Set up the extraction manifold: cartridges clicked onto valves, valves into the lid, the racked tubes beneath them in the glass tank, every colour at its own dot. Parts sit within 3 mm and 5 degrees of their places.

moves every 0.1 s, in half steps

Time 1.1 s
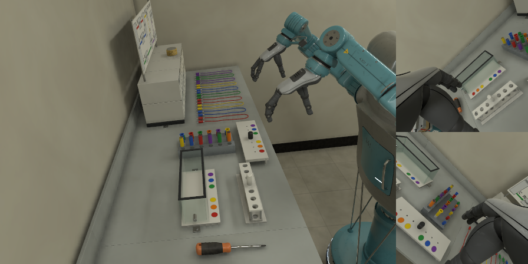C530 R562617538500600500400500495096t515488623i521606624m504606625e621607591 L557605438500600500600500505096t515512623i521394624m504394625e610586378

hold
R502492500e488506497 L502492500e486510503
R504476500e472510491 L504476500e470520509
R504462500500500502500e463508484 L504462500500500502500e461520516
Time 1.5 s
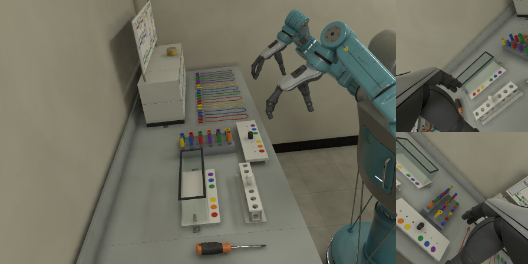C530 R563613538500600500400500495096t515488623i521606624m504606625e618609590 L557602438500600500600500505096t515512623i521394624m504394625e607588379

R502456500e465500480 L502456500e465512523
R498462500e469496479 L500462500500500500500e471508525
R496478500500500498500e471504479 L496478500e473516527
R494496500e473516481 L492496500500500498500e481516519
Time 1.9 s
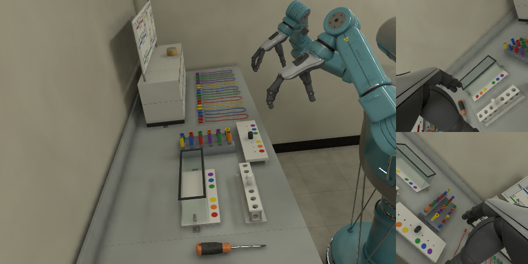C530 R563606538500600500400500495096t515488623i521606624m504606625e612609586 L557595438499600500600501505096t515512623i521394624m504394625e601591384

Re481514487 Le492510508
hold
hold
hold
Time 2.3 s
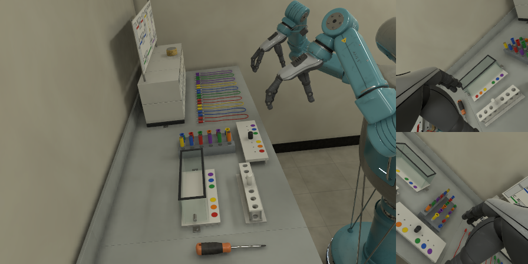C530 R562606538500600500400500495096t515488623i521606624m504606625e609611584 L557595438500600500600500505096t515512623i521394624m504394625e600592385

B501501500
B506506498
B513514494
B521523490
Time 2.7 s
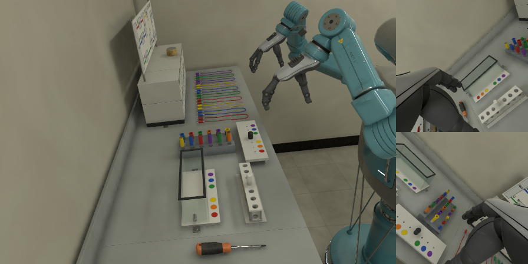C530 R560606536500600500400500496096t515488623i521606624m504606625e608611582 L553595436500600500600500503096t515512623i521394624m504394625e597592383

B529532487
B535538484
B540542482
B542544481
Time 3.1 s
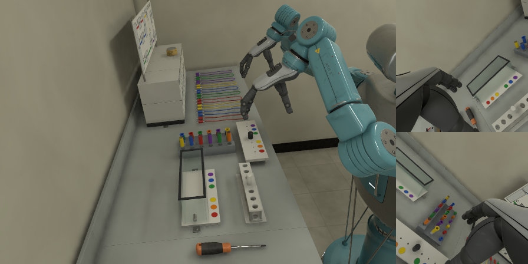C530 R548607524500600500400500501096t515488623i521606624m504606625e599611569 L536595424500600500600500498096t515512623i521394624m504394625e578592371

B543545481
B542545482
B540542483
B535538484
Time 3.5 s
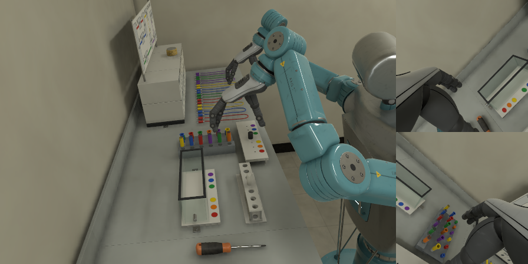C530 R533607511500600500400500507096t515488623i521606624m504606625e586611553 L515595412500600500600500493096t515512623i521394624m504394625e555592356

B530532486
B523525489
B515516493
B507507497
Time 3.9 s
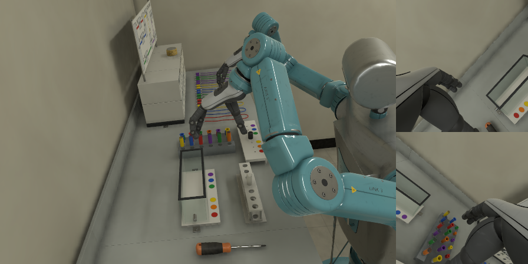C530 R525607505500600500400500510096t515488623i521606624m504606625e579611545 L505595407500600500599500490096t515512623i521394624m504394625e541592349

hold
hold
hold
hold
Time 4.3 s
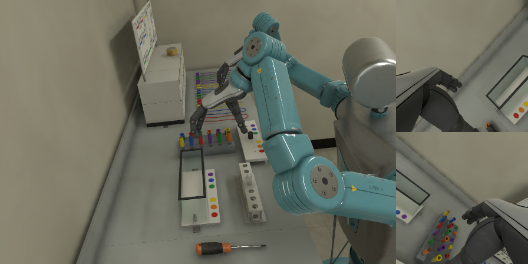C530 R526606506500600500400500510096t515488623i521606624m504606625e579611544 L505595408500600500599500490096t515512623i521394624m504394625e540592349

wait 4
Ri501500500m501500500
Ri502500500m502500500
hold
hold
Ri501500500
hold
hold
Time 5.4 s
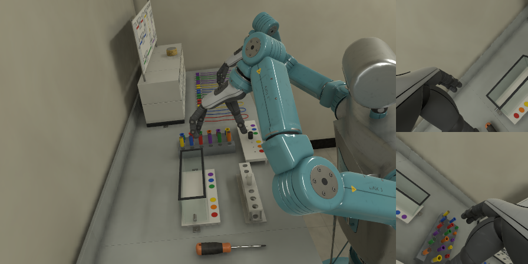C530 R526607506500600500400500510096t515488623i524605624m506606625e579611544 L505595408500600500599500490096t515512623i521394624m504394625e540592349

R484512501500502500500t500503501i500493501m500496500e502498502 L503504484e505498480
R464524500500506500500t500509501i500488501m500491500e504496502 L506506464500502500500e512496458
R442536500500510500500t500511501i500486501m500488500e502492500 L506510442e523494433
R426548501500514500500t500511500i500488500m500488500e496492496 L509514428500502500500e534494417
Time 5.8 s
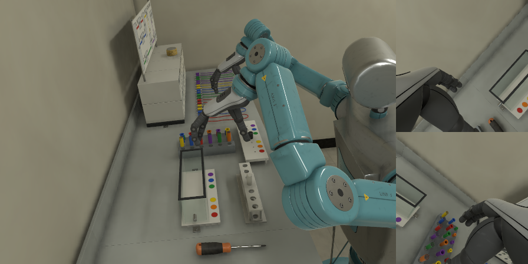C530 R517612506500600500401500515081t515498624i524592626m506596625e579610544 L506597399500600500599500489096t515512623i521394624m504394625e543591340

R416558504500516500500t500511500i500489500m500488500e482502489 L512518416500504500500e546494406
R410564504500516502500t500512500i500489500m501488500e469514481 L512520408e556498402
R408566502500516502500t500513500i500489500m501488500 L512520404500504498500e558510406
R408566502500516502500t500512500i500488500m500488500 L514522403
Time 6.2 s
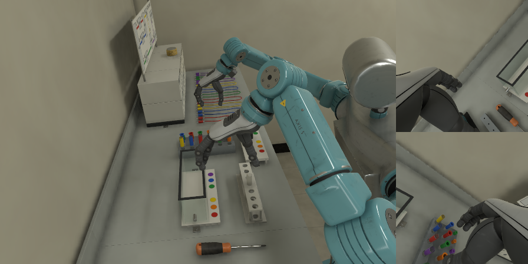C530 R498626507501600500404501527053t515512624i524578626m507581625e573612541 L509601379500600500599500486096t515512623i521394624m504394625e553591320

R410568502500516502500t500511500i500488500m500488500 L512524404500504500500
R410570502502518502500t500510500i500492500m500488500 L512528406
R412572502502518502500t500509500i500494500m500493500 L512530406500504500500
R414572502500516500500t500508500i500496500m500495500 L512532408
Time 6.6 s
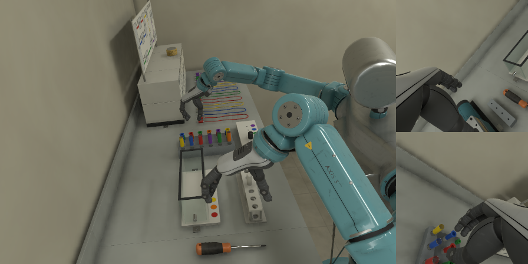C530 R479640508500600500408500539030t515523625i524568626m507569625e563617532 L511607359499600501599501483096t515512623i521394624m504394625e563601305

R422572501500514500500t500503500m500497500 L511534420498502498500
R436568501500514502500t500499500m500499500 L509534436498502498500
R456556500500512502500t501507498i500496498m500495498 L506532456
R474542501502508502500t500502500i500500499m500499500 L503528474500502500500
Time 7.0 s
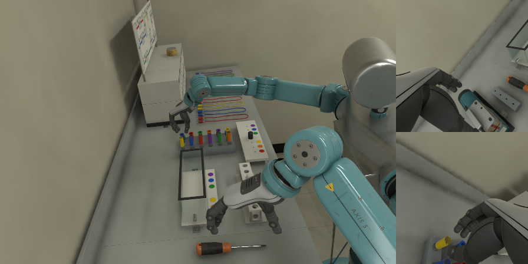C530 R467653508501600500412501547021t516528624i524564625m507565625e556621523 L513614347500600500598500482096t515512623i521394624m504394625e572608297

R488524499t500506499i500498499m500497499 L503516488
Rt501511497i499495499m500495498 L500506498
Rt500499501i500502501m500501501 L500500502
hold
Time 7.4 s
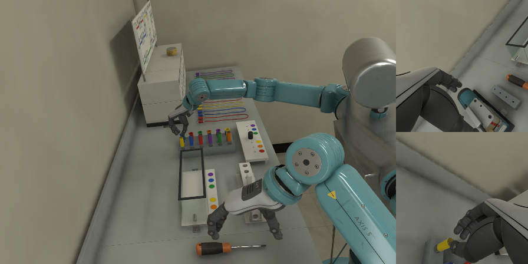C530 R466655508500600501412500548015t516533623i523563625m507563625e555623522 L513616346500600500598500482096t515512623i521394624m504394625e574610296

R500502500t499496502i501501501m500500502
R500518500498500500500t499503500i500496500m500495500
R500536498t500506500i500495500
R500544498t500506500i500495500m500494500
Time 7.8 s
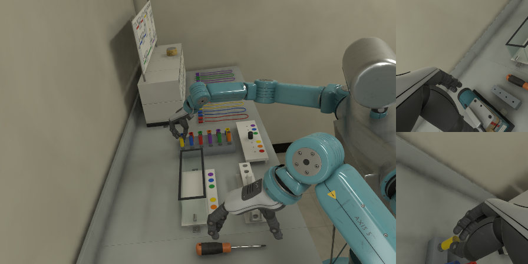C530 R466660508500600500412500547012t515534624i524561625m507560625e555625522 L513615346500600500598500482096t515512623i521394624m504394625e574610296

R500538500t500505500i500495500m500495500
R500524500t500500499i500497500m500497500
Rt500504499i500499500m500499499
Rt501509497i499498499m500498498
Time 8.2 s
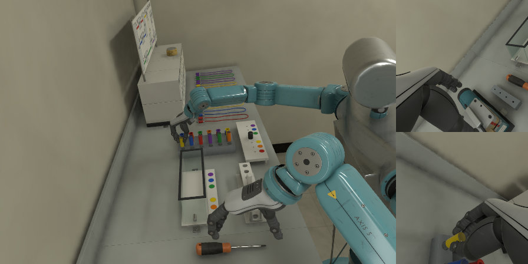C530 R466664508500600500412500548009t515534624i524559626m507558625e556627522 L513615346500600500598500482096t515512623i521394624m504394625e574610296

hold
Rt501509498i499496499m500496499
hold
R500498500t501507498i499495498
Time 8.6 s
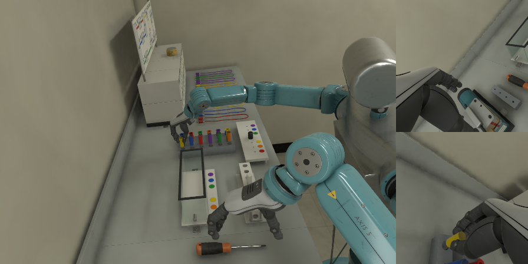C530 R466664508500600500412500548007t515536624i524559626m507558625e556627522 L513615346500600500598500482096t515512623i521394624m504394625e574610296

R500482500m499496498
R500460500
R504430494
R513414485500498500500
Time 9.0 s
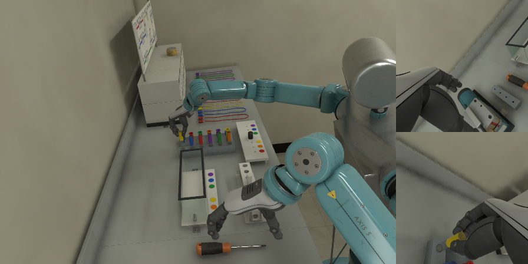C530 R467653507500600500412500547007t516536624i524559625m506557625e555624522 L513615346500600500598500482096t515512623i521394624m504394625e574610296

R530414465e504456502
R546422444500496500500
R557436430500496500500
R563448425
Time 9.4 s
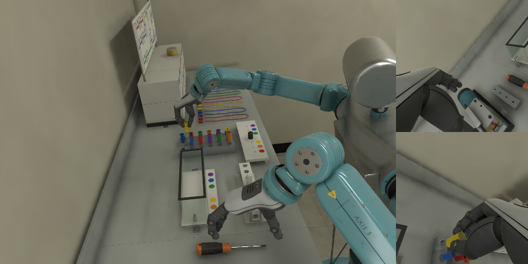C530 R477638495499600500411499545007t516536624i524559625m506557625e556616522 L513615346500600500598500482096t515512623i521394624m504394625e574610296

R565458421500496498500
R568464417
R570472413498496498500e497470486
R572476413498496500500e501452486
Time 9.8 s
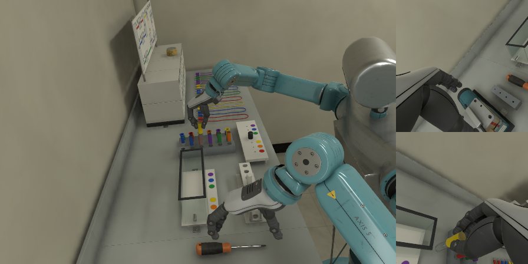C530 R491631477499600500410500543007t516536624i524559625m506557625e556612521 L513615346500600500598500482096t515512623i521394624m504394625e574610296

R572482413500496500500e505440482 Le504498500
R572488413500496498500e505432474
R572494411498496498500e507430468 Le502496500
R572500411498496498500e508432460
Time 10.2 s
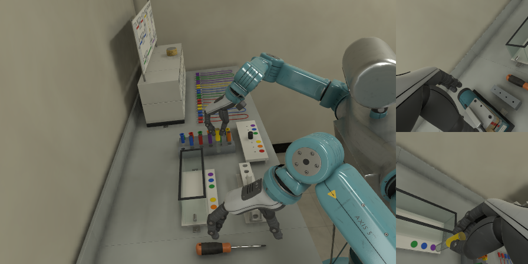C530 R506629458499600500408499540007t516536624i524559625m506557625e557598516 L513615346500600500598500482096t515512623i521394624m504394625e574609296

R572510413500496498500e510432454
R570518415500496498500e506444446
R568530419t499508498m500498499e494470444
R563544423498496498500
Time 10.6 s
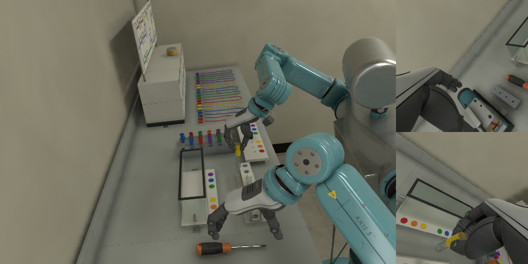C530 R521634440500600500407500538007t515536624i524559625m506558625e557587505 L513615346500600500598500482096t515512623i521394624m504394625e574609296

R551558438
R538566456500496500500
R521560475
R511546486
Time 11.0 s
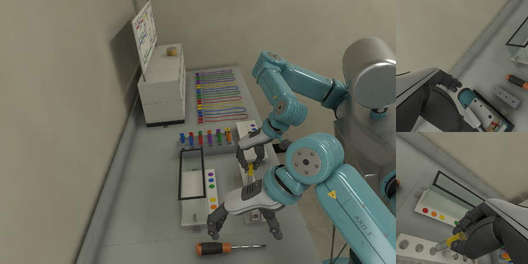C530 R528646432500600500407500536007t514536624i524559625m506558625e553591496 L513616346500600500598500482096t515512623i521394624m504394625e574609296

R504524496
hold
R500500500
hold
R498502500
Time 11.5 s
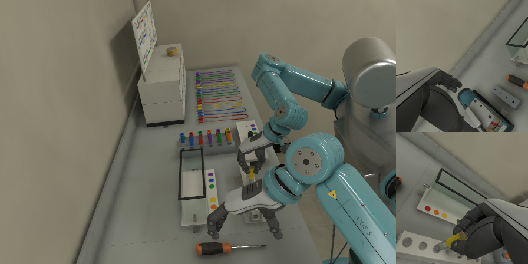C530 R528648431500600500407500536007t514536624i524559625m506558625e552592495 L513615346500600500598500482096t515512623i521394624m504394625e574609296

R498512502498498498500
R496524502498498496500
R496530502
R498534500e494512498
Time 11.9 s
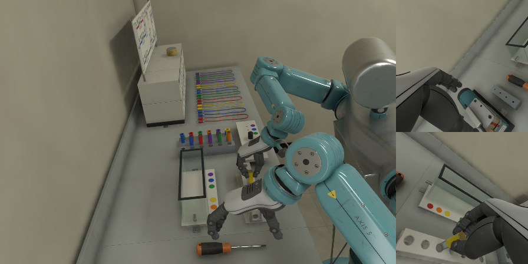C530 R528654432502600499406502535007t514536624i524559625m506558625e551595496 L513615346500600500598500482096t515512623i521394624m504394625e574609296

R502542500e494512496
R502546500t501506498i499497499
R500544500t500502500i500499500m500499500
R498532500t500499500i500501500m500501500
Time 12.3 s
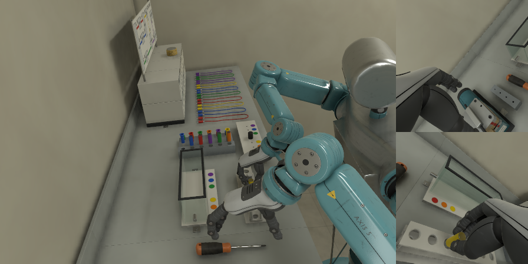C530 R528663432502600499406502535009t514535625i524559625m506558625e549599495 L513616346500600500598500482096t515512623i521394624m504394625e574609296

R500516500t500499500i500501500m500502500
Rt500498500i500502500m500502500
Rt500498500i500503500m500503500
Rt500494500i500506500m500506500
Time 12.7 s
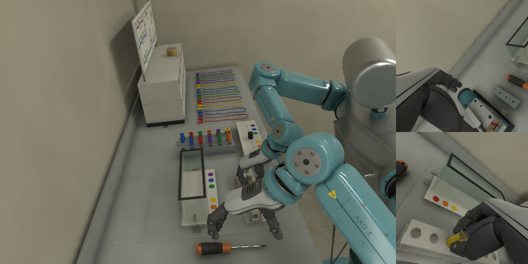C530 R528664432502600499406502535013t514533625i524562625m506561625e549600495 L513615346500600500598500482096t515512623i521394624m504394625e574609296

hold
R500500500i500503500
Rt501498500
hold
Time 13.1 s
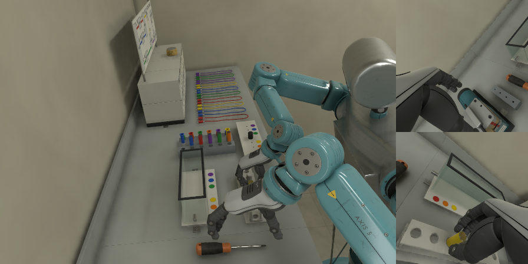C530 R528664432502600499406502535022t515528625i524566625m506566625e549600495 L513615346500600500598500482096t515512623i521394624m504394625e574609296

hold
R500480500
R498458504
R483444525500504500500
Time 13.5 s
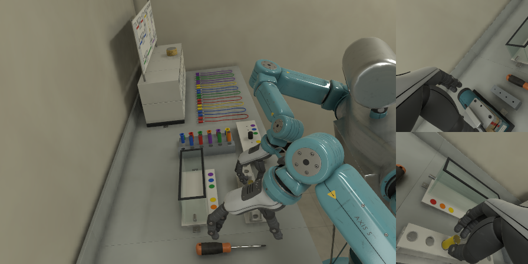C530 R527658433502600499406502535023t515528625i524566625m506566625e550598496 L513615346500600500598500482096t515512623i521394624m504394625e574609296

R466444549500506500500
R451454570500508500500
R442470584502508500500e525492565
R438480591502508502500
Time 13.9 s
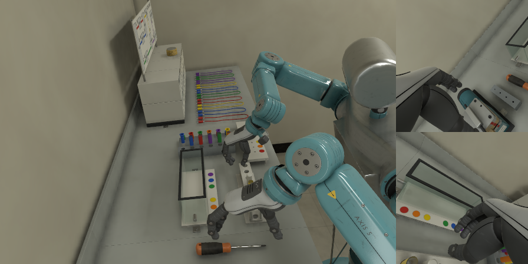C530 R517650448502600500409502541023t515528625i524566625m506566625e554595508 L513616346500600500598500482096t515512623i521394624m504394625e574609296

R436486591500510502500
R436490593500510502500
R436494593502508500500
R436498593502508500500e520512541
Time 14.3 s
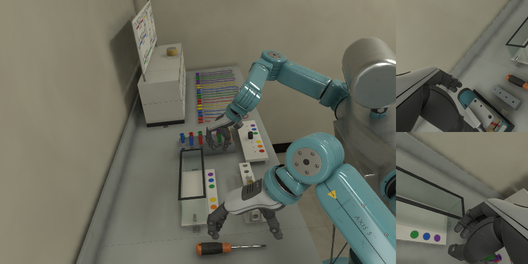C530 R503648468501600500412501547023t515528625i524566625m506566625e560598520 L513615346500600500598500482096t515512623i521394624m504394625e574609296

R436500591500510502500e519508533
R436502593502510502500
R436504593502508502500
R438510593500508502500
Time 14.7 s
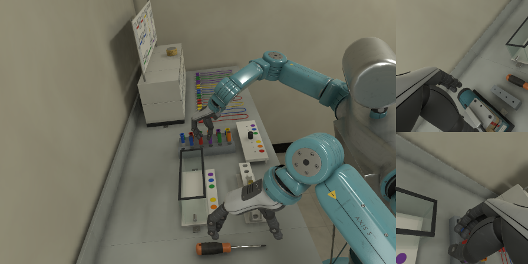C530 R489648488501600500415501552023t515528625i524566625m506566625e563601527 L513616346500600500598500482096t515512623i521394624m504394625e574609296

R438512589500510502500
R442516584502510502500
R449520572502506502500
R464524552502504502500
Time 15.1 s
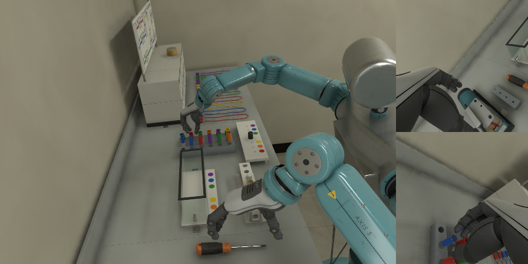C530 R478652506500600500418500557023t515528625i524566625m506566625e562606528 L513615346500600500598500482096t515512623i521394624m504394625e574609296

R479526533500504500500e496508498
R489516514
R496504504
R500500500
hold
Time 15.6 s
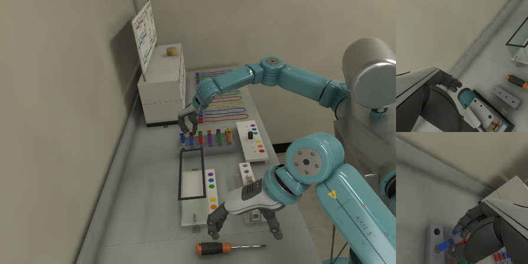C530 R476655508500600500419500558023t515528625i524566625m506566625e562607528 L513615346500600500598500482096t515512623i521394624m504394625e574609296

R500504500t500504500i500497500m500497500
R500520500502500502500t500506500i500495500m500495500
R500536500t500506500i500495500
R500544500t500506500i500495500m500495500
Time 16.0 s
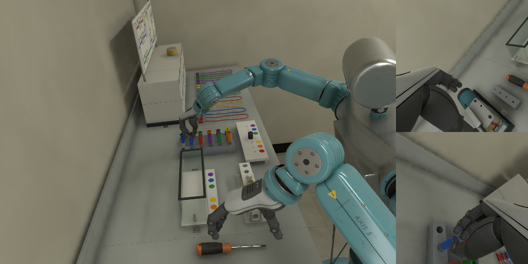C530 R476660509500600501419499558013t515534625i524561625m506561625e562609528 L513615346500600500598500482096t515512623i521394624m504394625e574609296

R500538500t500505500i500495500m500495500
R500524500500502500500i500495500m500495500
Rt500503498i500499499m500499499
Rt501508497i499498499m500499499
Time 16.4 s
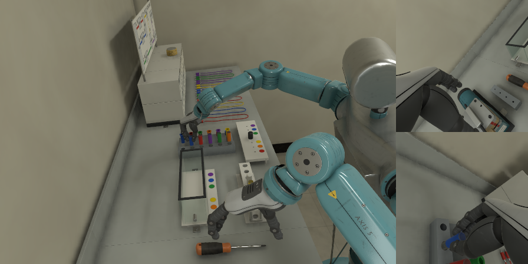C530 R476664509499600501419499559009t515535625i524559625m506559625e561611528 L513615346500600500598500482096t515512623i521394624m504394625e574609296

Rt501510496m500498498
Rt501509498i499497499
Rt501507498i499496498
R500500500
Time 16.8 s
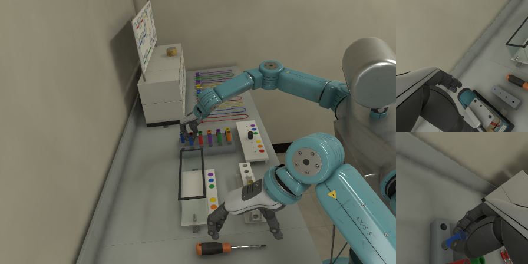C530 R476664509499600501419499559007t516537624i524559625m506559625e561611528 L513615346500600500598500482096t515512623i521394624m504394625e574609296

R500484500
R502464498
R511444488
R523436477e510466500
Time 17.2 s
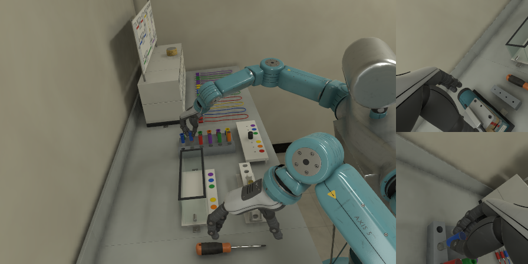C530 R478656507499600501419499559007t516537624i524559625m506559625e562608528 L513615346500600500598500482096t515512623i521394624m504394625e574609296

R544448456e512466503
R563468439e514474507
R573482429e512476507
R575488427
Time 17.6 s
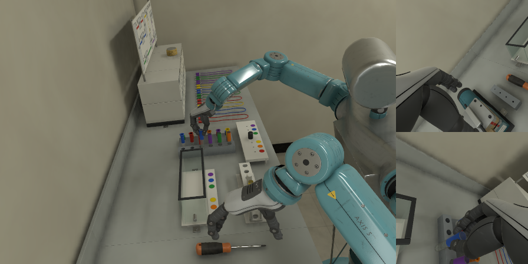C530 R491649494499600501419498559007t516537624i524559625m506559625e565602529 L513616346500600500598500482096t515512623i521394624m504394625e574610296

R577490425
R577492425
R575494425t499507498
R575494423e489480476
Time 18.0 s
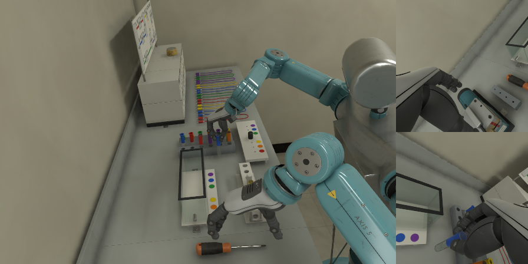C530 R507647478499600501419498559007t516537624i524559625m506559625e564599527 L513615346500600500598500482096t515512623i521394624m504394625e574609296

R575496423498500498500e487472465
R575498425
R569500433e484476457
R561504441e490466456
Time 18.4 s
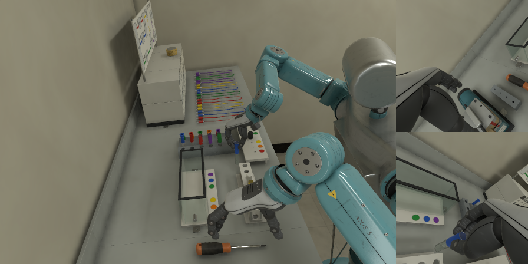C530 R522647463499600501419499559007t515537624i524559625m506559625e561593519 L513615346500600500598500482096t515512623i521394624m504394625e574609296

R546508454e494470462
R531510469e495482474
R515508485e494498490
Re498498494
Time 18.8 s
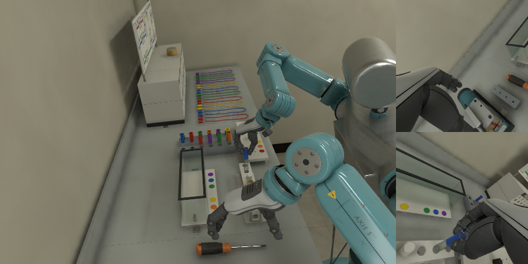C530 R527649457500600501419499559007t515537624i524559625m506559625e560589513 L513616346500600500598500482096t515512623i521394624m504394625e574609296

hold
hold
R500512502500498500500
R498524504502498500500
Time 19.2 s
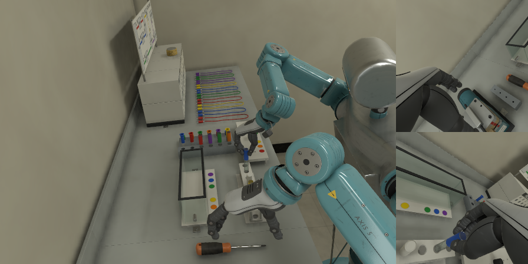C530 R527650457500600501419499558007t515537624i524559625m506559625e560589513 L513615346500600500598500482096t515512623i521394624m504394625e574609296

R498530502
R500534500
R500542500
R500548500t499505498i500497499m500498499
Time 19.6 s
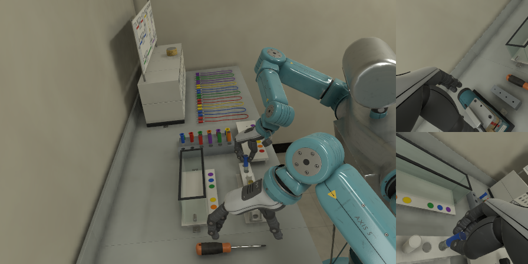C530 R527658457500600502419499558007t515537624i524559625m506559625e557593512 L513615346500600500598500482096t515512623i521394624m504394625e574609296

R500542500t500502500i500499500m500499500
R500532500t500499500i500501500m500501500
R500516500t500499500i500502500m500501500
R502506500t500498500i500502500m500502500
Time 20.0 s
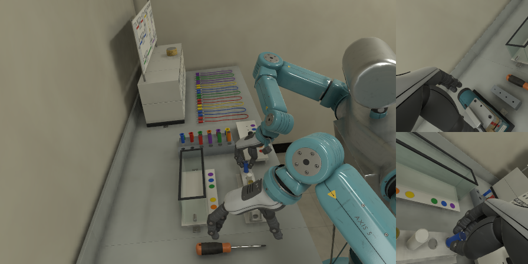C530 R527664457500600502419499558011t515535624i524561625m506560625e555597512 L513615346500600500598500482096t515512623i521394624m504394625e574609296

Rt500498500i500503500m500503500
Rt500494500i500505500m500506500
Rm500504500
Rt500495500i500502500
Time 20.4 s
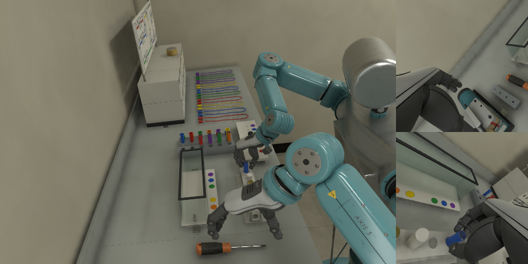C530 R527664457500600502419499558021t515530624i524566625m506565625e555597512 L513615346500600500598500482096t515512623i521394624m504394625e574609296

R500496500m500501500
R500480500
R496462504
R481454523500498500500
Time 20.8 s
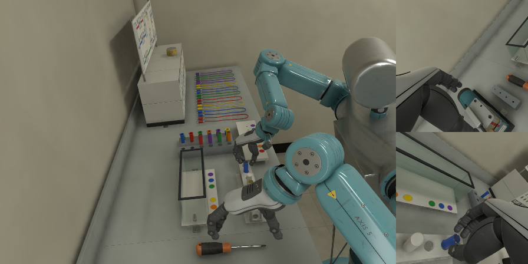C530 R527659458500600502418499558023t515528624i524565625m506566625e556595513 L513615346500600500598500482096t515512623i521394624m504394625e574609296

R462456546500496500500
R445466568500496500500e537496562
R437476577498494500500e539504562
R432482583500494500500
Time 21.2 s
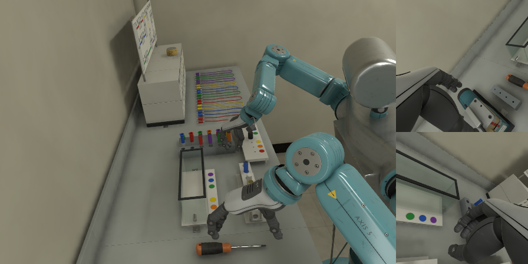C530 R515652473500600501416500555023t515528624i524565625m506566625e564594524 L513615346500600500598500482096t515512623i521394624m504394625e574609296

R430486585500494500500
R430492585500494502500
R432494583500494502500
R432498583500494500500
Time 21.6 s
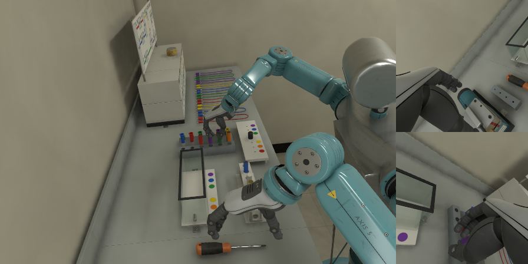C530 R500650491500600500414500551023t515528624i524565625m506566625e570599533 L513615346500600500598500482096t515512623i521394624m504394625e574609296

R432502583500494500500e513514519
R437510577
R445514566500496502500
R462520546500496502500
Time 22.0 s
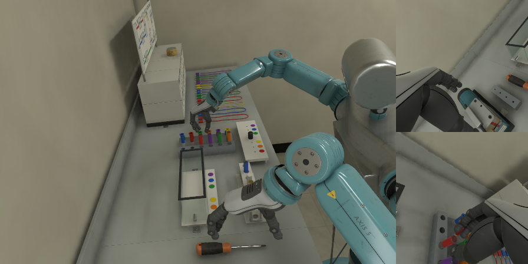C530 R488652506500600500412500548023t515528624i524565625m506566625e571603536 L513615346500600500598500482096t515512623i521394624m504394625e574610296

R479522529
R489518514
hold
hold
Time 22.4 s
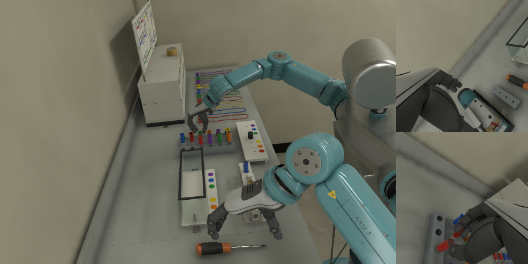C530 R486655509500600500412500548023t515528624i524565625m506566625e570605536 L513615346500600500598500482096t515512623i521394624m504394625e574610296

hold
hold
R502518498500498500500t500503500i500498500m500498500
R502536498t500505500i500496500m500496500
R502544500t500505500
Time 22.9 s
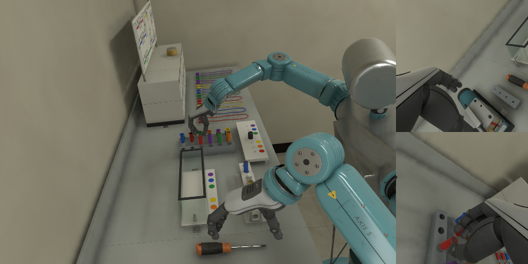C530 R486659509500600500412500547019t515530624i524564625m506564625e570607537 L513615346500600500598500482096t515512623i521394624m504394625e574610296

R500538500t500505500i500496500m500496500
R500524500t500504500i500496500m500496500
Rt500504500i500496500m500496500
Rt500505500i500496500m500496500
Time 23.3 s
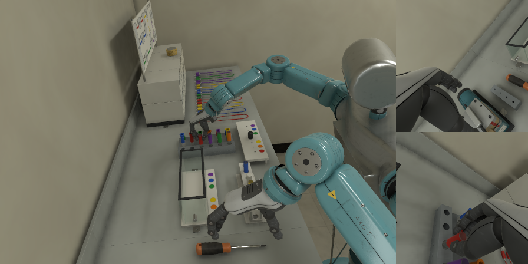C530 R486664509500600500412500547010t515535625i524559625m506560625e570609537 L513615346500600500598500482096t515512623i521394624m504394625e574610296

Rt500501499i499500500m501500500
Rt500505498i499499499m500499499
Rt501508497i499497499m500497498
R500498500
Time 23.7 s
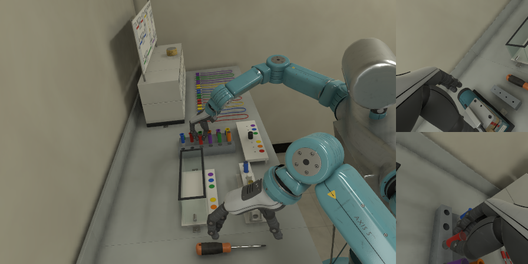C530 R486664509500600500412500547008t515536624i524559625m506559625e570609537 L513615346500600500598500482096t515512623i521394624m504394625e574610296

R500482500e502488498
R500460498e504476496
R504438490
R511428476
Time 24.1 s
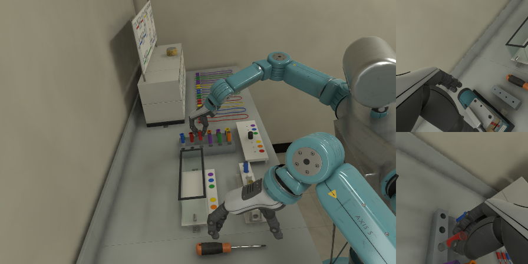C530 R487656508500600500412499547008t515536624i524559625m506559625e571605537 L513615346500600500598500482096t515512623i521394624m504394625e574609296

R522434449
R535446423
R542460410e487462469
R542470406
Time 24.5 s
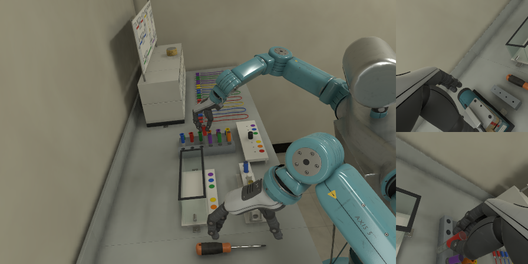C530 R493645494499600500412499547008t515536624i524559625m506559625e569598532 L513616346500600500598500482096t515512623i521394624m504394625e574609296

R544476404
R544480404
R544482404e478468449
R544486402
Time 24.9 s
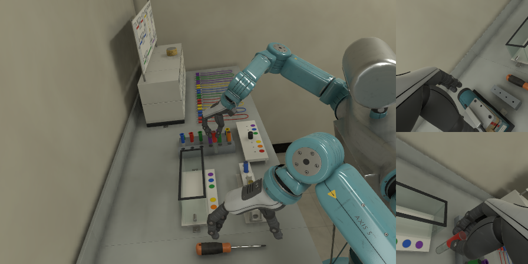C530 R502640473499600500412499547008t515536624i524559625m506559625e565592523 L513615346500600500598500482096t515512623i521394624m504394625e574609296

R544488402
R544492402
R546494402
R546496402e481478423
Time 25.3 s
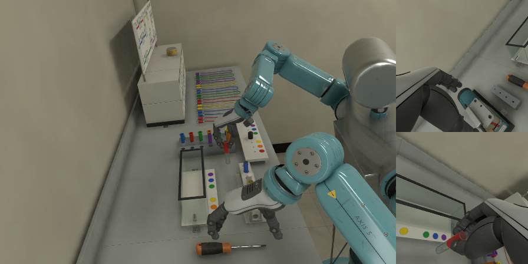C530 R512638452499600500412499547008t515536624i524559625m506559625e559587509 L513615346500600500598500482096t515512623i521394624m504394625e574609296

R544500402e486478417
R544504402e486486413
R544512404e488492411
R544518406t500506499
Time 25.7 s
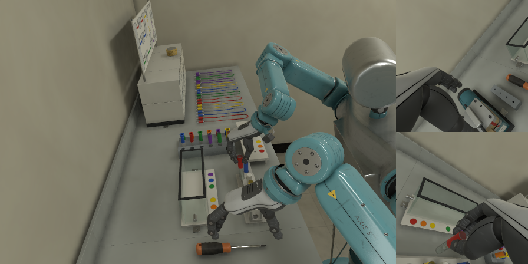C530 R520639433500600501412499547008t515536624i524559625m506559625e556584490 L513615346500600500598500482096t515512623i521394624m504394625e574609296

R540528416
R531536431
R520538455
R511534474
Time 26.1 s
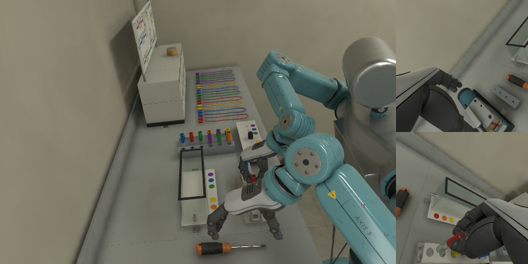C530 R528646416500600501412499547008t515536625i524559625m506559625e554586476 L513616346500600500598500482096t515512623i521394624m504394625e574609296

R504520490
hold
hold
hold
R500506502494500502500
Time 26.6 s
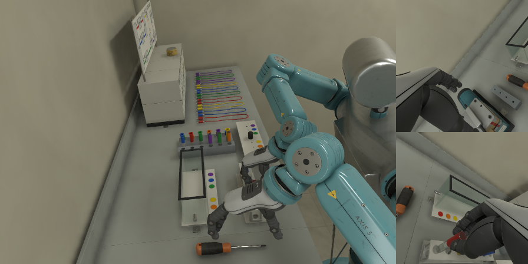C530 R528648415500600500412500547008t515536625i524559625m506559625e553587474 L513615346500600500598500482096t515512623i521394624m504394625e574609296

R500516504490502504500e489518516
R500526504e483530515
R500534502e484534501
R500544500e482540501
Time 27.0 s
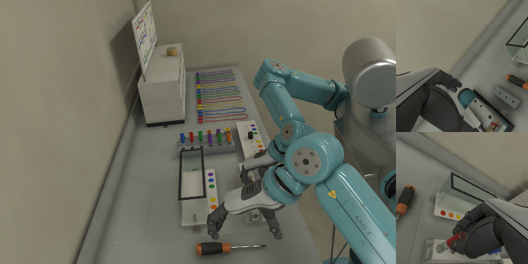C530 R528653415498600496412500548008t515536625i524559625m506559625e551592477 L513615346500600500598500482096t515512623i521394624m504394625e574609296

R500552500t500505498m500498499e480550497 Le500500500
R500548500t500502500i500499500m500499500e484544497 L500500500
R500538500t500499500i500501500m500501500e488536499
R500520500t500499500i500502500e492526502
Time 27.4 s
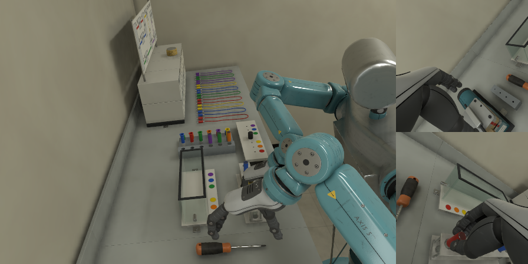C530 R528663415498600496412500548009t515535625i524559626m506560625e547602476 L513616346500600500598500482096t515512623i521394624m504394625e574609296

Rt500498500i500502500m500502500e498508498
Rt500497500i500503500m500503500
Rt500493500i500505500m500506500
hold
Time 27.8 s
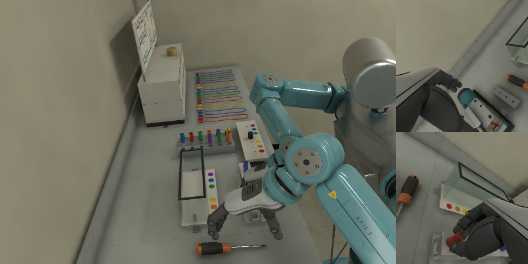C530 R528664415498600496412500548016t515532625i524563626m506563625e547603476 L513616346500600500598500482096t515512623i521394624m504394625e574609296

Rm500503500
R500496500
R500482500
R500464506
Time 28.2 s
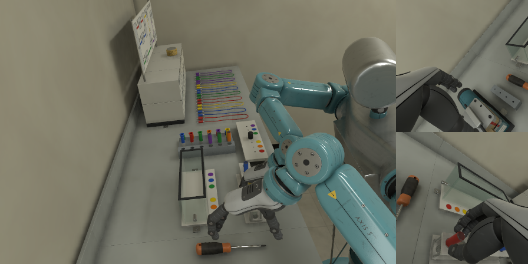C530 R528662415498600496412500548023t515528625i524566626m506566625e547602476 L513616346500600500598500482096t515512623i521394624m504394625e574609296

R491458530e509468530
R480462557500502500500e514456557 Le502498500
R473470581e515466577
R468478595502504498500e514484589
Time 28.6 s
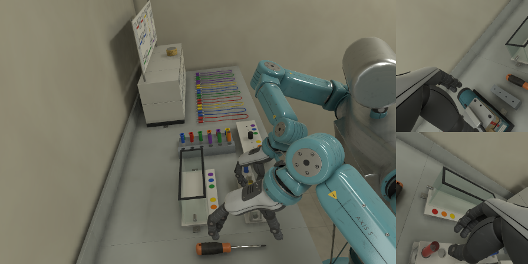C530 R525655426498600496413500549023t515528625i524566626m506566625e550595487 L513616346500600500598500482096t515512623i521394624m504394625e575609296

R464484599502504498500e516494589
R464488601502504498500e520500587
R466488601502504500500
R464492601502504500500
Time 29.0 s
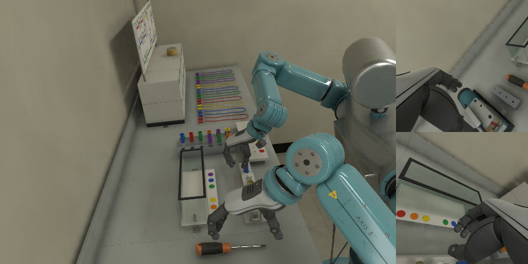C530 R518652447499600497414501551023t515528625i524566626m506566625e554594507 L513616346500600500598500482096t515512623i521394624m504394625e575609296

R464492601502504500500
R464494601502504500500
R464496599502504500500e539506568
R464498601502504500500
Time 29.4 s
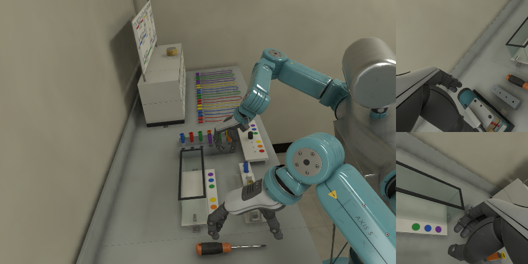C530 R510650469499600498416500554023t515528625i524566626m506566625e562597523 L513615346500600500598500482096t515512623i521394624m504394625e575609296

R464498601502504500500
R466502601502504500500
R464504601502504500500
R466506599502504500500
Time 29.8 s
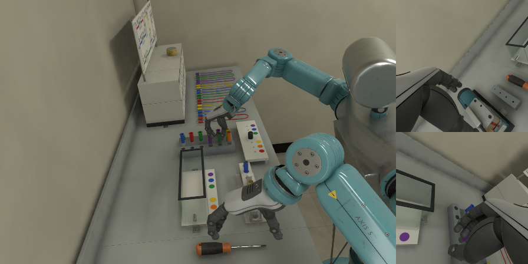C530 R502650491499600499417500556023t515528625i524566626m506566625e570601535 L513616346500600500598500482096t515512623i521394624m504394625e575609296

R468510589502504500500
R473514577502504500500
R480518555
R486520535
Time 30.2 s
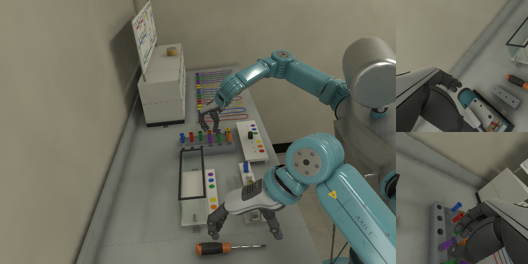C530 R497653507500600500418500558023t515528625i524566626m506566625e574606540 L513616346500600500598500482096t515512623i521394624m504394625e575609296

R493514518
R498506504500502500500
hold
hold
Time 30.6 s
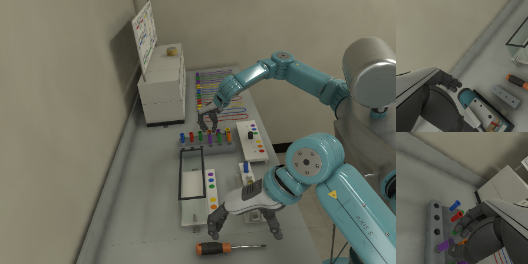C530 R496655509500600500419500559023t515528625i524566626m506566625e575607540 L513616346500600500598500482096t515512623i521394624m504394625e575609296

R500518500t500505500i500496500m500498501
R502536500t500507500i500494500m500496501
R502544500i500494500m500495500
R500538500500500502500t500506500i500494500m500494500
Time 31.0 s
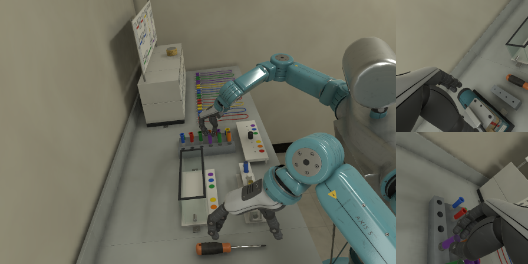C530 R496661509500600500419500559013t515533625i524561626m506563626e574609541 L513616346500600500598500482096t515512623i521394624m504394625e575609296

R500524500t500505500i500494500m500494500
Rt500501500i500494500m500497500
Rt500503499i499498499m500498499
Rt501508497i499498498m500497498
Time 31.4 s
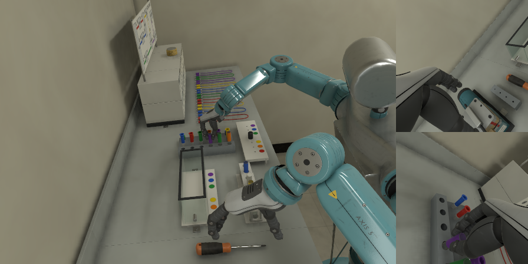C530 R496664509499600500419499558009t515534625i524556626m506559626e574611541 L513615346500600500598500482096t515512623i521394624m504394625e575609296

Rt501511496i499498498m500496498
R500502500t501510497i499497499
Ri499496499
Rt500508498
R500490500
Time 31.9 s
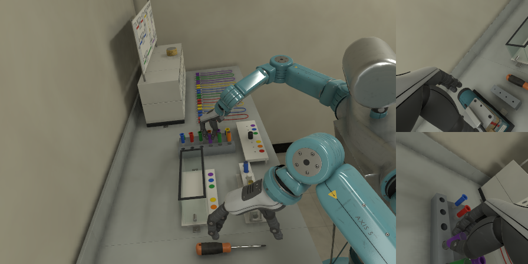C530 R496664509499600500419499559007t515536624i524557626m507560626e574611541 L513616346500600500598500482096t515512623i521394624m504394625e575609296

R500472500
R504450492e500474494
R515436479500502500500e502462492
R530438457500504500500e499466486
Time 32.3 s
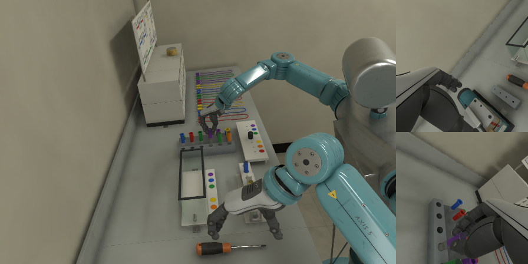C530 R498655507499600500419499559007t515536625i524557626m507559626e575606540 L513616346500600500598500482096t515512623i521394624m504394625e575609296

R549456432500506500500e489474482
R560476416500508498500e481476475
R564484411500508498500e475472467
R566488411500508498500e474470463
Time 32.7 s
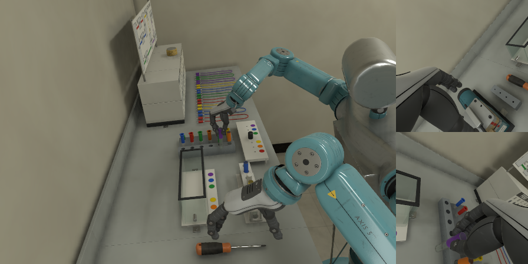C530 R509648491499600500422499563007t515536625i524557626m507560626e571600535 L513615346500600500598500482096t515512623i521394624m504394625e575609296

R566492411500508498500
R560498412500506498500e470462447
R556498418500506500500e477452441
R549504434500506500500e486448443
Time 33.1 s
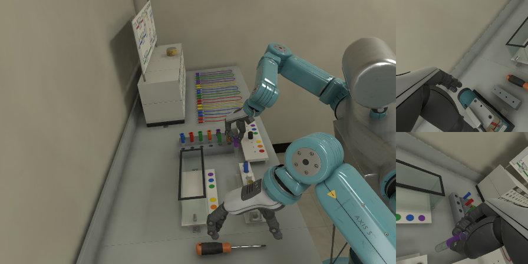C530 R522647472499600500426499567007t515536625i524557626m507560626e565592524 L513615346500600500598500482096t515512623i521394624m504394625e575609296

R534510453e492462456
R519508473498502498500
hold
hold
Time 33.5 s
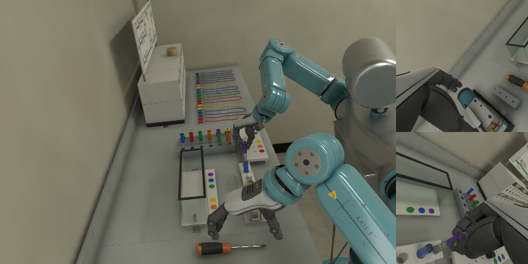C530 R527648466499600500427500569007t515536625i524557626m507560626e564587518 L513616346500600500598500482096t515512623i521394624m504394625e575609296

R500500500
hold
R498508500
R498518498502500498500
R498528498
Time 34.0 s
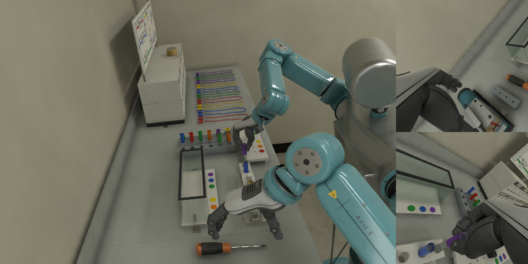C530 R527651465500600501427500569007t515536625i524557626m507560626e563588517 L513615346500600500598500482096t515512623i521394624m504394625e575609296

R498534500502500500500
R500540500
R500546500
R500544500t500504499i500498500m500498499
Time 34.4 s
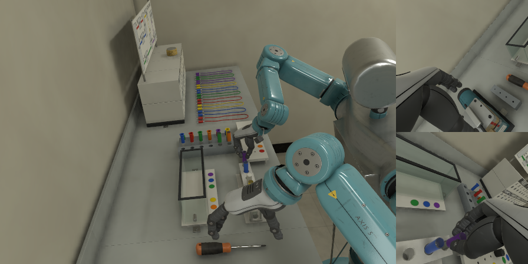C530 R527660465500600501427499569007t515536625i524557626m507560626e560592516 L513616346500600500598500482096t515512623i521394624m504394625e575609296

R500538500t499500500i500499500m500499500
R500524500t500499500i500501500m500501500
R500512500t500498500i500502500m500502500
Rt500498500i500503500m500503500
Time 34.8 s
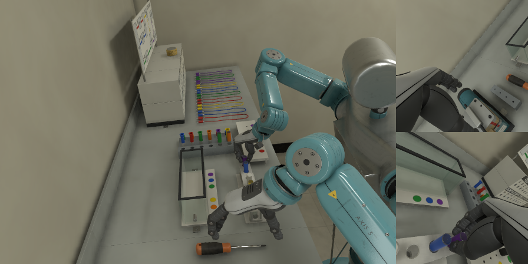C530 R527664465500600501427499569011t515534625i524559626m507561626e558595516 L513615346500600500598500482096t515512623i521394624m504394625e575609296

Rt500497500i500503500m500503500
Rt500494500i500507500m500506500
Rm500503500
hold
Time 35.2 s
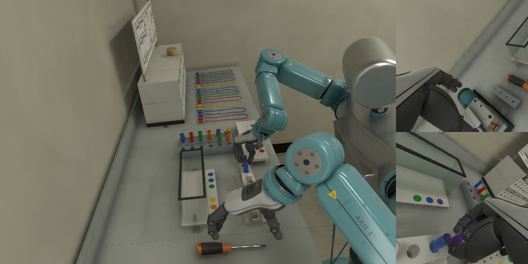C530 R527664465500600501427499569022t515528625i524565626m507566626e558595516 L513616346500600500598500482096t515512623i521394624m504394625e575609296

Ri499502500
R500490500
R500474500
R496460510e518476509
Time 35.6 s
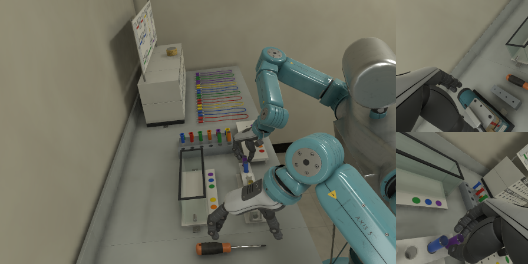C530 R527661466500600501427499568023t515528625i523566626m507566626e559594516 L513616346500600500598500482096t515512623i521394624m504394625e575609296

R487456529
R474462555
R463474574
R458486586
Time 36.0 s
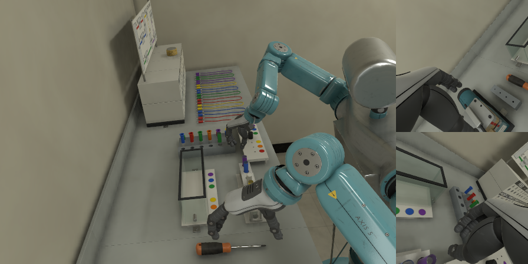C530 R521654478500600501427500568023t515528625i523566626m507566626e566592525 L513616346500600500598500482096t515512623i521394624m504394625e575609296

R458492590
R458496590500500502500e542520554
R458498590e540514544
R460502584
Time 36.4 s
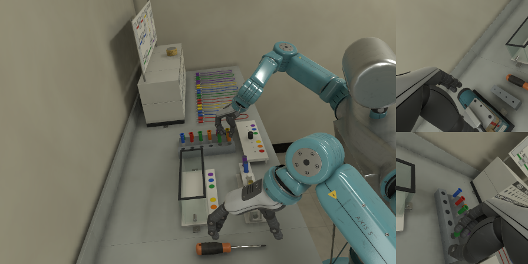C530 R512653497500600500427500569023t515528625i523566626m507566626e575596536 L513616346500600500598500482096t515512623i521394624m504394625e575609296

R465504575
R471508559
R480512543
R489510526
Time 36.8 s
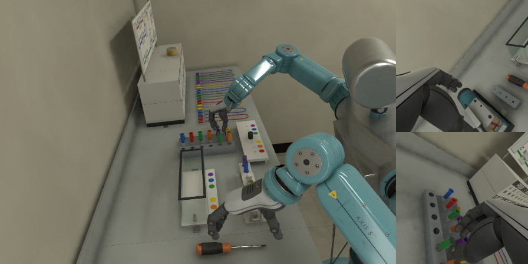C530 R507655509500600501427500569023t515528625i523566626m507566626e579600541 L513616346500600500598500482096t515512623i521394624m504394625e575609296

hold
R498500500
hold
hold
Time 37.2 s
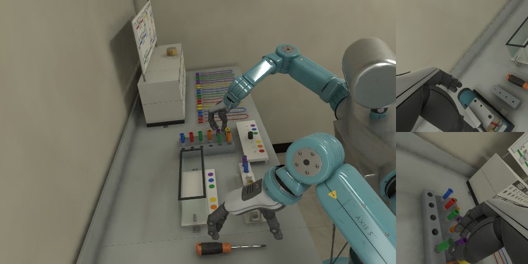C530 R506655510499600501427499568023t515528625i523566626m507566626e579601542 L513616346500600500598500482096t515512623i521394624m504394625e575609296

R500520500498500500500t500507500i500493500m500494500
R500538500
R500546500t500507499i500493499m500494499
R498538500t500506499i500493499m500494499
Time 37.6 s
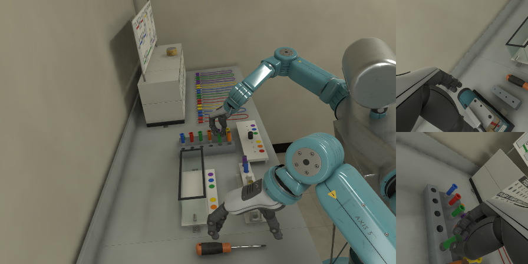C530 R506662509500600500427500568011t515534625i524559626m507560626e578604542 L513616346500600500598500482096t515512623i521394624m504394625e575609296

R500524500t500501500i500495500m500497500
Rt500504499i500498499m500498499
Rt501509497i499499499m499497498
Rt501510497
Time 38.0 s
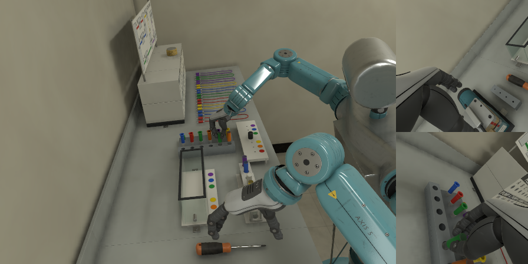C530 R506664510499600500427500568008t515535624i524557625m506559625e578605542 L513616346500600500598500482096t515512623i521394624m504394625e575609296

Rt500508498i500498500m500496499
Rt500505499
R500498500
R500482500t500506498i499498499e504486498
R500460498t500506498e506476496
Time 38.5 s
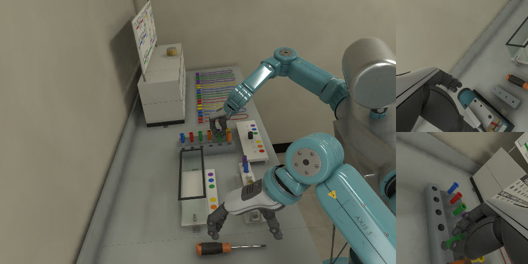C530 R506662510500600500427500569008t516535624i524557625m507559626e578604542 L513616346500600500598500482096t515512623i521394624m504394625e575609296

R505436486500498502500
R511424470500494500500
R520428445500488500500
R527436423500486500500
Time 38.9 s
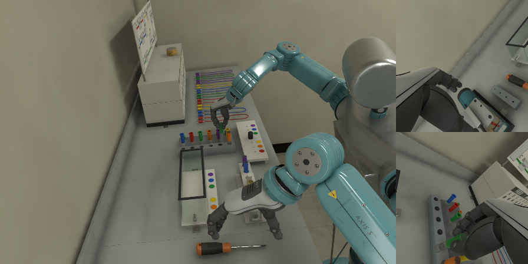C530 R509647501499600500423499564008t516535624i523557625m507559626e579598540 L513616346500600500598500482096t515512623i521394624m504394625e575609296

R532444409500484500500e483458465
R534450405500484498500e482454459
R536458403500484498500e480456455
R536464401500484498500e476462451
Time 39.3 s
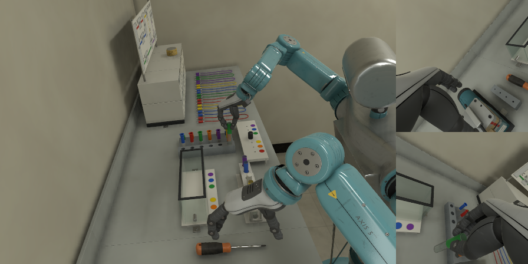C530 R516637481499600500416499555008t516535624i523557625m507559626e575589532 L513615346500600500598500482096t515512623i521394624m504394625e575609296

R536472397500484498500e474464445
R536484397498484500500e473470441
R536502397498484500500e473474441
R534520403500484500500t499506498m499495497
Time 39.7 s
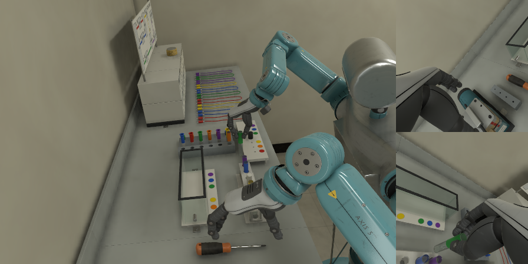C530 R524635459499600500410500544008t516535624i523557625m507559626e569582520 L513615346500600500598500482096t515512623i521394624m504394625e575609296

R527546423500486498500m499495498
R518564449498486498500t499507498
R511562474498490500500t499506498
R504546490500494500500t500506499i500499500
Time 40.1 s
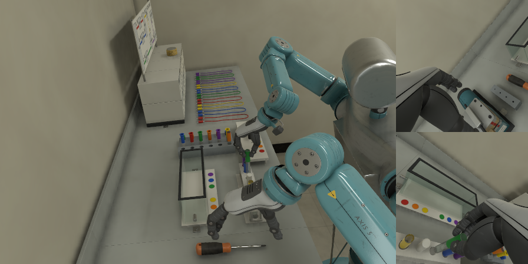C530 R528647449500600500407500537008t515535624i523557625m506559626e562584511 L513616346500600500598500482096t515512623i521394624m504394625e575609296

R502524496500496500500
R500508498
hold
hold
R496508500502500500500
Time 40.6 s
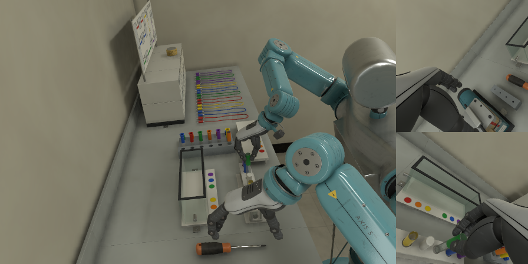C530 R528649449500600500406500535008t515535625i524557626m506559626e561585511 L513616346500600500598500482096t515512623i521394624m504394625e575609296

R494520498504500500500
R496530498504500500500
R500534500e490510492
R500542500e488514489
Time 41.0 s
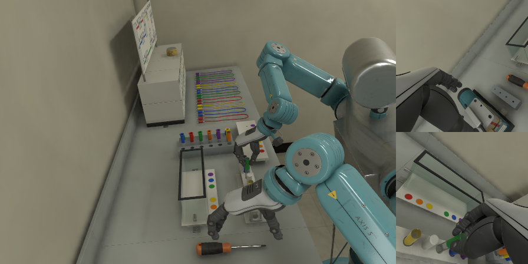C530 R527654448500600502406499535008t515535625i524557626m506559626e559587509 L513616346500600500598500482096t515512623i521394624m504394625e575609296

R500548500t499504498m500496498e486518491
R500544500t500501500i500499500m500499500
R500534502t500499500i500501500m500501500
R500518500t500499500i500502500m500502500
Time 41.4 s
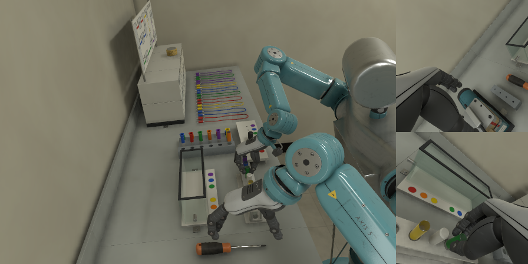C530 R527663449500600502406499535010t515534625i524557626m506560626e556591508 L513616346500600500598500482096t515512623i521394624m504394625e575609296

Rt500499500i500503500m500502500
Rt500498500i500503500m500503500
Rt500495500i500506500m500505500
Rt500494500i500506500
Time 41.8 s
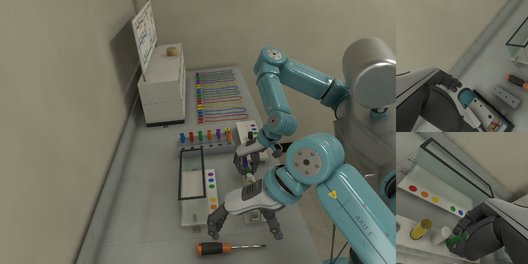C530 R527664448500600502406499535015t515532625i524561626m506563626e556592507 L513616346500600500598500482096t515512623i521394624m504394625e575609296

Rt500496500
R500498500
R500482500
R500466504
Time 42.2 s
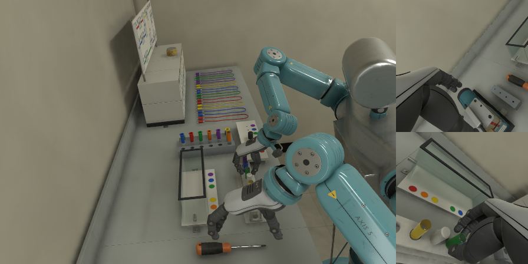C530 R527662448500600502406499535023t515528625i524566626m506566626e556591508 L513616346500600500598500482096t515512623i521394624m504394625e575609296

R497458526
R492460552
R485470577
R482482593e552508588
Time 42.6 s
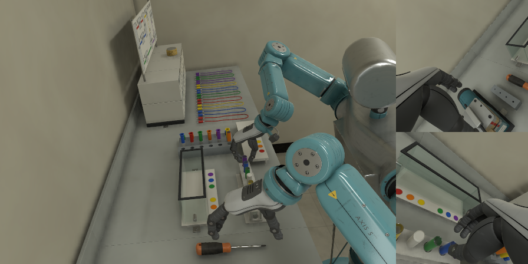C530 R525654458500600502406499535023t515528625i524566626m506566626e563589519 L513616346500600500598500482096t515512623i521394624m504394625e575609296

R482490601e560512589
R482494601498500502500
R482496601
R482498601
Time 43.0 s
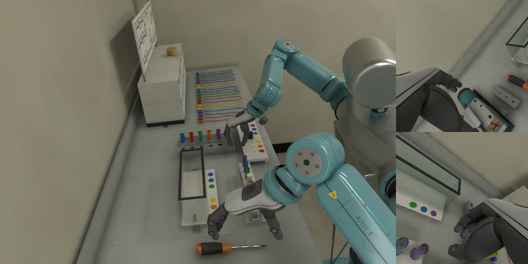C530 R521653480499600501406499535023t515528625i524566626m506566626e576594537 L513616346500600500598500482096t515512623i521394624m504394625e575609296

R480500601500500500500
R482502599e562534551
R484506591e554528538
R485506577500500500500
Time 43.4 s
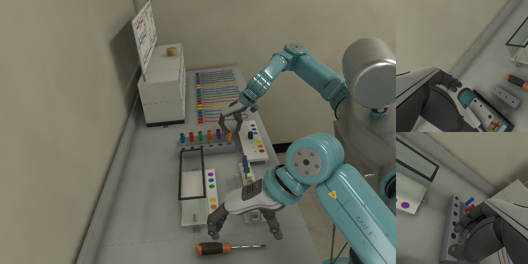C530 R518653501499600500406499535023t515528625i524566626m506566626e590602548 L513616346500600500598500482096t515512623i521394624m504394625e575609296

R488508558
R492510540
R497508520
hold
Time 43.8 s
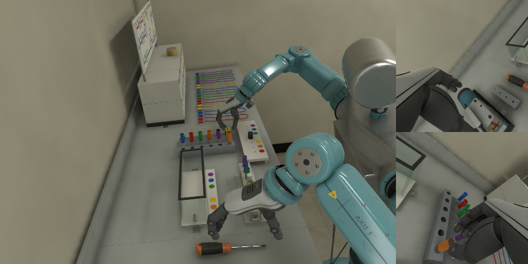C530 R516655510500600500406500535023t515528625i524566626m506566626e594606551 L513615346500600500598500482096t515512623i521394624m504394625e575609296

hold
hold
R500518500t500507500i500494500m500494500
R500538500498502500500
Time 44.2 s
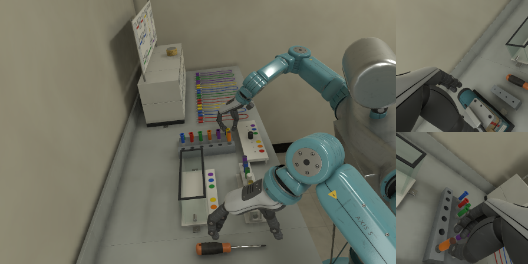C530 R516658510500600500406500535018t515531625i524563626m506563626e594606551 L513615346500600500598500482096t515512623i521394624m504394625e575609296

R500544500t500507500i500494500m500494500
R500538500t500506499i500494499m500493499
R500522500t500506499i500494499m500494499
R500510500t500502499i500499499m500499499
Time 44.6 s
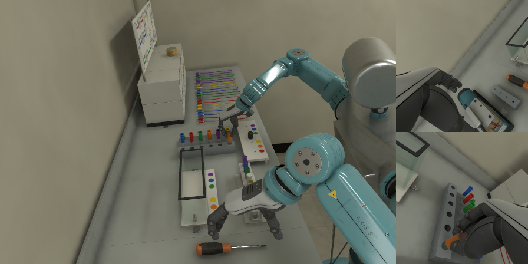C530 R516664510499600500407500536008t515535625i524557625m506558626e594609551 L513615346500600500598500482096t515512623i521394624m504394625e575609296

Rt501507498i499498499m500499499
Rt501510497i499498499m500498498
Rt501509497i499497499
Ri499496499m500496499
R500500500t501507498m500496499
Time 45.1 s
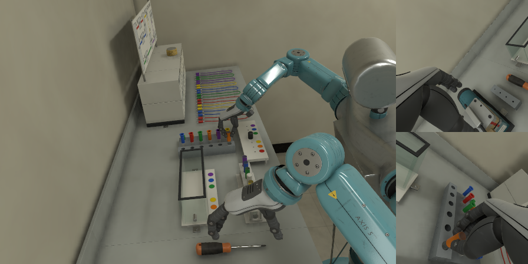C530 R516664510499600500407499536007t515537624i524559625m506559625e593609551 L513616346500600500598500482096t515512623i521394624m504394625e575609296

R500484500
R500464500e504484498
R500438496e504470494
R503422488
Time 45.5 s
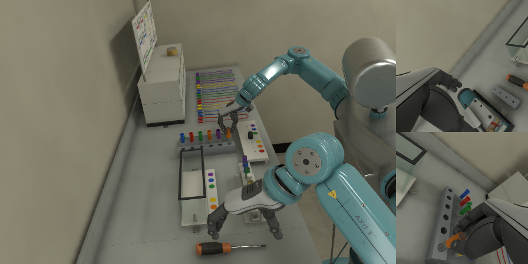C530 R516657510499600499407500536007t515536624i524558625m506558625e594606551 L513615346500600500598500482096t515512623i521394624m504394625e575609296

R505416466
R508420442
R511432422
R514444413e460442454
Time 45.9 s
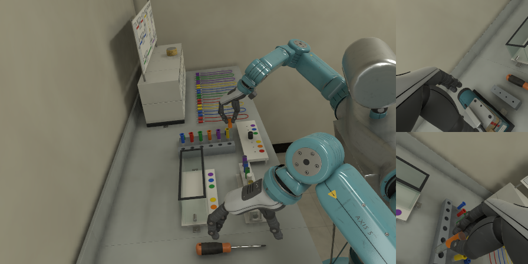C530 R518640499499600500407500536007t515536624i524558625m506558625e589597546 L513615346500600500598500482096t515512623i521394624m504394625e575609296

R514454407e458442448
R514462403e458444442
R514470401
R514474399
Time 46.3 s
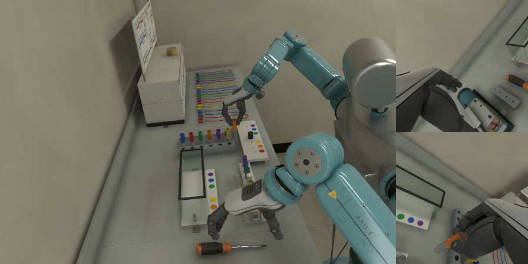C530 R521632478499600500407500536007t515536624i524558625m506558625e580585534 L513616346500600500598500482096t515512623i521394624m504394625e575609296

R514482399
R514488399e463460420
R514494397e466464414
R517500395e466472410
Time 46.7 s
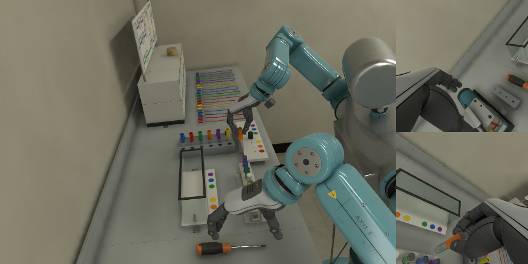C530 R524629456500600500407500536007t515536624i524558625m506558625e572576517 L513616346500600500598500482096t515512623i521394624m504394625e575609296

R516510397e468480411
R514520401e470488409
R514534405e472496411
R512548412498498500500
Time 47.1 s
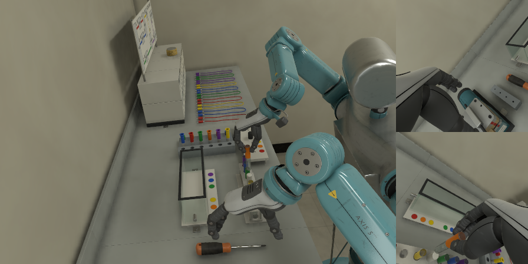C530 R527633435500600500407500536007t515536624i524558625m506558625e565574497 L513615346500600500598500482096t515512623i521394624m504394625e575609296

R509560432
R508564454
R505556476
R502542490
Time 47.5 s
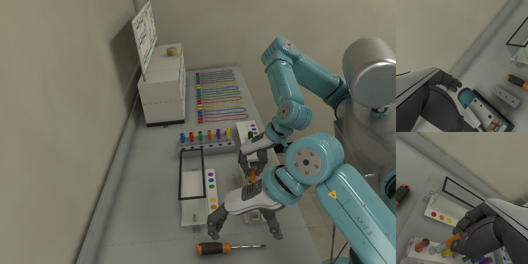C530 R528646424500600499406500535007t515536624i524558625m506558625e559578485 L513616346500600500598500482096t515512623i521394624m504394625e575609296

R500522496
hold
hold
hold
hold
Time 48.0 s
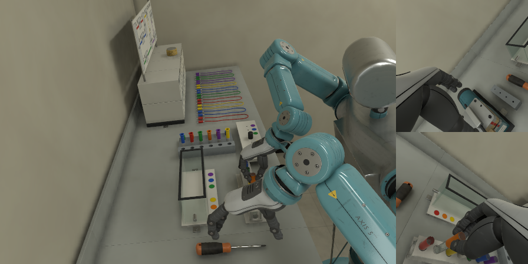C530 R528648423500600499406500535007t515536624i524558625m506558625e558579485 L513616346500600500598500482096t515512623i521394624m504394625e575609296

R498510502500500502500
R498522504500500504500
R500532504e496506494
R500536500
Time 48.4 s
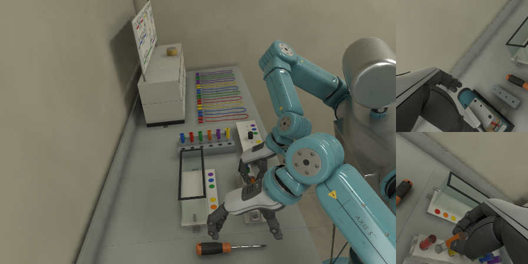C530 R528653424498600499406498535007t515536624i524558625m506558625e558580484 L513616346500600500598500482096t515512623i521394624m504394625e575609296

R500542500
R500548500t500506498i499497499m500498499
R500544500t500502500i500499500m500499500
R500532500t500499500i500501500m500501500
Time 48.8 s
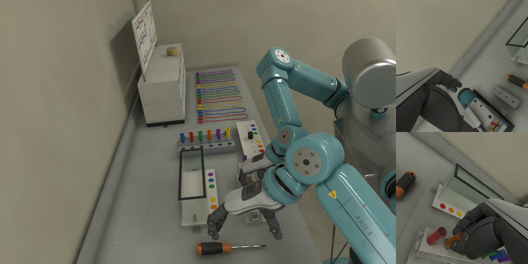C530 R528663424498600499406499535008t515535625i524559626m506559626e555584482 L513616346500600500598500482096t515512623i521394624m504394625e575609296

R500516500t500499500i500501500m500501500
R500506500t500498500i500502500m500502500
Rt500498500i500503500m500503500
Rt500494500i500506500m500506500
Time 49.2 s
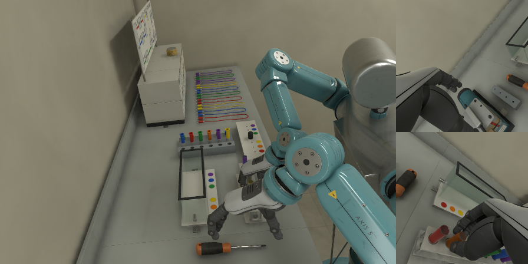C530 R528664424498600499406498535013t515533625i524561626m506561626e554586482 L513616346500600500598500482096t515512623i521394624m504394625e575609296

hold
R500496500
R500484500
R500468502500502500500
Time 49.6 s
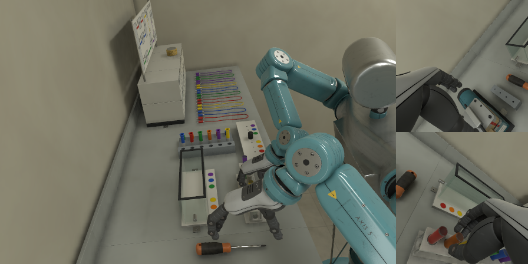C530 R528662424498600499406499535022t515528625i524566626m506566626e554585482 L513616346500600500598500482096t515512623i521394624m504394625e575609296

R502456510500510500500e516474511
R501452522500518498500e519470515
R498462540500526498500
R496478556500530498500
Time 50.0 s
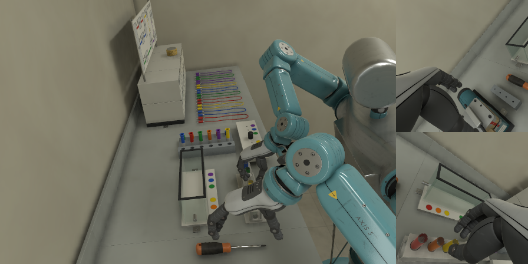C530 R528653430499600499413499549022t515528625i524566626m506566626e558580485 L513616346500600500598500482096t515512623i521394624m504394625e575609296

R495492560502528498500
R496500552502524498500
R498508536502518498500
R499512522500514498500
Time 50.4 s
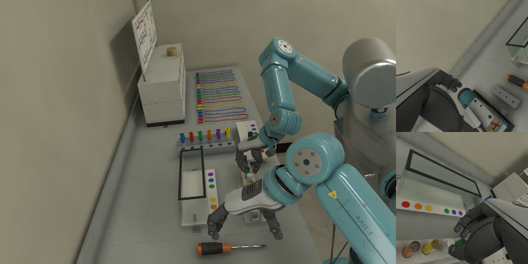C530 R527654440500600500422500562022t515528625i524566626m506566626e559580491 L513616346500600500598500482096t515512623i521394624m504394625e575609296

R500510510
hold
hold
hold
R500518498502500500500
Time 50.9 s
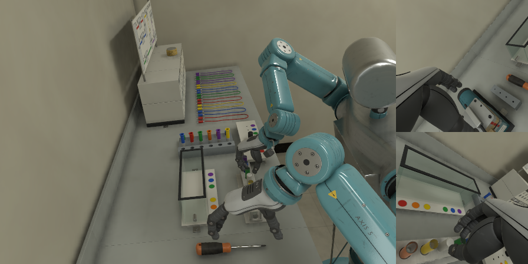C530 R527654440500600500423501564022t515528625i524566626m506566626e558580492 L513616346500600500598500482096t515512623i521394624m504394625e575609296

R500534498t500504500i500497500m500496500
R500540498t500506500i500494500m500494500
R500536500t500506500
R500522500t500505500i500494500m500494500e496504494
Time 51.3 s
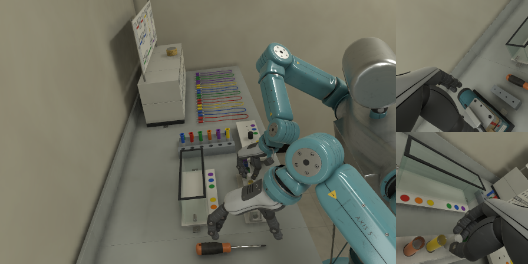C530 R527662440500600501423500564013t515533625i524561626m506561626e556584490 L513616346500600500598500482096t515512623i521394624m504394625e575609296

Rt500500499i500494500m500499500
Rt501507498i499496499m500497498
R500502500t502514495i498495497m500494496
Rt502518495i498494497m500493497
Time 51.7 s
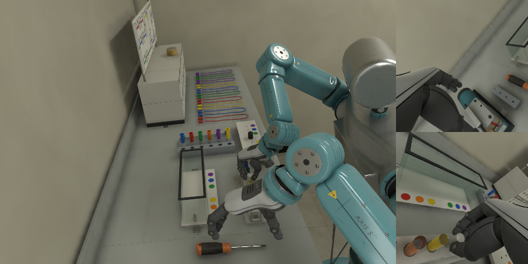C530 R527663440500600500423500564010t515533624i524559626m506559625e556584489 L513616346500600500598500482096t515512623i521394624m504394625e575609296

Rt501514496i499495498m500495498
R500496500
R498480500i499494498
R496458500500500502500
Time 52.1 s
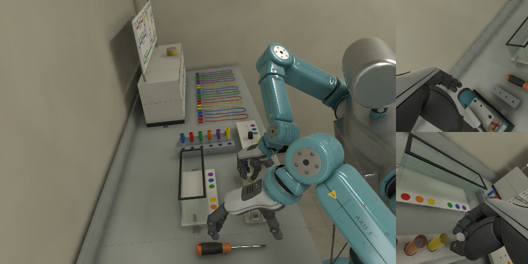C530 R527662440501600501423500564010t515535624i524559625m507559625e556583489 L513616346500600500598500482096t515512623i521394624m504394625e575609296

R486432501500500506500t501515495i499492497m499493497
R472412503502500508500t502516494
R450408504502500508500t502517494i498491497m499492496
R434412503502500508500i498492497e518478503
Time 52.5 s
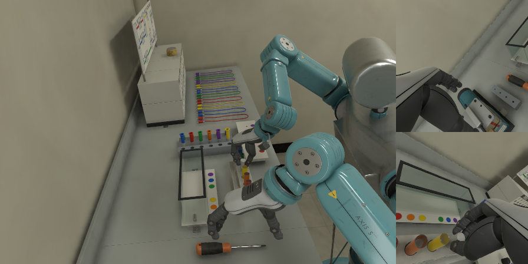C530 R521645441496600501423496564009t515535624i524559625m506559625e560577492 L513615346500600500598500482096t515512623i521394624m504394625e575609296

R422420507502500508500e512484495
R414430506502500510500e502496492
R406440506502498510500e495504484
R402450506502498510500e489510476
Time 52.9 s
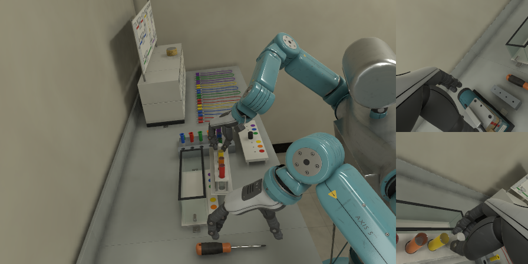C530 R503630442490599502423491563009t515535624i524559625m506559625e561576490 L513616346500600500598500482096t515512623i521394624m504394625e575609296

R404464506502500510500e485516471
R412478506502500510500e481522469
R436500503e485522479
R460516502500498506500
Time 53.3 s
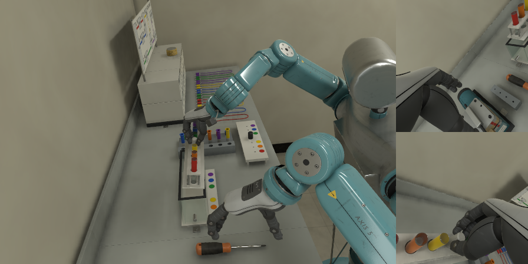C530 R484625444485599503424486563009t515535624i524559625m506559625e557580484 L513616346500600500598500482096t515512623i521394624m504394625e575609296

R482514501
hold
hold
hold
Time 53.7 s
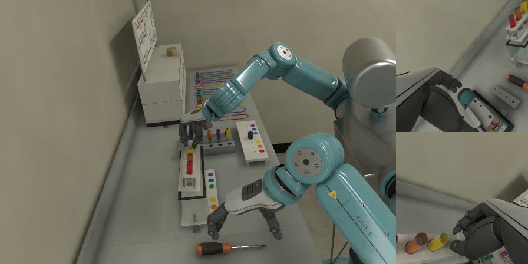C530 R482627444483599503423485562009t515535624i524559625m506559625e556582484 L513616346500600500598500482096t515512623i521394624m504394625e575609296

R500504498502498504500
R500508498504496508500
R502510498504496508500
R502512498504496506500
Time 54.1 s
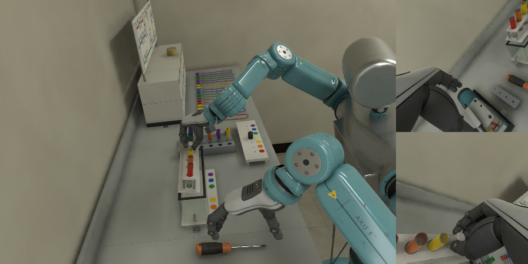C530 R482629444479598505423481561009t515535624i524559625m506559625e557582485 L513616346500600500598500482096t515512623i521394624m504394625e575609296

R502512496
R502514496
R502510496498500500500
R502506500496500500500
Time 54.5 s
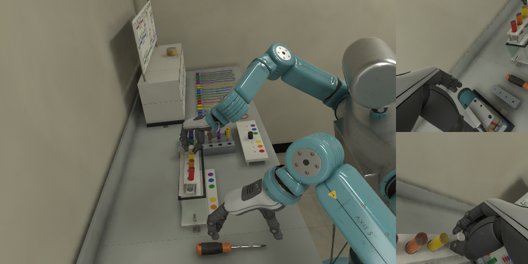C530 R482632443478597505422479560009t515535624i524559625m506559625e556582485 L513616346500600500598500482096t515512623i521394624m504394625e575609296

R502504504494500500500
R502506506492500500500t500517494m500492497
R510504504
R516504503
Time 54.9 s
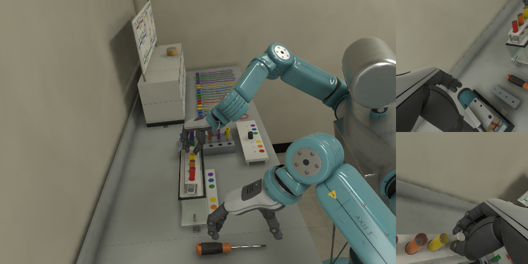C530 R483633444478598501422482560009t515535624i524559625m506559625e556583488 L513616346500600500598500482096t515512623i521394624m504394625e575609296

R514506501
R506514498
R496518500500500496500
R490516500500500490500
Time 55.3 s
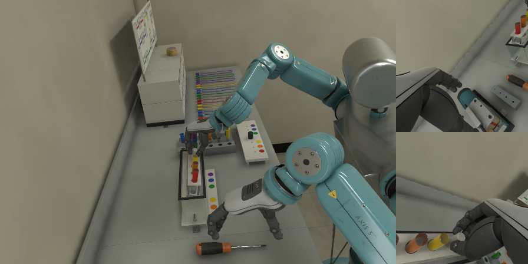C530 R484636444479598501422483560009t515535624i524559625m506559625e556583489 L513616346500600500598500482096t515512623i521394624m504394625e575609296

R486512497503500488500
R488508497502500490500
R492504500500500494500e498502490
hold
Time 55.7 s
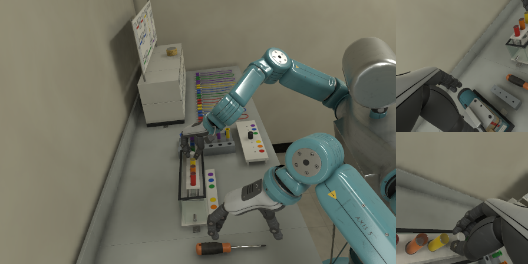C530 R482638444486599502421488561009t515535624i524559625m506559625e554586486 L513616346500600500598500482096t515512623i521394624m504394625e575609296

hold
hold
R494510502500500494500
R488522501501502488500
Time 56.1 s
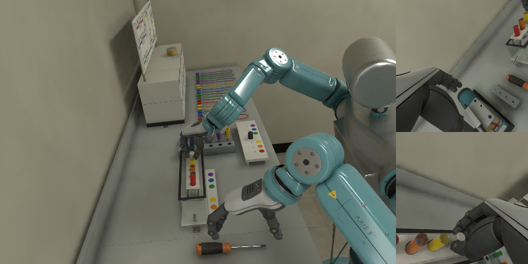C530 R482639444488599502421489560009t515535624i524559625m506559625e554586485 L513615346500600500598500482096t515512623i521394624m504394625e575609296

R486534499501502486500
R488542499500500490500
R494550502500500494500
R498556502
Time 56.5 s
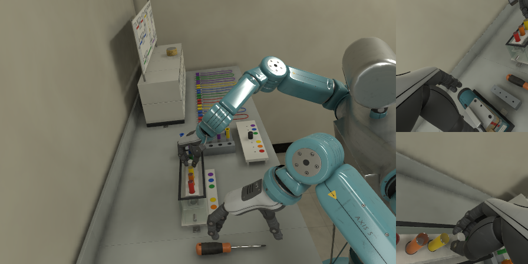C530 R480648444496600502421496561009t515535624i524559625m506560625e551593483 L513616346500600500598500482096t515512623i521394624m504394625e575609296

R500554500
R500548500t501512496i498494498m500493497e494516500
R500536500t500504499i499498499m500498499e496510498
R500524500t500499500i500501500m500501500
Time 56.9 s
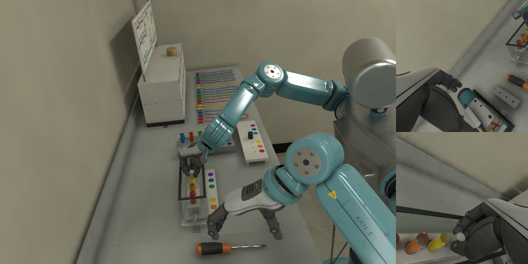C530 R480658444496600502421496561010t515535624i524559625m506560625e549597483 L513616346500600500598500482096t515512623i521394624m504394625e575609296

R500512500t500499500i500501500
Rt500498500i500502500m500502500
Rt500498500i500502500m500503500
Ri500502500
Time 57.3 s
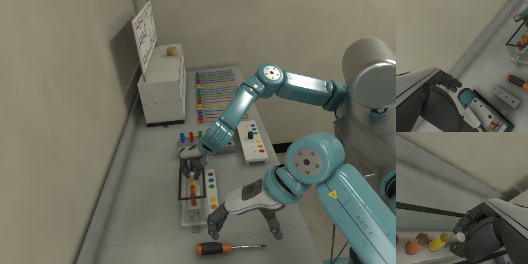C530 R480660444496600502421495561015t515532624i524562625m506562626e549597483 L513615346500600500598500482096t515512623i521394624m504394625e575609296

hold
Rt500499500
R500494500t500497500i500502500m500502500
R500478500t500493500i500506500m500505500
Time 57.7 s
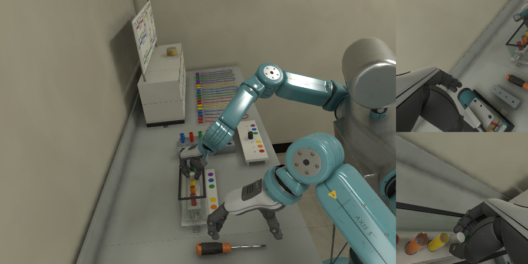C530 R480659444496600502421496561019t514530624i524564625m506565626e549597483 L513616346500600500598500482096t515512623i521394624m504394625e574609296

R502460502
R511446515500494500500t501496500
R523442531500486500500i500501500
R542462558500478498500e532456589
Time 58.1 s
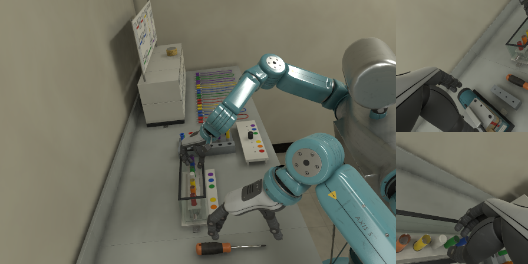C530 R483648449495600502417495555029t515525624i524569625m506569626e551591489 L513616346500600500598500482096t515512623i521394624m504394625e575609296

R559486577500470498500e543462616
R566502587500466498500
R568508587500466496500
R568510585500466496500
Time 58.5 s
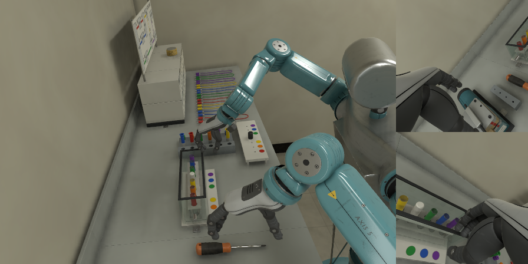C530 R497649467496600501406496534029t515525624i524569625m506569626e562587514 L513616346500600500598500482096t515512623i521394624m504394625e575609296

R568510585500466498500e575514615
R566512587500466498500e583524610
R566514585500466496500e590536602
R566516585500466496500e596550594
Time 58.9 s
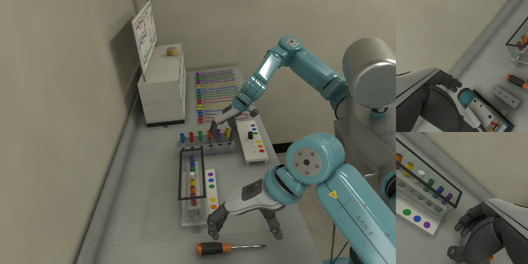C530 R512651485497600500400497509029t515525624i524569625m506569626e580592538 L513616346500600500598500482096t515512623i521394624m504394625e575609296

R566518585500468496500e604562587
R566520585500468498500e607580575
R566522585500466498500e609592561
R566522587500466496500
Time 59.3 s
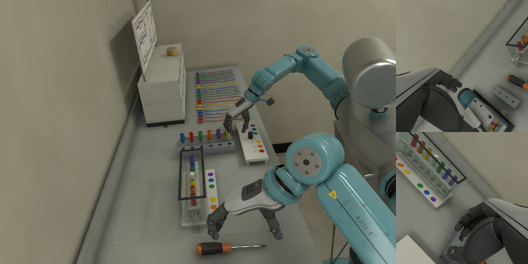C530 R526655503498600499401498484029t515525624i524569625m506569626e603608554 L513615346500600500598500482096t515512623i521394624m504394625e575609296

R564526585502466498500
R557528575502468498500
R549530562502472498500
R534530546502480498500
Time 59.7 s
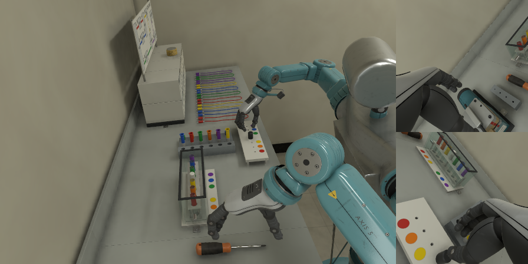C530 R538661517499600499407499463029t515525624i524569625m506569626e623625557 L513616346500600500598500482096t515512623i521394624m504394625e575609296

R521528529500486498500
R509516512500492498500
hold
R500500500
hold
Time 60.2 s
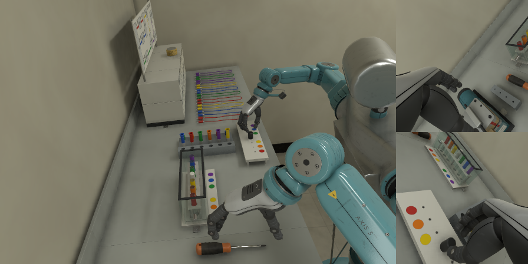C530 R540664520500600499409500459029t515525624i524569625m506569626e627628557 L513616346500600500598500482096t515512623i521394624m504394625e575609296

R498504500
R498520500
R498536502502502500500t500503500i500496500m500496500
R500542502t500505500i500495500m500494500
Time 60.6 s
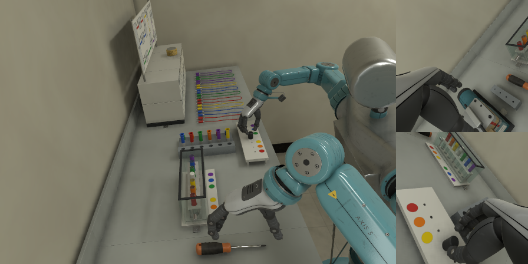C530 R540668520500600500409500459028t515525624i524568625m506568626e628628557 L513616346500600500598500482096t515512623i521394624m504394625e575609296

R500538500500500500500i500495500
R500522500t500504500i500495500m500494500
Rt500504500i500495500m500494500
R500500500t500499500i500495500m500494500
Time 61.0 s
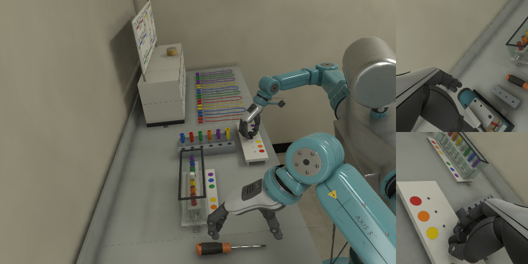C530 R540673520500600500409500459017t516530625i524562626m506561626e628629557 L513616346500600500598500482096t515512623i521394624m504394625e575609296

Rt500501500i500499500m500498499
Rt500509497i499496498m500496497
Rt501518495i498494498m500494496
R500496500t502521493i498492497m500491496
R498478500
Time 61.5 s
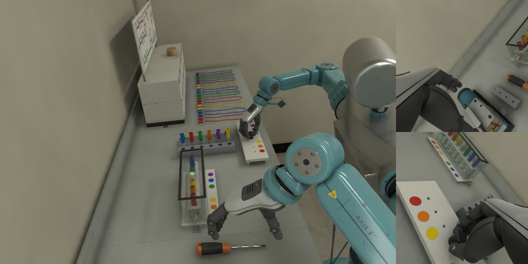C530 R540673520500600500409500459014t516531624i524560625m507560625e628629557 L513616346500600500598500482096t515512623i521394624m504394625e575609296

R496454496t501513496i499494498m499493497
R489430485500500502500t501515495i499493497m499491496
R479414473t501517495i499492497
R466412454502500502500t501519494i499490497m500490496
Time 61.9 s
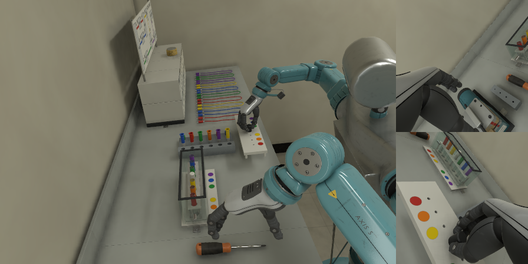C530 R537660517499600500409499459014t516532624i524560625m506560626e624625557 L513615346500600500598500482096t515512623i521394624m504394625e575609296

R453422438502500504500i498491497
R443436427
R439448421500500504500m499489495e415428478
R437458417e415424468
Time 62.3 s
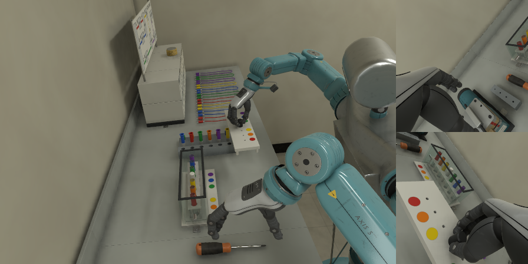C530 R526647503497600501409498459013t515532624i524560625m507560626e606610555 L513616346500600500598500482096t515512623i521394624m504394625e575609296

R435464417500500504500e418430460
R436472415500500504500e416440452
R434478413500500504500e414452444
R432482411500498504500e419456438
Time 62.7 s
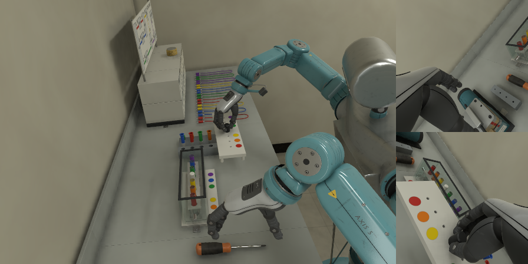C530 R512640485496600501409497459013t515532624i523560625m506560626e588597545 L513615346500600500598500482096t515512623i521394624m504394625e575609296

R432484413500498506500e423464433
R434488413e427472429
R432492413500500504500e429482425
R432496411500500504500e431486417
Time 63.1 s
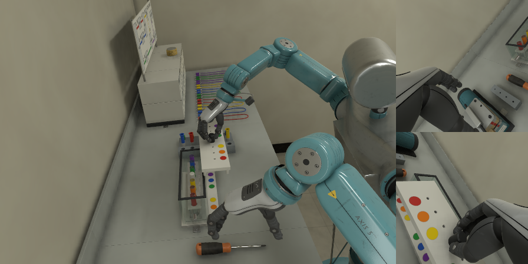C530 R497638466493600502409495458013t515532624i523560625m506560626e571591530 L513616346500600500598500482096t515512623i521394624m504394625e575609296

R434498413500500506500e438492415
R437500421e447498420
R445504432500500504500
R458508450500500504500
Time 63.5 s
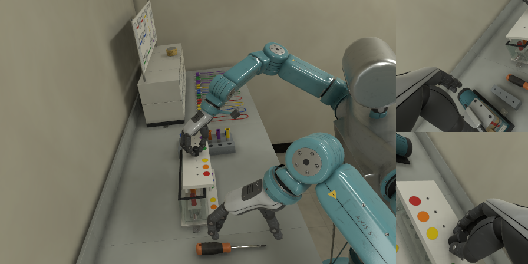C530 R483639449491600502409493458013t515532624i523560625m506560626e559590512 L513616346500600500598500482096t515512623i521394624m504394625e575609296

R471508467
R487504485
hold
hold
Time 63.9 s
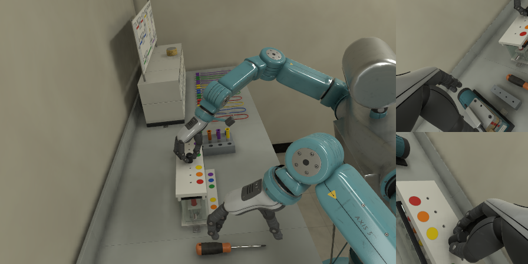C530 R479640444490600502409492458013t515532624i523560625m506560626e556592507 L513616346500600500598500482096t515512623i521394624m504394625e575609296

hold
hold
hold
hold
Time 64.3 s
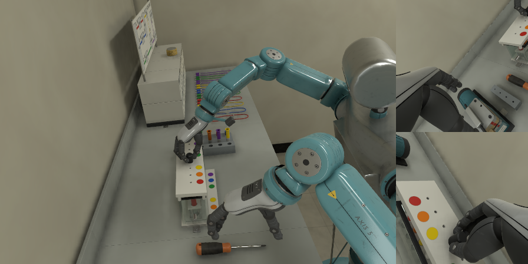C530 R479640444490599501410492458013t515532624i523560625m506560626e556592508 L513616346500600500598500482096t515512623i521394624m504394625e575609296

R500496502
hold
hold
R502500500
R502512498502502504500
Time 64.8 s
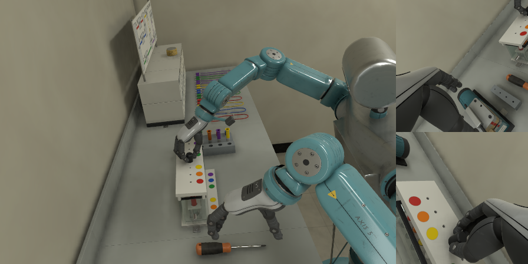C530 R479640445490599501410491458013t515532624i523560625m506560626e556592508 L513616346500600500598500482096t515512623i521394624m504394625e575609296

R502522498502504506500
R502524500502504504500
R502520500
R502512496
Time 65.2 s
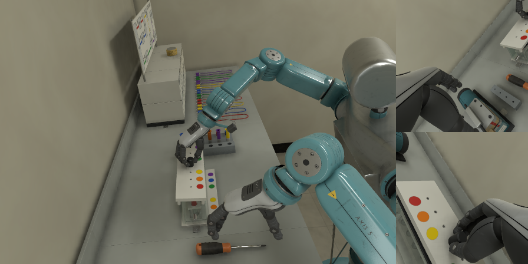C530 R480645445487599503409489460013t515532624i523560625m506560626e556593508 L513616346500600500598500482096t515512623i521394624m504394625e575609296

R500506494498500500500
R502504496496500500500
R506502498496500500500
R508500498498500498500
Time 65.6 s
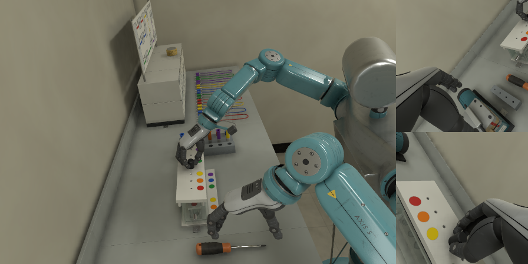C530 R480647444487599501409489461013t515532624i523560625m506560626e555593509 L513616346500600500598500482096t515512623i521394624m504394625e575609296

R506500498498500496500
R500500498500500490500
R498502498501500486500e493502484
R496502498501498488500
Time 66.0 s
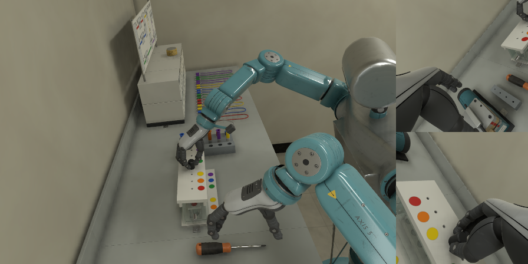C530 R480647444493600501408494461013t515532624i523560625m506560626e555594507 L513616346500600500598500482096t515512623i521394624m504394625e575609296

R496502498500498490500
R498504500
R498506500
R498504500
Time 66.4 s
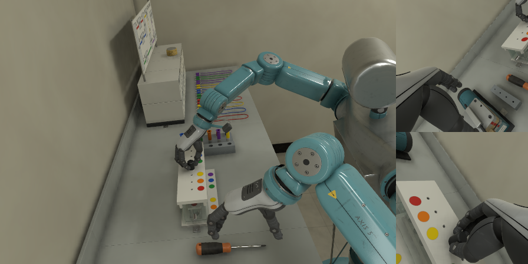C530 R480648444498600501408498460013t515532624i523560625m506560626e554595506 L513615346500600500598500482096t515512623i521394624m504394625e575609296

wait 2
Rt501510497i500496499m500495498
Rt500501500i500501500m500500501
Rt500499500m500501500
Rt500499500i500502500m500502500
Rt500499500i500502500m500502500
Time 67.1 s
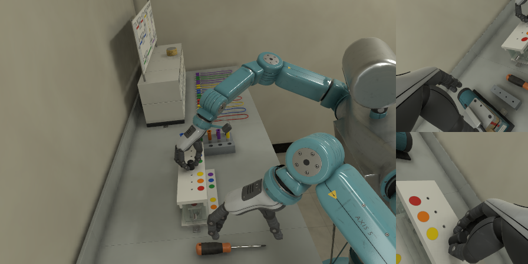C530 R479648444498600501408498460018t515529625i524562625m506561626e553595506 L513616346500600500598500482096t515512623i521394624m504394625e575609296

Rt500498500i500503500m500503500
Rt500494499i500506500m500508499
Rm500507499
Rt500497500i500504500
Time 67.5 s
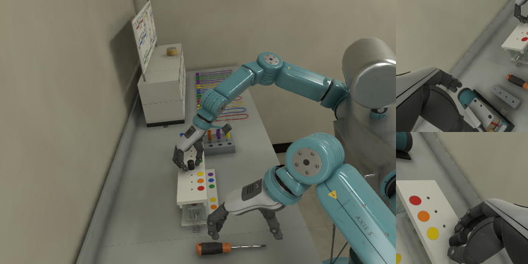C530 R479648444498600501408498460029t515524624i524567625m506569625e553596506 L513616346500600500598500482096t515512623i521394624m504394625e575609296

Rm500501500
R500488502t500501500i500500501
R500468502t501506499i500497499m500497499
R497460520500506500500t500503500i500498500m500498500
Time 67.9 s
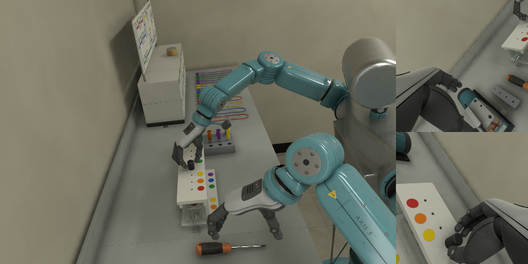C530 R479644445498600501408498461026t515526624i524567625m506568625e554595506 L513616346500600500598500482096t515512623i521394624m504394625e575609296

R492466550500512500500t500503500i500498500
R486480581498520500500t501509498i499495499m500496499e518490537
R482494601498524500500t500499500i500499500m501500500e522492543
R481506609500526498500t500506499i500497499m500497499
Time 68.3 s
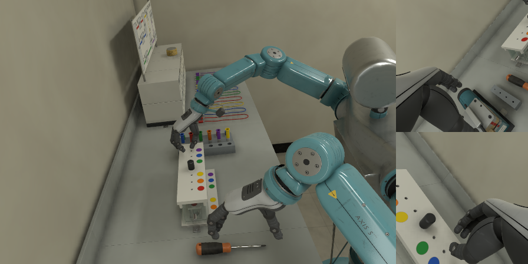C530 R476641463498600501403498475019t516531623i523564625m506565624e558592513 L513615346500600500598500482096t515512623i521394624m504394625e575609296

R481512611500526498500t499496502i501502501m500501501
R481516611500526500500t500503500i500499500m500498500
R481518611500526500500t500496501i500502501m500501501e515512535
R481518611500526498500e517512531
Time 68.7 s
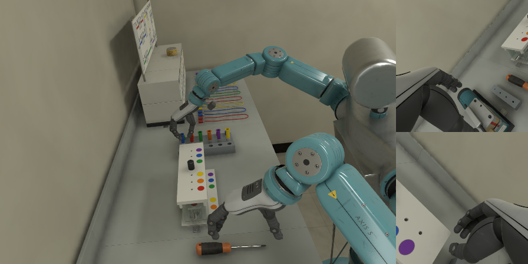C530 R473644487499600500400499494020t515530624i524564625m506565625e562595522 L513616346500600500598500482096t515512623i521394624m504394625e575609296

R481518609500526498500i500502500e515518529
R483522609500526500500e509518524
R481526609500526500500e505522520
R481524607498526500500e501522516
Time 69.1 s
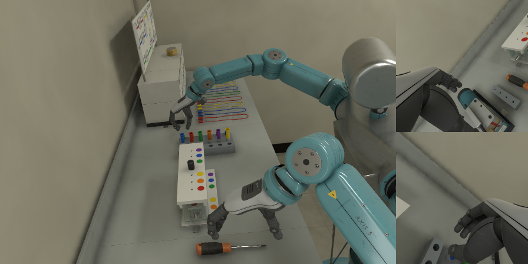C530 R469649510500600500401500513023t515528624i524566625m506566625e564599527 L513615346500600500598500482096t515512623i521394624m504394625e575609296

R481528607500526500500e498524508
R482530603500524500500e496526504
R484534591500522500500e492528500
R489536574500518500500
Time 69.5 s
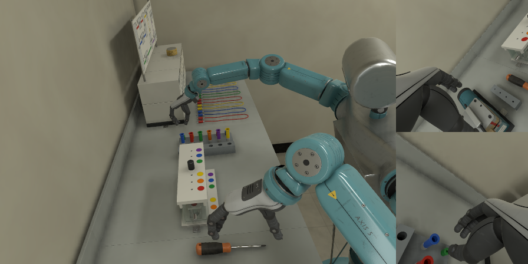C530 R466656531500600499405500530023t515528624i524566625m506566625e562605528 L513616346500600500598500482096t515512623i521394624m504394625e575609296

R492532548500514500500
R495522526500510500500
R498512510
hold
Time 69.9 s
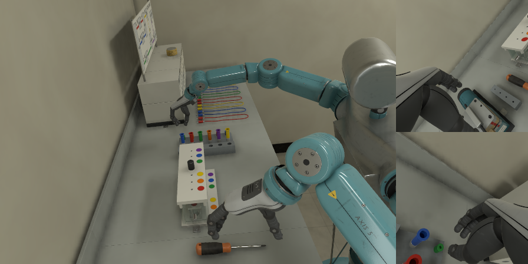C530 R465660536500600498407501536023t515528624i524566625m506566625e561609527 L513616346500600500598500482096t515512623i521394624m504394625e575609296

hold
hold
R500520498502500500500
R500542498
R498562498502500502500
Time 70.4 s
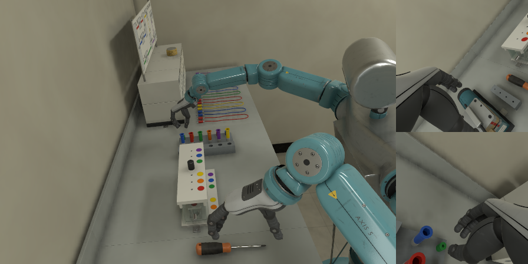C530 R465664536500600500407500536023t515528624i524566625m506566625e561611528 L513616346500600500598500482096t515512623i521394624m504394625e575609296

R498566498t500503500i500498500m500497500
R500560498t500505500i500496500m500495500
R500546500t500505500i500496500m500495500
R500524500t500505500i500495500m500495500e496504496
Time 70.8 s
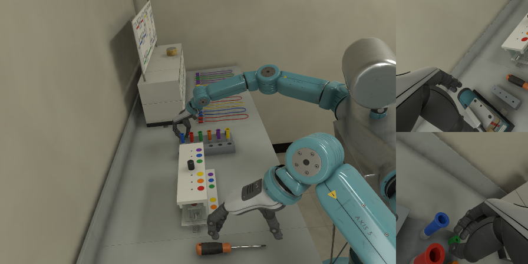C530 R465677536499600500407499536015t515532624i524563625m506561625e560616528 L513616346500600500598500482096t515512623i521394624m504394625e575609296

Rt500504500i500495500m500495500
Rt500504500i500495500m500495500
Rt500499500i500495500m500500499
R500502500t500503499i500499500m500498499
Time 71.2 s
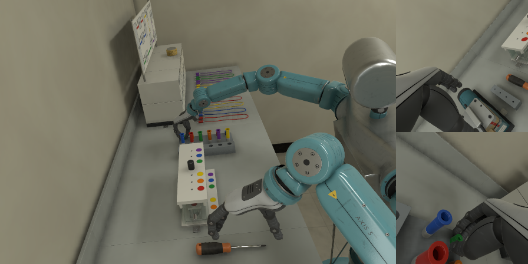C530 R465677536499600500407499536010t515533625i524558626m506558626e560616528 L513616346500600500598500482096t515512623i521394624m504394625e575609296

Rt500508497i499499499m500497498
hold
R500500500i500498499
R500490500t500506499i500497499m500496499
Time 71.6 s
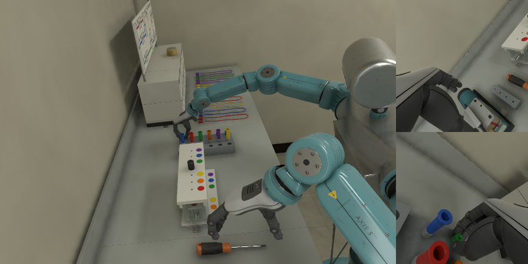C530 R465678536499600500407499536009t515535624i524559625m506559625e560616528 L513616346500600500598500482096t515512623i521394624m504394625e575609296

R500470498
R502446490500498500500
R505424480
R508414462500496500500i499497499
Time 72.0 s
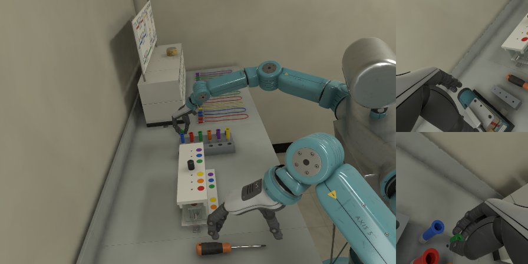C530 R465667533499600500406499535009t515534625i524559625m507558626e561611528 L513616346500600500598500482096t515512623i521394624m504394625e575609296

R511416440t501507498
R515428421500496498500e509446488
R518440409500494498500
R518452403
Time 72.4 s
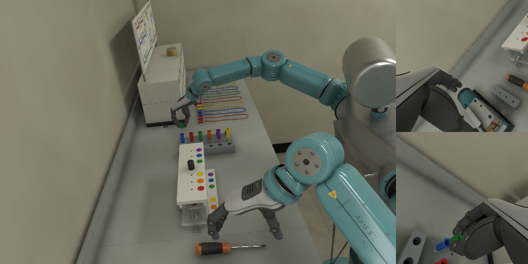C530 R468651518499600500405499532009t516535625i524559625m507558626e563600527 L513615346500600500598500482096t515512623i521394624m504394625e575609296

R518462397500496500500
R519470393500496500500e495466470
R521476391500494498500t500508498i499496499m499495498e492468464
R521482393e490472460
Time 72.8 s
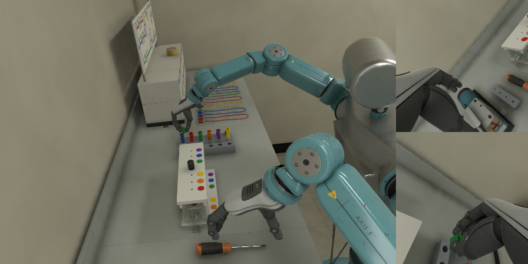C530 R472645495499600500404499528009t516535625i524559625m507558626e562593521 L513616346500600500598500482096t515512623i521394624m504394625e575609296

R521486393498496500500e488476457
R521492391498496500500e486480453
R521496391500496498500e482482445
R519498395500496498500e482486443
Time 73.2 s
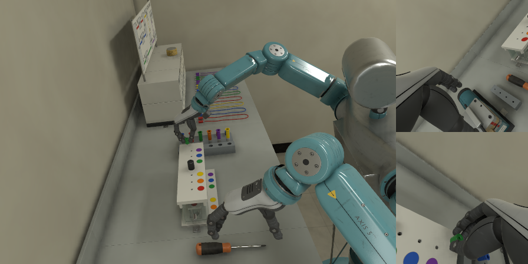C530 R476642472500600500403500526009t516535625i523559625m506558626e559588510 L513615346500600500598500482096t515512623i521394624m504394625e575609296

R518504403498496500500e482492445
R513508421498496500500e488496455
R510510442
R507508466500498500500
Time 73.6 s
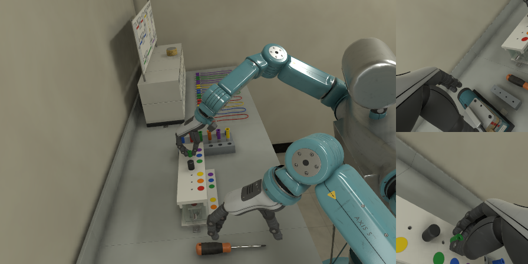C530 R479644455500600500403500524009t516535625i523559625m506558626e556587500 L513616346500600500598500482096t515512623i521394624m504394625e574609296

hold
R500502498
hold
hold
R500502502
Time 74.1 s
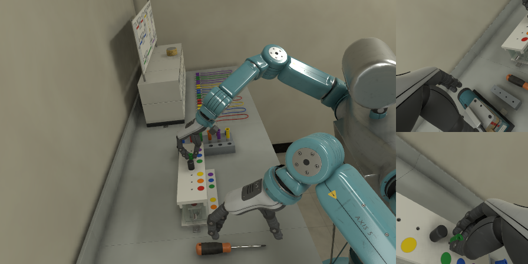C530 R480644453500600500403500523009t516535625i523559625m506558626e555587499 L513616346500600500598500482096t515512623i521394624m504394625e574609296

R498508502498500502500
R498512500t500507498i500497499m500497499
R500512500t500503499i500499499m500499499
R500512500t500499500i500501500m500501500
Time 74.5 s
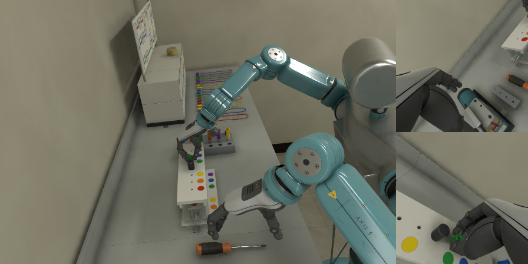C530 R479647453499600499403499523009t516534625i524559625m506558626e555588500 L513616346500600500598500482096t515512623i521394624m504394625e574609296

R500512502m500501500
Rt500498500i500502500m500502500
R500502500t500498500i500503500m500502500
Rt500495500i500505500m500506500
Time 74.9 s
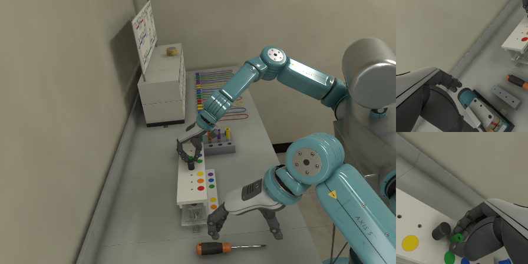C530 R479648453499600499403499523014t515532625i524562625m506561626e555589500 L513616346500600500598500482096t515512623i521394624m504394625e574609296

Rt500495500i500505500m500506500
hold
hold
R500482504
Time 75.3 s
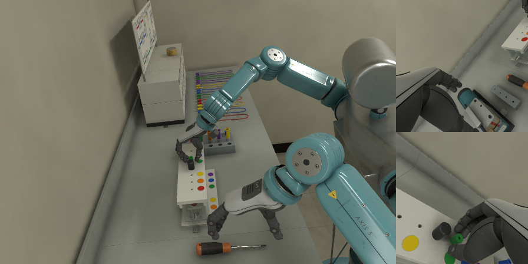C530 R479648453499600499403500523023t515527625i524566625m506566626e555589500 L513616346500600500598500482096t515512623i521394624m504394625e574609296

R499466516
R498470548
R495486580e522496555
R494498604e525500565
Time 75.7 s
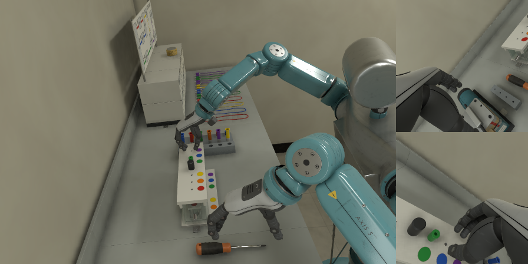C530 R479643465499600499403499523024t515527625i524566625m506566626e558587507 L513615346500600500598500482096t515512623i521394624m504394625e575609296

R493506612
R493512612
R493516612
R493516612e530520557
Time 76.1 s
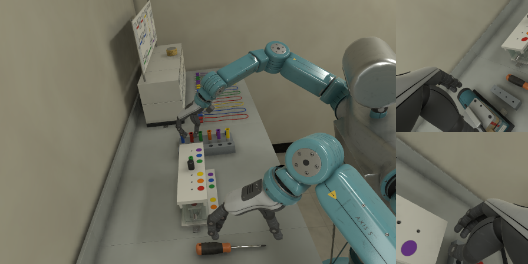C530 R478645489499600499403500523024t515527625i524566625m506566626e564591522 L513616346500600500598500482096t515512623i521394624m504394625e575609296

R493518612e530520551
R493518610e526526547
R493522610e522532543
R493526610e522530537
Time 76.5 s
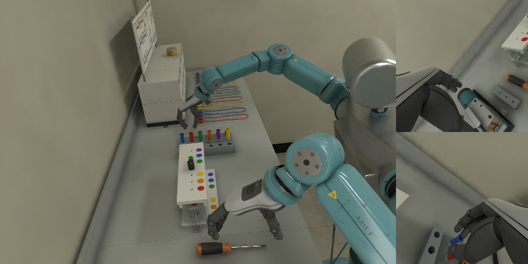C530 R477650513499600499403500523024t515527625i524566625m506566626e569597532 L513616346500600500598500482096t515512623i521394624m504394625e575609296

R493530608e517530531
R494532598e511532524
R494534584e507530518
R497536560
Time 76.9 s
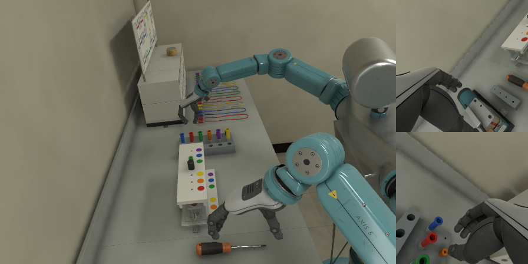C530 R476657533499600499403500523024t515527625i524566625m506566626e572603537 L513616346500600500598500482096t515512623i521394624m504394625e575609296

R498530538502500500500
R499516518
hold
hold
hold
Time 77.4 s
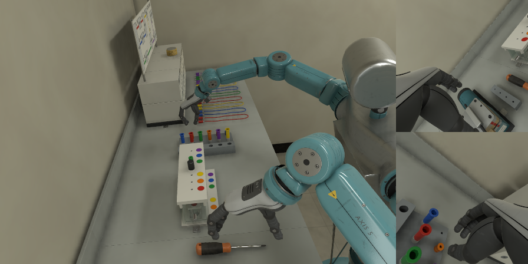C530 R476660536499600499403499523024t515527625i524566625m506566626e572606538 L513616346500600500598500482096t515512623i521394624m504394625e575609296

hold
hold
R498500498
hold
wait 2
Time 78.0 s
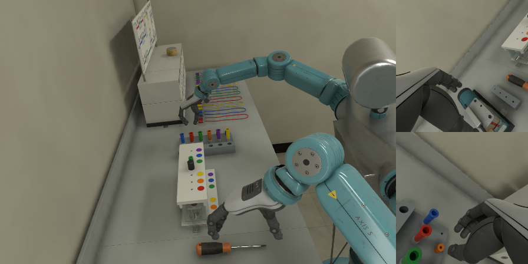C530 R475660536499600499403499523024t515527625i524566625m506566626e572606538 L513616346500600500598500482096t515512623i521394624m504394625e575609296

R500522500
R498544500500500502500
R498562500
R498566500t500505499i500498500m500496499
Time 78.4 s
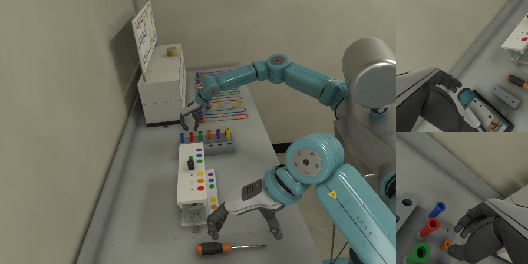C530 R475670536498600499403499523023t515527625i524566625m506566626e571609538 L513616346500600500598500482096t515512623i521394624m504394625e575609296

R500560500t500507499i500495500m500494499e492518498
R500546500t500506500
R500524500t500504500i500495500m500496500
R500510500t500503500i500495500m501496500
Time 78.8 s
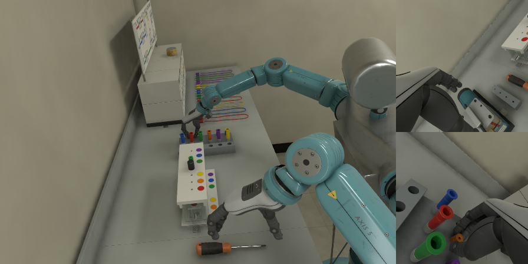C530 R475678536498600499403498523011t515534624i524560625m506560625e570613538 L513616346500600500598500482096t515512623i521394624m504394625e574609296

Rt500504500i500495500m501496500
Rt499500500i500499500m501500500
Rt500505498i499499499m500499499
Rt501509497i499498498m499498498
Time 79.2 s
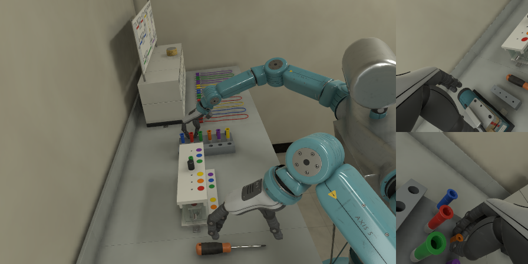C530 R475678536498600499403498523010t515534624i524559625m507559625e570613538 L513616346500600500598500482096t515512623i521394624m504394625e574609296

R500500500
Rt501507498i499496499m499496499
R500488500
R500472498
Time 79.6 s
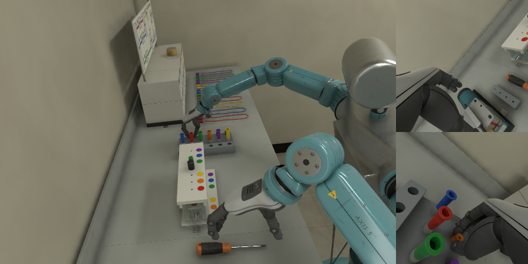C530 R475676536498600499403498523008t516535624i523559625m506559625e570612538 L513616346500600500598500482096t515512623i521394624m504394625e574609296

R500450490
R501430480
R504420462
R504420442e501452486 Le500500500
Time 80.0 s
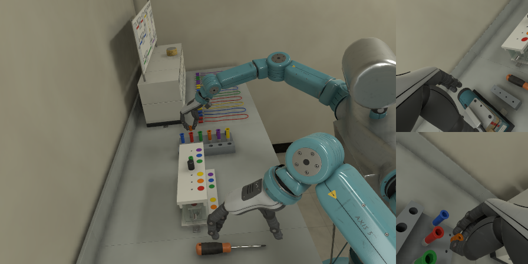C530 R475661530498600499403498523008t516535624i523559625m506558625e571607538 L513616346500600500598500482096t515512623i521394624m504394625e574609296

R505426426
R506434416
R506444410500500498500
R504450406
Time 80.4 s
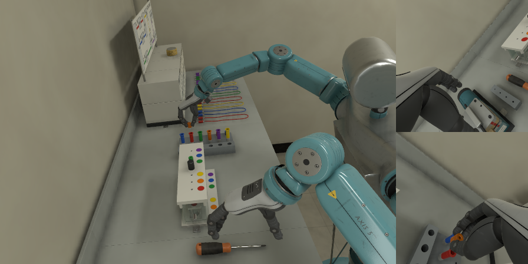C530 R476648512499600500403499523008t516535624i523559625m506558625e570598533 L513616346500600500598500482096t515512623i521394624m504394625e574609296

R506458402e482460457
R506462398
R506468398
R506472398
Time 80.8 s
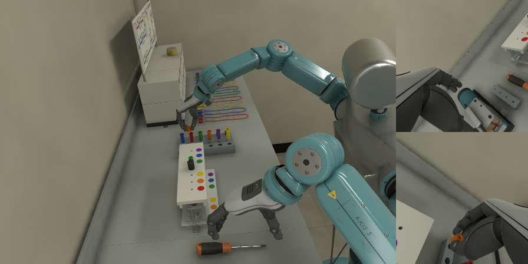C530 R477640490499600500403499523008t516535624i523559625m506558625e566590524 L513616346500600500598500482096t515512623i521394624m504394625e574609296

R506476396t499506498
R507480394500500498500e477474435
R507484394e477476431
R507486394e479482429
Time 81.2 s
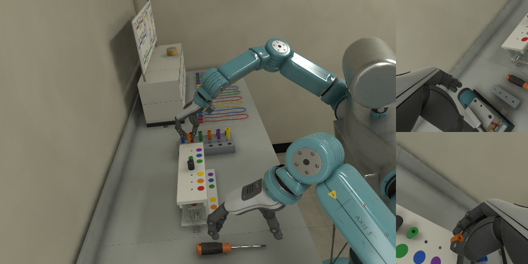C530 R479636468500600500403500523009t515535624i523559625m506558625e561585511 L513615346500600500598500482096t515512623i521394624m504394625e574609296

R507492394e479488427
R505496394
R507502392
R509510394
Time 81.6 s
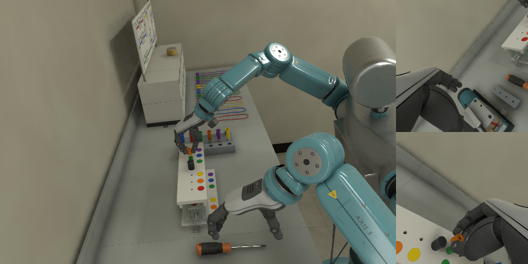C530 R480636445500600500403500523009t515535624i523559625m506558625e556584494 L513615346500600500598500482096t515512623i521394624m504394625e574609296

R506518402e485510421
R504528414e485518427
R503536436e482530451
R502536462e483532477
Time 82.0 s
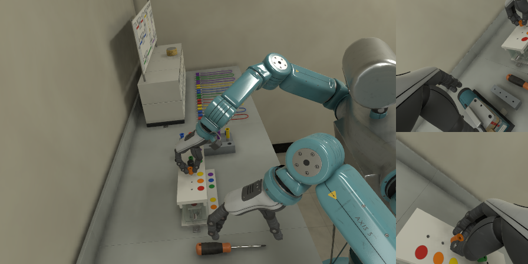C530 R481642429500600500403500523009t515535624i523559625m506558625e553588480 L513616346500600500598500482096t515512623i521394624m504394625e574609296

R501526484e488524495
R500512494e494514502
hold
hold
hold
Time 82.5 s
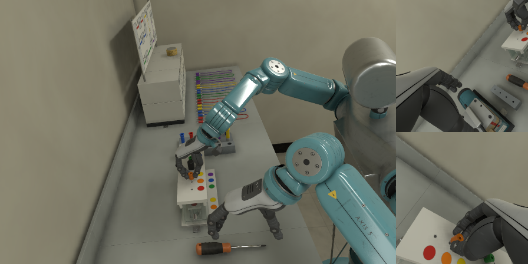C530 R481644427500600500403500523009t515535624i523559625m506558625e551592479 L513615346500600500598500482096t515512623i521394624m504394625e574609296

hold
R500502500
R500506502
R500510502498500502500
R500512502t500504499i500497499m500497499
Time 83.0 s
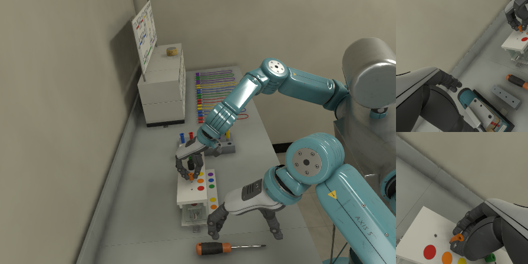C530 R481646427499600499403499523009t515535624i523559625m506558625e551592480 L513616346500600500598500482096t515512623i521394624m504394625e574609296

R500510502t500501500i500499500m500499500
R500510500t500499500i500501500m500501500
R500512500t500499500i500502500m500502500
Rt500498500i500502500m500502500
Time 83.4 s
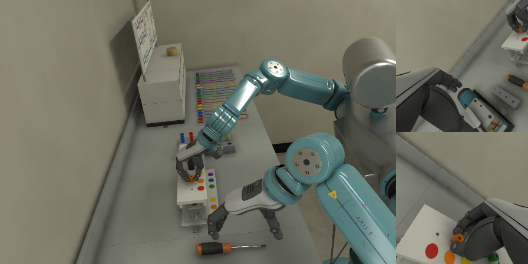C530 R481648428499600499403499523011t515534624i524560626m506560625e550593481 L513616346500600500598500482096t515512623i521394624m504394625e574609296

R500502500t500497500i500503500m500503500
Rt500495500i500505500m500505500
hold
hold
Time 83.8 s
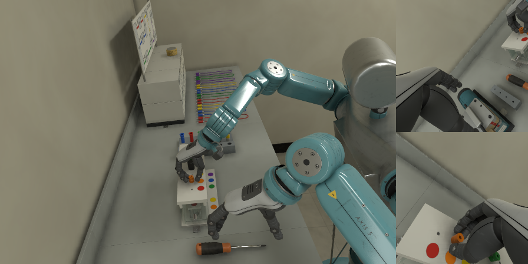C530 R481648428499600499403499523020t515529624i524565625m506564625e550593481 L513616346500600500598500482096t515512623i521394624m504394625e574609296

R500482502
R500462510
R502456536m501501500
R503462566e516472557
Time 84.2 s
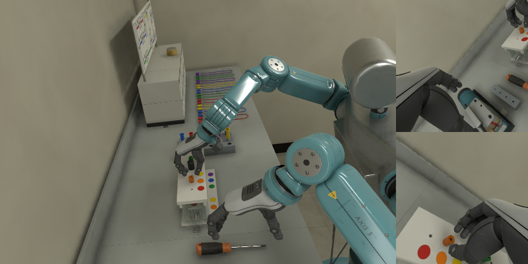C530 R481642431499600499403499523022t515529624i524566625m506565625e551591484 L513616346500600500598500482096t515512623i521394624m504394625e574609296

R502474590e521476579
R504484602e520486587
R503494608502500500500e522494587
R503496608e524502585
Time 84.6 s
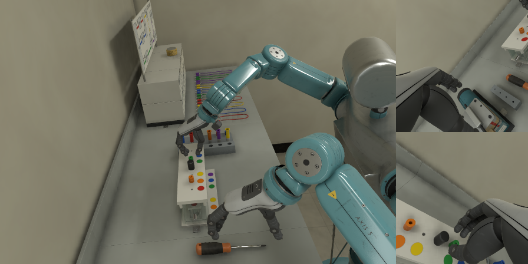C530 R482638452498600499403498523022t515528624i524566625m507566625e556587501 L513616346500600500598500482096t515512623i521394624m504394625e574609296

R503500608e529504581
R503504608e531508577
R503508608e533512573
R503510606e533518569
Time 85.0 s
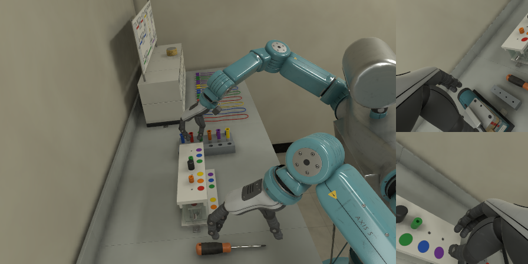C530 R483639475498600499403498523022t515528624i524566625m507566625e563589518 L513615346500600500598500482096t515512623i521394624m504394625e574609296

R503512606e535520566
R503516606e537522562
R503518606e536524556
R503520606e536526552
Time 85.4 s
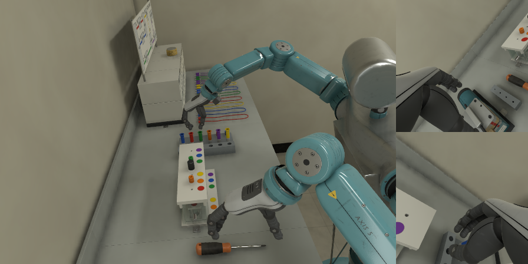C530 R484642497498600499403498523022t515528624i524566625m507566625e571594531 L513615346500600500598500482096t515512623i521394624m504394625e574609296

R503524606e532528545
R504526604502500500500e530528539
R504532602e527530535
R502536598e527530531
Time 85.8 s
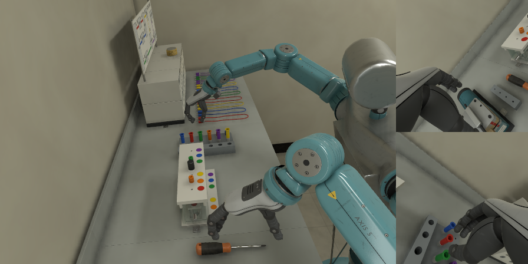C530 R485648520499600500403499523022t515528624i524566625m507566625e578600540 L513616346500600500598500482096t515512623i521394624m504394625e574609296

R502542586
R503550570
R500544546
R501536526
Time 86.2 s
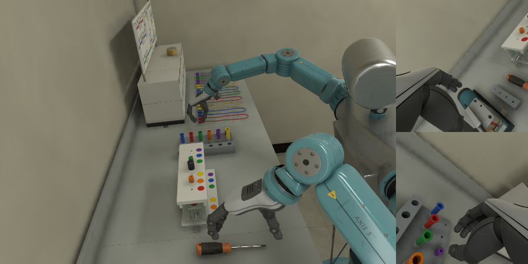C530 R485657535498600500403498523022t515528624i524566625m507566625e581606545 L513616346500600500598500482096t515512623i521394624m504394625e574610296

R500520508
R500508502
hold
hold
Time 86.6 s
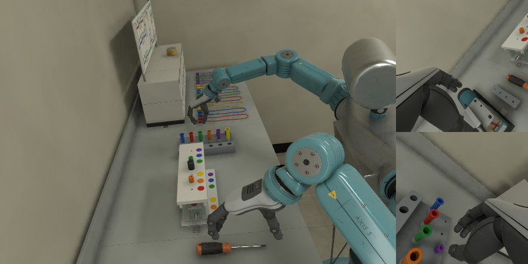C530 R485660536498600500403498523022t515528624i524566625m507566625e581607545 L513616346500600500598500482096t515512623i521394624m504394625e574609296

R500520500
R500542500
R500560500
R498566500502502500500t500502500i500497500m500497500e490518498
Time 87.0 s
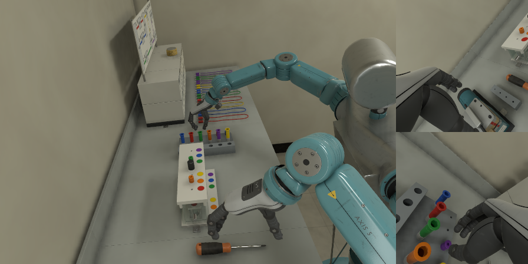C530 R485669536498600500403498523022t515528624i524566625m507566625e581610546 L513616346500600500598500482096t515512623i521394624m504394625e574609296

R498560500t500504500i500495500m500495500e488514495
R500546500500500500500i500495500m500495500e492512498
R500528500t500504500i500495500m500495500
Rt500504500i500495500m500495500
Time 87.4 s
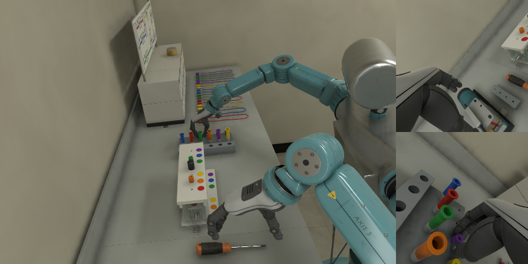C530 R485678536499600501403498523012t515533624i524560626m507560626e579613545 L513616346500600500598500482096t515512623i521394624m504394625e574610296

Ri500494500m500495500
Rt500499500i500494500m500499500
Rt501503499i499498499m499498499
Rt501508498i499498498m499497498
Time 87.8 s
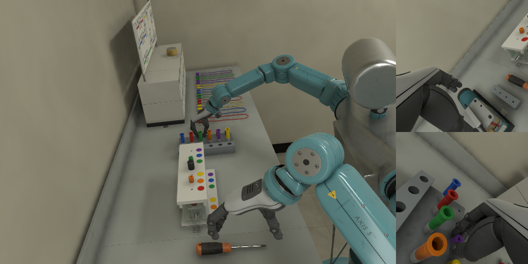C530 R485678536498600501403498523010t515532624i524557626m506558626e579613545 L513616346500600500598500482096t515512623i521394624m504394625e574609296

R502496500t501507498i499500498
R502480500t501507498i500497499
R500460498
R499436488t500505499
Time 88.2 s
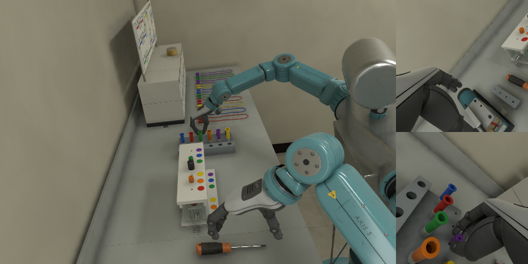C530 R485672536498600501403498523008t515534624i524557626m506558625e580612545 L513616346500600500598500482096t515512623i521394624m504394625e574609296

R499420478i499496499m500497499
R496414458e497462486
R495418440500500498500e487456477
R493428424e477458471
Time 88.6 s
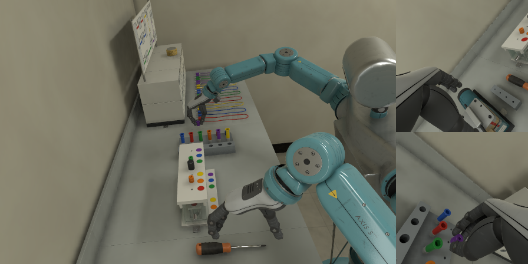C530 R484654526499600501403499523009t515534624i524557626m506558625e579604543 L513616346500600500598500482096t515512623i521394624m504394625e575609296

R494442412e473464467
R492450404e470462461
R492464400
R490472395498500498500
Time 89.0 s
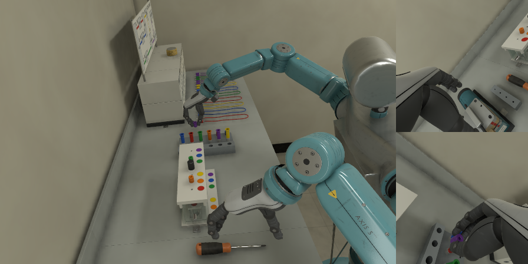C530 R482644505499600501403499523009t515534624i524557626m506558625e573596535 L513615346500600500598500482096t515512623i521394624m504394625e575609296

R490482395
R489488393e461478440
R491492393t500507498e463478436
R492500402t500506498i499497499e467486441
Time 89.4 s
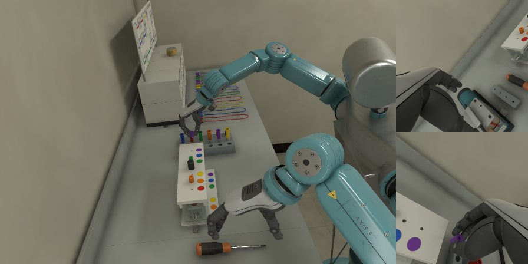C530 R480642482500600500403500523009t515534624i524557626m506558625e564592522 L513616346500600500598500482096t515512623i521394624m504394625e574609296

R492506416e470494447
R495510436e476498457
R496512456
R497506480
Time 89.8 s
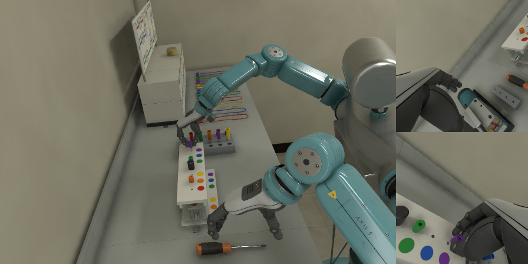C530 R479644470500600500403500523009t515534624i524557626m506558625e559591513 L513615346500600500598500482096t515512623i521394624m504394625e574609296

hold
R500500500
hold
hold
R500504502498498502500
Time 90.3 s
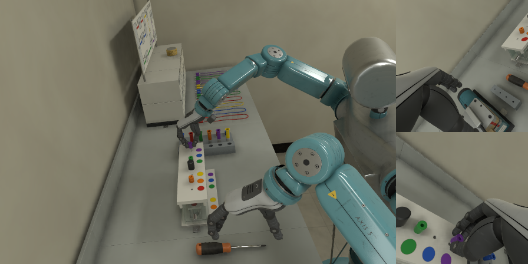C530 R479644470500600500403500523009t515534624i524557626m506558625e558591513 L513616346500600500598500482096t515512623i521394624m504394625e574609296

R502506502496498502500
R502508502496500504500
R502510500496500504500t500504499i500498499m500498499
R500512500t500501500i500499500m500499500
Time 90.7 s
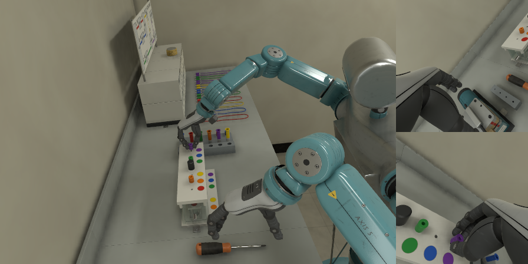C530 R479646470497600497403498523009t515534624i524557625m506558625e559592515 L513616346500600500598500482096t515512623i521394624m504394625e574609296

R500512502t500499500i500501500m500501500
R500512502t500499500i500501500m500501500
R500508500t500498500i500502500m500502500
Rt500498500i500503500m500503500
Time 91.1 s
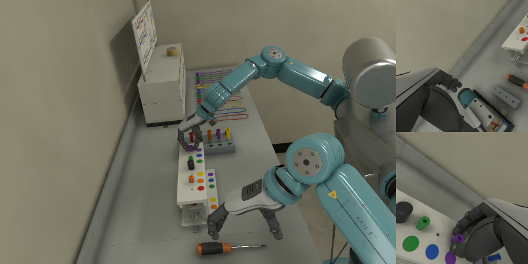C530 R479648470497600497403498523013t515532624i524559626m506560626e559593515 L513616346500600500598500482096t515512623i521394624m504394625e574609296

Rt500495500i500508500m500507500
Rt500496500
Ri500505500
R500498500i500501500m500501500
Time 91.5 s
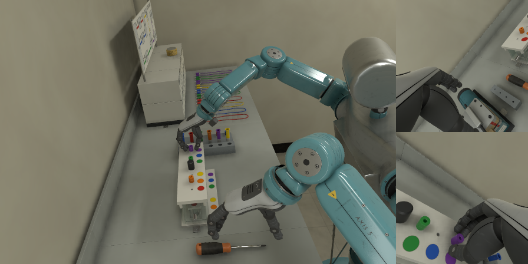C530 R479648470498600497403498523023t514528624i524566626m506566626e559594515 L513616346500600500598500482096t515512623i521394624m504394625e574609296

R500484504t501500500
R502468510
R510470536
R517484569e532494547
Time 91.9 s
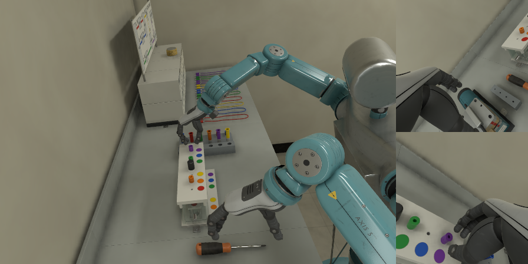C530 R480643475497600497403498523023t515528624i524566626m506566626e561592518 L513616346500600500598500482096t515512623i521394624m504394625e574609296

R522498595e545502566
R524506605502500498500e547512568
R525514607e547520566
R526518605e549522562
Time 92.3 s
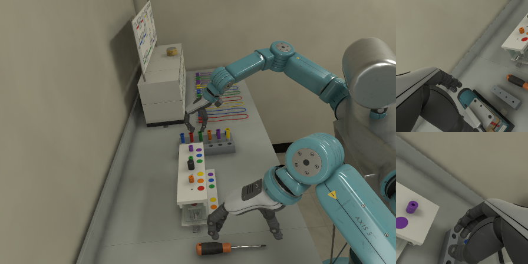C530 R486645497498600498403499523023t515528624i524566626m506566626e571594532 L513616346500600500598500482096t515512623i521394624m504394625e574609296

R526520605502500500500e554522558
R526522605
R524528605
R524532603502500498500
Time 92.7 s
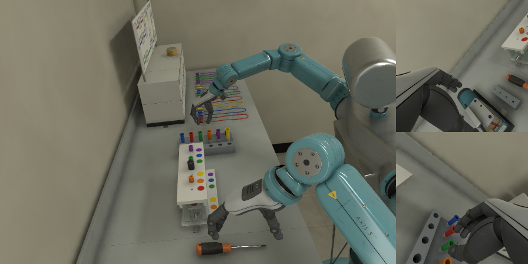C530 R491650520498600498403499523023t515528624i524566626m506566626e582600543 L513616346500600500598500482096t515512623i521394624m504394625e574609296

R522534593
R519536581
R513536561502502500500
R508534538e514510509
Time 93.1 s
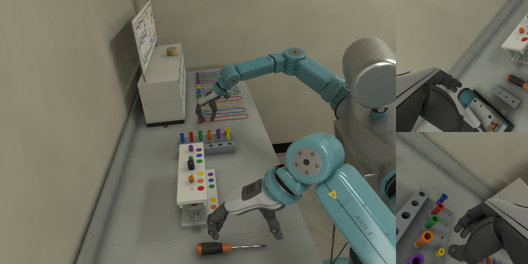C530 R495658535498600500403499523023t515528624i524566626m506566626e590607550 L513616346500600500598500482096t515512623i521394624m504394625e574609296

R503522516
hold
R500500500
hold
R500500500
R500510500
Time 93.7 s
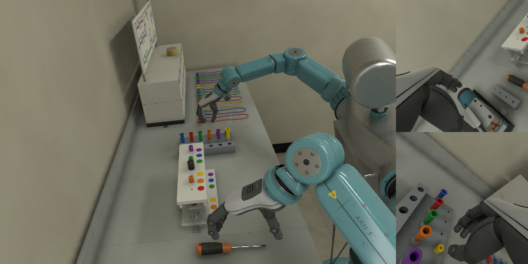C530 R495660537498600500403498523023t515528624i524566626m506566626e590607550 L513616346500600500598500482096t515512623i521394624m504394625e574609296

R500526500
R500542500
R500552502
R498554500502498500500
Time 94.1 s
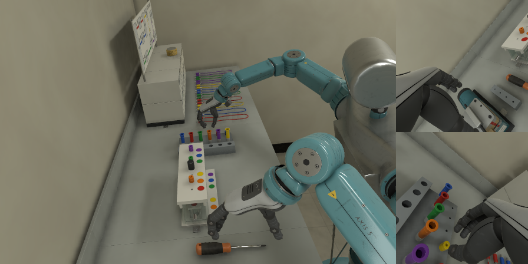C530 R495668537499600500403499523023t515528624i524566626m506566626e590610550 L513616346500600500598500482096t515512623i521394624m504394625e574609296

R498550500t500501500i500497500m500498500
R500542500t500505500i500494500m500494500
R500532500i500494500
R500520500t500504500i500494500m500494500
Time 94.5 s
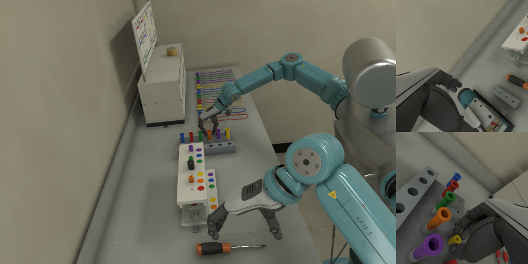C530 R495677537499600501403498522015t515531624i524561626m506561626e588613550 L513616346500600500598500482096t515512623i521394624m504394625e574609296

Rt500504500i500494500m500494500
Rt500504500i500494500m500494500
Rt499500500i499496499m500499499
Rt500504498m500498498
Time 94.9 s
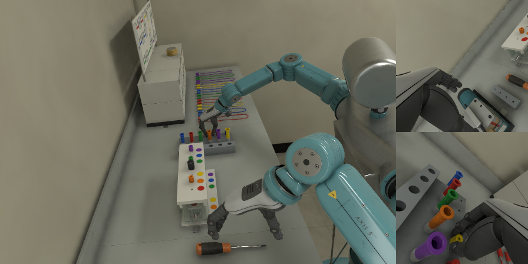C530 R495678537498600501403498522009t515532625i525556626m506557626e588614550 L513616346500600500598500482096t515512623i521394624m504394625e574609296

Rt501508497i499496498m500496497
Rt501506498i499498499m500498499
Rm500498499
R500492500i499497499
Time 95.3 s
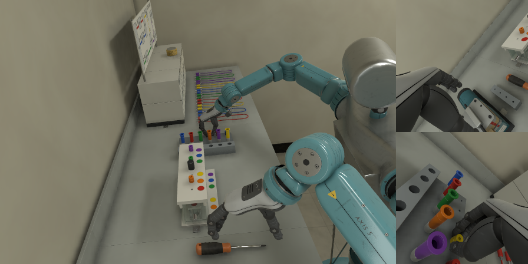C530 R495678537498600501403498522009t515533624i524557626m506558625e588614550 L513616346500600500598500482096t515512623i521394624m504394625e574609296

R500474500
R500452494
R499432482
R495418468
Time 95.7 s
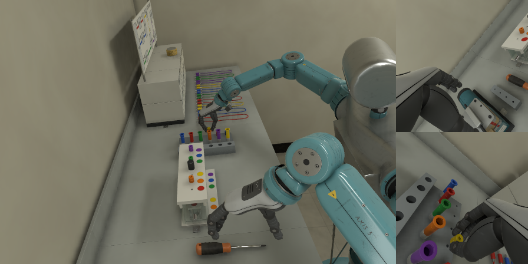C530 R495669535498600501403498522009t515533624i524557626m506558625e589611550 L513615346500600500598500482096t515512623i521394624m504394625e574609296

R492414452500500498500
R491418436e477456477
R489424423e471452471
R490430417
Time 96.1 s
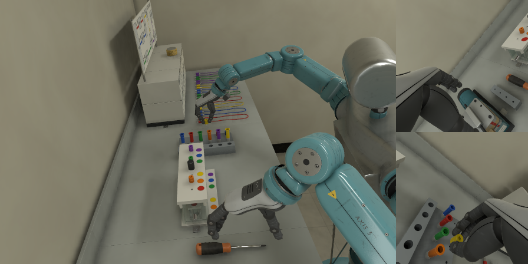C530 R493651522499600501403499522009t515533624i524557626m506558625e585603546 L513616346500600500598500482096t515512623i521394624m504394625e574609296

R488438413
R486446409
R486452405e456460448
R486456401e460458444
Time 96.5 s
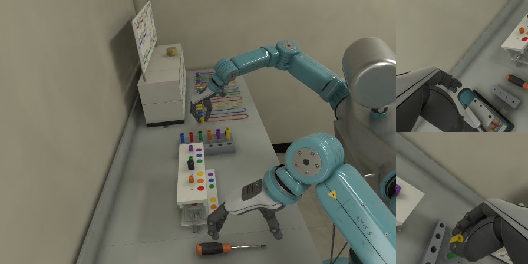C530 R490639503499600501403499522009t515533624i524557626m506558625e576595537 L513616346500600500598500482096t515512623i521394624m504394625e574609296

R486460399498500500500e459464440
R484464399e459466434
R484470397
R484476395500500500500
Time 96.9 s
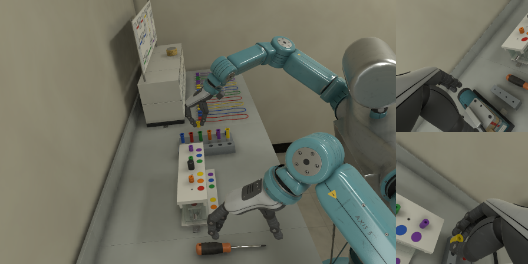C530 R487631482499600500403499523009t515533624i524557626m506558625e568587523 L513615346500600500598500482096t515512623i521394624m504394625e574609296

R486484395
R484490395
R485498393500500500500e466490410
R485508393
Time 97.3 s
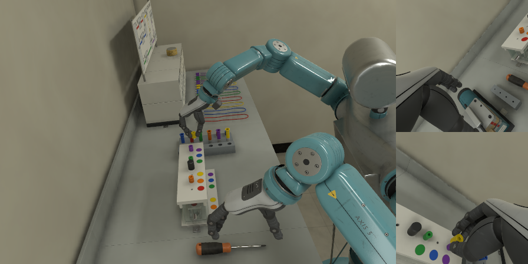C530 R483629459500600500403500523009t515533624i524557626m506558625e559585505 L513616346500600500598500482096t515512623i521394624m504394625e574609296

R486520397
R488538409
R489554427
R492560450e484522459
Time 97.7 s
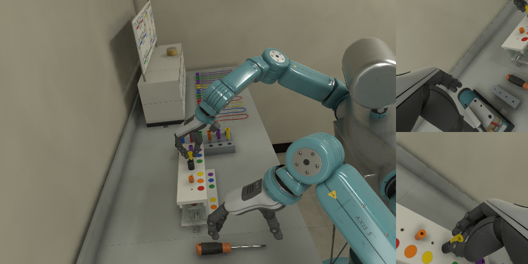C530 R480636439500600500403500523009t515533624i524557626m506558625e553589489 L513616346500600500598500482096t515512623i521394624m504394625e574609296

R495552474
R498536490
R500518498
hold
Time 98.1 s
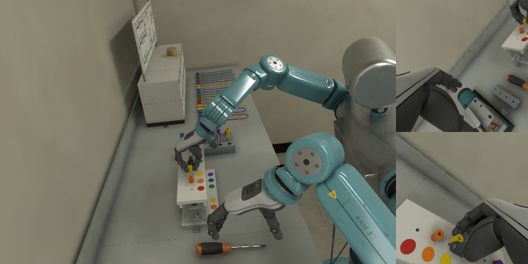C530 R480644436500600500403500523009t515533624i524557626m506558625e551591487 L513616346500600500598500482096t515512623i521394624m504394625e574609296

hold
R500500500500500498500
hold
R500500500500500500500
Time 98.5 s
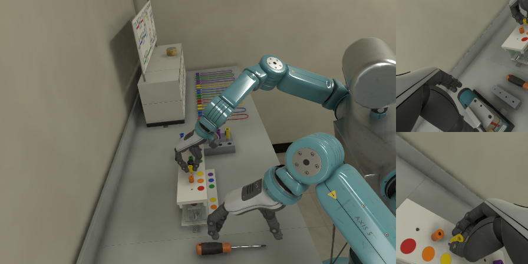C530 R480645436501600500403501523009t515533624i524557626m506558625e551592486 L513616346500600500598500482096t515512623i521394624m504394625e574609296

R502502500498500502500
R502506502496500504500
R500510502496500504500
R500510502496502504500t500503499i500498499m500499499
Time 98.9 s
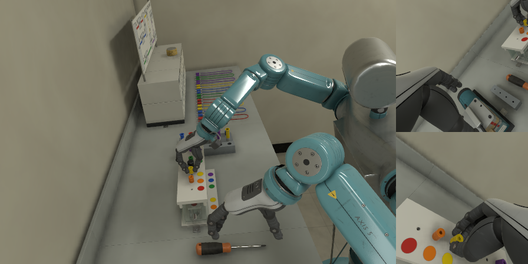C530 R480646436498600498403499523009t515533624i524557626m506558625e551592488 L513616346500600500598500482096t515512623i521394624m504394625e574609296

R500510502t500501500i500499500m500499500
R500510500t500499500i500501500m500501500
R500510500t500498500i500502500m500502500
R500506500t500498500i500503500m500503500
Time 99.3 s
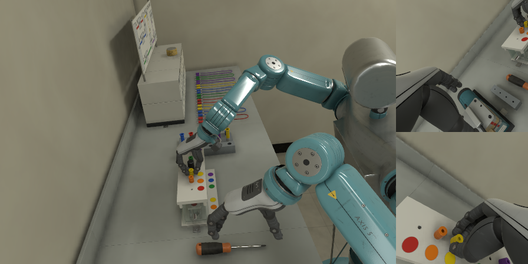C530 R480648436498600497403498524012t515531624i524558626m506559625e551593489 L513616346500600500598500482096t515512623i521394624m504394625e574609296

R500502500t500497500i500503500m500503500
Rt500496500i500508500m500506500
Rt500497500
Rt500499500i500505500
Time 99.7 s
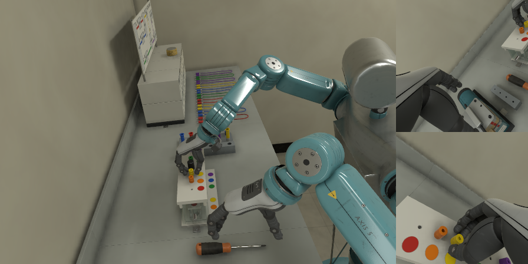C530 R480648436498600497403498524022t515528624i524566626m506565625e551593489 L513616346500600500598500482096t515512623i521394624m504394625e574609296

R500494500
R502476502
R503458514
R510448540
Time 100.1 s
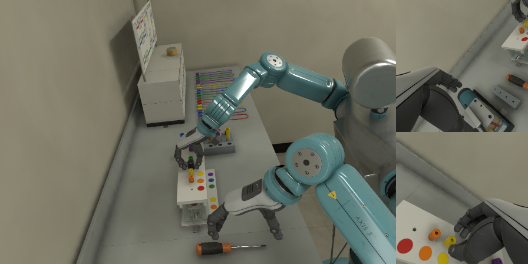C530 R480642438497600497403498523023t515528624i524566626m506566625e552591490 L513616346500600500598500482096t515512623i521394624m504394625e574609296

R517452567e525470559
R522468591e533474579
R526488605e534488592
R525504611502500498500e538500596
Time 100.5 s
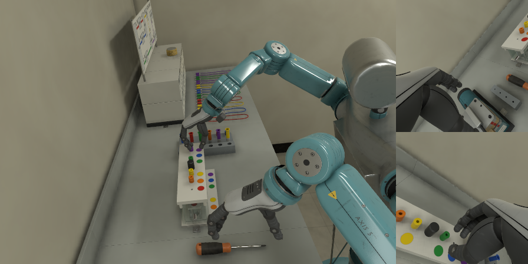C530 R485637458497600497403498524023t515528624i524566626m506566625e558586506 L513615346500600500598500482096t515512623i521394624m504394625e574609296

R525512609e540510592
R525516607e544512586
R525520609
R527524607
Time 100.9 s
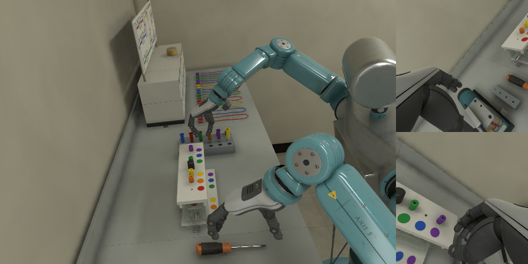C530 R491640481498600498403498523023t515528624i524566626m506566625e568589525 L513615346500600500598500482096t515512623i521394624m504394625e574609296

R525528607
R525530607502500498500e555530566
R525530607e557530561
R526530605e560534557
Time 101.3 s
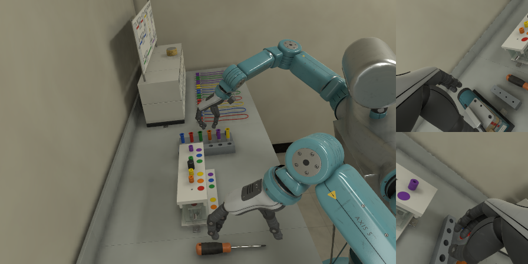C530 R497646504498600498403499523023t515528624i524566626m506566625e580596540 L513615346500600500598500482096t515512623i521394624m504394625e574609296

R526532605502500500500
R524536603
R524538601
R522536595
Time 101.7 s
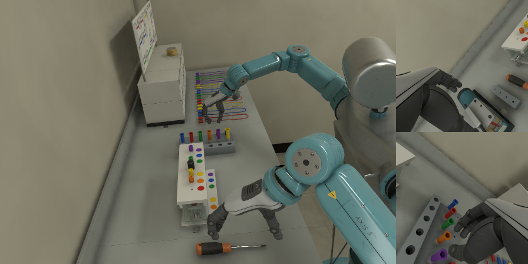C530 R503654526498600499403498523023t515528624i524566626m506566625e593605550 L513616346500600500598500482096t515512623i521394624m504394625e574609296

R521534581
R514528559
R508520536
R503510516
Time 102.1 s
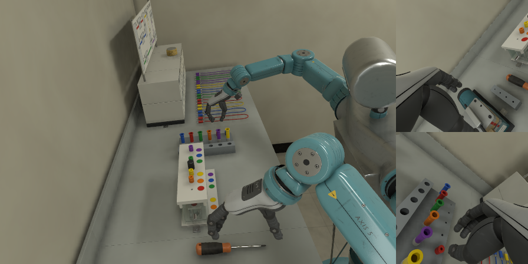C530 R505660537498600499403498523023t515528624i524566626m506566625e600611554 L513616346500600500598500482096t515512623i521394624m504394625e575609296

R502504504
R500500500
hold
R500504500e500494498
R498516500
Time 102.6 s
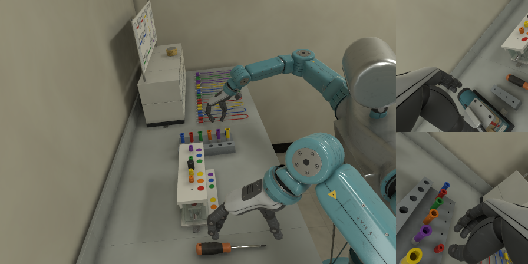C530 R506660537498600499403498523023t515528624i524566626m506566625e600611554 L513616346500600500598500482096t515512623i521394624m504394625e574609296

R498530500502500500500
R498546500
R498554500
R500554500
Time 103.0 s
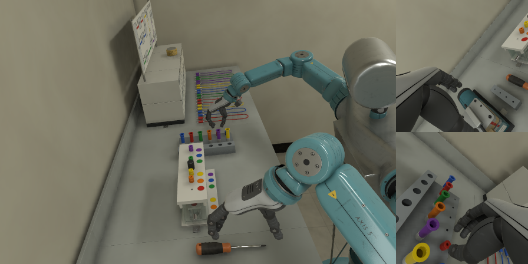C530 R505669537498600500403498523023t515528624i524566626m506566625e599613554 L513615346500600500598500482096t515512623i521394624m504394625e574609296

R500548500t500503500i499495499m500496500
R500538500t500504500i499493499m500495500
R500528500t500504500i500494500m500495500
R500514500t500504500i500496500m500495500
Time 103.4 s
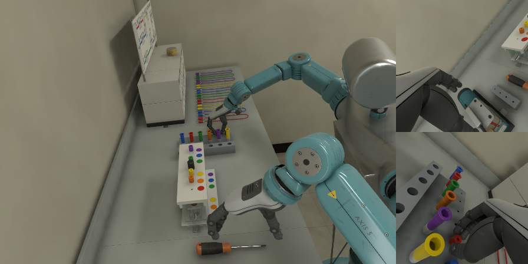C530 R505677537498600500403498523014t515531624i524560625m506561625e598615554 L513616346500600500598500482096t515512623i521394624m504394625e574609296

Rt500503500i500496500m500495500
Rt500503500i500495500m500495500
Rt500499500i500497500m500500499
Rt500504499i500499499m500498499
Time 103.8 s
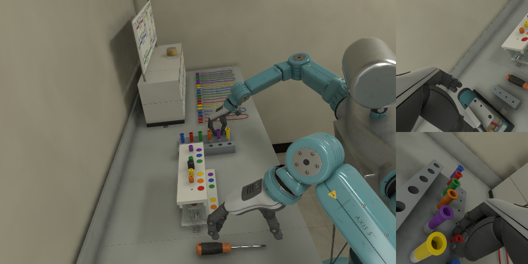C530 R505678537498600500403498523010t515532625i524557626m506558626e598615554 L513616346500600500598500482096t515512623i521394624m504394625e574609296

Rt501508497i499498498m500497498
Rt501507498i499499499m500497499
hold
R500486498t500504499i499497499
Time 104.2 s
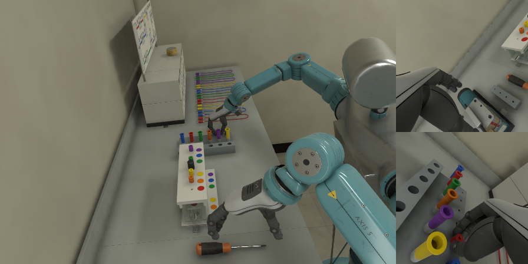C530 R505678537498600500403498523009t516534624i524558625m507558625e598615554 L513616346500600500598500482096t515512623i521394624m504394625e574609296

R500468498502498500500
R499446488
R495428476500498500500
R490422456
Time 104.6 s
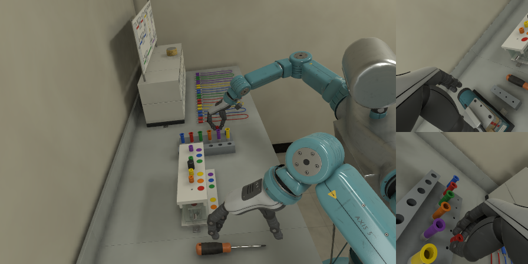C530 R505667535498600501402498522009t516534624i523558625m507558625e598613554 L513615346500600500598500482096t515512623i521394624m504394625e574609296

R487422437500498498500
R485430423500496498500
R484438413
R482448409500498500500
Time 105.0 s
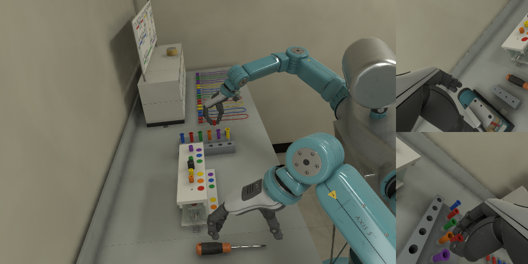C530 R501652519499600501402499520009t516534624i523558625m507558625e591605549 L513616346500600500598500482096t515512623i521394624m504394625e574609296

R482454405500496500500e448458460
R480462403e450452454
R480466401498498500500
R480470401498496500500
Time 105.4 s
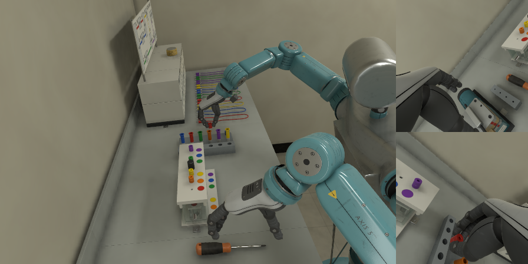C530 R497643499499600501402499518009t516534624i523558625m507558625e579596540 L513616346500600500598500482096t515512623i521394624m504394625e574609296

R480472399t499506499m500497499
R480476397500496500500t499505499i500498500
R478478397e451470428
R478482397500498500500e455472424
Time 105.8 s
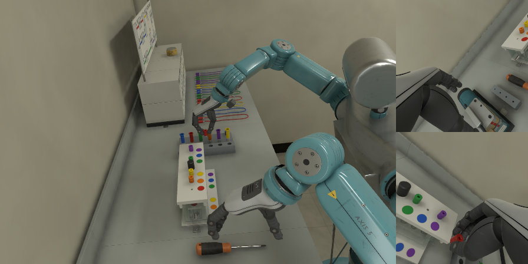C530 R493638477499600500401499516009t515534624i524558625m507558625e568590526 L513616346500600500598500482096t515512623i521394624m504394625e574609296

R480484397498498500500e455480420
R480488397498496500500e457488418
R478492397500496500500e462492414
R478496395i499497499e466496410
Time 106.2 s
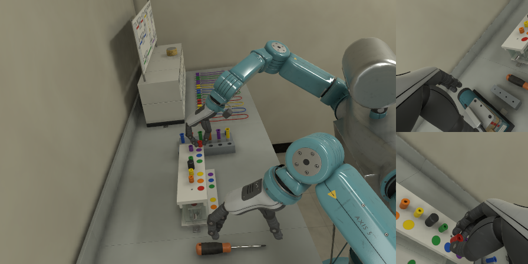C530 R488635455500600500401500514009t515534624i524558626m507558625e559587509 L513616346500600500598500482096t515512623i521394624m504394625e574609296

R480500395500496500500e468502407
R480506397e472510407
R480512397t500506498m499496498e478518407
R480520405498498502500t501507498e482522411
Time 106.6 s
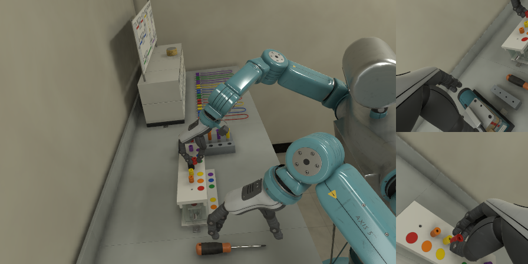C530 R483636432500600500401500512009t515534624i524558625m507558625e552589488 L513615346500600500598500482096t515512623i521394624m504394625e574609296

R483530419498496500500e485530425
R488534443e484538449
R493534466i500496499e485540475
R497524486e490526492
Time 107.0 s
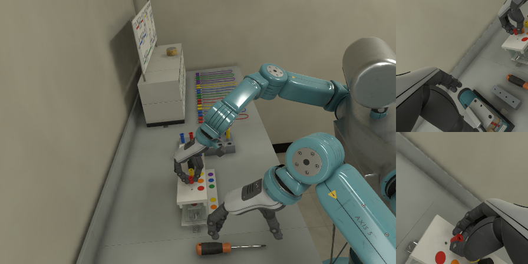C530 R481643419501600500401501510009t515534624i524558625m506557625e549596476 L513615346500600500598500482096t515512623i521394624m504394625e574609296

Re496510500
Rt500505499i499498499m500497499
Rt500504499m500498499
R500500500
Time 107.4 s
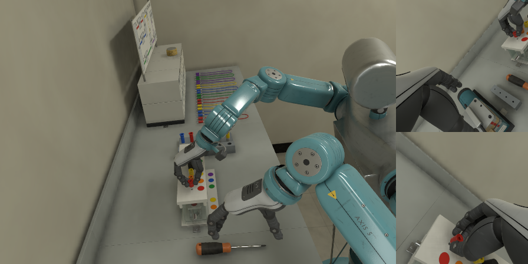C530 R480644419500600500401500510009t515534624i524558625m506558625e549598476 L513615346500600500598500482096t515512623i521394624m504394625e574609296

hold
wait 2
R500502502
hold
hold
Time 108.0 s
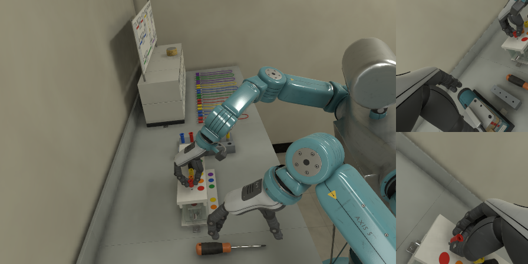C530 R480645419500600499401500510009t515534624i524558625m506558625e549598476 L513616346500600500598500482096t515512623i521394624m504394625e574609296

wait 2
R500502500498500502500
R500506500498500504500e496510510
R500508500498500504500e492518510
R500510500t500503499i500498499m500499499e494516508
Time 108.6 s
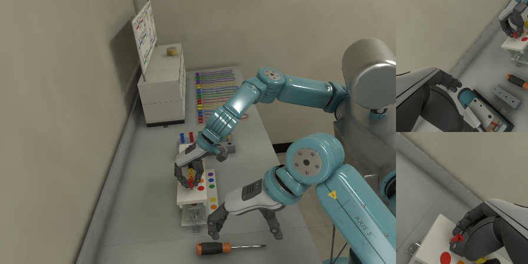C530 R480646419498600498401499510009t515534624i524558625m506558625e548600478 L513616346500600500598500482096t515512623i521394624m504394625e574610296

R500510500t500501500i500499500m500499500e498512508
R502512500t500499500i500501500m500501500e496514504
R500510500t500498500i500502500m500502500
Rt500498500i500503500m500502500
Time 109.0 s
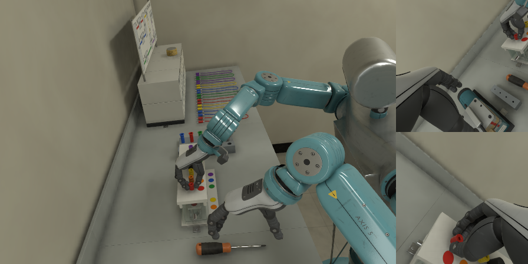C530 R480648419498600498401498510011t515532624i524558625m506559625e547602479 L513615346500600500598500482096t515512623i521394624m504394625e574609296

Rt500497500i500503500m500503500
Rt500496500i500506500m500506500
Rt500497500
hold
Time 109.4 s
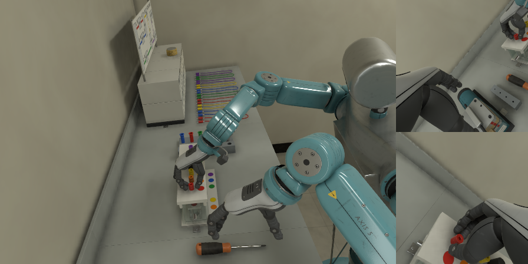C530 R480648419498600498401498510021t515528624i524564625m506564625e547602479 L513616346500600500598500482096t515512623i521394624m504394625e574609296

R500496500
R502480502e502500506
R504464510e501500514
R510460538
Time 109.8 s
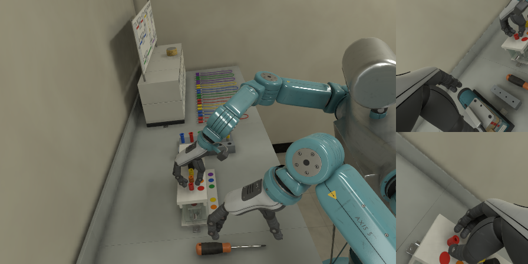C530 R481644420498600498401498510022t515528624i524565625m506565625e547602480 L513616346500600500598500482096t515512623i521394624m504394625e574609296

R519464567
R526474591
R530484601
R530492605e527496607
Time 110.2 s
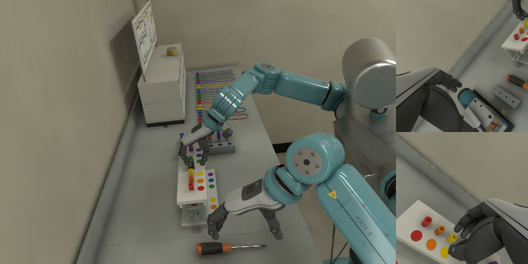C530 R486638437497600498401498510022t515528624i524565625m506565625e550600498 L513615346500600500598500482096t515512623i521394624m504394625e574609296

R530496605e534498602
R530500605e538504596
R530504605e544508592
R530506605502500498500
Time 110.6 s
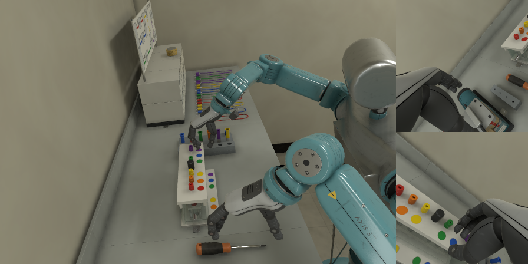C530 R492638460498600498401498510022t515528624i524565625m506565625e558601520 L513616346500600500598500482096t515512623i521394624m504394625e574609296

R530506605
R530510605
R528512605
R530514605e567520567
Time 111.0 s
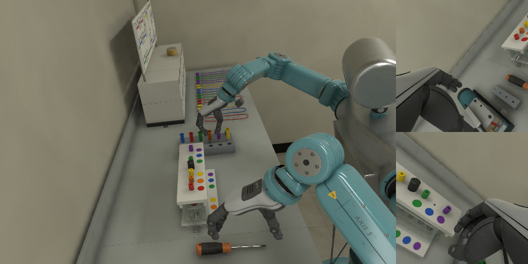C530 R499640482498600498401498510022t515528624i524565625m506565625e571605537 L513616346500600500598500482096t515512623i521394624m504394625e574609296

R530514603e571518561
R530516603
R528520603
R530522603502500498500
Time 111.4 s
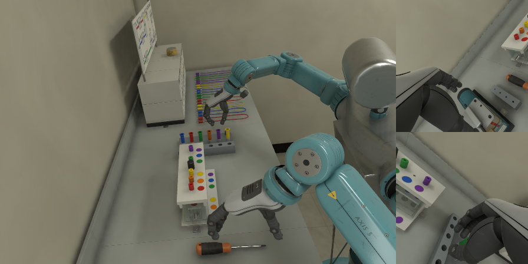C530 R506644504498600498401498510022t515528624i524565625m506565625e586611549 L513616346500600500598500482096t515512623i521394624m504394625e574609296

R530526603
R528532601
R526536597
R524542587
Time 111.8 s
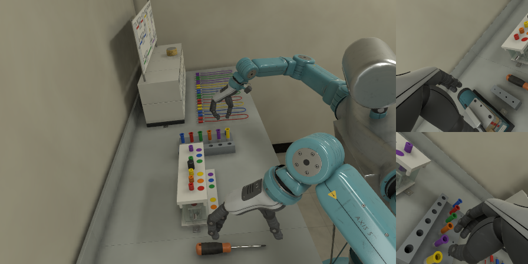C530 R512650526499600499401499510022t515528624i524565625m506565625e601617555 L513616346500600500598500482096t515512623i521394624m504394625e574609296

R521546571502500500500
R514544547
R507536526
R502522510
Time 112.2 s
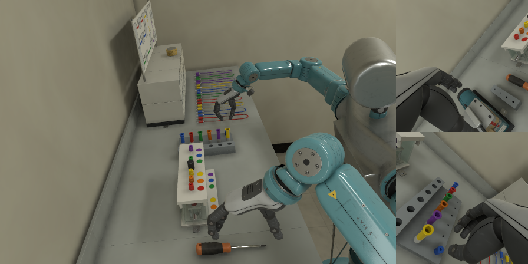C530 R515659537499600500400499510022t515528624i524565625m506565625e609621557 L513616346500600500598500482096t515512623i521394624m504394625e574609296

hold
R500500500
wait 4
R500498500
hold
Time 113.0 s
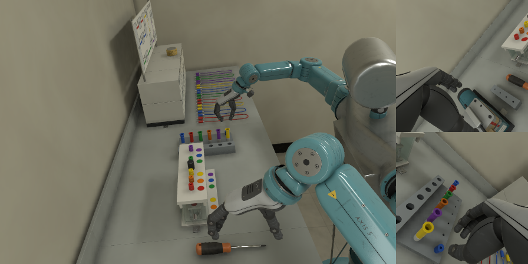C530 R515660537499600500401499510022t515528624i524565625m506565625e609621557 L513616346500600500598500482096t515512623i521394624m504394625e574609296

hold
hold
R500514500
R500530500
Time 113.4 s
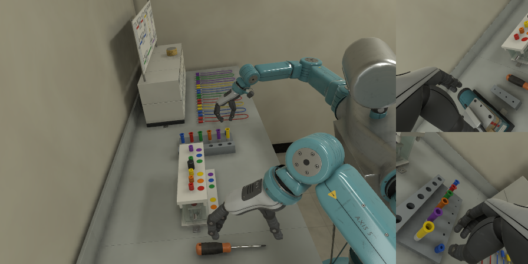C530 R515662537499600500401499510022t515528624i524565625m506565625e609621557 L513616346500600500598500482096t515512623i521394624m504394625e574609296

R500546500
R500554500
R500554500
R500548500t500503500i500498500m500498500
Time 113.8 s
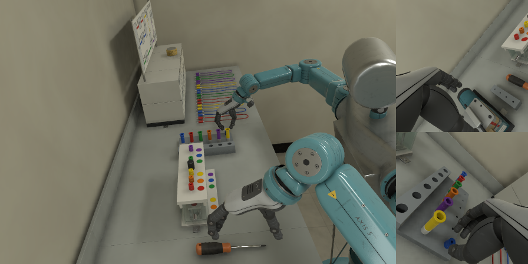C530 R515672537499600500401499510022t515528624i524565625m506565625e610623557 L513616346500600500598500482096t515512623i521394624m504394625e574609296

R500540500500500502500t500506500i500495500m500496500
R498530500m500496500
R500516500t500505500i500495500m500496500
R500506500t500504500i500495500m500496500
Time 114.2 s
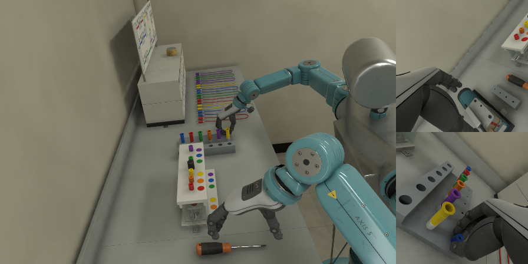C530 R515678537498600500401498510011t515534624i524560625m506561625e610624557 L513616346500600500598500482096t515512623i521394624m504394625e574609296

Rt500504500i500495500m500496500
Rt500499500m500501500
Rt500504498i499499499m500499499
Rt501509497i499498498m500497498
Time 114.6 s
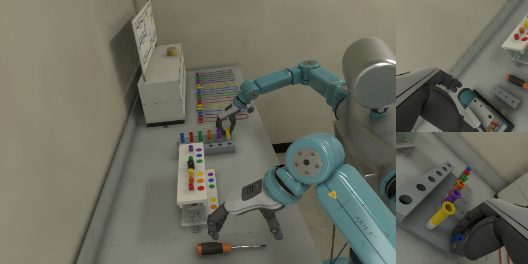C530 R515678537498600500401498510010t515534624i524558625m506560625e610624557 L513616346500600500598500482096t515512623i521394624m504394625e574609296

Rt501507498i499499499m500498499
Rt501505499
R498488500
R498468498i500497499
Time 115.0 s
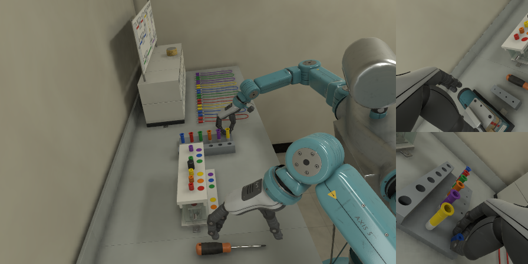C530 R515676537498600500401498510009t515535624i524559625m506560625e610624557 L513616346500600500598500482096t515512623i521394624m504394625e574609296

R495446486e490482500
R487428469m500497499
R476422449t500505498
R469426431500500498500
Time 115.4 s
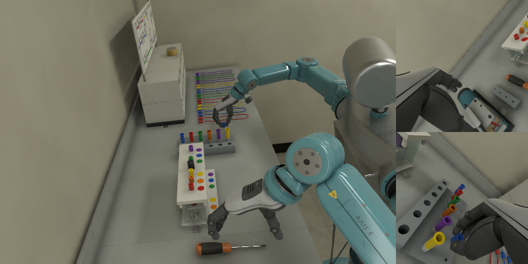C530 R511661529498600500401498510009t515535624i524558625m506560625e605620556 L513615346500600500598500482096t515512623i521394624m504394625e574609296

R463430418t500506498
R460438414
R458446410i499497499e421462465
R458452406
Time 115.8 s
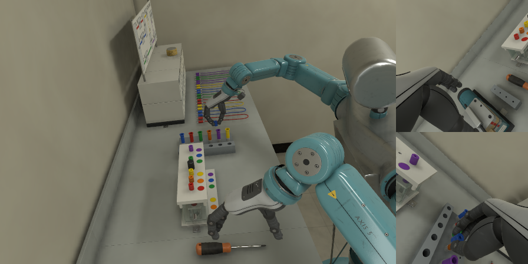C530 R503649511499600500401499510009t515536624i524558625m506560625e589614551 L513616346500600500598500482096t515512623i521394624m504394625e574609296

R458456404
R456460402
R454466402m500497499
R454470400500500500500e429466429
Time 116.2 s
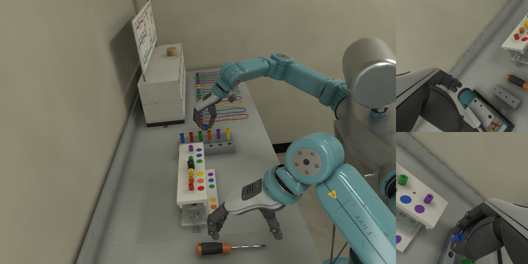C530 R493640490499600500401499510009t515536624i524558625m506560625e573607539 L513616346500600500598500482096t515512623i521394624m504394625e574609296

R454478398t501507498
R452484398500500500500
R456498404
R460514412
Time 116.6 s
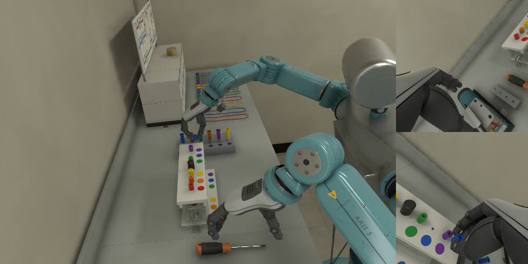C530 R483638469500600500401500510008t515536624i524558625m506560625e559602522 L513616346500600500598500482096t515512623i521394624m504394625e574609296

R469526433
R482534459498500500500e481506467
R493528484e493504488
R498514496e496508498
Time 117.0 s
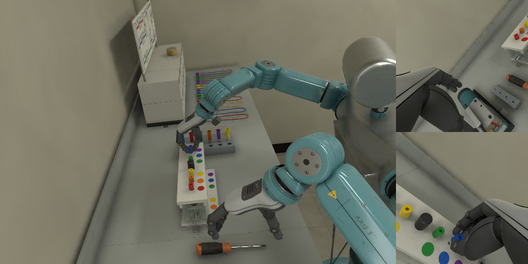C530 R480644461500600500401500510008t515536624i524558625m506560625e554604513 L513615346500600500598500482096t515512623i521394624m504394625e574609296

Re500502502
hold
hold
hold
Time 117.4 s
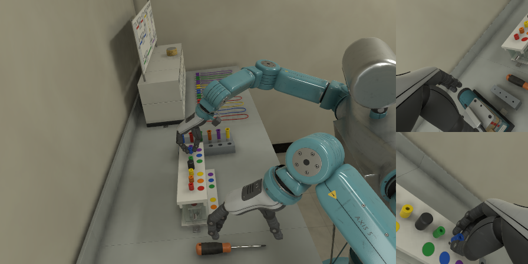C530 R480644461500600499401500510008t515536624i524558625m506560625e554604513 L513615346500600500598500482096t515512623i521394624m504394625e574609296

R500502500
R500506500498500502500
R502508500498500504500
R502510500
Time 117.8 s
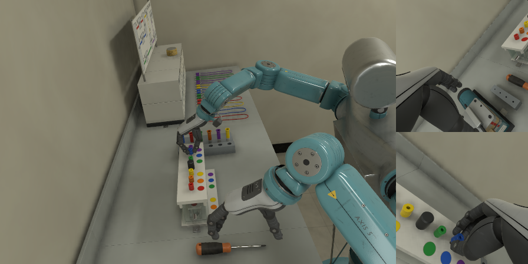C530 R480645461498600498401499510008t515536624i524558625m506560625e554605514 L513616346500600500598500482096t515512623i521394624m504394625e574609296

R500512500500500502500t501503499i500498499m500498499
R500512500t500501500i500499500m500499500
R500512500t500499500i500501500m500501500
Rt500499500i500502500m500502500
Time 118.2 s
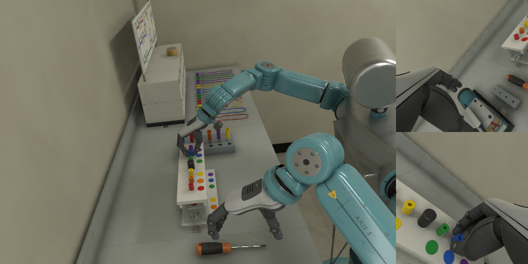C530 R480648461497600498401498510011t515534624i524559625m506561625e554606515 L513616346500600500598500482096t515512623i521394624m504394625e574609296

Rt500498500i500503500m500503500
Rt500497500i500503500m500503500
Rt500496500i500504500m500504500
Rt500496500i500504500
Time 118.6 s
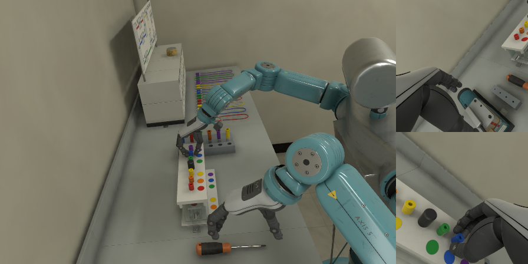C530 R480648461497600498401498510018t515531624i524563625m506565625e554606515 L513616346500600500598500482096t515512623i521394624m504394625e574609296

R500498500i500502500m500501500
R502484502t500496500i500503500m500502500 L498500506500502500500
R502468504498504502500 L495500516500504500500
R503464516494512506500 L495498524500506502500
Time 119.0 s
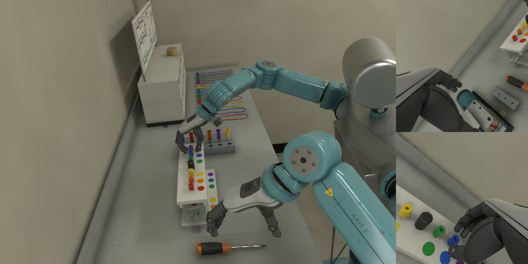C530 R480644462496600497401497512024t515527624i524566625m506567625e554605515 L512615348500600500598500480096t515512623i521394624m504394625e573609296

R505470532490520510500 L493498530500506502500
R506482546485526511500 L492498536500508502500
R506494554484530511500 L490498542502510502500
R506504558485530511500 L488498548502510502500
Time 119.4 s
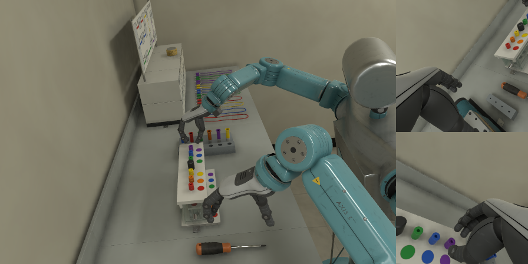C530 R481641472487598488406491532025t515527624i524567625m506567625e559605523 L511615356498600501596502474096t515512623i521394624m504394625e569608299

R508508558485530513500 L488498552502512502500
R508512558485530513500e530512543 L488498556500512502500
R508514558485530511500e528512539 L488500558500512502500e471486523
R508514556485530511500e529516535 L486500555502514502500e475486525
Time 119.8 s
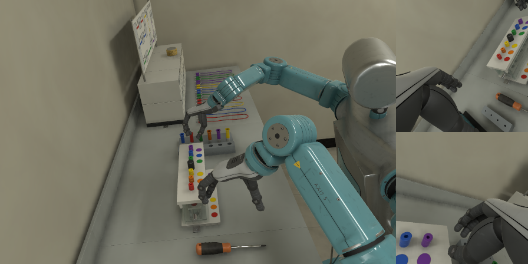C530 R482643484474595482416487553025t515527624i524567625m506567625e565608532 L508615368497600501594503465096t515512623i521394624m504394625e563605304

R508516554485530513500e527520533 L486500555502514502500
R508518554485530513500e527520531 L486500555502512502500
R506520556485530511500e527518529 L486502555502512502500
R506520556485530511500 L488502556502514502500
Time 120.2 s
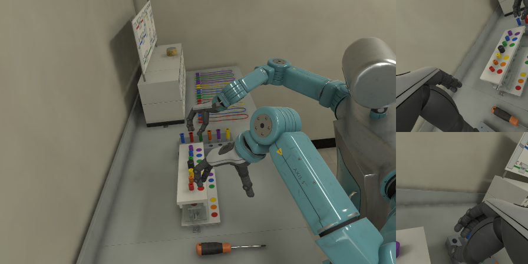C530 R483646496460590479432486572025t515527624i524567625m506567625e571612539 L505615380496600502590505456096t515512623i521394624m504394625e557603310

R508522554485530513500 L488504556502514502500
R508522552485528513500 L486504555502512502500
R506522554485530511500 L486506555500512504500
R506522552485530511500 L488508556500512504500
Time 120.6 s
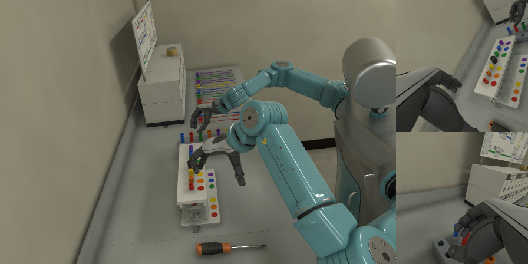C530 R484651507448583480451490586025t515527624i524567625m506567625e576617543 L502616392494600503585506448096t515512623i521394624m504394625e551603317

R506524552485530513500 L488508552502512502500
R506526552485530513500 L488510546502512502500
R506526550485530513500 L490512540502510502500
R506526544485528511500e514510509 L493516532500508502500
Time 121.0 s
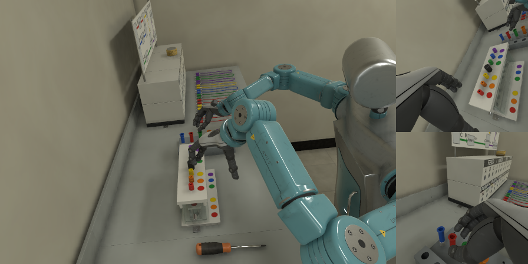C530 R485656518436575484471496596025t515527624i524567625m506567625e580622546 L500618402494600505581508441096t515512623i521394624m504394625e546603323

R506524538488524509500 L495516526500506502500
R505520530492518508500 L497516516502506500500
R503518520494512506500 L498514508502504500500
R500510508498508504500 L498508504
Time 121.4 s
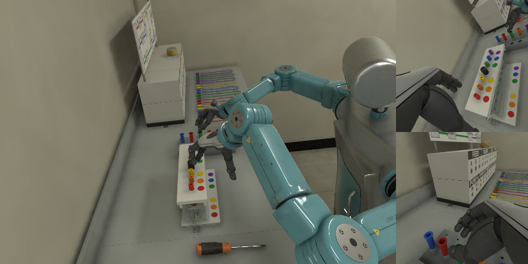C530 R486660524430571487483501599025t515527624i524567625m506567625e582624548 L499621405493600505578509439096t515512623i521394624m504394625e545605325

hold
R500500500
hold
R498502500
R490510498
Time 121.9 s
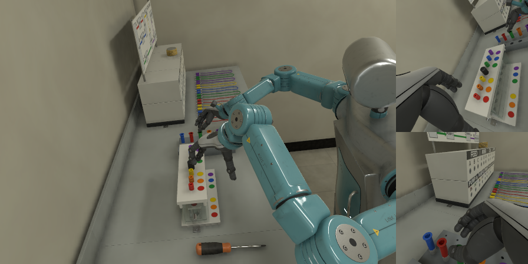C530 R485660524430570489484500599025t515527624i524567625m506567625e581624547 L499622405493600505578509439096t515512623i521394624m504394625e545605325

R480522495500498498500
R470530493
R466534495t500502500i500499500m500498500
R470532495t500504500i500496500m500495500
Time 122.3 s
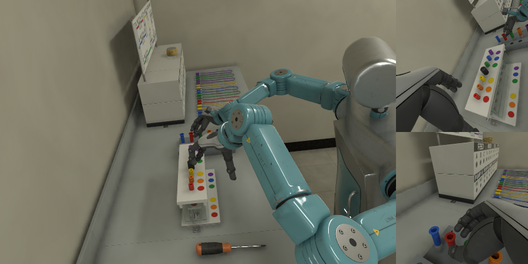C530 R479667523431571488483501599024t515527624i524566625m506566625e577626544 L499622405493600505578509439096t515512623i521394624m504394625e545605325

R476524495
R486514497t500504500i500496500m500495500
Rt500503500i500496500m500495500
Rt500503500i500496500m500495500
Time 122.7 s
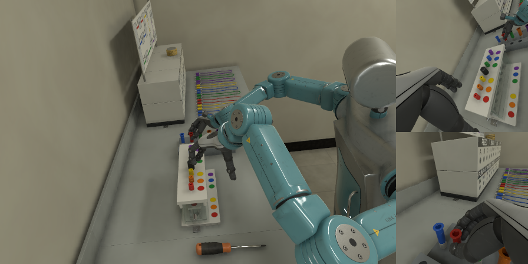C530 R477669522431571488483500599014t515532624i524561625m506560625e574628542 L499622405493600505578509439096t515512623i521394624m504394625e545605325

R500500500t500503500i500495500m500495500
Rt500503500i500495500m500498500
Rt500499500i499495500m500501500
R500498500t500503499i499499499m500498499
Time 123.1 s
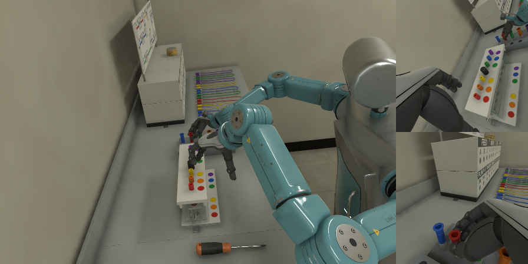C530 R477669522431571488483500599012t515531625i524557626m506558626e574628542 L499622405493600505578509439096t515512623i521394624m504394625e545605325

R500482498500498500500t501508498i499498499m500496498
R500460496500494500500t501507498i499500499e506478506
R501436486500486500500i499498499m500497499e510468508 Le502494498
R501420474500478500500e514466511
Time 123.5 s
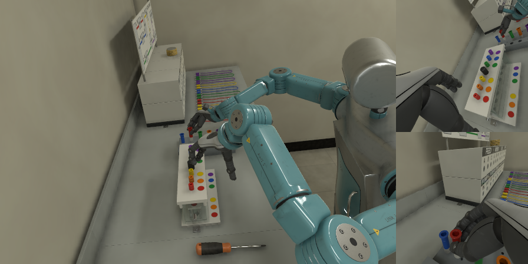C530 R477659520432571483476500597010t515533624i523559625m506557625e576624543 L499621405493600505578509439096t515512623i521394624m504394625e545605325

R502412454500472500500t500505499e510466506
R503416438500470500500e502468500
R501422422500470500500e492470492
R502432414500470500500e485472485
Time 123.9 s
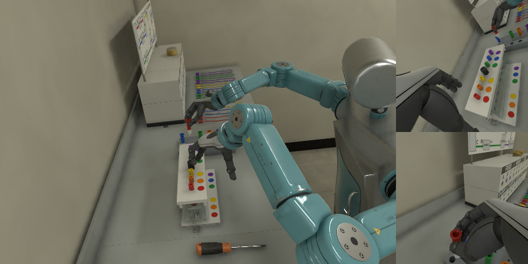C530 R477642505437571469456500590010t515533624i523559625m506557625e576617543 L499621405493600505578509439096t515512623i521394624m504394625e545604324

R504440406500468500500e481472481
R504448402500468500500
R502454400500468500500
R502460400498470500500
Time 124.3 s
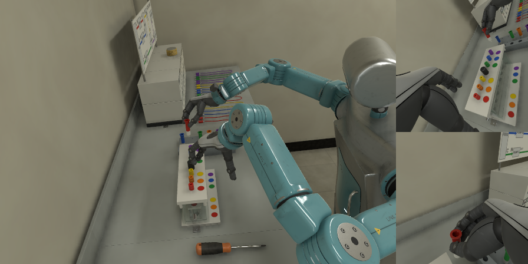C530 R478631484446571455436500577010t515533624i523559625m506557625e571612539 L499622405493600505578509439096t515512623i521394624m504394625e545604324

R502464396498470500500e469480467
R505468394500468500500t500506498e466476458
R505474394500468500500e466480456
R503478392500470500500i500497499e466486454
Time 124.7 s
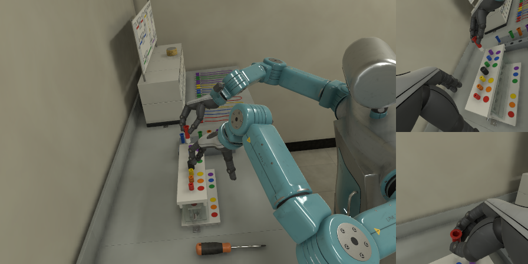C530 R479625461458571444421500561010t515533624i523559625m506557625e564608531 L499622405493600505578509439096t515512623i521394624m504394625e545604324

R503482392500470500500t500507498i500496499m500496498e464492450
R503486390498470500500e464494446
R503496390498470500500e466496445
R503502392500470500500e468500443
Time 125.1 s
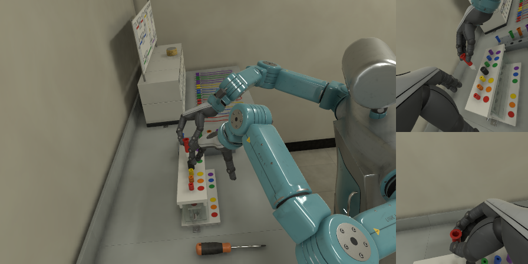C530 R480623437471571436409501542009t515533624i524558625m507557625e556606519 L499621405493600505578509439096t515512623i521394624m504394625e545604324

R502516400500470500500e470508445
R502528414498474500500e476516455
R500536442498480500500
R499534468500486500500 L500500500
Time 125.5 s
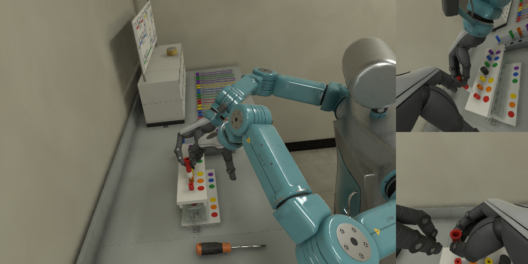C530 R480629421483571432403501525009t515533624i524558625m507557625e550609509 L499622405493600505578509439096t515512623i521394624m504394625e545604324

R501522488500492500500
hold
hold
hold
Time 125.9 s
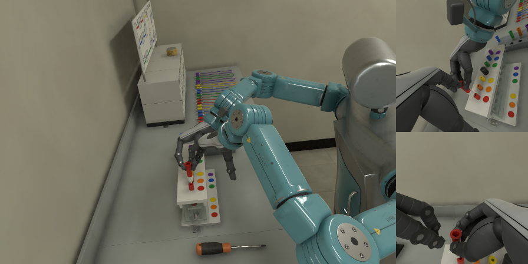C530 R481631420485571431403501523009t515533624i524558625m507557625e550611509 L499622405493600505578509439096t515512623i521394624m504394625e545604324

R500502500502500502500 L490502508
L479502515
R500504502504500502500 L473504521500502500500
R500504502504502502500 L473504521
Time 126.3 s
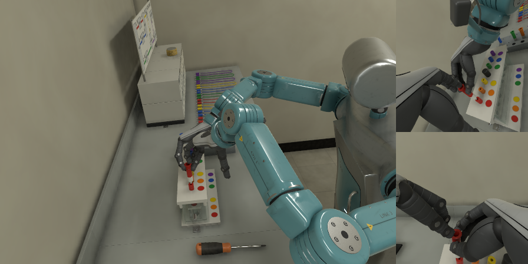C530 R480631420484572433403499523009t515533624i524558625m507557625e550611509 L495622408493600505578509438096t515512623i521394624m504394625e543604328

R500502502504502504500 L477508517
R500502500504500502500 L485514511
R500506500 L494518506
R500510500 L498516502
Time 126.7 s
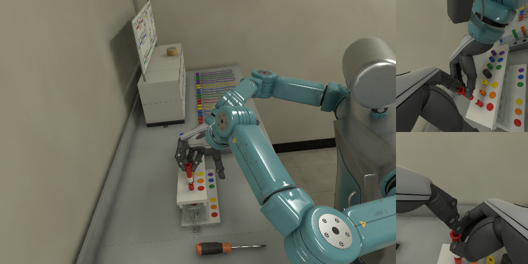C530 R480632420483574434403498523009t515533624i524558625m507557625e550611508 L492625410493600505578509438096t515512623i521394624m504394625e541606330

R500508500500500502500 L498510500
L500504500
hold
hold
R500504500 L500512498
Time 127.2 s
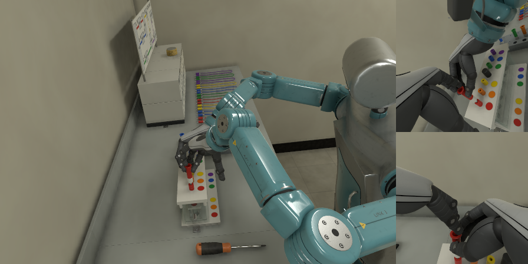C530 R480633420482573434403497523009t515533624i524558625m507557625e550611509 L492626410493600506578509438096t515512623i521394624m504394625e541606330

R500506500 L500522496
R498508500 L504528496
L506532494
R500506500 L506538494
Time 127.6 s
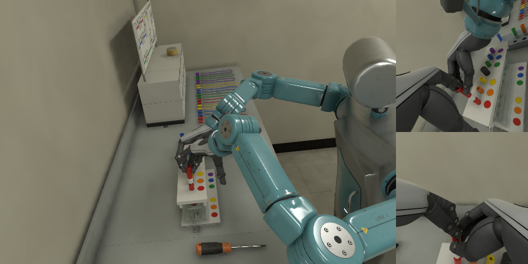C530 R480633421482573434403497523009t516534624i524559625m507557625e550612509 L493629410491599507578511438096t515512623i521394624m504389624e542609328

R500508500 L506544494m500505502
R500506500 L506550494m500508503e502510492
R500506498 L506554494i500503501m500511504
L502546494i500504502m500514505
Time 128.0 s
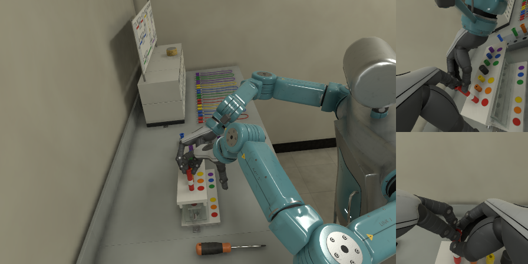C530 R481635421482573435403497524009t515534624i524559626m507557625e550613509 L494632409487599509577516438096t515512623i521390623m504384622e543610324

R498500498 Li500506502m501516505
Li500507503m501519505
Li500507503m501521505
Lm501523505
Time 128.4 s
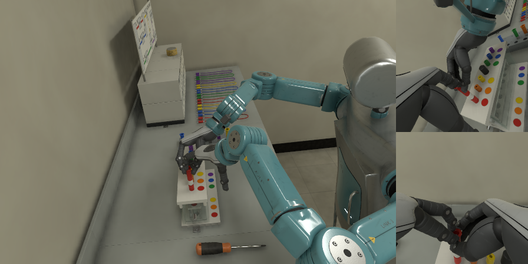C530 R481635421482573435403497524009t515534624i524559626m507558625e550613509 L494632409486598511577518438096t515512623i522394624m503384622e544611323

L496528500i499504501m501525505
L494516502m502527505
L494506504m502527505
L494500502i499498499m502525504
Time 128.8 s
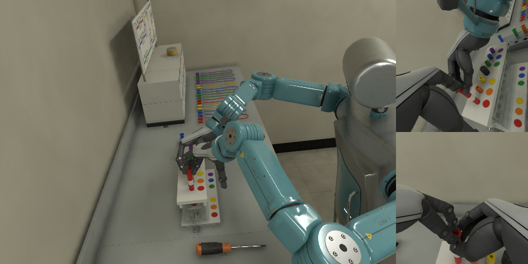C530 R481635420482573434403497523009t515533624i524558625m507557625e550613509 L493631410488599509577515438096t515512623i522402627m503391625e543610325

L494492504i499494498m502523503
Rt500505499i499497499m499498499 L496484506i499492498
Rt500502500i500499500m500499500 L502470504494504494500i500493498m500509500
Rt500499500i500501500m500501500 L510458500498510496500m499490499
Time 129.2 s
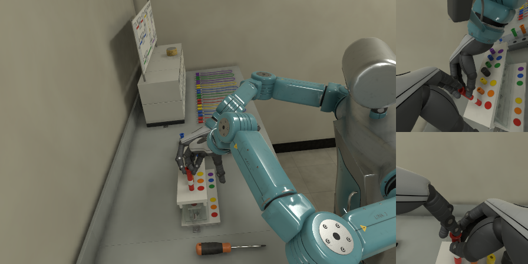C530 R480635420482573434403497523010t515532624i524558625m506557625e550613509 L493627410493600506577509437092t515512623i520396625m505413628e542607329

Rt500499500i500502500m501502500 L522466499500512498500m499483498
Rt500498500i500502500m500502500 L530482499500510500500m499483498
Rt500498500i500503500m500503500 L522494499498506500500
Rt500494500i500507500m500507500
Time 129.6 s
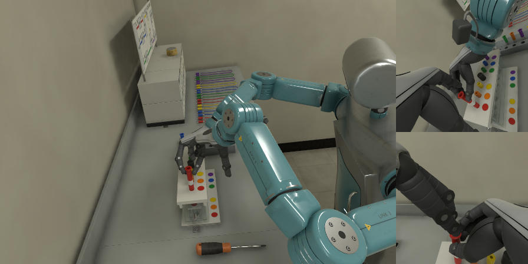C530 R480635420482573434403497523014t515531624i524561626m507559625e550613509 L498622410493600506573509432096t515512623i521395624m504395626e542605328

Rt500495500m500508500
Rt500497500
hold
R500498502
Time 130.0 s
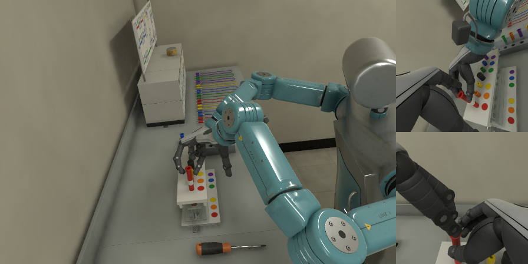C530 R480635420482573434403497523026t515526624i524567625m507567625e550613509 L498622410494600506573508432096t515512623i521395624m504394626e542605328

R503488512
R507474526500502500500
R514466547500510500500
R519468567500518500500e526474545
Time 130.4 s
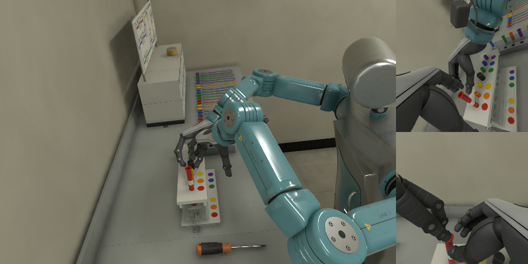C530 R482630426480573435404497526026t515526624i524567625m507567625e552611513 L498622410494600506573508432096t515512623i521395624m504394626e542605328

R522482585498524500500
R524498597498530498500
R526512601498532498500
R526518599498532500500e543504560
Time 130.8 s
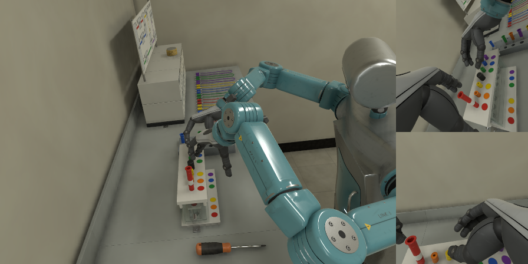C530 R487629446467572439411498546026t515526624i524567625m507567625e560609526 L498622410494600506573508432096t515512623i521395624m504394626e542605328

R526524599500532500500
R526524597500532498500
R524528597498532498500
R524530597498532500500
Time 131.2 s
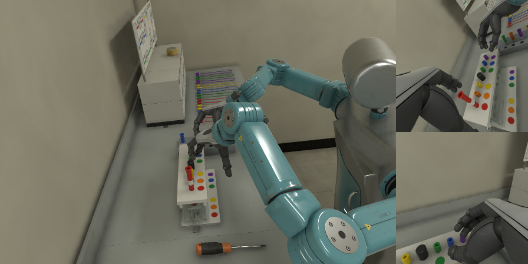C530 R492634467453572448424498565026t515526624i524567625m507567625e570612538 L498622410494600506573508432096t515512623i521395624m504394626e542605328

R524532597500532500500e548514542
R524532595500532500500e548512538
R524532593498532498500e548518536
R524536593498532498500e547518530
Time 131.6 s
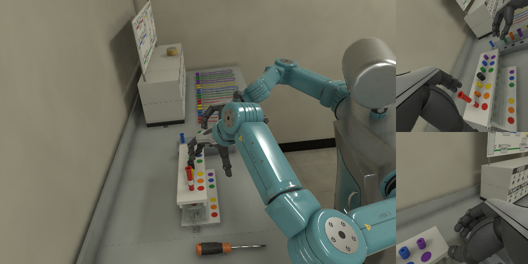C530 R497640488442571460442499581026t515526624i524567625m507567625e580616546 L498622410494600506573508432096t515512623i521395624m504394626e542605328

R522538593498532500500
R524542593500532500500
R522542591500532500500
R520544589498532500500
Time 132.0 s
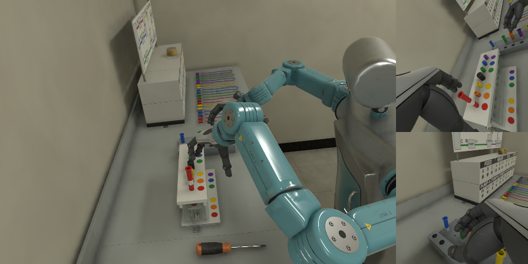C530 R502649508434571473463500593026t515526624i524567625m507567625e591620552 L498622410494600506573508432096t515512623i521395624m504394626e542605328

R519544579498530498500
R517544567498526498500
R512538547500520500500
R507530528500514500500
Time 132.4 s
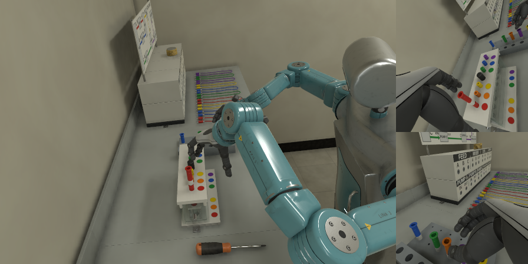C530 R505658523431571485481502598026t515526624i524567625m507567625e597624554 L498622410494600506573508432096t515512623i521395624m504394626e542605328

R503518512
R500506504500502500500
hold
R500500500
R498502498
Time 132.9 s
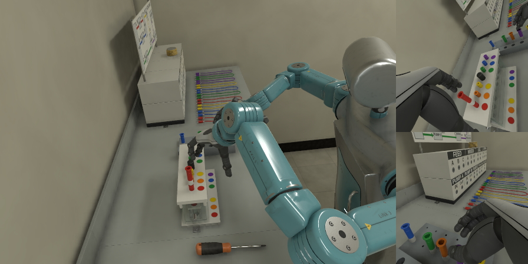C530 R506660525430570487484502599026t515526624i524567625m507567625e597625554 L498622410494600506573508432096t515512623i521395624m504394626e542605328

R490510496502500500500e486498495
R478522493504500500500e474502491
R470530493504500500500e468504489
R466534493t500503500i500497500m500498500
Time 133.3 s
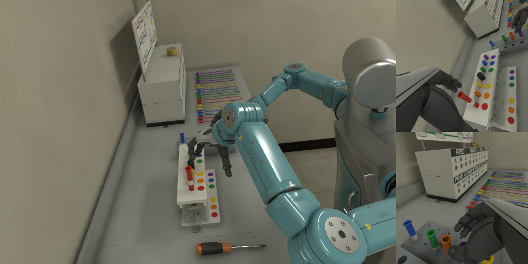C530 R502664524430571489484500599026t515526624i524567625m507567625e593625553 L498622410494600506573508432096t515512623i521395624m504394626e542605328

R468532495t500505500i500495500m500496500
R474526495t500505500i500494500m500496500
R486514497t500505500i500494500m500496500
Rt500504500i500494500m500496500
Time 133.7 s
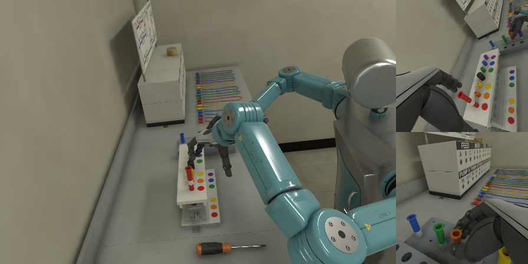C530 R496669523430571489484499599016t515531624i524561626m507563625e588627550 L498622410494600506573508432096t515512623i521395624m504394626e542605328

R500502500t500504500i500494500m500496500
Rt500502500i499494500m500495500
Rt500499500i499499499m500495500
Rt500502499i499498499m499500500
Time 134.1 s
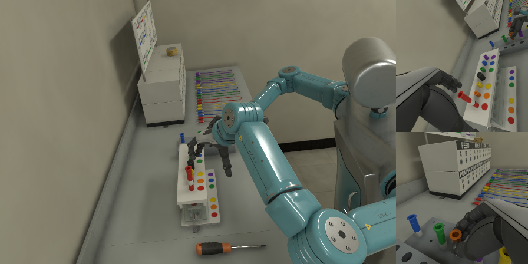C530 R496669523430571489484499599011t515532625i524557626m507558625e588627550 L498622410494600506573508432096t515512623i521395624m504394626e542605328

R500498500t501507498i499496498m500500499
R500480498500498500500t501512497i499494499m500499499
R498456496500494500500t501510498m500497499
R497432486500484500500
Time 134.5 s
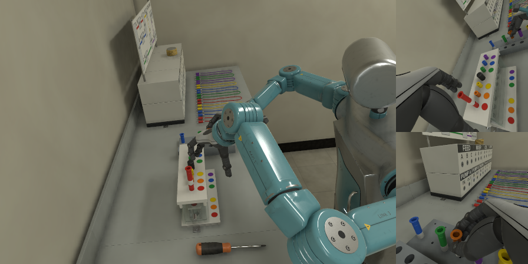C530 R496665523430571488482499598009t515534624i524557626m507559625e588626551 L498622410494600506573508432096t515512623i521395624m504394626e542605328

R495416472500474500500
R490412452500468500500i499494498e506466502
R487418431500466500500
R484428415500466500500
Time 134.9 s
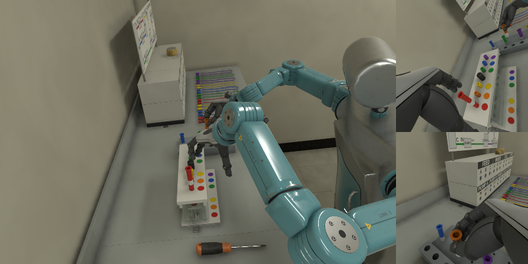C530 R495647512435571473461499592009t515533625i524557626m506559625e589619551 L498622410494600506573508432096t515512623i521395624m504394626e542605328

R484438409500466500500
R482448403500464500500
R482454399498464500500e457476472
R480462397498466500500e455472468
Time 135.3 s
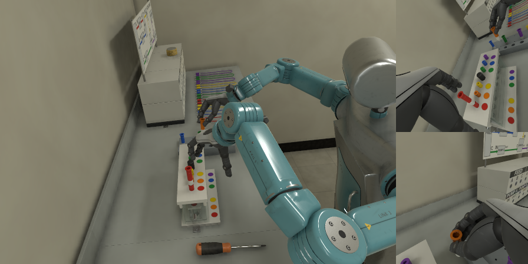C530 R491636491444571457439500579009t515533625i524556626m506559625e580615546 L498622410494600505573508432096t515512623i521395624m504394626e542605328

R480468395500466502500
R480472395500466502500
R481476393500466500500
R479480391500466500500e452484452
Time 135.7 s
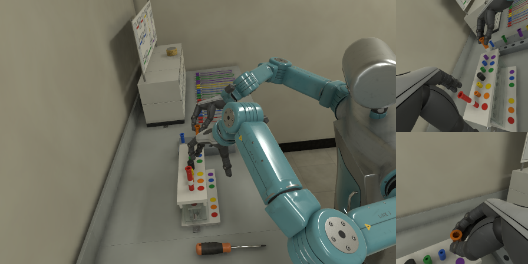C530 R487630468456571445421499562009t515533625i524556626m506559625e570611537 L498622410494600505573508432096t515512623i521395624m504394626e542605329

R479484391498466500500e450486444
R479490391498466500500e451492440
R479496391500466500500e453498438
R480504399500468502500e459500440
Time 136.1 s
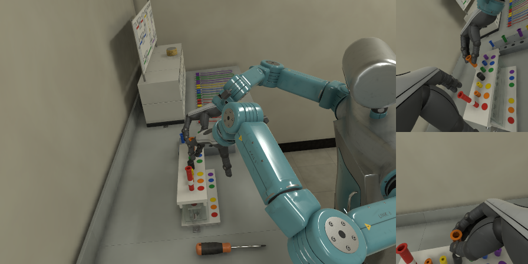C530 R483627444472571436408500540009t515533625i524556626m506559625e559609525 L498622410494600505573508432096t515512623i521395624m504394626e542605329

R484508409500472502500
R489516433498478500500
R492520458498486500500
R495514482
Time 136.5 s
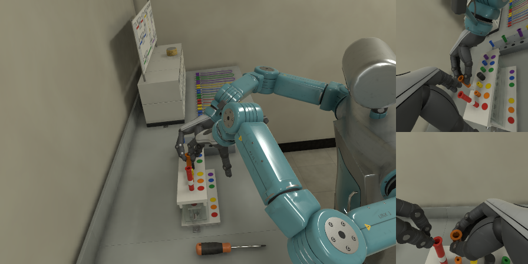C530 R480630429483571431403500524009t515533625i524556626m506559625e553611516 L498622410494600505573508432096t515512623i521395624m504394626e542605328

R498506496500498500500
hold
R500500502
L498500502
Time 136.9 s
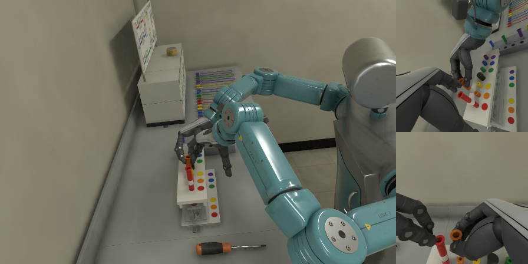C530 R480631428484571431403500523009t515533625i524556626m506559625e553611515 L498622410494600506573508432096t515512623i521395624m504394626e542605328

L494500508
R500500500500500498500 L487502515
R500502502502500496500 L481504521
R498502502502500494500 L479504525502500500500
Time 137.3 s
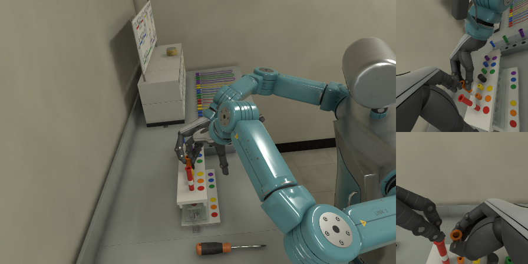C530 R480631429485571432403501523009t515533625i524556626m506559625e553611515 L495622413494600505573508432096t515512623i521395624m504394626e541605332

L481502525
R500502500500500496500 L483504521
R500502500500500496500 L487508515
R500502500502500496500 L492514510
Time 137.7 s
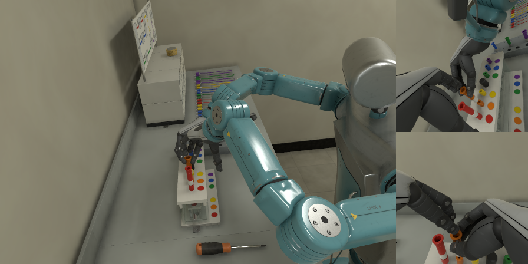C530 R480632429487572432403504523009t515533625i524556626m506559625e552611514 L492623417494600506573509432096t515512623i521395624m504394626e539605336

R500506500 L496516504e500504498
R500508500500500498500 L500516502e502502494
R500508500 L500508500
hold
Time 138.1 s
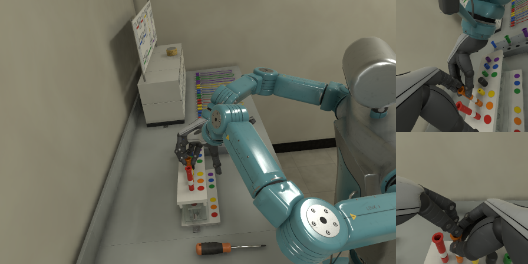C530 R480633429488573432403506523009t515533625i524556626m506559625e552611514 L491626418494600506573509432096t515512623i521395624m504394626e539606336

hold
hold
R500504500 L502512498
R500506500 L502524498
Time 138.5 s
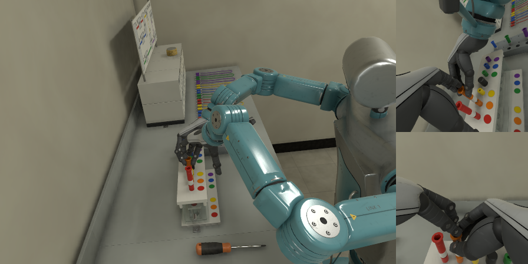C530 R480633429488573432403506523009t515533625i524556626m506558625e552611514 L491627418494600506573509432096t515512623i521395624m504394626e539606335

R500508500 L504530496
R500508500 L506532494
R500508498 L506538492
R498508498 L504546494m500505502
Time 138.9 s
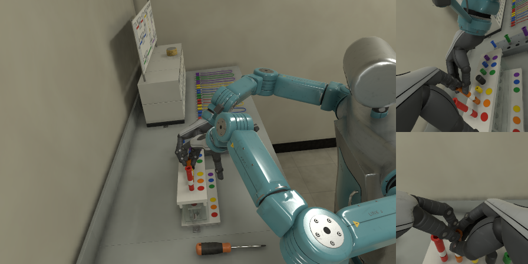C530 R480634429488573432403506523009t515534625i525557626m506559625e552612514 L492630417490599509572513432096t515512623i521393624m504388623e540609332

R498508498 L504552494i501501500m500508502
L504554494m500511503
R500500498 L504548494i501503501m500513504
Li500504501m501515504
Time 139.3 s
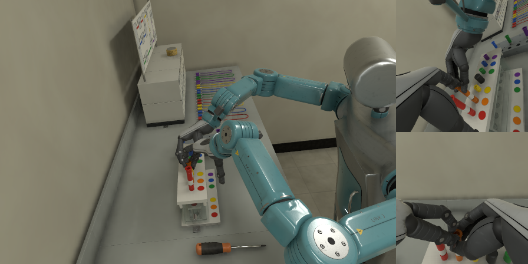C530 R480635429488573433403506523009t515534625i525557626m506559625e552612514 L493632416487599511572517433096t515512623i521392623m504385622e540612329

Lm501517505
Li500504502m501519505
L498540498487500483500m501521505
L496530500i500504501m501522505
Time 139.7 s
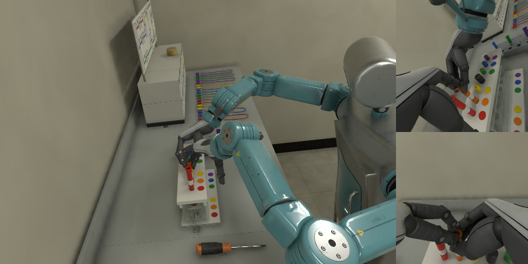C530 R480635429488573433403506523009t515534625i525557626m506559625e552612514 L493632416486598512572518433096t515512623i521392623m504386623e541612329

L496520502m501523505
L496510504i500505502m501524505
L496500504m501523504
L494492504m501521503
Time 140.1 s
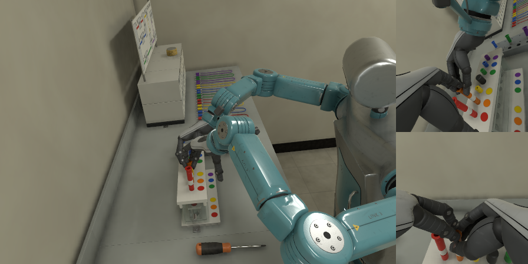C530 R480635428488573432403506523009t515533625i524557626m506558625e552612514 L492630417490599509572514432096t515512623i521397625m504395626e539610332

Rt500507498i499496499 L494486506i500498499m501518502
Rt500503500i500499500m500499500 L498478504494506494500i500497499m500513501
Rt501500500i500501500m500501500 L500472502498514496500m500499500e500484510
Rt500499500i500502500m500502500 L504470496500518498500m499486498e504484500
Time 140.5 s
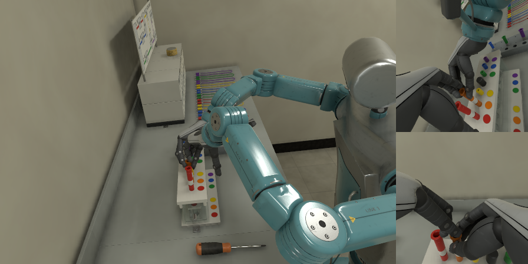C530 R480635429488573432403506523011t515532625i525557627m506559625e552612514 L491626418494600507569509428094t515512623i521396625m505411628e539607336

Rt500499500i500502500m500503500 L510474492498518500500m499484497
Rt500498500i500503500m500503500 L514482491498516500500m499488498
Rt500495499i500507499m500506500 L515492489500512500500m500494499
Rt500494499i499509499m500507500
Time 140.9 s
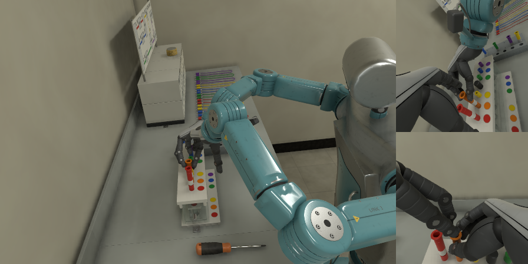C530 R480635429488573432403506523017t515530625i525561626m506562625e552612514 L494622416494600507560509421096t515512623i521395624m504395626e540606334

Rt500496499m500505500 L502500498500502500500
hold
Ri500501500
R500498502 L500500500
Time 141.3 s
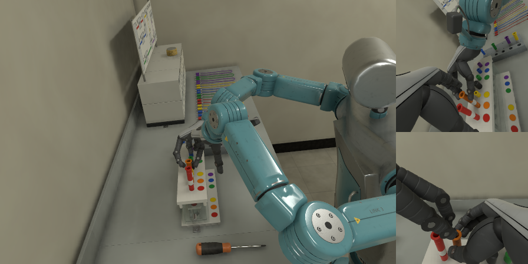C530 R480635429488573432403506523027t515526624i524568625m506567625e552612514 L494622416494600507560509420096t515512623i521395624m504394625e540606334

R501488512
R505474528
R514466551500504500500
R523468571500508502500e536482556
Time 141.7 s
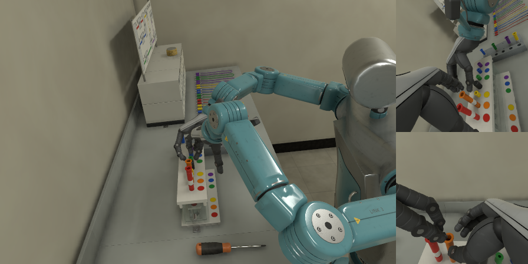C530 R481630435487573433403506524027t515526624i524568625m506567625e555611518 L494622416494600507560509420096t515512623i521395624m504394625e540606334

R532482585500512502500
R540500596500514502500
R542512600500514500500
R542518598500514500500
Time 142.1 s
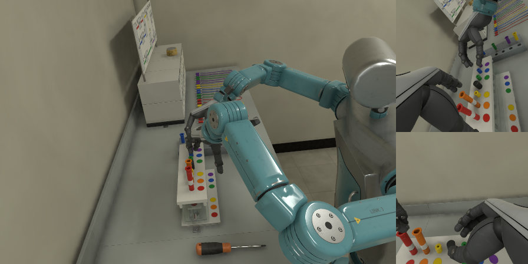C530 R489629454480572434406504534027t515526624i524568625m506567625e566611534 L494622416494600507560509420096t515512623i521395624m504394625e540606334

R542522596500514500500e573518569
R542526596500514502500e579514563
R542528598500514502500
R542528596500514500500
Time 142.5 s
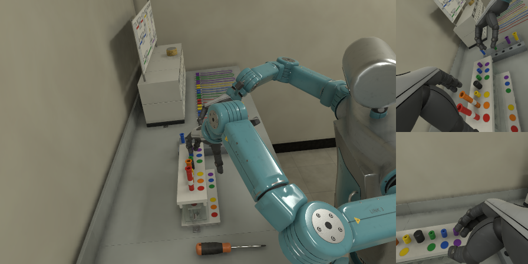C530 R498634475471572436410503544027t515526624i524568625m506567625e583615548 L494622416494600507560509420096t515512623i521395624m504394625e540606334

R540530596500512500500
R540532594500512502500
R542534594500514502500
R542534594500514500500
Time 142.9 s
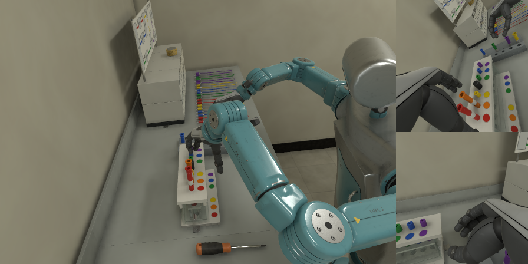C530 R507641495464571439415502552027t515526624i524568625m506567625e603620556 L494622416494600507560509420096t515512623i521395624m504394625e540606334

R540536594500514500500
R540540592500514500500
R540542590500514502500
R538542590500514502500
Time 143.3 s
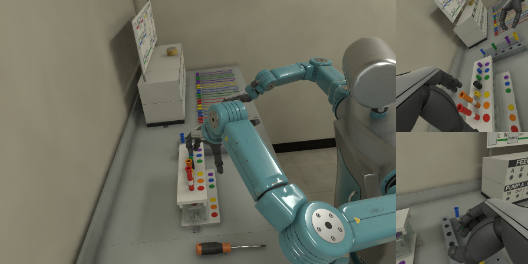C530 R516649515457570443421501561027t515526624i524568625m506567625e622623558 L494622416495600507560509420096t515512623i521395624m504394625e540606334

R535544582500514500500e570506497
R531544569500512500500e554510494
R522540547500508500500
R513532529500506500500
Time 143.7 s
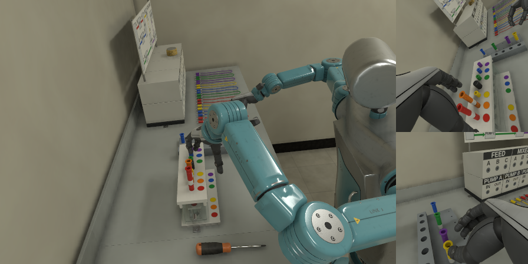C530 R522658530452570447426501567027t515526624i524568625m506567625e634624556 L494622416495600507560509420096t515512623i521395624m504394625e540606334

R505520514
hold
hold
hold
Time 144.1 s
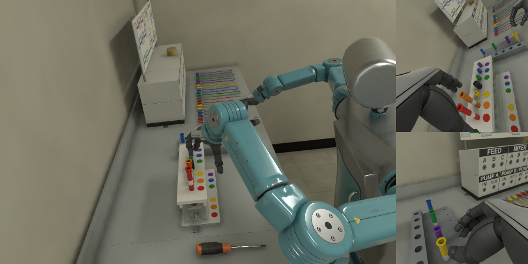C530 R523660532452570448427501568027t515526624i524568625m506567625e636624556 L494622416494600507560509420096t515512623i521395624m504394625e540606334

R492510490502502502500
R483522481
R477530475502500500500
R475534473t500502500i500497500m500497500
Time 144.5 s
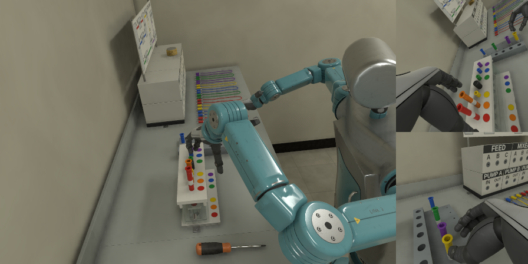C530 R519665528451571449427499569027t515526624i524568625m506567625e631625557 L494622416494600507560509420096t515512623i521395624m504394625e540606334

R479530477t500504500i500495500m500495500
R483524481i500495500
R490514490t500504500i500495500m500495500
Rt500503500i500495500m500495500
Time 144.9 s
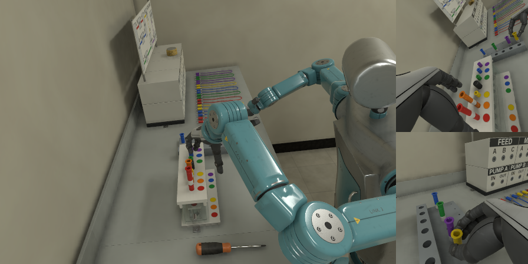C530 R516669525451571449427500569016t515530624i524562626m506561625e625625557 L494622416494600507560509420096t515512623i521395624m504394625e540606334

Rt500503500i500494500m500495500
Rt500503500i500494500m500495500
R500500500t500501500i500494500m500499500
Ri500499500m500499500
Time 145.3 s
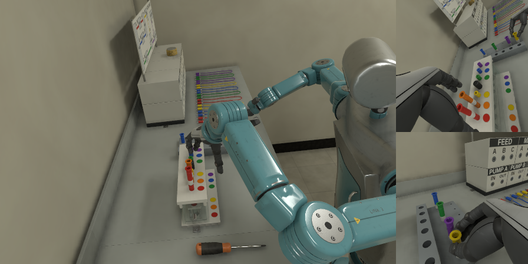C530 R516669525451571449427499569011t515531625i524556626m507558626e625625557 L494622416494600507560509420096t515512623i521395624m504394625e540606334

R500498500t501506499i499498499m500498499
R498482498t501509497i499497498m500496498
R496462490500498500500
R487446469500492500500t501509498i499495498m499495498
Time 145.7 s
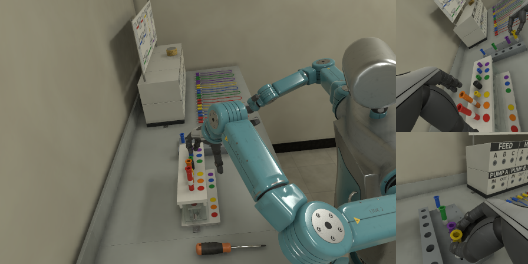C530 R516664523452571448427499568010t515533624i524557625m507558625e625625557 L494622416494600507560509420096t515512623i521395624m504394625e540606334

R478436449500488500500
R469434431500486500500
R465438418500484500500
R464442414500484500500
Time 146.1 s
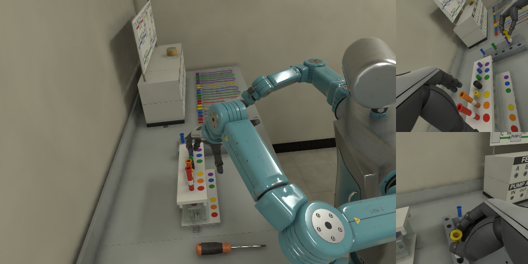C530 R509651508458571443420499559009t515532624i524556625m506557625e614623557 L494622416494600507560509420096t515512623i521395624m504394625e540606334

R464446412500484500500
R462448410500486500500e417474482
R462450410498486500500
R462454408500484502500
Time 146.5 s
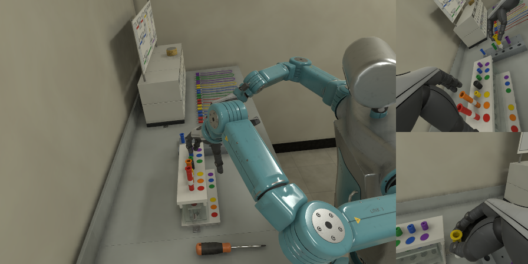C530 R501640489464571439414500550009t515533624i524556625m506557625e597618554 L494622416494600507560509420096t515512623i521395624m504394625e540606334

R460458406500484502500
R460460406500484500500
R460460406500486500500e422470451
R460464404500486500500e426468445
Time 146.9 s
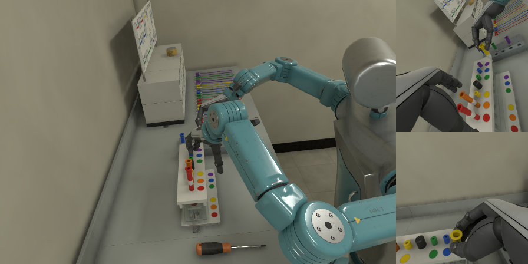C530 R493631468471571435408500540009t515533624i524556625m506557625e579613545 L494622416494600507560509420096t515512623i521395624m504394625e540606334

R458468402500484500500e429474439
R458474402498484502500e433482435
R460480402498486502500e437482429
R462494408500486500500
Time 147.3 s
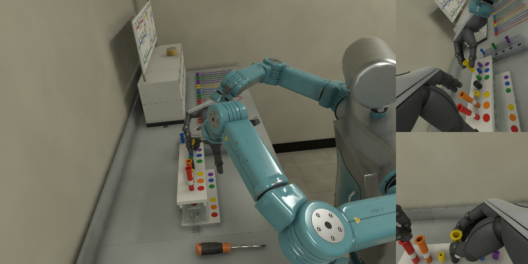C530 R484626447479571432404500529009t515533624i524556625m506557625e564608531 L494622416494600507560509420096t515512623i521395624m504394625e540606334

R467508421500488500500
R476522447500492502500
R487528471500494502500
R496520490
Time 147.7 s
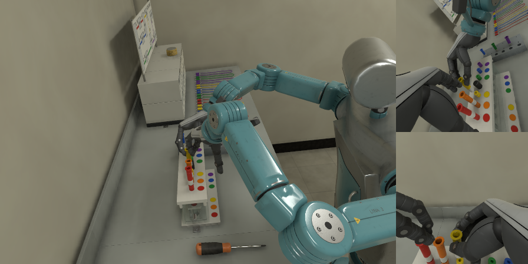C530 R480631437484571431403500523009t515533624i524556625m506557625e556610521 L494622416494600507560509420096t515512623i521395624m504394625e540606334

R500508498
hold
Rt500508498m500496499
L500500502
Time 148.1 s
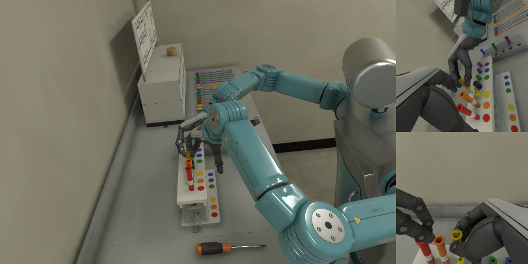C530 R480631437483571431403499523009t515532624i524556625m506557626e556610521 L494622416494600507560509420096t515512623i521395624m504394625e540606334

L493502512
R498502500502500498500 L485502523
R498502502 L481504531
R500502502502500498500 L481504533500500498500
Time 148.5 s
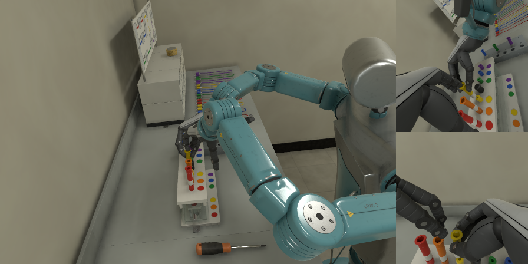C530 R479631437484572432403500523009t515532624i524556625m506557626e556610521 L491622421495600507560509420096t515512623i521395624m504394625e538606338

R500504500 L483508527
R500506500502500500500 L487512519
R500508500 L494516510
R500506500 L498518504
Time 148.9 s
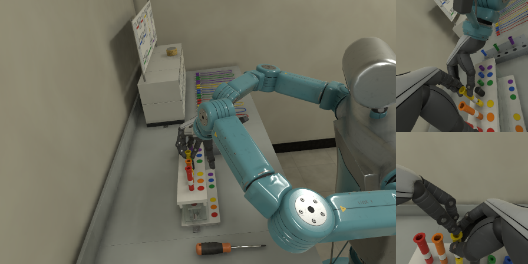C530 R480633437484572433403500523009t515532624i524556625m506557626e556610521 L489625424496600507560508420096t515512623i521395624m504394625e536606343

L500512502
hold
hold
R500500500 L506494490
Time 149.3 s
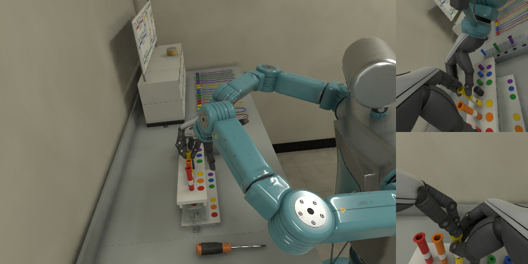C530 R480633437484572433403500523009t515532624i524556625m506557626e556611521 L489626424495600507560508420096t515512623i521395624m504394625e536607343

R500496500 L513486483
R500492498 L515482481
R500490498 L513484485
R500492500 L508490490
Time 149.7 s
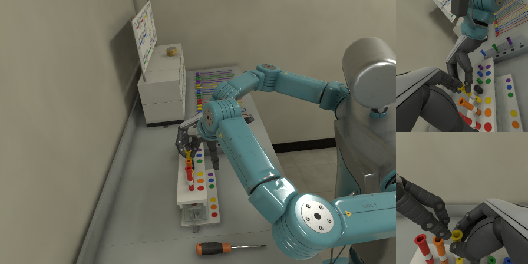C530 R480631437484572433403500523009t515532624i524556625m506557626e556610521 L492623421495600507560509420096t515512623i521395624m504394625e538606339

hold
hold
hold
R500502500502500498500 L494500508
L489502514
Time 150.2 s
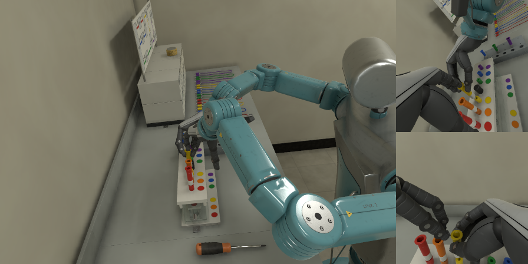C530 R480631437484573433403500523009t515532624i524556625m506557626e556610520 L492622421495600507560508420096t515512623i521395624m504394625e538606339

R500502500504500498500 L487504517500500502500
R500502498 L487506515
R500502498504498500500 L489508512
R500504500504498498500 L494512506
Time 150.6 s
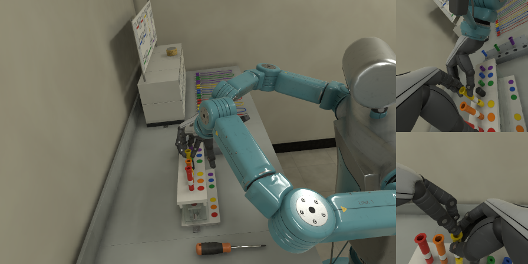C530 R480632437485575435403501523009t515532624i524556625m506557626e556609520 L489624424495600507560509420096t515512623i521395624m504394625e537606343

R500506500 L498514504
R500506500 L500512500
R500506500 L500506500
L500502500500502500500
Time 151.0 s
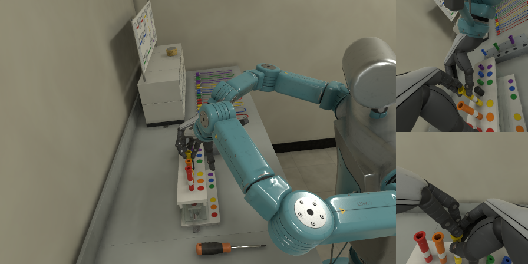C530 R480633437486575436403501522009t515532624i524556625m506557626e555609519 L489626425495600507560509420096t515512623i521395624m504394625e536608342

Rt500509497i499496499m500496498
hold
L500502500
R500504500 L502512500
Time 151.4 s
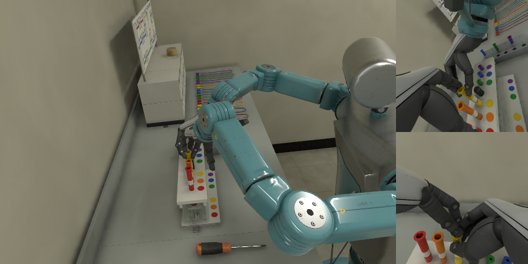C530 R480633437486575436403501522009t515533624i524557626m506557626e555609519 L489626425495600507559509420096t515512623i521395624m504394625e536608343

R500506500 L502522498
L504528494
R500506498 L504532492e503510484
R500508498 L504538492
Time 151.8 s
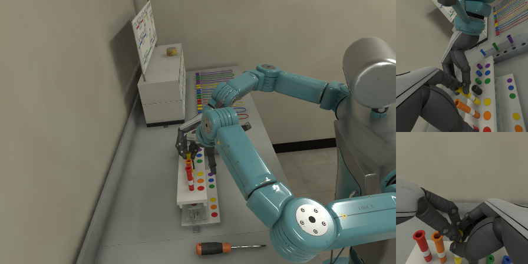C530 R480633437486575436403501523009t515533624i524557626m506558626e555610520 L490629424493599509559512420096t515512623i521394624m504389624e537610340

R498508498500500500500 L504546492m500505502
R498508498 L504552492m500508502
L502556492m500511503
L500548494i499504501m501514504
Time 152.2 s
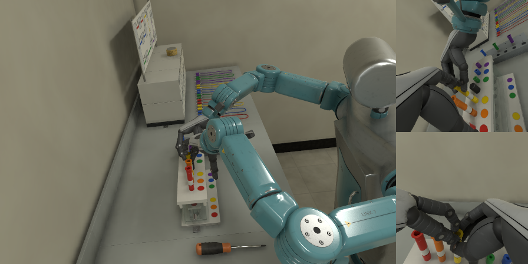C530 R479635437486576436403501523009t515534624i524558626m506558626e555610520 L491632423490599512558516420096t515512623i522391623m503383621e538613336

Rt500507498i499494498m500494497 Lm501518506
R500500498 Li499505502m502520506
Re502490500 Lm502522506
Lm502524506
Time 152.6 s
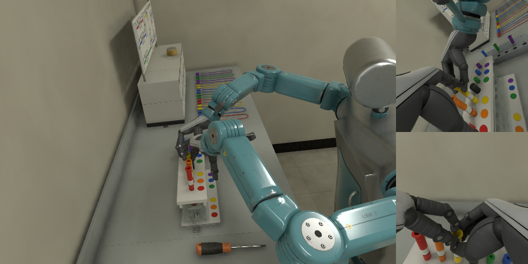C530 R480635437486575436403501523009t515534624i524557626m507558625e555610520 L491633423488598513558518421096t515512623i521394624m503384622e538613335

Lm502525506
L498540496i499503501m502527506
L498530498m502528506
L496520502485498483500m502529505
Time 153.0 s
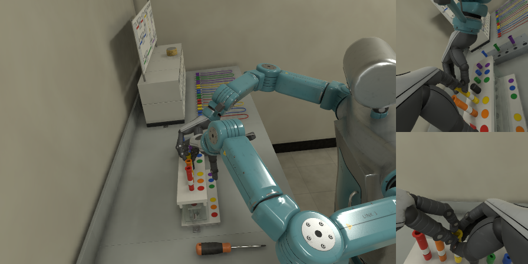C530 R480635437486575436403501523009t515534624i524557626m507558625e555610520 L491632423488598513558518421096t515512623i521396625m504387624e538613335

L496510504m502529504
L496502504i499499500m502528503
L496494504i500498499m501526502
Rt500506499i499497499m499497499 L496488506i500497499m500519501
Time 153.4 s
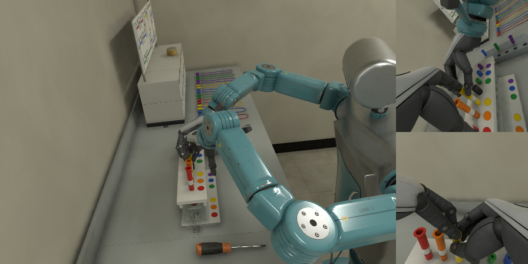C530 R480635437486575436403501522009t514532624i524556625m507557625e555609519 L490629424493599510559512420095t515512623i520398625m506406628e537610339

Rt500502500i500499500m500499500 L500474504i501497499m500510500
Rt500499500i500501500m500501500 L510458500m499488499
Ri500502500m500502500 L522464499498500500500m499483499
Rt500498500i500502500m500502500 L526480497i500499500m499481498
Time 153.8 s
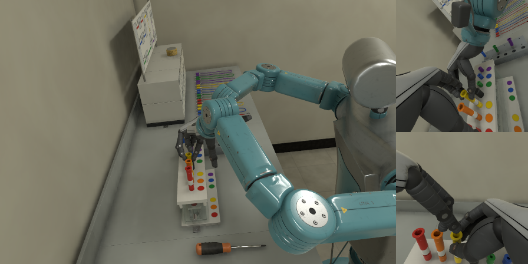C530 R480635437486575436403501523012t514531624i524557626m507558625e555609520 L492623424495600507560509420096t515512623i521395624m505406627e537606342

Rt500498500i500503500m500503500 L518494497m499488498e506486490
Rt500494500i500507500m500507500 Le504492494
Rt501495500i500509500m500507500 L502500502
Rt501497500m500506500
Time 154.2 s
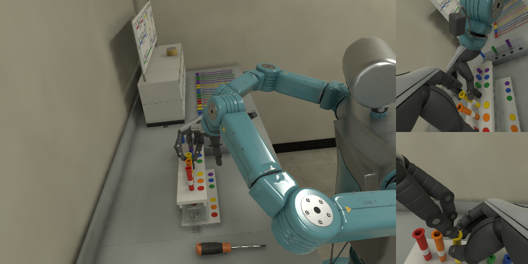C530 R480635437486575436403501523023t514526624i524564626m507565625e556609520 L494622424495600507560509420096t515512623i521395625m504394626e538604341

Rt501500500
hold
hold
R503486512 L500500502
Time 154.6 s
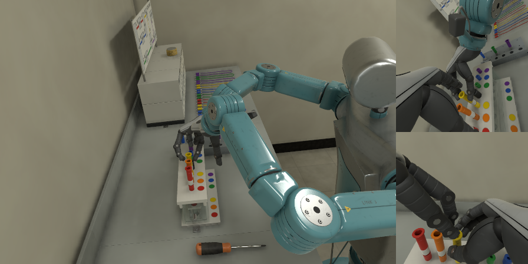C530 R480635437486575436403501522026t515526624i524568626m507568625e556609520 L494622424495600507560509420096t515512623i521396625m504394625e538604341

R505474526 L500500504
R506474550 L500500506
R507484570 L500500508
R508498588498500500500 L500500510
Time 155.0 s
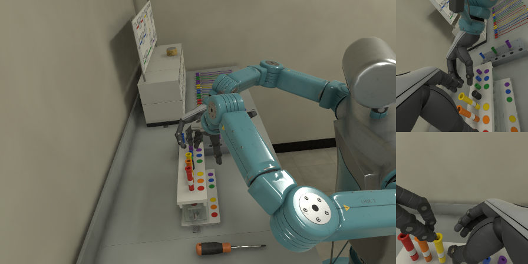C530 R481630449486575436403501523026t515526624i524568626m507568625e560609526 L494622426495600507560509420096t515512623i521396625m504394625e537604342

R508514598 L500500510
R506522602498500502500e548522558 L500502510
R506524600e552518554 L498502510
R508526600498500500500 L500500510
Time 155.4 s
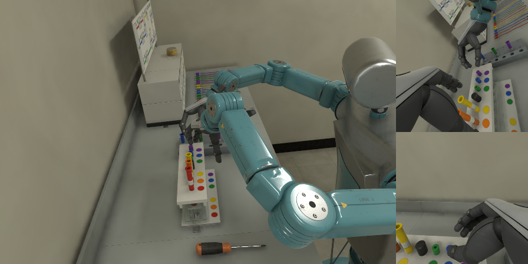C530 R483634471485574435403500523026t515526624i524568626m507568625e570613539 L494622428495600507560509420096t515512623i521396625m504394625e537604344

R508530600498500500500 L499500512
R506530602 L499500514
R506530600498500500500 L499500514
R508532598498500500500 L499500512
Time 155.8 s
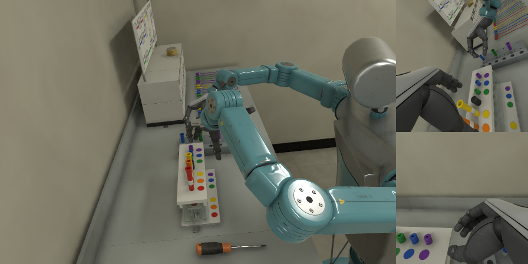C530 R485641492485573433403501523026t515526624i524568626m507568625e581619547 L494622431495600507560508420096t515512623i521396625m504394625e536604346

R508534598 L500500510
R506536598500500502500 L500500510
R506538598498500502500e529514515 L500502510
R506540596 L500502510
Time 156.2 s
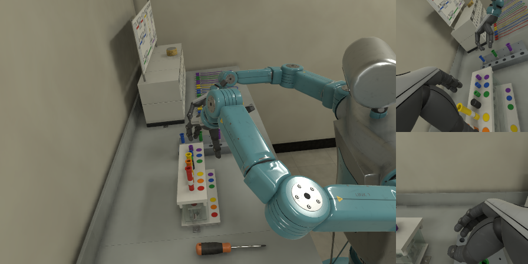C530 R486648513484572432403500523026t515526624i524568626m507568625e588624551 L494622433495600507560508420096t515512623i521396625m504394625e536603348

R506542592 L500500508
R506544584500500500500 L500500508
R505542570 L498500506
R502536548 L498500504
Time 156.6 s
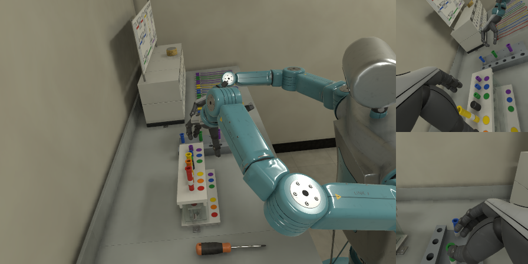C530 R488657530484572432403500523026t515526624i524568626m507568625e591627552 L494622434495600507560508420096t515512623i521396625m504394625e536603349

R501530530500500500500 L500500504
R499518514
hold
R500500498
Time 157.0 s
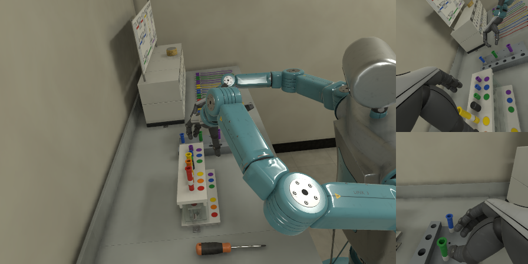C530 R488660533484572432403500523026t515526624i524568626m507568625e591629552 L494622435495600507560509420096t515512623i521396625m504394625e536603350

hold
R500502498
R498512490498500500500
R495522480
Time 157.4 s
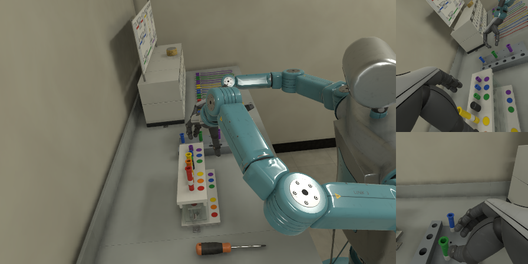C530 R488662531484571432403500523026t515526624i524568626m507568625e591630552 L494622435495600507560509420096t515512623i521396625m504394625e536603350

R493530470
R491534468500502502500t500503500i500496500m500497500
R493532470t500505500i500493500m500495500
R495524476500500500500t500505500m500495500
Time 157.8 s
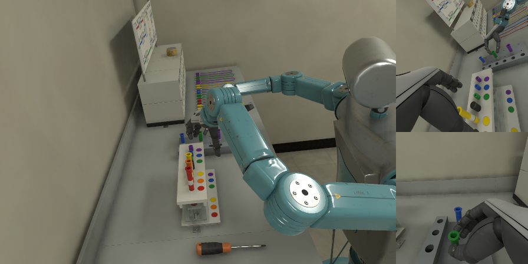C530 R486668525483571432403499523019t515529624i524563626m507564625e590632551 L494622435495600507560509420096t515512623i521396625m504394625e536603350

R497512486t500505500i500493500m500495500
Rt500504500i500493500m500495500
Rt500504500i500493499m500495500
Rt500499500i500493499m500494500
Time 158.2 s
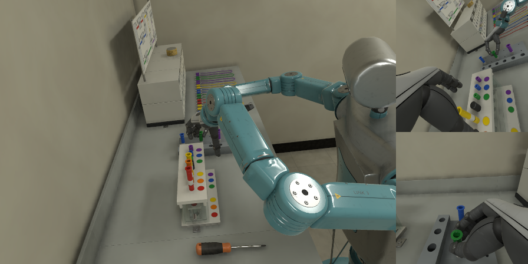C530 R486669523483571432403499523011t515532625i525556626m507559626e589633551 L494622435495600507560509420096t515512623i521396625m504394625e536603350

Rt500504499i499497499m499499499
Rt501509497i499497499m499499498
R500498500t501511497m499499498
R500482500t501511497i499497499m500497499
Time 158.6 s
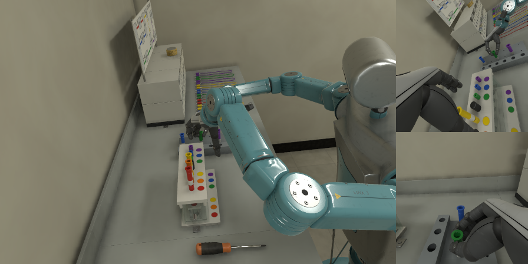C530 R486669523483571432403500523009t515533624i524556626m506559625e589633551 L494622435495600507560509420096t515512623i521396625m504394625e536603350

R500460494t501509498i499496499e502478504
R499438480
R498424464
R494420442
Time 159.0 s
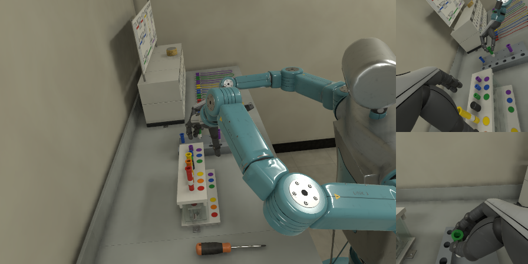C530 R485655518483571432403499523009t515533624i524556626m506559625e589627551 L494622435495600507560509420096t515512623i521396625m504394625e536603350

R493424424
R492434414
R492440408498500500500
R492446404e467468481
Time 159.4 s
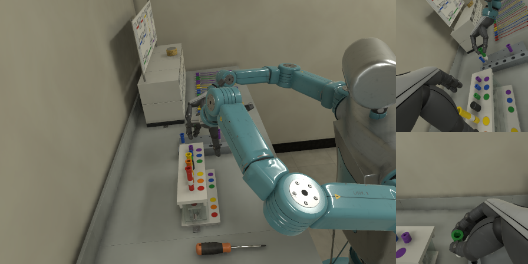C530 R483641499483571431403500523009t515533624i524556626m506559625e585622549 L494622435495600507560508420096t515512623i521396625m504394625e536603350

R492450402
R492456400
R490462397
R491468393
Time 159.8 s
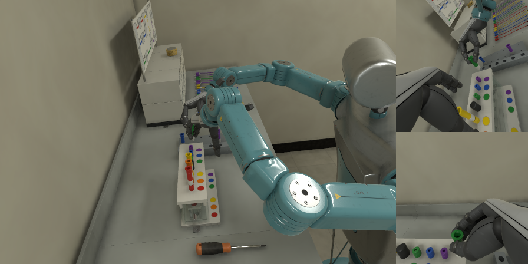C530 R481632478483571431403500523009t515533624i524556626m506559625e576616543 L494622435495600507560508420096t515512623i521396625m504394625e536603350

R491472393e452470456
R492482402e454474454
R494490414e460480456
R495504436
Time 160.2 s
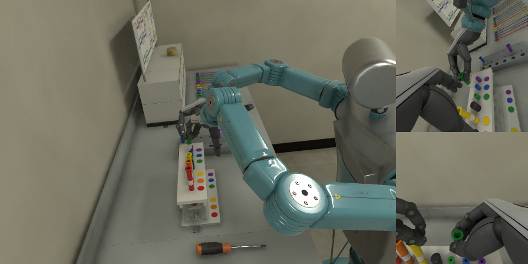C530 R479629458483571431403500523009t515533624i524556626m506559625e566611534 L494622435495600507560509420096t515512623i521396625m504394625e536603350

R498514460
R499514482
hold
hold
hold
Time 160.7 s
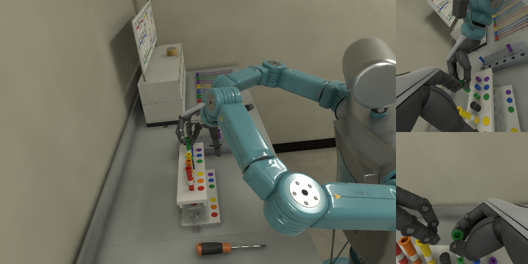C530 R479631454483570431403500523009t515533624i524556626m506559625e564611531 L494622435495600507560509420096t515512623i521396625m504394625e536603350

hold
R500502500500500498500 L494502508
R500502500502500496500 L489502516
R498502500502500496500 L485502519
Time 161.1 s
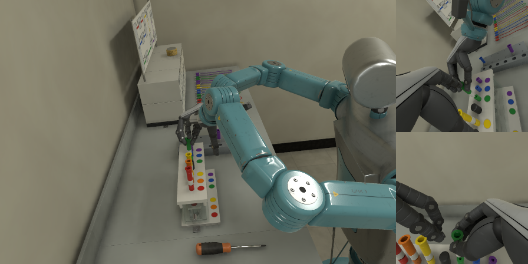C530 R479631454485571432403501523009t515533624i524556626m506559625e563611531 L492622437495600507560508420096t515512623i521396625m504394625e535603352

R498500498502498496500 L483502521
R500502498502498496500 L483504521
R500502500502500496500 L485506519502500500500
R500502500 L489510512
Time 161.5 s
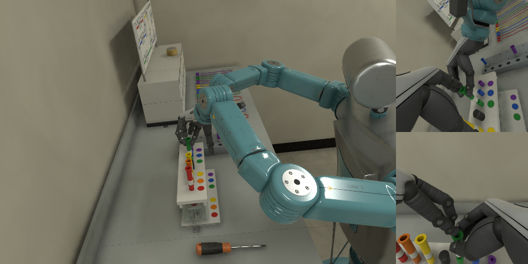C530 R479632454487573432403504523009t515533624i524556626m506559625e563610530 L489623441495600507560509420096t515512623i521396625m504394625e535604357

R500502498502500498500 L496512506
R500506498502500498500 L498514502
R500508500 L500514502
R500508500
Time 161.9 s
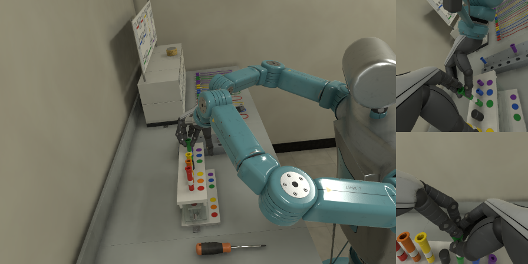C530 R479633454488573433403504523009t515533624i524556626m506559625e562610529 L489626442495600507560509420096t515512623i521396625m504394625e534605357

hold
L500500500
hold
L500502500
R500504500 L500512498
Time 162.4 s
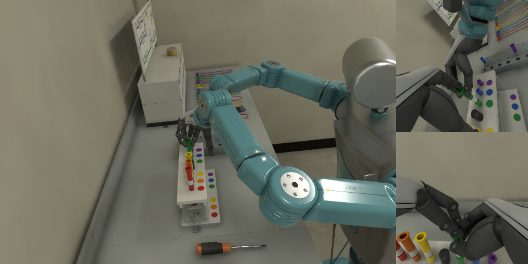C530 R479633454487573433403504523009t516533624i524556626m506559625e562610529 L489626442495600507560509420096t515512623i521396625m504394625e534606357

R500506500 L500524498498500500500
L502528496
R500506500 L504532492e501506482
R500508500t499508498i499495498 L504540492e499512486
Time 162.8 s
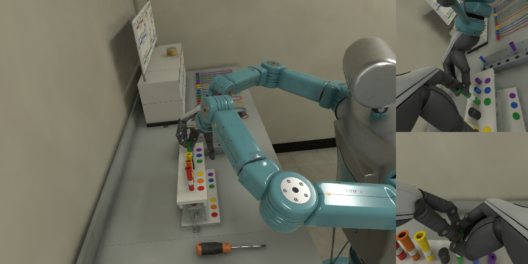C530 R479634454487573433403504523009t516534624i524556626m506559625e562611530 L489629441493599509559511420096t515512623i521395624m504390624e534607355

R498506500 L504544492e499518488
R498504500 L504550492m501506502
R498502500 L504552492m501508503
L500550494m501511504
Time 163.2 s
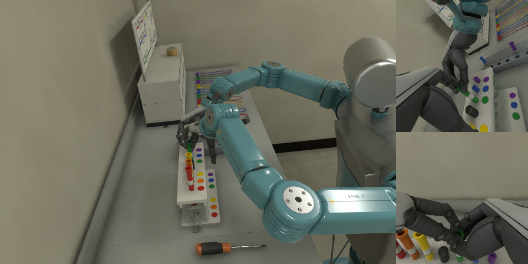C530 R479635454487573433403504523009t515534624i524556626m506559625e562611530 L490632440490599512559516421096t515512623i521391623m504385622e534610350

L498548496i500504502m501514505
Li500505502m501517505
Li500506502m501519506
L498540498i500508503m501521506
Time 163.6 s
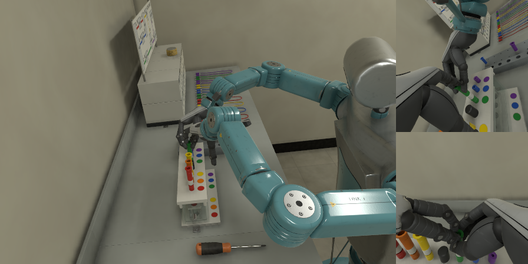C530 R479635454487573433403504523009t515534624i525556626m506559625e562611530 L490632440489598513559518421096t515512623i521390623m504385622e534610349

L496530500m501522506
R498500500 L496520502i500508503m501523506
L496510504i499507502m501523505
L496502504m501522504
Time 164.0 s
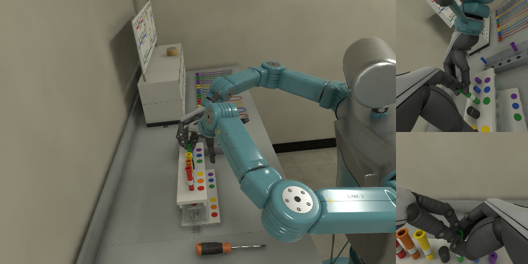C530 R479635454488573433403504523009t515533625i525555626m506559625e562611530 L489631441490599511559515421096t515512623i521397625m504391626e534609352

L496494506m501521503
Rt500507498i499497499m500497499 L496484506i500497499m500518501
Rt500502500i500499500m500499500 L502472504i501495499
Rt500499500i500501500m500501500 L510460500m499497499
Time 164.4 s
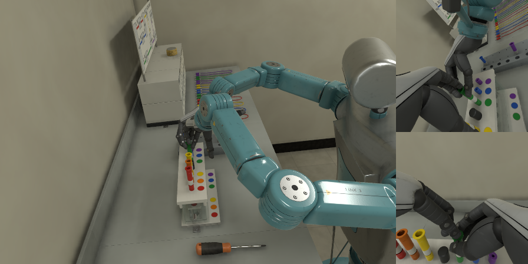C530 R479635454488573433403504523009t515533625i524555626m506559625e562611530 L489627442494600507559509420093t515512623i521397625m505411628e534606357

Rt500499500i500502500m500502500 L522466499m500486498
Rt500498500i500502500m500503500 L528480499m500484498
Rt500498500i500503500m500503500 L518492499
Rt500495500i500507500m500505500 Lm500495499
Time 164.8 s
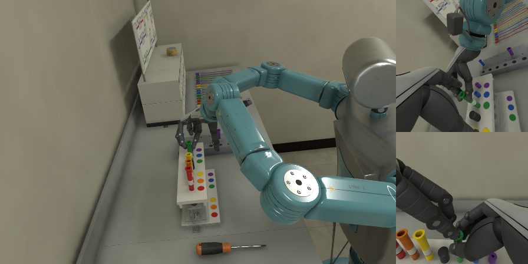C530 R479635454488573433403504523014t515531625i525557626m506561625e562611530 L493622441495600507560509420096t515512623i522394624m504397626e535603356

Rt500495500i500510500m500506500
R500502500m500504500 Lm500499500
Ri499504500
hold
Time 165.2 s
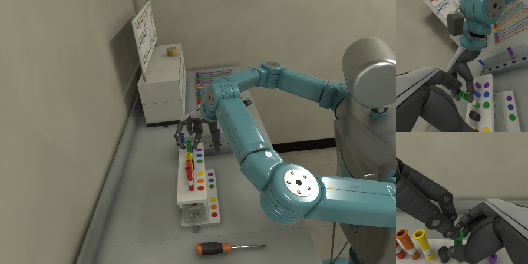C530 R479635454488573433403504523026t515526625i524567626m506567625e562611530 L494622441495600507560508420096t515512623i522394624m504394625e535603356

R500502500
hold
R500502500t500500499
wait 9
R503486514
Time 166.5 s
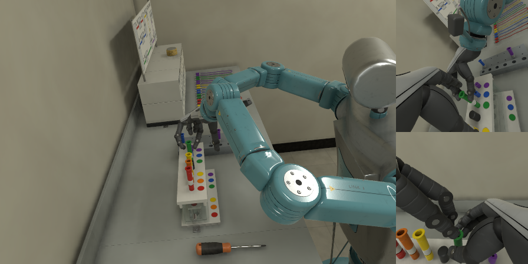C530 R479635454488573433403504523026t515526624i524567626m506567625e562611530 L493622441495600507560508420096t515512623i522394624m504394625e535603356

R505474530
R500474556500502500500
R493488578e529502531
R488506596500504502500e534510538 Le502496498
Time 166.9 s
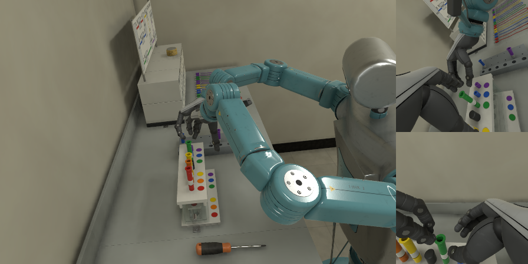C530 R479631465487573433403504524026t515526624i524567626m506567625e567611534 L494622441495600507560508420096t515512623i522394624m504394625e535603356

R486522603500506504500e534520538
R485532605e533526533
R486534603500504502500
R484536603498506502500 L500500500
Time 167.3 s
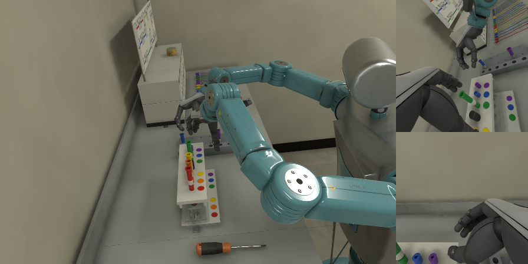C530 R476636487483573434404502527026t515526624i524567626m506567625e574616542 L493622441495600507560508420096t515512623i522394624m504394625e535602356

R484540603498506502500
R484542601500506502500
R486544599500506504500
R486546599500506504500
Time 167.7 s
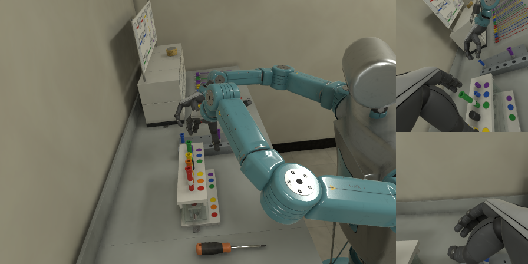C530 R473645509479572434405501531026t515526624i524567626m506567625e577622545 L494622441495600507560508420096t515512623i522394624m504394625e535602356

R486550595500506502500e502522502
R486552585500504502500e494520496
R487550574500504502500
R492544550500504502500
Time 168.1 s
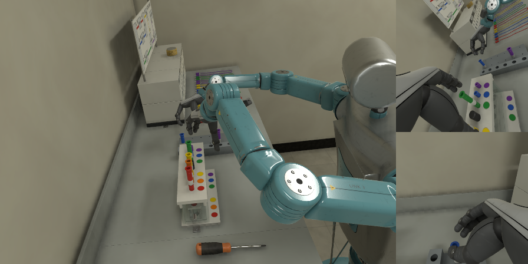C530 R470656527476571434406499534026t515526624i524567626m506567625e577627544 L494622441495600507560508420096t515512623i522394624m504394625e535602356

R495536530
R497520514
hold
hold
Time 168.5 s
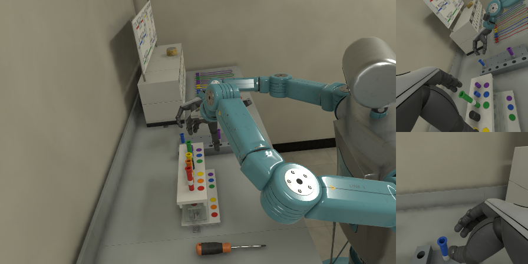C530 R469661531475571434406499535026t515526624i524567626m506567625e576630543 L494622441495600507560508420096t515512623i522394624m504394625e535602356

hold
hold
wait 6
R494510490
R489520478500502500500
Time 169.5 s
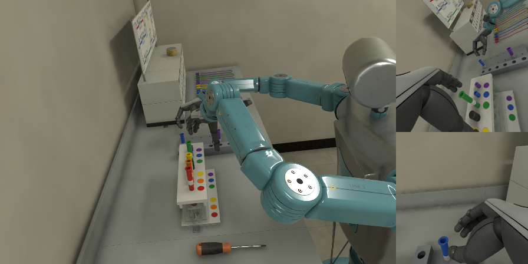C530 R469662530474571434406499535026t515526624i524567626m506567625e576630543 L494622441495600507560508420096t515512623i522394624m504394625e535602356

R485530469
R487534469t500502501i500496500m500497500
R489532472t500504501i500494500m500495500
R491524478t500505500i500494500m500495500
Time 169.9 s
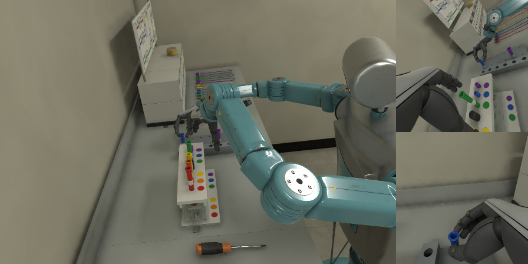C530 R466668524474571434407499536020t515528625i524563626m506564625e574633541 L494622441495600507560508420096t515512623i522394624m504394625e535602356

R497514488t500506500i500493500m500495500
Rt500506500i500493500m500495500
Rt500505500i500493500m500495500
Rt500501500i500493500m500494500
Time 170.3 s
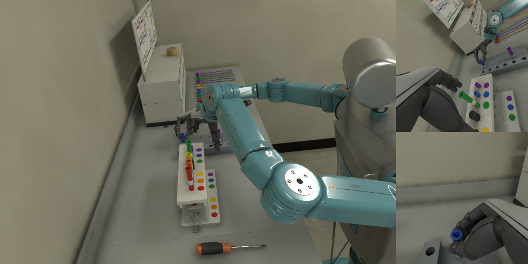C530 R466669523474571434407499536011t515532625i524557627m507559626e573634541 L494622441495600507560508420096t515512623i522394624m504394625e535602356

Rt500505498i500497498m500499499
Rt501510497i499496497m500498498
Rt501513496
Rt501511497
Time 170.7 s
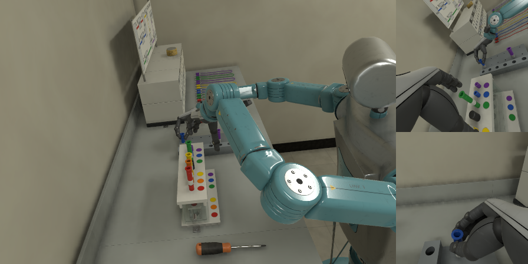C530 R466669523474571435407499536009t515533624i524556625m507559625e573634541 L494622441495600507560508420096t515512623i522394624m504394625e535602356

R500490500t501509498i499496499m499497499
R500472498
R500452490500498500500
R503434480500496500500
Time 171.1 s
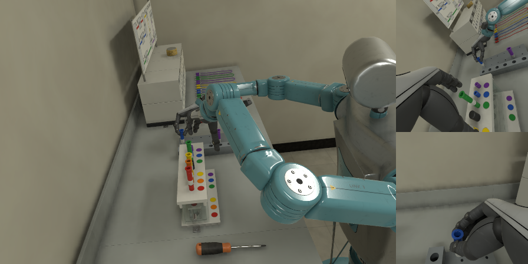C530 R466662521475571434406499535009t515534625i524556626m506559625e573631541 L494622441495600507560508420096t515512623i522394624m504394625e535602356

R508426464500496500500e506460508
R512424446500494500500
R515428431500494500500
R517434423498494500500
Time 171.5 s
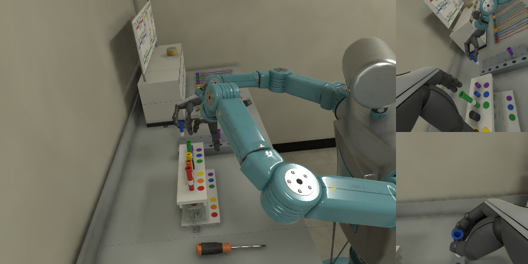C530 R468647509477571433405499532009t515534625i524556626m506559625e574623543 L494622441495600507560508420096t515512623i522394624m504394625e535602356

R519440419
R520446415500494498500
R520452411500494500500e488466489
R520458409498494500500
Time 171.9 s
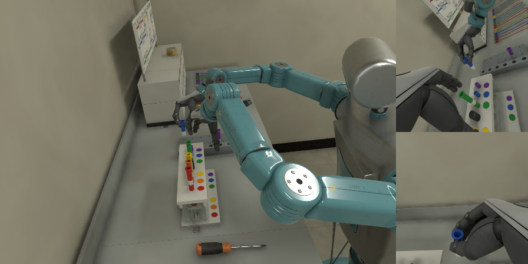C530 R473636491479571432404499528009t515534625i524556626m506559625e574617542 L494622441495600507560508420096t515512623i522394624m504394625e535602356

R520462407498494500500
R520466405500494500500
R520476407500494500500
R520486417e483476479
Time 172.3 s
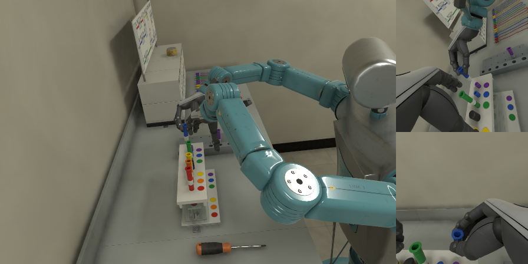C530 R477629471482571431403500524009t515534625i524556626m506559625e570612538 L494622441495600507560508420096t515512623i522394624m504394625e535602356

R515498435500496500500e487484483
R510510454
R505516476
R502510490
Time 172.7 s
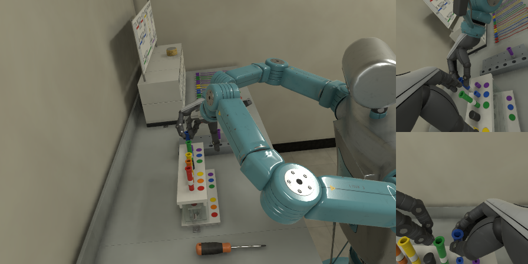C530 R479631463483571431403499523009t515534625i524556626m506559625e567610535 L493622441495600507560508420096t515512623i522394624m504394625e535602356

hold
hold
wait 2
R500500500500500498500 L496500508
R500502500502500498500 L489502518
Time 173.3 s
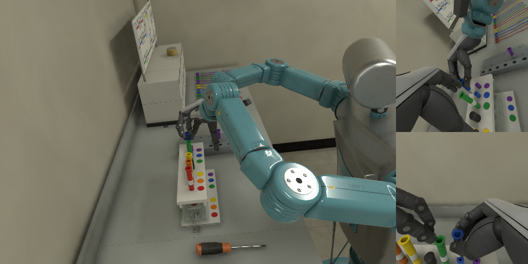C530 R479631462484571431403500523009t515534625i524556626m506559625e567611535 L493622442495600507560508420096t515512623i522394624m504394625e535602357

R500502500504500498500 L485502525
R502502500504500498500 L485502527
R502500498502500498500 L485504527
R502500498502500496500 L485506525
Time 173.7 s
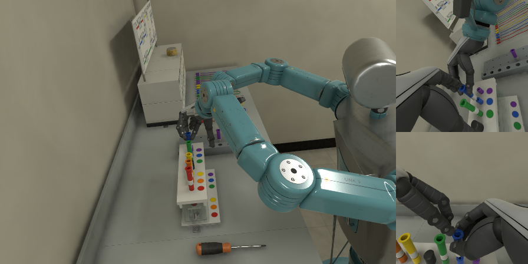C530 R479632462485573433403501523009t515534625i524556626m506559625e567610534 L490623448495600507560508420096t515512623i522394624m504394625e535602363

R500502500504500496500 L489510518
R500502500 L494512510502500500500
R500506498 L496514504
R500508498 L498514502
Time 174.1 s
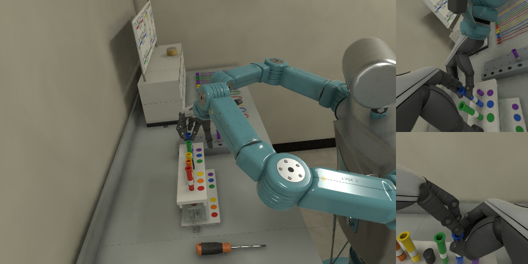C530 R479633462486574434403502523009t515534625i524556626m506559625e566610534 L488625450495600507560509420096t515512623i522394624m504394625e535604366

R500506500 L500510500
hold
hold
hold
R500504500 L500512500
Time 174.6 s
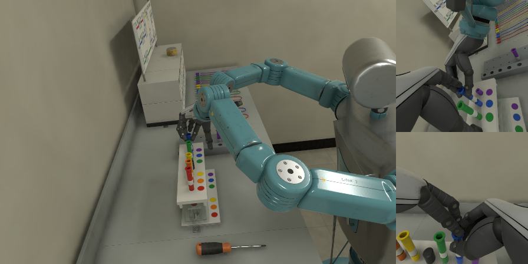C530 R479633462486574434403502523009t515534625i524556626m506559625e566610534 L488626450495600507560509420096t515512623i522394624m504394625e534604366

R500506500 L502524498498500502500
R500508500 L502530496
R500506500t500508497i498494498 L504532492e499510480
R500508498 L504538492
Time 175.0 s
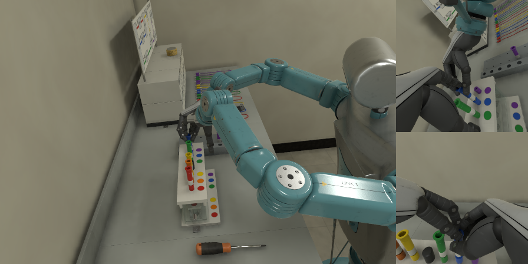C530 R479634462486574434403502523009t516534624i524557626m506559625e566610534 L489629449492599508559511420096t515512623i522394624m504389624e534606363

R498508498 L504544492m499505502
L504552492m499508502
R500508498 L502556492i499503501m500511503
R500502498 L500548494i499504502m500514504
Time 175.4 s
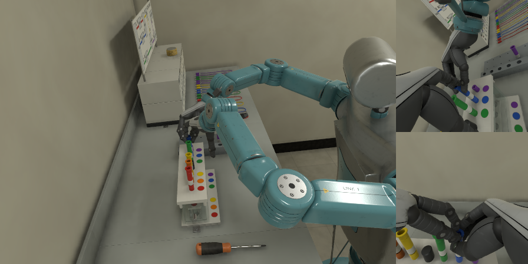C530 R479635462486574434403502523009t515535624i523557626m506560626e566611534 L490632448489599512559516421096t515512623i522390623m504384622e534609358

Rm501495498 L500546496489498487500i499506502m500517505
Li499507503m500518506
Li499507502m501520506
Rt500506498m500496498 L496540498m501523506
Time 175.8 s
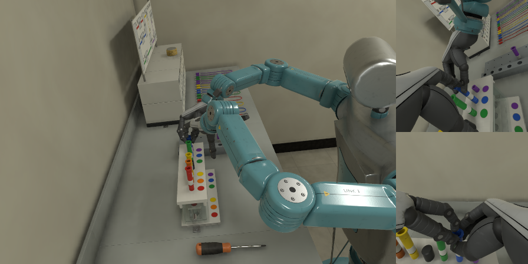C530 R479635462486574434403502523009t515535624i524557626m507560625e566611534 L490632448489598514559518421096t515512623i521394624m503384622e533609357

L494530500i499505502m502524506
L494518502m502525506
L494510504i499503501m501525505
L496500504i499501500m501524504
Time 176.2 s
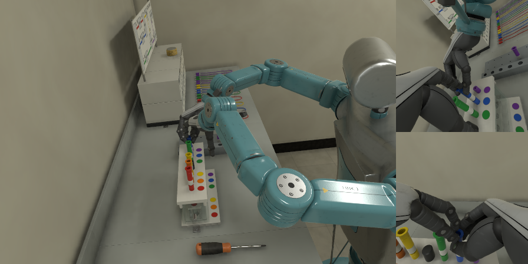C530 R479635462486574434403502523009t515534624i523557626m507560625e566611534 L489631449490599512559515421096t515512623i521399626m504391626e534608360

L496494504i499498499m501522502
Rt500506499i499496499 L496486504i500496499
Rt500502500i500499500m500499500 L502472504i501496499m500511500
Rt501500500i500501500m500501500 L510458502m499494499
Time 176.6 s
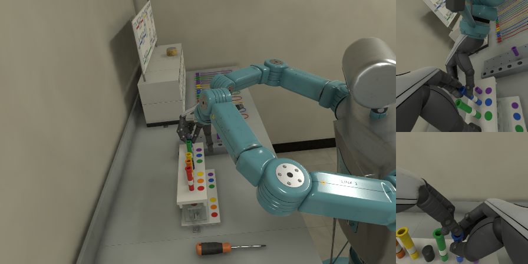C530 R479635462486574434403502523010t515533624i523556626m507559625e566611534 L489627450494600508560510421093t515512623i521395624m505412628e534605365

Rt500499500i500502500m500502500 L522466501m499484498
Rt500499500i500503500m500503500 L526480499m499483498
Rt500498500i500503500m500503500 L518492499
Rt500495500i500507500m500506500 L508498498m500495499
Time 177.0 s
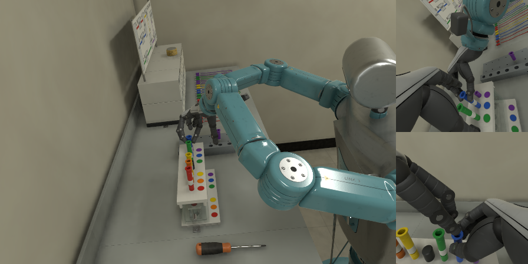C530 R479635462486574434403502523014t515531625i524559626m507562625e566611534 L493622450494600507560509421096t515512623i521394624m504395626e535602364

Rt500494500i500509500 Le502492496
Rt500497500
hold
R500498502i500501500
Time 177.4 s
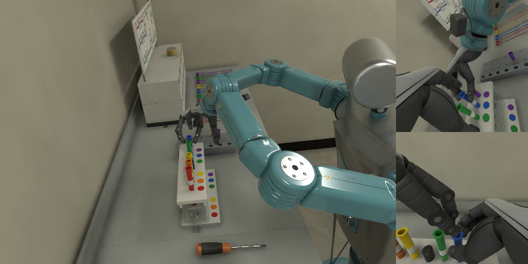C530 R479635462486574434403502523026t515527624i524568626m507567625e566611534 L493622450495600507560509420096t515512623i521394624m504394625e535601364

R503486514
R507474528m499500501
R516476553
R525490573
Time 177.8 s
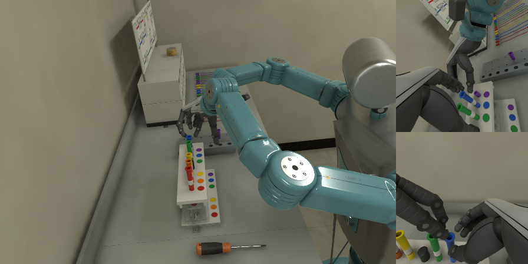C530 R481631468486574434403502523026t515527624i524568626m506567626e570610537 L493622450495600507560509420096t515512623i521394624m504394625e535601364

R532508587e560512551
R538522594498498502500
R540530598
R538536598498500500500
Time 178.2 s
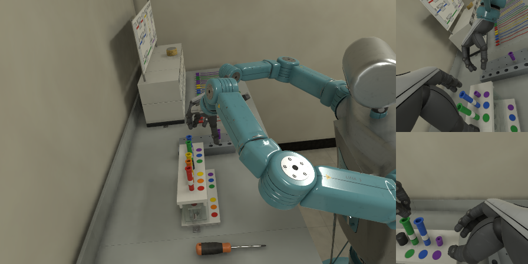C530 R489634488485573433403501523026t515527624i524568626m506567626e583615548 L493622450495600507560509420096t515512623i521394624m504394625e535601364

R538538596
R538538594498500502500
R538542594
R538544594
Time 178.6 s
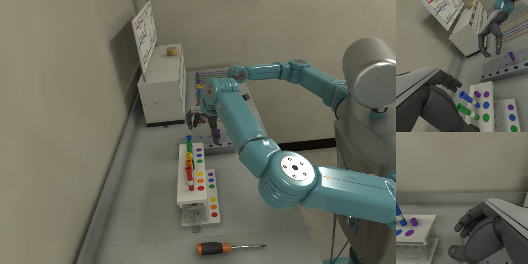C530 R497643508484572432403500523026t515527624i524568626m506567626e598621554 L493622450495600507560509420096t515512623i521394624m504394625e535601364

R538548592498500500500
R536550588
R531550579
R527550567500500502500
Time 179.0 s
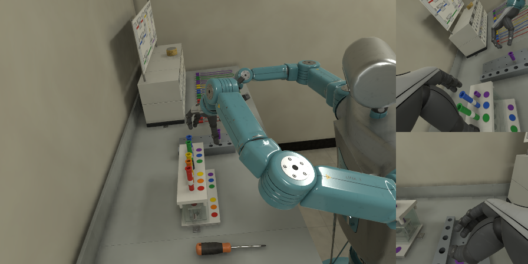C530 R505653526484571432403500523026t515527624i524568626m506567626e609624557 L493622450495600507560509420096t515512623i521394624m504394625e535601364

R518544547
R511536526500500500500
R505522512
R502508504
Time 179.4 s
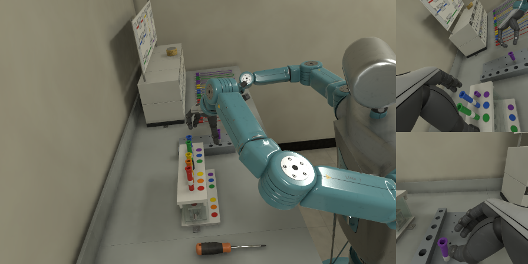C530 R508660533483571431403500523026t515527624i524568626m506567626e612625557 L493622450495600507560509420096t515512623i521394624m504394625e535601364

hold
hold
R497510488
R493520476
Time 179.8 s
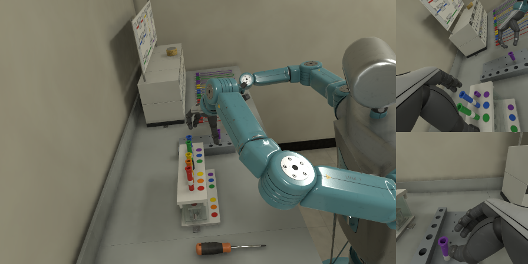C530 R508662532484571431403500523026t515527624i524568626m506567626e611625557 L493622450495600507560509420096t515512623i521394624m504394625e535601364

R491530468
R491532468t500503500i500495500m500496500
R493530470t500506500i500493500m500494500
R495524478i500493500m500494500
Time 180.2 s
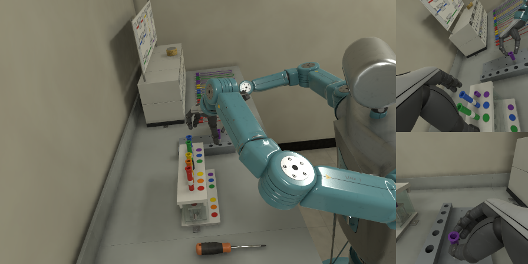C530 R506668525484571432403500523017t515530625i524563626m506563626e609627557 L493622450495600507560509420096t515512623i521394624m504394625e535601364

R497514486t500505500i500493499m500494499
Rt500505500i500493499m500494499
R500500500t500505500i500493500m500494500
Rt501503499i500499500m500499500
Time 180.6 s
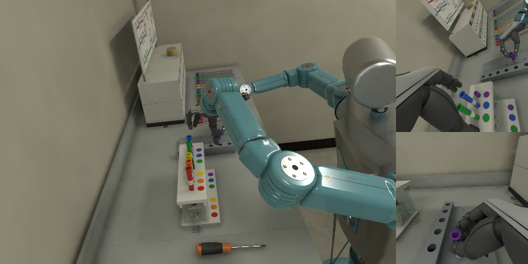C530 R506669524484571432403500523010t515532625i524557626m506558626e609627557 L493622450495600507560509420096t515512623i521394624m504394625e535601364

Rt501508497i499498498m500499498
Rt501510497i499497498m500498498
R500498500t501507497i499497498
R500482498t501507498i499495499m500496499
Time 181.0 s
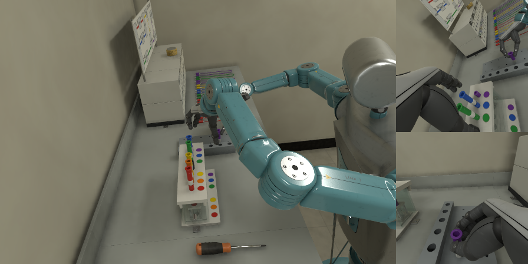C530 R506669524484571432403500523010t515534624i524558625m506559625e609627557 L493622450495600507560509420096t515512623i521394624m504394625e535601364

R496462494
R487444475e490482500
R478434455
R471432437
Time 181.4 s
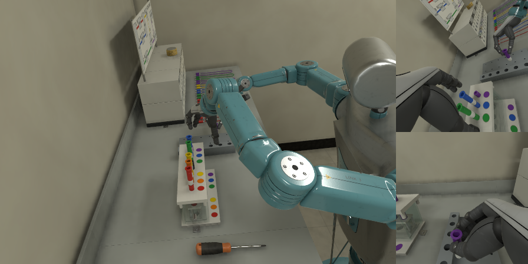C530 R502657518483571432403500523010t515533624i524558626m507558625e607624556 L493622450495600507560509420096t515512623i521394624m504394625e535601364

R465436426
R459440418
R460444416t501510497m500496498
R460448414
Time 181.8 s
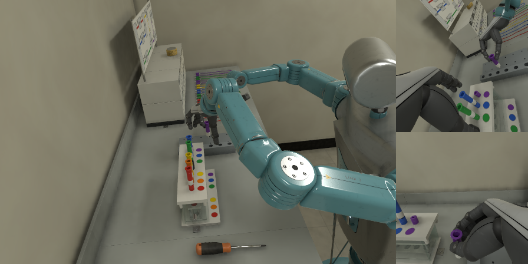C530 R494644501484571432403500523009t515533624i524558626m507558625e595621553 L493622450495600507560509420096t515512623i521394624m504394625e535601364

R458450412t501509498e437468471
R456454412
R458456412
R461464418
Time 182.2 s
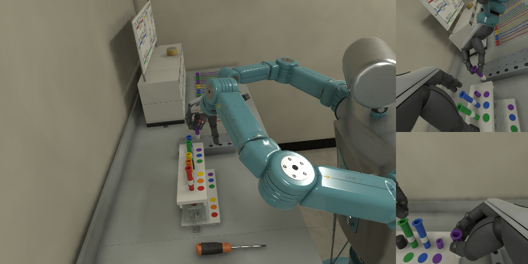C530 R484634482484571432403500523009t515533624i524558626m507558625e581615546 L493622450495600507560509420096t515512623i521394624m504394625e535601364

R465472428
R472482445498500502500
R480492461
R489498480
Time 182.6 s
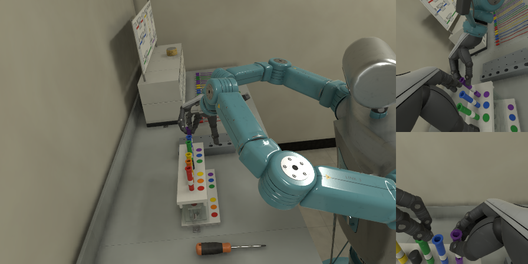C530 R479631471484571431403500523009t515533624i524558626m507558625e571612539 L493622450495600507560509420096t515512623i521394624m504394625e535601364

hold
hold
hold
hold
R502502500 L491502512500502500500
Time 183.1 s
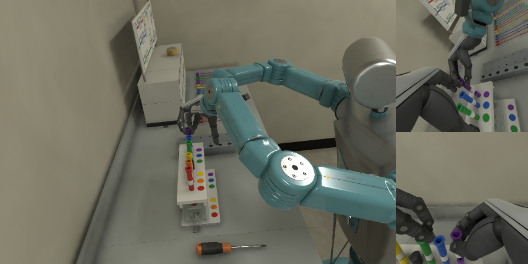C530 R479631471483570431403499523009t515533624i524558626m507558625e571612539 L493622450495600507560509420096t515512623i521394624m504394625e535601364

R502504500502500500500 L485502523
R500504502 L483504533
R500504502 L481504533
R500504500 L483506527
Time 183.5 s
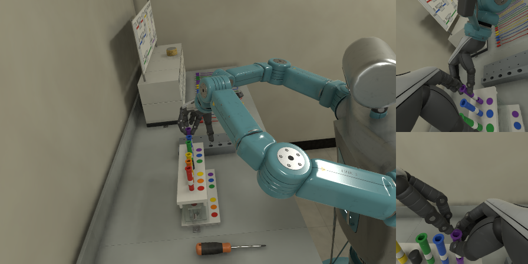C530 R479632471483571432403499523009t515533624i524558626m507558625e571612539 L489623456495600507559508420096t515512623i521394624m504394625e536601372

R500504500 L487512519
R500504500 L491516512
R500504500 L496518504
R500504500 L500512500
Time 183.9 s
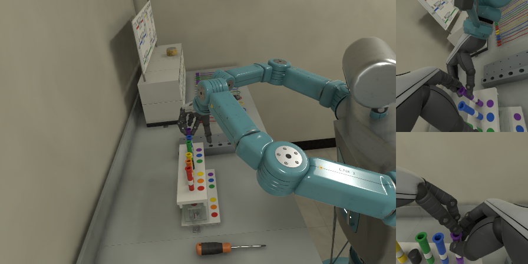C530 R479633471483571432403499523009t515534625i524558626m507558625e571612539 L488626459495600507559509420096t515512623i521394624m504394625e536603375

hold
L500500500
hold
L500502500
R500504500 L500512500
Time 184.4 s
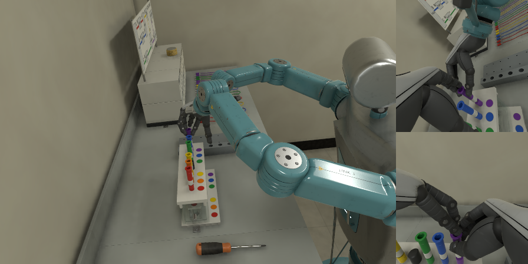C530 R479633471483571432403499523009t515534625i524558626m507558625e571613539 L488626458495600507559509420096t515512623i521394624m504394625e536603375

R500506500 L502522498
L504526496
R500506500 L504530494500500498500
R498508498e498494498 L504538492m500503501
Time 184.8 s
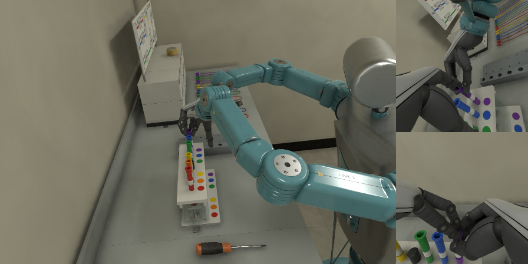C530 R479634471483571432403499523009t515534624i524558626m507558625e571613539 L489630458493599509559511420096t515512623i521394624m504389623e535606372

R498506498 L504544492m500505502
R498504500 L504548492m501507503
R500500500500500500500 L506550494m501510504
L504548496i500503501m501512504
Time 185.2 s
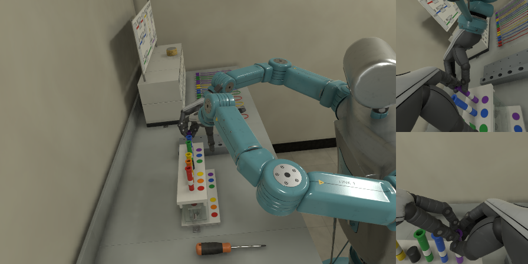C530 R479635471483571432403499523009t515535624i524559626m507559625e571612539 L490632457490599513559516421096t515512623i521391623m503384622e534608367

Ri499494498 Lm501516505
L500544498i500505502m501518505
Li500505502m502520505
L498540498i500506502m502521505
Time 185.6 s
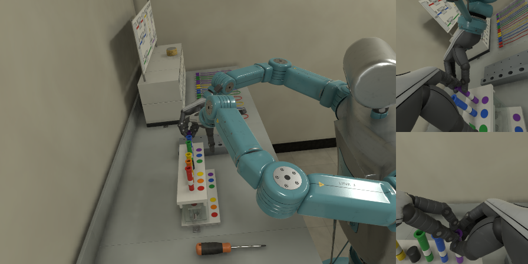C530 R479635471483571432403499523009t515534624i524558626m507559625e571612539 L490632457489598514559518421096t515512623i522392623m503385623e533609366

L498530500i499506502m502523505
R498500500 L496518502485502487500i499507502m502524505
L496508504m502525505
L498500506m502524504e509480532
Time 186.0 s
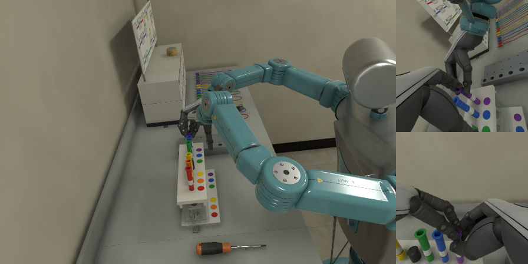C530 R479635471483571432403499523009t515533625i524557626m507558625e571612539 L488630458491599512558514420096t515512623i521398625m504393626e534608369

L498492506i500501501
Rt501507498i500496499m499497499 L498484506i500497499
Rt500502500i500499500m500499500 L498470500i500496499m500509500
Rt500499500i500501500m500501500 L503456488m499492499
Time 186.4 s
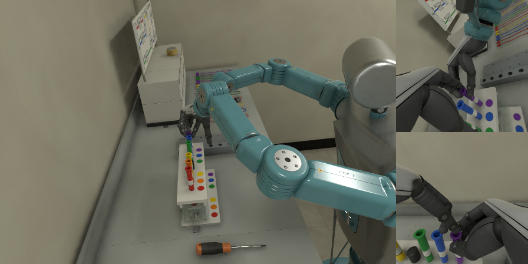C530 R479635471483571432403499523011t515533625i524558626m507558625e571612539 L488625458495600508559510420093t515512623i521395624m506412628e535604373

Rt500499500i499501500m500501500 L512456458m499484498
Rt500498500i499502500m500502500 L519464431498498500500m499484498
Rt500498500i500502500m500503500 L519468421m499490498
Rt500495500i500507500m500506500 L519472427
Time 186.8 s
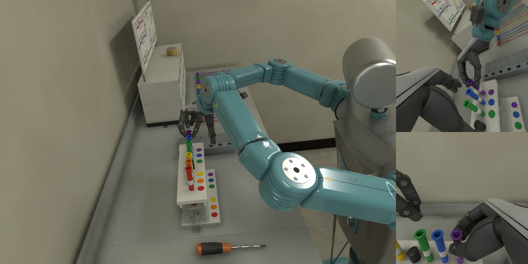C530 R479635471483571432403499523015t515530625i524560626m507561625e571612539 L492617444494600507559509420096t515512623i521394624m504395626e536600362

Rt500495500i500508500m500507500 L516480443e506490444
Ri500506499 L512488458
L507494480
L502500494
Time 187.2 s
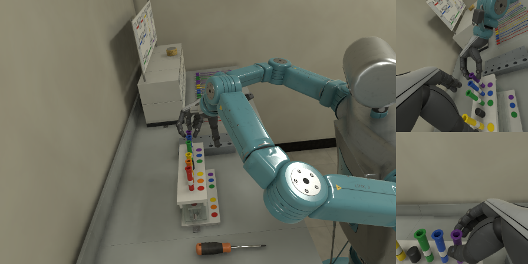C530 R479635471483571432403499523026t515526625i524567625m507567625e571612539 L494615437494600507559509420096t515512623i521394624m504394625e536599353

L498500500
hold
R500498502 L502498500
R503486512 L506494492
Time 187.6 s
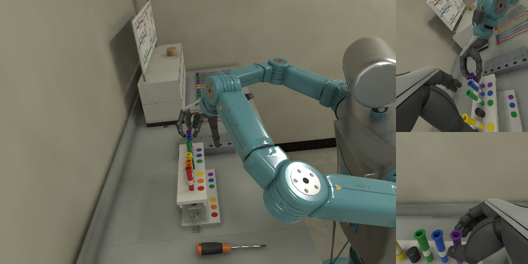C530 R479634471484571432403499523026t515526625i524567625m507567625e571612539 L494615437495600507559509420096t515512623i521394624m504394625e536599354

R509470526 L513486483
R518452539 L521476473
R530436545t500499499i500502500m500501500 L528468465
R546426546t500493499i500507500m500507500 L532464457
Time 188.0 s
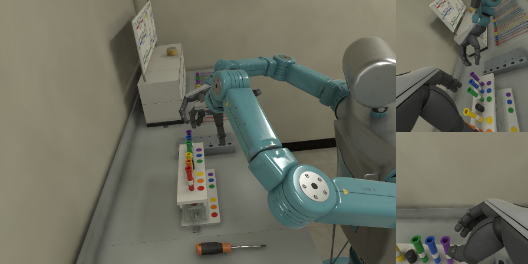C530 R484623480483571432403499523027t515526624i524568625m507568625e576610542 L499609430494600507559509420096t515512623i521394624m504394625e538597348

R556420540t500488500i500512501m500512500 L536460454
R557424534t500485500i500515500m500515500 L534462457
R551434530 L530468465
R539450524 L521476473
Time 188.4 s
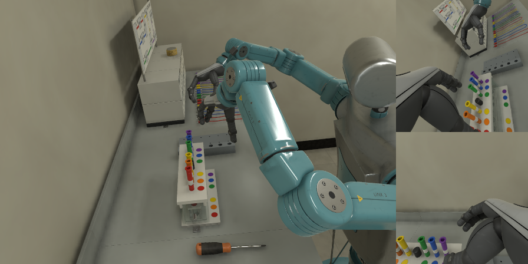C530 R496608487483571432403499523057t515511624i524583625m507583625e585606547 L505602422494600507559509420096t515512623i521394624m504394625e541595341

R525464517 L515484481
R514482509 L508492490
hold
hold
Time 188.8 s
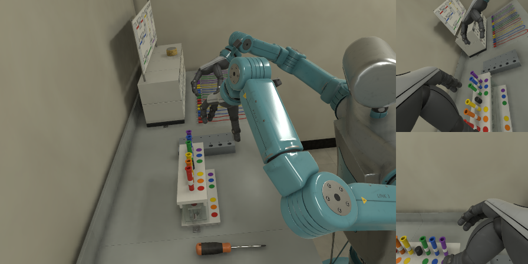C530 R498604489483571432403499523059t515510624i524584625m507584625e587605548 L507600420495600507559509420096t515512623i521394624m504394625e542594339

L498500500
hold
hold
hold
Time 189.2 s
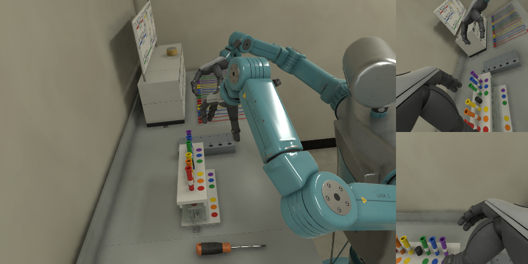C530 R498604489483571432403499523059t515510624i524584625m507584625e587605548 L507600420495600507559509420096t515512623i521394624m504394625e542594339

hold
hold
hold
hold
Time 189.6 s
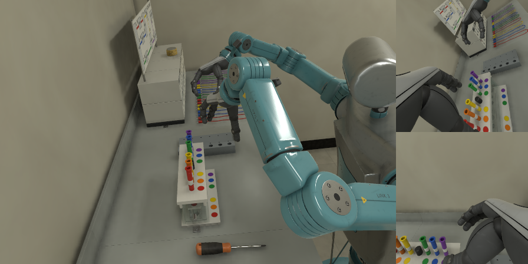C530 R498605488483571432403499523059t515510624i524584625m507584625e587605548 L507600420495600507559509420096t515512623i521394624m504394625e542594339

done
